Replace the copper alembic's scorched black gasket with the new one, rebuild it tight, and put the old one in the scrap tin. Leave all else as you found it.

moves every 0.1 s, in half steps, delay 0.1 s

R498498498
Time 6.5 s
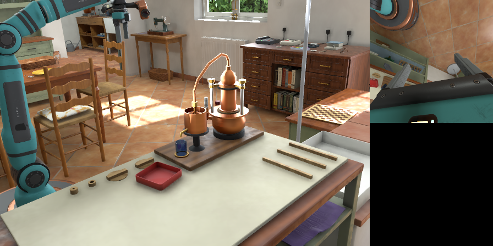C521 R424551668500600500511500599110

E509499
E531495
E563490
E597485
E624480
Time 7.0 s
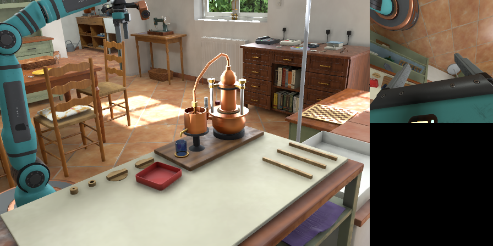C521 R424551668500600500511500599110

E641478
E644477
E634479
E611483
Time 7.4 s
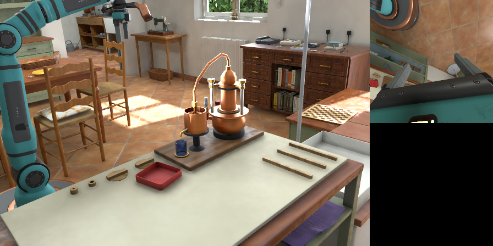C521 R424551668500600500511500599110

E578488
hold
hold
hold
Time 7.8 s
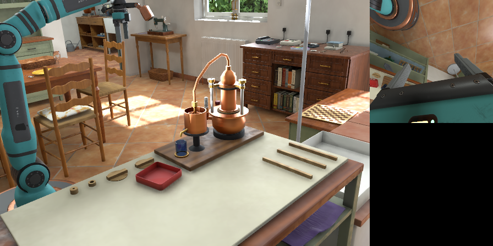C521 R424551668500600500511500599110

hold
hold
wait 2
B501501498
B502502492
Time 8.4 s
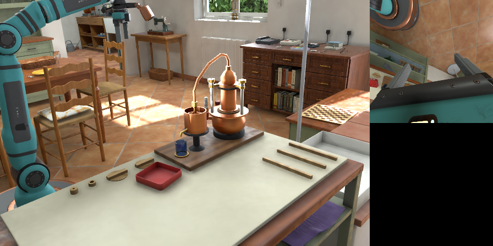C521 R424551668500600500511500599110

B505505482
B508508471
B512511462
B514513453
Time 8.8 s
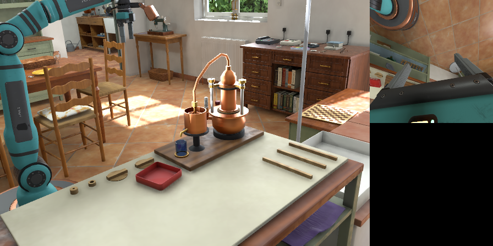C521 R434551661500600500519500598110

B517515444
B519517437
B521518431
B522520426
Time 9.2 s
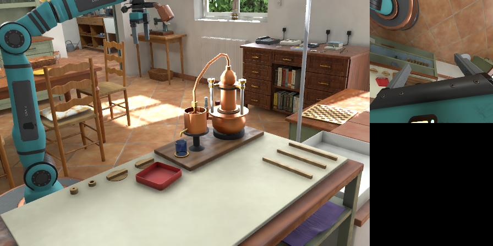C521 R454551642500600500536500593110

B524521421
B525521419
B525521418
B525521418
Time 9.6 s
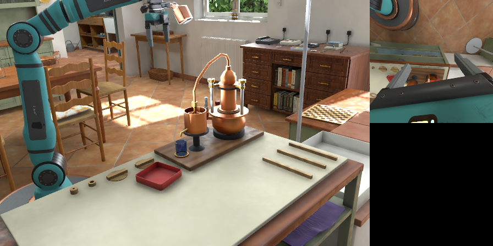C521 R475551611500600500557500582110

B524521419
B523521423
B522520427
B521518432
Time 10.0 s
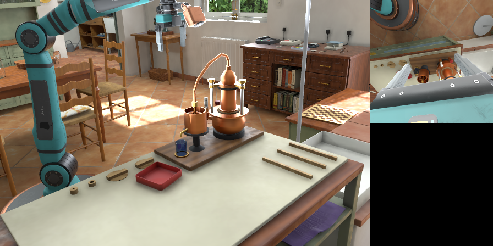C521 R489551578500600500575500567110

B519516438
B516514446
B513513455
R496496502 B510510464
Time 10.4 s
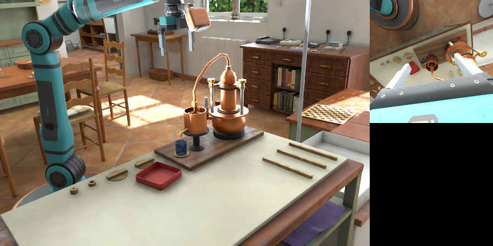C521 R493551552500600500584500553110

B507507473
B505504483
hold
hold
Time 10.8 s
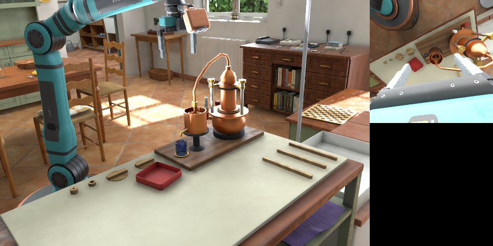C521 R493551544500600500587500549110

hold
hold
hold
R490500517496494495486
R483504534487486490473
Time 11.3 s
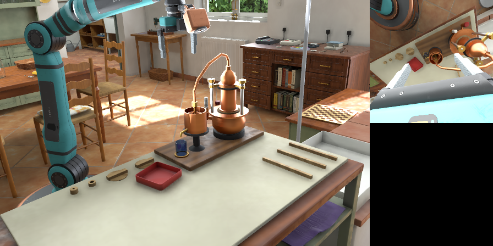C521 R493551544500600500587500549110

R479504545476472482500
R482504541465462476462
R488502535457456474500
R491502531454456474460
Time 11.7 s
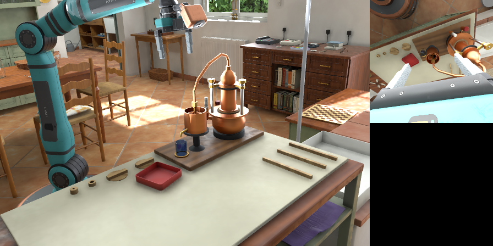C521 R491552551513598485576500565110

R494502530455460478461
R497502528455462482475
R499502527456466485500
R501500524458470487493
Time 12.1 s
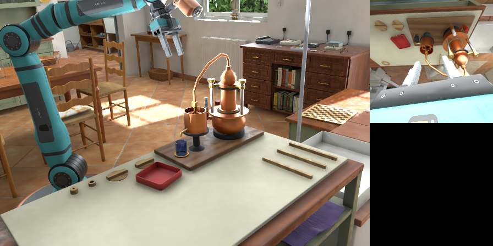C521 R490553557532587463558513581055

R503500525460474488500
R505500523461474491493
R507502524461476493500
R510502522460478494493
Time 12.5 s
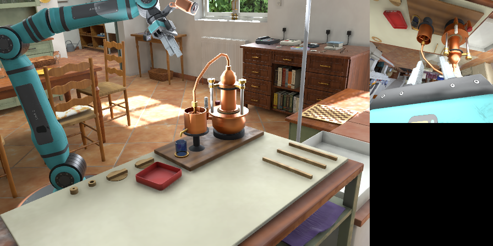C521 R491554561545573448544532584041

R511502521461482495500
R513502518462482496500
R514502515463484496500
R514502516463486497500
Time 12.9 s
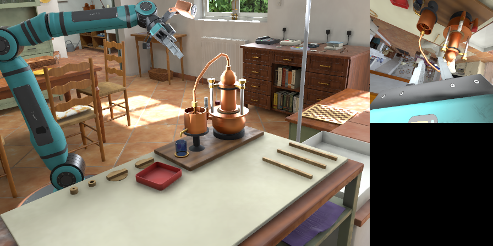C521 R494554564554557438535552578034

R515502513462488498500
R516502512462488499500
R518502510464488499500
R519500509464490499500
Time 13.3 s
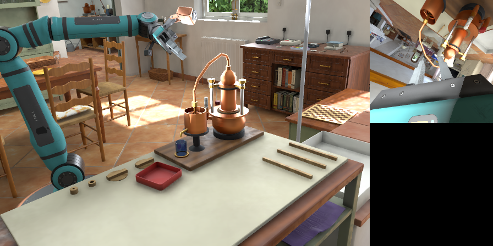C521 R497555567560540431530569566034

R519500507464492499500
R520500504464494499500
R521498501464494500500
R521496498463496499500
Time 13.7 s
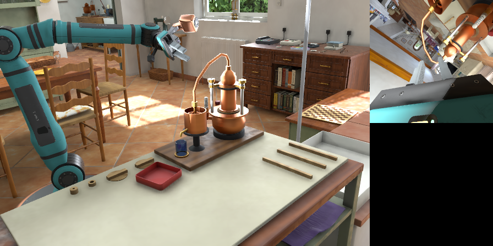C521 R501555567564523427527582550034

R524498493463496500500
R527498490464498499500
R529498482471498501500
R528496477477500500500
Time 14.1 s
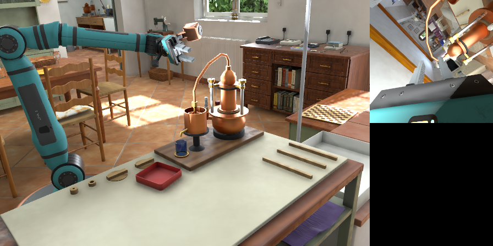C521 R506556566566506425526592530034

R521496478
R514498486
R507496490
R505496491
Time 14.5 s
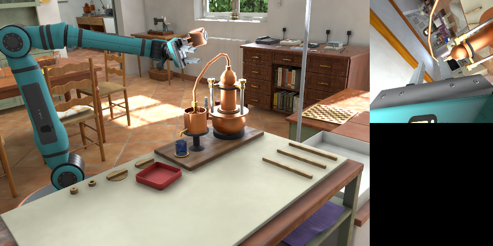C521 R511555562566500425526594523034

R504496493
R504498493
hold
hold
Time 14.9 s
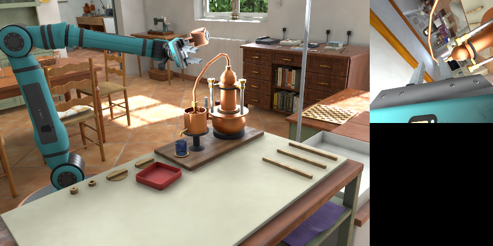C521 R512555560566501425526594523034

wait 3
R496496502
R496494502
hold
R496496502
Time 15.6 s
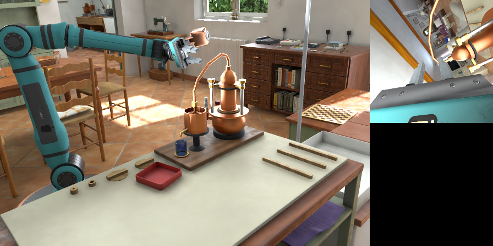C521 R512555560566501425526594523034

hold
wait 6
R509496487
R523496472
R537498455499500499500
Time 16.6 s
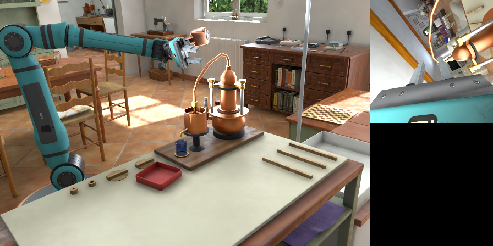C521 R514555558566501425526594523034

R542498447
R546498445
R542496449
R533498459
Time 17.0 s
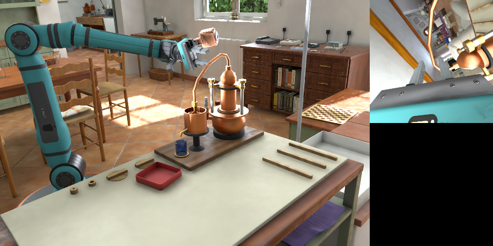C521 R523555548566500425526594523034

R522498471
R509496487
R501496496500500500466
R497496500
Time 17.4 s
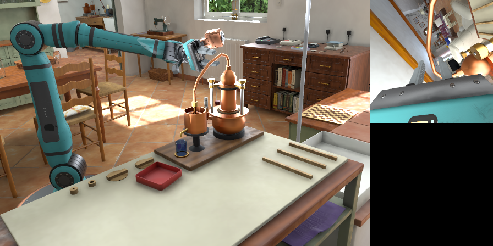C521 R526555544566500425526594523030

hold
hold
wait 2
R497476503
R497454503
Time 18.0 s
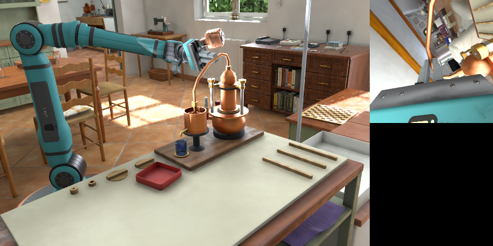C521 R526555544566500425526594523009

R496436502
R494432498
R489436485
R480440472502500501500
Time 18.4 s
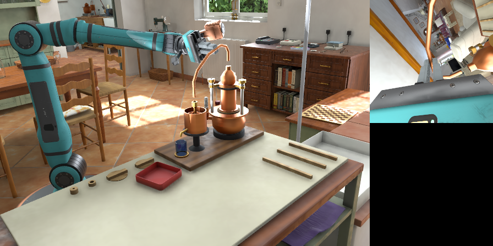C521 R526544544566500425526594523009

R469456454503500503500
R456470439506500505500
R447500422512500511500
R439526406518500516500
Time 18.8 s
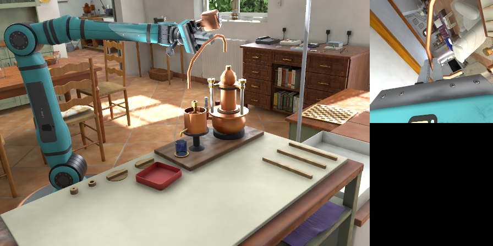C521 R520537535566504425523594526009

R432552398526500522500
R431570397533500528500
R432580400535500532500
R432586401537500533500
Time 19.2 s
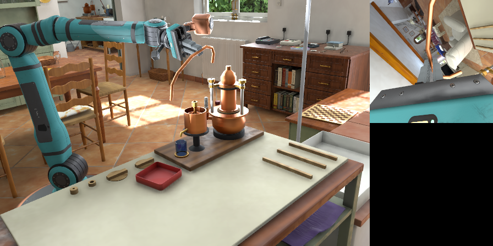C521 R508548516564527428509590542009

R432590403538500533500
R432590407538502532500
R433592407537502533500
R433592409537500534500
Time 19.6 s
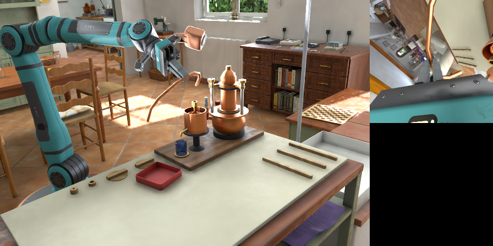C521 R496565497555555437492578562009

R433592409537500534500
R431592410538500534500
R431590411539500534500
R432590410538500534500
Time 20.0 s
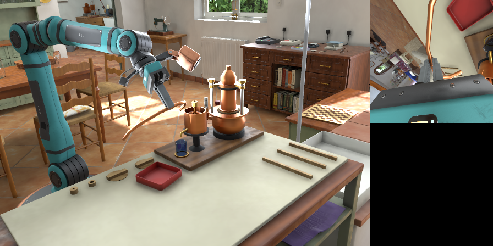C521 R484583480541579454477558578009

R431590410537502535500
R430588412537502535500
R431590413536500536500
R432588412535500534500
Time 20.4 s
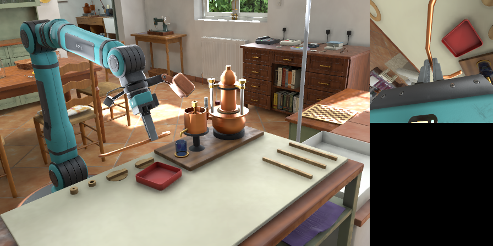C521 R471600463522594475468531589009

R432590413531500531500
R436592416529502526500
R443592425520502521500
R454590435514500514500
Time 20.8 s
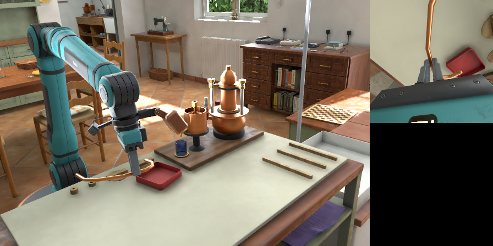C521 R459617446505600495464506593009

R469582458505500508500
R481572478502500505500
R492556493
R496540499
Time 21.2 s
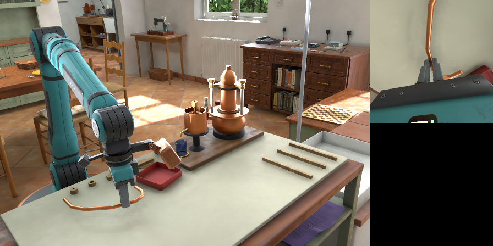C521 R454633439500600500464500593009

R500522500
hold
hold
hold
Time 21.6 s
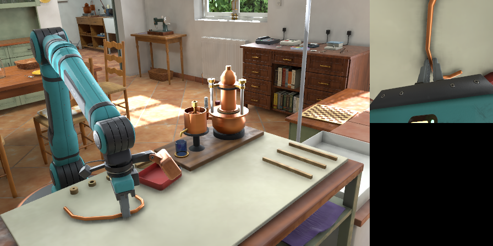C521 R454637438500600500464500593009

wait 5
R499498502500500500517
hold
hold
hold
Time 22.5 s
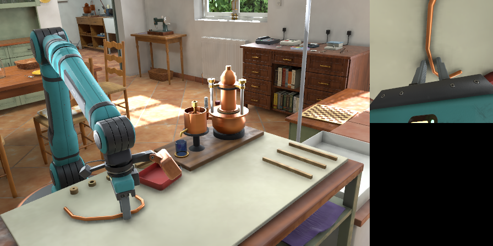C521 R454637439500600500464500593026

R499488502
R499470502
R503454508
R511450521500502500500
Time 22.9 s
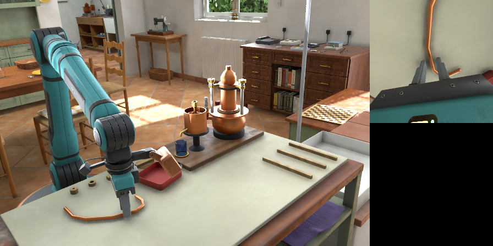C521 R454633439500600500464500593026

R524444543500510500503
R536432567500522500500
R545418586500540500500
R552412596500560500500
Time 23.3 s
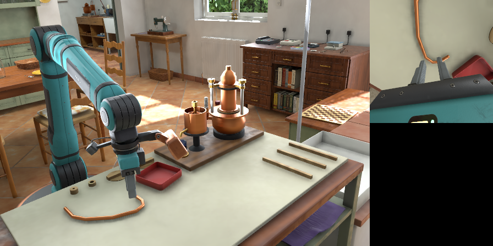C521 R460621450500600500477500597029

R553412597500580498500
R554416596500592498500
R553416594500600498503
R552418595500602500500
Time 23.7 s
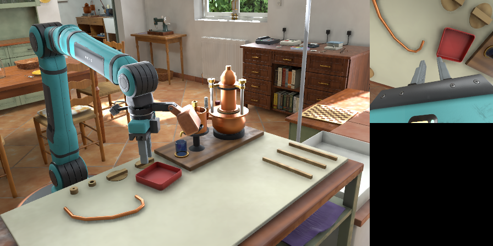C521 R470605467500600499532501595032

R551418595500602500500
R551418593502602499500
R550418593500602497500
R549418594501602499500
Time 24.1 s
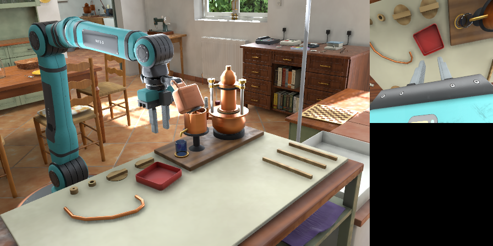C521 R480590485500600500584500554032

R552420596500602500503
R553424593500602500500
R555424594500602500500
R553424594502602498500
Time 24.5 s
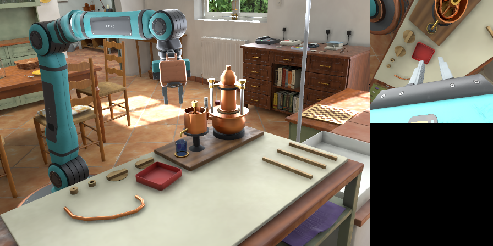C521 R491576502500600499600500491035

R555424596502602500500
R554428597502602499500
R557434597500598500500
R556446595502594499500
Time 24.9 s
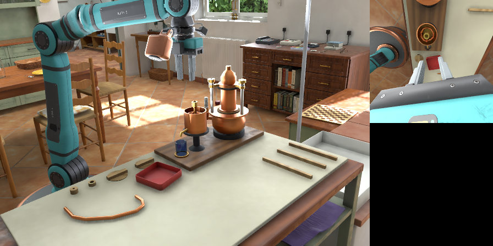C521 R501563520500600499573499432035

R557462594501588499500
R561480600503584500500
R562496603503572499500
R558508600503558499500
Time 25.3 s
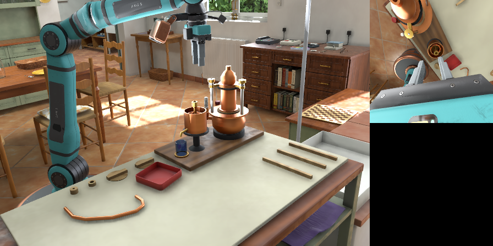C521 R513558539500600499527499404035

R549520584501540498500
R535530564500524500500
R521540541502512500500
R510542521
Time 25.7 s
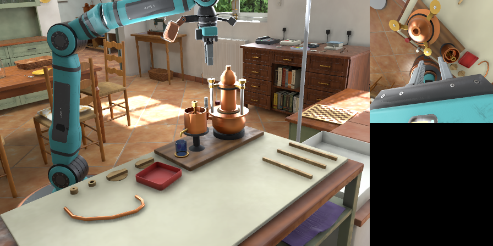C521 R521563552500600499507499400035

R503534508502502498500
R498524504
R498514502
R498510502
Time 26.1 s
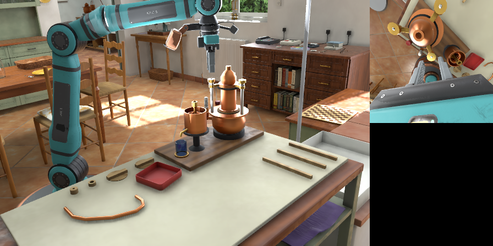C521 R521569553500600500506500400035

R498508500
R496508500
R496504500
hold
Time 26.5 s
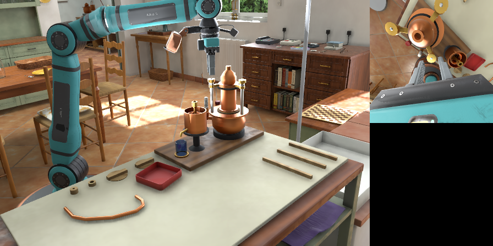C521 R521571553500600500506500400035

hold
R498498502
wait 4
R496514500
R496532500
R496540500
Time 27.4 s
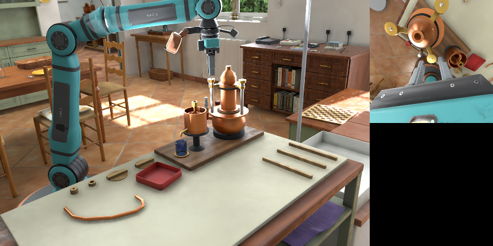C521 R522573553500600500506500400035

R496532500
R498518500
R498506500500500500465
hold
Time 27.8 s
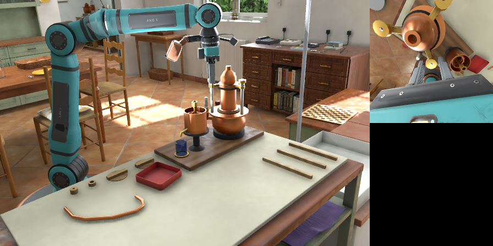C521 R522579553500600500506500400033

hold
hold
R496498500500492500500
R496498500500454500500
R496498500500412500500
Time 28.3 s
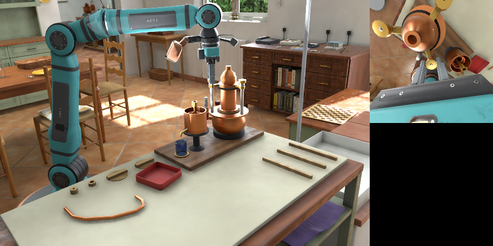C521 R522579553500600500510500400025

R496498501500384500500
R497498501500376500500
R497498501500374500500
R497498500500374500500
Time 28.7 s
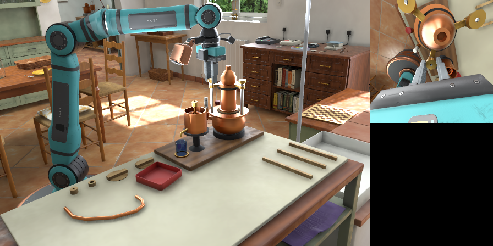C521 R522579553500600500573500432025

R497498500500374500500
R496498500500374500500
R496498501500376500500
R496498500500376500500
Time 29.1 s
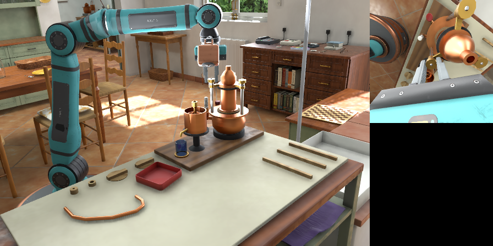C521 R522579553500600500600500508025

R498498500500376500500
R497498501500374500500
R497498501500376500500
R497498500500376500500
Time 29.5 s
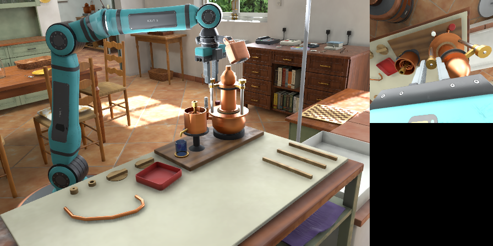C521 R522579553500600500563500578025

R497498499500376500500
R498498501500374500500
R498498500500374500500
R498498500500376500500
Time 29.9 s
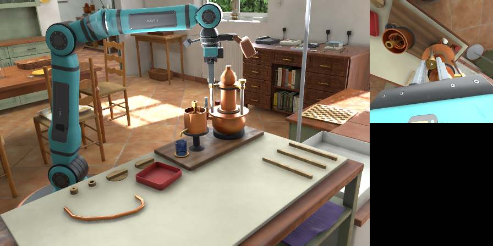C521 R522579553500600500487500599025

R498498501500376500500
R497498501500376500500
R497498500500374500500
R497498500500376500500
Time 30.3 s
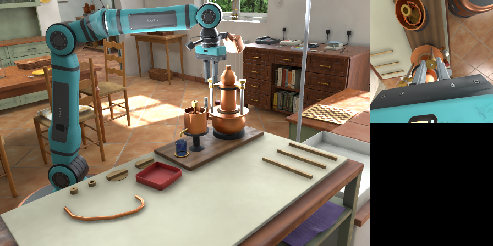C521 R522578553500600500419500559025

R497498499500376500500
R496498501500376500500
R496498500500374500500
R496498502500374500500
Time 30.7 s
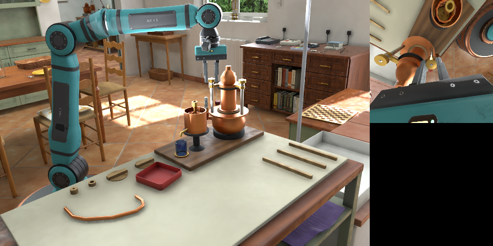C521 R522578553500600500402500481025

R498498501500376500500
R497498501500376500500
R497498500500396500500
R497498500500438500500
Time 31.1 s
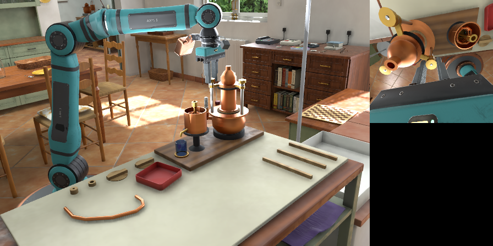C521 R522578553500600500446500416025

hold
hold
hold
R496498502500500500510
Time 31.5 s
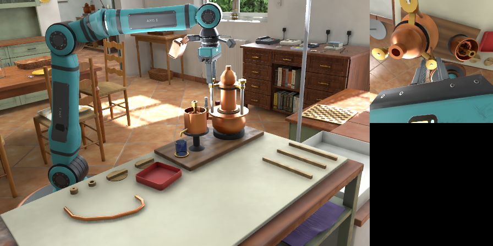C521 R522578553500600500461500408025

R496498502500500500508
hold
hold
R498496501500504500500
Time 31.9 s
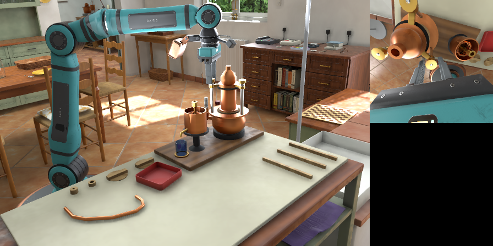C521 R521579553500600500461500408033

R498496501500540500500
R498496501500584500500
R496498500500616500500
R496498501500624500500
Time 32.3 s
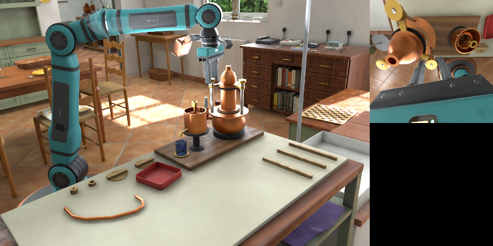C521 R522578553500600500426500433033

R497498500500624500500
R497496501500624500500
R497496501501626498500
R496496501500626498500
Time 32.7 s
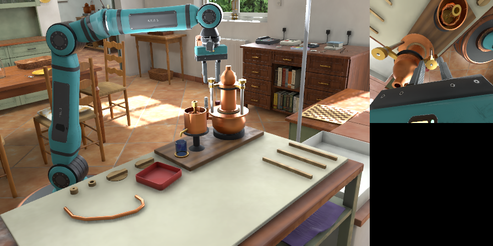C521 R522578553499600500400499508033

R496496500500624498500
R498498501499624498500
R498498501499624498500
R497498503499624498500
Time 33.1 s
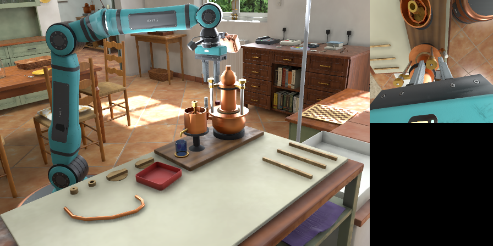C521 R522579553500600500437500578033

R496496502500624500500
R497496501500626500500
R498498499500626500500
R498498500498624500500
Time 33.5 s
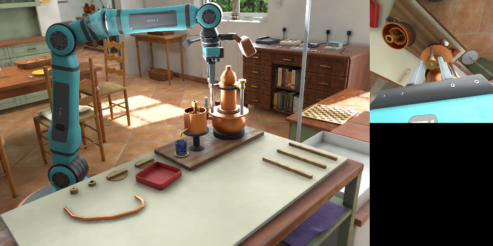C521 R522578553499600500514500599033

R496496501498624498500
R496496501497624499500
R497496502499624498500
R499498501500624500500
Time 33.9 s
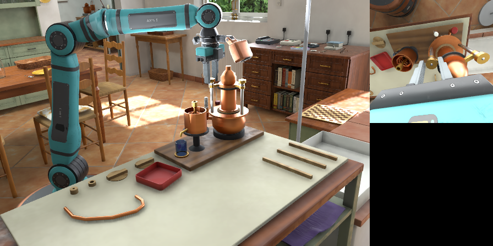C521 R521578553500600500581500558033

R497498500500624500500
R497498501500626500500
R496496501500626500500
R498496502500624500500
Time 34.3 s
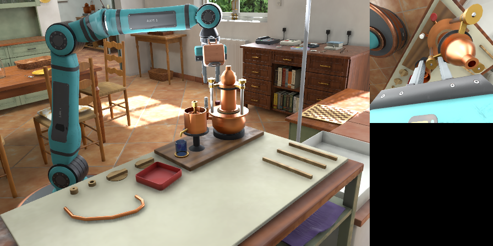C521 R521578553500600500598500480033

R498496500500624500500
R498498501500624500500
R497498499500624500500
R497498500500624500500
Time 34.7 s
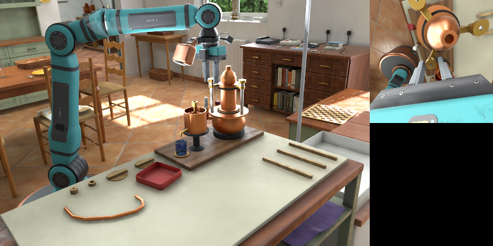C521 R522579553501600500553499415033

R497496501502608501500
R497496501502566501500
R496498501500526500467
R496498502
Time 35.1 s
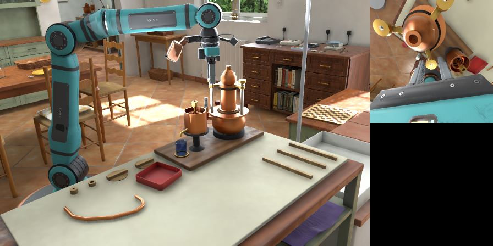C521 R522578553500600500506500400033

R496498502500500500500
hold
R498496500500482500500
R498496500500440500500
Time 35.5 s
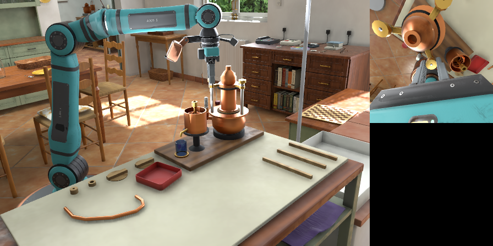C521 R522579553500600500509500400025

R498496500500402502500
R498496502500380502500
R497496501500376500500
R497496501500376500500
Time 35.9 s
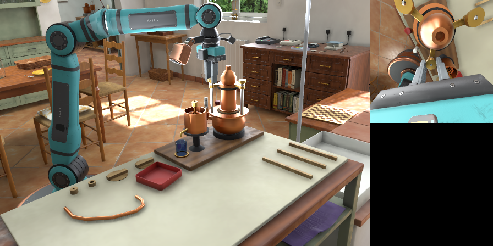C521 R522579553500600500571500430025

R497496500500376500500
R498496501500376500500
R496496501500374500500
R496496501500374500500
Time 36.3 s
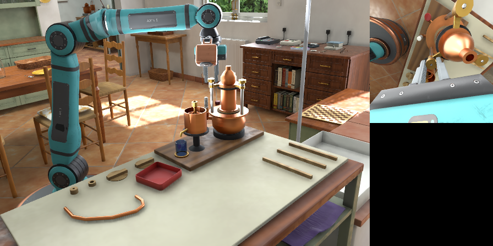C521 R522578553500600500600500503025

R496496500500374502500
R496496501500376502500
R497496501500376500500
R497496500500376500500
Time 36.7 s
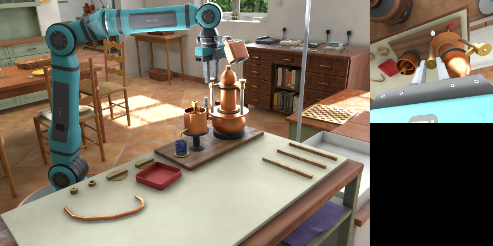C521 R522578553500600500566500575025

R497496500500376500500
R496496500500376500500
R496496501500376500500
R496496500500374500500
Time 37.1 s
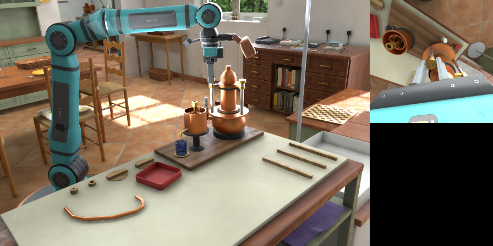C521 R522578553500600500491500600025

R496496500500374500500
R496496501500374500500
R497496501499376502500
R497496500499376502500
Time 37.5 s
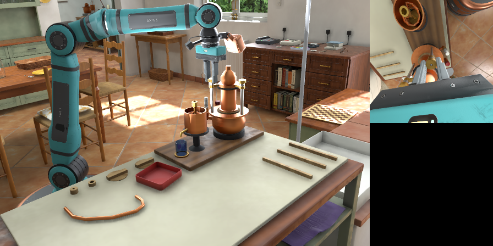C521 R522578553500600500421500562025

R497496500500376500500
R496496500500376500500
R496496501501376502500
R496496500500376502500
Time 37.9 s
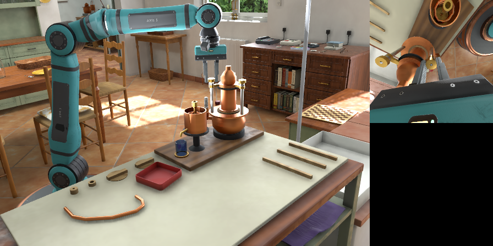C521 R522578553500600500401500485025

R496496499500374502500
R497496501499374502500
R497496501499376502500
R497496500499408501500
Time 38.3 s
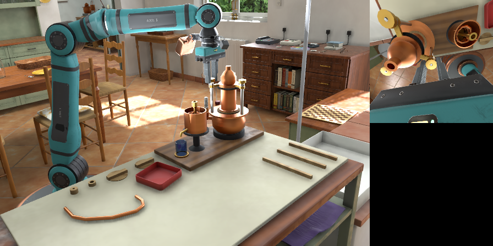C521 R522578553500600500443500418025

R497496499498452501500
hold
hold
hold
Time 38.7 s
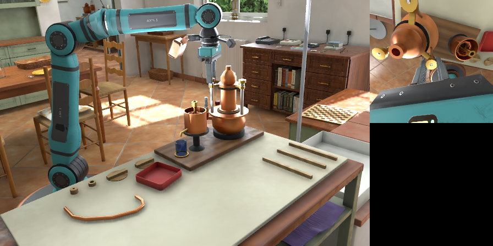C521 R522578553500600500461500408025

R498496501500500500510
R498496501500500500508
hold
R496498502
R496498502498514501500
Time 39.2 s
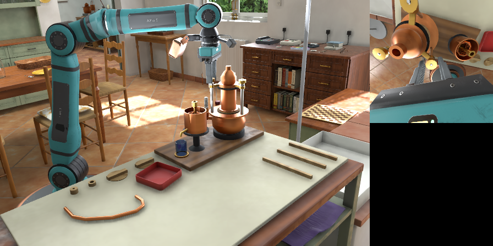C521 R522578553500600500461500408033

R496498500500554500500
R498496501500594500500
R497496499500618500500
R497498503500624500500
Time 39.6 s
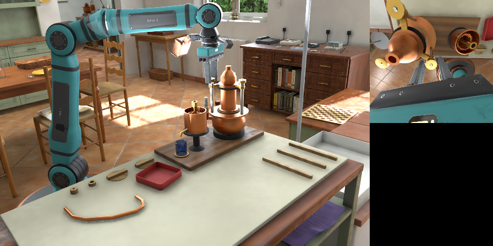C521 R522578553500600500429500430033

R497498500498626499500
R497498501499626497500
R496496501501626498500
R496496502500624498500
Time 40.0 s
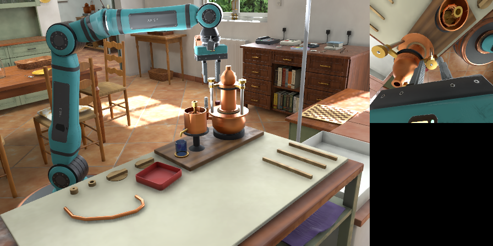C521 R522578553500600499400500504033

R496496501500624500500
R498498501499624498500
R497498499499624498500
R497496500499624499500
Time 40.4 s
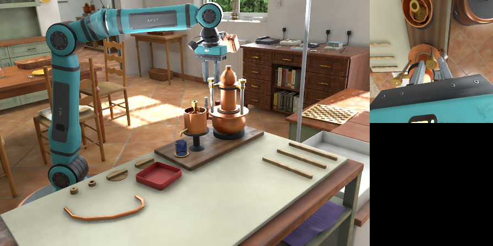C521 R522578553499600500434500575033

R497496500500624500500
R497498501501626498500
R498498502498626498500
R496496502498624498500
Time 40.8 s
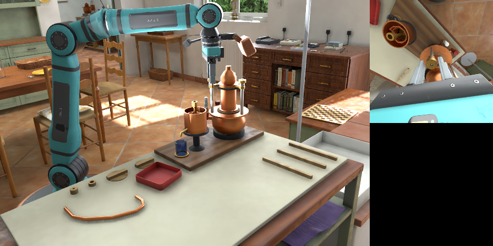C521 R522578553500600500510500600033

R496496503498624500500
R496498502500624500500
R498498501500624500500
R497496500500624500500
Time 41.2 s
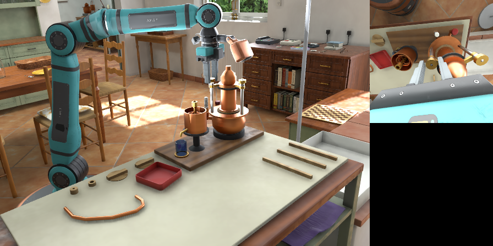C521 R522578553500600500579500561033

R497496501498624499500
R497498501498626499500
R498498502500626500500
R498498500500624500500
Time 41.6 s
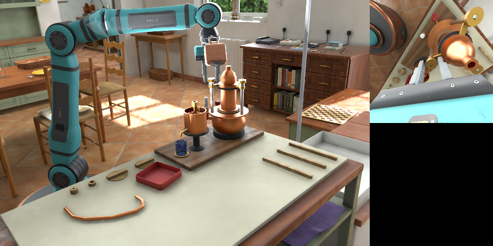C521 R522578553501600500599499484033

R498496501501624502500
R496496502500624500500
R496496501500624500500
R497498500500624500500
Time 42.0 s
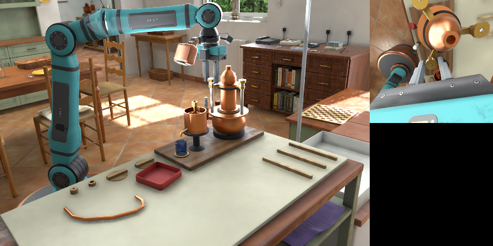C521 R522578553500600500557499418033

R497498501500596500500
R497498501500554500467
hold
hold
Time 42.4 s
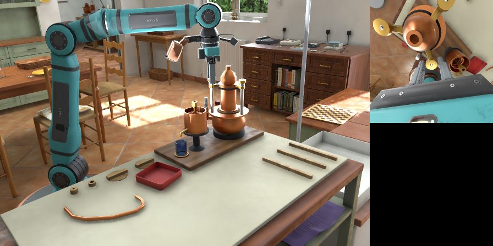C521 R522578553500600499506499400026

hold
hold
R496496500502470500500
R496496500502428500500
R496496500502392500500
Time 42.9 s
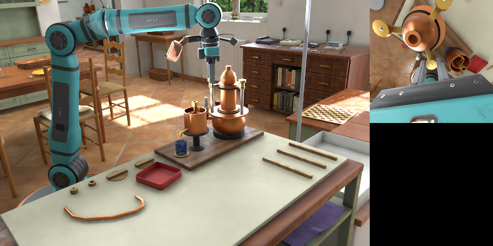C521 R522578553500600499517499401025

R498496501500378500500
R497496501500374500500
R497496500500374500500
R497496500500376500500
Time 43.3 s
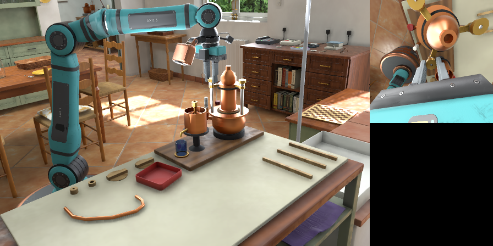C521 R522578553500600500582500442025

R496496500500376500500
R496496501500376500500
R496496500500376500500
R496496500500376502500
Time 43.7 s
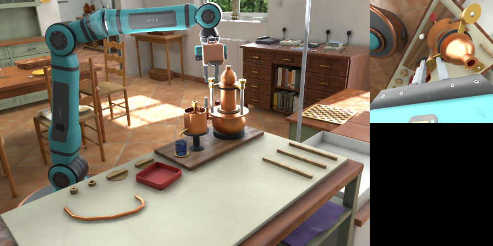C521 R522578553500600500598500519025

R498496501499374502500
R497496501499374502500
R497496500500376500500
R497496500500376500500
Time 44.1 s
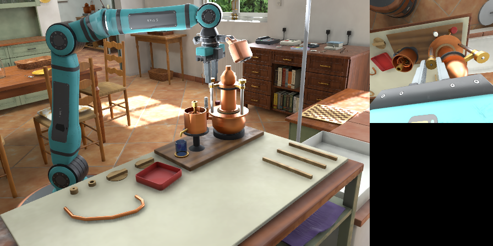C521 R522578553500600500553500585025

R497496499500376500500
R496496501500374500500
R496496500500374500500
R498496502500376500500
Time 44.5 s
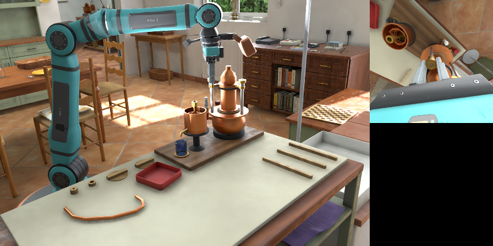C521 R522578553500600500475500597025

R497496501500376500500
R497496501500376500500
R497496500500374500500
R497496499500376500500
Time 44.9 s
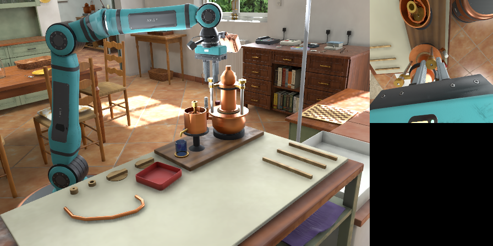C521 R522578553500600500412500548025

R496496502500376500500
R496496501500376500500
R496496500500374500500
R498496502500374502500
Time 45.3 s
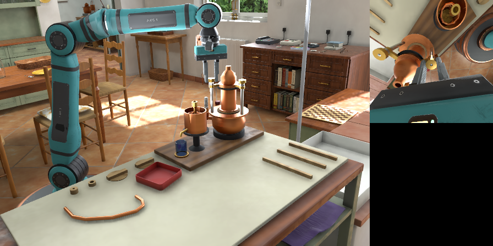C521 R522578553500600500405500469025

R497496501499376502500
R497496500500384500500
R497496500500420500500
hold
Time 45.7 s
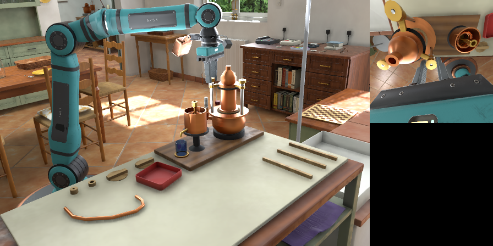C521 R522578553500600500454500411025

hold
hold
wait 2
R496496502500500500510
R496496502500500500508
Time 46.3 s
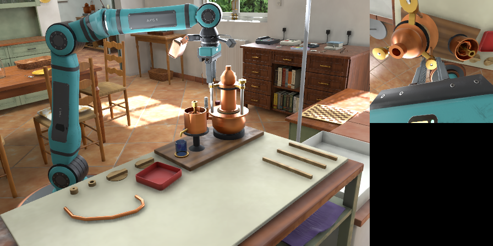C521 R522578553500600500461500408025

hold
hold
R498498501500524500500
R498498501500568500500
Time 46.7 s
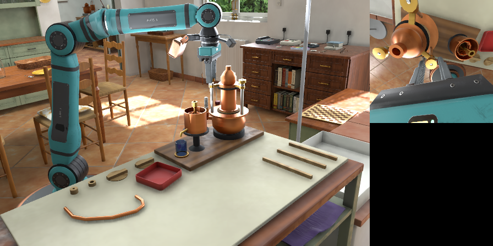C521 R521578553500600500461500408033

R498498501500604500500
R497496499500622500500
R497496500500624500500
R497498500500626500500
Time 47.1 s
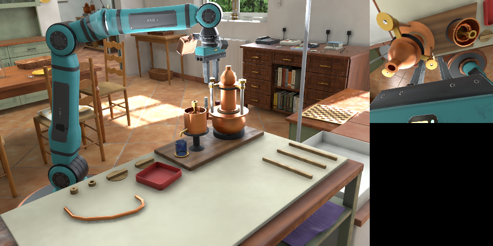C521 R522578553500600500413500451033

R497498501498624499500
R496498501498624498500
R496496500500624498500
R496496501500626498500
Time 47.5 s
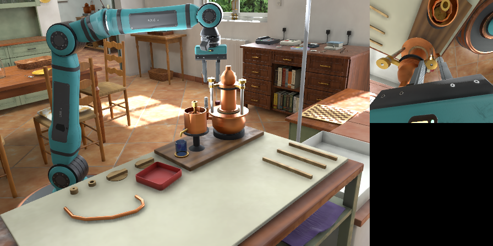C521 R522578553499600499405500530033

R498496501499626498500
R497498502499624498500
R496498502500624497500
R497498501501624498500
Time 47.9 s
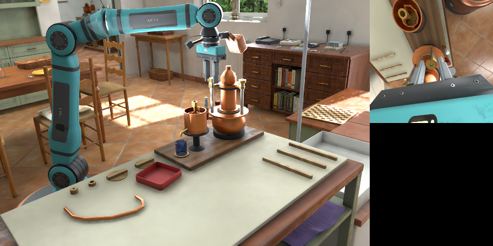C521 R522578553499600500456500590033

R497496501500624500500
R498496502500624500500
R496496500498624500500
R496496501498626499500
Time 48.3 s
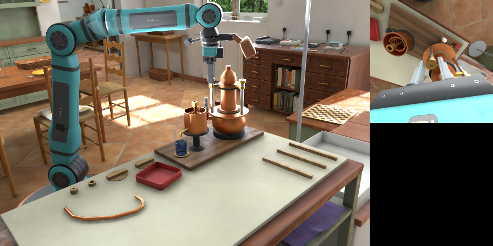C521 R522578553500600500535500594033

R498498501497626499500
R498498501500624500500
R497498500500624500500
R497496501500624500500
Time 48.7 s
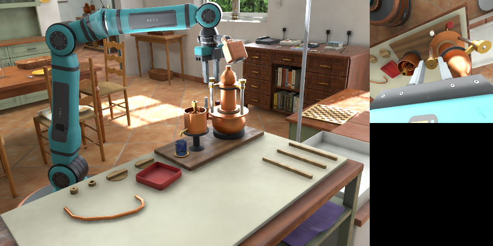C521 R522578553500600500592500538033

R498496501498624499500
R498496502500624500500
R496498500500624500500
R496498501500626500500
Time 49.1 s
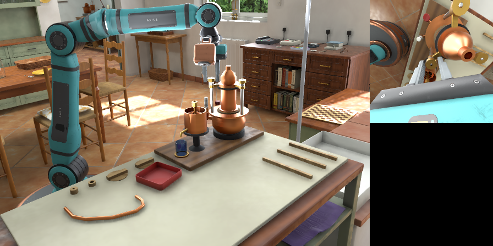C521 R522578553500600500591500459033

R497498499500626500500
R499496501500624500500
R497496500500618500500
R497498501502584501500
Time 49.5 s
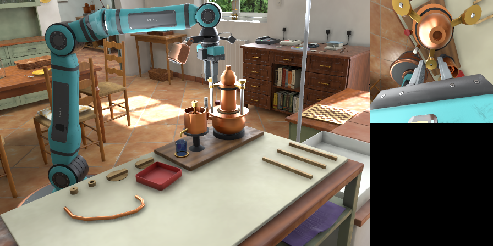C521 R522578553500600499533499406033

R496498501502542500467
hold
hold
R498496500500498500500
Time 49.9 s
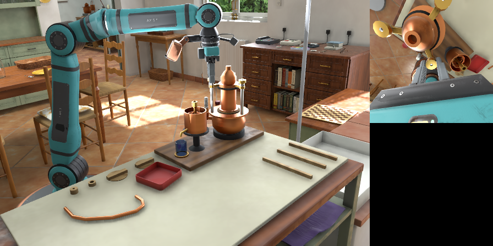C521 R522578553500600500506500400025

R498496500500494500500
R498496500500458500500
R498496500500416500500
R498496502500384500500
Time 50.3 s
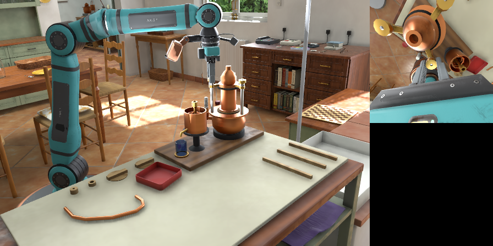C521 R522578553500600500521500402025

R497496501500376500500
R497496501500376500500
R497496500500376500500
R497496500500376500500
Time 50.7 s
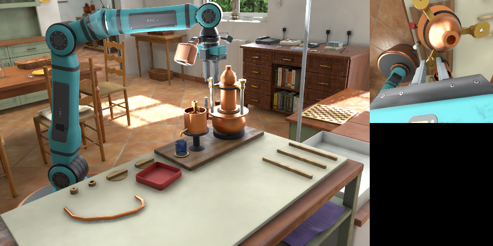C521 R522578553500600500585500447025

R496496502500374500500
R496496501500374500500
R496496500500376500500
R496496501500376500500
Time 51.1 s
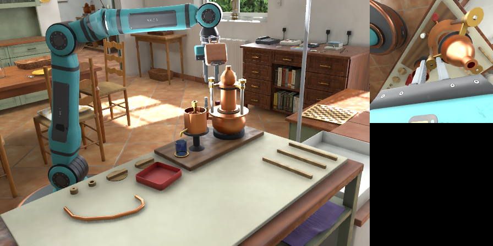C521 R522578553500600500597500526025

R497496501500376500500
R497496501500374500500
R497496500500376500500
R497496499500376500500
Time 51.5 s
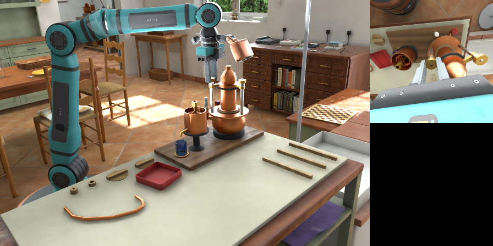C521 R522578553500600500548500588025

R496496502500376500500
R496496501500374502500
R496496500500374502500
R496496501500376500500
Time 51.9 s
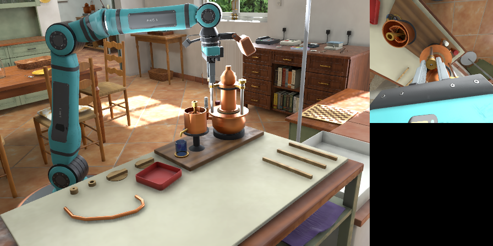C521 R522578553500600500469500595025

R497496501500376500500
R497496500500376500500
R497496500500374500500
R497496499500376500500
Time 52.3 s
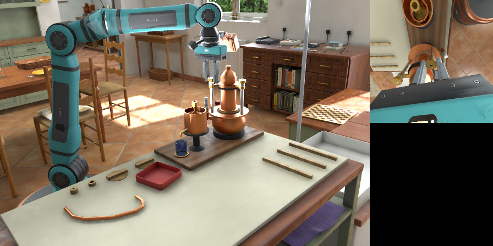C521 R522578553500600500410500543025

R496496501500376500500
R496496501500376500500
R496496500500374500500
R498496501500374500500
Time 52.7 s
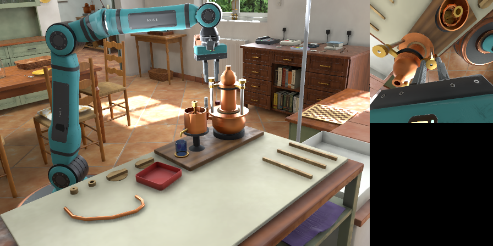C521 R522578553500600500407500464025

R497496501500376500500
R497496500500392500500
R497496500500434500500
hold
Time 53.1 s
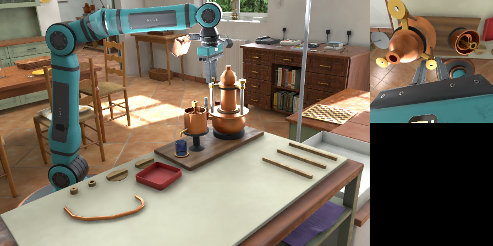C521 R522578553500600500457500410025

hold
hold
R496496502500500500510
R496496502500500500508
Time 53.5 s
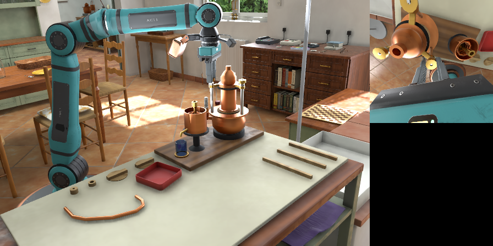C521 R522578553500600500461500408029

hold
R498498501
R498498501500516500500
R498498501500558500500
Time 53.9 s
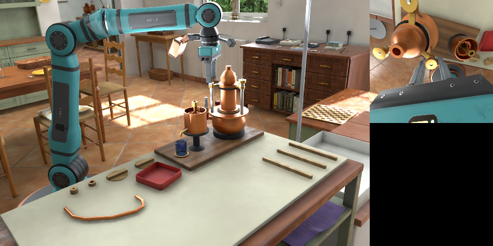C521 R522578553500600500459500409033

R496496502498598501500
R497496499499620498500
R497498500499624498500
R497498500501626498500
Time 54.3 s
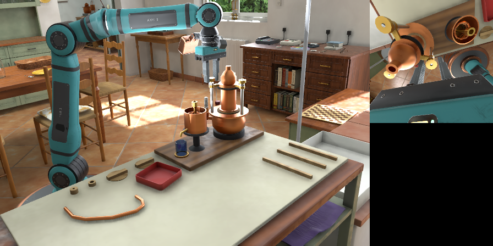C521 R522578553500600499410500456033

R497498501500626500500
R498496501500626500500
R496496502500624498500
R496496501500624498500
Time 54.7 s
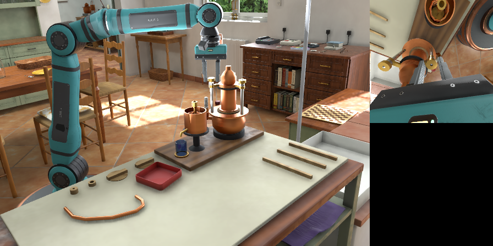C521 R522578553499600500407499536033

R496498500499624498500
R498498501499624498500
R499498501499624499500
R497496501498624499500
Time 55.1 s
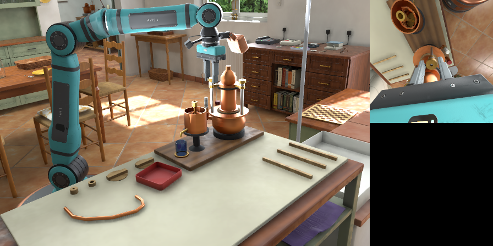C521 R522578553500600500462500592033

R496496500500626500500
R496496501500626498500
R498498502500624498500
R498498500498624498500
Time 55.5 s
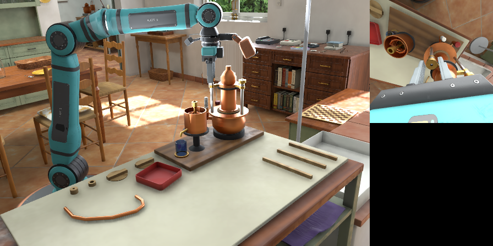C521 R521578553500600500541500591033

R498498501498624501500
R497496502498624501500
R496496502500624500500
R497496501500624500500
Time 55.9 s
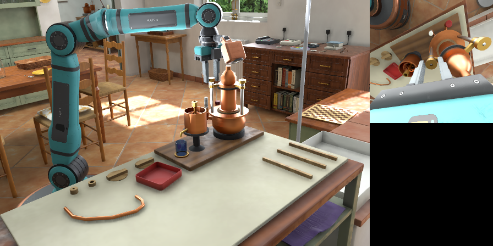C521 R522578553500600500594500533033

R497498501500626500500
R498498502498626500500
R496498500498624500500
R496496501500624500500
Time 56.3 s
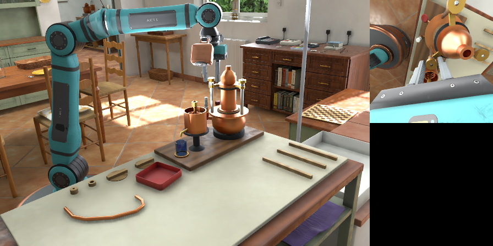C521 R521578553500600499589500454033

R497496499500624500500
R498496501500624500500
R497498500500624500500
R497498501500592500500
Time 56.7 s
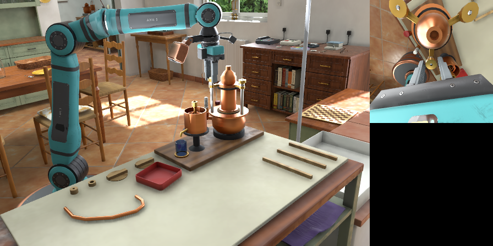C521 R522578553500600499527499404033

R498498501502548501467
hold
hold
R496496500500500500500
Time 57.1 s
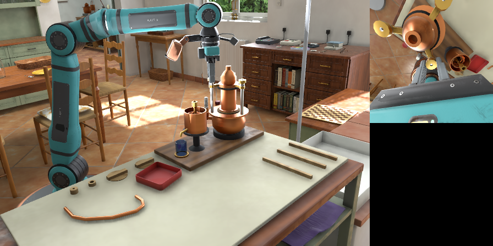C521 R522578553500600500506500400025

R496496500500498500500
R496496500500468500500
R496496500500424500500
R498496502500390500500
R498496501500378500500
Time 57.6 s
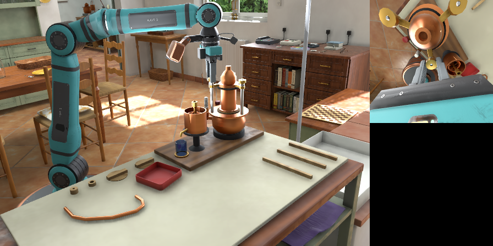C521 R522578553500600500545500411025

R497496501500376500500
R497496500500374500500
R497496500500374500500
R496496500500374500500
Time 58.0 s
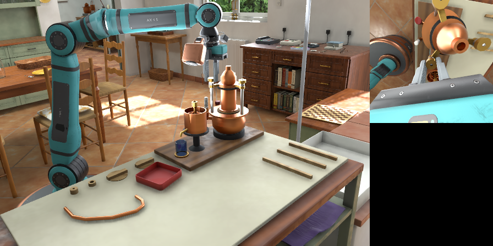C521 R522578553500600500596500471025

R496496501500376500500
R496496500500376500500
R496496502500376502500
R497496501499376502500
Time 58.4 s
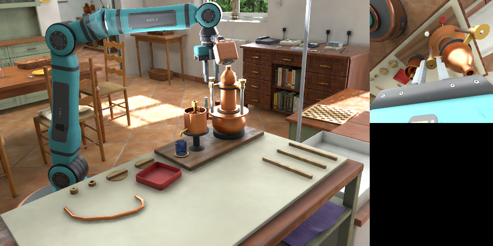C521 R522578553500600500587500550025

R497496501500376500500
R497496500500374500500
R497496500500374500500
R496496502501376502500
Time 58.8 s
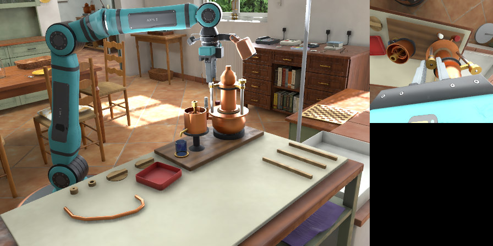C521 R522578553500600500523500597025

R496496501500376502500
R496496500500376500500
R498496502500374500500
R497496501500374500500
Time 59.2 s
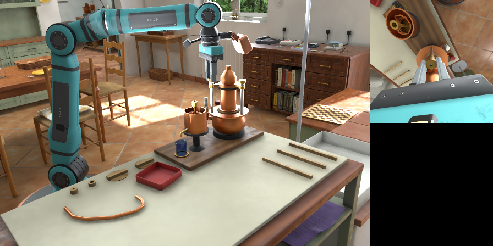C521 R522578553500600500445500584025

R497496501500376500500
R497494500500376500500
R497494499501376502500
R496492501501374502500
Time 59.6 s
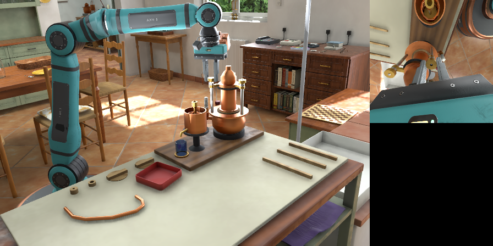C521 R522578553500600500402500518025

R496492501500376500500
R496490500500376500500
R498490501500376502500
R497494501499374502500
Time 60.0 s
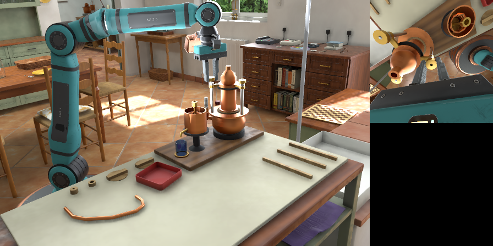C521 R521577553500600500420500441025

R497498500499386502500
R497498500500426500500
R498496501500468500500
hold
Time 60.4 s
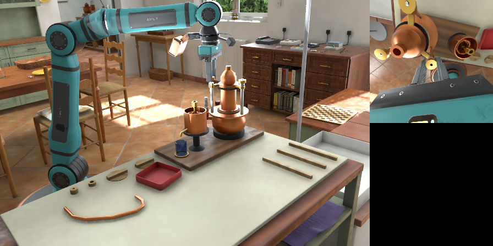C521 R521577553500600500461500408025

hold
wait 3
R496498500
hold
hold
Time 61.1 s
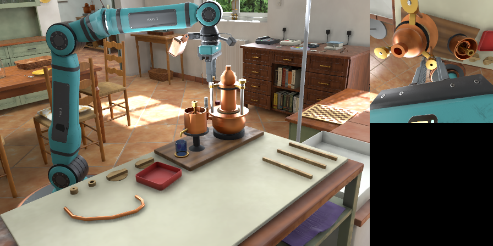C521 R521577553500600500461500408025

R496492502
R496474502
R497452499
R502438490500502500500
R508436479500510500500
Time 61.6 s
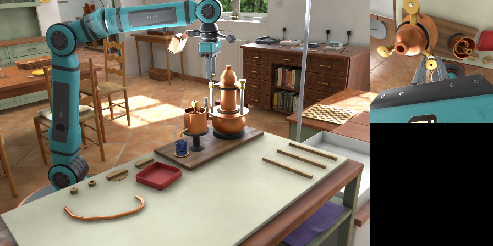C521 R521572553500600500461500408025

R521442456500524500500
R528448435499542498500
R529462420499558498500
R524480416500572500500
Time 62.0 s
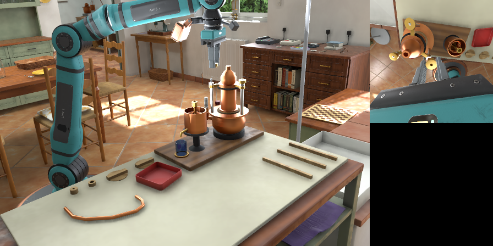C521 R526561543500600500444500417025

R518496417500580500500
R510510418499582499500
R504522421498584499500
R497534422498588499500
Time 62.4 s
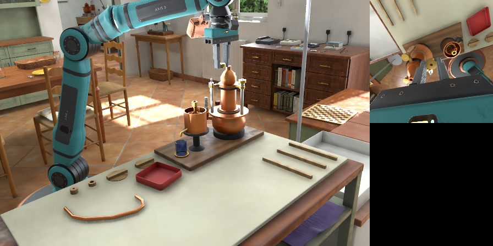C521 R530561528500600500411500455025

R491548423500594500500
R486558424498598500500
R480566432498600500500
R477572437498602498500
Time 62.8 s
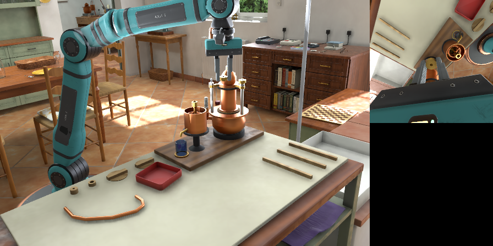C521 R528571513499600500401499515025

R474578444500602498500
R474580448499602498500
R472582454499602498500
R472584458499602499500
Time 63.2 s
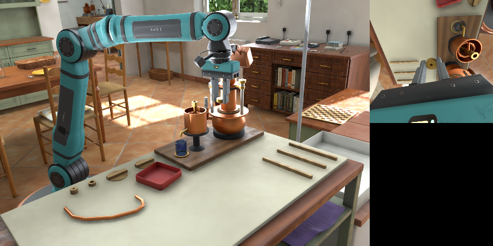C521 R524587502500600500432500573025

R471588462498602499500
R471590466500602500500
R472592469500602500500
R473596469498600500500
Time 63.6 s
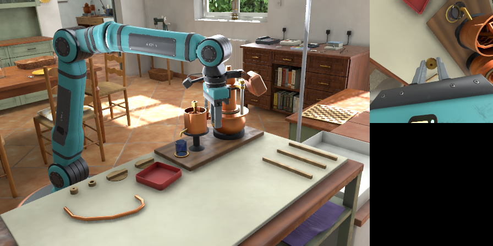C521 R519604495500600500492500600025

R472606472498588500500
R471612475498572500500
R477604480499548498500
R485588487499524498500
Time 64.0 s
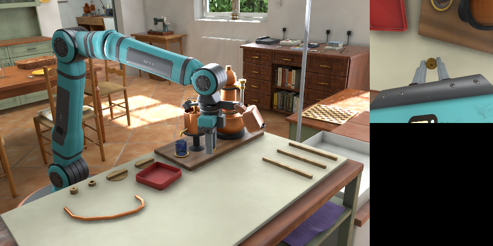C521 R514624490499600500545500589025

R491562496500508500500
R496544500498502501500
R498522501
hold
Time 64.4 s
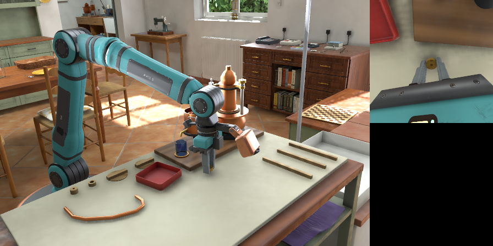C521 R513636489500600500551500586025

hold
hold
R497496499500500500510
R497496499500500500509
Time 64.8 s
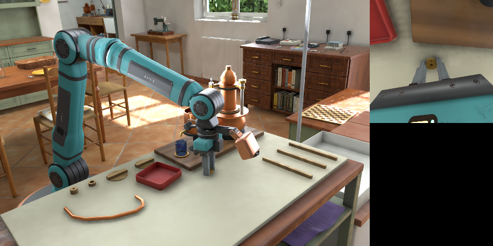C521 R513637489500600500551501586027

hold
hold
R498486501
R498468501
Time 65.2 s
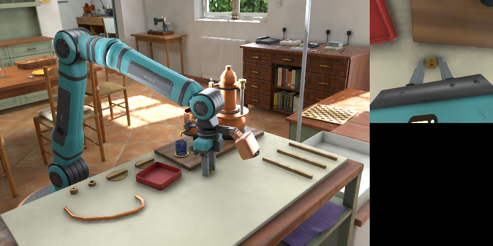C521 R513637489500600500551501586034

R499450505
R502442511500502500500
R509428523500514500500
R515408537500534500500
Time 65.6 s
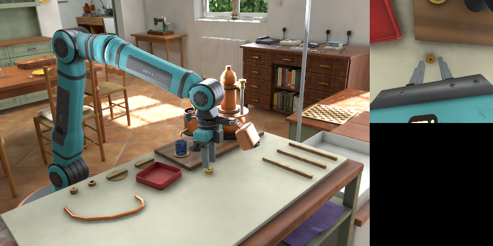C521 R514627490499600500554501584034

R518392548499558498500
R518388551499580498500
R520390552501596499500
R520392551501602498500
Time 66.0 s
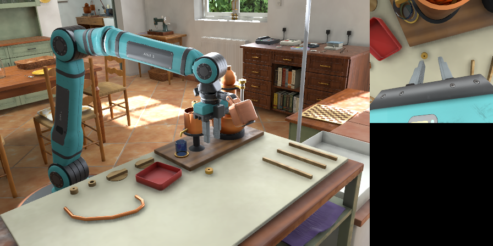C521 R518607500500600499586500551034

R519394551500604500500
R518396554500604500500
R520398555500604500500
R523400557500604500500
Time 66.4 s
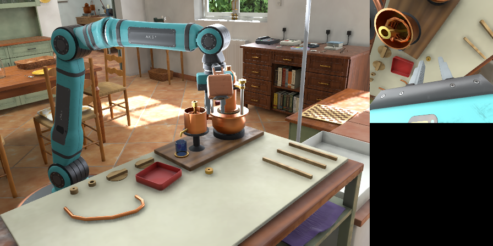C521 R522588509500600499599500486034

R525404561502602500500
R530410566502602499500
R535422567502598499500
R541436567501592502500
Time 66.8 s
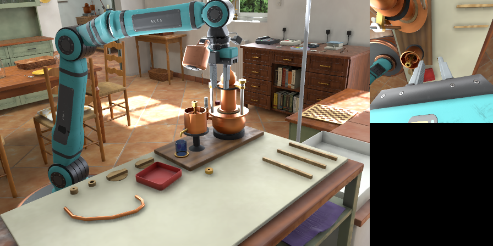C521 R528571521501600499569499428034

R551454571501588501500
R562468575502586501500
R568482578501576498500
R568498572501558498500
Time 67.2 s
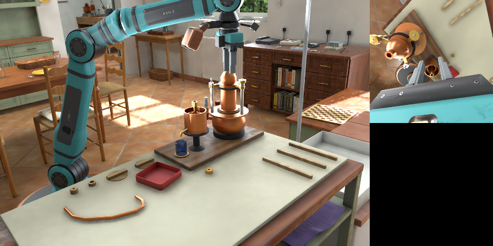C521 R539564535500600499520499402034

R557510559502536500500
R539520541502518500500
R521522523
R506516510
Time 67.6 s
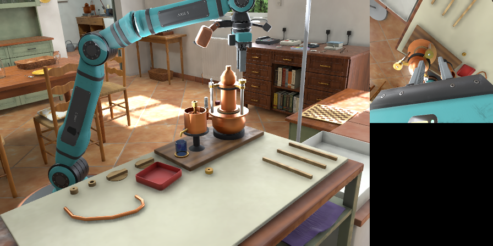C521 R548568543500600499503500400034

R498512504
R498510500
R498510500
R498508500
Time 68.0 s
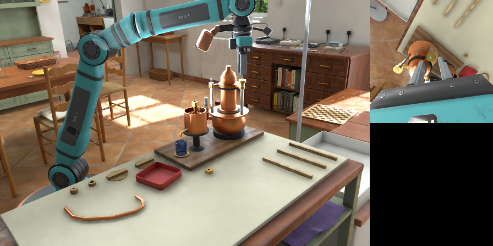C521 R548570543500600500504500400034

hold
R496500502
hold
hold
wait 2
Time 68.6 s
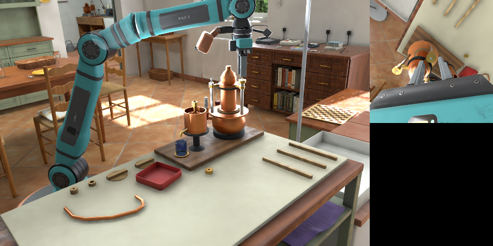C521 R548571544500600500504500400034

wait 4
R498514500
R498530500
R498538500
R496532502
R498518502
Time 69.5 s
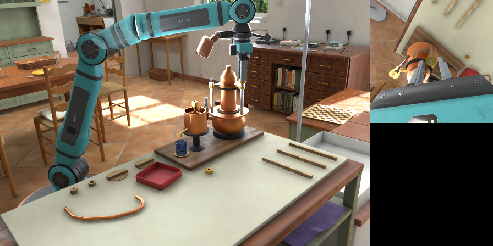C521 R548577543500600500504500400034

R498508502500500500466
hold
hold
hold
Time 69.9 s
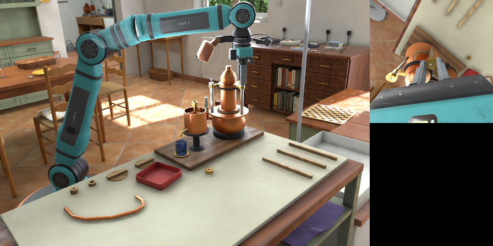C521 R549579544500600500504500400025

R496496500500494500500
R496496500500456500500
R496496500500412500500
R498496500500382500500
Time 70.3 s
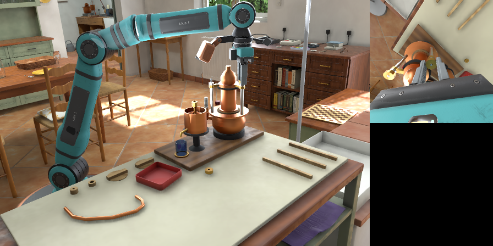C521 R549579544500600500529500404025

R498496501500376500500
R497496501500376500500
R497496500500376500500
R496496501500374500500
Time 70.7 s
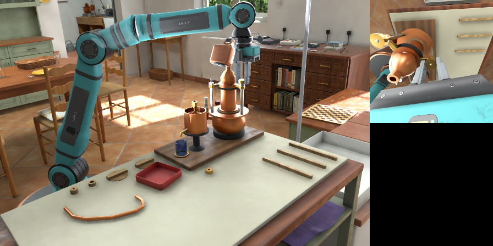C521 R549579543500600500589500455025

R496496502500374500500
R496496501500374500500
R496496500500376500500
R496496501500376500500
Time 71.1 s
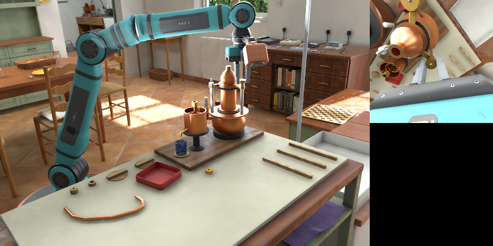C521 R549579543500600500594500535025

R496496500500376500500
R494496501500374500500
R496496502500374500500
R496496501500376500500
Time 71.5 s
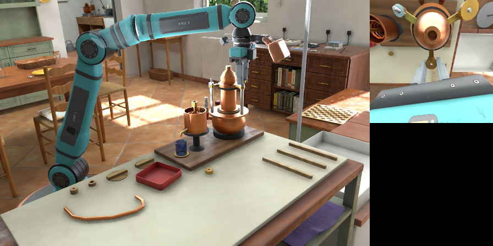C521 R549579544500600500539500592025

R496496500500376500500
R496496501500376500500
R496496500500374500500
R496496501500374500500
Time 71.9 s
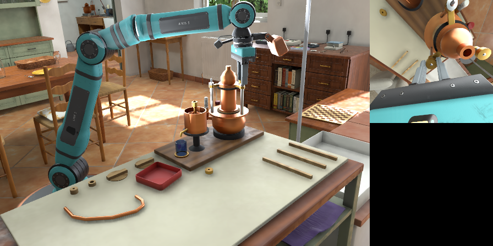C521 R549579544500600500460500592025

R496496500500376500500
R496496499499376502500
R494496500499376501500
R496496500500374500500
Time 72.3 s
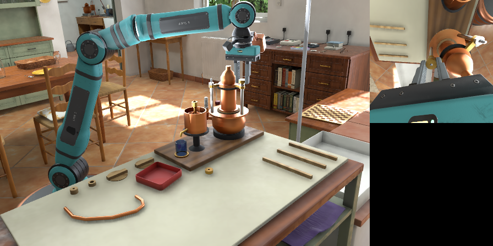C521 R549579544500600500406500534025

R496496499500376500500
R496496499500376500500
R496496500500376500500
R496496499500374500500
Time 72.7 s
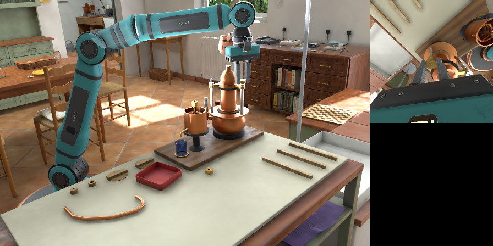C521 R549579544500600500411500455025

R496496500500374500500
R497496500500396500500
R497496500500438500500
hold
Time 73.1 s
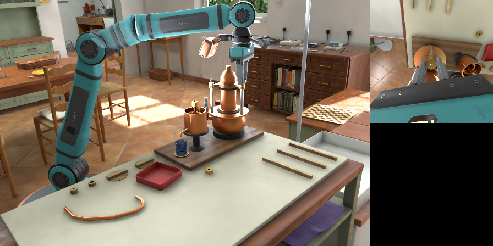C521 R549579544500600500458500409025

hold
hold
R497496499500500500510
R497496499500500500508
hold
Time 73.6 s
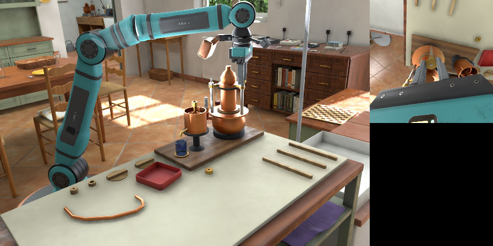C521 R549578543500600500460500408035

R496498502
R496498502500506500500
R496496502500542500500
R496496502500586500500
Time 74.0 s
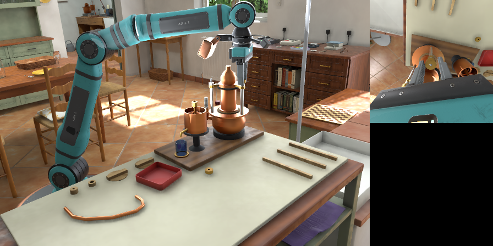C521 R548579543500600500457500410033

R498496501500616500500
R498498501500624500500
R497498500500624500500
R497498501500624500500
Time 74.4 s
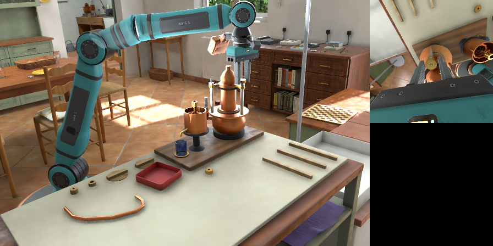C521 R549579543499600500408499461033

R496496501499624497500
R496496502498626498500
R496496502500626498500
R498496501499624498500
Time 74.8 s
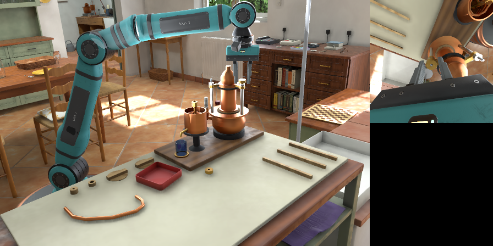C521 R548578544500600499408500540033

R497498499499624498500
R496496501500624500500
R496496502501626498500
R497496501499626497500
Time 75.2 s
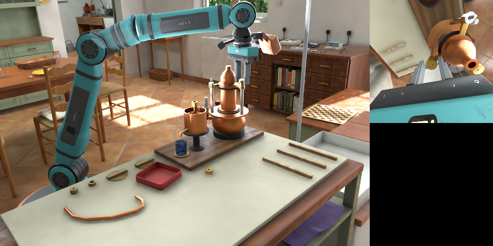C521 R548578544499600500466500594033

R498498501498624500500
R498496502498624500500
R498498500500624500500
R498496501499626498500
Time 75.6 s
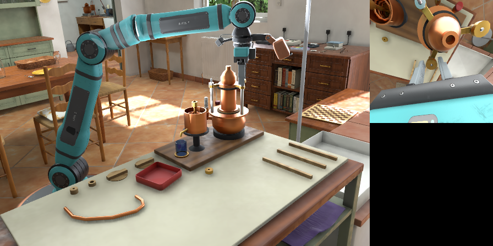C521 R549579544500600500545500589033

R496496500499624498500
R496496501500624500500
R497498501500624500500
R497498501499626502500
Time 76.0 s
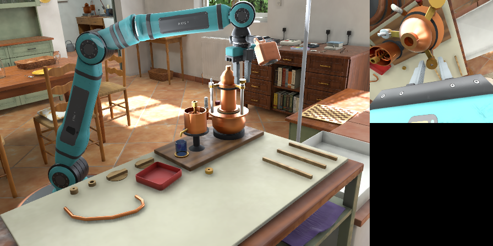C521 R548578544500600500596500528033

R498498502498626502500
R498496502500624500500
R498496500500624500500
R497496499500624500500
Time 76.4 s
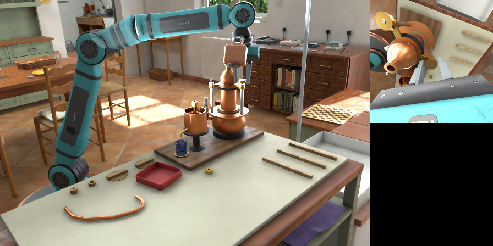C521 R548579544500600500586500450033

R497498500500626500500
R497498500500624500500
R496496502500608500500
R497496501500566500500
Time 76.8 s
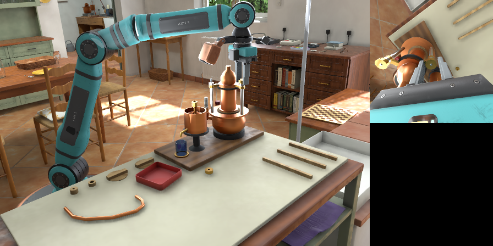C521 R548579543500600500523500403033

R498496502500526500467
hold
hold
hold
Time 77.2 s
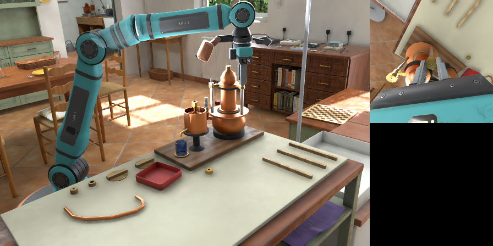C521 R549578544500600499503499400025

R498496500500482500500
R498496500502442500500
R498496500502402500500
R498496502500380500500
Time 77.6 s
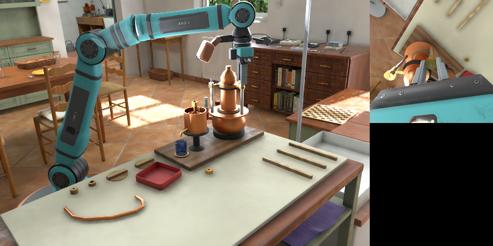C521 R549578544500600500525500403025

R497496501500374500500
R497496501500374500500
R497496500500374500500
R496496501500376500500
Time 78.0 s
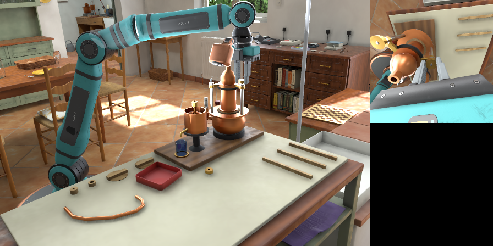C521 R549578543500600500588500452025

R496496502500376500500
R496496501500376500500
R496496502500374500500
R496496501500374500500
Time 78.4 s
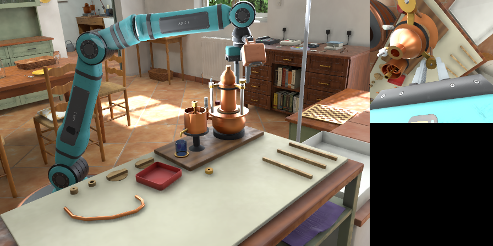C521 R549578543500600500595500530025

R496496500500374500500
R494496501500376500500
R496496501500376500500
R496496500500376500500
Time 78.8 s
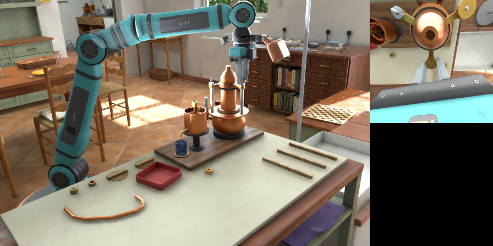C521 R549578544500600500543500590025

R496496501500374500500
R496496501500374500500
R496496500500376500500
R496496501500376500500
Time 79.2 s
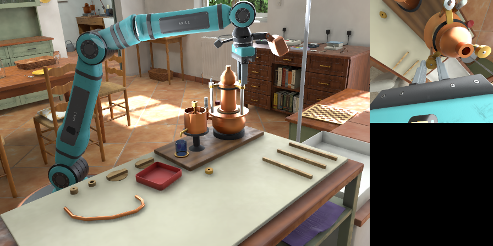C521 R549578544500600500463500593025

R496496500500376500500
R496496499500374500500
R494496499500376500500
R496496500500376500500
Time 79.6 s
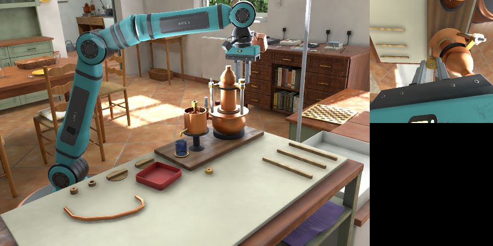C521 R549578544500600500407500537025

R496496499500376500500
R496496500500374500500
R496496500500374500500
R496496499500374500500
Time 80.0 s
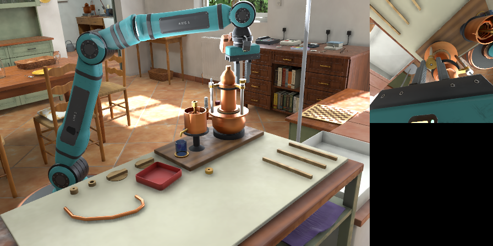C521 R549578544500600500409500458025

R496496500500378500500
R497496500500408500500
R497498500500452500500
hold
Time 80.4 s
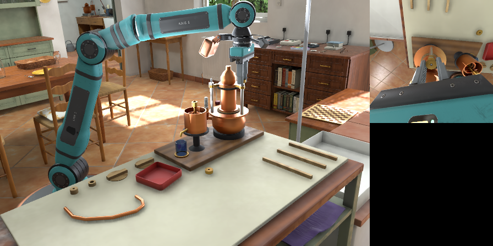C521 R549578544500600500457500410025

hold
hold
R497498499500500500510
R497498499500500500508
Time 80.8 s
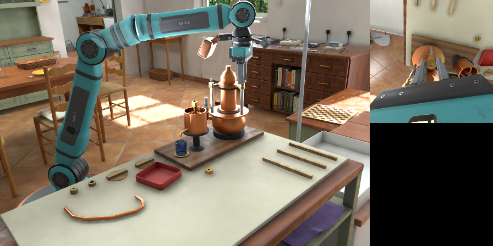C521 R549578544500600500460500409027

hold
R496496502
R496496502500514500500
R496496502500554500500
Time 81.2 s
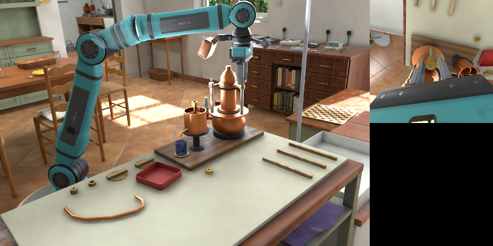C521 R548578543500600500459500409033

R496496502500596500500
R497496502499620498500
R498496501499624498500
R497496500500626500500
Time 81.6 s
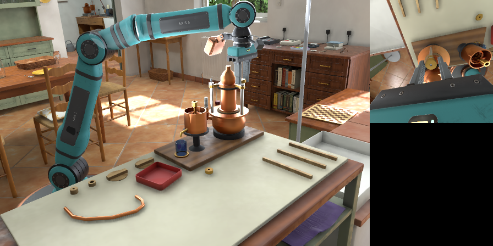C521 R548578544500600500415500448033

R497498501500626500500
R496498501500626498500
R496496502500624498500
R496496501500624498500
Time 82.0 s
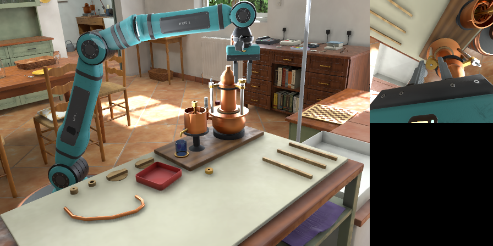C521 R548578544499600500404500527033

R498498501499624498500
R498498501499624498500
R497496500499624499500
R497496501500626500500
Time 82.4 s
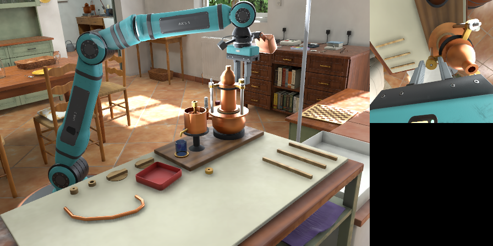C521 R549578544500600500453500588033

R497496501500626500500
R498496502500624500500
R496496502498624498500
R496498501498624498500
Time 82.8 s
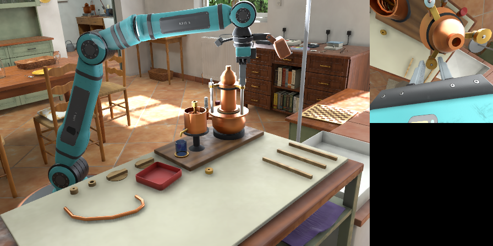C521 R549578544499600501532500595033

R496498502497624499500
R497498500500624500500
R499496501500626500500
R497496501500626500500
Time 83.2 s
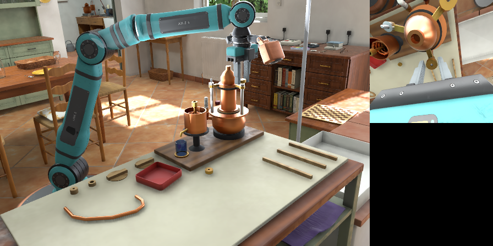C521 R548578543500600500591500542033

R497496501500624500500
R498496500500624500500
R498496500500624500500
R498498501498626501500
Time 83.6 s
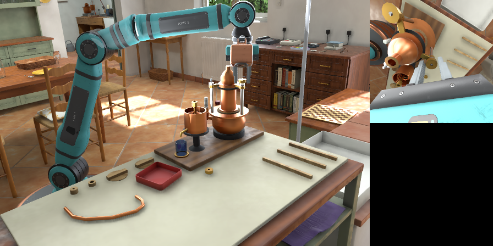C521 R549578543500600500593500462033

R496498502498626501500
R496496501500624500500
R497496500502624501500
R497496501502596501500
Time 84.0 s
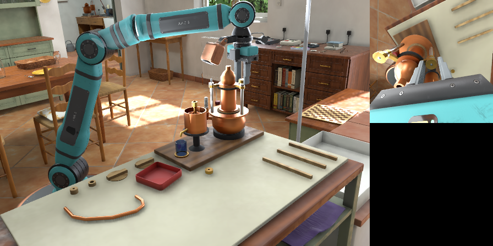C521 R548578544500600499536499407033

R498498501500552500467
R496498502500516500500
R496496500
hold
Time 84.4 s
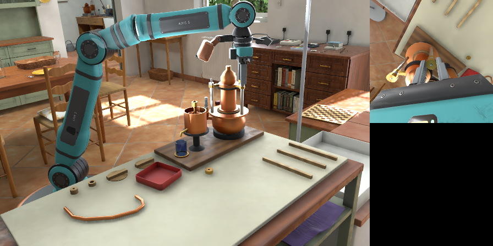C521 R549578544500600500503500400025

hold
R496496500500472500500
R496496500500428500500
R496496500500392500500
R496496501500376500500
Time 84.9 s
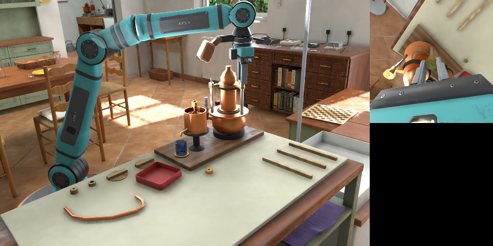C521 R549578544500600500530500405025

R496496500500374500500
R497496500500374500500
R496496501500374500500
R496496500501372502500
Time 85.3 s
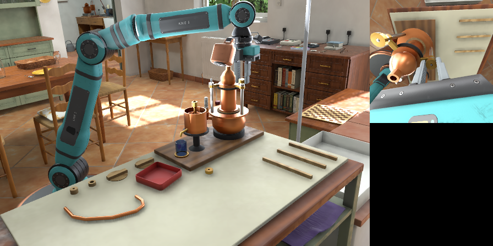C521 R549578544500600500590500456025

R496496499501374502500
R496496501500374500500
R496496500500374500500
R496496501500374500500
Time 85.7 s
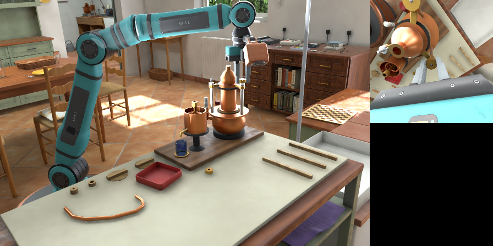C521 R549578544500600500593500536025

R496496500500374500500
R497496500500376500500
R496496501500376500500
R496496500500374500500
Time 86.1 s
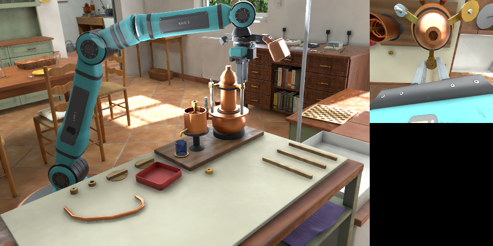C521 R549578544500600500538500593025

R496496501500374500500
R496496500500374500500
R496496499500376500500
R496496501499376502500
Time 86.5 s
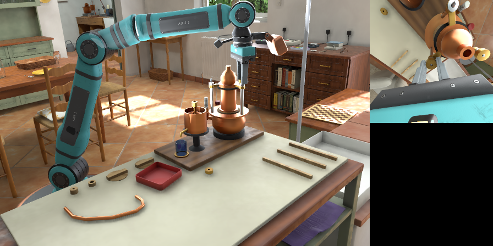C521 R549578544500600500458500591025

R496496500499376502500
R497496500500374500500
R496496501500374500500
R496496500500374500500
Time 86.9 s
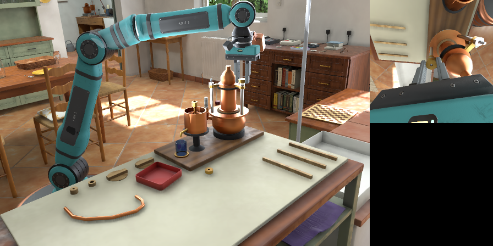C521 R549578544500600500405500532025

R496496501500376500500
R496496500500376500500
R496496499500376502500
R496496500499374502500
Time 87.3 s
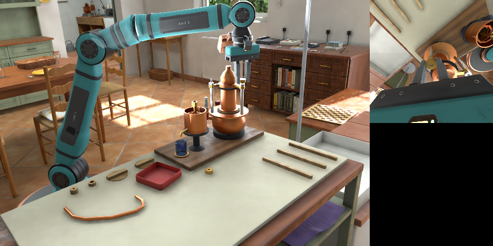C521 R549578544500600500412500453025

R496496499500382500500
R497496500500420500500
R496496501498464501500
hold
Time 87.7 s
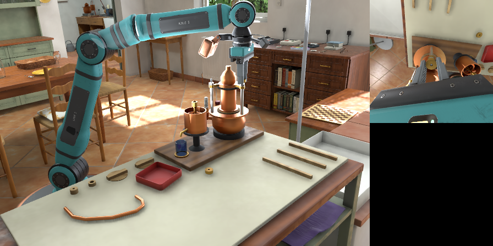C521 R549578544500600500458500409025

hold
R496496500500500500510
R496496500500500500508
hold
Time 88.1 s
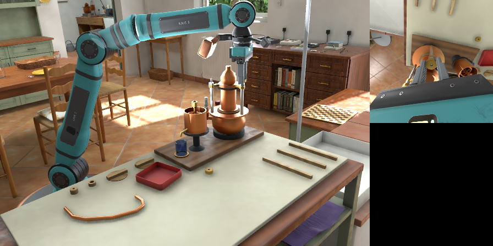C521 R548578543500600500460500408035

hold
R498498501498508501500
R498498501498546501500
R498498501500588500500
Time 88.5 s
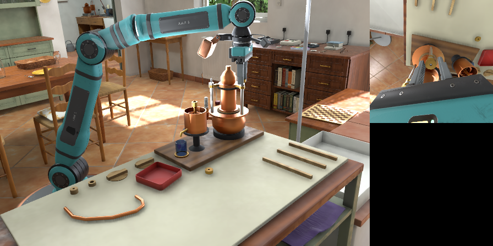C521 R548578543500600500456500410033

R497496502500616500500
R496496501500624500500
R496496502498626499500
R497498501499626497500
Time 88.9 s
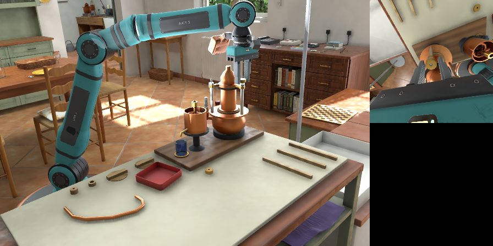C521 R548578544499600500407499462033

R498496501501624498500
R498496500500624498500
R498498500500624498500
R496498501499626498500
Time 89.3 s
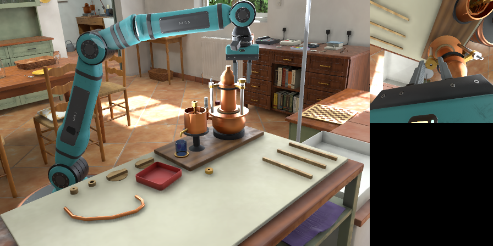C521 R549578543499600500409500541033

R497496502499626498500
R496496501500626500500
R497496500500624500500
R497498501501624498500
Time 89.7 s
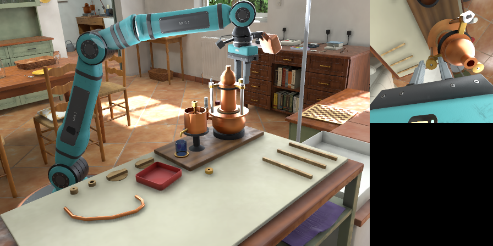C521 R548578544499600500468500595033

R498496502498624498500
R496496502498624500500
R498496500498624500500
R498498501500626500500
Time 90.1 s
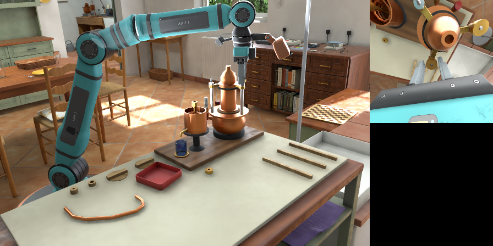C521 R548578544500600500547500588033

R498498501499626498500
R496496501499624499500
R497496501499624502500
R497496501500624500500
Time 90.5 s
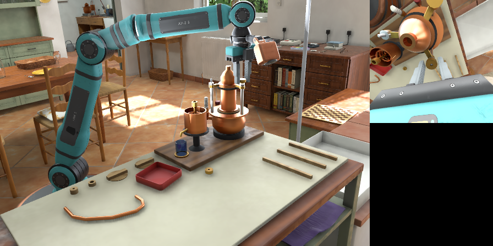C521 R548578544500600500596500526033

R498498500500626500500
R496496502500624500500
R496496501500624500500
R498498501500624500500
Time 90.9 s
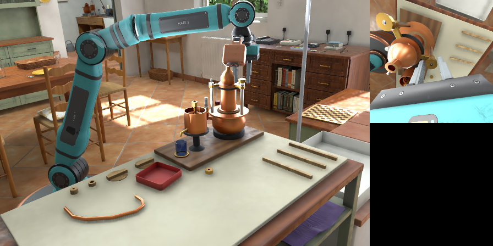C521 R548578544500600500585500448033

R497498500500626500500
R497496500500626500500
R497496501500604500500
R497496501502562501500
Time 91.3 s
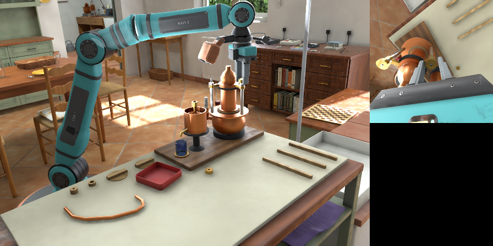C521 R548578543500600499521499402033

R498498502502522500467
hold
hold
hold
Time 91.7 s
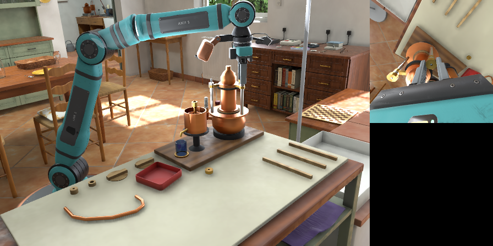C521 R549578544500600500503500400025

R496498500500480500500
R496496500500436500500
R496496500500398500500
R498496502500380500500
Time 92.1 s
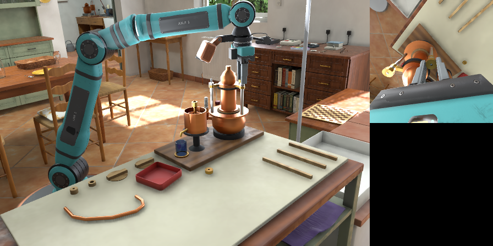C521 R549578544500600500537500407025

R497498501500376500500
R497498501500374500500
R497496500500374500500
R496496501500376500500
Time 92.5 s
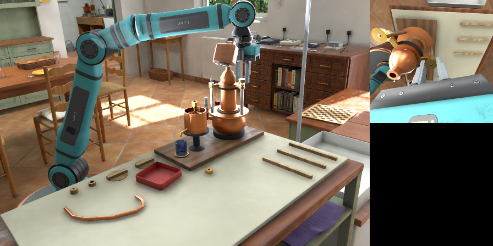C521 R549578543500600500593500463025

R496496501500376500500
R496496501500376500500
R496496502500374500500
R496496501500374500500
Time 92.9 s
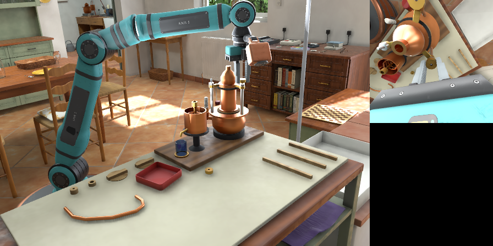C521 R549578543500600500591500542025

R496496500500376500500
R494496501500376500500
R496496501500376500500
R496496500500374500500
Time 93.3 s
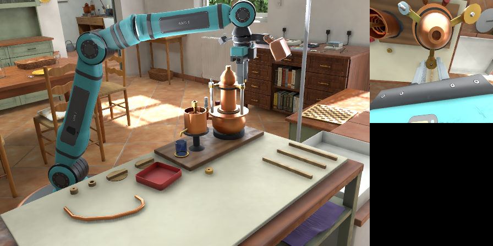C521 R549578544500600500532500595025

R496496501500374500500
R496496500500376500500
R496496500500376500500
R496498501500376500500
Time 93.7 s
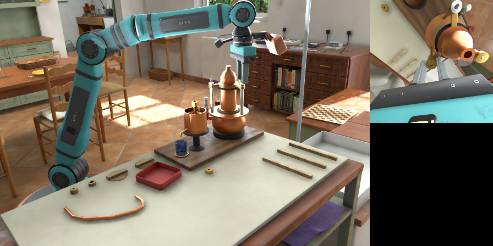C521 R549578544500600500453500588025

R496498500500374500500
R496496499500374500500
R494496499500376500500
R496496500500376500500
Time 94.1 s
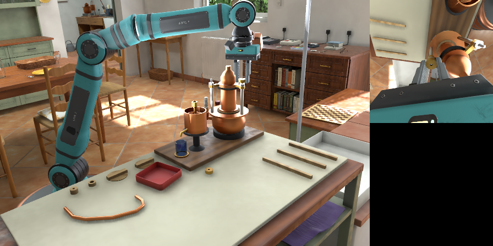C521 R549578544500600500403500526025

R496496499500376500500
R496496500500374500500
R496496499500374500500
R496496499500376500500
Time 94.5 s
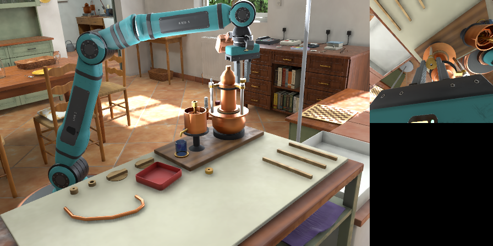C521 R549578544500600500415500447025

R496496500500378500500
R497498500500412500500
R497498500500456500500
hold
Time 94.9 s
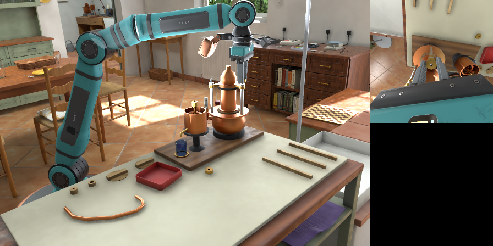C521 R549578544500600500459500409025

hold
hold
R497498499500500500510
R497498499500500500508
hold
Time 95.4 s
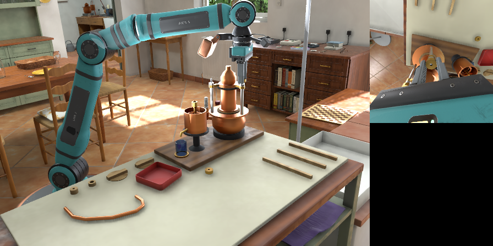C521 R549578543500600500460500408035

R496496502
R496496502499518498500
R496496502499558498500
R496496502500598500500
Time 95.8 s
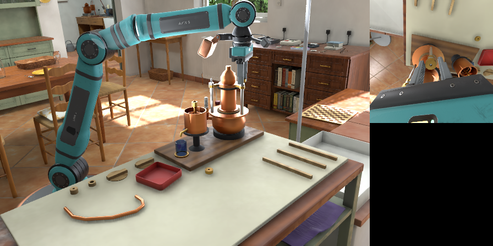C521 R548578543500600500453500412033

R497496502500620500500
R499498501500626500500
R497498500498626499500
R497496501500626500500
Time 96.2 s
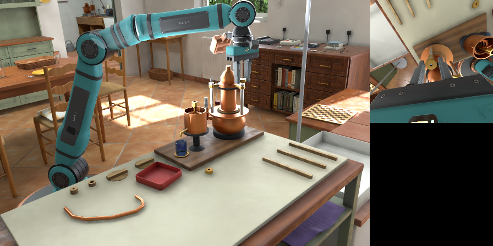C521 R549578544500600500405499468033

R498496502500624498500
R498496500500624498500
R496498501500624498500
R496496502499626498500
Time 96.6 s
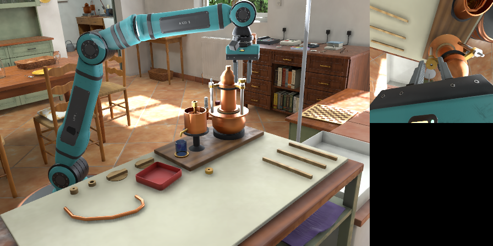C521 R549578543499600500412500547033

R496496501499626498500
R497496500499624499500
R497498501500624500500
R497498501500624500500
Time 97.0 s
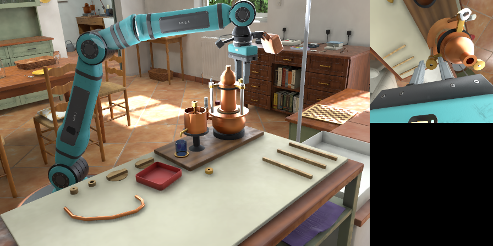C521 R548578543500600500474500597033

R498496502500624500500
R496496502498624498500
R496496501498626499500
R496496502497626499500
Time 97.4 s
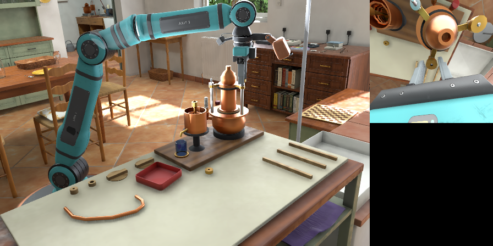C521 R548578544500600500552500585033

R498496501500624500500
R499498502500624500500
R497498501500624500500
R496498501500626500500
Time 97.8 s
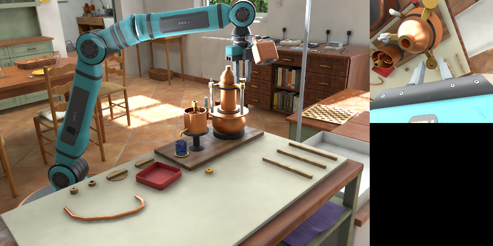C521 R549578544500600500598500520033

R496496500500624500500
R498496500500624500500
R498496501498624501500
R498498501498626501500
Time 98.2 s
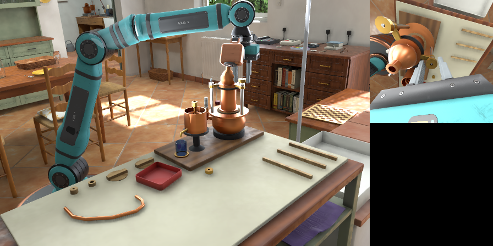C521 R548578543501600500582500443033

R498498501500626500500
R497496500502624501500
R497496501502592501500
R496496501500548500467
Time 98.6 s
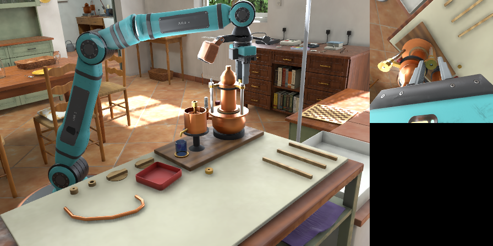C521 R549578543500600500515500401033

hold
hold
hold
hold
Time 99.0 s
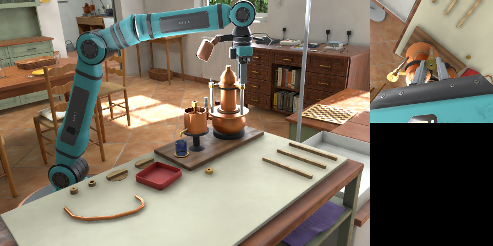C521 R549578544500600500503500400026

R496496500500466500500
R496496500500422500500
R496496500500388500500
R496496501500376500500
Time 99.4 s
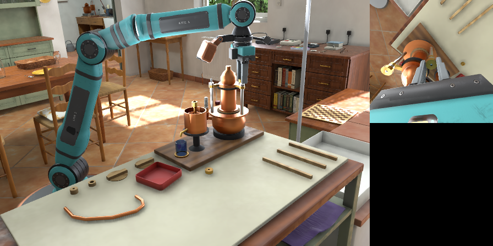C521 R549578544500600500542500409026

R497496501500374500500
R497496500502374501500
R496496501501374501500
R496496500500376500500
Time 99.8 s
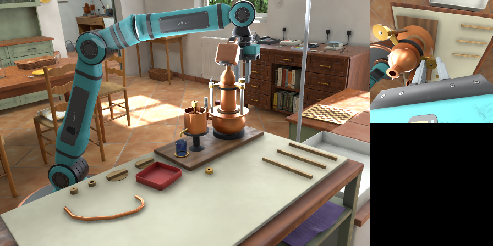C521 R549578544500600500595500469026

R496496501500376500500
R496496500500374500500
R496496502500374500500
R496496501500376500500
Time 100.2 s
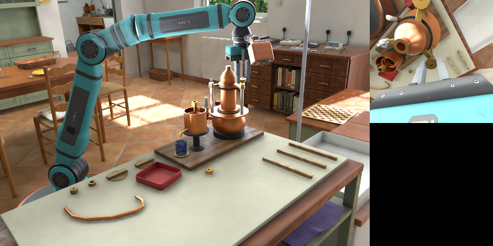C521 R549578544500600500588500548026

R496496500500376500500
R496496502500376500500
R496496501500374500500
R496496500500374500500
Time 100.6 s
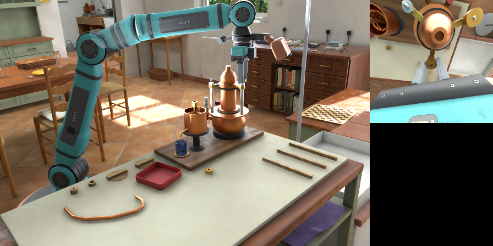C521 R549578544500600500526500597026

R496496501500374500500
R496496500500376500500
R496496499500376500500
R496496500500376500500
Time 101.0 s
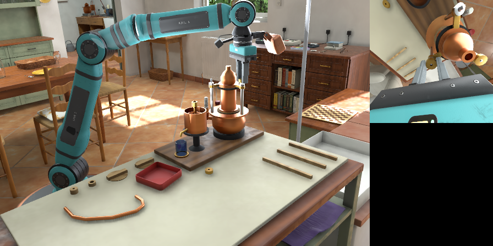C521 R549578544500600500447500585026

R496496500500376500500
R496494499500374500500
R496494501500374500500
R496492500500376500500
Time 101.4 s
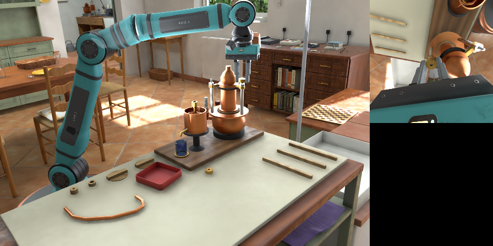C521 R549578544500600500402500520026

R496492501500376500500
R496490500500376500500
R496490499500374500500
R497494501499374502500
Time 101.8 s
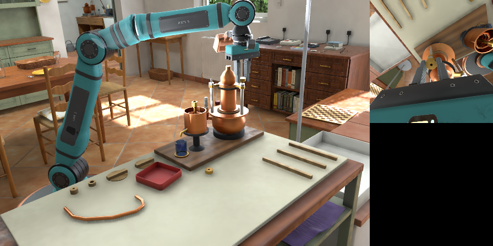C521 R548577544501600501418501442026

R497498500499386502500
R497498500499426501500
hold
hold
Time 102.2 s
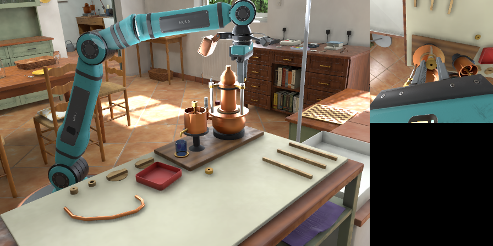C521 R548577543499600500459500409026

R496496502499498498500
hold
hold
R498478501
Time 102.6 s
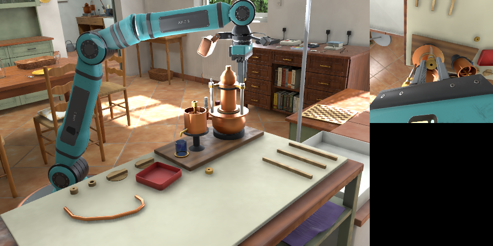C521 R548577544500600500460500408026

R497460499
R492448492500502500500
R484452483500506500500
R472458462500518500500
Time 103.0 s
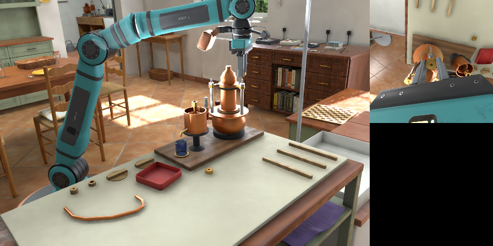C521 R548569542500600500458500409026

R461468439500532500500
R456482419500554500500
R458496411500572500500
R465512412500586500500
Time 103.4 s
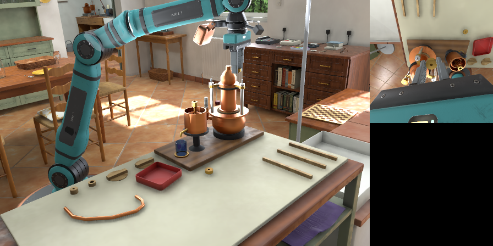C521 R541566529500600500433500426026

R471522415500594500500
R477532417498598499500
R483538418498598499500
R489546423498598499500
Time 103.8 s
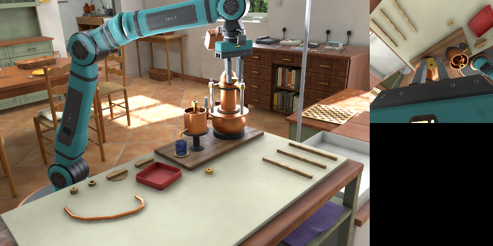C521 R537572513500600500402500480026

R493552425500598500500
R497558430500598500500
R500562432500600500500
R503564437498600499500
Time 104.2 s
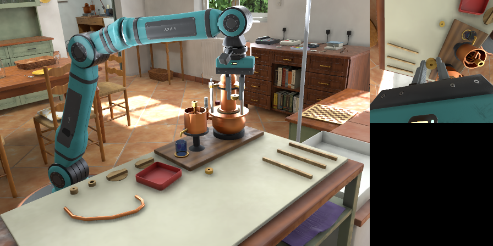C521 R536583499499600501410499543026

R505566440497598499500
R507570444499598498500
R509572446499598499500
R510574450498598499500
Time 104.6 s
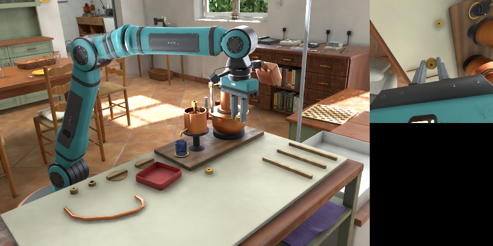C521 R538597488500600500454499589026

R511576454498598499500
R511580455498600499500
R511586459498598500500
R510596464498586500500
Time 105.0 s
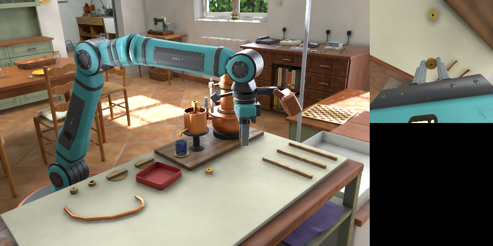C521 R541612479499600500517500599026

R509604468500572498500
R505598477499546498500
R501584487499524498500
R500562496
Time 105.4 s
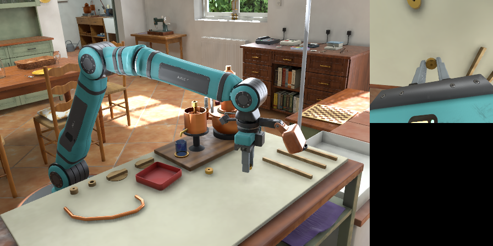C521 R542631474500600500549500587026

R497542499
R498518501500500500500
hold
R498498501
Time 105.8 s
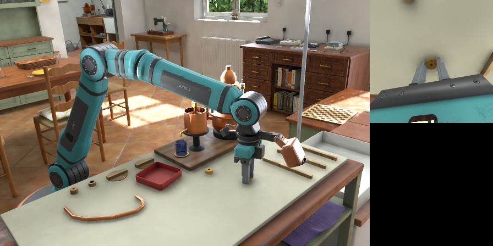C521 R542637474500600500550500586026

hold
hold
R498496501500500500510
R498496501500500500508
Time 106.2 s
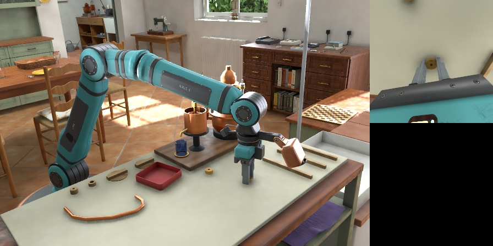C521 R542637474500600500550500586034

hold
hold
R498492501
R498476501
R497458502
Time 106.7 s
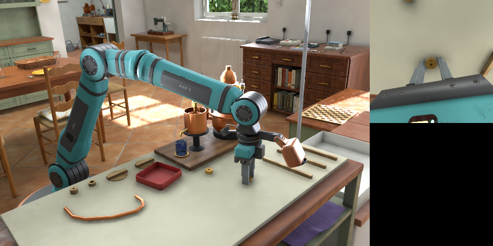C521 R542636474500600500550500586034

R496448509
R499446522500504500500
R502434543500512500500
R505418564500524500500
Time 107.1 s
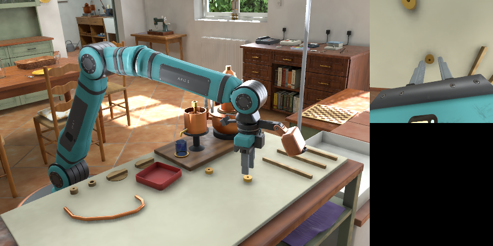C521 R543626478500600500553500585034

R506402581500546500500
R509394591500566500500
R510392595500582500500
R511394597500590500500
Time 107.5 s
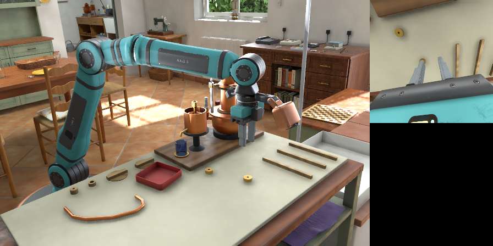C521 R545608494500600500581500559034

R512394598500596500500
R513394600500598500500
R514396602500598500500
R513398604500596500500
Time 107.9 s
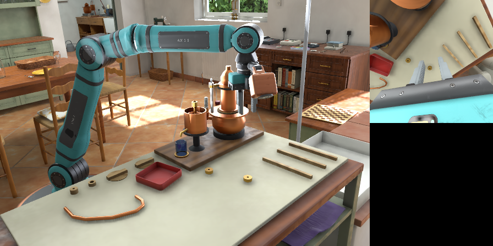C521 R548589512500600500600500500034

R512402606500596500500
R513406609502596500500
R511412614502596499500
R509422619502596499500
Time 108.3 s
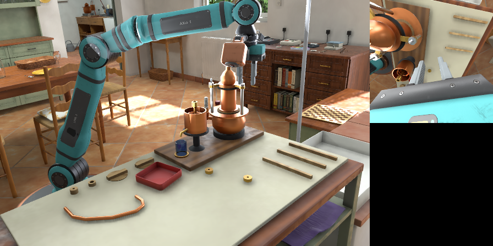C521 R550571533500600499581499442034

R499438622501592502500
R491454622501586501500
R478474621502572501500
R467492614503558499500
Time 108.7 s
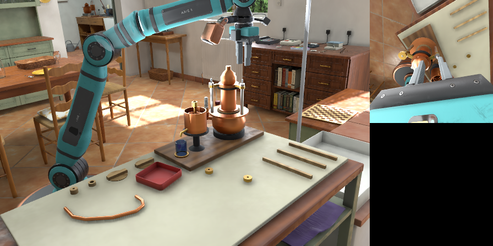C521 R550562555500600499537499407034

R461510596503540499500
R463520574502524501500
R475528547500510500500
R484530527500504500500
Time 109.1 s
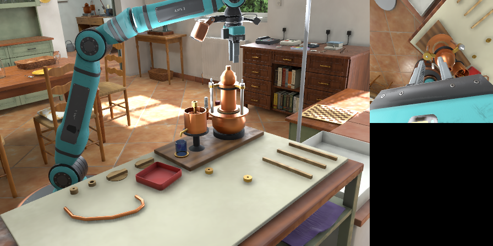C521 R543565570500600499518499402034

R492524511
R495516503
R496510499
R498508502
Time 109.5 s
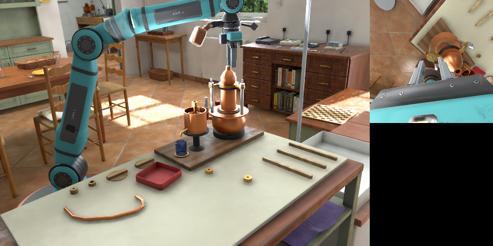C521 R543569572500600500518500402034

R498508502
R498508502
hold
hold
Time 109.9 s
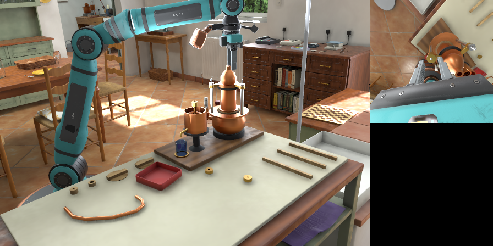C521 R543571572500600500518500402034

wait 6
R496514499
R496530499
R496538501
R498532502
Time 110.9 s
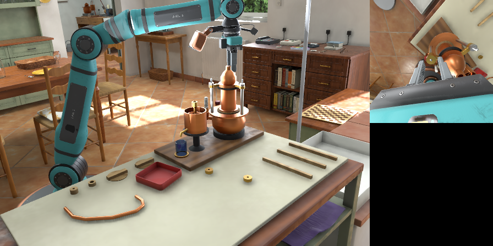C521 R543575571500600500518500402034

R498518502
R498506500500500500466
hold
hold
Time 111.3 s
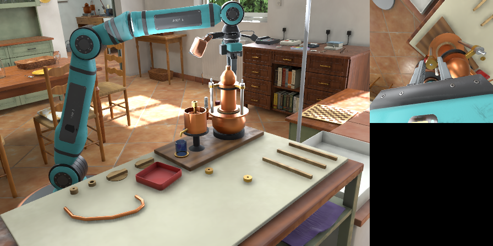C521 R543579572500600500518500402026

hold
R498496502500492500500
R498496502500454500500
R498496502500412500500
R498496501500384500500
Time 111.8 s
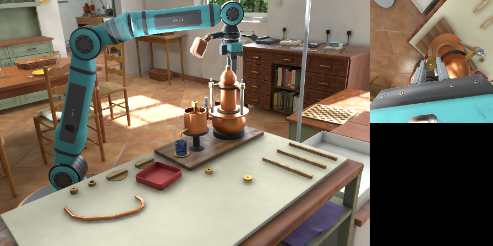C521 R543579572500600500534500406026

R497496501500376500500
R497496500500374500500
R497496500500374500500
R496496500500376500500
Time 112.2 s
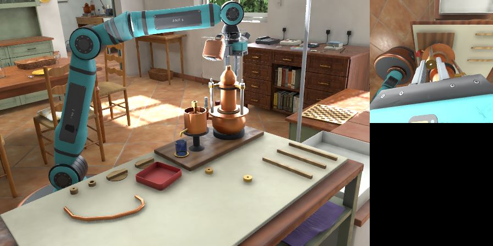C521 R543579572500600500591500459026

R496496501500376500500
R496496500500376502500
R496496502500374502500
R496496501500374500500
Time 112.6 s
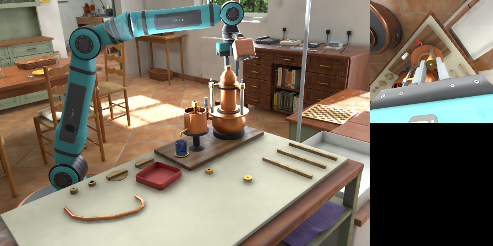C521 R543579572500600500592500538026

R496496500500374500500
R496496502500376500500
R496496501500376500500
R496496500500376500500
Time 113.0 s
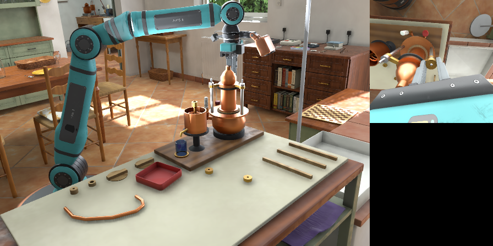C521 R543579572500600500535500594026

R496496501500374500500
R496496500500374500500
R496496501500376500500
R496496500500376500500
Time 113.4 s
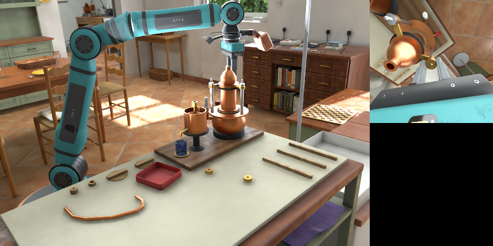C521 R543579572500600500456500590026

R496496500500376500500
R496496499500374500500
R496496501500374500500
R496496500500376500500
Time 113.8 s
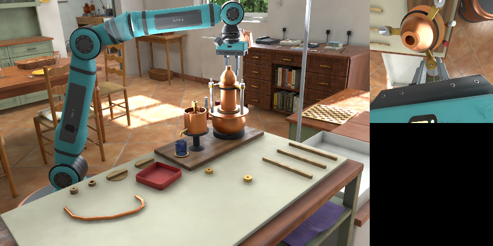C521 R543579572500600500404500529026

R496496501500376500500
R496496500500376500500
R496496499500374500500
R496496500500374500500
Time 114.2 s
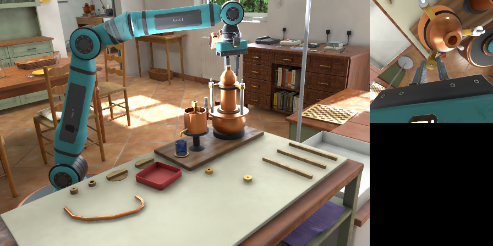C521 R543579572500600500413500451026

R497496500500376500500
R497496500500396500500
R497496499500438500500
hold
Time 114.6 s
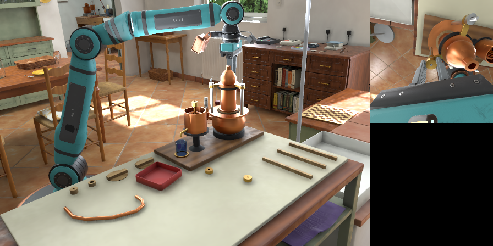C521 R543579572500600500469500405026

hold
hold
R496496501500500500510
R496496501500500500507
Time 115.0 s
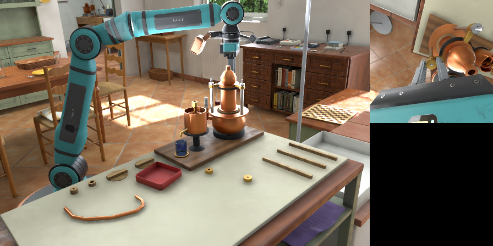C521 R543579572500600500474500404027

hold
R498498501
R498498501500506500500
R498498501500542500500
R496496501500584500500
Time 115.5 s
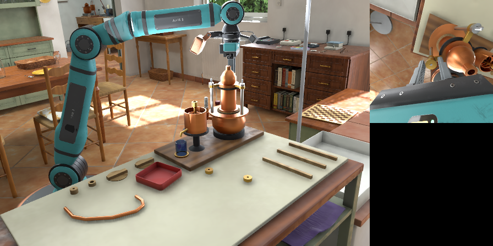C521 R543579571500600500471500404033

R496496501500616500500
R498496501500624500500
R497498500499626498500
R497498500498624499500
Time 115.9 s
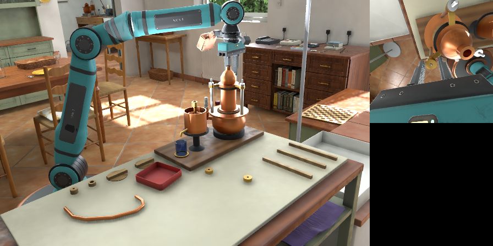C521 R543578572499600500415499447033

R497498501501624498500
R498496501500624498500
R498496500500626498500
R496496501500626500500
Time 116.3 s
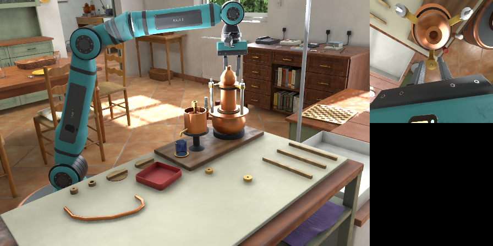C521 R543579572500600500403500526033

R496498501500626500500
R496498500499624498500
R497498500499624499500
R497496501498624499500
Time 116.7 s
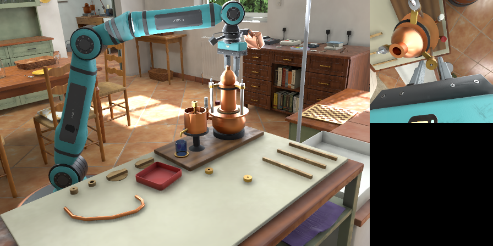C521 R543579571499600500453500588033

R497496501500624500500
R498496502498624498500
R496496502498626498500
R497496503500626498500
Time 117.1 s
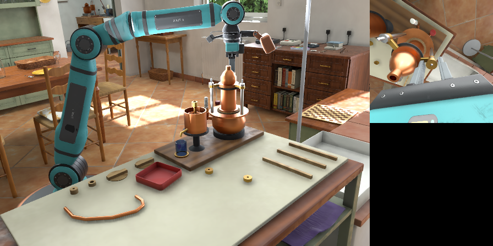C521 R543579571500600500531500595033

R498498501500626500500
R497498500500624500500
R497498500499624501500
R497496501500624500500
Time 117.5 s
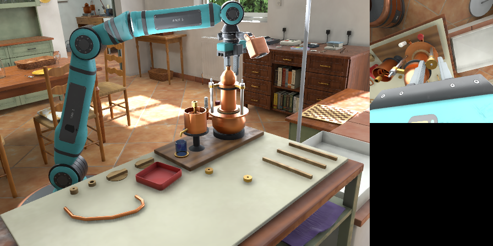C521 R543579571500600500591500542033

R497496501500624500500
R498496502500624500500
R496496502500626502500
R498498501500626500500
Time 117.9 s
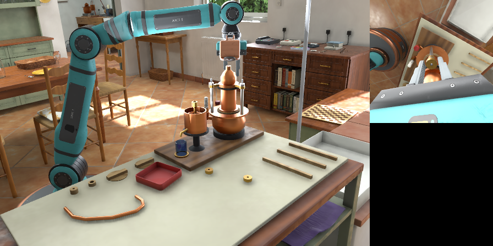C521 R543578572500600500593500463033

R497498499500624500500
R497496500500624500500
R497496500500608500500
R497498501499566502500
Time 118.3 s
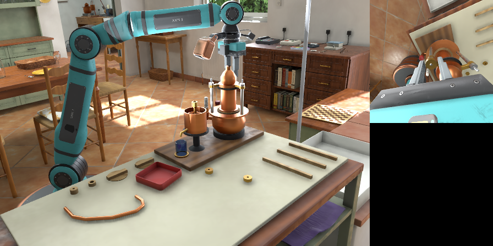C521 R543578571501600500537500407033

R498498501499526502467
hold
hold
hold
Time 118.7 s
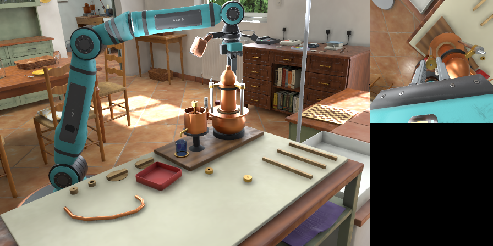C521 R543579572500600499518499402026

R496496501502482500500
R496496501502442500500
R496496501502402500500
R497496501500380500500
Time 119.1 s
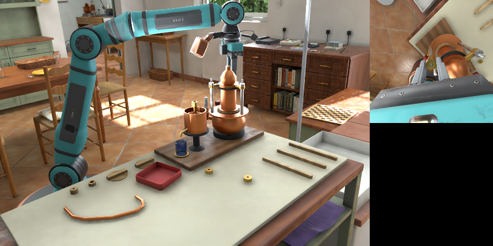C521 R543579572500600500539500408026

R497496501500374500500
R497496500500374500500
R496496501500376500500
R496496500500376500500
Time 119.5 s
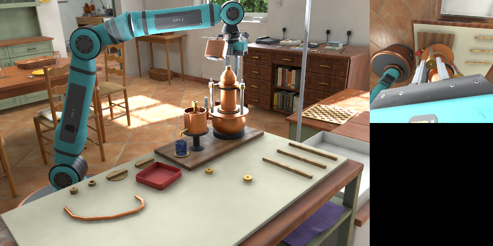C521 R543579572500600500594500465026

R496496501500376500500
R496496500500374502500
R496496501500374502500
R496496500500376500500
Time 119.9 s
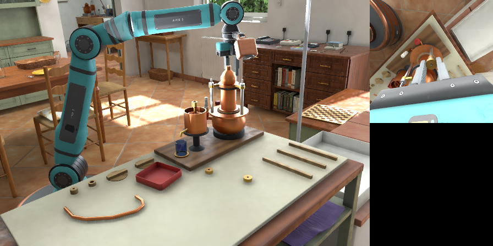C521 R543579572500600500590500544026

R497496501500376500500
R496496502500376500500
R496496501500374500500
R496496500500374500500
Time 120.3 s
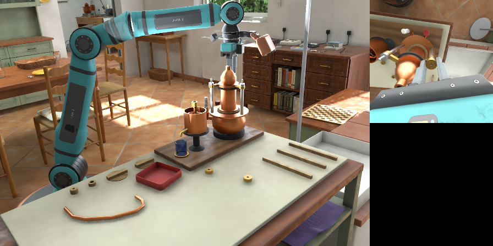C521 R543579572500600500530500596026

R496496501500374500500
R496496500500376502500
R496496501500376502500
R496496500500376500500
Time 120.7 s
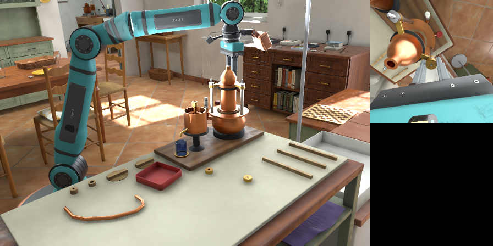C521 R543578572500600500450500587026

R497496500500376500500
R497496500500376500500
R496496500500374500500
R496496499500374500500
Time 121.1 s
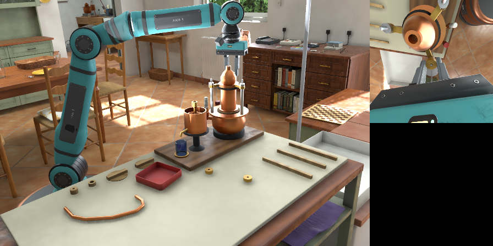C521 R543578572500600500403500524026

R496496501500374500500
R496496500500376500500
R496496501500376500500
R497496501500376500500
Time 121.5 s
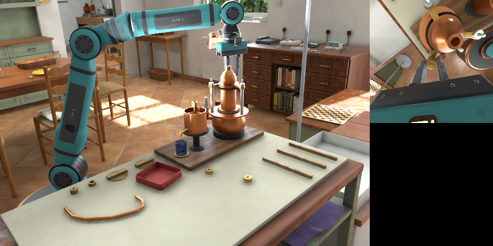C521 R543578572500600500416500445026

R497496500500376500500
R497496500500408500500
R496496500500452500500
R496496501500486500500
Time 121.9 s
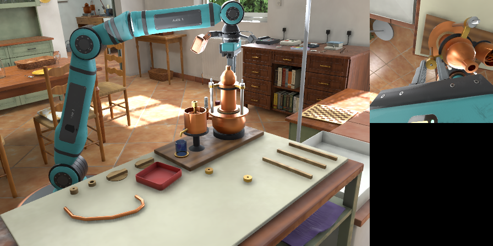C521 R543578572500600500471500404026

hold
hold
R496496501500500500510
R496496501500500500508
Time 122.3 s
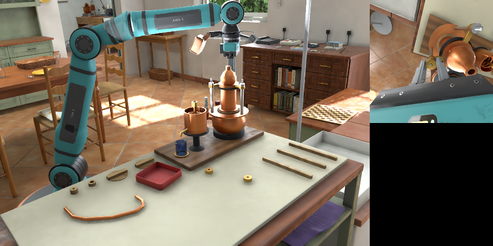C521 R543578572500600500473500404027

hold
hold
R498498501500514500500
R498498501500554500500
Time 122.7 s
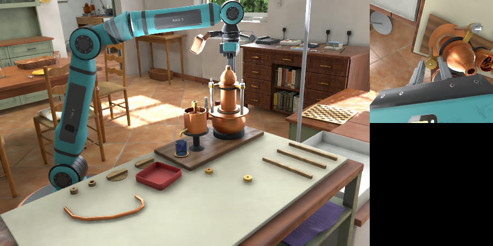C521 R543578572500600500471500404034

R498498501500596500500
R498498501500618500500
R497496499500624500500
R497496500500626500500
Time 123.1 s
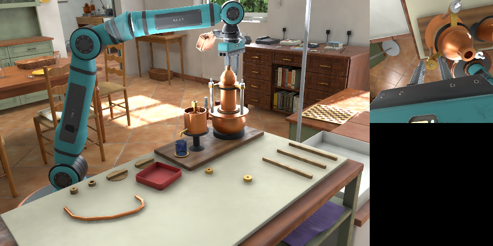C521 R543578572500600500417500444034

R496496499500626500500
R497498501500624500500
R496498501500624498500
R498498502500624498500
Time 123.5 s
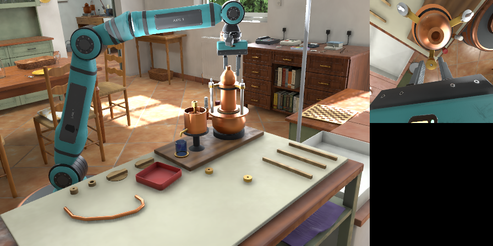C521 R543578572499600500402499522034

R496496501500626498500
R498496501499626498500
R497496500499626498500
R496496502499624499500
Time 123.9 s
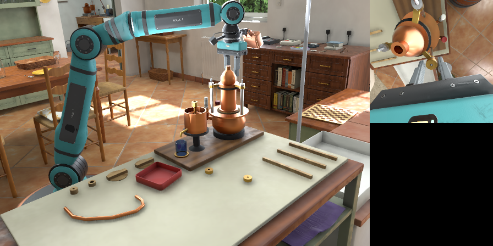C521 R543578571500600500449500586034

R496496502500624500500
R497498501500624500500
R498498500500624500500
R498498500498624500500
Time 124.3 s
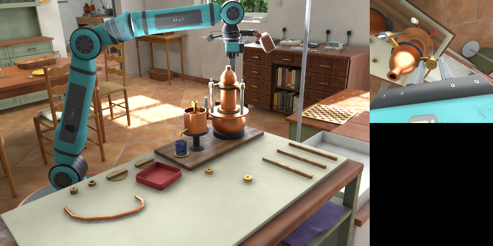C521 R543578571500600501528500596034

R496496501498626501500
R496496502497626499500
R496496501499624498500
R497496500500624500500
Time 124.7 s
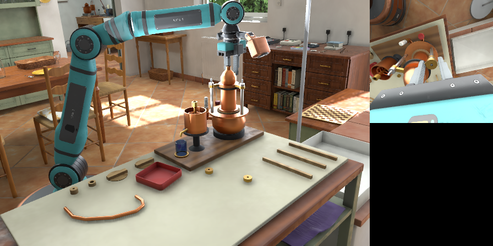C521 R543578572500600500589500545034

R497498501500624500500
R498498501500626500500
R498498502500624500500
R498496500500624500500
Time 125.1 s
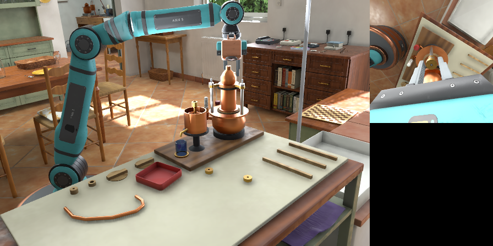C521 R543578572500600500594500466034

R498496501501624502500
R497496502500626500500
R496496501500624500500
R497498500500596500500
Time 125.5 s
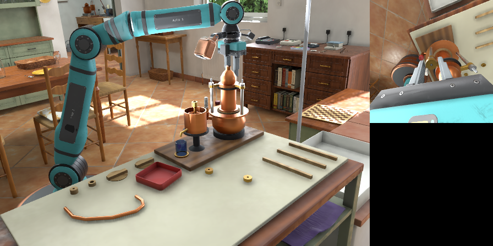C521 R543578572501600500540500408034

R498498499502552501467
hold
R496496501500502500500
hold
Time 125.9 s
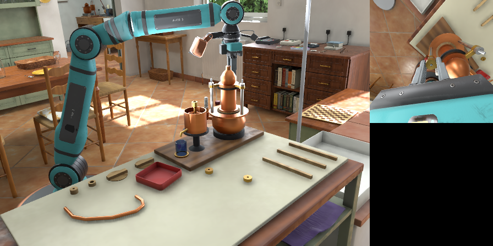C521 R543578572500600500518500402025

hold
R496496501500472500500
R496496501500428500500
R496496501500392500500
R496496500500376500500
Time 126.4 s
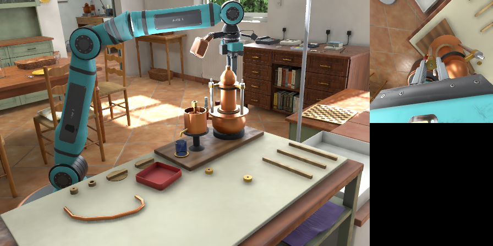C521 R543578572500600500544500410025

R497496501500374500500
R497496500500372500500
R496496501500374500500
R496496502500374500500
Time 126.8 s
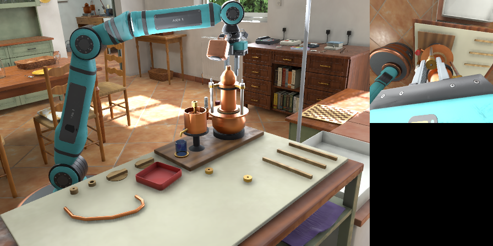C521 R543578572500600500596500471025

R496496501500376500500
R496496500500376500500
R496496501500376500500
R496496500500374500500
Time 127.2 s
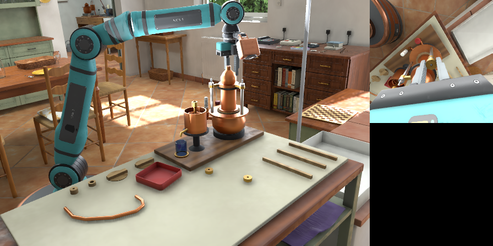C521 R543578572500600500587500549025

R497496500500374500500
R496496501500374500500
R496496500500376500500
R496496501500376500500
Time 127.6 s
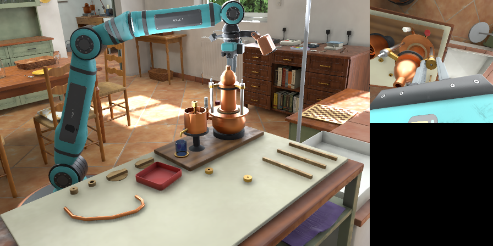C521 R543578572500600500523500597025

R496496501500376500500
R496496500500374500500
R496496501500374500500
R496496500500376500500
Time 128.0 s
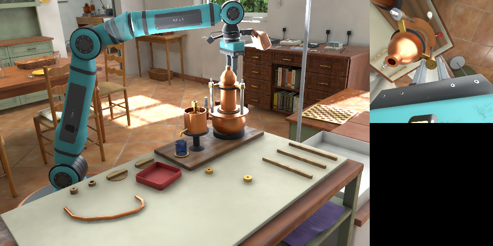C521 R543578572500600500445500584025

R497496500500376500500
R496496501500376500500
R496496500500374500500
R496496501501374502500
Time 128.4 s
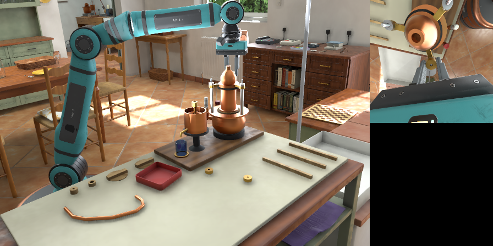C521 R543578572500600500402500518025

R496496500500374502500
R496496499500376502500
R496496501500376500500
R497496501500376500500
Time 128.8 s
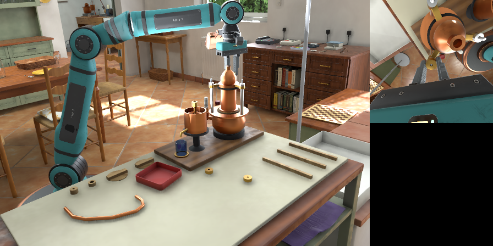C521 R543578572500600500420500440025

R497496500499382501500
R496496501498420501500
hold
R496496501500492500500
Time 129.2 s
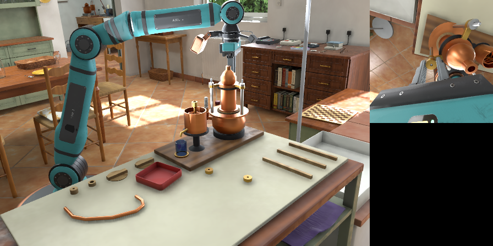C521 R543578572500600500472500404025

hold
hold
R496496501500500500510
R496496501500500500508
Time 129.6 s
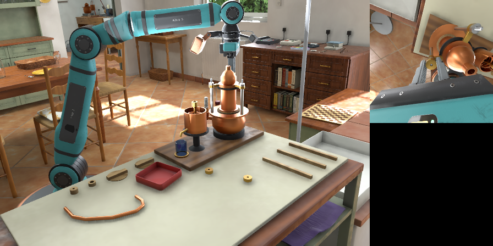C521 R543578572500600500473500404035

hold
hold
R498498501500508500500
R498498501500546500500
R498496501500588500500
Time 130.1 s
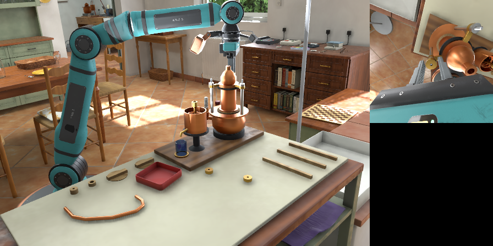C521 R543578572500600500470500405033

R498496501500616500500
R496496500500624500500
R497498500500626500500
R497498500500626500500
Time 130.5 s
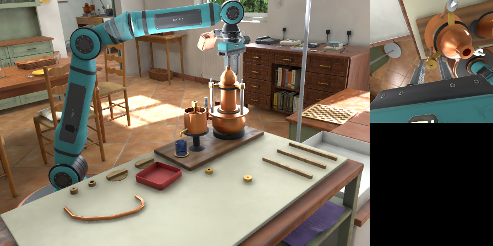C521 R543578572500600500414500449033

R497498501500624500500
R496498501500624498500
R496496500500624498500
R496496501500626498500
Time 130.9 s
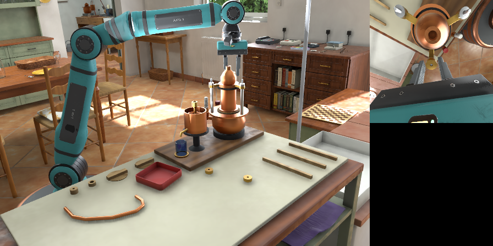C521 R543578572500600500404500528033

R498496501500626500500
R498498501499624498500
R497498500499624499500
R496496502498624499500
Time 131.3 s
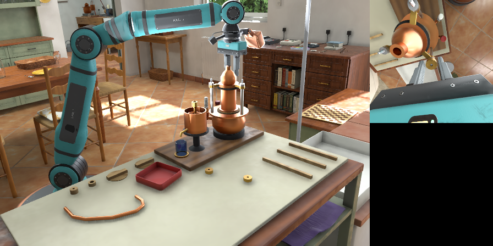C521 R543578571500600500454500589033

R497496501500626500500
R498496502500626500500
R498498500500624498500
R496496501498624499500
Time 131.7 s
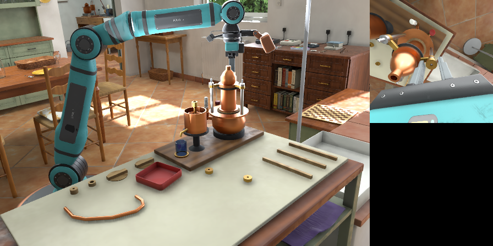C521 R543578571499600501534500594033

R496496502498624501500
R497496502498626501500
R497498500500624500500
R497498501498624499500
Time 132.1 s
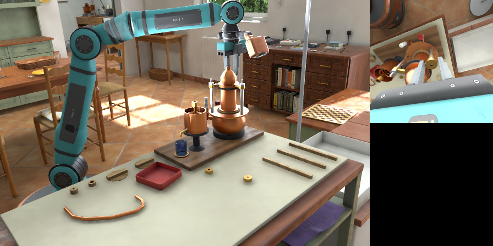C521 R543578572500600500592500540033

R497498501500624500500
R498498502500626500500
R498496500500626500500
R496496499500624500500
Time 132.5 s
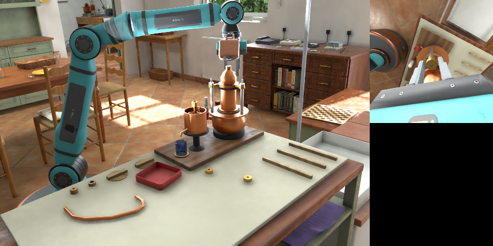C521 R543578572500600500592500461033

R497496502500624500500
R497498500501624502500
R497496500502604501500
R498496499500562500500
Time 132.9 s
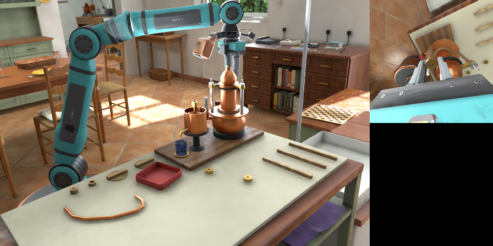C521 R543578572500600500535500406033

R498496501500524500467
hold
hold
hold
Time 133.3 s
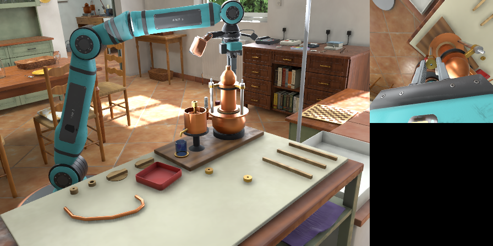C521 R543578572500600500517500402025

R498498502500478500500
R498498502500436500500
R498498502500398500500
R497498501500380500500
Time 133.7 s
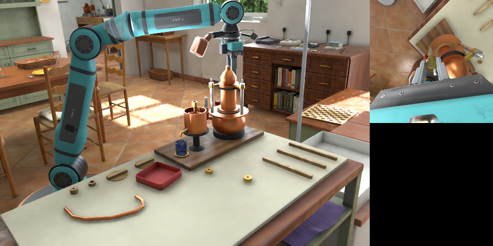C521 R543578572500600500541500409025

R497498501500376500500
R497498500500374500500
R496498501500374500500
R496498502500374500500
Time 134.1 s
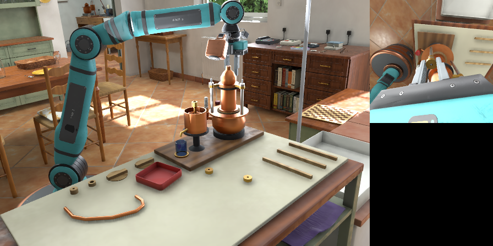C521 R543578572500600500594500467025

R496498501500376500500
R496498500500376500500
R496498501500376500500
R496498500500374500500
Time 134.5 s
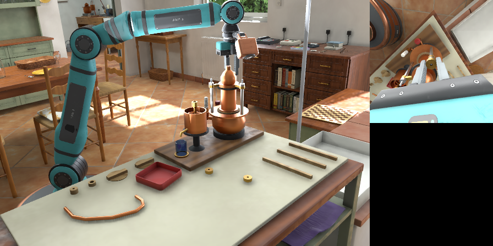C521 R543578572500600500589500546025

R496498502500374500500
R496498501500376500500
R496498501500376500500
R496498501500376500500
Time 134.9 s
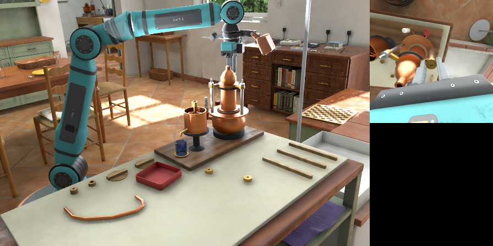C521 R543578572500600500528500596025

R496498501500374500500
R496498500500374500500
R496498501500374500500
R496498500500376500500
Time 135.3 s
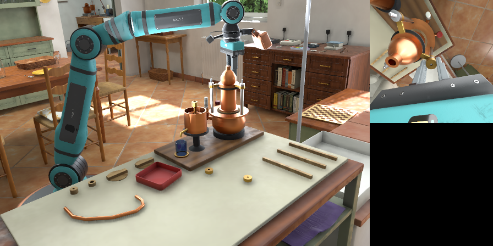C521 R543578572500600500448500586025

R496498499500376500500
R497498500500376500500
R496498500500376500500
R496498499500374500500
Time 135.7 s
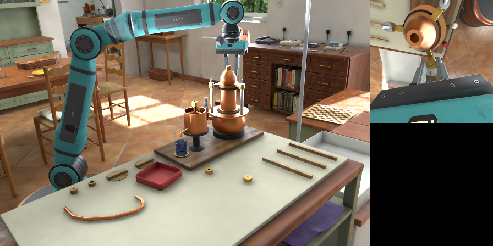C521 R543578572500600500402500522025

R496498500500374500500
R496498500500374500500
R496498499500376500500
R497498501500376500500
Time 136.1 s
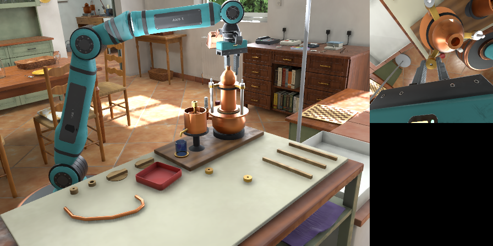C521 R543578572500600500418500443025

R497498500500378500500
R497498500500412500500
R497498499500456500500
hold
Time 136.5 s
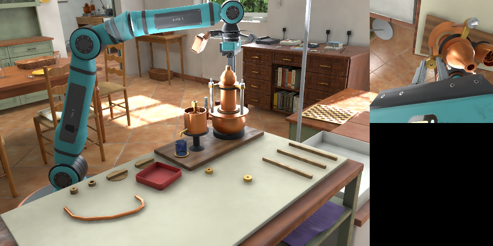C521 R543578572500600500471500404025

hold
hold
R498498501500500500510
R498498501500500500508
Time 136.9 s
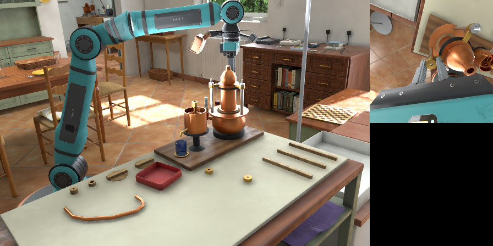C521 R543578572500600500473500404029

R496498501
hold
R496496501500518500500
R498496501500560500500
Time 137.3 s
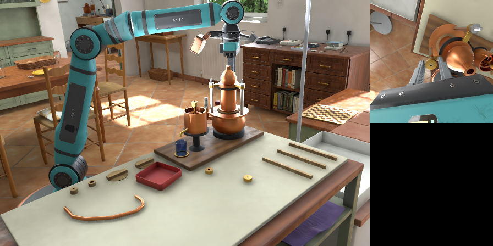C521 R543578571500600500473500404033

R498496501500598500500
R496498502500620500500
R497498502500624500500
R497498500500626500500
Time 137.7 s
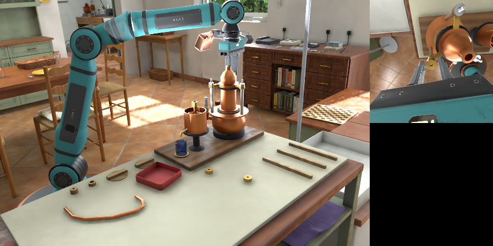C521 R543578572499600500422499437033

R497496501499626497500
R497496501499626497500
R496496501500624498500
R498498500500624500500
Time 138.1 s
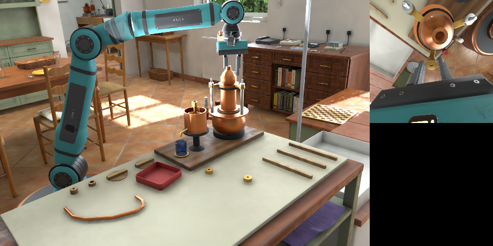C521 R543578572500600500401500514033

R498498499500624500500
R496496502499624498500
R496496501499624498500
R496496502498626499500
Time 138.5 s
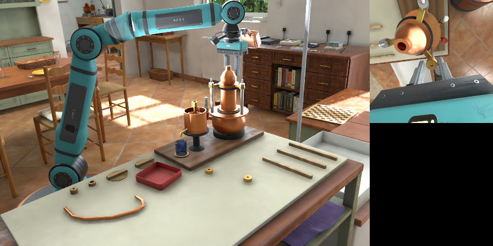C521 R543578572499600500442500582033

R497498501500626500500
R497498501499626497500
R498496502498624498500
R496496502498624498500
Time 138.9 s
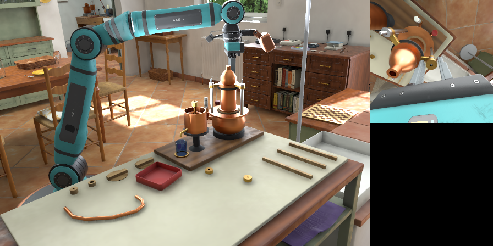C521 R543578571500600500520500598033

R498496501500624500500
R497498499500624500500
R497496500500624500500
R496496502500626500500
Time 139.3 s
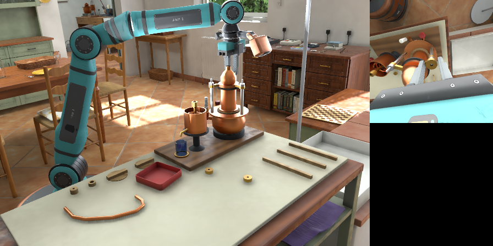C521 R543578571500600500585500553033

R496496503500626500500
R498498501500624500500
R498498500500624502500
R498496500500624502500
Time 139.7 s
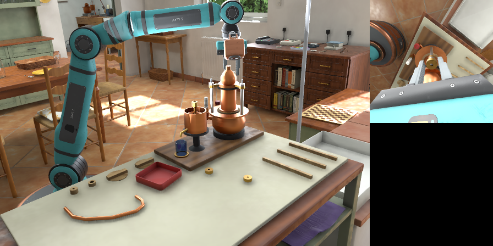C521 R543578572501600500597500474033

R498496501498626501500
R498498501498624501500
R496498501500624500500
R497498501500592500500
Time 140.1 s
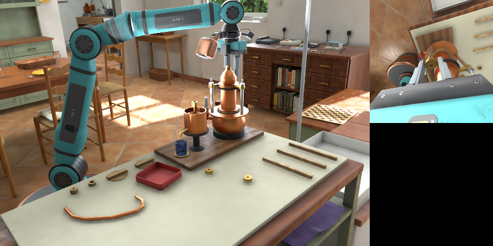C521 R543578572500600500548500412033

R496496500500548500467
hold
hold
hold
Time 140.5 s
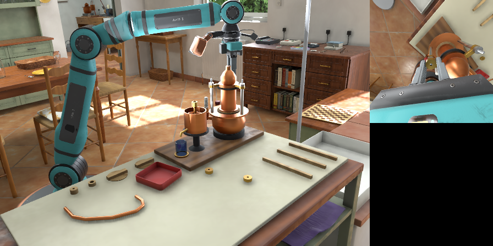C521 R543578572500600500518500402025

hold
R498496502500468500500
R498496502500424500500
R498496501500390500500
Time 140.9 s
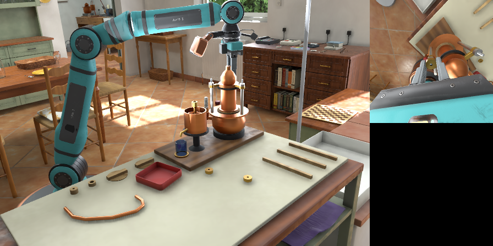C521 R543578572500600500538500407025

R497496501500378500500
R497496501500376500500
R497496500500374500500
R497496502501374502500
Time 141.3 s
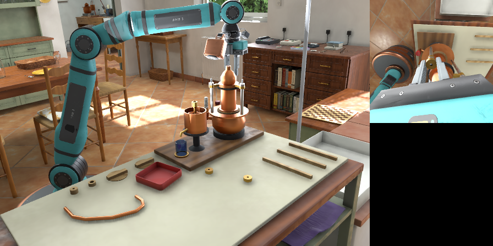C521 R543578571500600500593500463025

R496496501501374502500
R496496501500376500500
R496496502500376500500
R496496501500376500500
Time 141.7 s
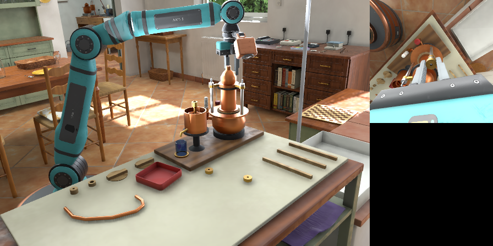C521 R543578571500600500591500542025

R495496502502374501500
R496496502502374501500
R496496501500376500500
R496496500500376500500
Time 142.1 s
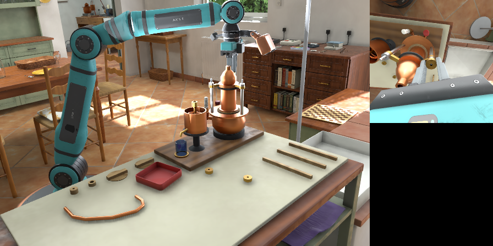C521 R543578572500600500531500595025

R496496501500376500500
R496496500500374500500
R496496500500374502500
R496496501499374502500
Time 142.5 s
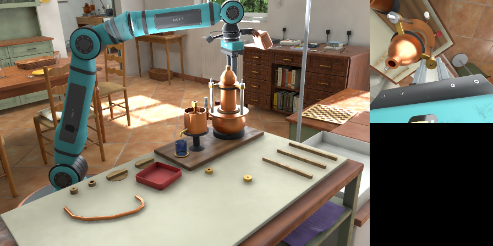C521 R543578572500600500452500588025

R496496500500376500500
R496496499500376500500
R496496501500376500500
R496494500500376500500
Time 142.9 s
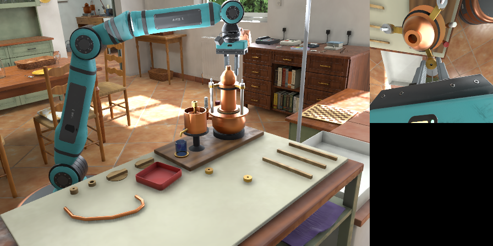C521 R543578572500600500403500526025

R496492499500376500500
R496492500500374502500
R496490499500374500500
R496490499500374500500
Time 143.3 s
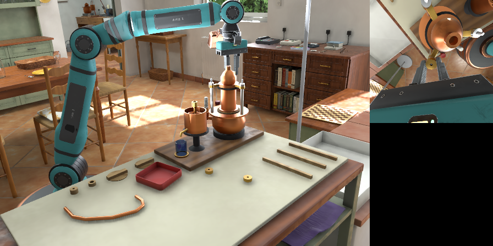C521 R543577572500600500415500447025

R497494501500376500500
R497498500497386500500
R498498501498426501500
R498498501498466501500
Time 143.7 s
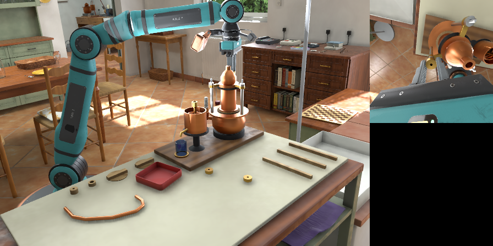C521 R543577572500600500470500405025

hold
hold
R496494501
R496478501
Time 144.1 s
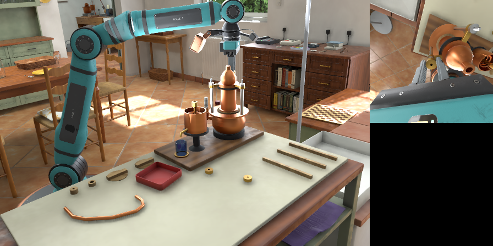C521 R543577572500600500474500404025

R498460499
R506450486500502500500
R518452468500508500500
R532454437500524500500
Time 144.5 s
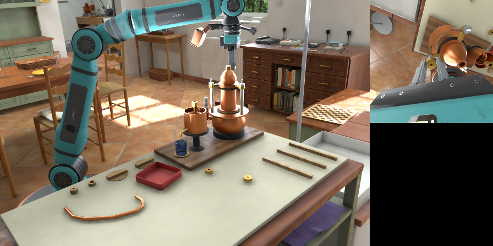C521 R544569569500600500472500404025

R542456408499544498500
R541468391499566498500
R534482387500584500500
R520500391500594500500
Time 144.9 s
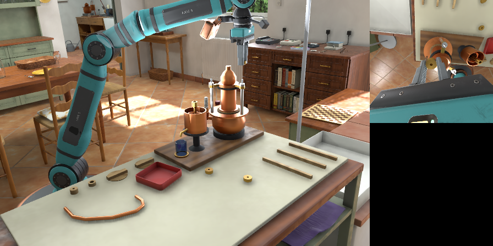C521 R552564551500600500438500422025

R510512393499598498500
R500528397499600499500
R494538400498604499500
R487550405500604500500
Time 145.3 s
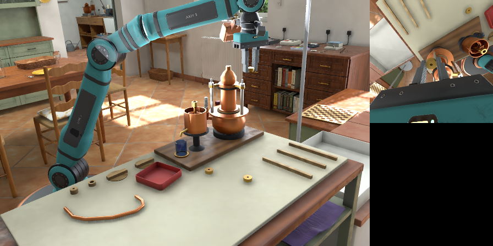C521 R554568531500600500403500476025

R482558409498604500500
R474564414498604500500
R470568419498604498500
R467572424499604498500
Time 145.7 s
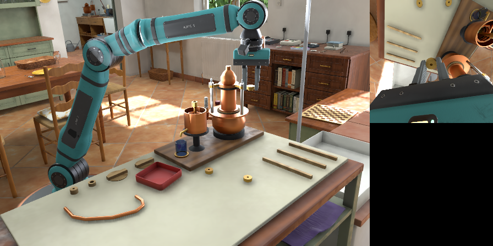C521 R550581514499600500409499543025

R462574427499604498500
R460578433499604498500
R459580436499604499500
R458582438498604499500
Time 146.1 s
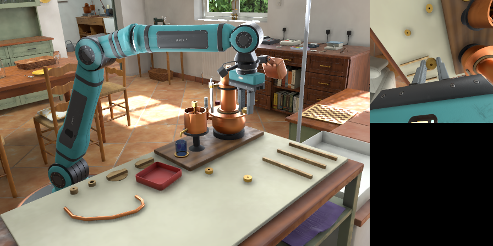C521 R543596501500600500457500590025

R455582441500604500500
R452588441500602500500
R452592441498598500500
R454596443498582500500
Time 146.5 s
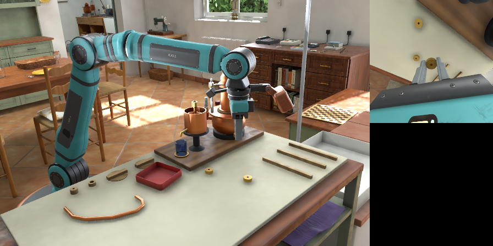C521 R535613489500600501522499598025

R462596449498562500500
R473592463498536501500
R486582480498518501500
R493562492
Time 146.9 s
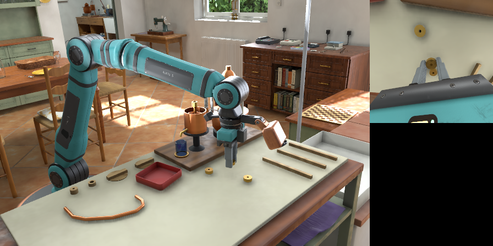C521 R530631482500600500550500587025

R497542499
R498522501
hold
hold
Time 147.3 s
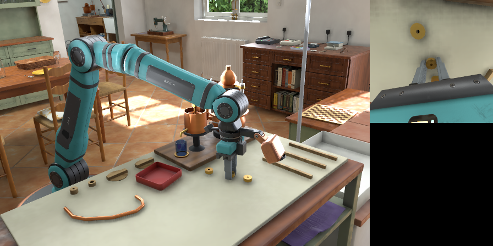C521 R530637481500600500550500586025

hold
R498496501500500500510
R497496499500500500509
hold
hold
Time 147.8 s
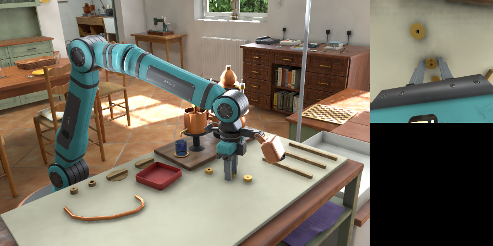C521 R530637481500600500550500586034

R497486502
R497468502
R497452506
R498446513
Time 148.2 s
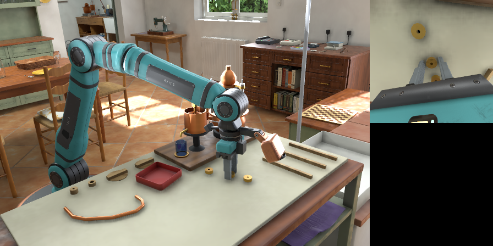C521 R530634482499600500550500586034

R495438531500498500500
R492426551500496500500
R490408570500490500497
R487394583499486498500
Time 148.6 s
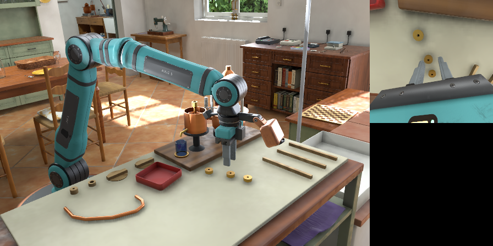C521 R529622488499600500549501587034

R487388589502482499500
R486388590502480499500
R487390590502478499500
R487388591500478500500
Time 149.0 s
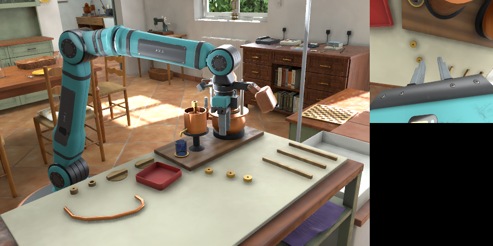C521 R527602504500600500538500592031

R485386589500478500497
R487386589500478500497
R486388590502478499500
R487390592502478501500
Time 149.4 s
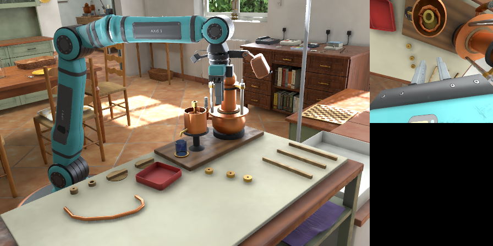C521 R525581521500600499524501597028

R488402591502480502500
R488418586500482500500
R486442579500486500500
R486468578500490500500
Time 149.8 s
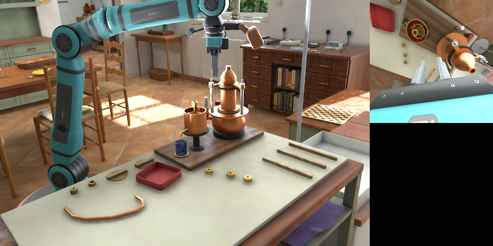C521 R523564538500600499511501599028

R489496571502494500500
R491516563502496500500
R491528545
R494532527
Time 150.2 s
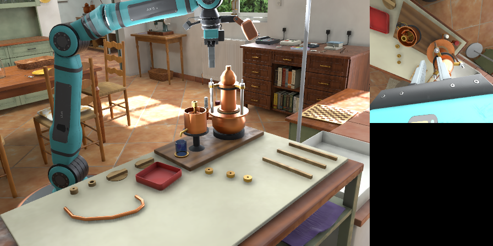C521 R522564550500600500507500600028

R495528512
R496520504
R498514502
R498510500
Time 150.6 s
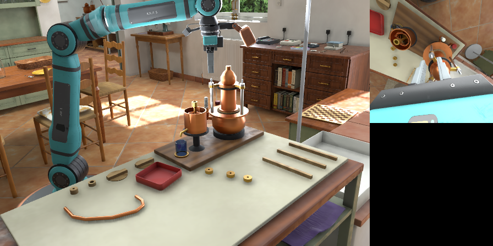C521 R521570553500600500507500600028

R498508500
R496508500
hold
R496502500
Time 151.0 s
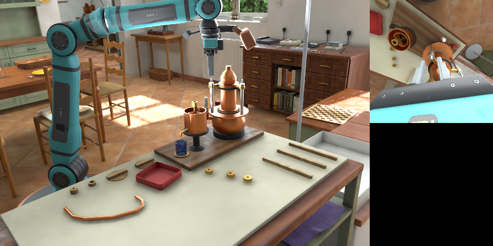C521 R521572553500600500507500600028

hold
hold
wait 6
R498516502
R498534502
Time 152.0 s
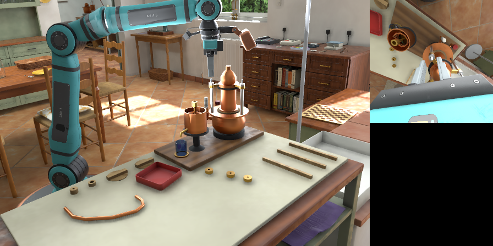C521 R521572553500600500507500600028

R498544502
R496538500
R496522500
R496508500500500500472
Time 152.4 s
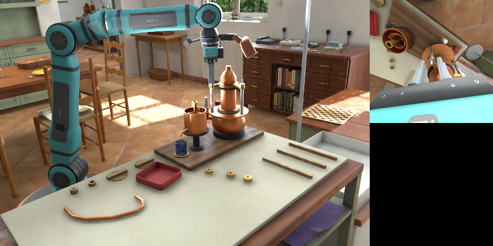C521 R521580553500600500507500600028

hold
hold
hold
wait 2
R496474502
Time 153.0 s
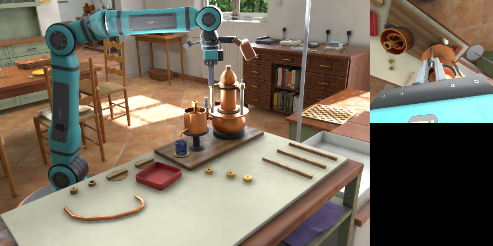C521 R521581553500600500507500600016

R498452500
R498434500
R502434494
R509438479
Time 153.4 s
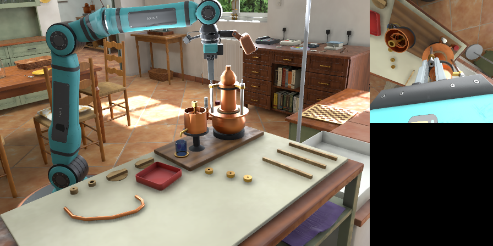C521 R522572553500600500507500600016

R517448461500502500500
R526464440500506500500
R528480424500508500500
R526506409498512500500
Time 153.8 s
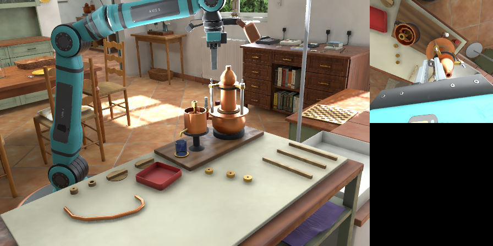C521 R526564544500600500509500600016

R520530401498516500500
R510558396498520500500
R498578393500522500500
R488594392500522498500
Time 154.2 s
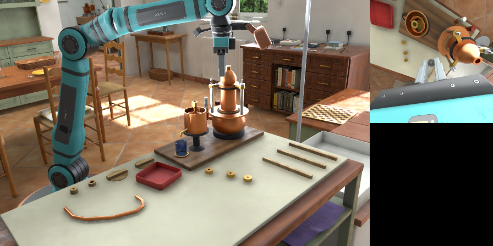C521 R529571526499600500520500598016

R481600396500524498500
R476602399498524499500
R474602401498524501500
R473604404498524501500
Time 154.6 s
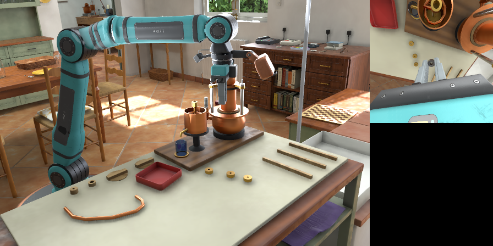C521 R526590506500600501535499594016

R471606406498524501500
R470606406497522499500
R471606409499520498500
R473604417500518500500
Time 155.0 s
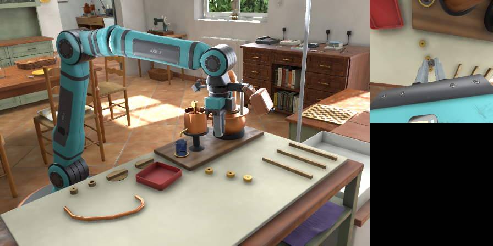C521 R522611488500600500549500587016

R478600430500514500500
R484590451
R491576472
R494556487497500499500
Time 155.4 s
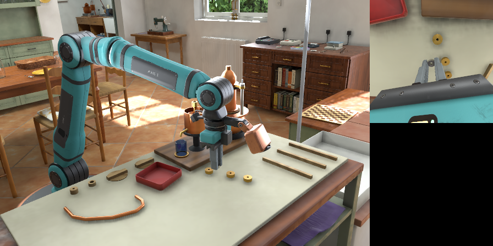C521 R518630476500600501555499583016

R498542497
R497522499
R498508501
hold
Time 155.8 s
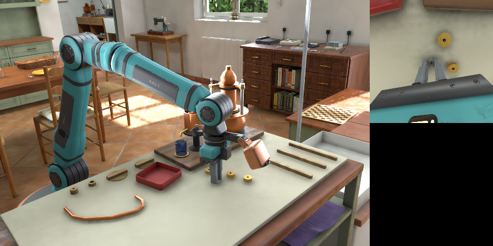C521 R518637475500600500555500583016

hold
R498496501500500500510
hold
hold
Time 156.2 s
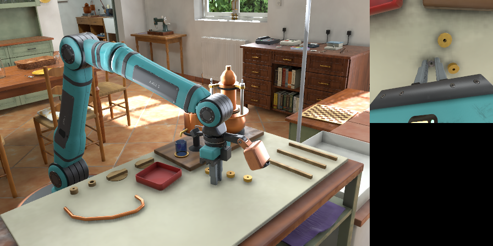C521 R518637475500600500555500583026

hold
R497494502
R497480502
R498462504
R503450512
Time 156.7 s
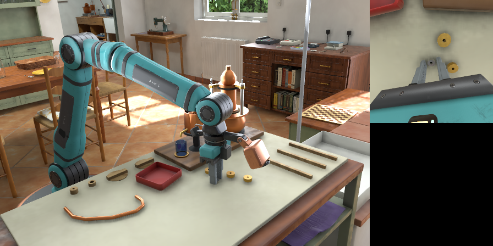C521 R518634475500600500555500583026

R511442527
R519428547
R527410566
R533396579
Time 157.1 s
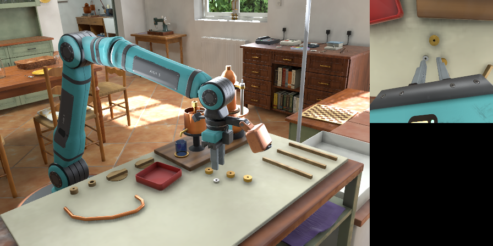C521 R522622483500600500555500583026

R534390583
R535390585
R535388585502500499503
R535388585
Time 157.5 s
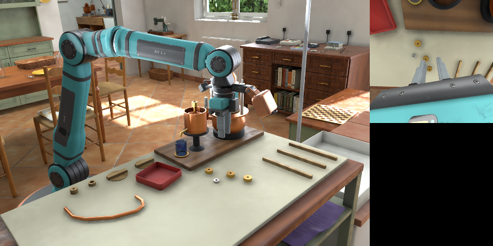C521 R528602498500600499555501583029

R535388585
R533390586
R533390586
R535390585
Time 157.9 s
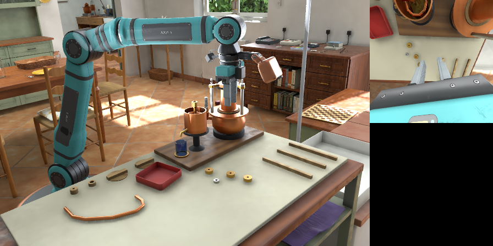C521 R535581514500600500555500583029

R536396587
R535412582
R530430578
R530456574
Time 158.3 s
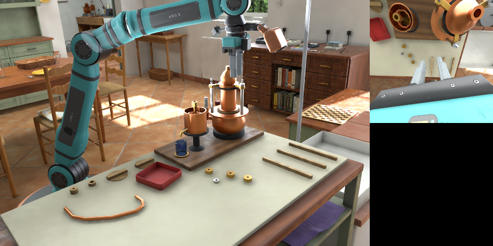C521 R542564529500600500555500583029

R529482572
R527506562
R519522550
R510530534
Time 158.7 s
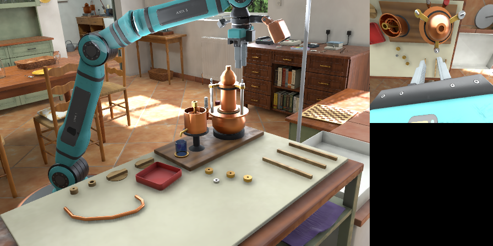C521 R547564541500600500555500583029

R505532518
R500526507
R497518502
R497510502
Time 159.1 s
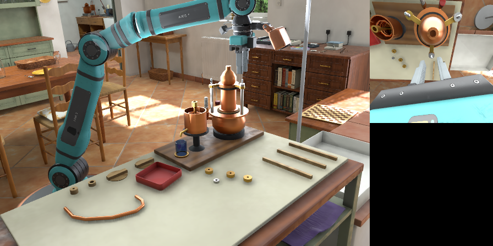C521 R548570544500600500555500583029

R496508501
R498508501
R497506499
R498502501
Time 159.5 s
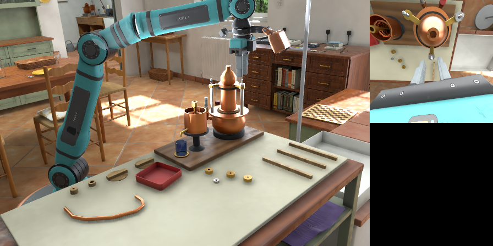C521 R549572544500600500555500583029

hold
hold
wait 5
R496516501
R496534501
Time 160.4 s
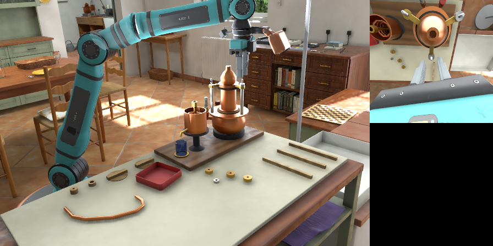C521 R549573544500600500555500583029

R496544501
R498538501
R498524501
R498508501500500500471
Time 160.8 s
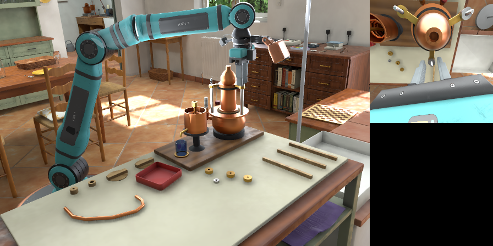C521 R549580544500600500555500583029

hold
hold
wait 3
R496476501
R496454501
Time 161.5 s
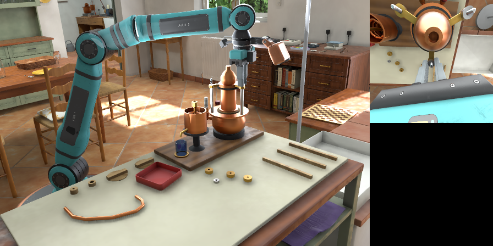C521 R548581544500600500555500583016

R496436498
R497434495
R494440480
R488448464
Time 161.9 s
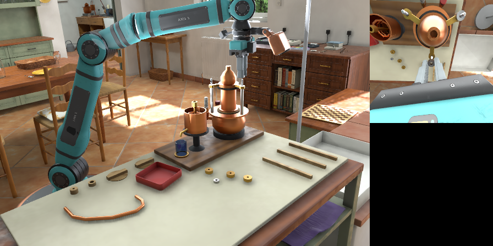C521 R548570543500600500555500583016

R482464444
R478484431
R476512417
R475538404
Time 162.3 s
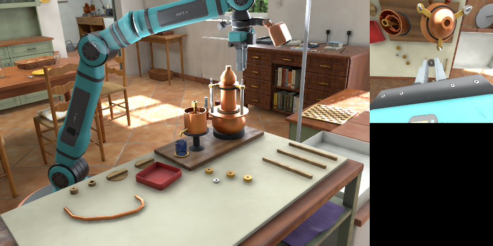C521 R546565532500600500555500583016

R473564398
R472580396
R471592399
R471596399
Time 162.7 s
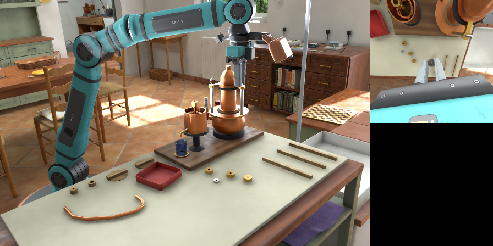C521 R541578513500600501555499583016

R472598401
R474598402
R475598404
R475600404
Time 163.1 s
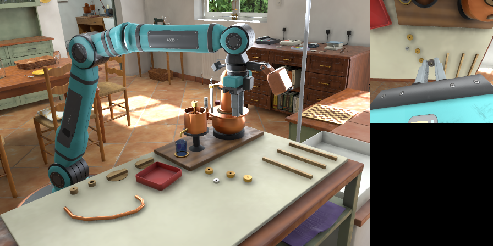C521 R537597494500600501555499583016

R475600404
R476602406
R477600415
R478596428
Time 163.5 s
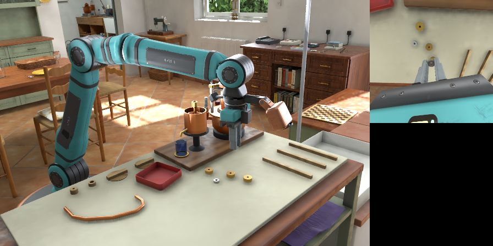C521 R532616476500600501555500583016

R485588452
R491576475
R494558492
R496540498
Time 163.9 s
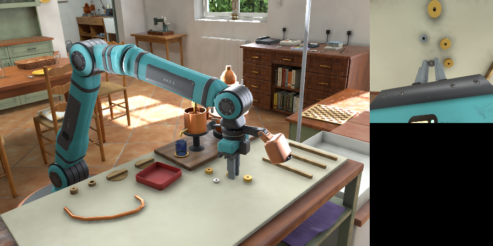C521 R530633468500600500555500583016

R497522499
hold
hold
hold
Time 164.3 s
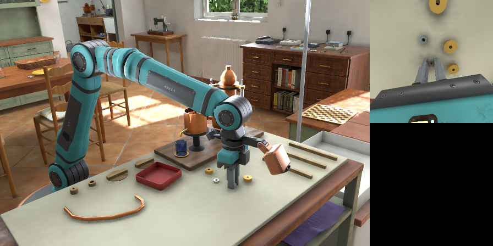C521 R530637468500600500555500583016

R498496501500500500510
hold
hold
hold
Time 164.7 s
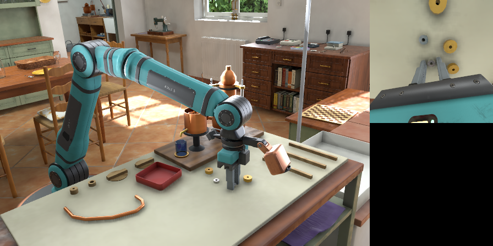C521 R530637468500600500555500583026

R498486501
R498468501
R499452510
R500446529
R506436556500504500500
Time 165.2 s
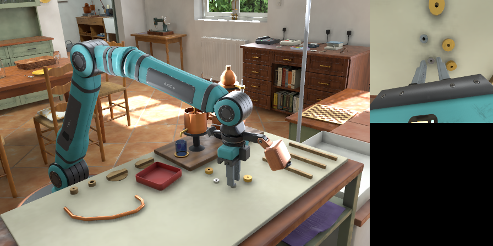C521 R530632469500600500555500583026

R508420581500510500500
R512404600499518498500
R511398610500524500500
R511396612500530500500
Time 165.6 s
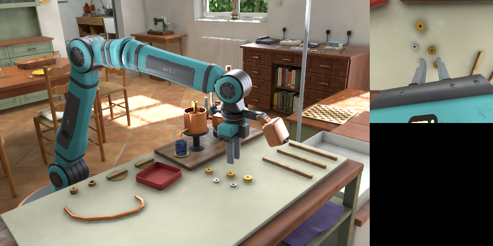C521 R532617484500600500562500579026

R512398612500532500500
R512396611500534500503
R511396612500534500500
R511396611501534499500
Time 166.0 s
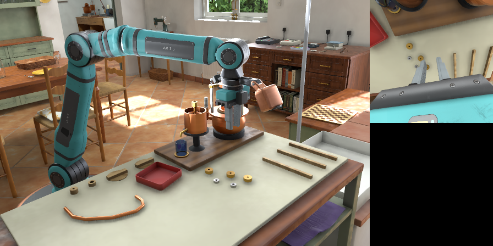C521 R535598505500600499577501564029

R511396613501534498500
R511396613502534501500
R512396613502534501500
R511398613502534501500
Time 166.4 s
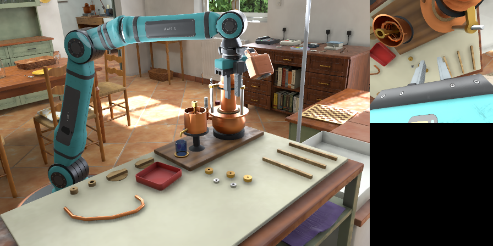C521 R538579526500600499589500545029

R511400613501534498500
R511410612500532500500
R510428607500528500500
R509456600502524501500
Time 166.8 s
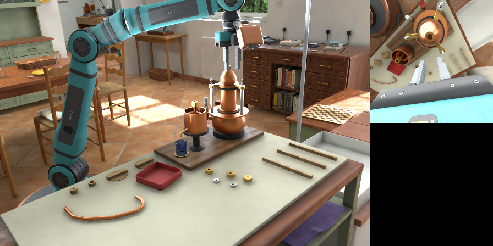C521 R540561547500600499597500525029

R508484596502518500500
R507512591502514500500
R507536584500510500500
R503546565
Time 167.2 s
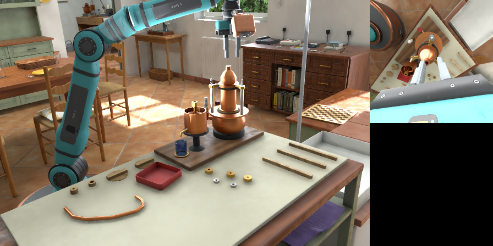C521 R542560564500600499599500513029

R501546540
R498538520502502500500
R497528506
R496516502
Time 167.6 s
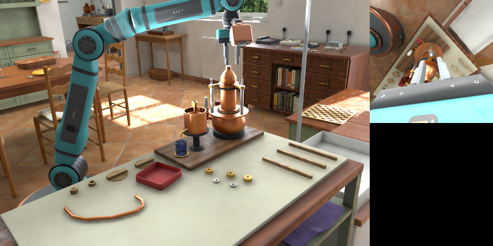C521 R543569572499600500599501511029

R498510500
R498508502
R498508502
R496506502
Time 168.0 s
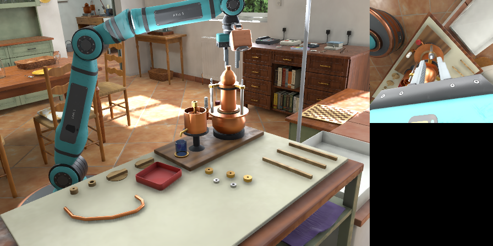C521 R543571572499600500599501511029

hold
hold
hold
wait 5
R498516500
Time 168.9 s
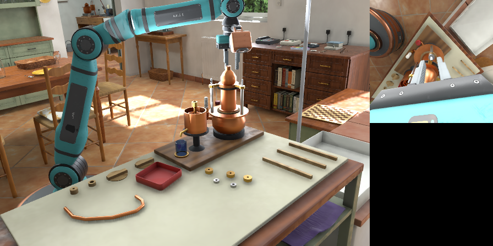C521 R543572572499600500599501511029

R498534500
R496544500
R496538502
R496522502
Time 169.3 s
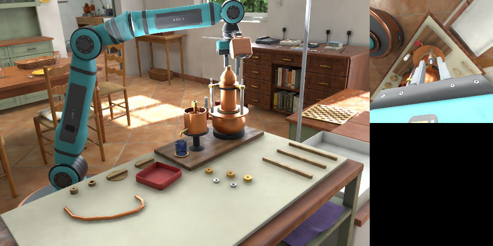C521 R543579572499600500599501511029

R498508502500500498471
hold
hold
hold
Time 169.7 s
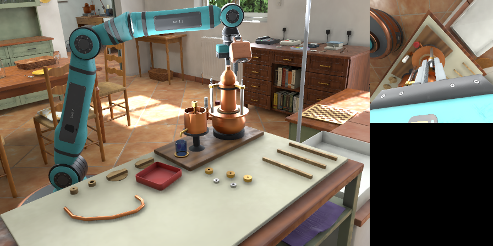C521 R543581572500600500599500511017

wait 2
R498476500
R498454500
R496434498
R497426494
R496424479500498500500
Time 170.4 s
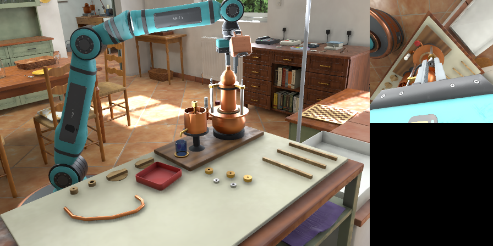C521 R543573571500600500599500511017

R496426461500494500500
R493436439500492500500
R489450422500490500500
R482472407500486500500
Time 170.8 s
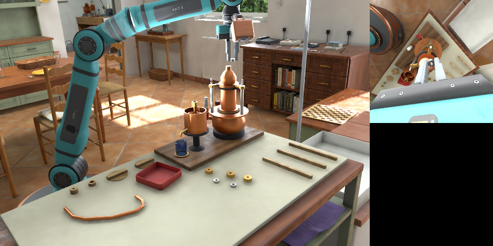C521 R542560563500600500599500514017

R477494399498480500500
R469520391498476500500
R463542386498472500500
R457562386500470500500
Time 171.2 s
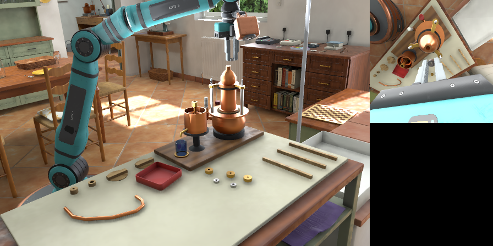C521 R538560544500600500596500527017

R455574390500470500500
R453582397498470499500
R452588403498470499500
R450590407498468499500
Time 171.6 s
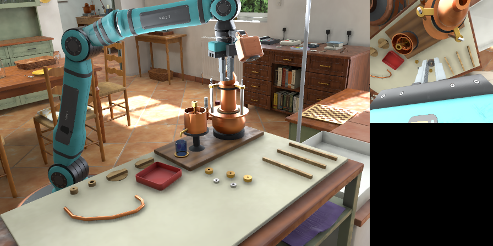C521 R531575523500600501589500546017

R447592409498470499500
R447596411498470499500
R446596414498470499500
R446596413500468500500
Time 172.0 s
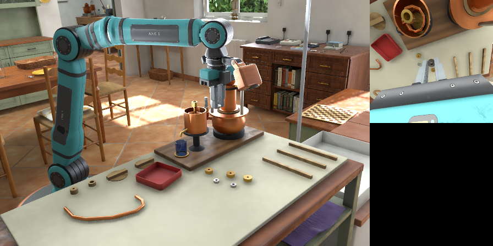C521 R521593506500600500578500563017

R446596415500470500500
R447598417500472500500
R445598420497476500500
R450596427497480500500
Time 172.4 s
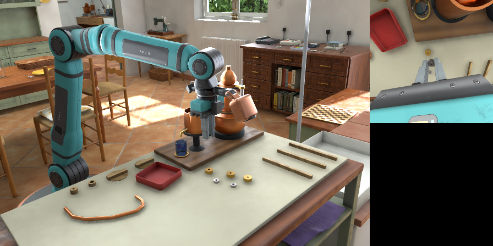C521 R512612490500600501564499577017

R457592440497486500500
R473582460
R484572477
R493556493500500500500
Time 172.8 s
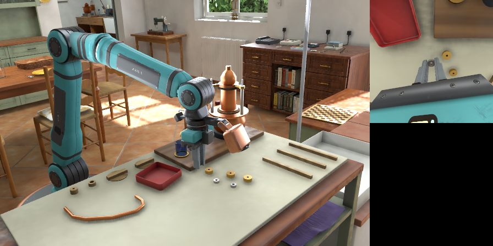C521 R505630480500600500558500582017

R496542498
hold
R498506501
hold
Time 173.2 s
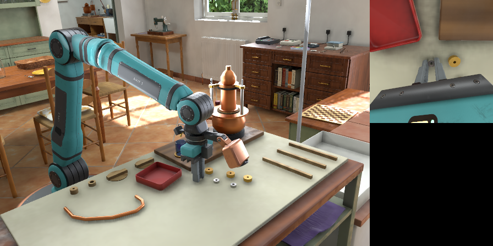C521 R504637479500600500558500582017

hold
R497496500
hold
hold
R498496501500500500510
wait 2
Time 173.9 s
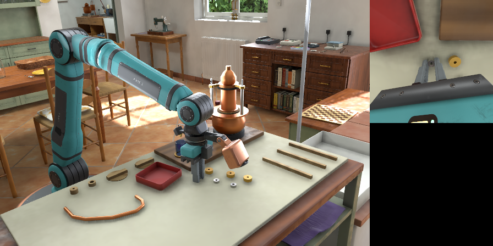C521 R504637479500600500558500582026

hold
R497488500
R497472500
R500454507
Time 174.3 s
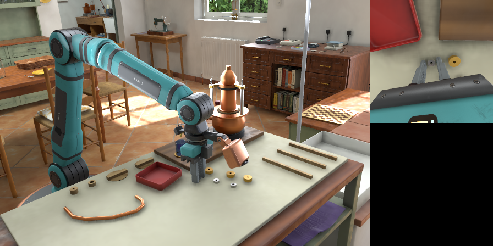C521 R504635479500600500558500582027

R507446520
R513436540500500500503
R522420558500502500500
R529402572500504500500
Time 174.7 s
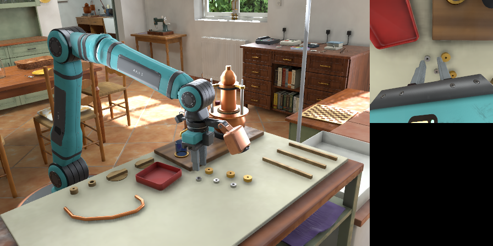C521 R507624485500600500558500581030

R531390581500506500500
R534388584500508500500
R533388585502510499500
R534388585502510499504
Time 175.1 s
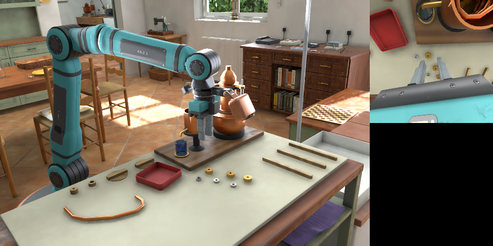C521 R514604500500600500562501578030

R534386585502510499500
R534388586500510500500
R533388585500510500500
R534388584500510500500
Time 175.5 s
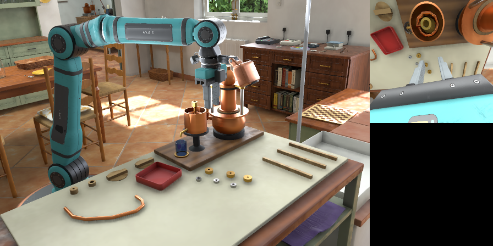C521 R520583516500600499567501574034

R534388585501510499500
R534390586501510499503
R534392587500508500500
R534402585501508501500
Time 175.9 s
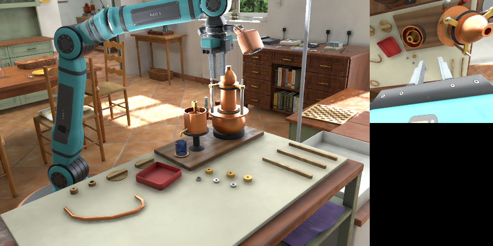C521 R527563532500600499572500570034

R532416582501508501500
R532442577503506500503
R530468574501504499503
R527494568
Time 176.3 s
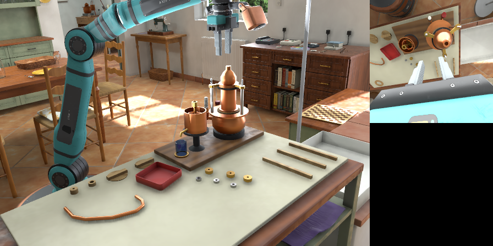C521 R534551547500600500574500567037

R523514558500502500500
R515528543
R509532526
R501528511
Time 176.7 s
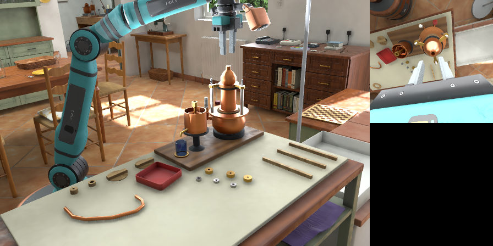C521 R538555556500600500575500566037

R497520503
R496514502
R497510500
R499510501
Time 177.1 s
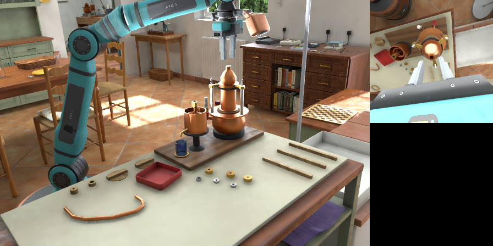C521 R537559556500600500575500566037

R499508501
hold
R496500502
hold
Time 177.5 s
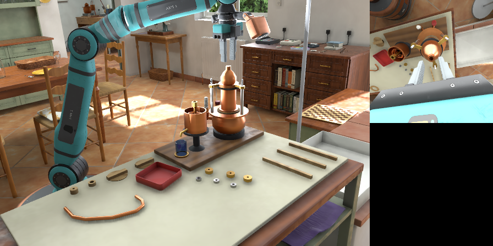C521 R538560556500600500575500566037

R497498500
R497498500
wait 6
R497514500
R497532500
R497540500
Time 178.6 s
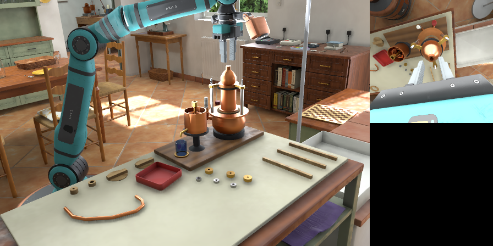C521 R538562556500600500575500566037

R496534502
R496520502
R496508502500500500464
hold
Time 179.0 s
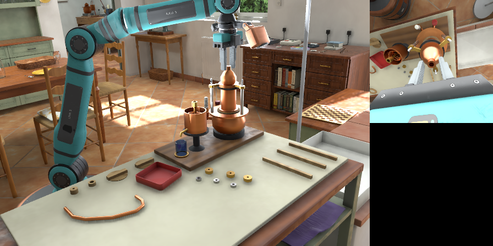C521 R538569556500600500575500566037

R497496500
hold
hold
hold
R497474500
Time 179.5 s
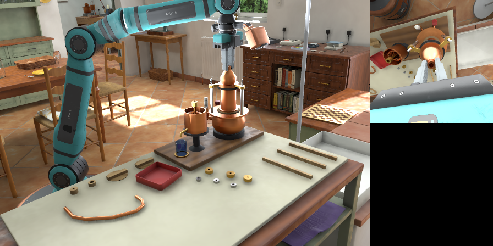C521 R538568556500600500575500566020

R497452500
R496432502
R494426500
R494430489
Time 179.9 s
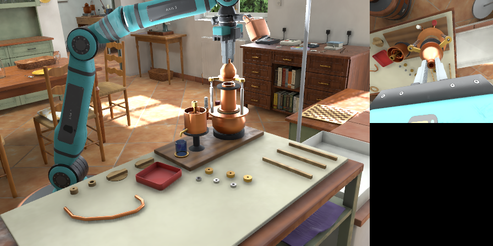C521 R537559556500600500575500566019

R490438475
R483452456
R476464439
R469488417
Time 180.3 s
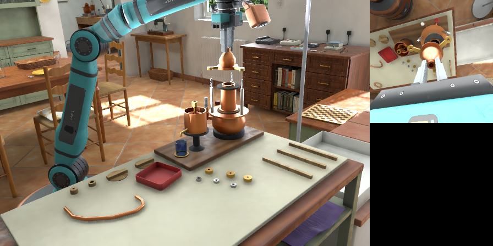C521 R535550549500600500575500566019

R465512397
R462536386
R460554382
R460566382
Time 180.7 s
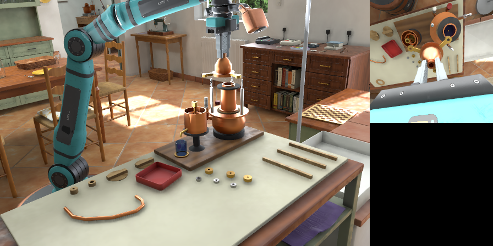C521 R529555528500600500575500566019

R460572382
R459574384
R459574384
R460576385
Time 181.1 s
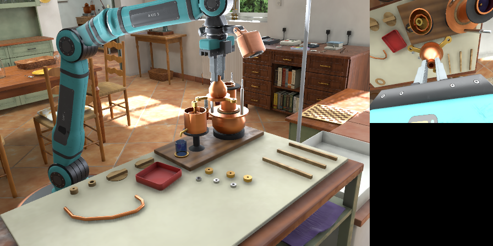C521 R522570506500600500575500566019

R460578385
R460578385
R460578385
R462578386
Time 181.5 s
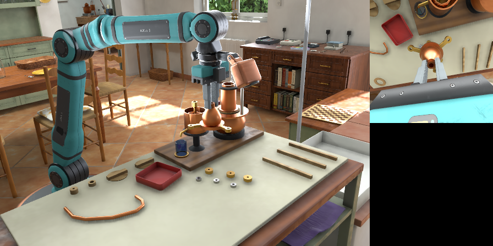C521 R515585484500600500575500566019

R462580386
R463582388
R463584390
R467584404
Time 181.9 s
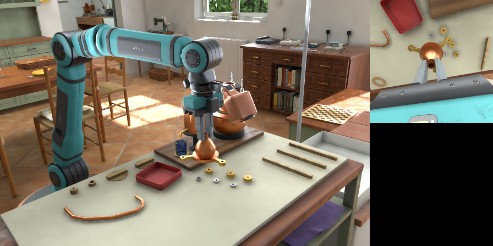C521 R509601463500600500575500566019

R472584420
R482578447
R488570471
R495556490
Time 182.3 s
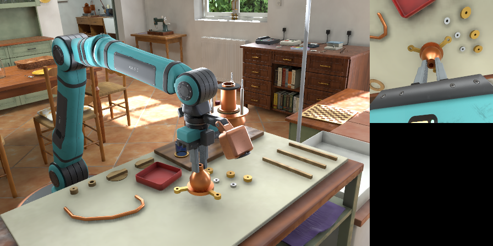C521 R505616452500600500575500566019

R497542497
R499520501
hold
R499496501
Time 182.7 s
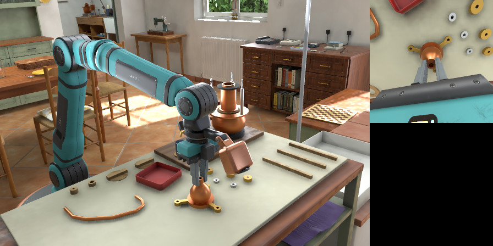C521 R505622451500600500575500566019

R497496500
hold
R497496500500500500511
hold
hold
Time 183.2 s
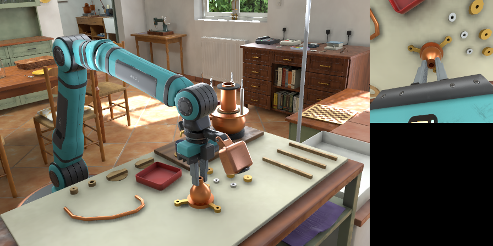C521 R505622451500600500575500566030

hold
R497494503
R496478502
R497458503500500500503
R501446508
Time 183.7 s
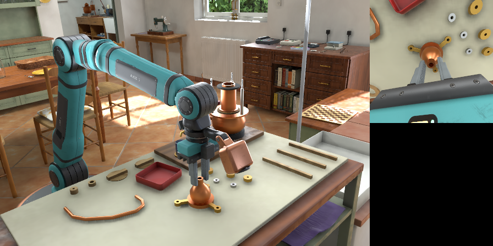C521 R505620451500600500575500566030

R504444520500500500511
R513440546
R520432574500500500513
R529422600
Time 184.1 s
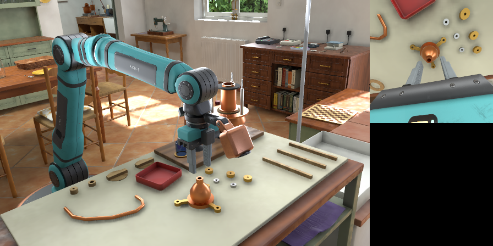C521 R507610457499600500575500566055

R531418613500500497512
R534418618
R534420621501500499513
R538422624
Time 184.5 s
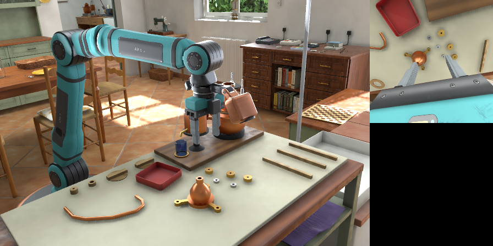C521 R513595477500600499575500566080

R537426624501500501513
R536426625
R537426624500500500507
R537426624
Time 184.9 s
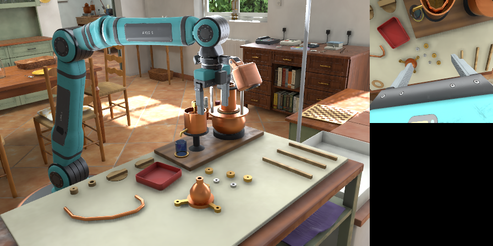C521 R520582501500600499575501566102

R537428624
R537430624
R537432624
R536436620
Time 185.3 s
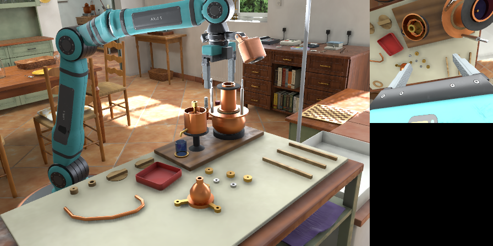C521 R528569524500600499575501566102

R532446611
R529466600
R524488591
R519512578
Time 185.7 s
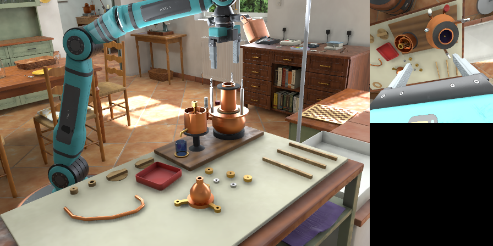C521 R534560544500600499575501566102

R514530566
R508538545
R503538527
R499528510
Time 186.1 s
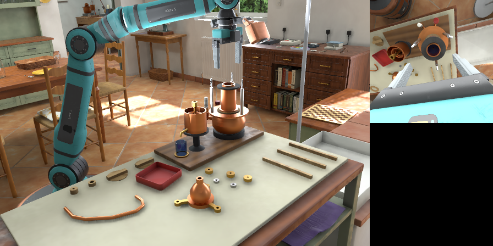C521 R537566555500600499575501566102

R497520503
R499512501
R497510500
R497508500
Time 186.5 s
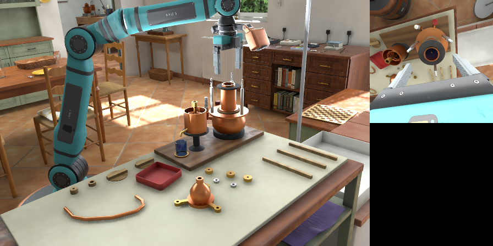C521 R538570556500600500575501566102

R496506502
hold
hold
R497498500
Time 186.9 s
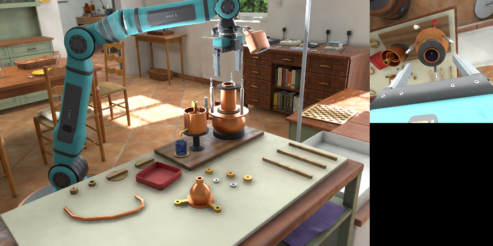C521 R538572556500600500575500566102

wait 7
R497514500
R497532500
R497548500
R497548500
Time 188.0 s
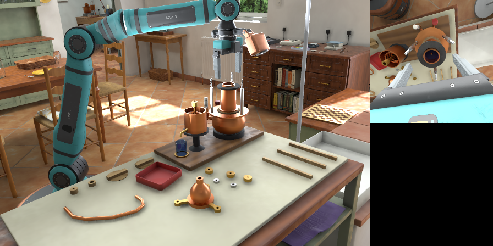C521 R538576556500600500575500566102

R497544500
R499534501
R497520503
R496506502501500499496
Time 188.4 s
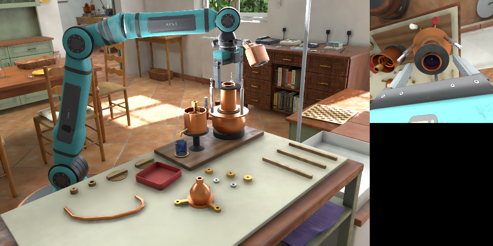C521 R538584556500600500575500566102

hold
R497496500500500500496
hold
R499498501500500500496
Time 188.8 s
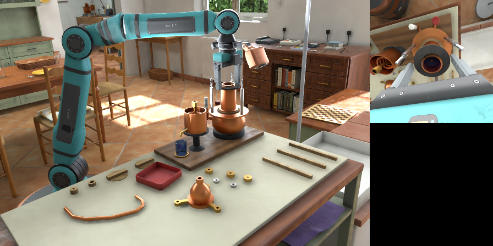C521 R537585556500600500575500566094

hold
R497496500500500500496
hold
R497498500500500500496
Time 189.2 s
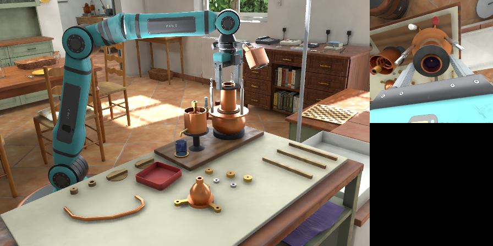C521 R538585556500600500575500566088

hold
hold
hold
R497474500
R497450500
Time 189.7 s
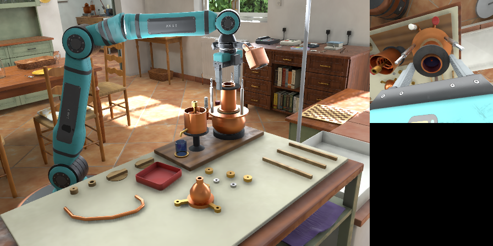C521 R538585556500600500575500566087

R496428502
R496424502
R493426496
R485434487500502500500
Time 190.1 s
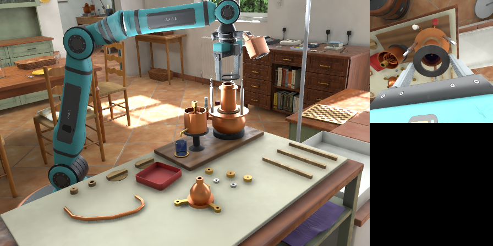C521 R537573556500600500575500566087

R467442468500504500500
R450452451500506500500
R431470430500510500500
R419490416498514499500
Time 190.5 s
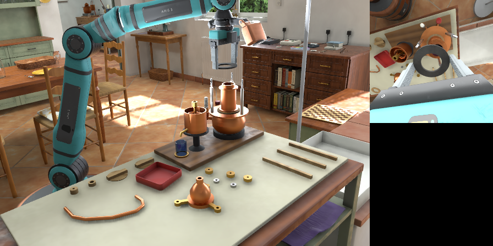C521 R531563549500600500577500564087

R408514404498520499500
R405536401498522499500
R407556401499524502500
R410566404499524502500
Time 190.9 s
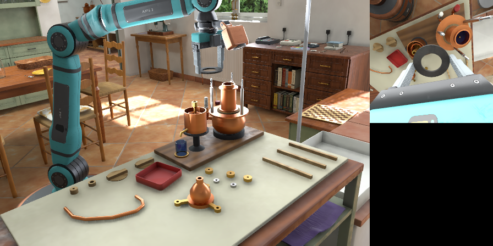C521 R515567531501600501584499554087

R413576408499524502500
R415582410498524499500
R417586411498526499500
R419590412497526501500
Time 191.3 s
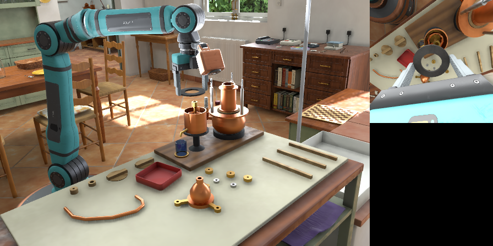C521 R499581514500600501592499540087

R421592414497526501500
R424596416497524501500
R426598421498522499500
R431600426498520499500
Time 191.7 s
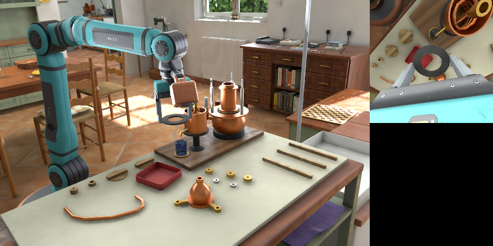C521 R485599498500600500597500524087

R442596438500516500500
R454588452500510502500
R472570471
R484552485498502500500
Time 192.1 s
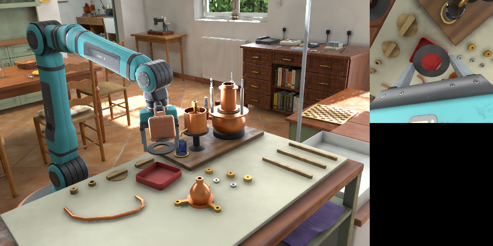C521 R475617487500600501599500515087

R495532495
R496522499
R498512502
R498510502
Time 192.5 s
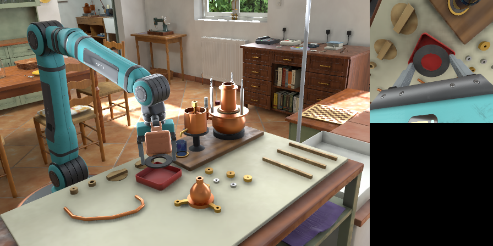C521 R474624485500600500599500514087

R498508502
R498508500
hold
hold
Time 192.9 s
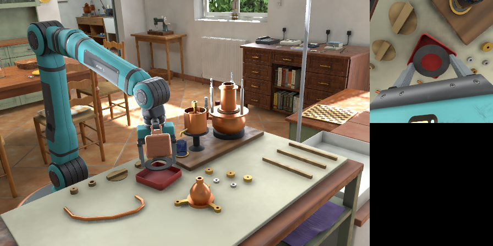C521 R474626485500600500599500514087

hold
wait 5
R498512500500498500500
R498528498
R498538498
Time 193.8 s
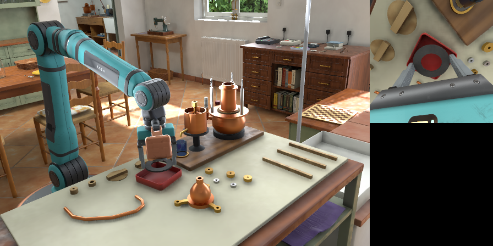C521 R474628485500600500599500515087

R498538498
R498534500
R498530500
R498518502
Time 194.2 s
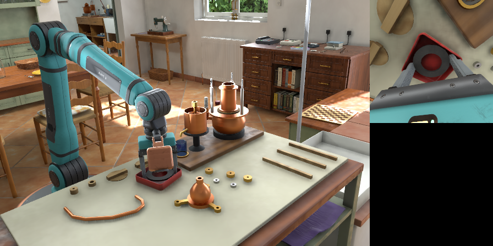C521 R474636485500600500599500515087

hold
R498498502
hold
hold
R498498500500498500510
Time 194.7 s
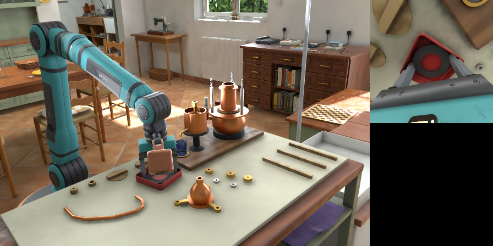C521 R474637485500600500599500515087

R498498500500498500507
hold
hold
R498486502
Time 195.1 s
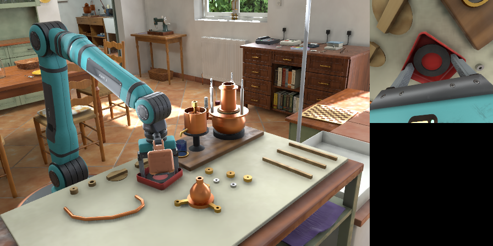C521 R474637485500600500599500516094

R498464502
R498444500
R499436494
R496438475
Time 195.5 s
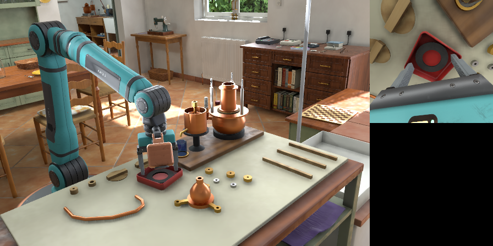C521 R474629484500600500599500516094

R492440446
R488444413500496500503
R486448384500492500500
R484456364500490500500
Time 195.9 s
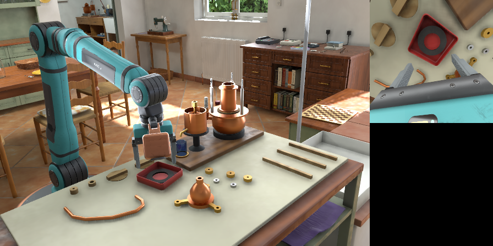C521 R472618470500600500598500518097

R482462354500488500500
R481470353500488500503
R481474354498486500500
R483478360498488500500
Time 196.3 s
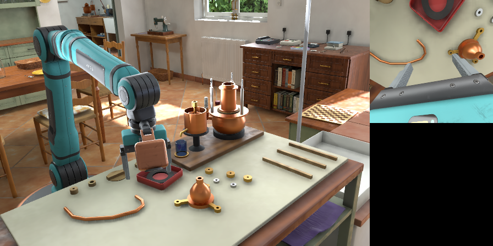C521 R469612443500600501597499526100

R485482372498488499500
R486490377498490499500
R485498372497488501500
R484504362499488502503
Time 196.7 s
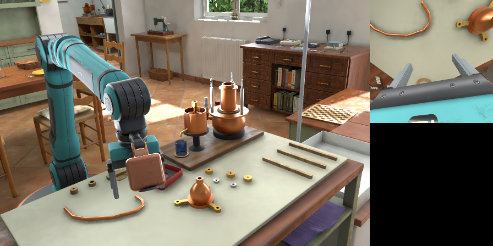C521 R467610418500600500594499533100

R485512357500488500500
R484518355500488500500
R483526358498488499500
R485534370498490499500
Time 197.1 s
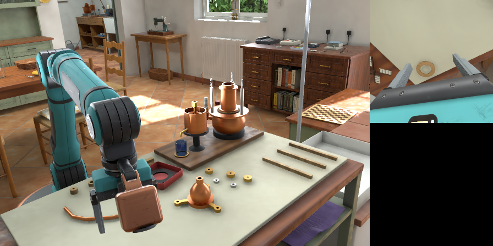C521 R464613391500600501591500541103

R488544390498492499500
R491546421
R494546453
R497536479
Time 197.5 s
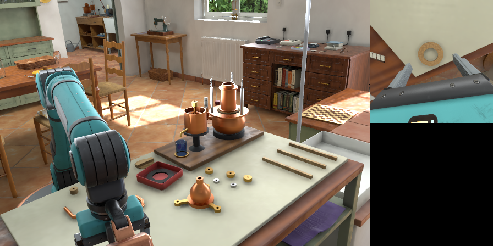C521 R462622374500600501590499544103

R498526495
R500518500
R499512502
R499510502
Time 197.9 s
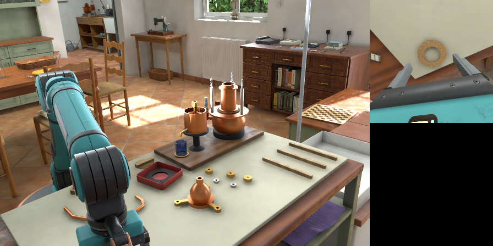C521 R462627373500600500590500544103

R499508502
R499506502
hold
hold
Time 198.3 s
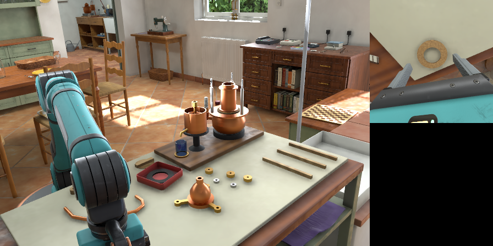C521 R462629373500600500590500544103

hold
hold
hold
R501496503
R503496504
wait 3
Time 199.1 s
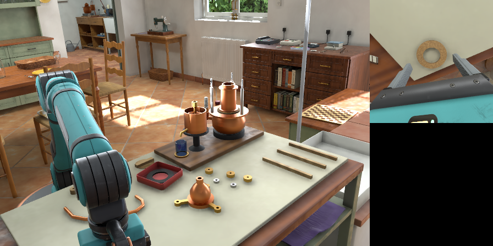C521 R462629373500600500590500544103

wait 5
R500518504
R499536506
R499546506
R501538503
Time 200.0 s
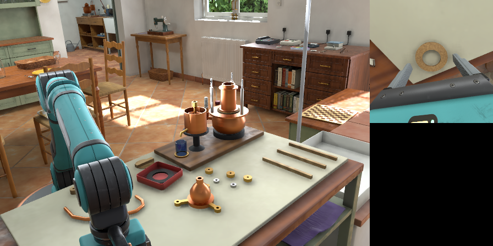C521 R462634374500600500590500544103

R501524503
R499508502500500500496
R499498502
R499498502500500500496
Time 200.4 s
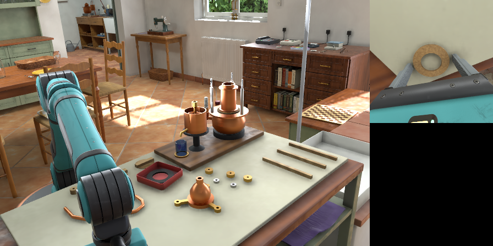C521 R462637374500600500590500544099

hold
R499498502500500500496
hold
R499498502500500500496
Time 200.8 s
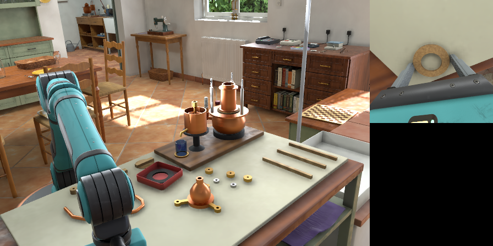C521 R463637374500600500590500544092

hold
R499498502500500500496
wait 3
R500482504
R504468511
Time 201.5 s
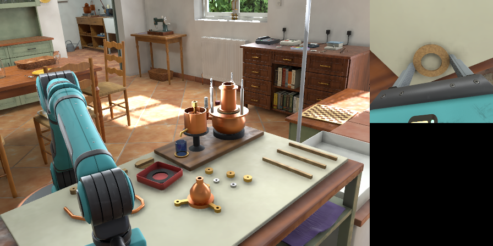C521 R462637374500600501590500544087

R511456532
R523454558
R535450588500498500500
R545444609
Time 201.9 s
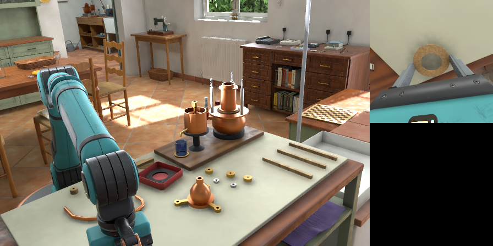C521 R466629383500600500590500544087

R549440622500496500500
R551440626500496500500
R549440625500494500500
R549440624
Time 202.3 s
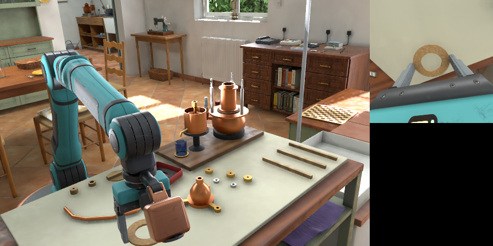C521 R476618406500600500589500547087

R549440625501494498500
R550440627501494498500
R550440625501492498500
R548440626500494500500
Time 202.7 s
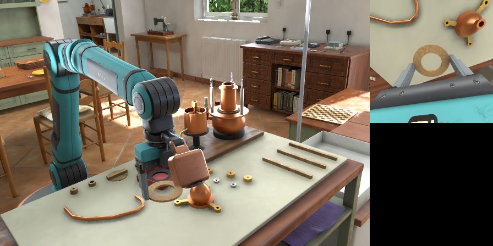C521 R485608429500600499587500550087

R548440625502494501500
R547440625502494501500
R548440625501494498500
R548442624501494498500
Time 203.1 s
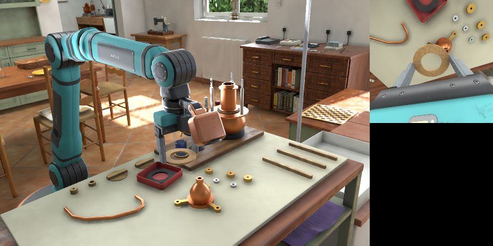C521 R495597453500600500584501554087

R548440625501494498500
R548442624503494499500
R547440625501492498500
R546442625
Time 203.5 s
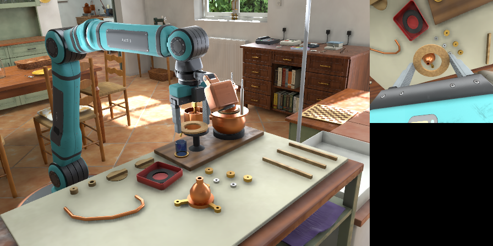C521 R504587476500600500582500557087

R547440625500494500500
R548442625502494501500
R549444624503492500500
R546444623501494498500
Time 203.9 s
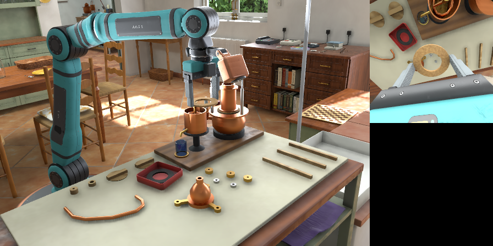C521 R513576499500600500580501561087

R540448613501494498500
R537456602
R540468595503496500500
R544474599500496500500
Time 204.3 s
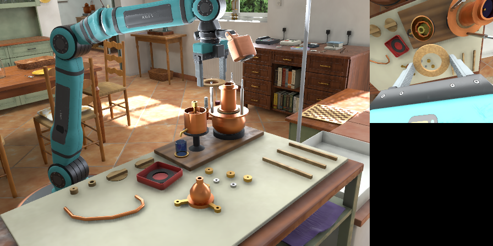C521 R521568519500600500578500563087

R549478611500494500500
R552478623
R551486623501496498500
R547494614
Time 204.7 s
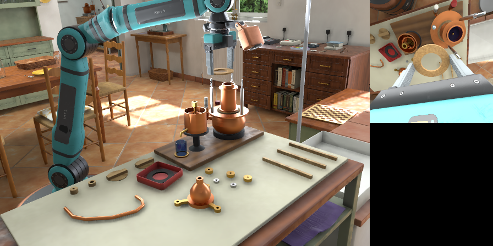C521 R531565541500600499576501565087

R537510592
R527524569
R516540540
R507546522
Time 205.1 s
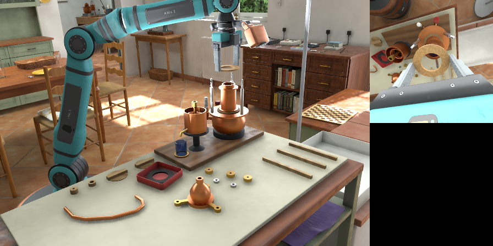C521 R538569555500600500575500566087

R501546508
R497538503
R497528500500498500500
R497518500
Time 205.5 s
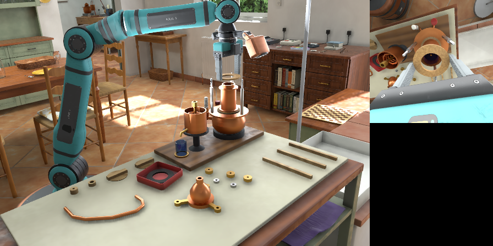C521 R538577556500600500575500566087

R497512500
R497508500
R497506500
R499506501
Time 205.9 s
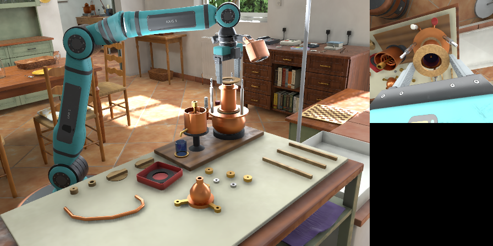C521 R538580556500600500575500566087

hold
hold
R497498500
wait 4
R494498500
hold
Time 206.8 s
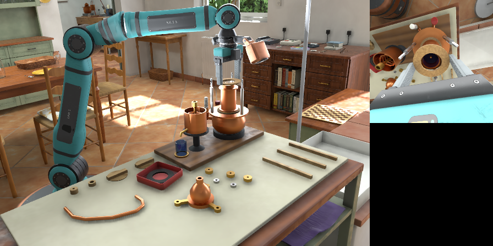C521 R538580556500600500575500566087

R494496500
hold
R497496500
hold
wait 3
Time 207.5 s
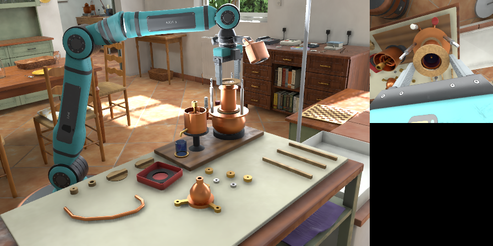C521 R538580556500600500575500566087

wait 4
R497498500
R497502500
R496506502
R496508502
R497508503
R499508501
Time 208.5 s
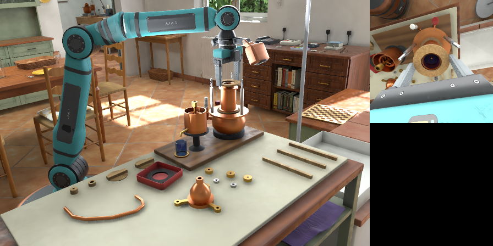C521 R538582556500600500575500566087

R497508500
R497508500
R497508500
hold
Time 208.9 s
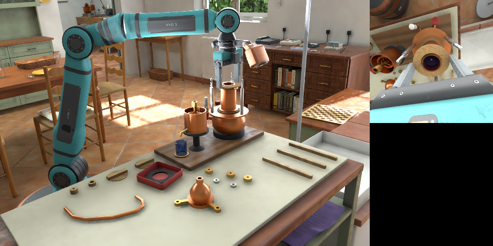C521 R538584556500600500575500566087

hold
R497498500
hold
hold
R497498500500502500510
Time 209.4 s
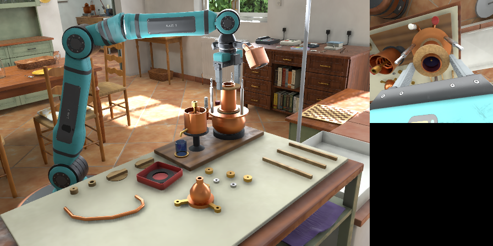C521 R538585556500600500575500566087

R497498500500502500509
R496496502500500500500
R496496502
R496486502
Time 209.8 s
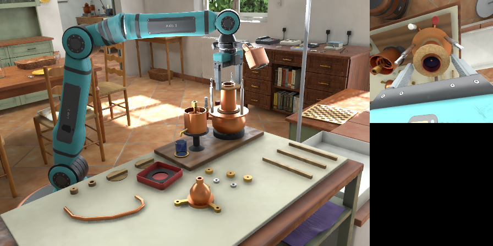C521 R538585556500600500575500566096

R497468500
R499446502
R499432502
R497428497500500500496
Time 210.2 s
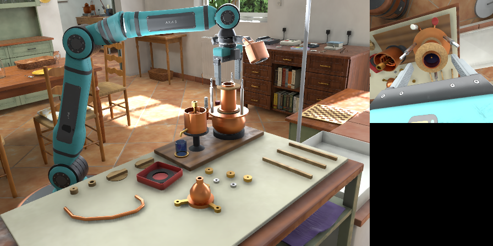C521 R538577556500600500575500566096

R492430491
R489438477500500500496
R485446460
R478460438500500500496
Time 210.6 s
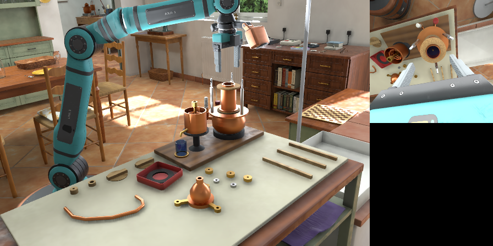C521 R536565552500600500575500566088

R470478415
R465500397500500500496
R460520385
R457536377500500500496
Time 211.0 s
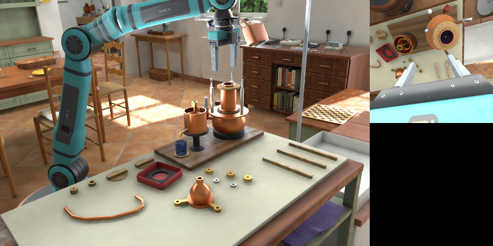C521 R531565534500600500575500566080

R455544372
R458550372498500499496
R459552374
R458554375497500500496
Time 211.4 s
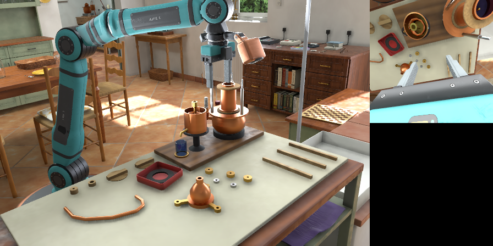C521 R523574510501600501575499566072

R458552375
R458554375499500502496
R458554375
R458554375500500500496
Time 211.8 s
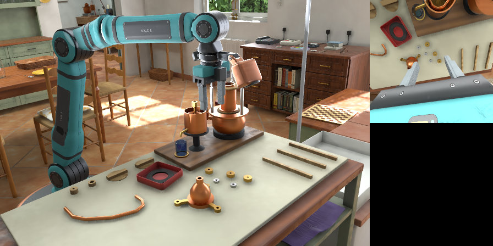C521 R516585486500600501575500566064

R457554377498500499500
R460558379498500499496
R460564385
R467566399499500502496
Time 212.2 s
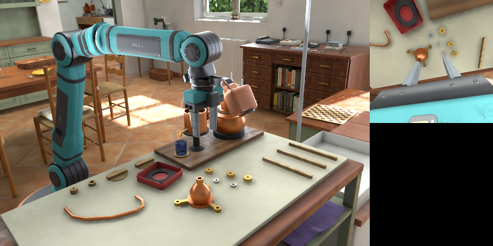C521 R509596464500600501575499566056

R472566420
R481560446497500500496
R487548470
R494534489498500499496
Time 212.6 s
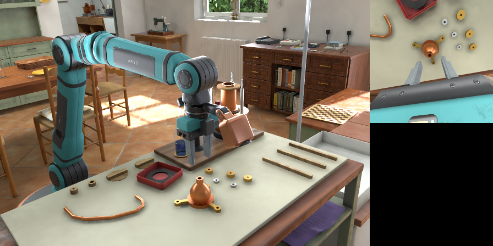C521 R505608452500600500575500566048

R497522497
R497514500500500500496
R497510500
R497510500500500500496
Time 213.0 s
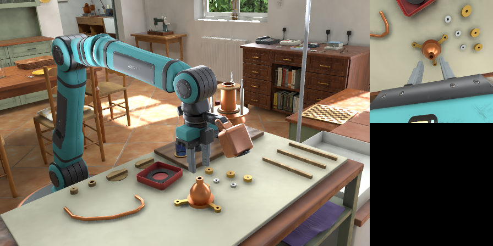C521 R505612451500600500575500566040

R499508502
R499504502
R499500502
R497498500
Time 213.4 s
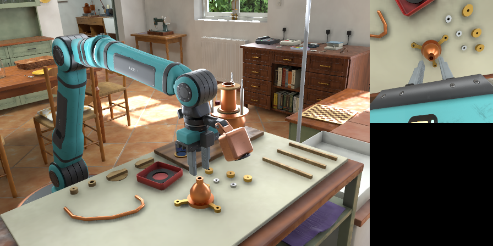C521 R505614451500600500575500566036

hold
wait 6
R497516500
R497536500
R497546500
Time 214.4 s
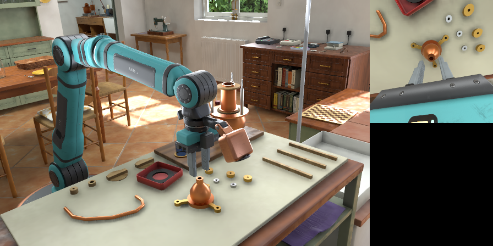C521 R505617451500600500575500566036

R497540500
R497524500
R496508502500500500464
hold
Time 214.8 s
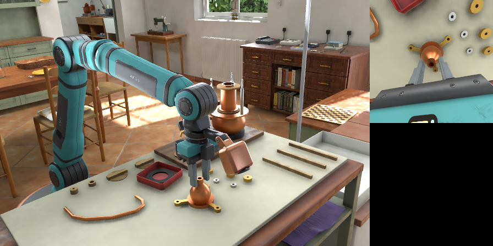C521 R505623451500600500575500566030

R499496502
hold
hold
hold
R497482503
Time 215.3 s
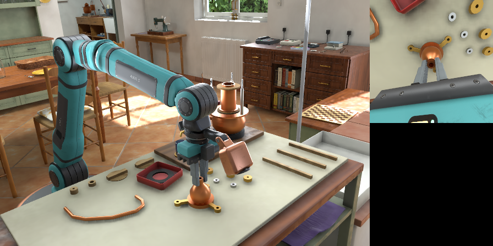C521 R505623451500600500575500566019

R499466510
R506448529
R513436554
R524424582
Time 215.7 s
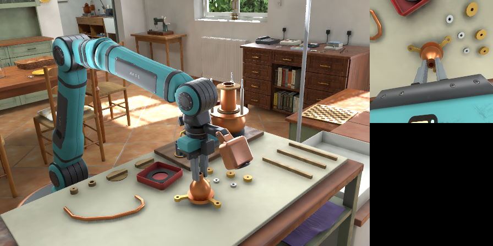C521 R506617454500600500575500566019

R529414600
R531408610
R533408611
R534406613
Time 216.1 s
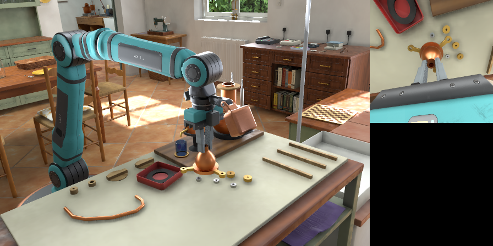C521 R511602473500600500575500566019

R533406614
R533406614
R533406614
R534406615
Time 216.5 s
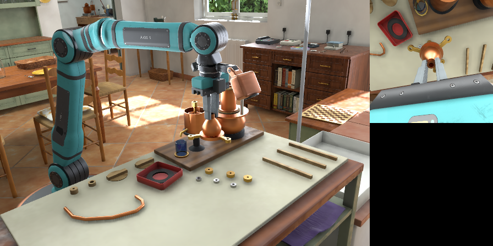C521 R518585494500600500575500566019

R534408615
R533406614
R533406614
R533406614
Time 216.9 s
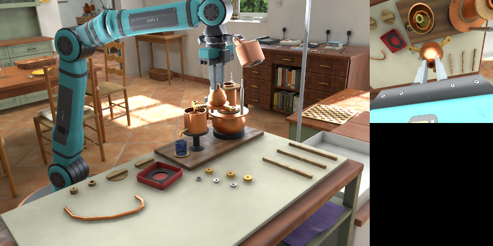C521 R525568515500600500575500566019

R536410614
R533416608
R531428604
R527450596
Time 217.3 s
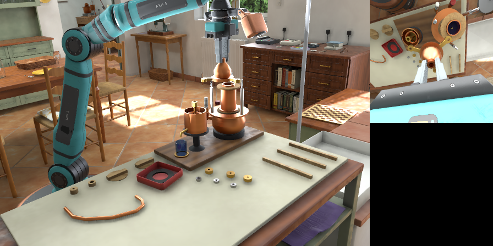C521 R531552536500600500575500566019

R526476589
R522500575
R517518563
R511530542
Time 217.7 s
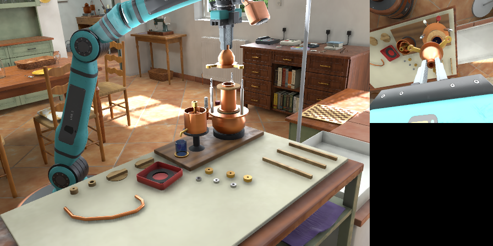C521 R536549551500600500575500566019

R504534525
R499526510
R497518503
R497510500
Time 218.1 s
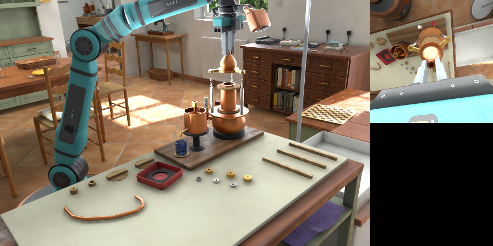C521 R538556556500600500575500566019

R497508500
R497506500
R496506502
hold
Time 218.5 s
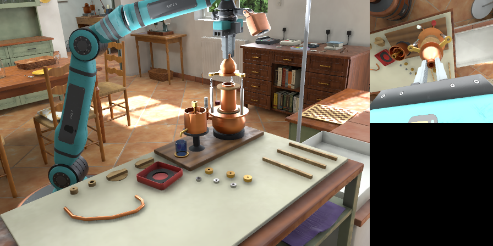C521 R538558556500600500575500566019

hold
hold
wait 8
R496500502
R496504502
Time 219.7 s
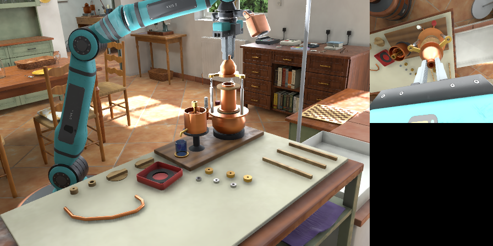C521 R538559556500600500575500566019

R497506500
R499506502
R499508502
R496508502
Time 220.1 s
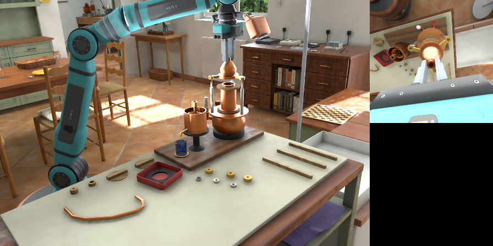C521 R538561556500600500575500566019

R496508502
R497506500
R497506500
R497506500
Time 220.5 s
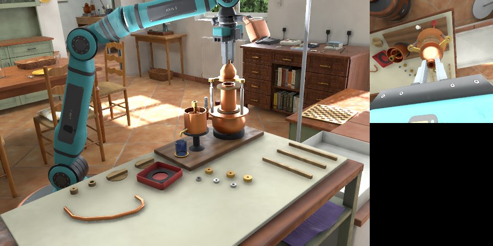C521 R538563556500600500575500566019

R496506502
R496506502
R497506500
R497506500
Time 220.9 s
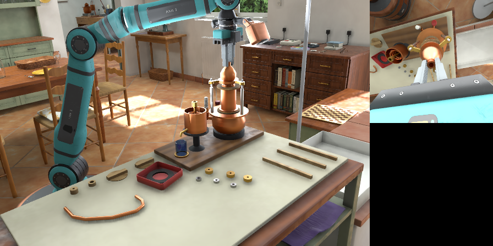C521 R538565556500600500575500566019

R497506500
R496508502
R496508502
R497506500
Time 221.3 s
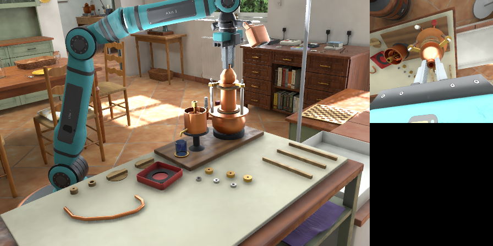C521 R538568556500600500575500566019

R497502500
hold
hold
R497498500500500500511
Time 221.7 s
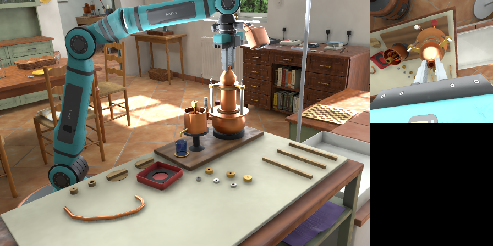C521 R538568556500600500575500566019

hold
R499496502
R497478503
R496458502
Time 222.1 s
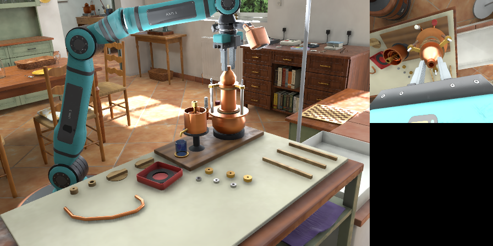C521 R538568556500600500575500566030

R492444493
R489442482
R484452464
R475462449500498500500
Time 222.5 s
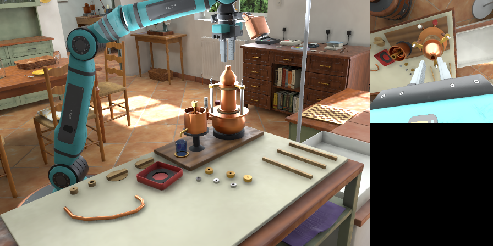C521 R536558553500600500575500566030

R467486431500496500500
R461508420500494500500
R457540407500494500500
R452562399500492500500
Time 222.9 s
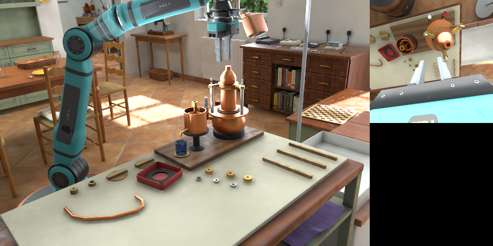C521 R530559539500600501573500568030

R450582395499490499500
R453590396499490499500
R455594401499490499500
R455598402499490499500
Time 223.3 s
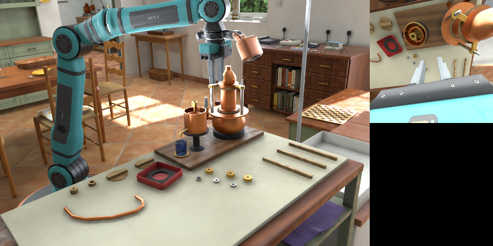C521 R522576519500600501568499573030

R455598402497488500500
R454596404497488500500
R456598403498490501500
R456598404500490500500
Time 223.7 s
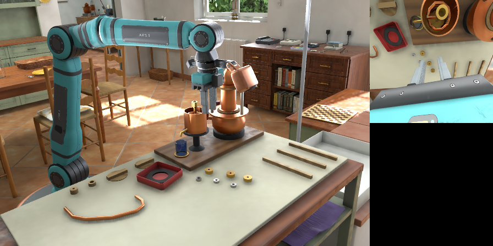C521 R514595501500600500563500578030

R457600406500490500500
R459598412499490498500
R465594427
R470584442497496500500
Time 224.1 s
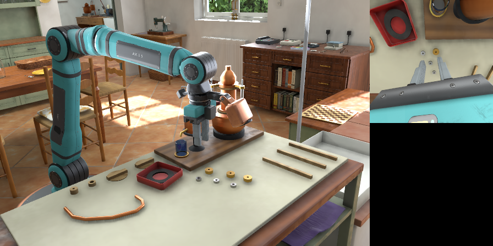C521 R507614484500600501558499581030

R482566464
R489548481
R495532493
R496520498500500500500
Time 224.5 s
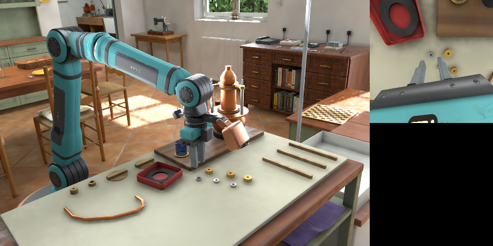C521 R504625479500600500558500582030

R498512501
R498510501
R498508501
R497508500
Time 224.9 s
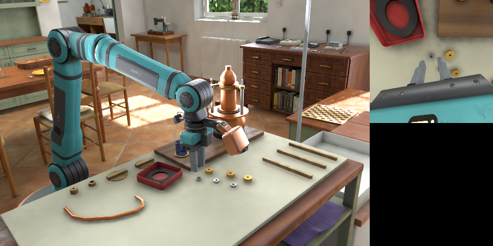C521 R505627479500600500558500582030

hold
hold
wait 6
R498516501
R498536501
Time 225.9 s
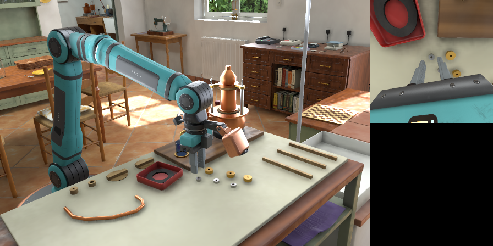C521 R504628479500600500558500582030

R498548501
R497540500
R496524501
R497506500499500498470
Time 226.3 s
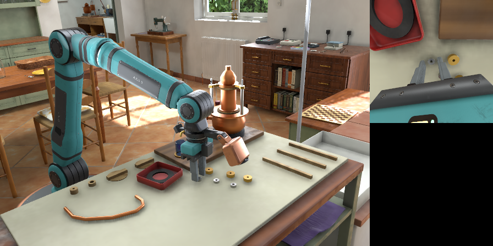C521 R504637479500600500558500582030

R498498501
R498496501500500500500
hold
hold
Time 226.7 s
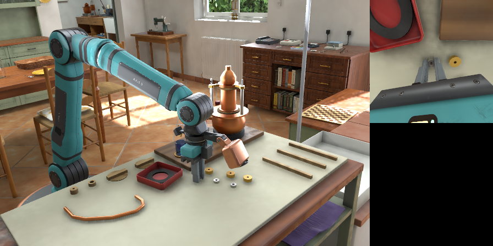C521 R505637479500600500558500582017

hold
R500480503
R502464506
R511446522500502500500
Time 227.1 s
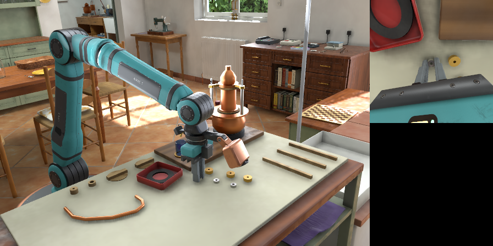C521 R505635479500600500558500582017

R522434541500504500500
R537418562500508500500
R546404578500514500500
R550396585500522500500
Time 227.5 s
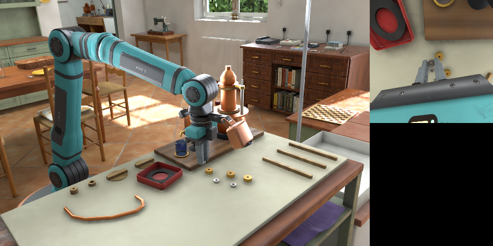C521 R511621489500600500562500579017

R552392589502528499500
R551392591502532499500
R549392591501532499500
R549392591500532500500
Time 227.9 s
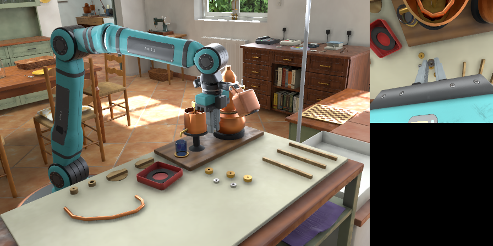C521 R521601506500600500576500565017

R551392591500532500500
R549394594500532500500
R549396595501532498500
R546398597503532499500
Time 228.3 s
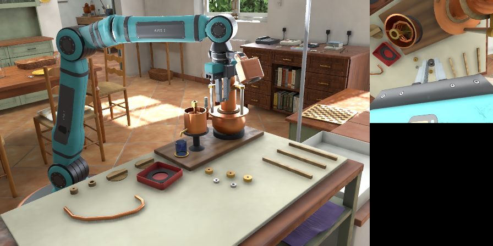C521 R531581523500600499588500548017

R545400597502532501500
R541404604502532501500
R537412609500530500500
R530432608500528500500
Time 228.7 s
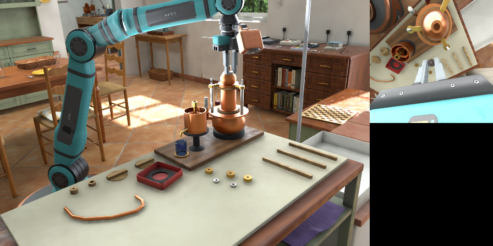C521 R539564542500600500596500528017

R521454604500524500500
R510484599502520500500
R503508597502516500500
R501532587502512498500
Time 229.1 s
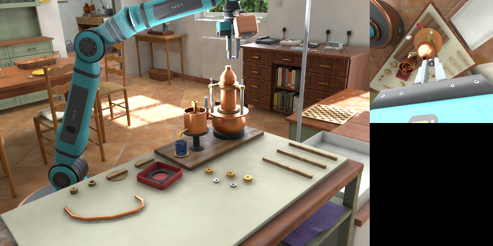C521 R542559561500600500599500515017

R501548573
R500552548500504500500
R499544526500502500500
R497530512
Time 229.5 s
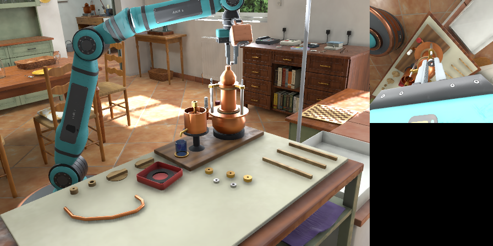C521 R543569571500600500599500511017

R498518504
R496512502
R498510500
R498508500
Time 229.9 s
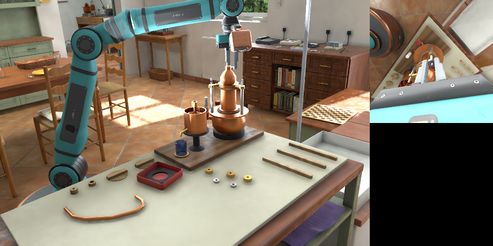C521 R543572572500600500599500511017

R498506500
hold
hold
hold
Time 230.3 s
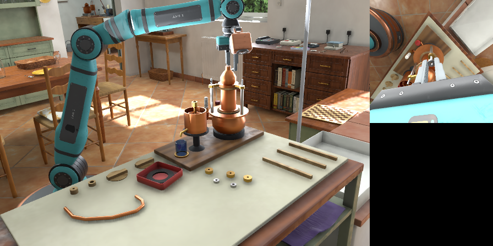C521 R543573572500600500599500511017

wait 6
R498498504
R497498506
R497502506
R498504502
R496508502
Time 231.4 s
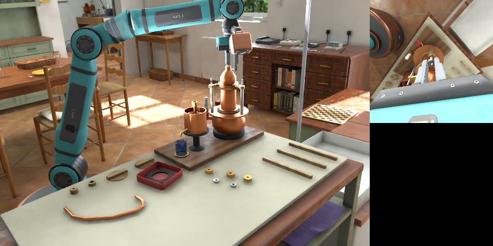C521 R543574572500600500599500511017

R496508500
R496508502
R498510500
R498498500
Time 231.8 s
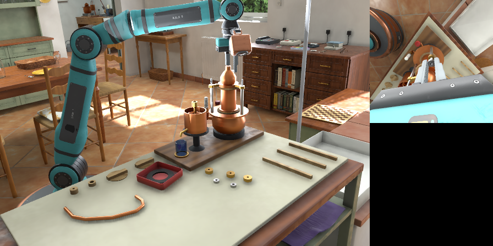C521 R543575572501600500599499511017

hold
hold
hold
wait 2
R496488502
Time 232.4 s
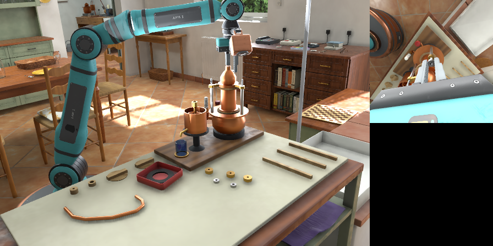C521 R543575572500600500599500511017

R496480502
hold
R498490502
hold
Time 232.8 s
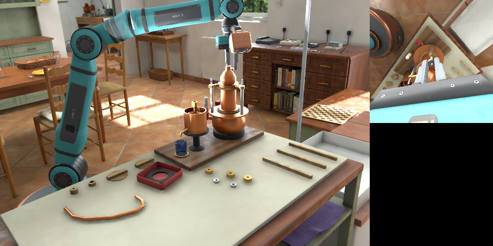C521 R543573572500600500599500511017

hold
hold
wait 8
R496502500
R496506500
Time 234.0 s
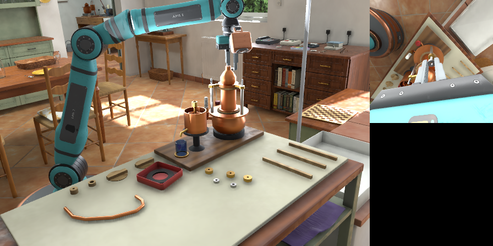C521 R543573572500600500599500511017

R498510500
R498510502
R498510502
R496510502
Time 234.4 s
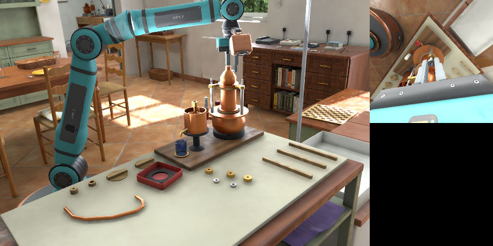C521 R543575572500600500599500511017

R496512500
R498496500
hold
hold
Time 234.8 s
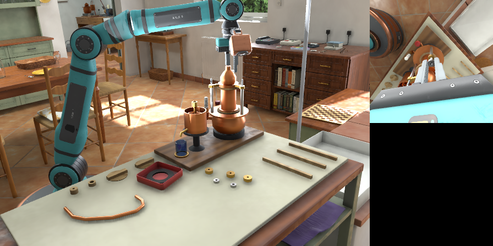C521 R543575572500600500599500511017

hold
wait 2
R496488502
R496480502
R496482502
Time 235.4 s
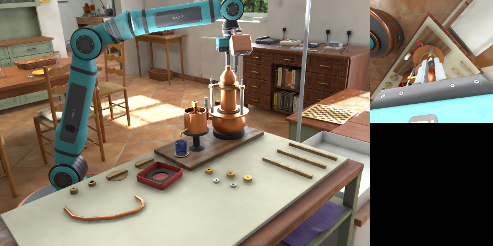C521 R543574572500600500599500511017

hold
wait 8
R498498502
R498502502
R498506502
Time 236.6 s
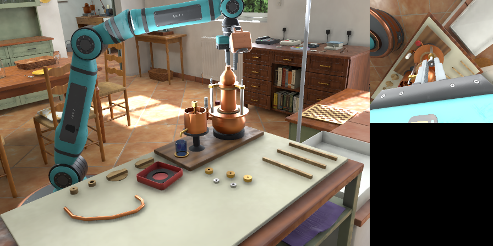C521 R543573572500600500599500511017

R496508502
R496510502
R496510502
R498510502
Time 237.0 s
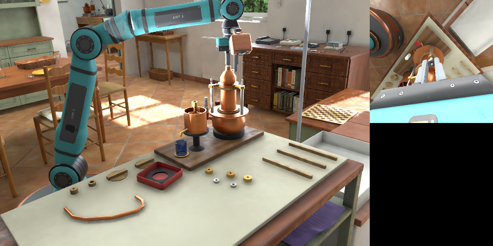C521 R543575572500600500599500511017

R498498502
hold
hold
hold
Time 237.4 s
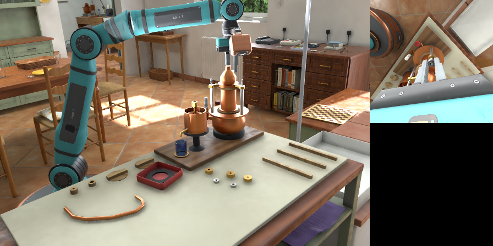C521 R543575573500600500599500511017

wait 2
R496496500
R496488500
R498480500
R498480502
hold
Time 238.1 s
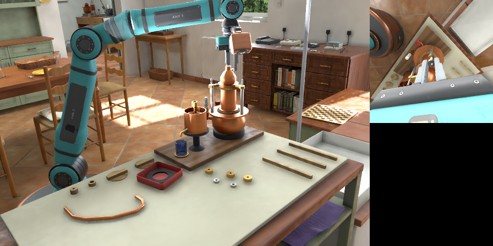C521 R543573572500600500599500511017

hold
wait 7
R496498498
hold
R498502498
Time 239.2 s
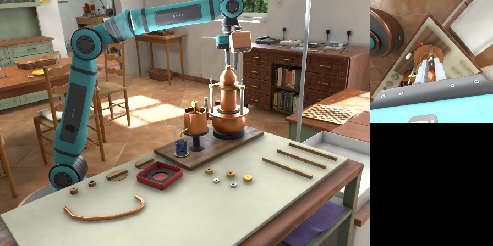C521 R543573572500600500599500511017

R498506500
R498508500
R496508500
R496508502
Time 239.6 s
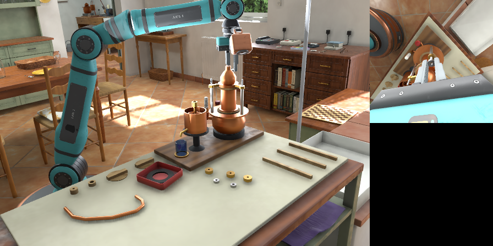C521 R543574572500600500599500511017

R496508502
R498508502
R498510502
R498494502
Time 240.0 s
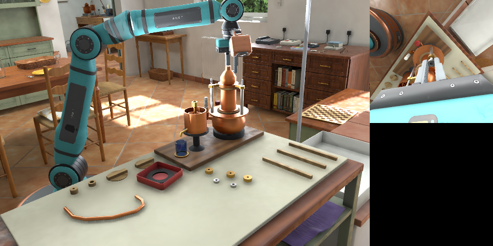C521 R543576572500600500599500511017

hold
hold
hold
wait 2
R498486502
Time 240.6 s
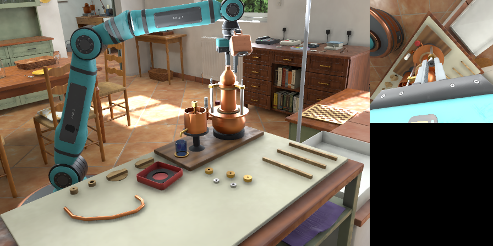C521 R543575572500600500599500511017

R498476502
R496478502
hold
hold
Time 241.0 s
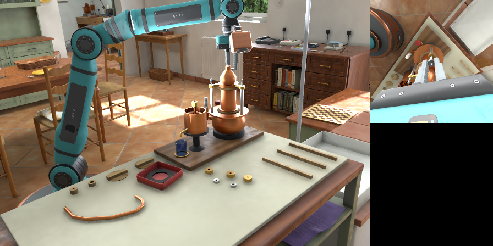C521 R543572572500600500599500511017

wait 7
R498498500
R498500500
R498504500
R496506500
R496508500
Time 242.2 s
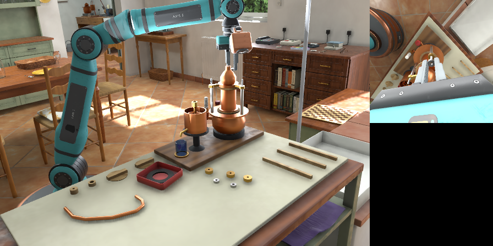C521 R543573572500600500599500511017

R496510500
R498510502
R498510502
R498508502
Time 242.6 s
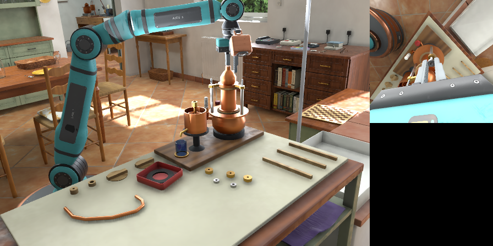C521 R543576572500600500599500511017

R496508500
R496510500
R498510500
R498510502
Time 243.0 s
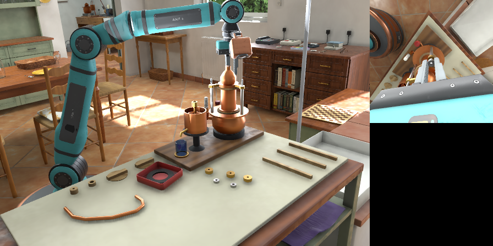C521 R543578572500600500599500511017

R498508502
R496508502
R496506500
R498504500
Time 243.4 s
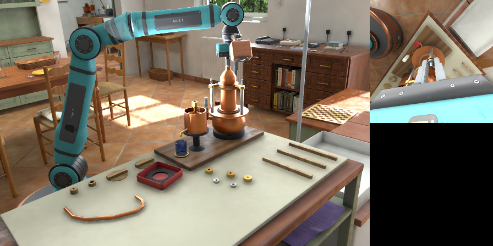C521 R543580572500600500599500511017

hold
R498498502
hold
hold
R496498502500500500510
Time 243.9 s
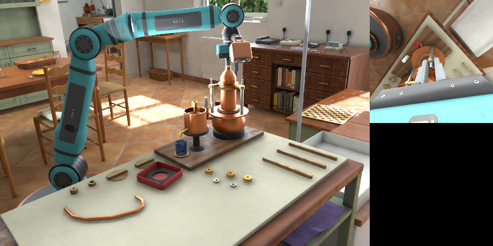C521 R543581572500600500599500511017

hold
hold
R498496500
R498486500
R498466500
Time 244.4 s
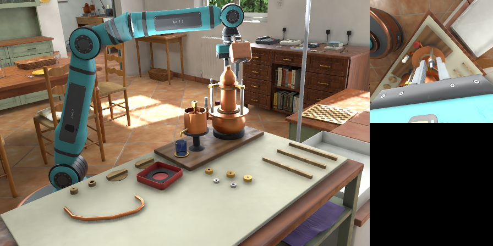C521 R543581572500600500599500511027

R496446500
R496432498
R495426489
R493422471500496500500
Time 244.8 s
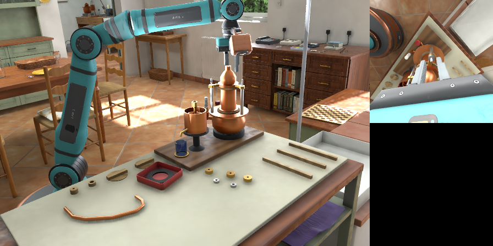C521 R543571571500600500599500511027

R489426453500494500500
R485440436500492500500
R484462423500488500500
R483488409500482500500
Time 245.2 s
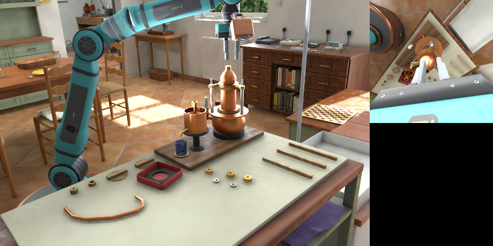C521 R541559562500600500599500515027

R483512394500476500500
R482538384500472500500
R482558378500470500500
R482572378498468499500
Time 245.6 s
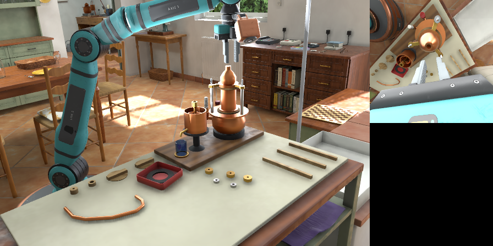C521 R539563542500600501595500531027

R482576381498468499500
R482580385498468499500
R483582386498466499503
R485584385498466499500
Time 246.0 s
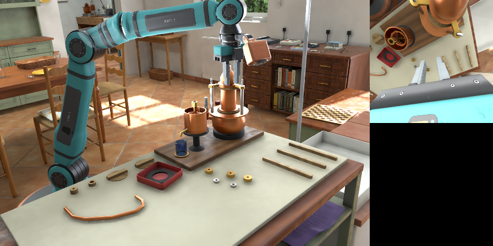C521 R536578519500600500587500550027

R485584387498468499500
R484584386498468499500
R484582387498468499500
R485582386500468500500
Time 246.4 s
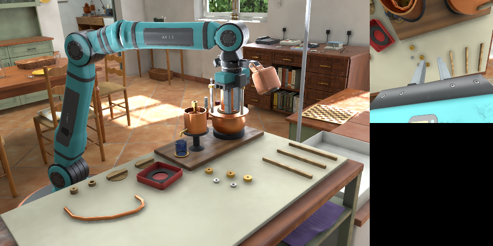C521 R534594498500600500574500568030

R485586389500470500500
R485588393500474500500
R485584405499480498500
R487578424499486498500
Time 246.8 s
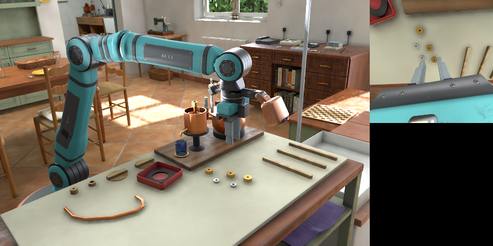C521 R531611477500600501560500580030

R491566447499492498500
R494552470
R495536486
R496522498
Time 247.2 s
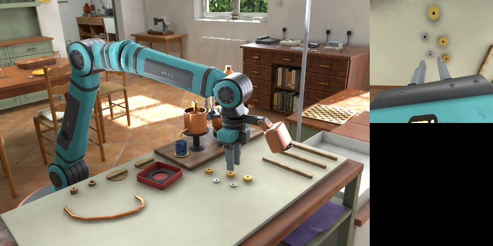C521 R530624468500600501556499583030

R498514501
R498510501
R498508501
R498506501
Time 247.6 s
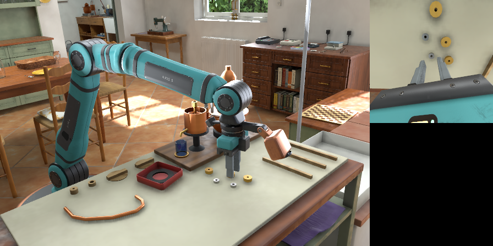C521 R530627467500600500556500583030

R498504501
R497502499
hold
hold
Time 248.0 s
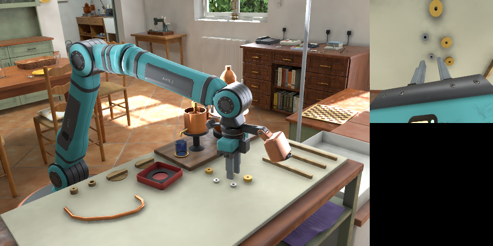C521 R530628467500600500556500583030

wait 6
R498516501
R498536501
R498548501
R498540501
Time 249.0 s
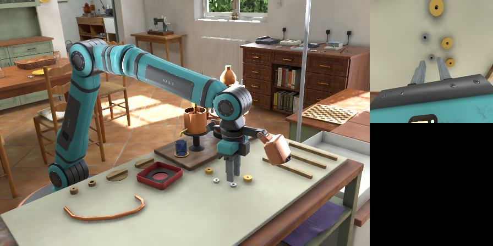C521 R530633467500600500556500583030

R497524502
R497508502500500500471
hold
hold
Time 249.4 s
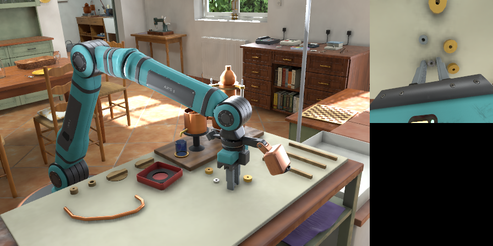C521 R530637468500600500556500583017

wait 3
R498480501
R499464506
R503446522
R508438540
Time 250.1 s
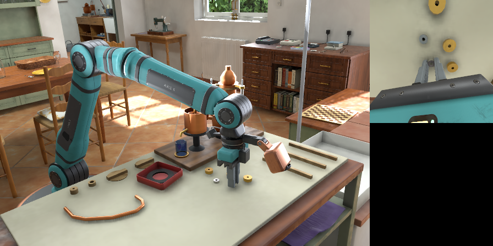C521 R530634468500600500556500583016

R514422563
R516406578
R517394590
R518392591
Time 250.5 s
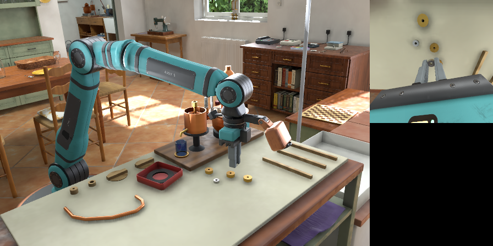C521 R533619480500600500556500583016

R519390593
R521392592
R521392592
R519390593
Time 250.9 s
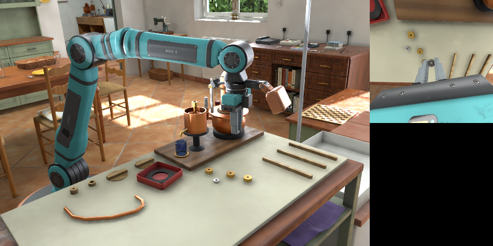C521 R537599497500600500556500583016

R519390593
R519392593
R519396593
R519400593
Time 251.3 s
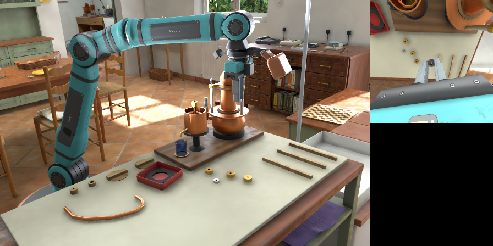C521 R541579515500600500556500583016

R517412590
R517432583
R516460578
R514484575
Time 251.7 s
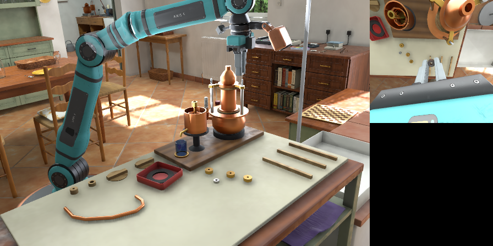C521 R545564531500600500556500583016

R513508566
R510522554
R506532534
R502532518
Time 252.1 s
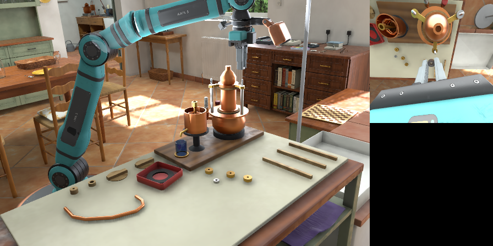C521 R548566542500600500556500583016

R497524507500500500500
R497516502
R497510502
R497508499
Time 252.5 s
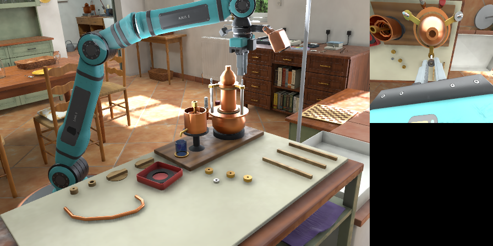C521 R548571544500600500556500583016

R498506501
R497506499
hold
hold
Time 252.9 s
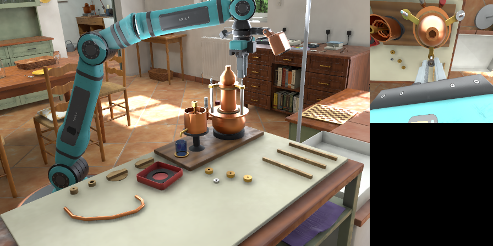C521 R549573544500600500556500583016

hold
R497496502
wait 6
R497498499
R498502501
R497506502
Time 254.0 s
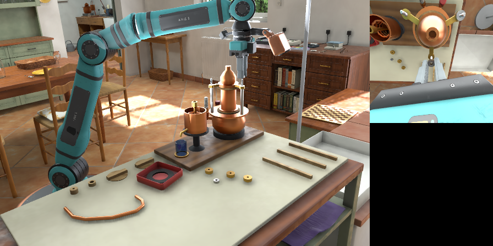C521 R549574544500600500556500583016

R497508502
R496508501
R497508499
R497508499
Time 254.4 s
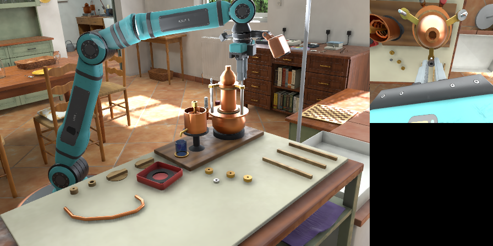C521 R548576544500600500556500583016

R498508501
R497508502
R497508502
R496508501
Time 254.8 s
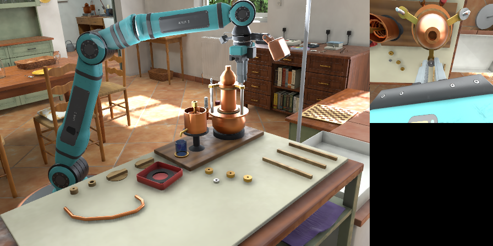C521 R548578544500600500556500583016

R497508499
R498508501
R498508501
R498508501
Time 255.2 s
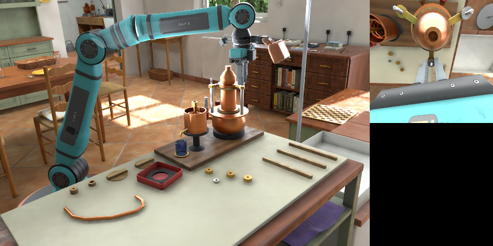C521 R548580544500600500556500583016

hold
hold
hold
R496498501500500500510
hold
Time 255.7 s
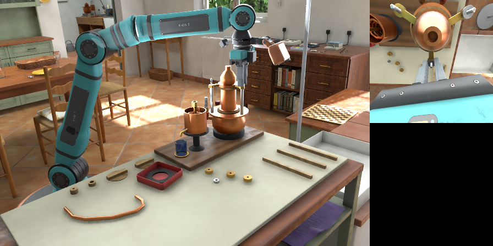C521 R549581544500600500556500583016

hold
R498496501
R498494501
R498476501
R496456501
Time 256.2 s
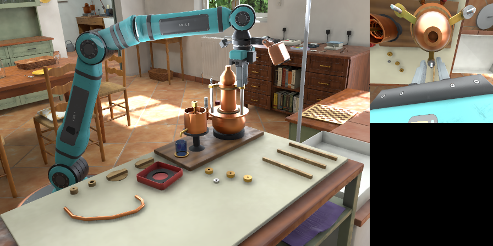C521 R549581544500600500556500583026

R496440501
R493436497
R490440485
R483446468
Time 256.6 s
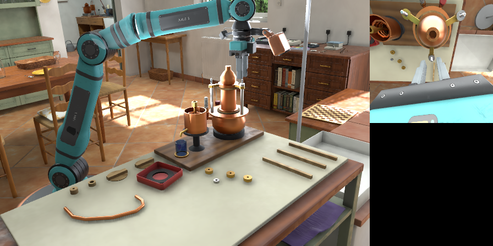C521 R548571543500600500556500583026

R474460450
R468478435
R462506422
R457530411
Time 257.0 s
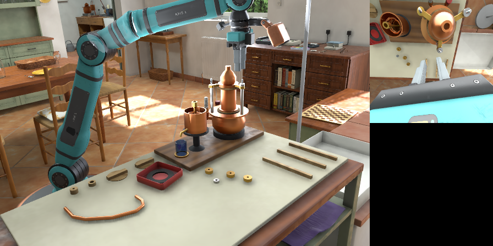C521 R544565533500600500556500583026

R454556403
R453574401499500498503
R453588401
R453592404
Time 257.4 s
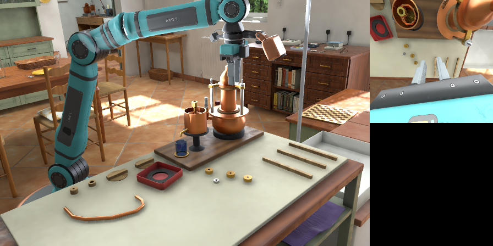C521 R536576515500600501556499583029

R455594405
R455594405
R455594405
R455594405
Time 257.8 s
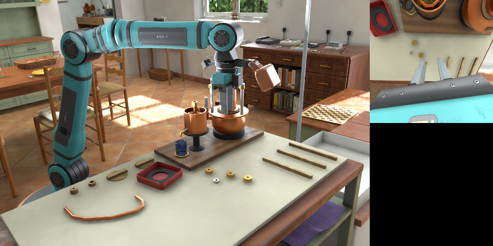C521 R528594497500600501556499583029

R459596410
R460594416
R466588431
R473578448
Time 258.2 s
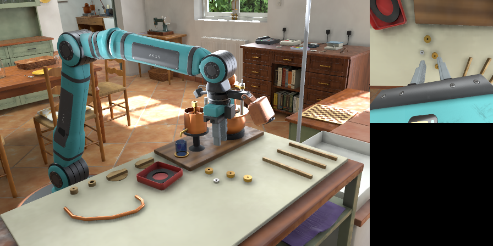C521 R521613481500600501556499583029

R483562468
R491544482
R496528493
R497516499
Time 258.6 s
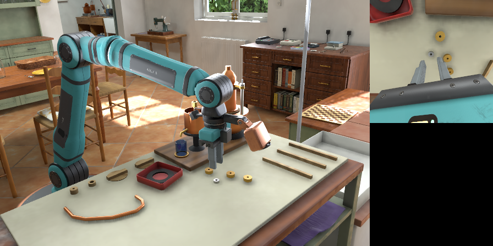C521 R518624474500600500556500583029

R497512502
R497510502
R498508501
R498506501
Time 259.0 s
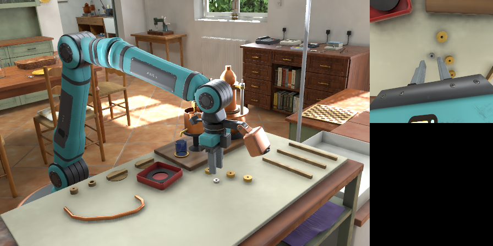C521 R518627474500600500556500583029

hold
hold
R498496501
hold
hold
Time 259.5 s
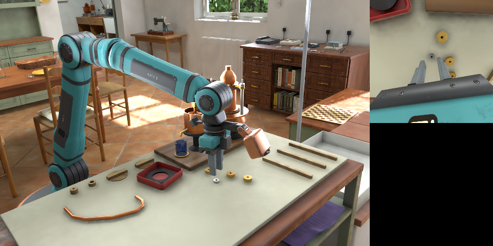C521 R518628475500600500556500583029

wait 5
R498518501
R498536501
R498546501
R498540501
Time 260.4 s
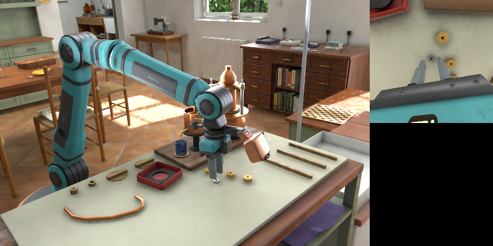C521 R518634475500600500556500583029

R497524502
R498508501500500500471
hold
hold
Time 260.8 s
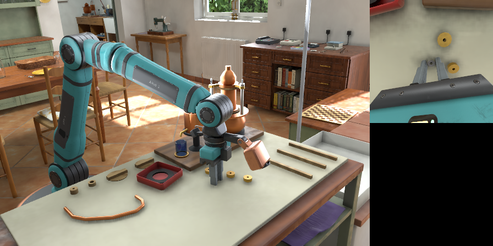C521 R518637475500600500556500583016

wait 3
R497482502
R497464507
R502446521
R508434540500498500500
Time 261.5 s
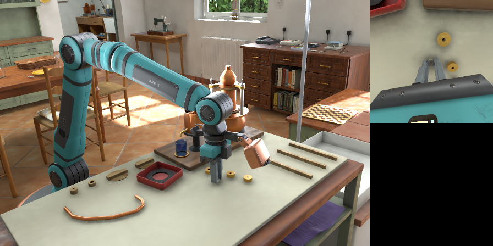C521 R518634475500600500556500583016

R515418562500492500500
R518400577500488500500
R520390587500484500500
R519386589500480500500
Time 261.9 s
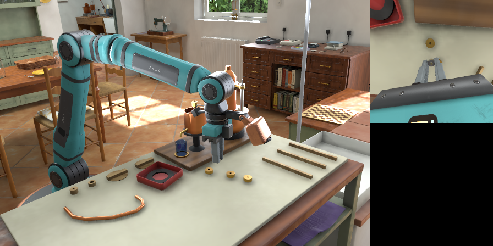C521 R521618487500600500551500586016

R520386590500478500500
R520386589502476499500
R519388591502476499500
R519388590502476499500
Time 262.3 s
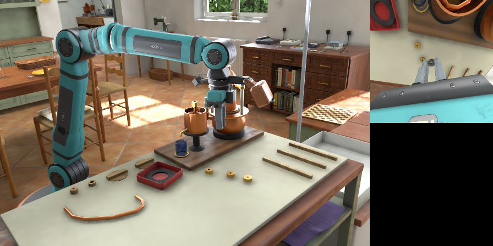C521 R525597504500600499538500593016

R516388592500478500500
R515390592500478500500
R509394593502478499500
R502400595502478499500
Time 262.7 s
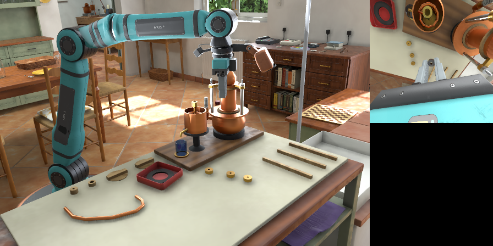C521 R529577521500600499524501597016

R492420592502480500500
R482442591500484500500
R469468590500486500500
R463490587502490500500
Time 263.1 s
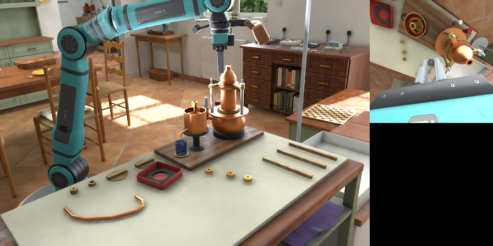C521 R528563538500600499512501599016

R464512576502492500500
R471526559
R483534537
R489532521500498500500
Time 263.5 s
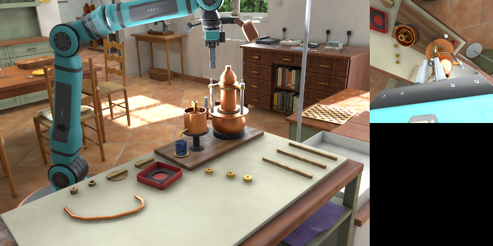C521 R522566551500600500507500600016

R495526508
R496518502500500500500
R496512500
R496508500
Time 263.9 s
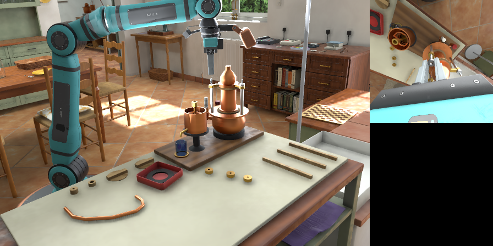C521 R522571553500600500506500600016

R498508500
R498506500
hold
hold
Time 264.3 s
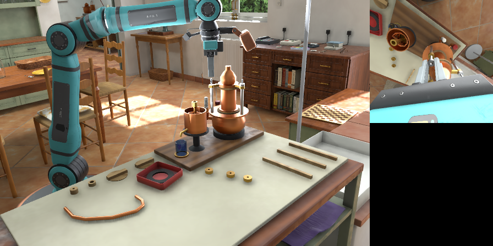C521 R522573553500600500507500600016

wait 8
R496498502
R496502502
R498506502
R498508500
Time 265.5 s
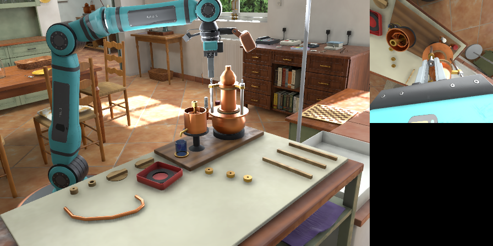C521 R521574553500600500507500600016

R498508500
R496508500
R496508500
R496508500
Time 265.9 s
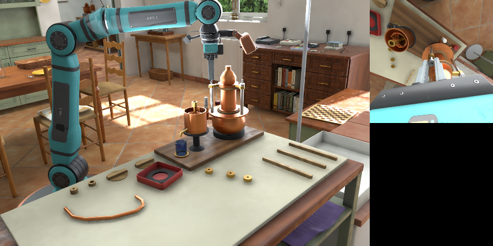C521 R521576553500600500507500600016

R498508500
R498508502
R498508502
R496508502
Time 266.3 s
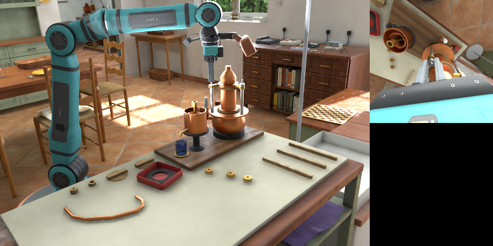C521 R522578553500600500507500600016

R496508500
R496508500
R498508500
hold
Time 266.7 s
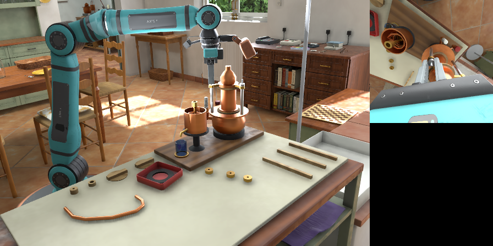C521 R521580553500600500507500600016

R498500500
hold
hold
R496498502500500500510
hold
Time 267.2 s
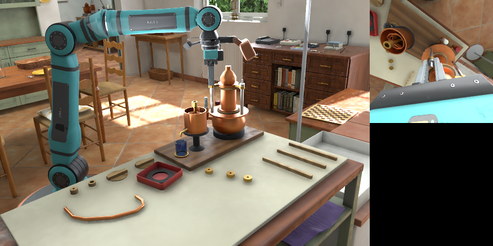C521 R522581553500600500507500600021

hold
R498496500
R498486500
R498464500
R496444500
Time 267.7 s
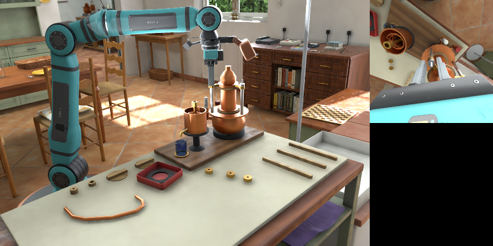C521 R522580553500600500507500600026

R496436496
R499436486
R502444468500502500500
R505458448500504500503
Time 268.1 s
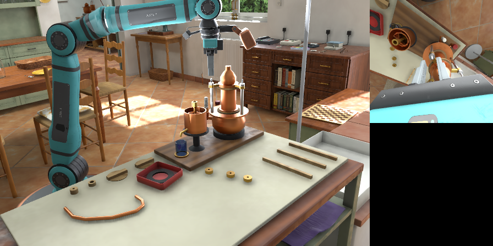C521 R522568551500600500507500600026

R505478429500506500500
R507504415500510500500
R509534401500516500500
R511564392500520500503
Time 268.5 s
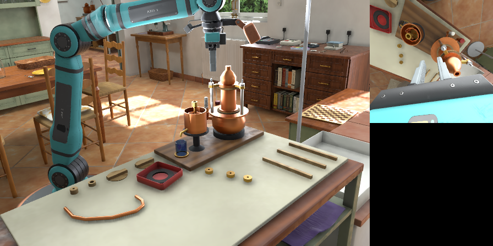C521 R523566538500600500512500599029

R509586388498524500500
R510596391498524500500
R510602392498524500500
R510604394500524500500
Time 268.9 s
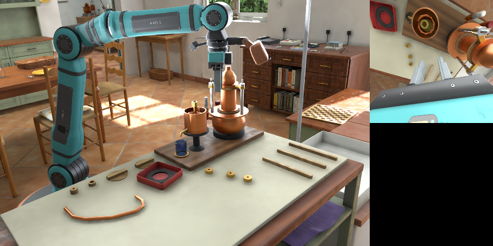C521 R526582517500600501526500596032

R509604395499524498500
R509604396497524499503
R509606396497524499500
R509604405498522501500
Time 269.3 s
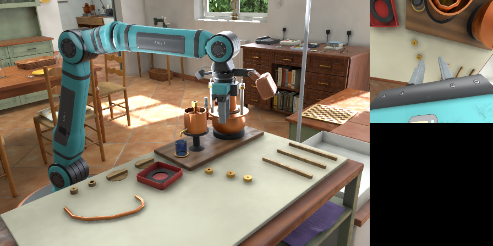C521 R528602497500600501541500591035

R508596421500516500500
R506582443499510498500
R502564467
R498546485
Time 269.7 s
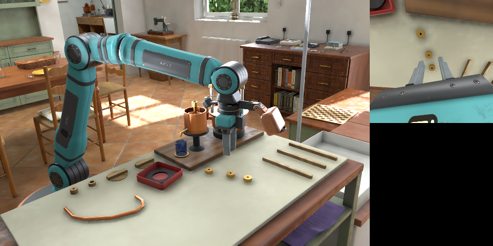C521 R530620483500600501550499586035

R497528495
R499518498
R498512501
R498510501
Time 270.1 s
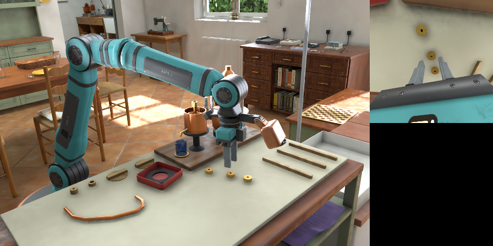C521 R530626481500600500550500586035

R497508502
R498504501
hold
R498498501
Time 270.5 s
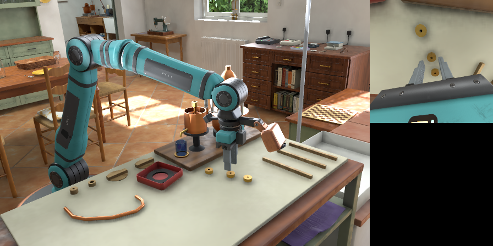C521 R530628481500600500550500586035

hold
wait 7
R498516501
R497536502
R497546502
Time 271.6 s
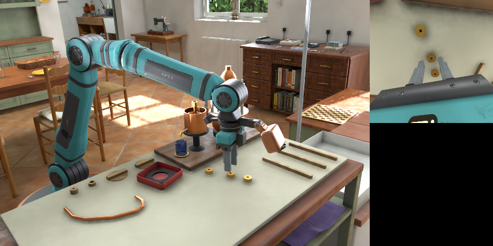C521 R530632482500600500550500586035

R497540502
R498522501
R498508501500500500465
hold
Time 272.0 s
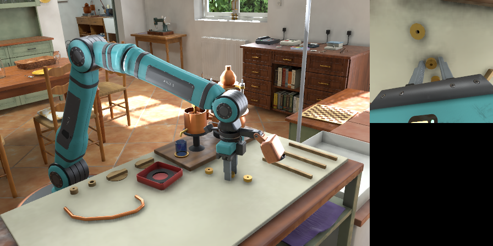C521 R530637482500600500550500586035

hold
hold
hold
hold
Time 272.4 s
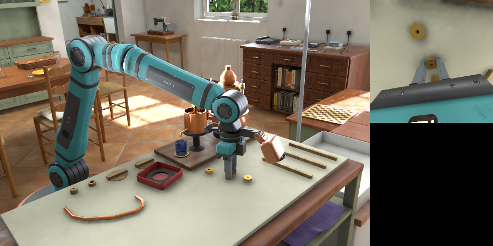C521 R530637482500600500550500586025

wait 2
R498482501
R500464504
R508446518500496500500
R519434537500486500500
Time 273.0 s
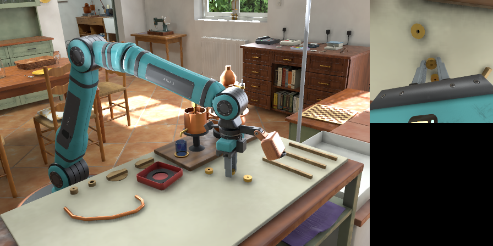C521 R531632483500600500550500587025

R533418557500464500500
R540406569500442500500
R542402573500420500500
R540408569500408500500
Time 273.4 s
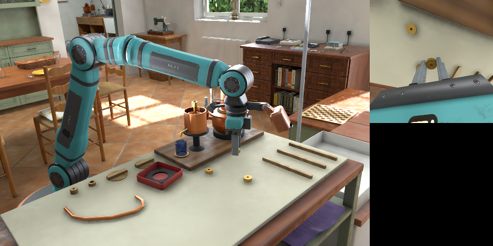C521 R538616494500600500518500598025

R538414564500402500500
R536418563502402500500
R536420563502400500500
R535420563502400501500
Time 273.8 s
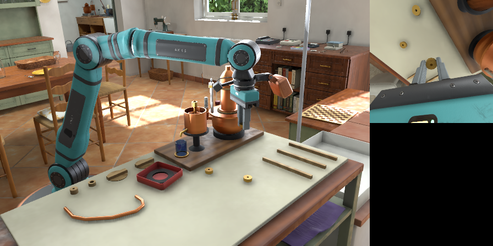C521 R545601506500600500455500590025

R535420564500400500500
R533420566500400500500
R532422569501400499500
R531424571503400500500
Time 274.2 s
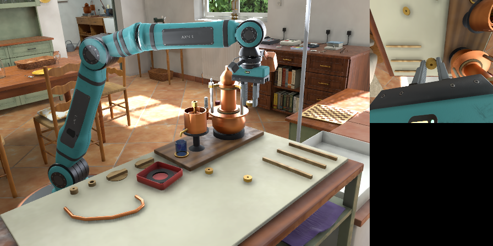C521 R552587519500600499410501544025

R529426573501400502500
R525428576500402500500
R516432579500404500500
R507440580500408500500
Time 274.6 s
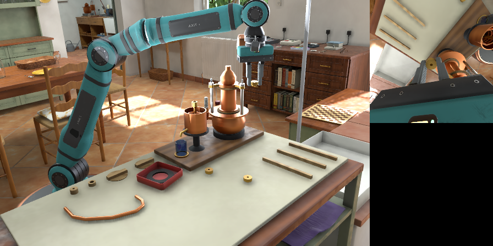C521 R557574533500600500402500481025

R497452579500414500500
R486462580500418500500
R470470586500414500500
R457476595500410500500
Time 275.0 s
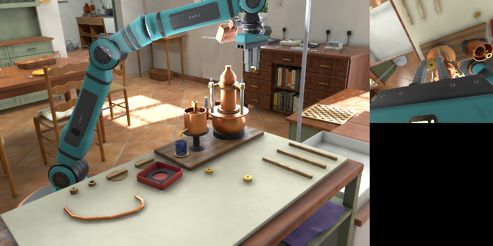C521 R556567548500600500427500431025

R446484600500416500500
R442492601500428500500
R449504587501450502500
R460512568501470502500
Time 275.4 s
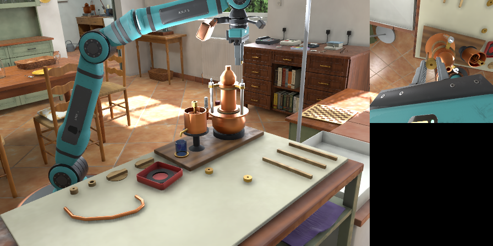C521 R546565566501600500468500405025

R474522543
R484526524500494500500
R493522510
R495514504
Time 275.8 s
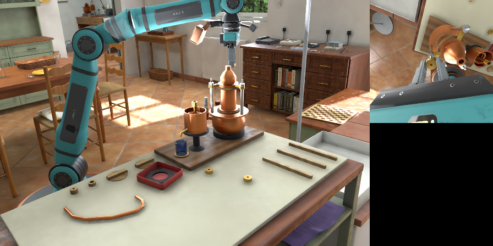C521 R543570572500600500474500404025

R496510501
R496508501
R498508501
R498506501
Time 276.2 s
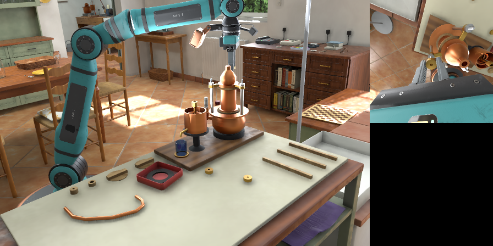C521 R543573572500600500474500404025

hold
hold
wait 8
R496500501
R496504501
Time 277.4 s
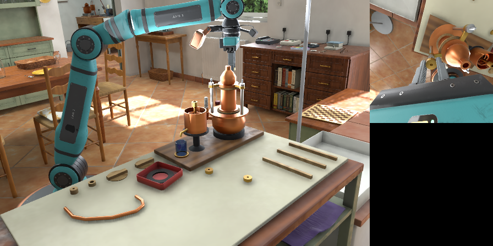C521 R543573572500600500474500404025

R498508501
R498508501
R498510501
R496508501
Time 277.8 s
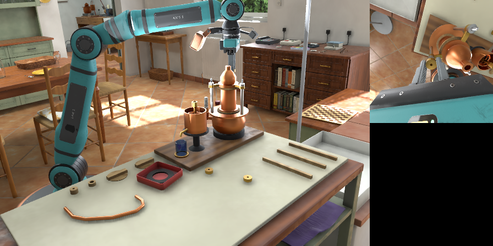C521 R543576572500600500474500404025

R496508501
R496508501
R498508501
hold
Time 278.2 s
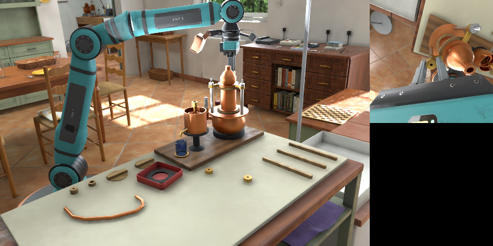C521 R543578572500600500474500404025

R496496501
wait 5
R496496501500546500500
R496496501500592500500
R496496501500622500500
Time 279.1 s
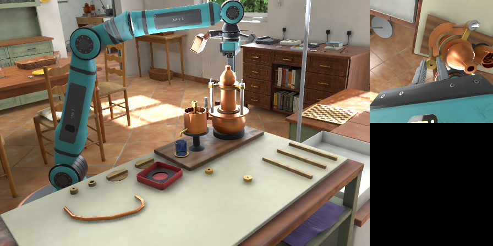C521 R543578572500600500449500414025

R497496502502624499500
R499496501501624499500
R497496500500624500500
R497496501500624500500
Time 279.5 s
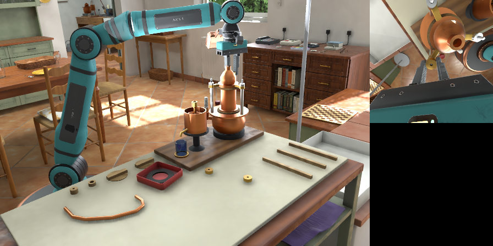C521 R543578572500600500403500477025

R498496501500626498500
R496496502500626498500
R496496501500626498500
R496496502500624500500
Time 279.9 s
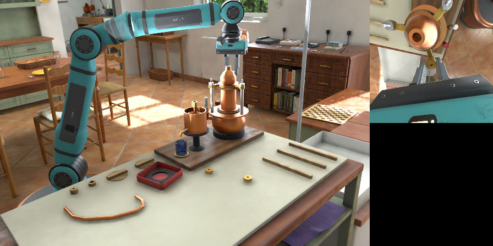C521 R543578572500600500417500556025

R496496501500624500500
R496496501500624500500
R496496502500626500500
R497496501500626500500
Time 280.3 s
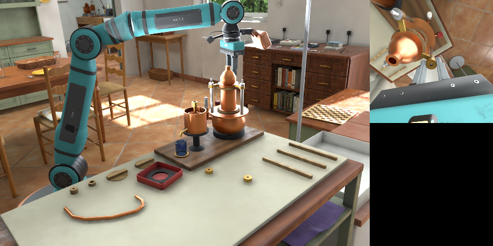C521 R543578572500600500483500599025

R496496501500624500500
R496496502500624500500
R496496501500624500500
R496496502500626500500
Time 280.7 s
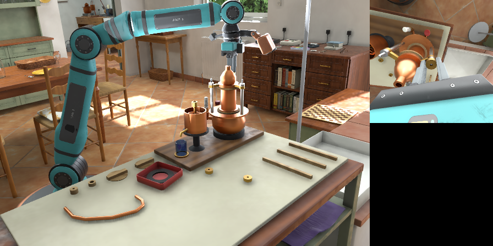C521 R543578572500600500560500580025

R497496502500626500500
R496496502500624500500
R496496503500624500500
R497496501500624500500
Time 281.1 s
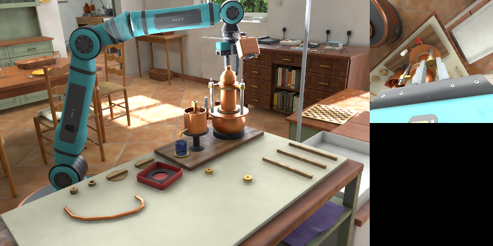C521 R543578572501600500599499511025

R496496502500626500500
R496496502500626500500
R496496501500626500500
R497496502501624502500
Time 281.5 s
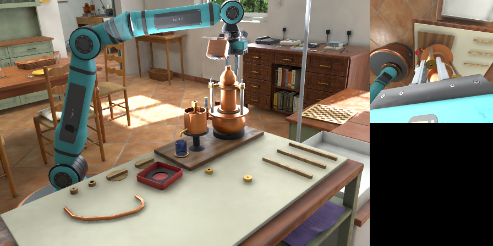C521 R543578572500600500576499435025

R497496503501624502500
R496496502500604500500
R497496501500562500500
hold
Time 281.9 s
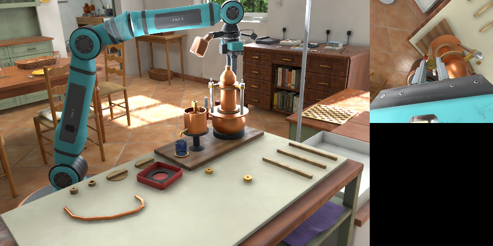C521 R543578572500600500520500402025

hold
hold
R498496502500500500510
R498496502500500500508
hold
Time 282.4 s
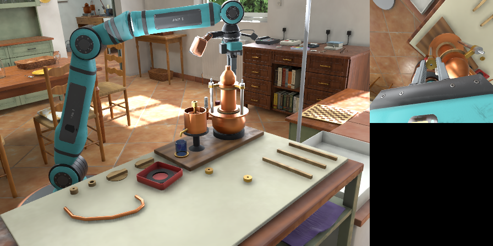C521 R543578572500600500518500402035

hold
R496498501500496500500
R496498501500460500500
R498498502500416500500
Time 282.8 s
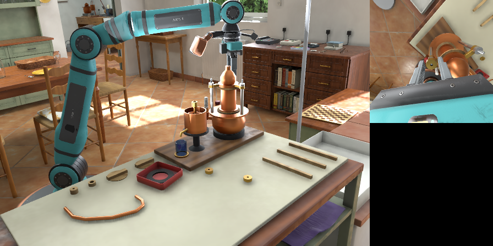C521 R543578572500600500520500402033

R498498499500384500500
R498498499500376500500
R497496500500374500500
R496496501500374500500
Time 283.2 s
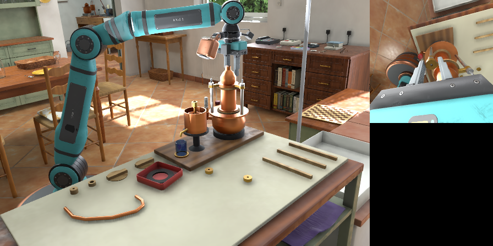C521 R543578572500600500580500440033

R497498502499374498500
R496498501499376498500
R496496501500376498500
R498496500500376500500
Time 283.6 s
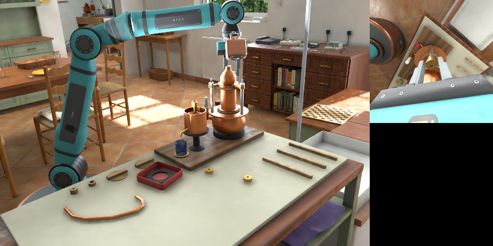C521 R543578572500600500598500517033

R498496501500376500500
R497498501500376500500
R496498502501374498500
R497496500502374499500
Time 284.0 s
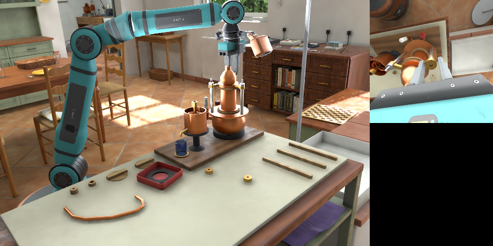C521 R543578572499600500555501583033

R498496501502376499500
R498496501500376500500
R496498500500376500500
R496498499500374500500
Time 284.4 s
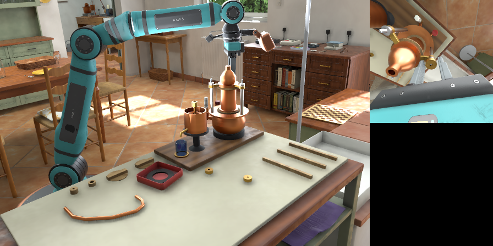C521 R543578572500600500477500597033

R497496501501374498500
R497496501501376498500
R497496500500376500500
R497498500501376502500
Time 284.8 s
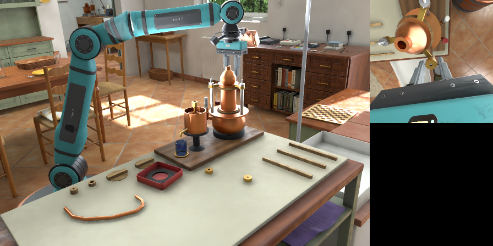C521 R543578572501600500413501550033

R498498501501374502500
R498498500500376502500
R496496502500376500500
R498496502500376500500
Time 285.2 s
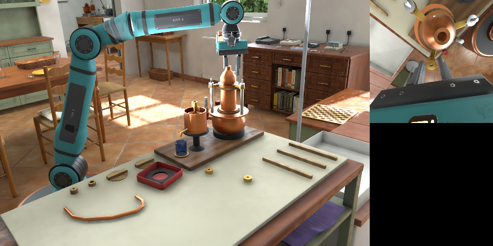C521 R543578572500600500404500471033

R497496501500374500500
R497498501500374500500
R497498500500392500500
R496496500498434501500
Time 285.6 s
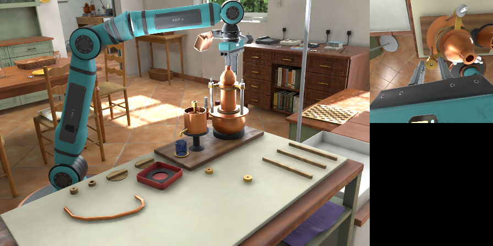C521 R543578572500600501455501411033

R496496501498474501467
hold
hold
hold
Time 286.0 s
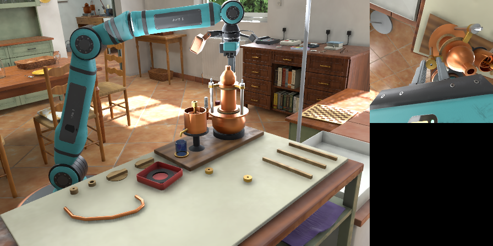C521 R543578572500600500474500403025

R498498501500518500500
R498498501500560500500
R498498501500598500500
R498498501500620500500
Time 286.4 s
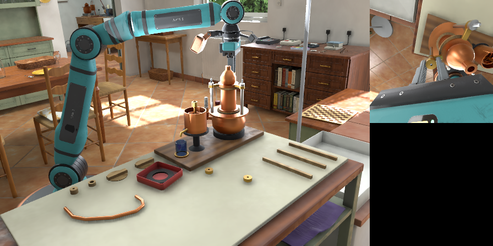C521 R543578572500600500452500412025

R498498501500624500500
R497498500500626500500
R497498501500624500500
R497498501500624500500
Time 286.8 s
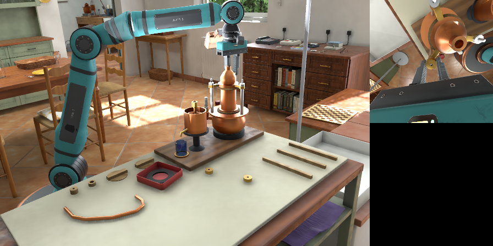C521 R543578572500600500404500474025

R498498502500624500500
R496498500500626500500
R496498501500626500500
R496498500500626500500
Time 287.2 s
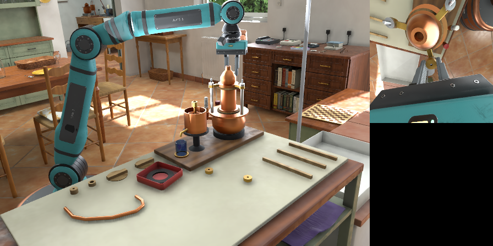C521 R543578572500600500415500552025

R496498501500624500500
R496498502500624500500
R497498501500624500500
R496498501500626500500
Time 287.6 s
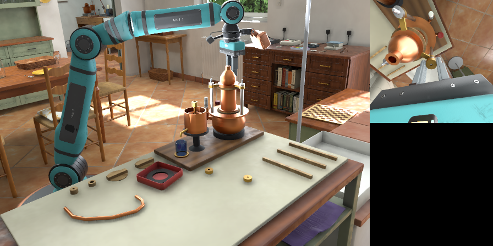C521 R543578572500600500479500598025

R496498502500626500500
R496498502500624500500
R496498501500624500500
R497498502500624500500
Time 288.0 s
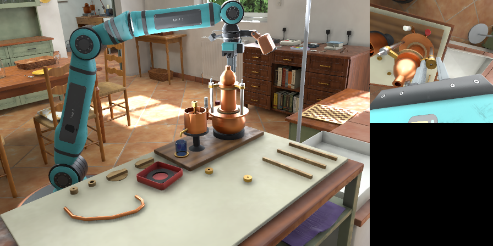C521 R543578572500600500557500582025

R496498501500626500500
R496498502500626500500
R496498503502626501500
R497498503502624500500
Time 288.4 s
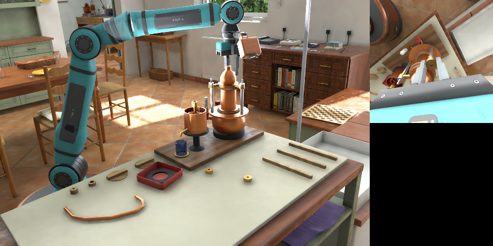C521 R543578571500600500599500514025

R496498502500624500500
R496498503500624500500
R497498503500624500500
R497498502500624500500
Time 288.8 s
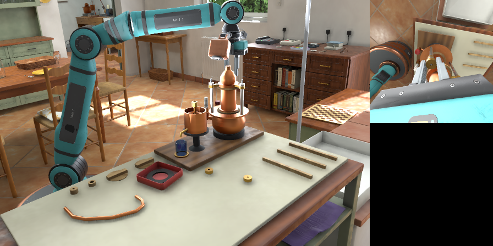C521 R543578572500600500579500438025

R497498503500624500500
R499498502500594500500
R497498501500550500500
R498498501
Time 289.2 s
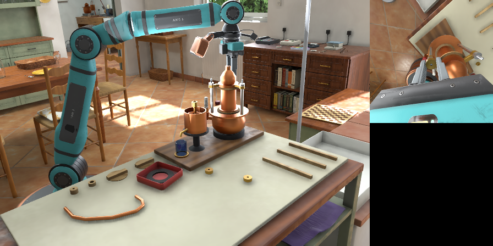C521 R543578572500600500520500402025

hold
hold
R498498502500498498510
R498498502500498498508
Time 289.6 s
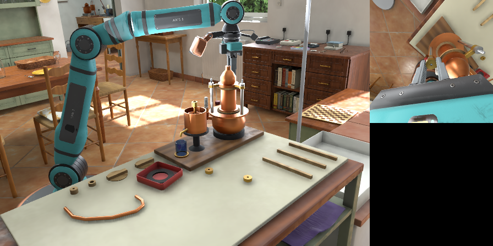C521 R543578572500600500518500402032

hold
R498496502500500500500
R498496502500488500500
R498496502500446500500
R496496499500404500500
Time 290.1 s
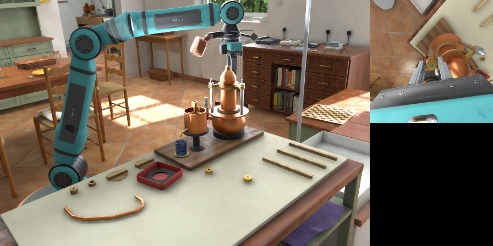C521 R543578572500600500523500403033

R496496499500380500500
R497498501500376500500
R496498502500376500500
R497498503499376498500
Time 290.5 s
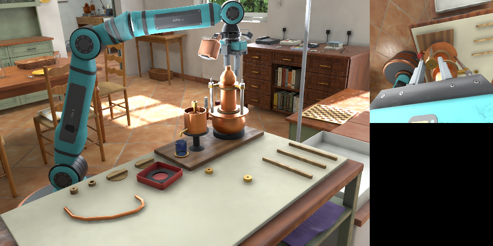C521 R543578572500600500583500445033

R496496502499374498500
R498496501499374498500
R498496500500374500500
R498498500500376500500
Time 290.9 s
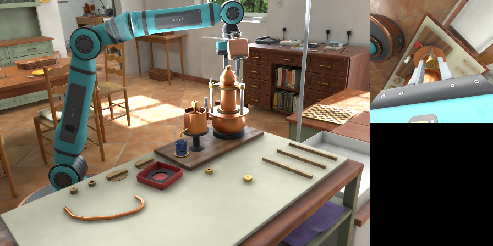C521 R543578572500600500597500523033

R496498501501376498500
R496496500501376498500
R497496500500376497500
R498496501499376498500
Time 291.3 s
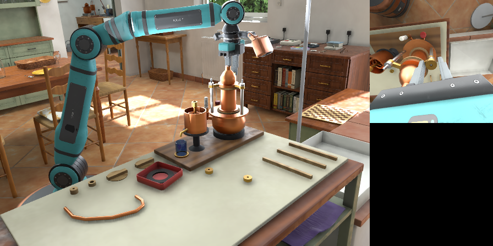C521 R543578572500600500550500587033

R496498502500374500500
R496496501500374500500
R498498500500374500500
R498496500500376500500
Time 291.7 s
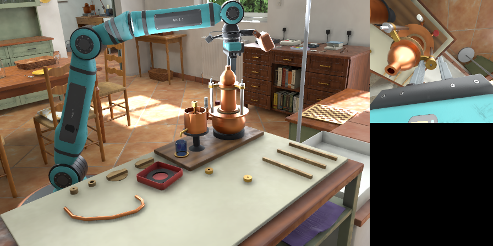C521 R543578572500600500471500596033

R497496501502376501500
R497496501502376501500
R497498500500376500500
R496498500500376500500
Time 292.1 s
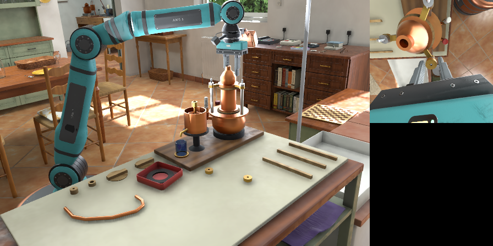C521 R543578572500600500410500544033

R496496501500374500500
R498496500500374500500
R498498500500376500500
R498498501499376502500
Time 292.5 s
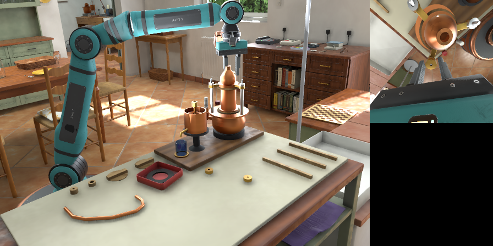C521 R543578572501600500406501465033

R497496501499376502500
R499496502500376500500
R496498501500404500500
R496498500500446500467
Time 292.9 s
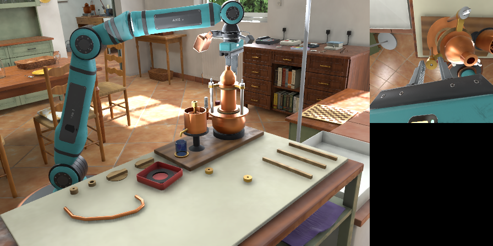C521 R543578572500600500460501408033

hold
R498496501
hold
hold
R498496501500530500500
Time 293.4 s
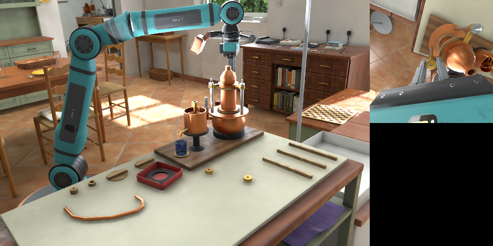C521 R543578572500600500474500403025

R498496501500574500500
R498496501500608500500
R498496501500622500500
R498496501500626500500
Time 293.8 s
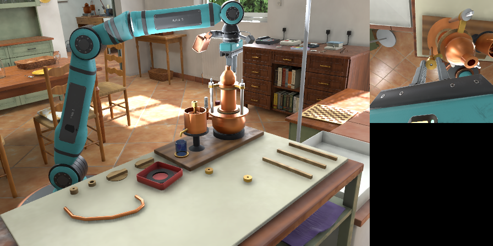C521 R543578572500600500432500426025

R497496500500626500500
R497496501500626500500
R497496501500626500500
R496496500500626500500
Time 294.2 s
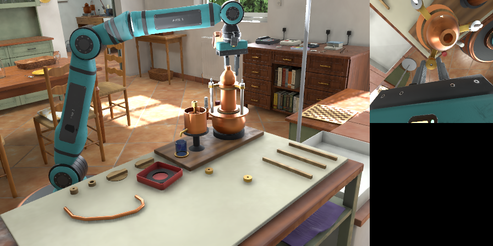C521 R543578572500600500400500500025

R496496500500624500500
R496496501500624500500
R496496500500624500500
R496496501500626500500
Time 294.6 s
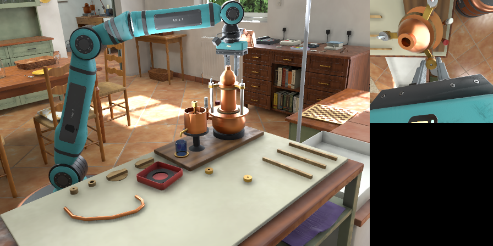C521 R543578572500600500431500572025

R496496502500626500500
R496496500500624500500
R496496501500624500500
R496496502500624500500
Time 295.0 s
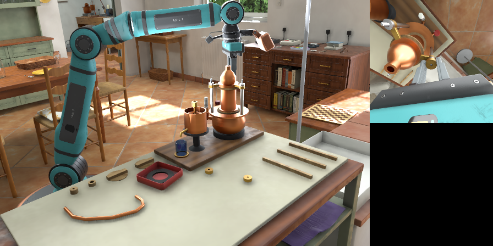C521 R543578572500600500505500600025

R496496501500626500500
R496496501500626500500
R497496502500626500500
R496496501500624500500
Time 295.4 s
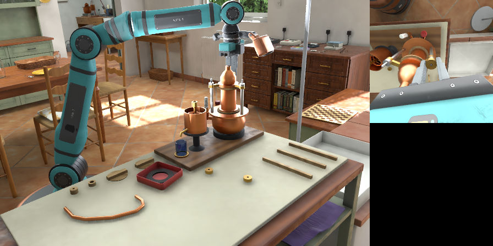C521 R543578571500600500577500564025

R496496502501624498500
R497496503501624498500
R498496502500624500500
R496496502500624500500
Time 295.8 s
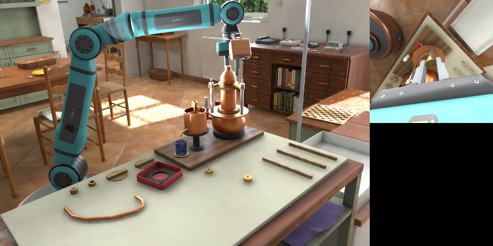C521 R543578571500600500599500488025

R497496503500626500500
R496496502500626500500
R497496502502626499500
R497496503501618499500
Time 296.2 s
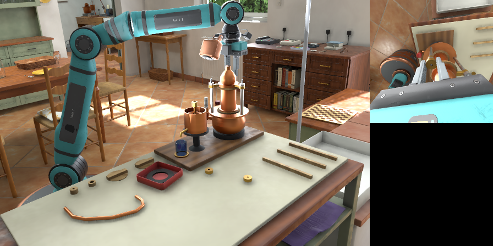C521 R543579572500600500559500420025

R497496501500580500500
R497496501500536500500
hold
hold
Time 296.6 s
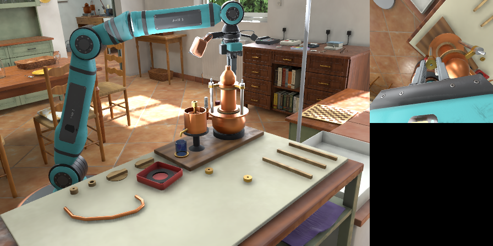C521 R543579572500600500518500402025

hold
R498496502500500500510
R498496502500500500508
hold
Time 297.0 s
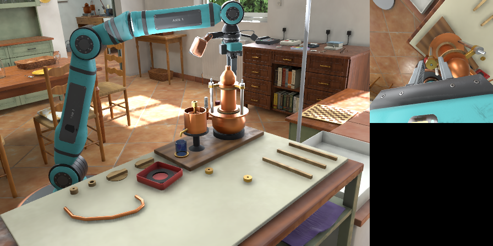C521 R543578572500600500518500402033

hold
R498498502500476500500
R498498502500432500500
R498496502500394500500
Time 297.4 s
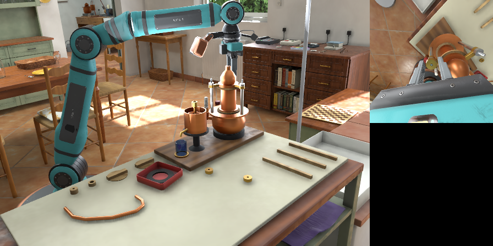C521 R543579572500600500534500406033

R496496501500378500500
R496496500500376500500
R497498500500374500500
R498498501500374497500
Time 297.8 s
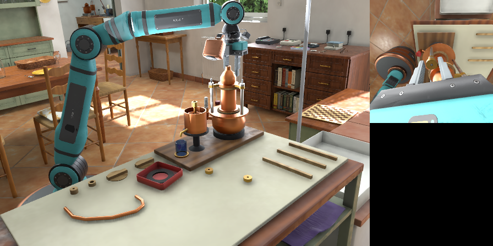C521 R543578572499600500591501459033

R498498501499374498500
R496496501500376498500
R496496500500376500500
R498496502500376500500
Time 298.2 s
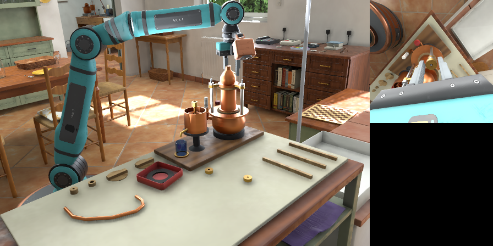C521 R543578572500600500592500539033

R497496501501376498500
R497498501501376498500
R497498500501374499500
R497498499500374500500
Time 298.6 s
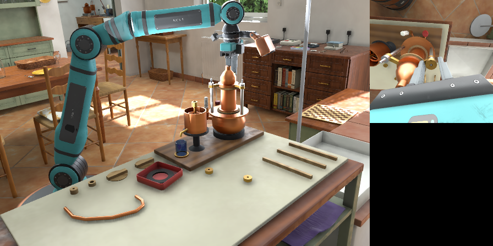C521 R543578572500600500535500594033

R496496501499376498500
R496496501500376498500
R496496502500376500500
R498498501500374500500
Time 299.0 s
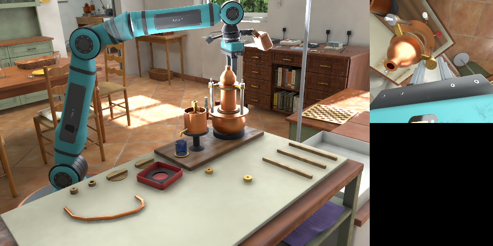C521 R543578572500600500456501590033

R497498501502374501500
R497496500502376501500
R497496500500376500500
R498496501500376500500
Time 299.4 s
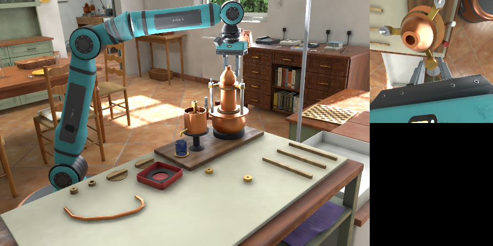C521 R543578572500600500404500529033

R496496501500374500500
R498496500500376500500
R498498500500376500500
R497498501500376500500
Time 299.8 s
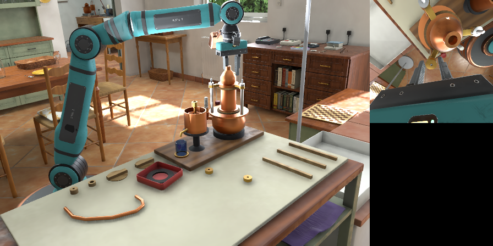C521 R543578572501600500413501451033

R497498501499374502500
R497496500499380502500
R498496501498416501500
R496496502500460500467
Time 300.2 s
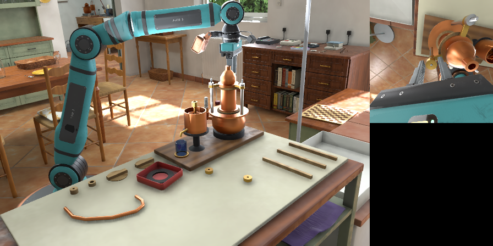C521 R543578572500600500469500405033

hold
hold
hold
R496498501500506500500
R496498501500540500500
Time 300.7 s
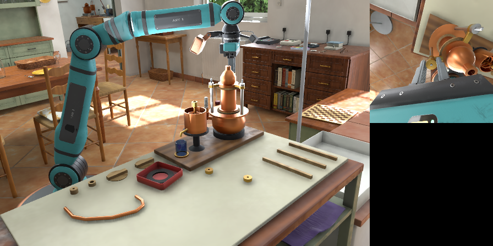C521 R543578572500600500473500404026

R496498501500584500500
R496498501500616500500
R497498502500624500500
R497498503500626500500
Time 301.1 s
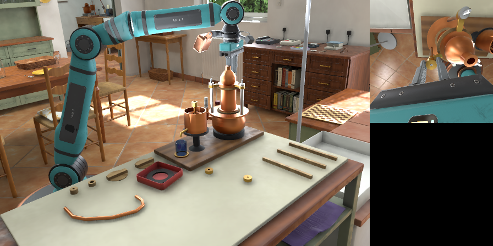C521 R543578572500600500428500431026

R496498502500626500500
R497498501500626500500
R498498501500626500500
R496498502500626500500
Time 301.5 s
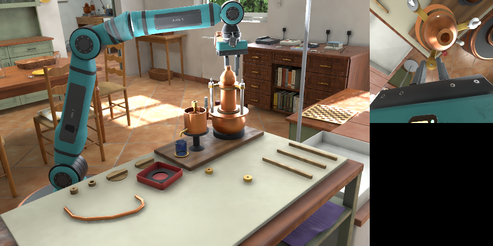C521 R543578572500600500400500505026

R496498503500626500500
R496498501500624500500
R497498502500624500500
R496498501500624500500
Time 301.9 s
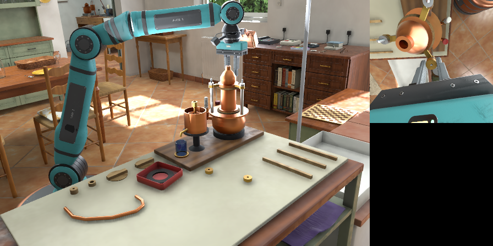C521 R543578572500600500436500577026

R497498501500626500500
R497498501500626500500
R498498502500626500500
R496498502500624500500
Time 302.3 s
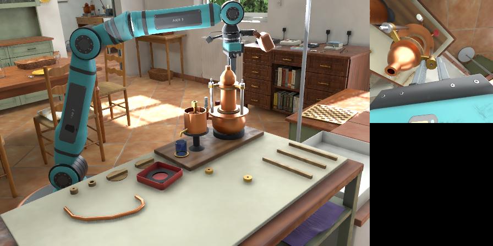C521 R543578572500600500512500599026

R496498501500624500500
R496498502500624500500
R497498502500626500500
R496498502500626500500
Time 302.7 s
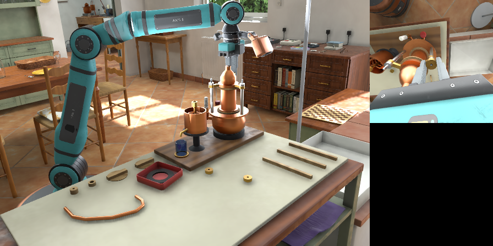C521 R543579572500600500580500560026

R497498501500624500500
R497498501500624500500
R498498502500624500500
R496498502500626500500
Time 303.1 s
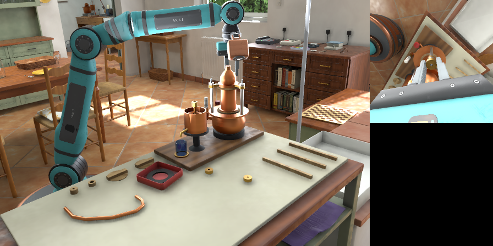C521 R543579572500600500598500482026

R496498501500626500500
R496498502500626500500
R496498501500624500500
R497498500500608500500
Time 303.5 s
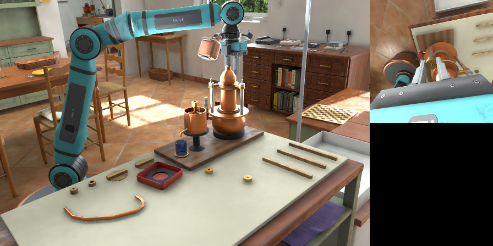C521 R543579572500600500554500416026

R497498501500566500500
hold
hold
hold
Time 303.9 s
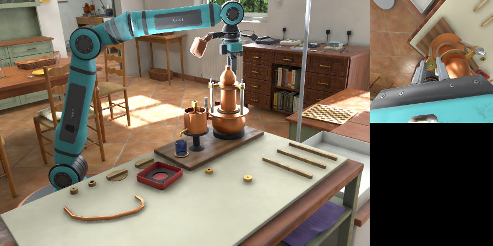C521 R543579572500600500518500402026

R498498502500500500510
R496498501500500500507
hold
hold
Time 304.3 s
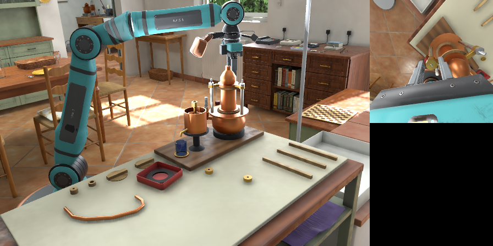C521 R543579572500600500518500402033

R498496502500484500500
R498496502500442500500
R498496502500402500500
R498496499500380500500
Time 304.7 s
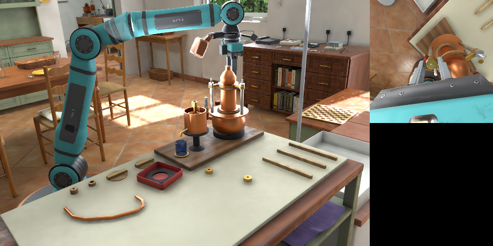C521 R543579572500600500539500408033

R497498501498374499500
R497498500500374497500
R496496501500374497500
R496496500500376500500
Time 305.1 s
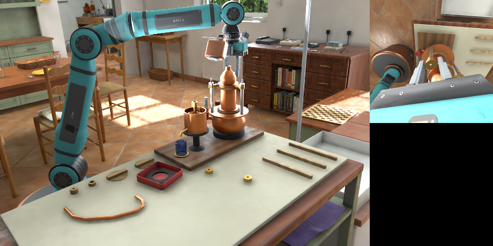C521 R543579572500600500594500465033

R498498501500376500500
R498498502500376500500
R498496502500374498500
R496496500499374497500
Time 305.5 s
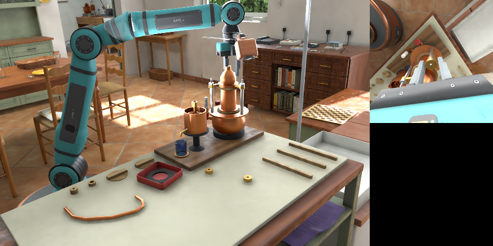C521 R543579572499600500590501544033

R497496501499374497500
R497498500500376500500
R498498501500376500500
R498498501500376500500
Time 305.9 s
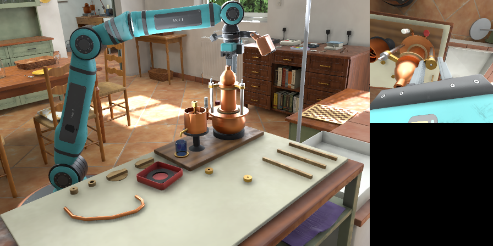C521 R543579572500600500529501596033

R496496501502376500500
R496496500502376500500
R496496499502374500500
R497496501500374500500
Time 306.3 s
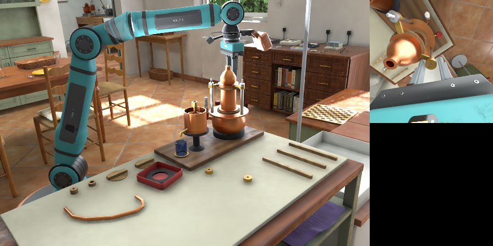C521 R543579572500600500451500587033

R497496500500376500500
R499498501500376500500
R497498499500376500500
R496498501500374500500
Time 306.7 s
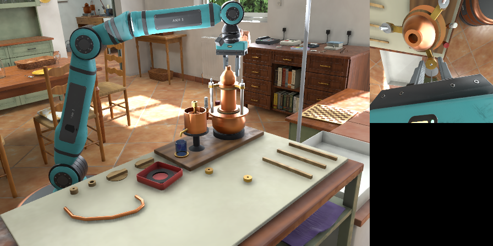C521 R543579572500600500403500523033

R496496501500374500500
R498496502500376500500
R498496501499376502500
R497496501499376502500
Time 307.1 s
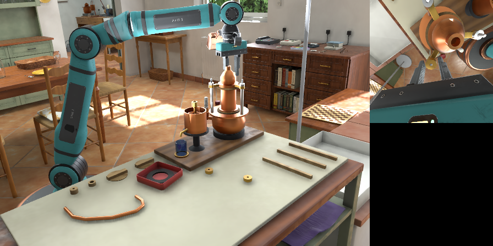C521 R543579572501600500416501445033

R497498500499376502500
R497498500500408500500
R498498501500452500467
R496496501500486500500
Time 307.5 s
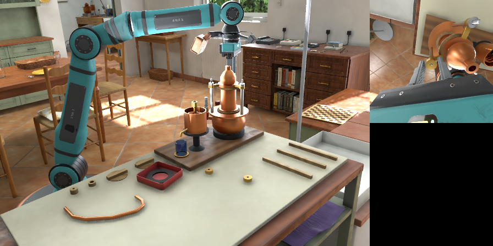C521 R543579572500600500471500404030

hold
hold
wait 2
R496496501500546500500
R496496501500592500500
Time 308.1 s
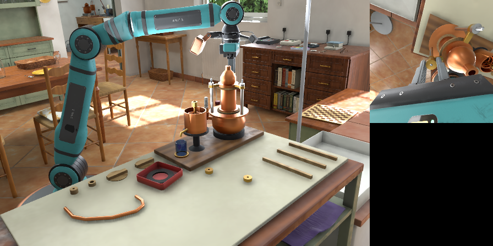C521 R543579572500600500472500404026

R496496501500622500500
R497496502500626500500
R497496500500628500500
R497496500500628500500
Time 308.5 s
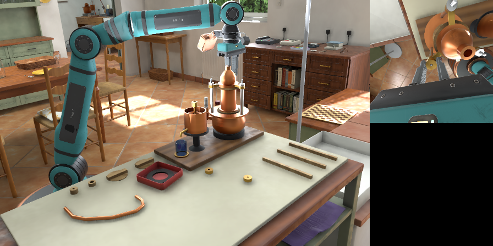C521 R543579572500600500413500450026

R497496501500628500500
R498496502500626500500
R496496502500626500500
R496496501500626500500
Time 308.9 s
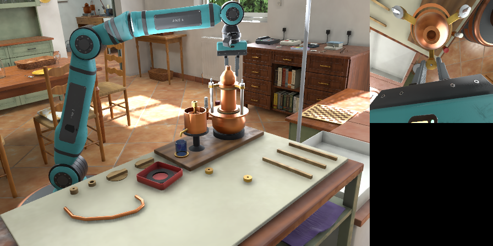C521 R543579572500600500405500530026

R496496502500628500500
R497496502500628500500
R496496502500628500500
R497496501501626498500
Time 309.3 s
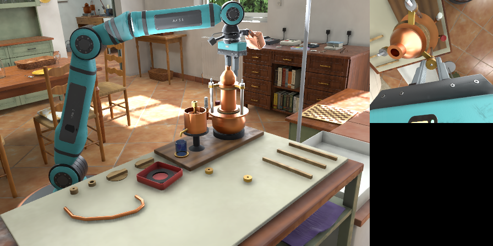C521 R543579572500600500458500591026

R497496501501626498500
R496496502500626500500
R496496502500628500500
R496496501500628500500
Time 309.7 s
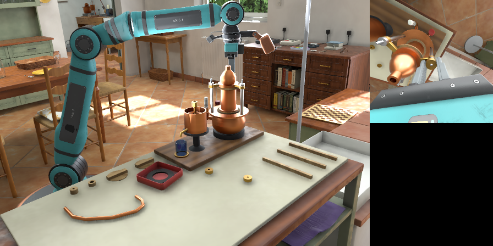C521 R543579572500600500538500592026

R496496502500626500500
R497496503500626500500
R496496502500624500500
R497496501500610500500
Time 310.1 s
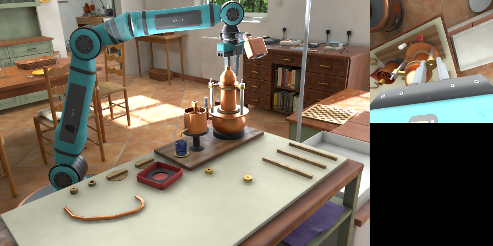C521 R543579572500600500594500534026

R498496501500592500500
R498496502500580500500
R496496502500574500500
R496496503500560500500
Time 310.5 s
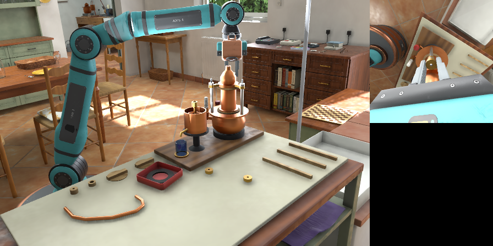C521 R543579572500600500597500475026

R496496501500542500500
R496496502500532500500
R496496502500528500500
R497496502500522500500
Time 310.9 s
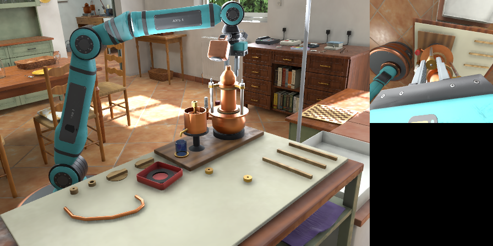C521 R543579572500600500586500449026

R496496500500514500500
R496496501500510500500
R496496501500510500500
R496496501500510500500
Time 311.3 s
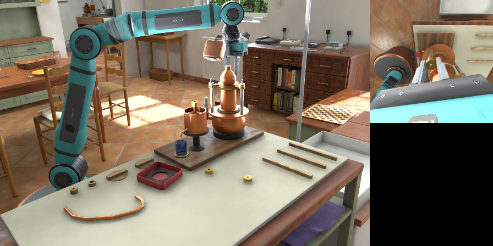C521 R543579572500600500581500441025

R496496501500510500500
R496496501500516500500
R496496501500522500500
R496496501500520500500
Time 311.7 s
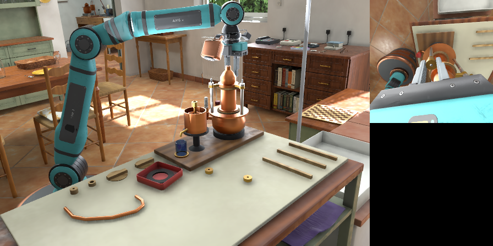C521 R543579572500600500576500435025

R496496501500516500500
R496496501500512500500
R496496501500510500500
R496496501500510500500
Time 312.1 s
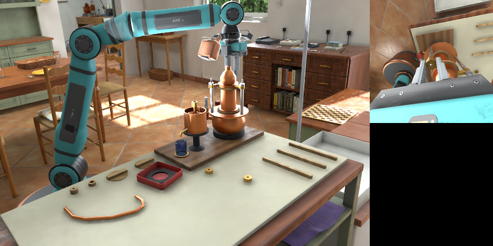C521 R543579572500600500569500428025

R497496500500498500500
hold
hold
hold
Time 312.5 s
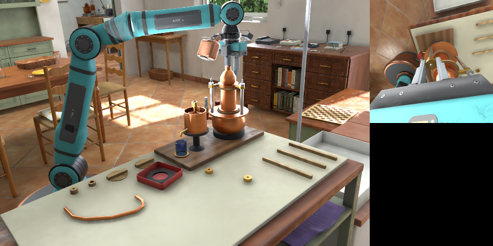C521 R543579572500600500569500427025

hold
R497496500500498500510
R497496500500498500509
hold
R497498503
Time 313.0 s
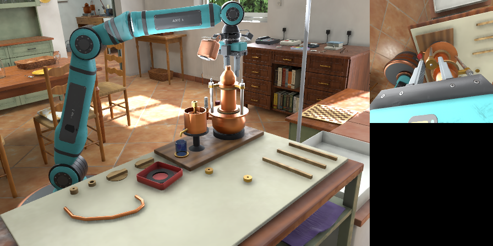C521 R543579572500600500569500428034

R497494503
R496474502
R497452497
R497434489500498500500
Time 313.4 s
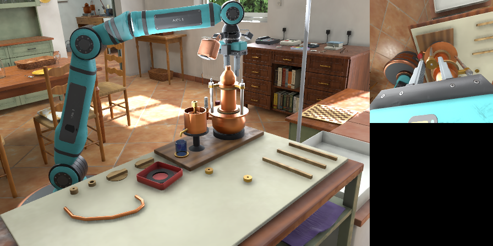C521 R543576572500600500569500428034

R498426476500494500500
R499424455500488500500
R498428434499480499500
R497446417499470499500
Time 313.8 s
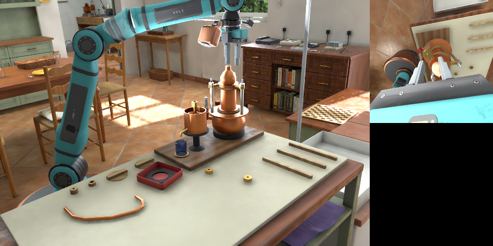C521 R543563566500600500573500432034

R498468405500460500500
R497498394500450500500
R499522386500442500500
R496548382499434498500
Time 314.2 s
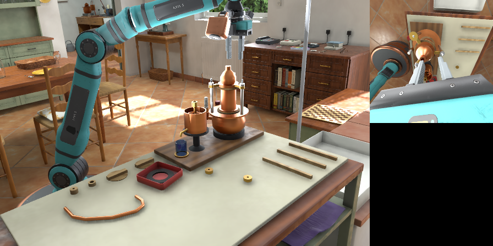C521 R543559547500600500589500454034

R498566380499430498500
R498580383500428500500
R498588386498428500500
R497594390498428500500
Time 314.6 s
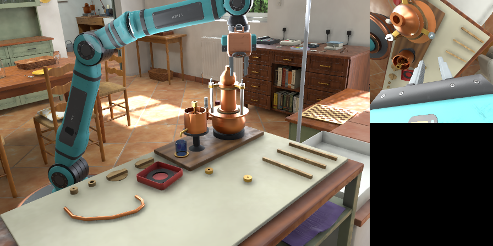C521 R543572525500600501600500498034

R496594390498426498500
R497594390498426498500
R498594391499426498500
R498594393498428499500
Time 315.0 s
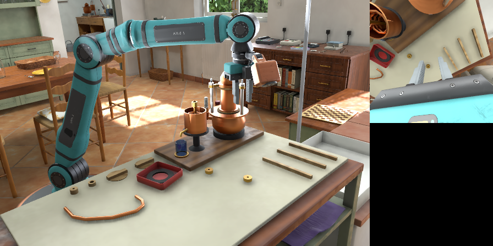C521 R543590504500600500590500545034

R496594394498430499500
R497596398498436499500
R497594404499446499500
R497588423500462500500
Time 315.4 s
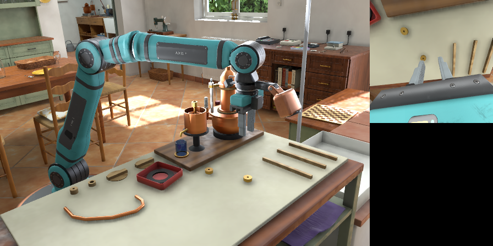C521 R543608485500600500562500579034

R498578442500478500500
R498560468499490498500
R497544483499496498500
R495528496
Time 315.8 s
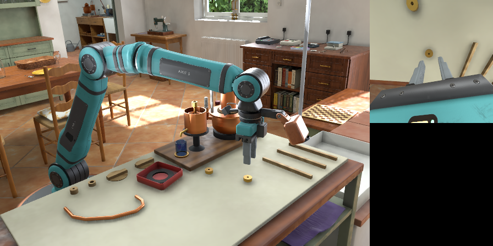C521 R543623475500600500550500587034

R497516499
R498510501
R498508501
R498508501
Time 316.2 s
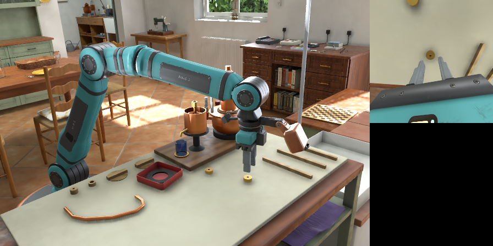C521 R543627474500600500550500587034

R498506501
hold
hold
hold
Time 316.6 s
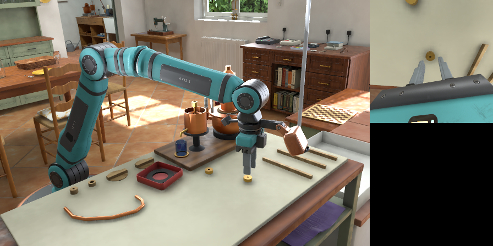C521 R543628474500600500550500587034

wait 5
R492516502
R489536501500502500500
R489546501
R494542501
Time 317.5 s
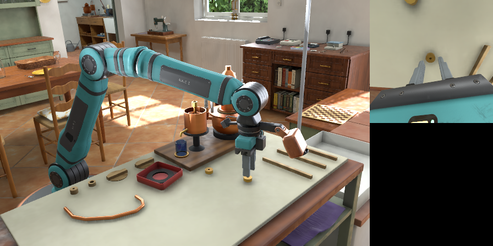C521 R542633474500600500550500586034

R497524502
R498510501500500500466
R498498501
hold
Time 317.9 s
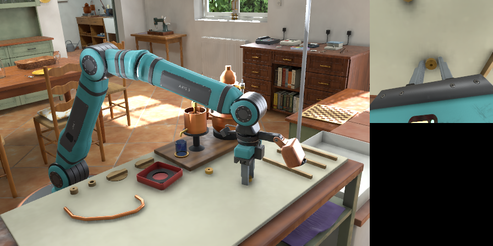C521 R542637474500600500550500586026

hold
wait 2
R498480501
R497460502500498500500
R496434509500492500500
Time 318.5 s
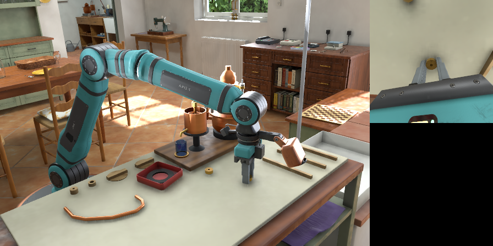C521 R542635474500600500550500587026

R494416517500480500500
R492396530500456500500
R488386538500430500500
R487390542500412500500
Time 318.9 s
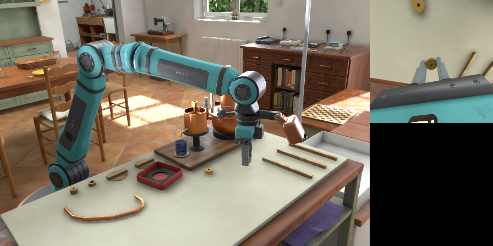C521 R541617479500600500526500596026

R486400541500404500500
R487408542500402500500
R486412545502402500500
R483412550502402500500
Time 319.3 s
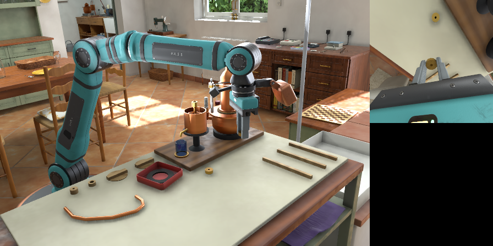C521 R539600487500600499464501593026

R484418554502400501500
R483418557500400500500
R483422561500400500500
R484426564501402502500
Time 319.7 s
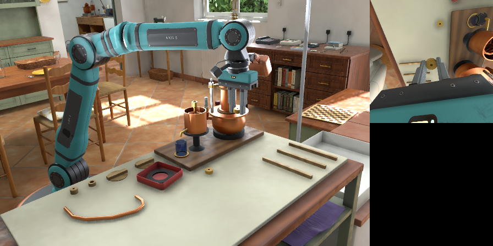C521 R536585497500600499415501552026

R486428569501402502500
R489434574501402502500
R491440578500400500500
R497446582500400500500
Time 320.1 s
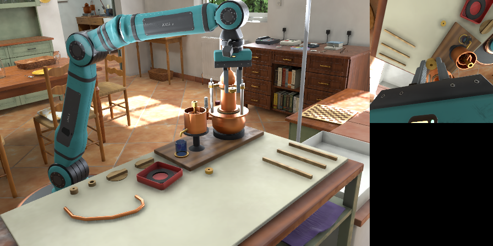C521 R535573511500600500400500490026

R502454587502402500500
R510464586502406501500
R517474584500410500500
R528482585500416500500
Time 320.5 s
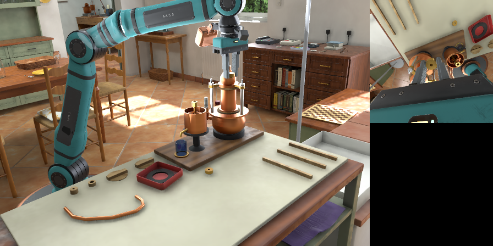C521 R537566527500600500425500434026

R540492588500426500500
R549504579500444500500
R550514563500462500500
R537520539500480500500
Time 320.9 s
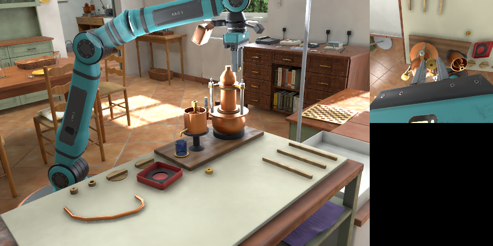C521 R545567541500600500456500410026

R521524521
R508520507
R500514504
R496510502
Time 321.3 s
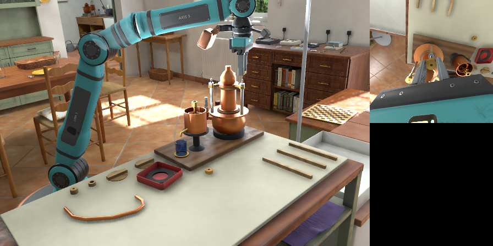C521 R549571544500600500460500409026

R496508502
R498506501
R498504501
R498502501
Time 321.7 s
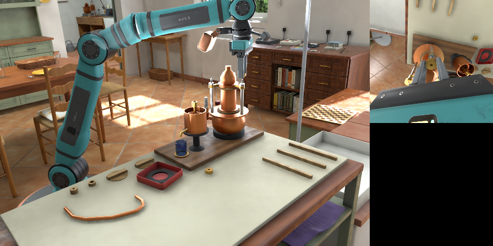C521 R549573544500600500460500409026

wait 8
R496498500
hold
R496502500
R498506501
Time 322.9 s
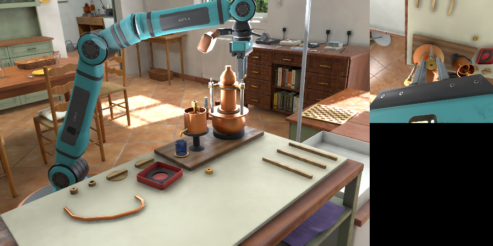C521 R549574544500600500459500409026

R498508501
R498508501
R496508502
R496508502
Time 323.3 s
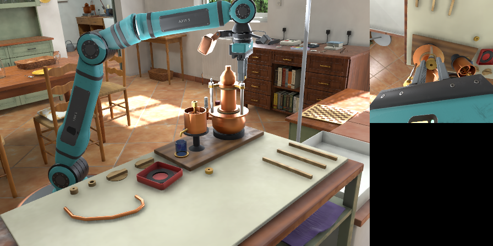C521 R549576544500600500459500409026

R496508502
R496508502
R498506501
hold
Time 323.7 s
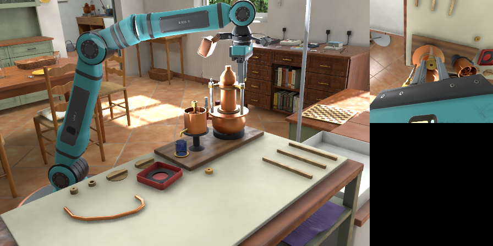C521 R549578544500600500459500409026

R496496502
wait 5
R496496502500544500500
R496496502500590500500
R496496502502620499500
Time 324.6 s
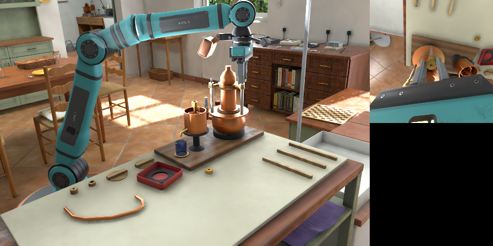C521 R549578544500600500446500416026

R497496502502624499500
R496496502500624500500
R496496503500626500500
R498496501501626498500
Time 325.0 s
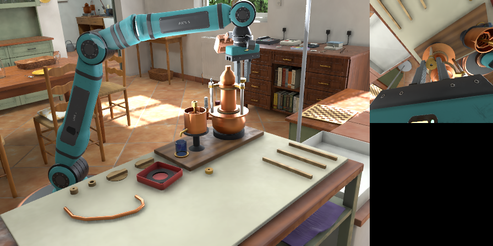C521 R549578544500600500402500481026

R496496502500626498500
R496496502500624500500
R496496501500624500500
R497496502500624500500
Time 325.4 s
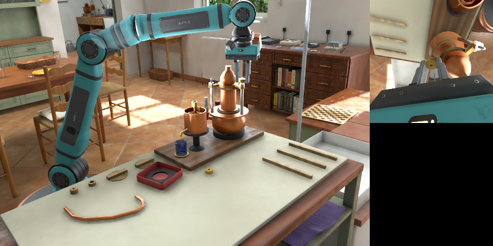C521 R549578544500600500419500559026

R497496503499626499500
R496496502498626499500
R497496503500624500500
R495496503500624500500
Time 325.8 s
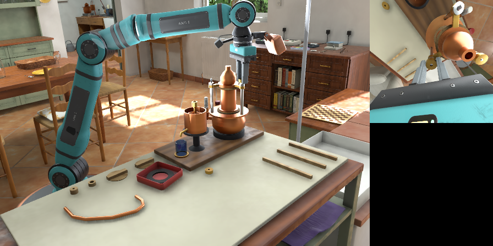C521 R549578544500600500488500599026

R496496502500624500500
R496496503498626500500
R497496503498626501500
R497496502500624500500
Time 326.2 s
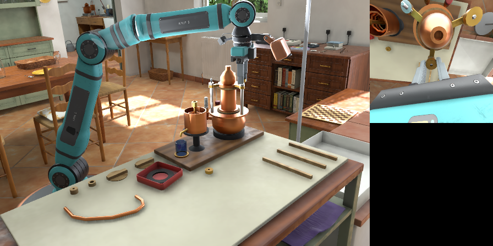C521 R549578544500600500564500577026

R497496503500624500500
R496496502500624500500
R497496503500626500500
R497496504500626500500
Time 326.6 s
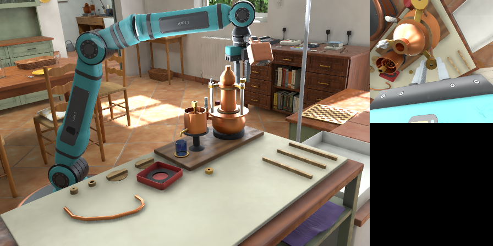C521 R549578544500600500600500507026

R496496504500626500500
R497496503500624500500
R497496504501624502500
R497496502501624502500
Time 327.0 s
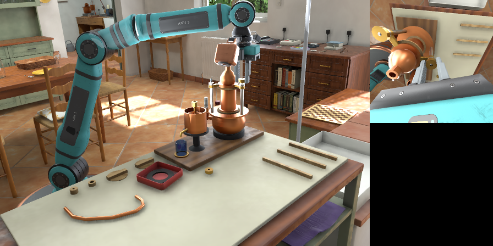C521 R549578544500600500573500432026

R497496503500624500500
R496496502500604500500
R497496503502562501500
hold
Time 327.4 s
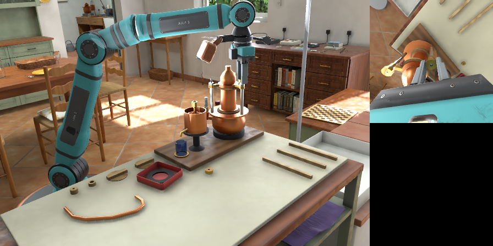C521 R549578544500600500509500400026

R498496502500504500500
hold
hold
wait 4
R498496500500500500510
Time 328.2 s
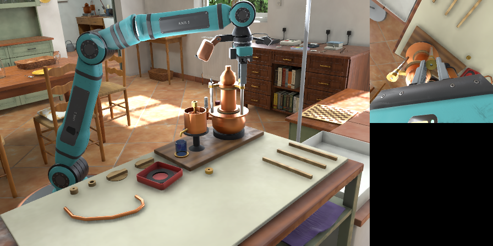C521 R549578544500600500503500400026

R498496500500500500508
hold
R496498500
R496498502500486500500
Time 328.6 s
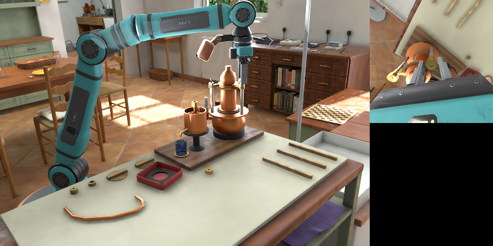C521 R549578544500600500503500400034

R496496502500446500500
R496496502500408500500
R498496502500384500500
R497496501500378500500
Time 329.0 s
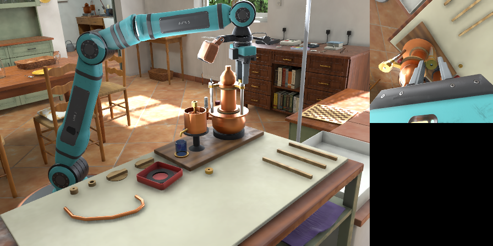C521 R548578544500600500550500413034

R497496501500376500500
R496496502501374498500
R497498502502374499500
R496498502499374498500
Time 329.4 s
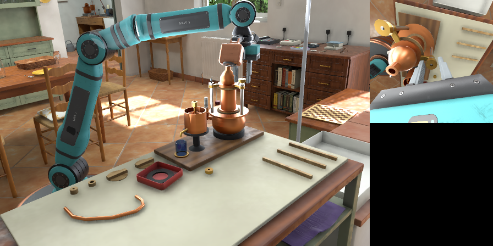C521 R548578544500600501597501477034

R498498500500376498500
R496496500500376498500
R498496500500376500500
R497496501500376500500
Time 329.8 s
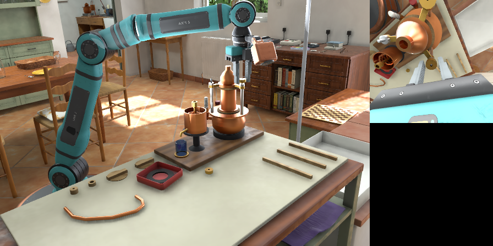C521 R548578544500600500584500555034

R497496501501374498500
R496496501501374499500
R496496501501376497500
R498498501499376498500
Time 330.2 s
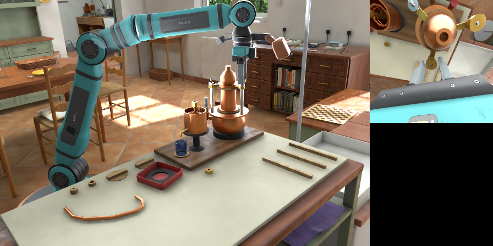C521 R548578544500600500517500599034

R498498500500376500500
R498496500500374500500
R498496501502374500500
R496496500502376501500
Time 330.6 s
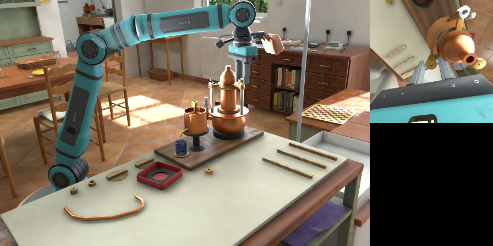C521 R549578544500600500440500580034

R496498502500376500500
R497498500500376500500
R497496502500374500500
R498496501500376500500
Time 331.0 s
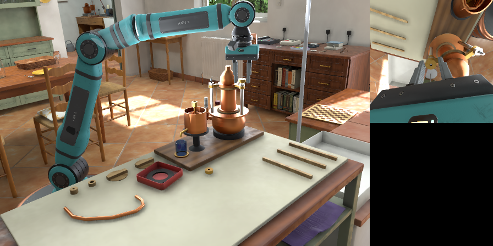C521 R548578544500600500401500511034

R498496500500376500500
R498496500500376500500
R498498501499374502500
R497498501499374502500
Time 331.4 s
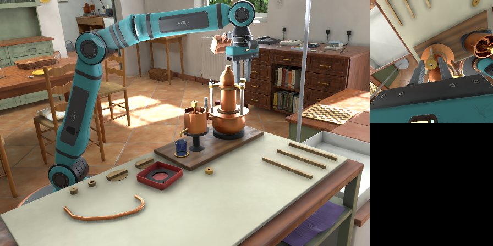C521 R549578544501600500424500435034

R496498502500400500500
R496496501500444500500
R496496502500480500467
hold
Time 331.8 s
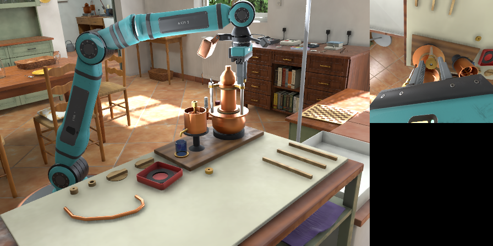C521 R548578544500600500460500408026

hold
hold
R498498501500526500500
R498498501500570500500
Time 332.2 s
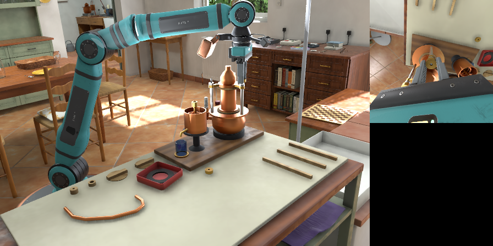C521 R548578544500600500457500410025

R498498501500606500500
R498498501500622500500
R499498501500624500500
R497498501500626500500
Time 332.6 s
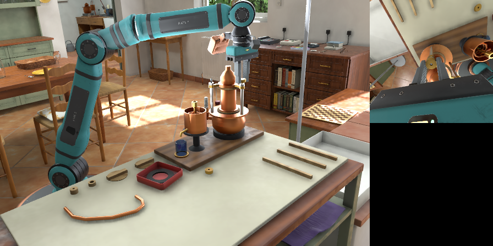C521 R548578544500600500408500462025

R497498501500626500500
R496498499500624500500
R496498500500624500500
R496498501500624500500
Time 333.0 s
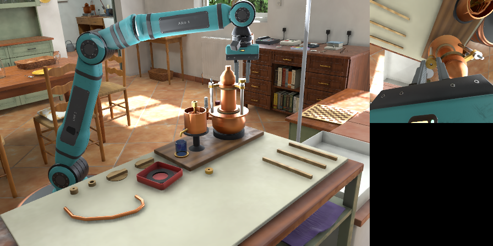C521 R549578544500600500409500541025

R496498500500626500500
R496498501500626500500
R494498500500626500500
R495498501500624500500
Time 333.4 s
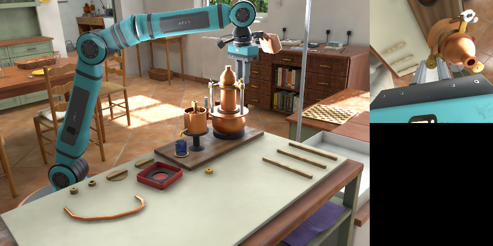C521 R549578544500600500468500595025

R495498502500624500500
R494498501500624500500
R494498502500626500500
R494498502500626500500
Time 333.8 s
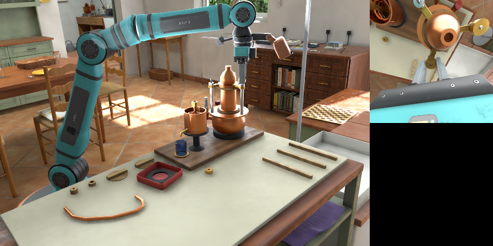C521 R549578543500600500547500588025

R495498503500624500500
R495498504500624500500
R495498503500624500500
R495498504500626500500
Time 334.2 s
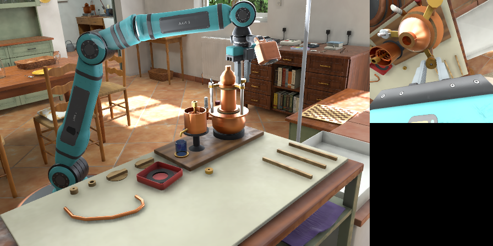C521 R549578543500600500596500527025

R495498503500626500500
R496498504500624500500
R497498505500624500500
R497498503500624500500
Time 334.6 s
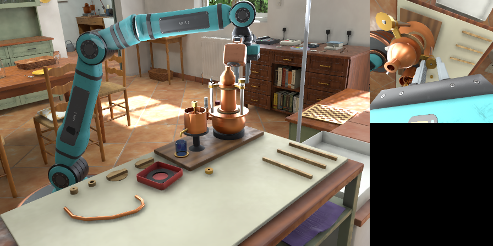C521 R548578543500600500586500448025

R498498504500626500500
R498498504500624500500
R498498503500620500500
R498498504500584500500
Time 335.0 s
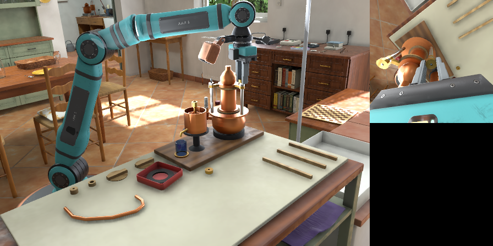C521 R548578544500600500522500402025

hold
R498498502500510500500
hold
hold
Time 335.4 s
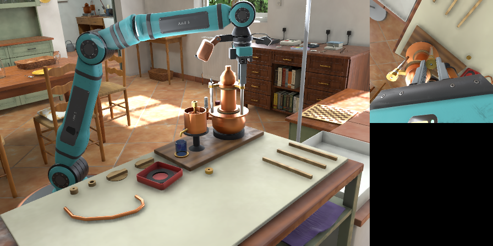C521 R548578544500600500503500400025

R498496500500500500500
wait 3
R498496502500498500510
R498496502500498500508
hold
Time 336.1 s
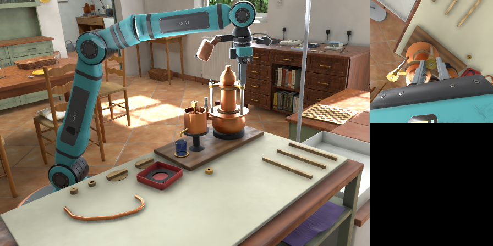C521 R548578544499600500503500400033

hold
hold
R496498500500470498500
R498498502500428498500
R498498502500396500500
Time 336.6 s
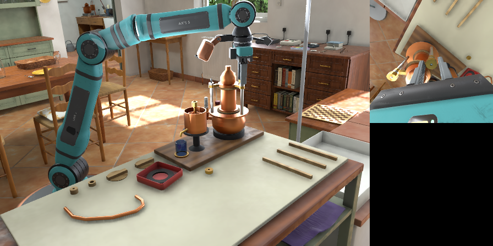C521 R548578544500600501514501401033

R498496502498382500500
R497498501498378499500
R497496501498376499500
R499496501500374500500
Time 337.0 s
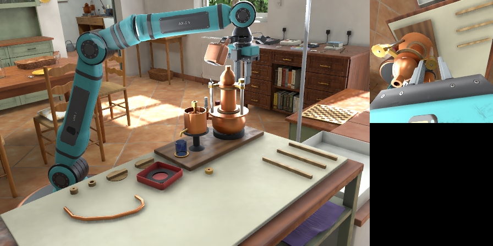C521 R548578544500600500579500438033

R498496501500374500500
R496498501500374500500
R496496501500376498500
R496496502500376498500
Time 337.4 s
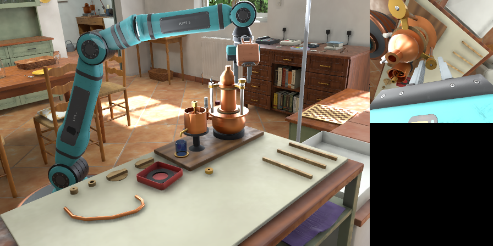C521 R549578544499600500599501516033

R496496501501376498500
R497498501500376500500
R497498500500374500500
R498498501502374499500
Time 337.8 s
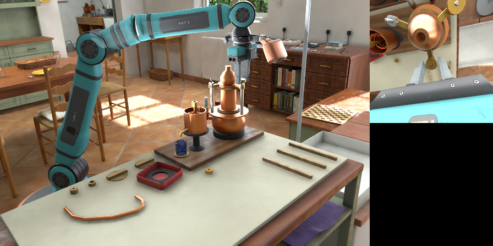C521 R549578544500600500557501582033

R496496500502376499500
R496496499502376499500
R498496500500376500500
R498496502500374500500
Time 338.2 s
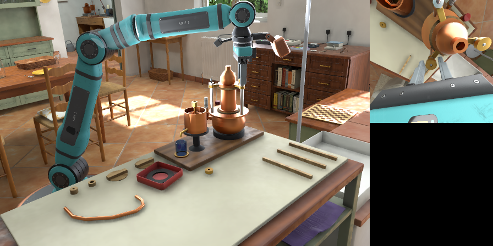C521 R548578544500600500479500598033

R497496501500374500500
R497496501500376500500
R497498500500376500500
R497498500501376502500
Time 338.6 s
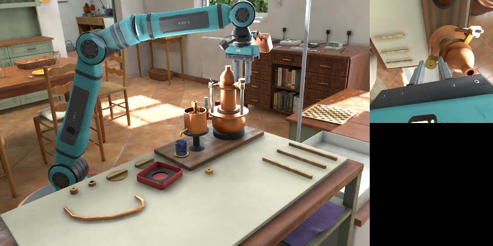C521 R549578544500600499414500552033

R496496502503374501500
R498496500502376500500
R498496500500376500500
R498498502500376500500
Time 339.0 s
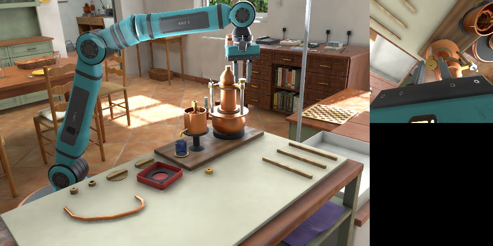C521 R549578544500600500404500473033

R497498501499374502500
R497498501500380500500
R497496500500416500500
R496496501500460500467
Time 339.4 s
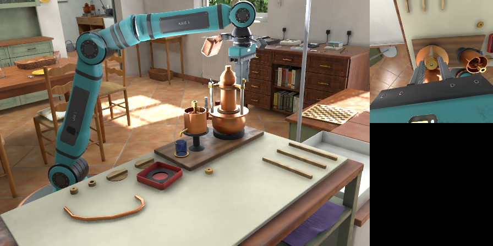C521 R549578544500600500451501413033

R496496502
hold
hold
R496496502500506500500
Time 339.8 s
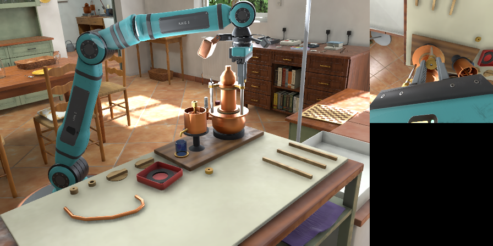C521 R549578544500600500460500408025

R496496502500540500500
R496496502498584501500
R496496502498614501500
R497496502500624500500
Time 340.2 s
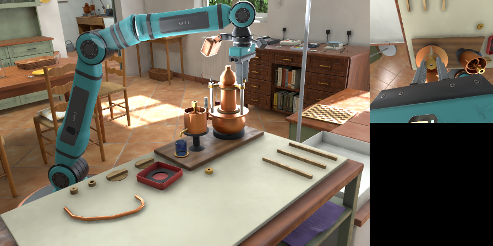C521 R549578544500600500425500434025

R497496500500626500500
R497496501500626500500
R497496501500624500500
R496496502500624500500
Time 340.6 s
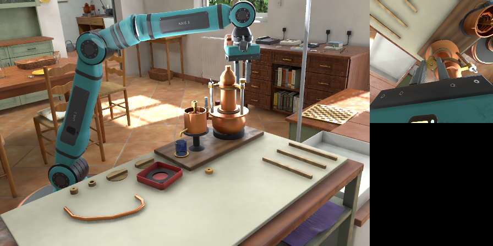C521 R549578544500600500400500510025

R496496502500624500500
R496496501500626500500
R496498502500626500500
R496496501500624500500
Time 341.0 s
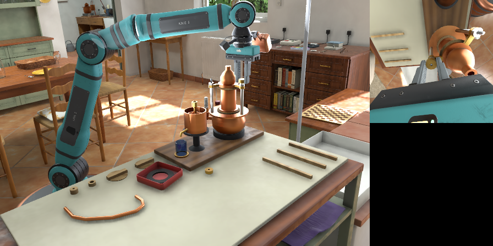C521 R549578544500600500439500579025

R496496502500624500500
R496496503500624500500
R496496501500626500500
R496496502500626500500
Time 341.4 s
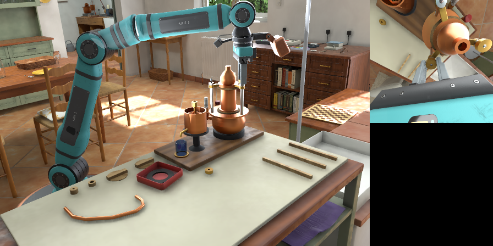C521 R549578544500600500516500599025

R496496503500626500500
R496496501500624500500
R497496502500624500500
R496496501500624500500
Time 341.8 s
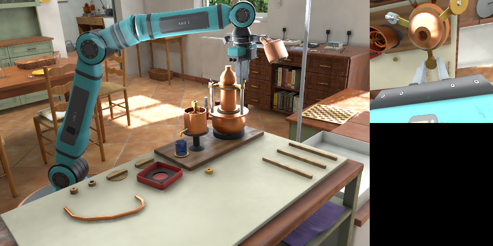C521 R549578544500600500583500556025

R496496502500624500500
R497496503500624500500
R497496504500626500500
R496496502500626500500
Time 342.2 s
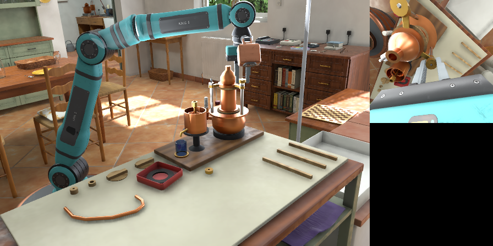C521 R549578544500600500598500478025

R497496503500626500500
R496498502500624500500
R497496502500624500500
R497496503500624500500
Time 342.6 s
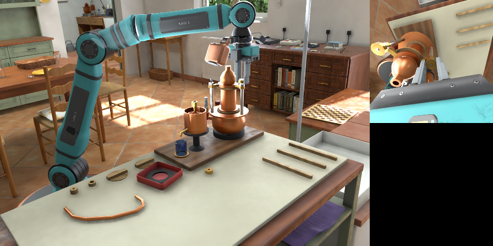C521 R549578544500600500551500414025

R496496502500608500500
R497496501500566500500
R498496502500526500500
hold
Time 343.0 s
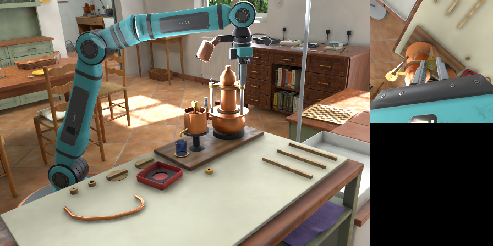C521 R548578544500600500504500400025

hold
R498496502500500500510
R498496502500500500508
hold
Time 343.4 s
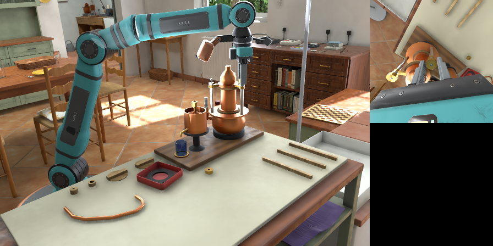C521 R549578544500600500504500400033

hold
R496498500500496500500
R496498500500464500500
R496498502500420500500
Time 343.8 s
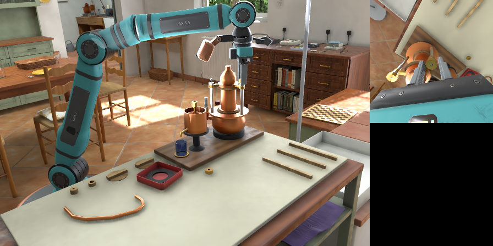C521 R549578544500600500510500401033

R498496502500388498500
R498496501501376498500
R497496501500374500500
R497498500498374499500
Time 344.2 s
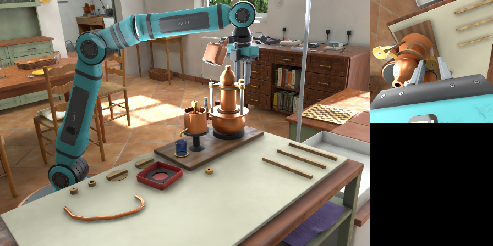C521 R548578544500600501576501435033

R497498500499376498500
R496496500499376498500
R496496501500376500500
R498496502500374500500
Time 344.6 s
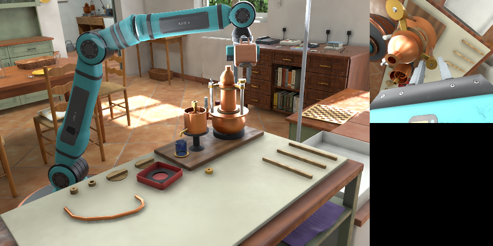C521 R548578544500600500599500511033

R498496502500374500500
R497496501501374498500
R496496500501376498500
R497498500501376499500
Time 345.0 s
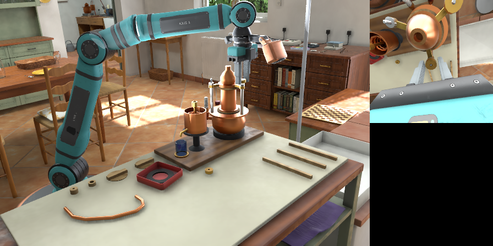C521 R549578544500600500560500580033

R497498500500376500500
R498498501500376500500
R496496501500376498500
R496496502502374498500
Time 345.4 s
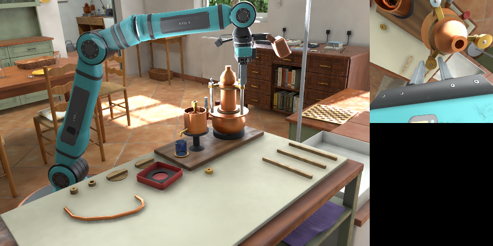C521 R549579544500600499483500599033

R496496501502374500500
R498498499502376501500
R498498499500376500500
R497496500500376500500
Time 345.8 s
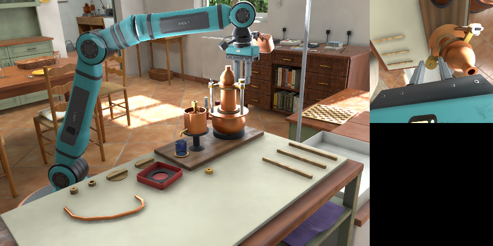C521 R549579544500600500417500555033

R497496502500374500500
R498496501500374500500
R498498500500376500500
R496496500500376500500
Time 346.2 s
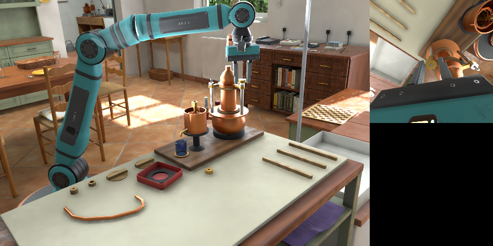C521 R549578544501600500403500477033

R498496501500376502500
R497496501499374502500
R499498502500388500500
R496498501500430500500
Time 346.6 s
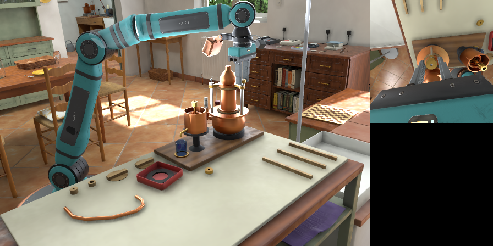C521 R549578544500600500449500414033

R497496502500472500467
hold
hold
R498498501500500500500
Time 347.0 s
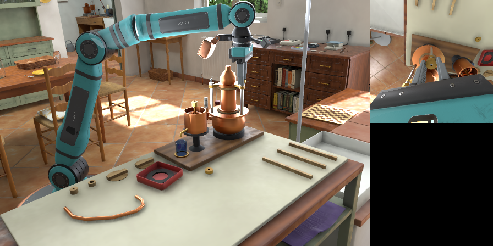C521 R548578544500600500460500408025

R498498501500514500500
R498498501500554500500
R498498501500596500500
R498498501500620500500
R498498501500624500500
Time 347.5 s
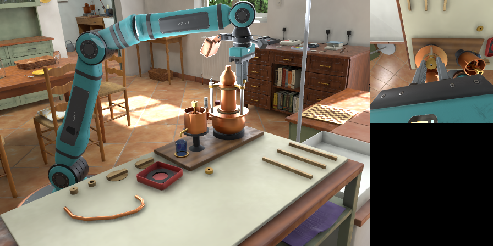C521 R548578544500600500427500431025

R497498500500624500500
R497498501500624500500
R498498501500626500500
R496498500500626500500
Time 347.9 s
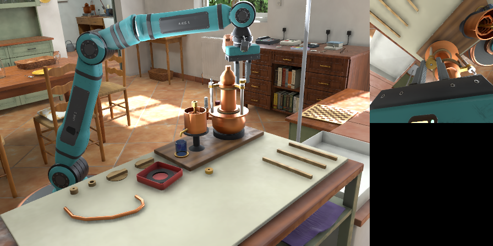C521 R549578544500600500400500505025

R496498501500626500500
R496498501500624500500
R496498500500624500500
R496498501500624500500
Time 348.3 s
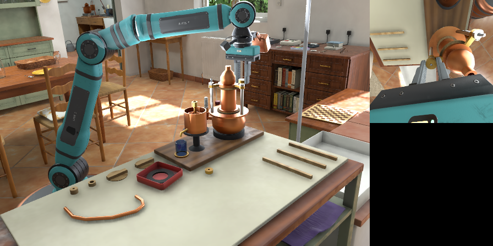C521 R549578544500600500436500577025

R496498502500626500500
R495498502500626500500
R496498501500624500500
R496498502500624500500
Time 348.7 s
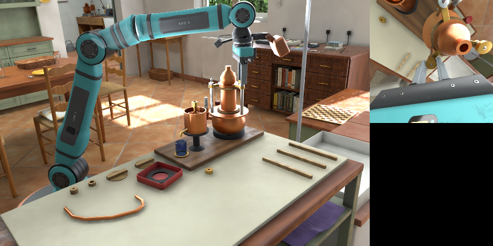C521 R549578544500600500512500599025

R496498501500624500500
R496498502500626500500
R497498502500626500500
R496498502500624500500
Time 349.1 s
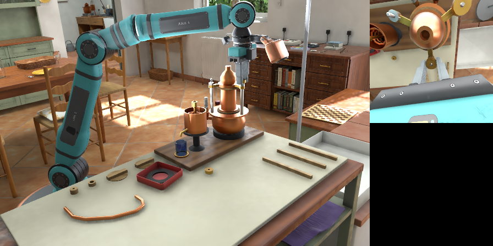C521 R549579543500600500580500559025

R496498502500624500500
R497498503500624500500
R496498503500626500500
R496498502500626500500
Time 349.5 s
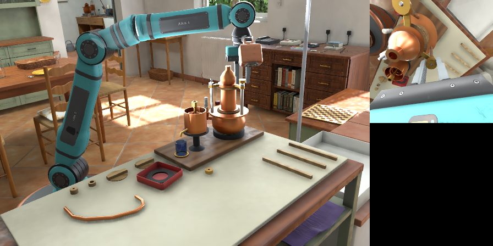C521 R549579543500600500598500482025

R497498503500624500500
R497498504500624500500
R497498503500624500500
R497498503501624498500
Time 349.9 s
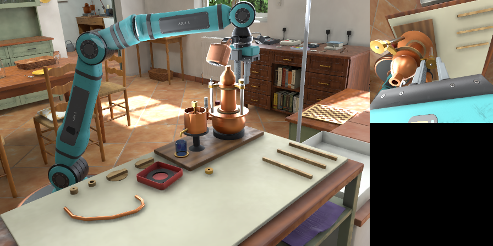C521 R548579544500600500555500416025

R496498503501596498500
R498496501500554500500
hold
hold
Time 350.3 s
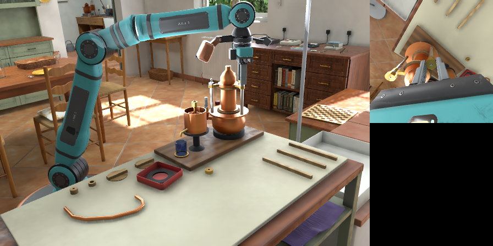C521 R548579544500600500504500400025

hold
R498496502500498498510
R498496502500498498508
hold
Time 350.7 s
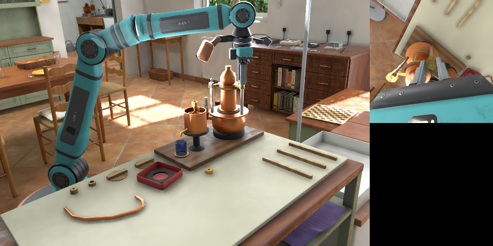C521 R549579544500600500504500400035

R498498500500500500500
R498498500500490500500
R496498502500450500500
R496496502500408500500
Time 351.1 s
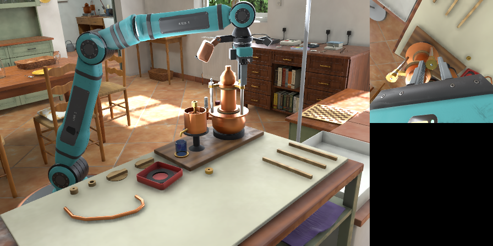C521 R549579544500600500508500400033

R496496501500382500500
R497496501500376500500
R497498501500376500500
R497496500500374500500
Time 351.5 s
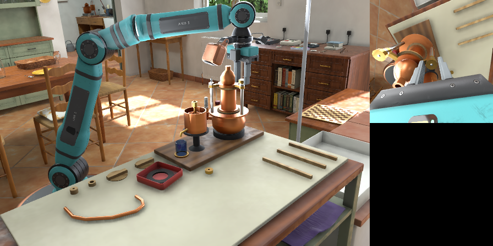C521 R549579544500600500573500432033

R497496500500374500500
R496496502499374498500
R496498501500376498500
R496496502500376498500
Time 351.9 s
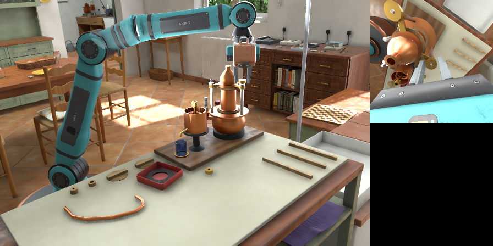C521 R549579544500600500600500508033

R498496500500376500500
R497496501500376500500
R497498501501376498500
R496498501501374499500
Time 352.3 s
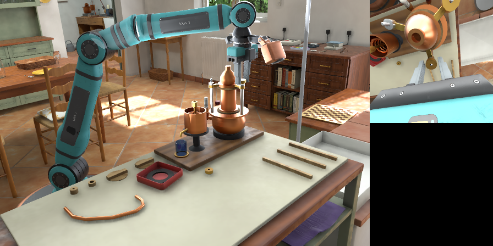C521 R549579544499600500563501577033

R496496501502374499500
R498496501500376500500
R498496500500376498500
R498498500500376498500
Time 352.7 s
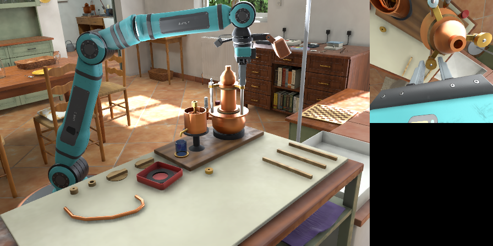C521 R549579544500600500487500599033

R496496501500374500500
R497496501502374501500
R499498502502376501500
R497498500500376500500
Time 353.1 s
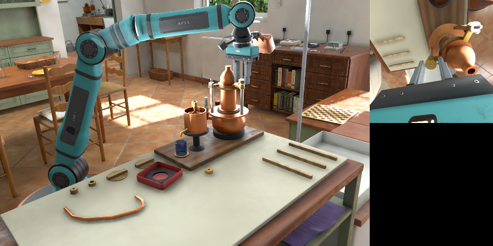C521 R549579544500600500419500558033

R496496500500376500500
R496496501500374500500
R498496500500376500500
R498498500500376500500
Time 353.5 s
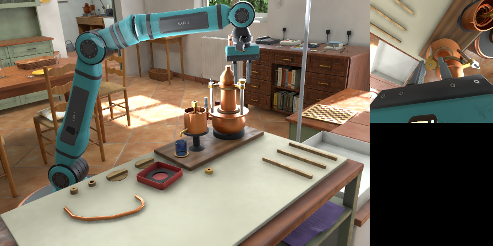C521 R548579544500600500402500481033

R498496501499376502500
R497498501499374502500
R499498502500398500500
R498496501500442500500
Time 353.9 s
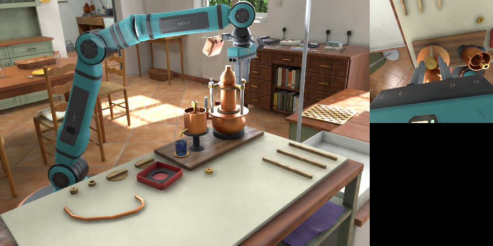C521 R549579544500600500446500416033

R496496502500482500467
hold
R496498502
hold
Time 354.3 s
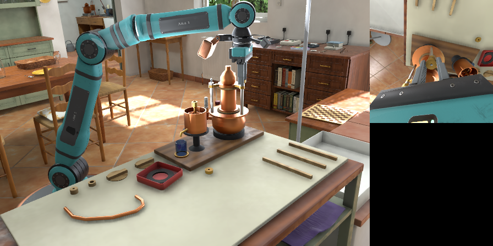C521 R549579544500600500460500408025

hold
R496498502500500500500
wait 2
R496498502500546500500
R496498502500592500500
R496498502500622500500
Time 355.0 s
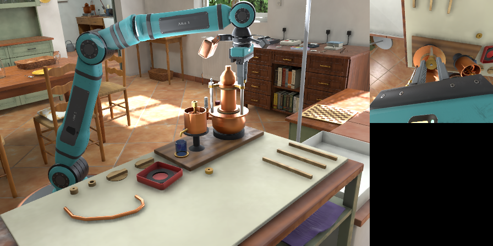C521 R549579544500600500438500422025

R497498502500628500500
R496498502500628500500
R496498503500628500500
R498498501500628500500
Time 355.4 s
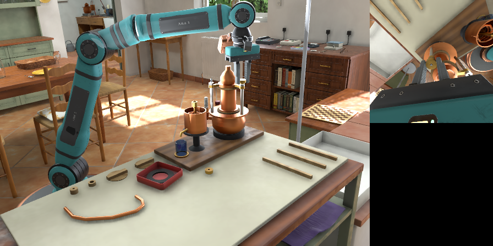C521 R549579544500600500400500493025

R496498502500628500500
R496498503500628500500
R496498501500628500500
R497498502500628500500
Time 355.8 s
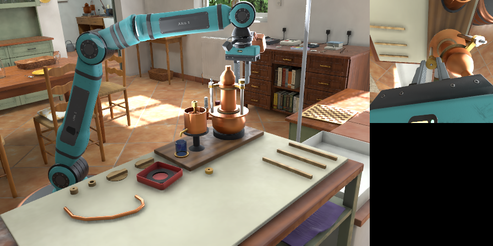C521 R549579544500600500428500569025

R496498501500626500500
R496498502500626500500
R497498503500628500500
R496498501500628500500
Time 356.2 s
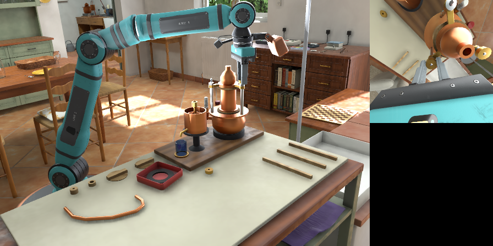C521 R549579544500600500502500600025

R496498502500628500500
R497498503500626500500
R496498502500626500500
R497498502500626500500
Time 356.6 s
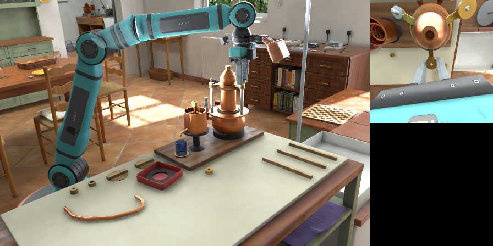C521 R549579544500600500575500566025

R496498502500628500500
R496498502500624500500
R497498501500610500500
R496498502500592500500
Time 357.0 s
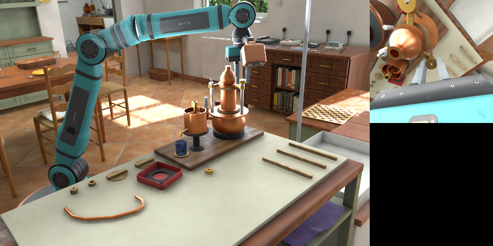C521 R549579544500600500600500493025

R496498502500582500500
R497498503500574500500
R496498501500560500500
R496498502500542500500
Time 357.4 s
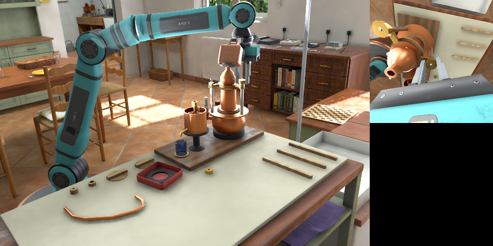C521 R549579544500600500585500448025

R496498500500532500500
R496498501500526500500
R496498501500522500500
R496498501500516500500
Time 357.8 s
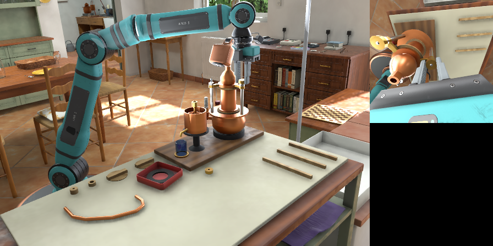C521 R549579544500600500575500433025

R496498501500512500500
R496498501500510500500
R496498501500510500500
R496498501500510500500
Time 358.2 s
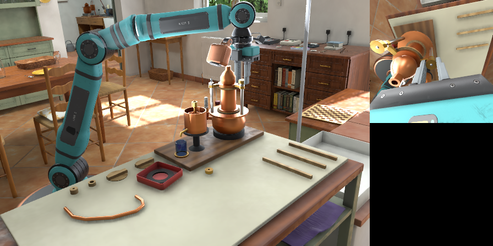C521 R549579544500600500570500429025

R496498501500510500500
R497496500500498500500
hold
hold
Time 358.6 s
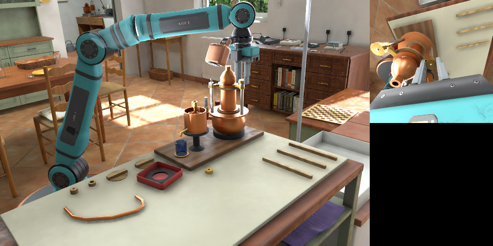C521 R549579544500600500569500427025

hold
hold
R497496500500496500510
R497496500500496500509
hold
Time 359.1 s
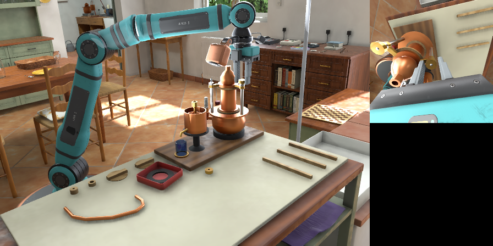C521 R549579544500600500570500428034

R497498503
R497486503
R496466501
R494448497
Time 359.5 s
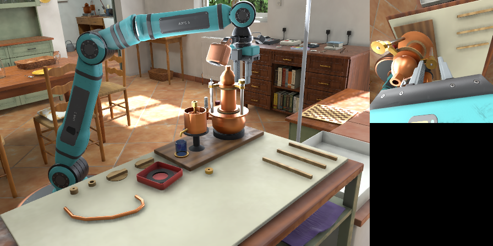C521 R549576544500600500570500429034

R491442492500498500500
R484444479500494500500
R473450462500486500500
R462466445500476500500
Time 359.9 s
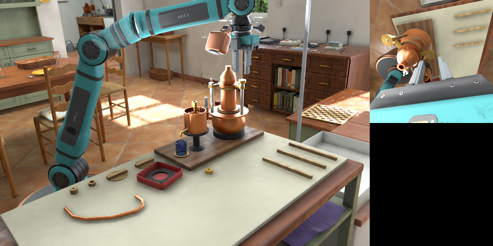C521 R546567540500600500573500432034

R453484432499462499500
R448514421499444498500
R440540410500426500500
R439566406500414500500
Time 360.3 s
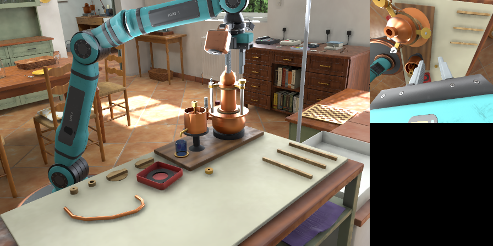C521 R538568526500600500591500460034

R439582407500408500500
R442594412498404499500
R444600418498404500500
R447606422498404500500
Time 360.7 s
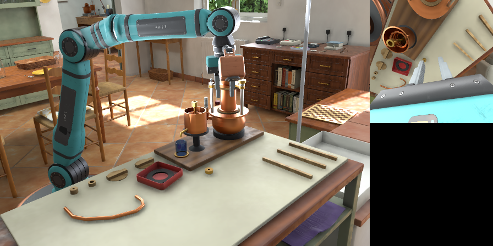C521 R527586509500600501598500520034

R450610425498404500500
R454612428499408497500
R457612434498412499500
R463606443498428499500
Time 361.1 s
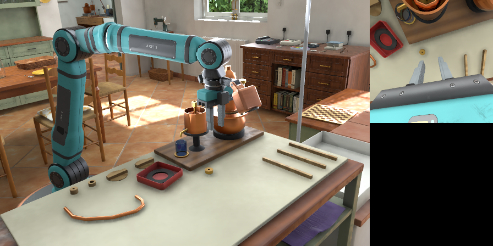C521 R519607495500600500570500572034

R470594457499450499500
R478576471500472500500
R486554485500488500500
R494536494
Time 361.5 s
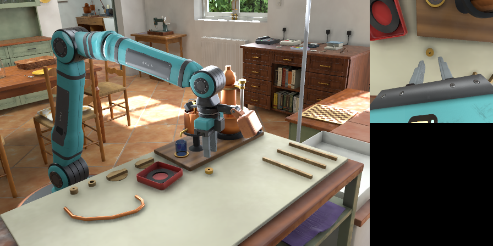C521 R514623489500600500550500587034

R497520499
R497514499
R497510499
R498508501
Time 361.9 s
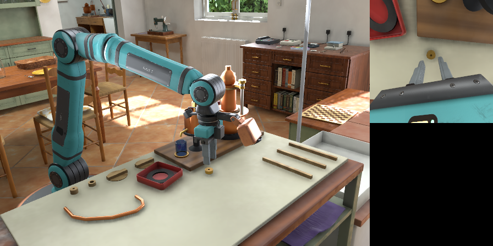C521 R514627488500600500550500587034

R498506501
R498504501
hold
hold
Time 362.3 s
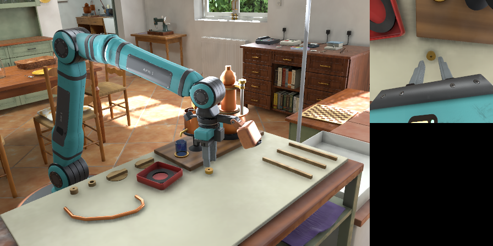C521 R514628488500600500550500587034

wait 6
R493518504
R490536506500502500500
R491546505
R495540503
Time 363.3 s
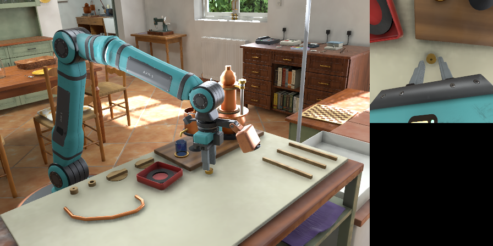C521 R513634489500600500551500586034

R498526501
R497510502500500500466
hold
hold
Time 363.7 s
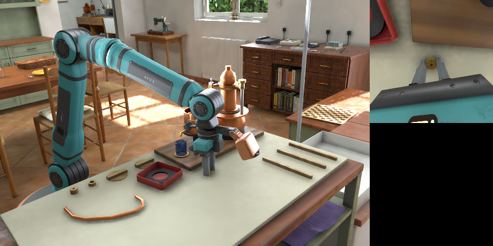C521 R513637489500600500551500586025

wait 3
R498480501
R501462502500498500500
R507436508500494500500
R511418515500482500500
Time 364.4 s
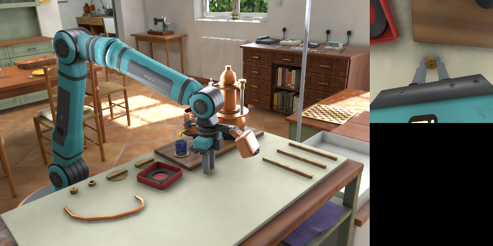C521 R514633489500600500550500586025

R520394523500458500500
R524380528500432500500
R526380530500412500500
R524388531502402499500
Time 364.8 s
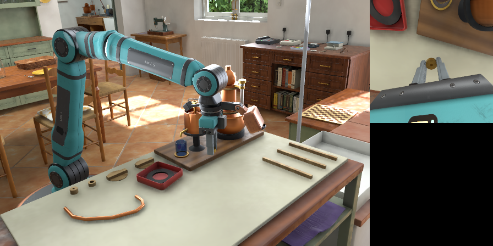C521 R518614493499600500521501598025

R523396533502398500500
R523400533502396500500
R523402535500396500500
R523402539500396500500
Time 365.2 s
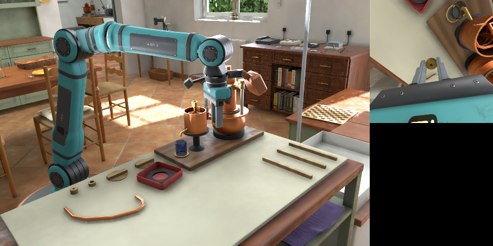C521 R523595499500600500456500590025

R523404544502398501500
R522406548502398501500
R520410556503398500500
R517414562502398499500
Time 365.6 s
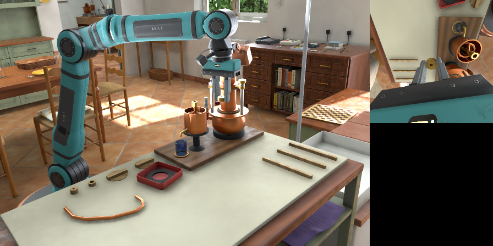C521 R527578508500600500410500543025

R513422568500400500500
R508432572500402500500
R502444578500406500500
R495456580500412500500
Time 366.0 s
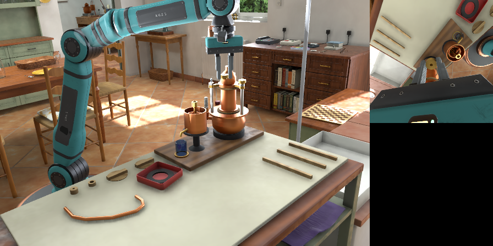C521 R530564520500600500402500479025

R488470582500414500500
R481480586502416501500
R472496592502416501500
R465512596500422500500
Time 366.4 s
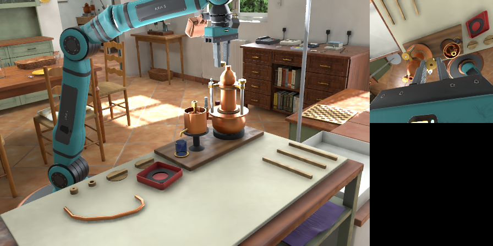C521 R528559536500600500429500430025

R464530589500438500500
R466540571500458500500
R477544545500476500500
R485542525
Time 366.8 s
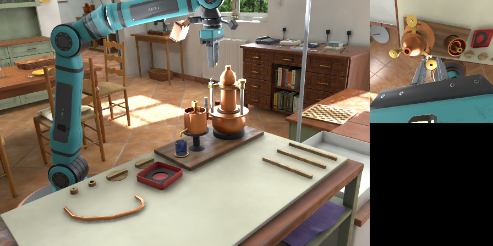C521 R522565551500600500459500409025

R491530510
R494520502
R498512501
R498510501
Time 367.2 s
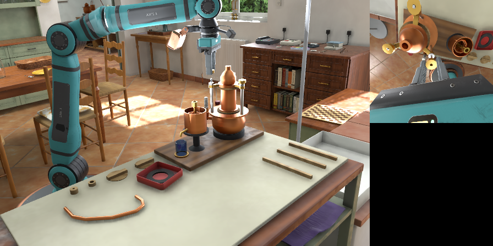C521 R521571553500600500462500408025

R498508501
R496506502500498500500
R496502500
hold
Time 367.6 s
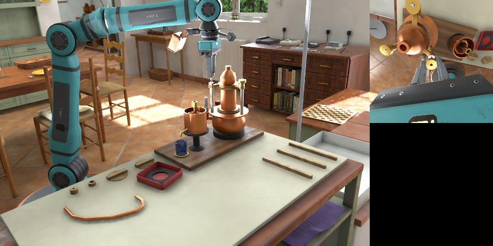C521 R521573553500600500462500407025

hold
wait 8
R498500501
R498504501500502500500
R498508501
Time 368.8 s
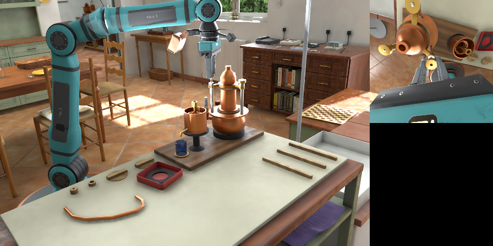C521 R521574553500600500462500407025

R496508502
R496508502
R496508502
R498510501
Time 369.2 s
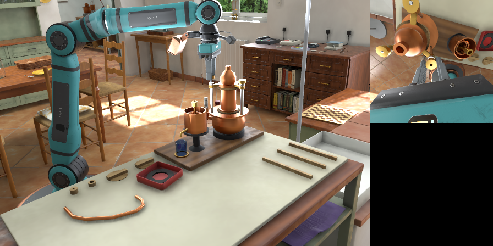C521 R521576553500600500462500408025

R498510501
R498506501
R496502502
hold
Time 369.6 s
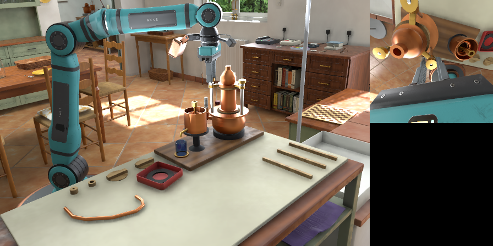C521 R521578553500600500462500408025

hold
R496500502500544500500
R496500502500590500500
R496500502500620500500
R496500501500626500500
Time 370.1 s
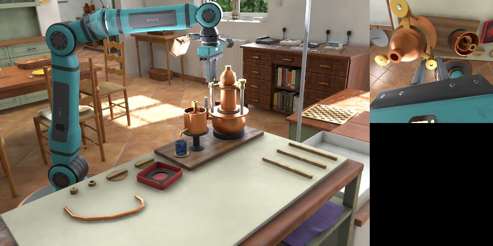C521 R521578553500600500432500426025

R496500502500626500500
R496500502500626500500
R496500501500626500500
R496500502500626500500
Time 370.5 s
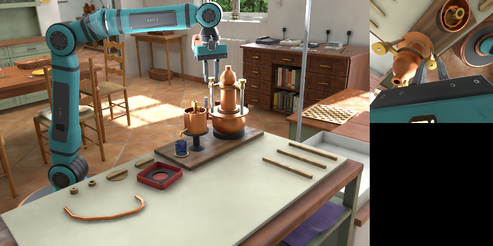C521 R522578553500600500400500499025

R496500502500626500500
R496500501500626500500
R496500502500626500500
R496500501500626500500
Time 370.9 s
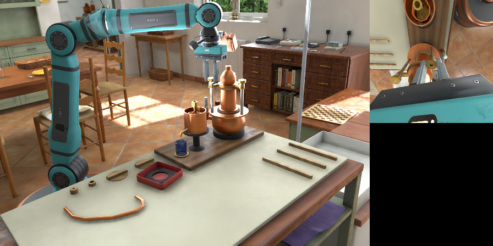C521 R522578553500600500430500572025

R496500502500626500500
R495500502500628500500
R495500503500628500500
R496500502500626500500
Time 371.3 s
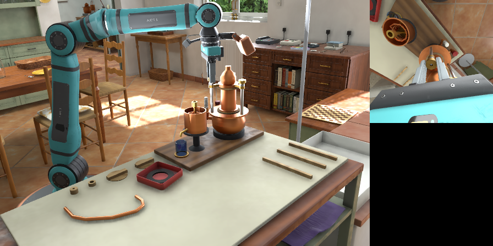C521 R522578553500600500505500600025

R496500503500626500500
R496500501500626500500
R497500502500626500500
R497500503500626500500
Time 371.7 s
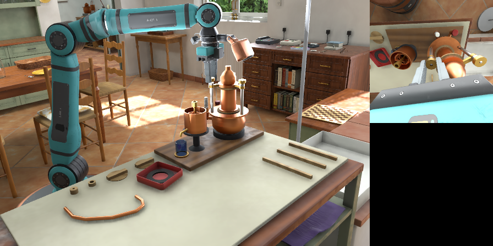C521 R522578553500600500576500565025

R496500502500626500500
R497500503500626500500
R495500503500626500500
R496500502500626500500
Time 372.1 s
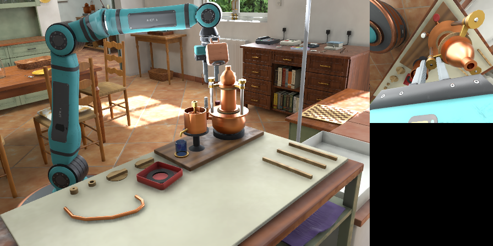C521 R522578553500600500599500489025

R496500503500626500500
R496500502500626500500
R497500502500626500500
R496500502500626500500
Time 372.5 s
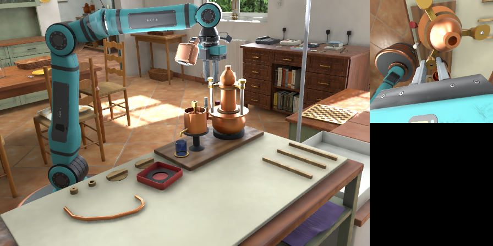C521 R521578553500600500561500420025

R496500502500606500500
R497500501500564500500
hold
hold
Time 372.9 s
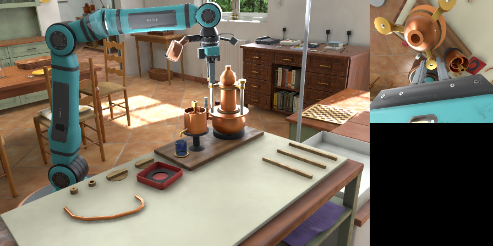C521 R521578553500600500507500400025

hold
R498496500
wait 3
R498498502500500500510
R498498502500500500508
hold
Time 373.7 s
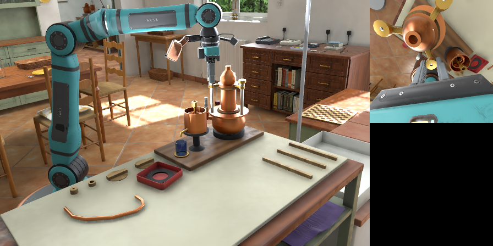C521 R522578553500600500507500400035

R496496500500468500500
R496496502500424500500
R496496502500390500500
R498496501500378500500
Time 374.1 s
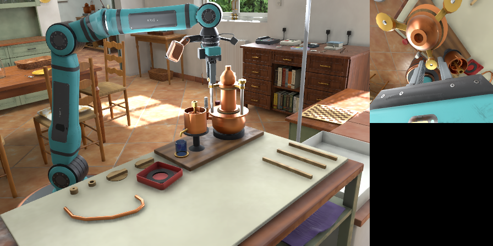C521 R521578553500600500536500407033

R497496501500376500500
R497498500501374498500
R496498501500374497500
R496498502499374498500
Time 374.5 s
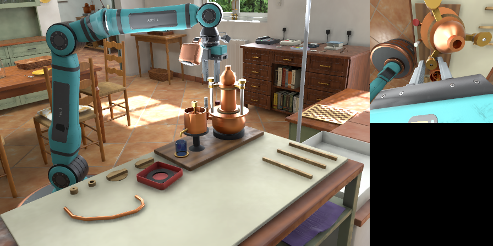C521 R522578553499600501592501462033

R496496501499376498500
R498496500500376500500
R496496500500376500500
R497498501501376498500
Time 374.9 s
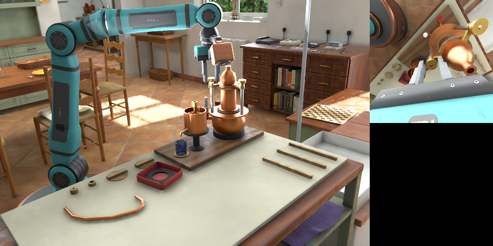C521 R521578553499600500591501541033

R497498501501376498500
R497496500501374499500
R497496500500374500500
R496496502499376498500
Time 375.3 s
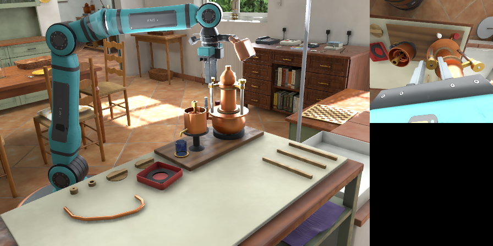C521 R521578553499600500533500595033

R496498501501376498500
R496498502502376500500
R498498500502374500500
R497498501500376500500
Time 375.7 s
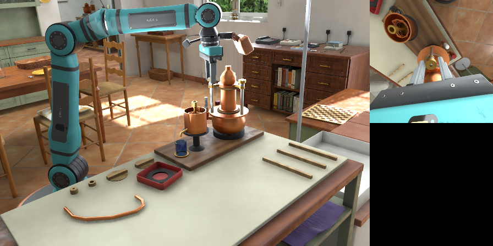C521 R521578553500600500454500589033

R497496501500376500500
R496496501500376500500
R498496501500374500500
R498498501500374500500
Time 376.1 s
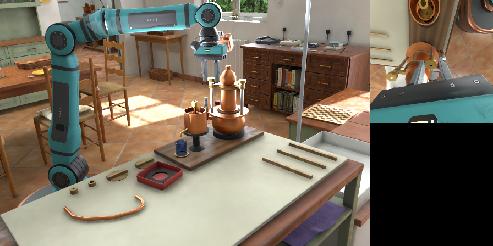C521 R521578553500600500404500527033

R498498500500376500500
R496498500500376502500
R496496501500376502500
R497496501500374500500
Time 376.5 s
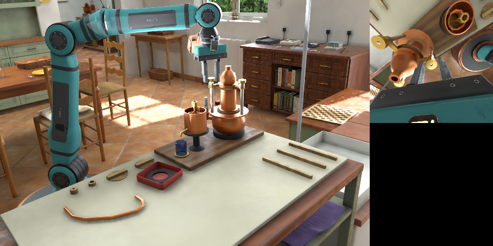C521 R521578553500600500414500449033

R499496502500386500500
R497498500500424500500
R498498501500468500467
R496498502500494500500
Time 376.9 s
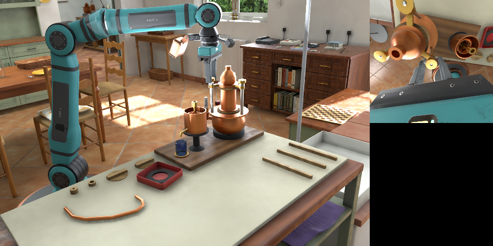C521 R521578553500600500462500408033

hold
hold
R496496502500510500500
R496496502500550500500
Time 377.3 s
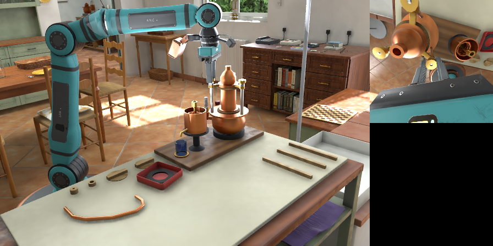C521 R521578553500600500461500408025

R496496502500592500500
R496496502500618500500
R497496502500624500500
R496496502500626500500
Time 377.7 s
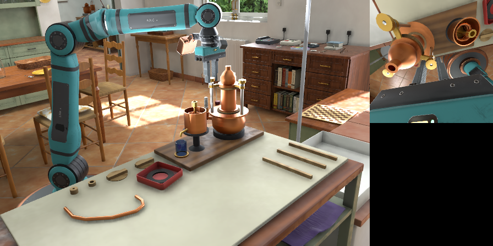C521 R521578553500600500412500452025

R497496501500626500500
R496496501500624500500
R496496502500624500500
R496496502500624500500
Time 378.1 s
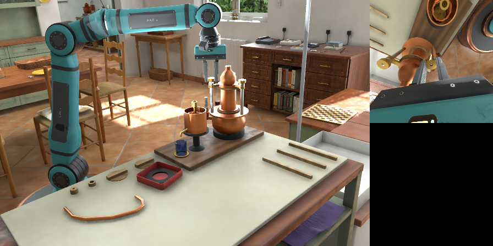C521 R522578553500600500405500531025

R496496501500626500500
R497496502500626500500
R496496501500626500500
R496496502500624500500
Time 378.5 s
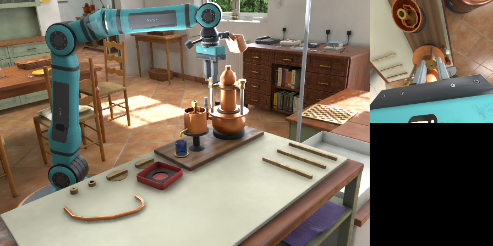C521 R522578553500600500458500591025

R495496502500624500500
R496496501500624500500
R496496502500624500500
R496496503500626500500
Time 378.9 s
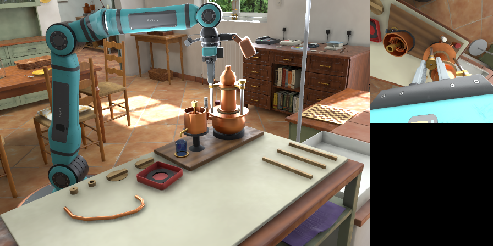C521 R522578553500600500537500593025

R496496501500626500500
R497496502500626500500
R496496501500624500500
R496496502500624500500
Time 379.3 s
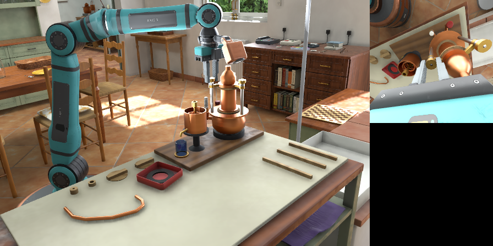C521 R522578553500600500593500536025

R497496503500624500500
R495496503500624500500
R496496502500624500500
R497496503500626500500
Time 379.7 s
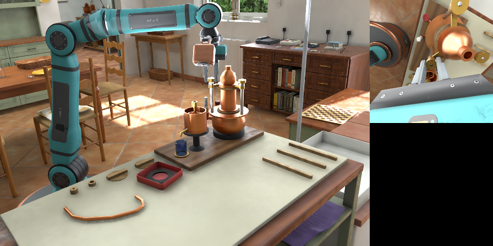C521 R521578553500600500591500458025

R496496502500626500500
R497496502500626500500
R496496502500624500500
R496496502500600500500
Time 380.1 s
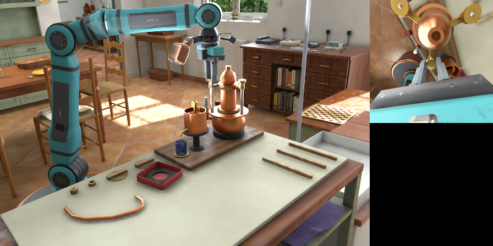C521 R521578553500600500531500405025

R497496501500556500500
R498496502500520500500
hold
hold
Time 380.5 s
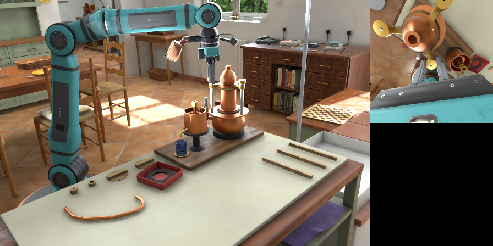C521 R521578553500600500506500400025

hold
R496496502500500500510
R496496502500500500508
hold
hold
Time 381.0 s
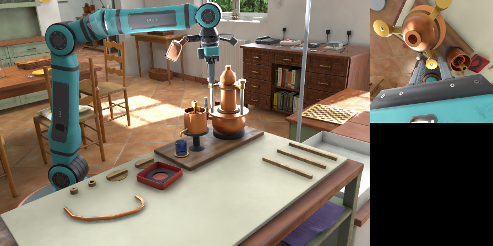C521 R521578553500600500506500400033

R498498500500474500500
R498498500500432500500
R498498502500394500500
R498498501500378500500
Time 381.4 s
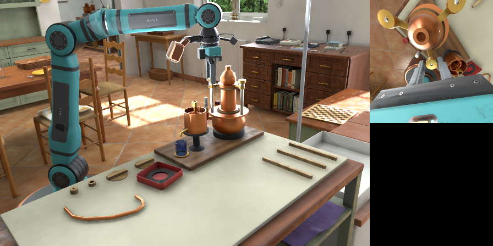C521 R521578553500600501541501409033

R497496501498376499500
R497496500498376499500
R496496501499374499500
R497498502500374500500
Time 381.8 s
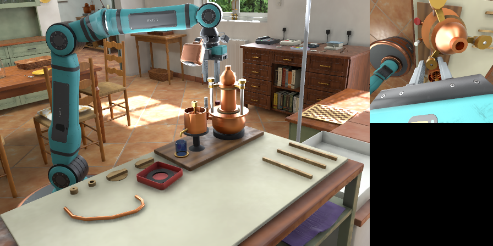C521 R521578553500600500594500467033

R498498501500374500500
R498498500500376498500
R498496500500376498500
R496496501501376498500
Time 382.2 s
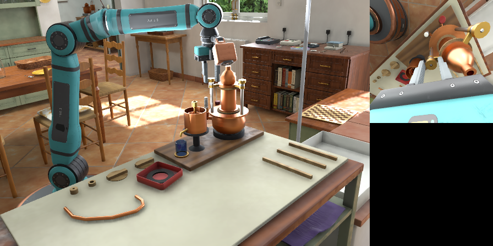C521 R521578553500600500589500546033

R497496501500376500500
R497498500500376500500
R496498501502374499500
R496498500502374499500
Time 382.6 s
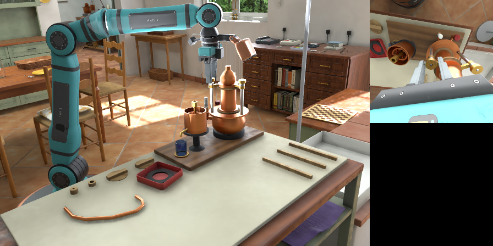C521 R522578553500600500527500596033

R496496501502376499500
R498496500500376500500
R498496502500376500500
R497498501500374500500
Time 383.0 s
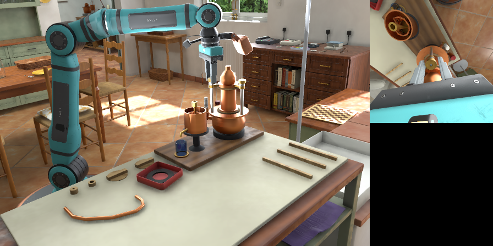C521 R521578553500600500448500586033

R497498501502374501500
R497498500501376501500
R497496500502376499500
R496496502502376499500
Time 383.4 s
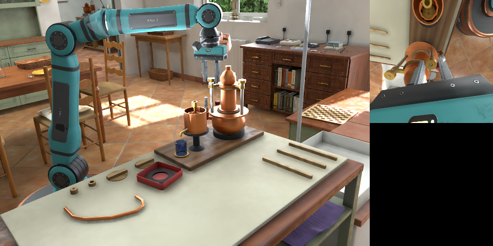C521 R521578553500600500402500521033

R496496501500376500500
R498498500500376500500
R498498500500374500500
R497498501500374500500
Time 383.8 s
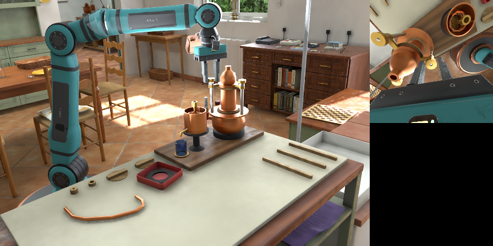C521 R521578553500600500418501443033

R497496501499380502500
R497496503499416501500
R498496501500460500467
hold
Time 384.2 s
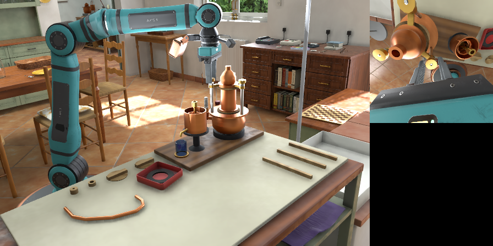C521 R521578553500600500462500407031

hold
R496498502
R496498502500506500500
R496498502500542500500
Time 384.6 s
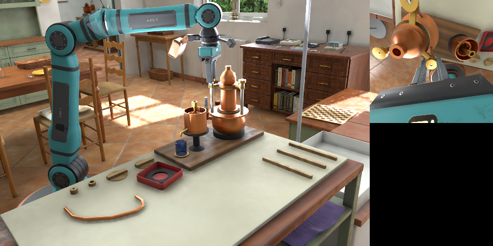C521 R521578553500600500461500408025

R496498502500584500500
R496498502500614500500
R497498502500624500500
R496498502500624500500
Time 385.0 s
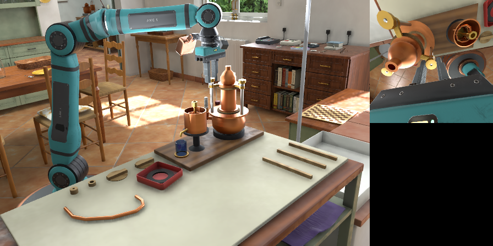C521 R521578553500600500414500449025

R497498501500624500500
R497498501499624502500
R496498501500626502500
R496498502500626500500
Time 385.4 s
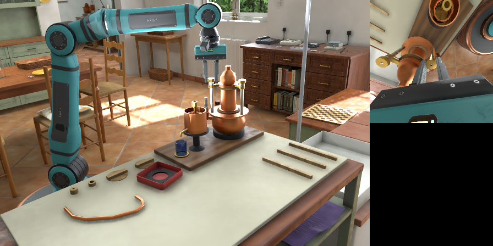C521 R522578553500600500404500527025

R496498501500626500500
R496498502500624500500
R496498501500624500500
R496498502500624500500
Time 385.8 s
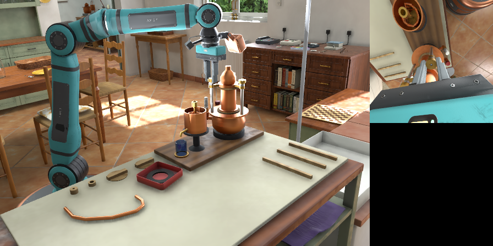C521 R522578553500600500454500589025

R496498503500626500500
R496498501500626500500
R496498502500624500500
R496498503500624500500
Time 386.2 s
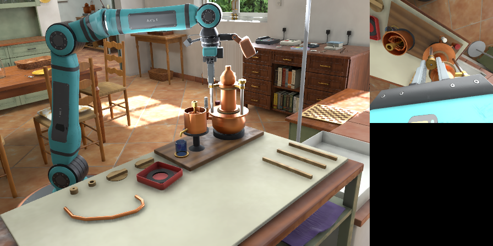C521 R522578553500600500533500594025

R496498501500624500500
R497498502500626500500
R496498501500626500500
R496498502500626500500
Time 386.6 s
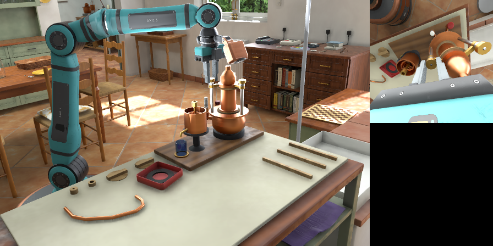C521 R522578553500600500592500540025

R497498503500624500500
R495498503500624500500
R496498502500624500500
R496498503500624500500
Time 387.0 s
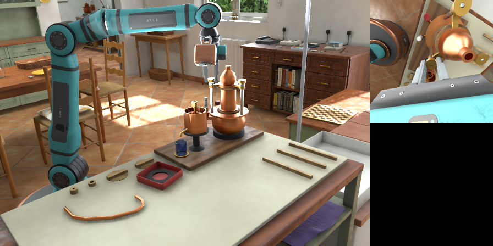C521 R521578553500600500592500461025

R496498502500624500500
R497498502500626500500
R497498503500626500500
R496498502500608500500
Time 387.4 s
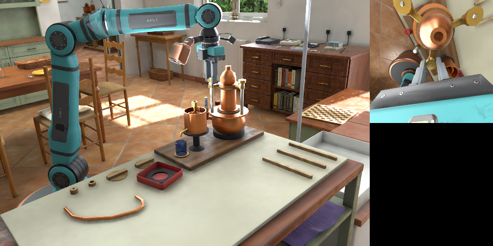C521 R521578553500600500535500406025

R497498503500566500500
hold
hold
hold
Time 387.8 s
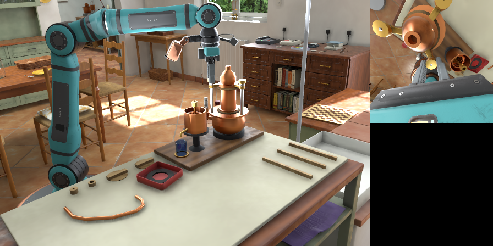C521 R521578553500600500506500400025

R498498502500500500500
hold
hold
hold
R498498500500500500500
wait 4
R498498502500500500510
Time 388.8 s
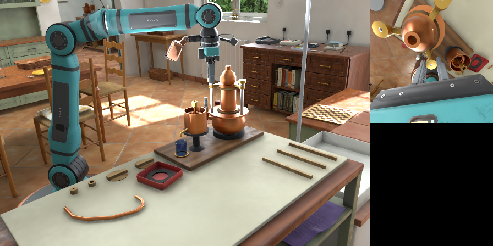C521 R521578553500600499505499400025

R498498502500500500508
hold
hold
R496496500502480500500
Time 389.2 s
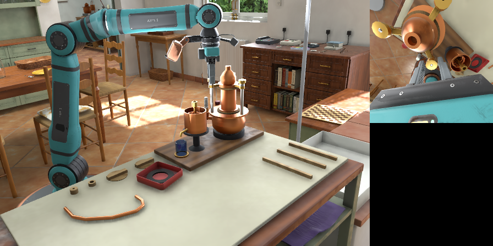C521 R522579553500600499505499400033

R496496502502442500500
R496496502502408498500
R498496502500388498500
R497496501500380500500
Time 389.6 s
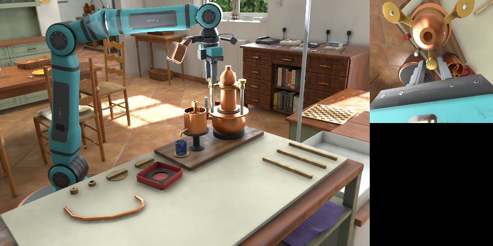C521 R521578553500600501552501415033

R497498501498376499500
R496498502499374499500
R496496501499374498500
R496496502500376500500
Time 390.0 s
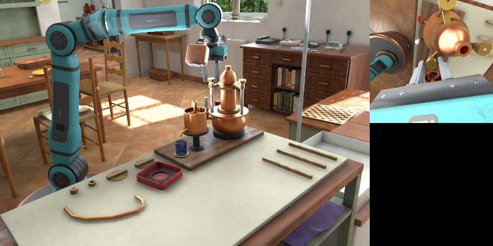C521 R521578553500600500598500479033

R498498500500376500500
R498498500500376498500
R498498502500376498500
R497496501501376498500
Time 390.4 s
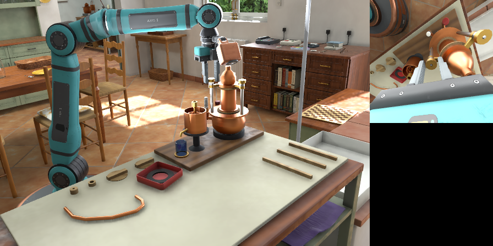C521 R521578553500600500582500557033

R497496501500374500500
R497496500500374500500
R496498500502376499500
R496498501502376499500
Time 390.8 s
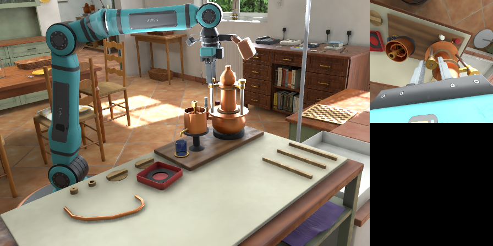C521 R521578553499600500515500599033

R496498501502376500500
R498496502500374500500
R498496501500374500500
R497496501501376498500
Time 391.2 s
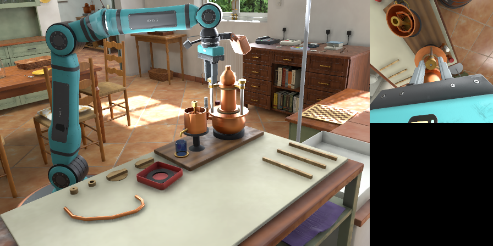C521 R521578553500600500438500578033

R497498500501376498500
R497498500500376500500
R497498499501374502500
R498496501501376502500
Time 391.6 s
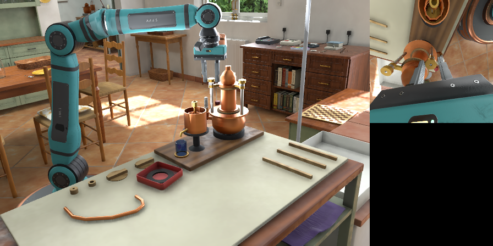C521 R521578553500600500400500509033

R498496500500376500500
R496496502500376500500
R496498501500374500500
R497498501500374500500
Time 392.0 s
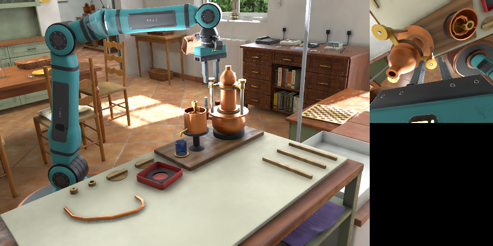C521 R521578553500600500425500434033

R499498501500400500500
R498496501498444501500
R496496502498480501467
R496498502
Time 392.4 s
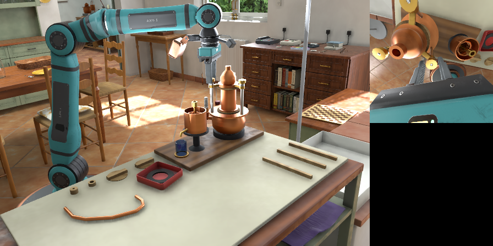C521 R522578553500600500462500407031

hold
R496498501500502500500
R496498501500526500500
R496498501500570500500
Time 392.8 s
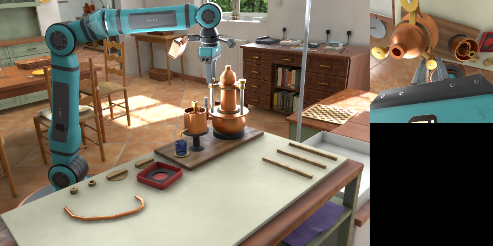C521 R521578553500600500459500409025

R496498502500606500500
R497498502500622500500
R497498503500624500500
R496498502500626500500
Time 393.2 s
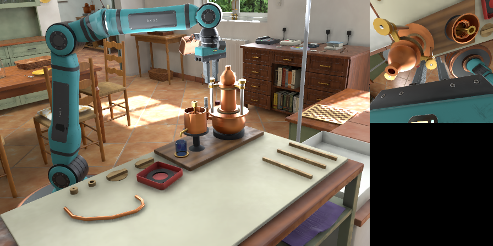C521 R521578553500600500409500459025

R497498501500626500500
R496498501500626500500
R496498502500626500500
R496498501500626500500
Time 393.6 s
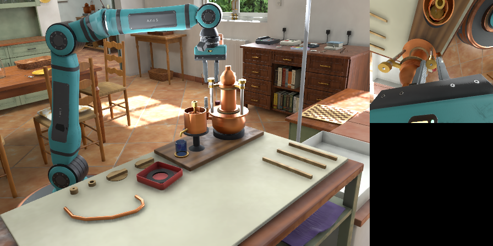C521 R522578553500600500408500539025

R496498502500626500500
R497498502500624500500
R496498502500624500500
R496498502500624500500
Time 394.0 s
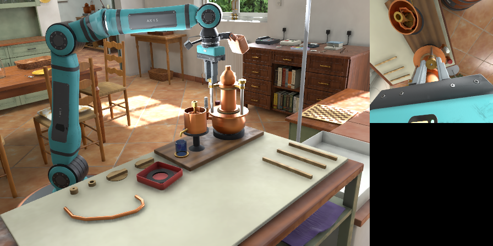C521 R522578553500600500465500594025

R495498502500626500500
R496498501500626500500
R496498502500626500500
R496498501500624500500
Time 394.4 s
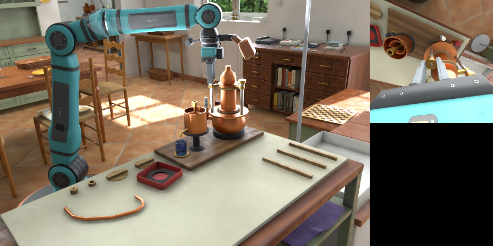C521 R522578553500600500545500589025

R496498502500624500500
R497498502500624500500
R496498502500626500500
R496498503500626500500
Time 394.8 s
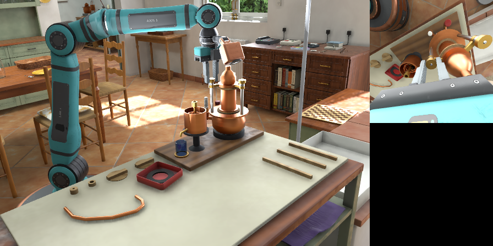C521 R522578553500600500596500529025

R497498503500624500500
R496498502500624500500
R496498502500624500500
R497498503500626500500
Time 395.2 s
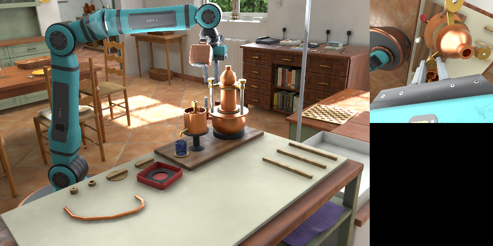C521 R521579553500600500587500450025

R497498502500626500500
R497498503500626500500
R496498502500620500500
R497498503500584500500
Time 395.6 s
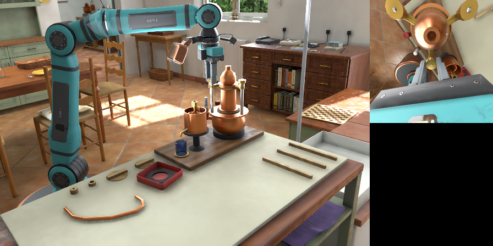C521 R521579553500600500524500403025

hold
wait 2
R498498502500500500500
hold
hold
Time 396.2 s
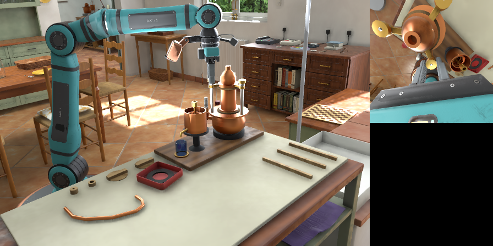C521 R521579553500600500506500400025

hold
R498498502500498500510
R498498502500498500508
R496496500
R496496500500468500500
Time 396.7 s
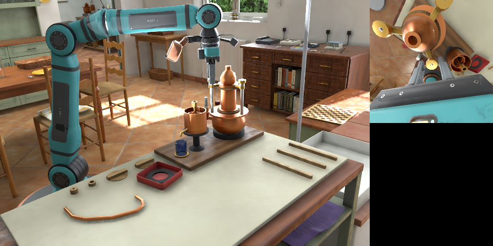C521 R522579553500600500506500400033

R496496500500424500500
R498498502500388500500
R498498501500376500500
R497498501501374498500
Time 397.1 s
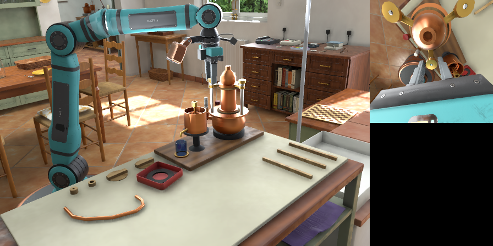C521 R521579553499600500553501415033

R496496502501376498500
R496496501499376498500
R496496502499376498500
R498498501499374498500
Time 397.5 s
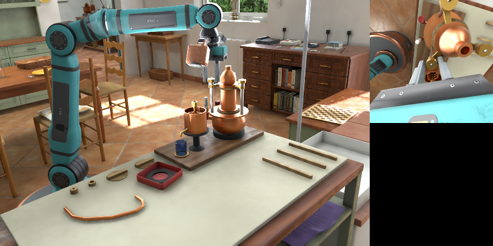C521 R521579553500600500598500481033

R498498500500374500500
R498498500500374500500
R497496501501376498500
R497496501501376498500
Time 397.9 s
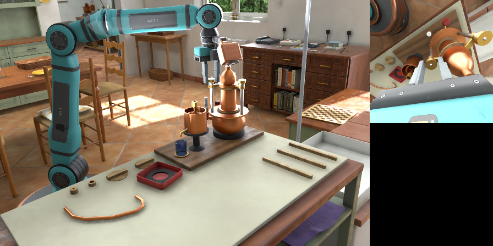C521 R522579553499600500581501559033

R496496502501376499500
R496498501500376500500
R496498502502376499500
R496496501501374498500
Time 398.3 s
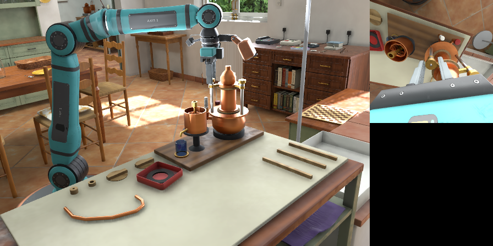C521 R521579553499600500513500599033

R498496500502374498500
R498496500500376500500
R498498499500376500500
R497498501500376500500
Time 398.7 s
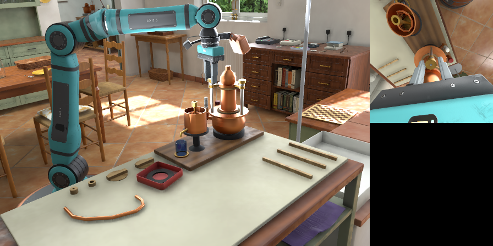C521 R521579553500600500437500578033

R496498501500374500500
R497496502500376500500
R498496501500376500500
R498496500500376500500
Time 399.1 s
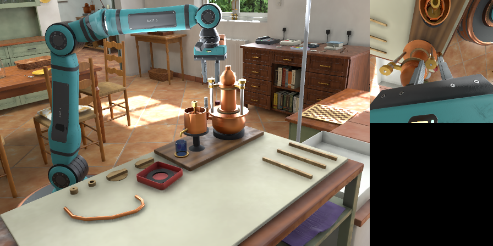C521 R521579553500600500400500507033

R498498500500374502500
R496498501500374502500
R497498501500376500500
R497496500500386500500
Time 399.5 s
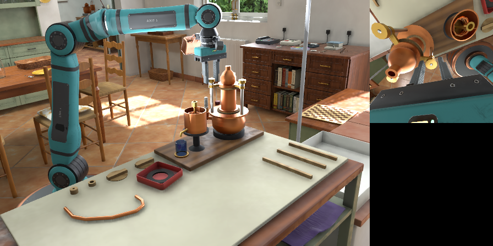C521 R521579553500600500427500432033

R497496500500426500500
R498498501500466500467
hold
hold
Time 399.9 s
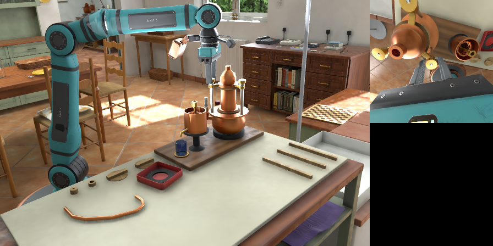C521 R521579553500600500462500407026

hold
hold
hold
R496498502500546500500
R496498502500592500500
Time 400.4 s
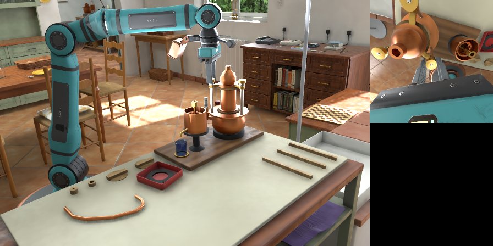C521 R521579553500600500456500410026

R496498502500624500500
R497498502500628500500
R496498502500628500500
R496498503500626500500
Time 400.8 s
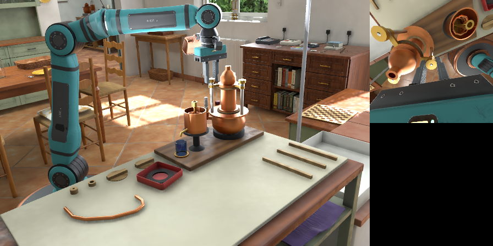C521 R521579553500600500404500471026

R498498501500626500500
R496498502500626500500
R496498502500628500500
R496498501500628500500
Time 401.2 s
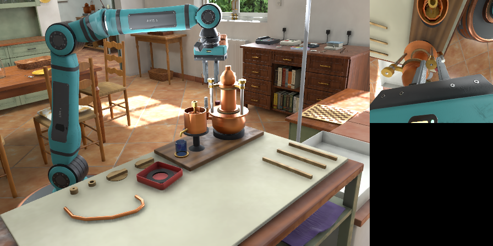C521 R522579553500600500414500551026

R497498502500628500500
R496498501500626500500
R496498502500626500500
R497498503500628500500
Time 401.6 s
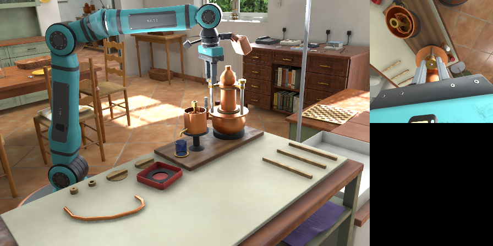C521 R522579553500600500479500598026

R496498501500628500500
R496498502500628500500
R497498503500626500500
R496498502500626500500
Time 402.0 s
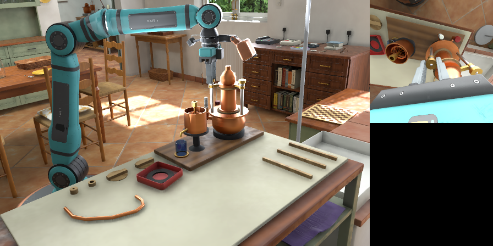C521 R522579553500600500558500581026

R497498502500628500500
R496498502500628500500
R496498502500624500500
R497498503500608500500
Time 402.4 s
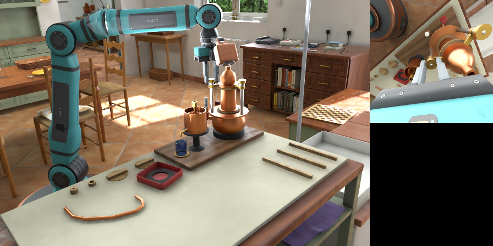C521 R522579553500600500599500512026

R496498502500592500500
R496498502500582500500
R496498503500576500500
R497498503500560500500
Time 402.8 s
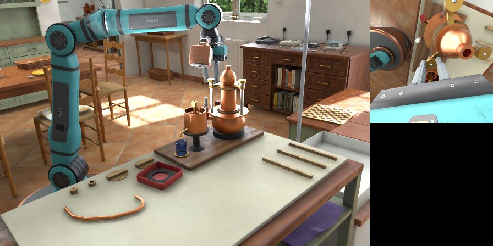C521 R521579553500600500590500457026

R496498502500542500500
R497498502500530500500
R496498501500526500500
R496496501500520500500
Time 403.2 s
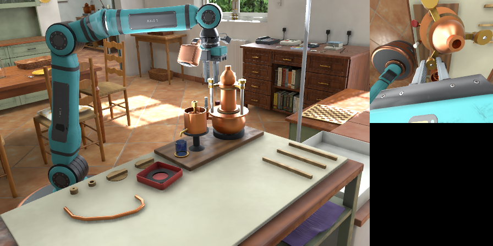C521 R522579553500600500578500437025

R496496501500516500500
R496496501500512500500
R496496501500510500500
R496496501500510500500
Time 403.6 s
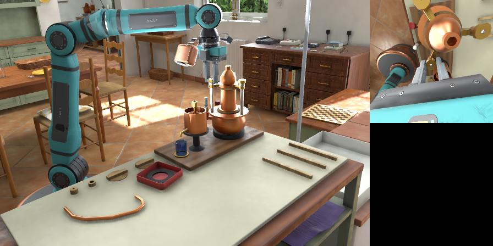C521 R522579553500600500572500431025

R496496501500510500500
R496496501500510500500
R496496501500510500500
R496496501500510500500
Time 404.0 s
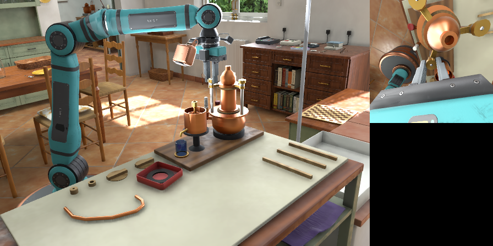C521 R522579553500600500568500427025

R496496502500510500500
R496496502500510500500
R496496502500512500500
R496496502500512500500
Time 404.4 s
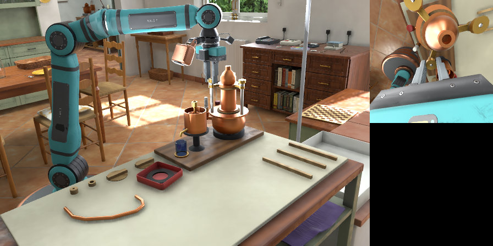C521 R522579553500600500564500423025

R496496502500512500500
R496496502500510500500
R497496500500498500500
R497496500500494500500
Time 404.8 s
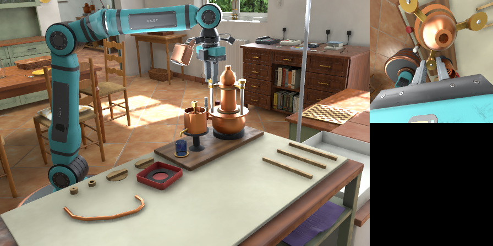C521 R522579553500600500560500420025

hold
hold
hold
R497496500500496500510
R497496500500498500509
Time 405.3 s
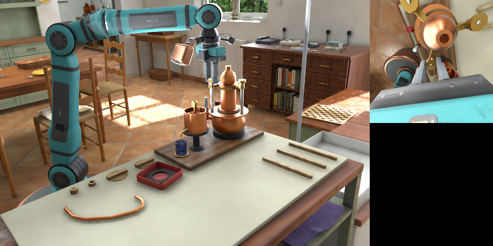C521 R522579553500600500562500421031

hold
hold
R496486502
R496466502
R494448498500498500500
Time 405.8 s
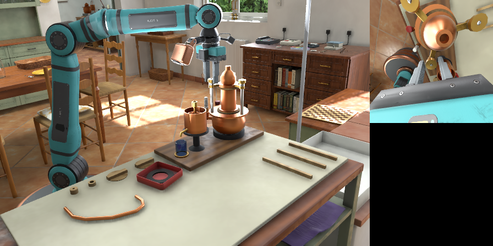C521 R522578553500600500562500422034

R492438491
R483440476500494500500
R473442457500488500500
R460454436500478500500
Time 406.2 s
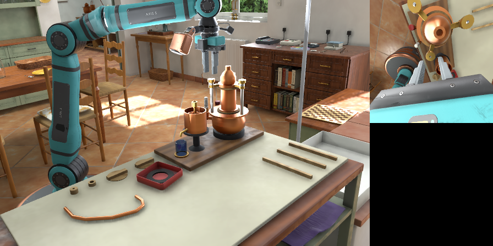C521 R520567550500600500564500423034

R450472417500468500500
R441492402499452499500
R435514391499432499500
R431530386499416498500
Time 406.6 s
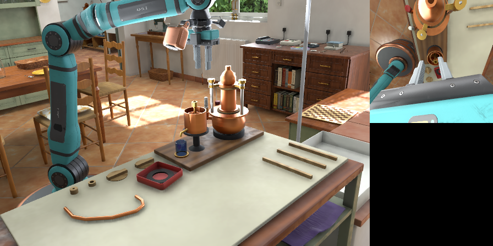C521 R511563534500600500581500441034

R429542384500410500500
R429548385498408501500
R431554384498406501500
R432556385498406500500
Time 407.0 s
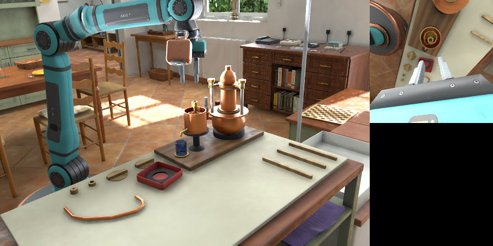C521 R498571512500600501600500496034

R432558386498406500500
R432558385498406500500
R432560387498406499500
R434560387498406499500
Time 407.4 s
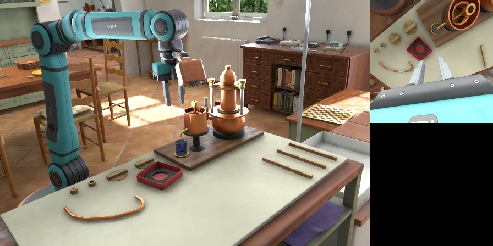C521 R486582491500600500584500554034

R433562389498406499500
R432564390499406499500
R434566390500406500500
R436568391498408501500
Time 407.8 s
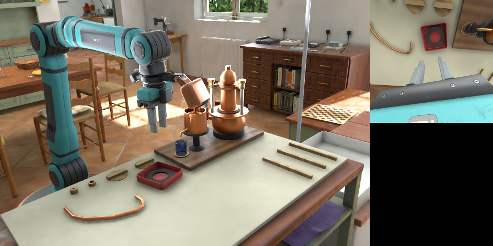C521 R474594470501600500538499593034

R439570394498410501500
R439574398498418500500
R440578403500432500500
R450578415500450500500
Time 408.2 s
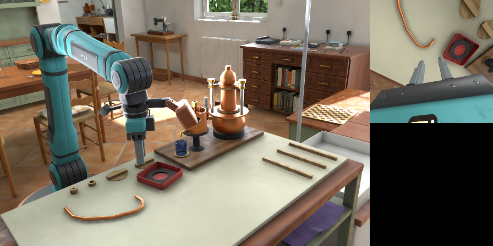C521 R463608450500600500482500598034

R460574433500468500500
R473562458498482499500
R485550477
R493534491
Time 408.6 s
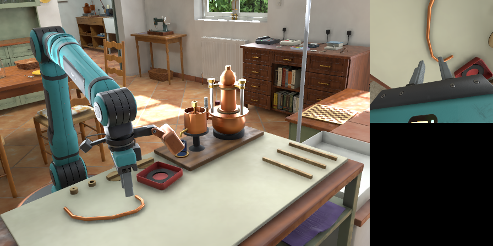C521 R456622438501600500463500593034

R497522497
R498514499
R499510502
R499508502
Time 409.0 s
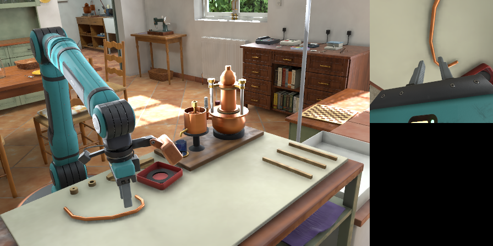C521 R456627437501600500463500593034

R499508502
R499506502
hold
hold
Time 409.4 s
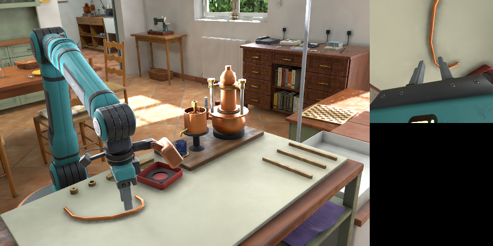C521 R456628437501600500463500593034

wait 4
R501498503
hold
hold
hold
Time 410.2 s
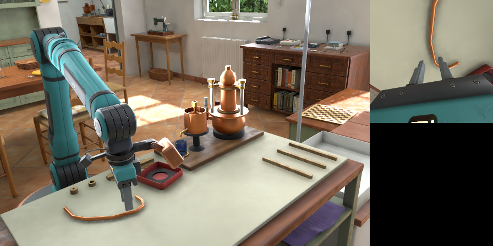C521 R456629438501600500463500593034

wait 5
R512478496
R527460491
R529444492
R517442496
R494448504
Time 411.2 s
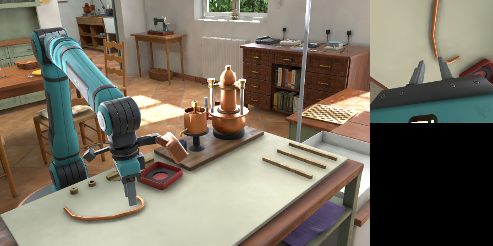C521 R460622436500600500463500593034

R477460508500500500500
R465486512
R463510513
R470542510499502502500
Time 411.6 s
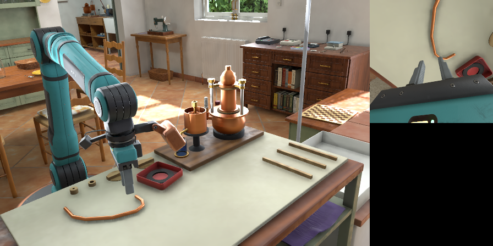C521 R456616438500600500463500593034

R481562505
R495580502
R502582501
R504568501
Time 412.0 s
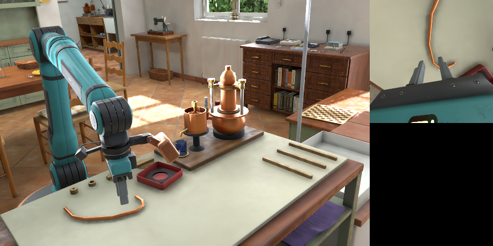C521 R453628438500600500464500593034

R499548502
R497526501
R497510501500500500466
hold
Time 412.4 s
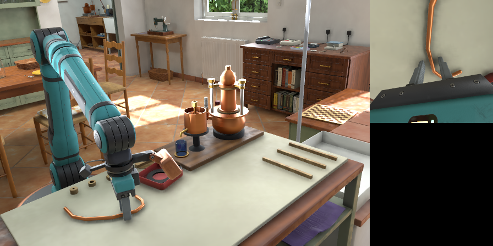C521 R454637438499600500464500593034

hold
hold
hold
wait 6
R501480503
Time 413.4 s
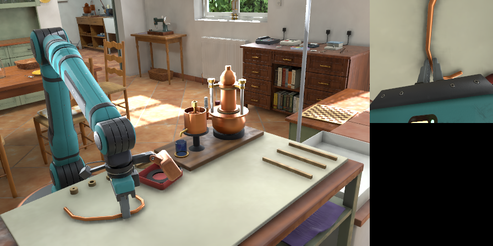C521 R454638438499600500464500593009

R503464508
R514448525499500497500
R527442547497500497500
R544430570492500493500
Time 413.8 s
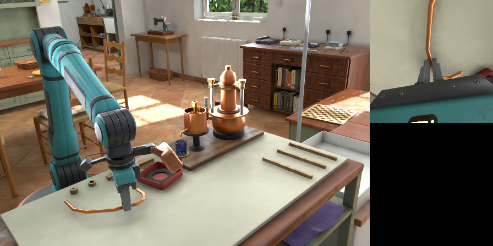C521 R456630442501600499464501593009

R555418586485500488500
R563410593477500481500
R565406594471500474500
R566404591467500468500
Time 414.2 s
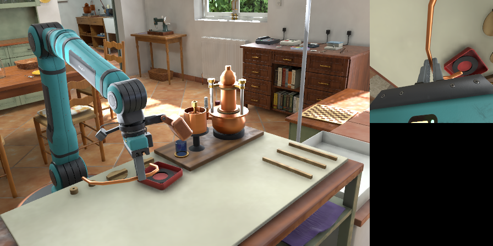C521 R468614458511598486465517592009

R566402591463500467500
R567402591462500465500
R569402593462498465500
R567400593461498465500
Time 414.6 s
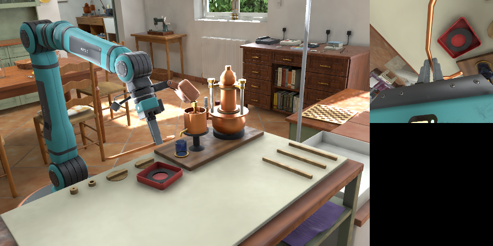C521 R480597475531588463472545585009

R566398593461498466500
R567398594461500465500
R566398594463500464500
R566396596462498465500
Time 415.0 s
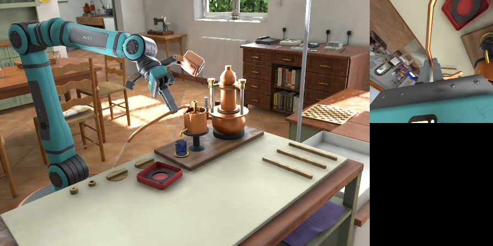C521 R493578493548568444485569570009

R565396596461498465500
R564394597461498465500
R565396597462498465500
R563396597462498466500
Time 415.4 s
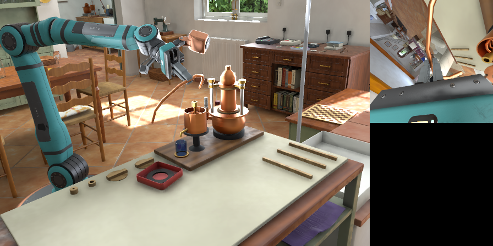C521 R505559510560540431501586551009

R563398598461500467500
R561408597464500470500
R558422594471500475500
R553448588479498481500
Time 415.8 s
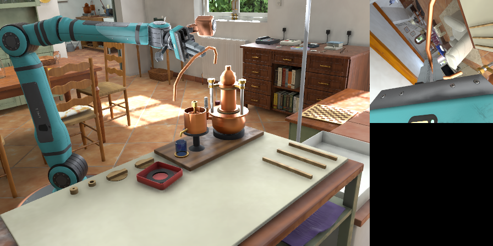C521 R517542528565512425518593531009

R545474580485498486500
R539504569488500491500
R530522556492500494500
R521534538
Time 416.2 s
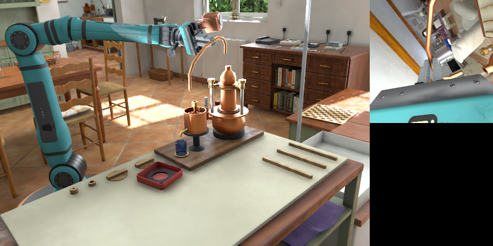C521 R525541542566502425525594524009

R509534520
R502526507
R499520501
R497514500
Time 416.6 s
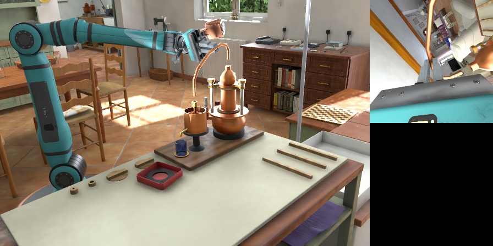C521 R526547544566501425525594523009

R496510502
R496506502
R497506503
hold
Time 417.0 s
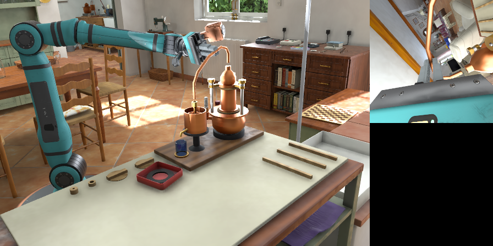C521 R526549544566501425525594524009

R497500500
hold
R497496500499500499500
hold
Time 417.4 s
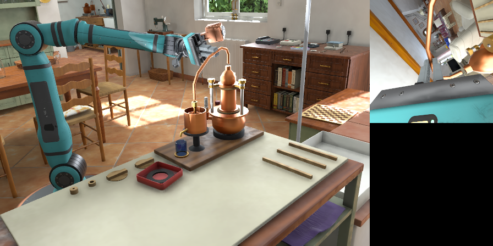C521 R526550544566501425526594523009

hold
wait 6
R494498500
hold
R494502500
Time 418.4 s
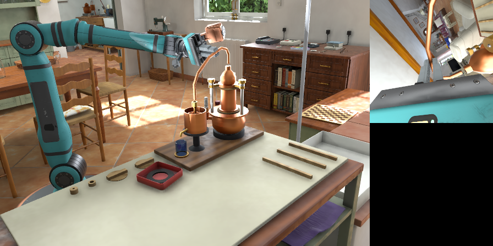C521 R526550544566500425526594523009

R497506500
R499508501
R499508501
R497508500
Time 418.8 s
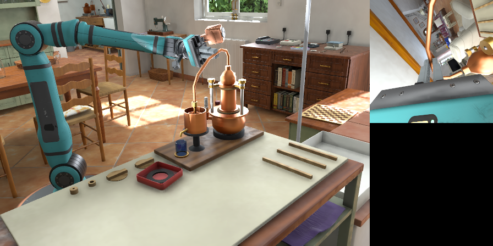C521 R526552544566500425526594523009

R497508500
R497510500
R499510502
R497510503
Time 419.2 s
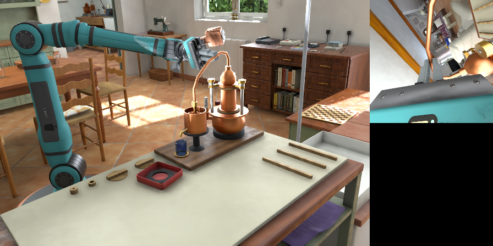C521 R526554544566500425526594523009

R497508503
R499506501
hold
hold
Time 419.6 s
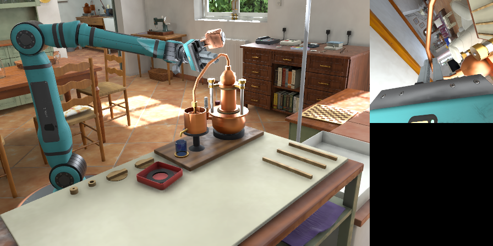C521 R526555544566500425526594523009

R499498502500500500517
hold
hold
hold
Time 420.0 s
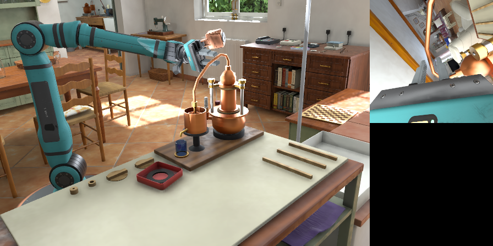C521 R526556544566500425526594523026

R493496502
R483498517
R468498533
R455496548
R448494556500500500513
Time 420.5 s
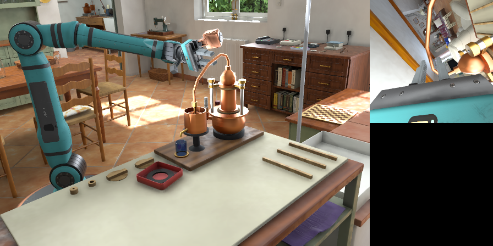C521 R522556549566500425526594523026

R446492559
R447490560500500500514
R444484563
R443482565
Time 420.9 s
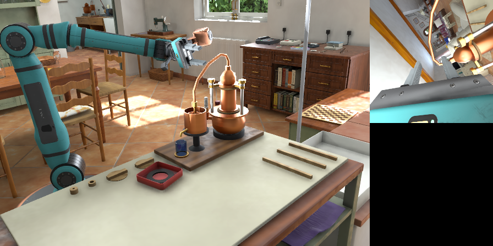C521 R512554561566500425526594523050

R450482554
R463484539
R479490521
hold
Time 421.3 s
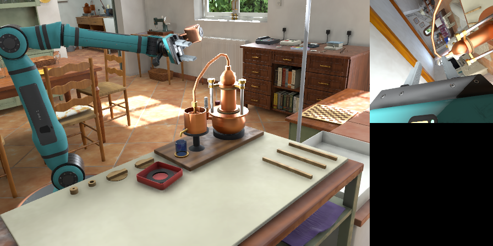C521 R505552569566500425526594523050

hold
hold
hold
hold
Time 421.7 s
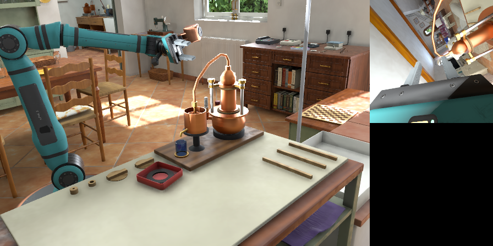C521 R505552569566500425526594523050

hold
hold
hold
hold
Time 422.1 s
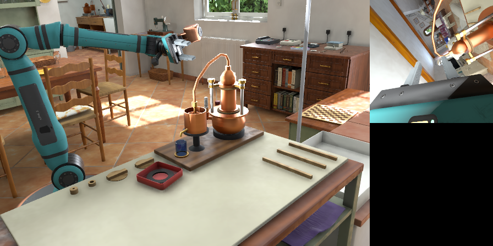C521 R505552569566500425526594523050

done
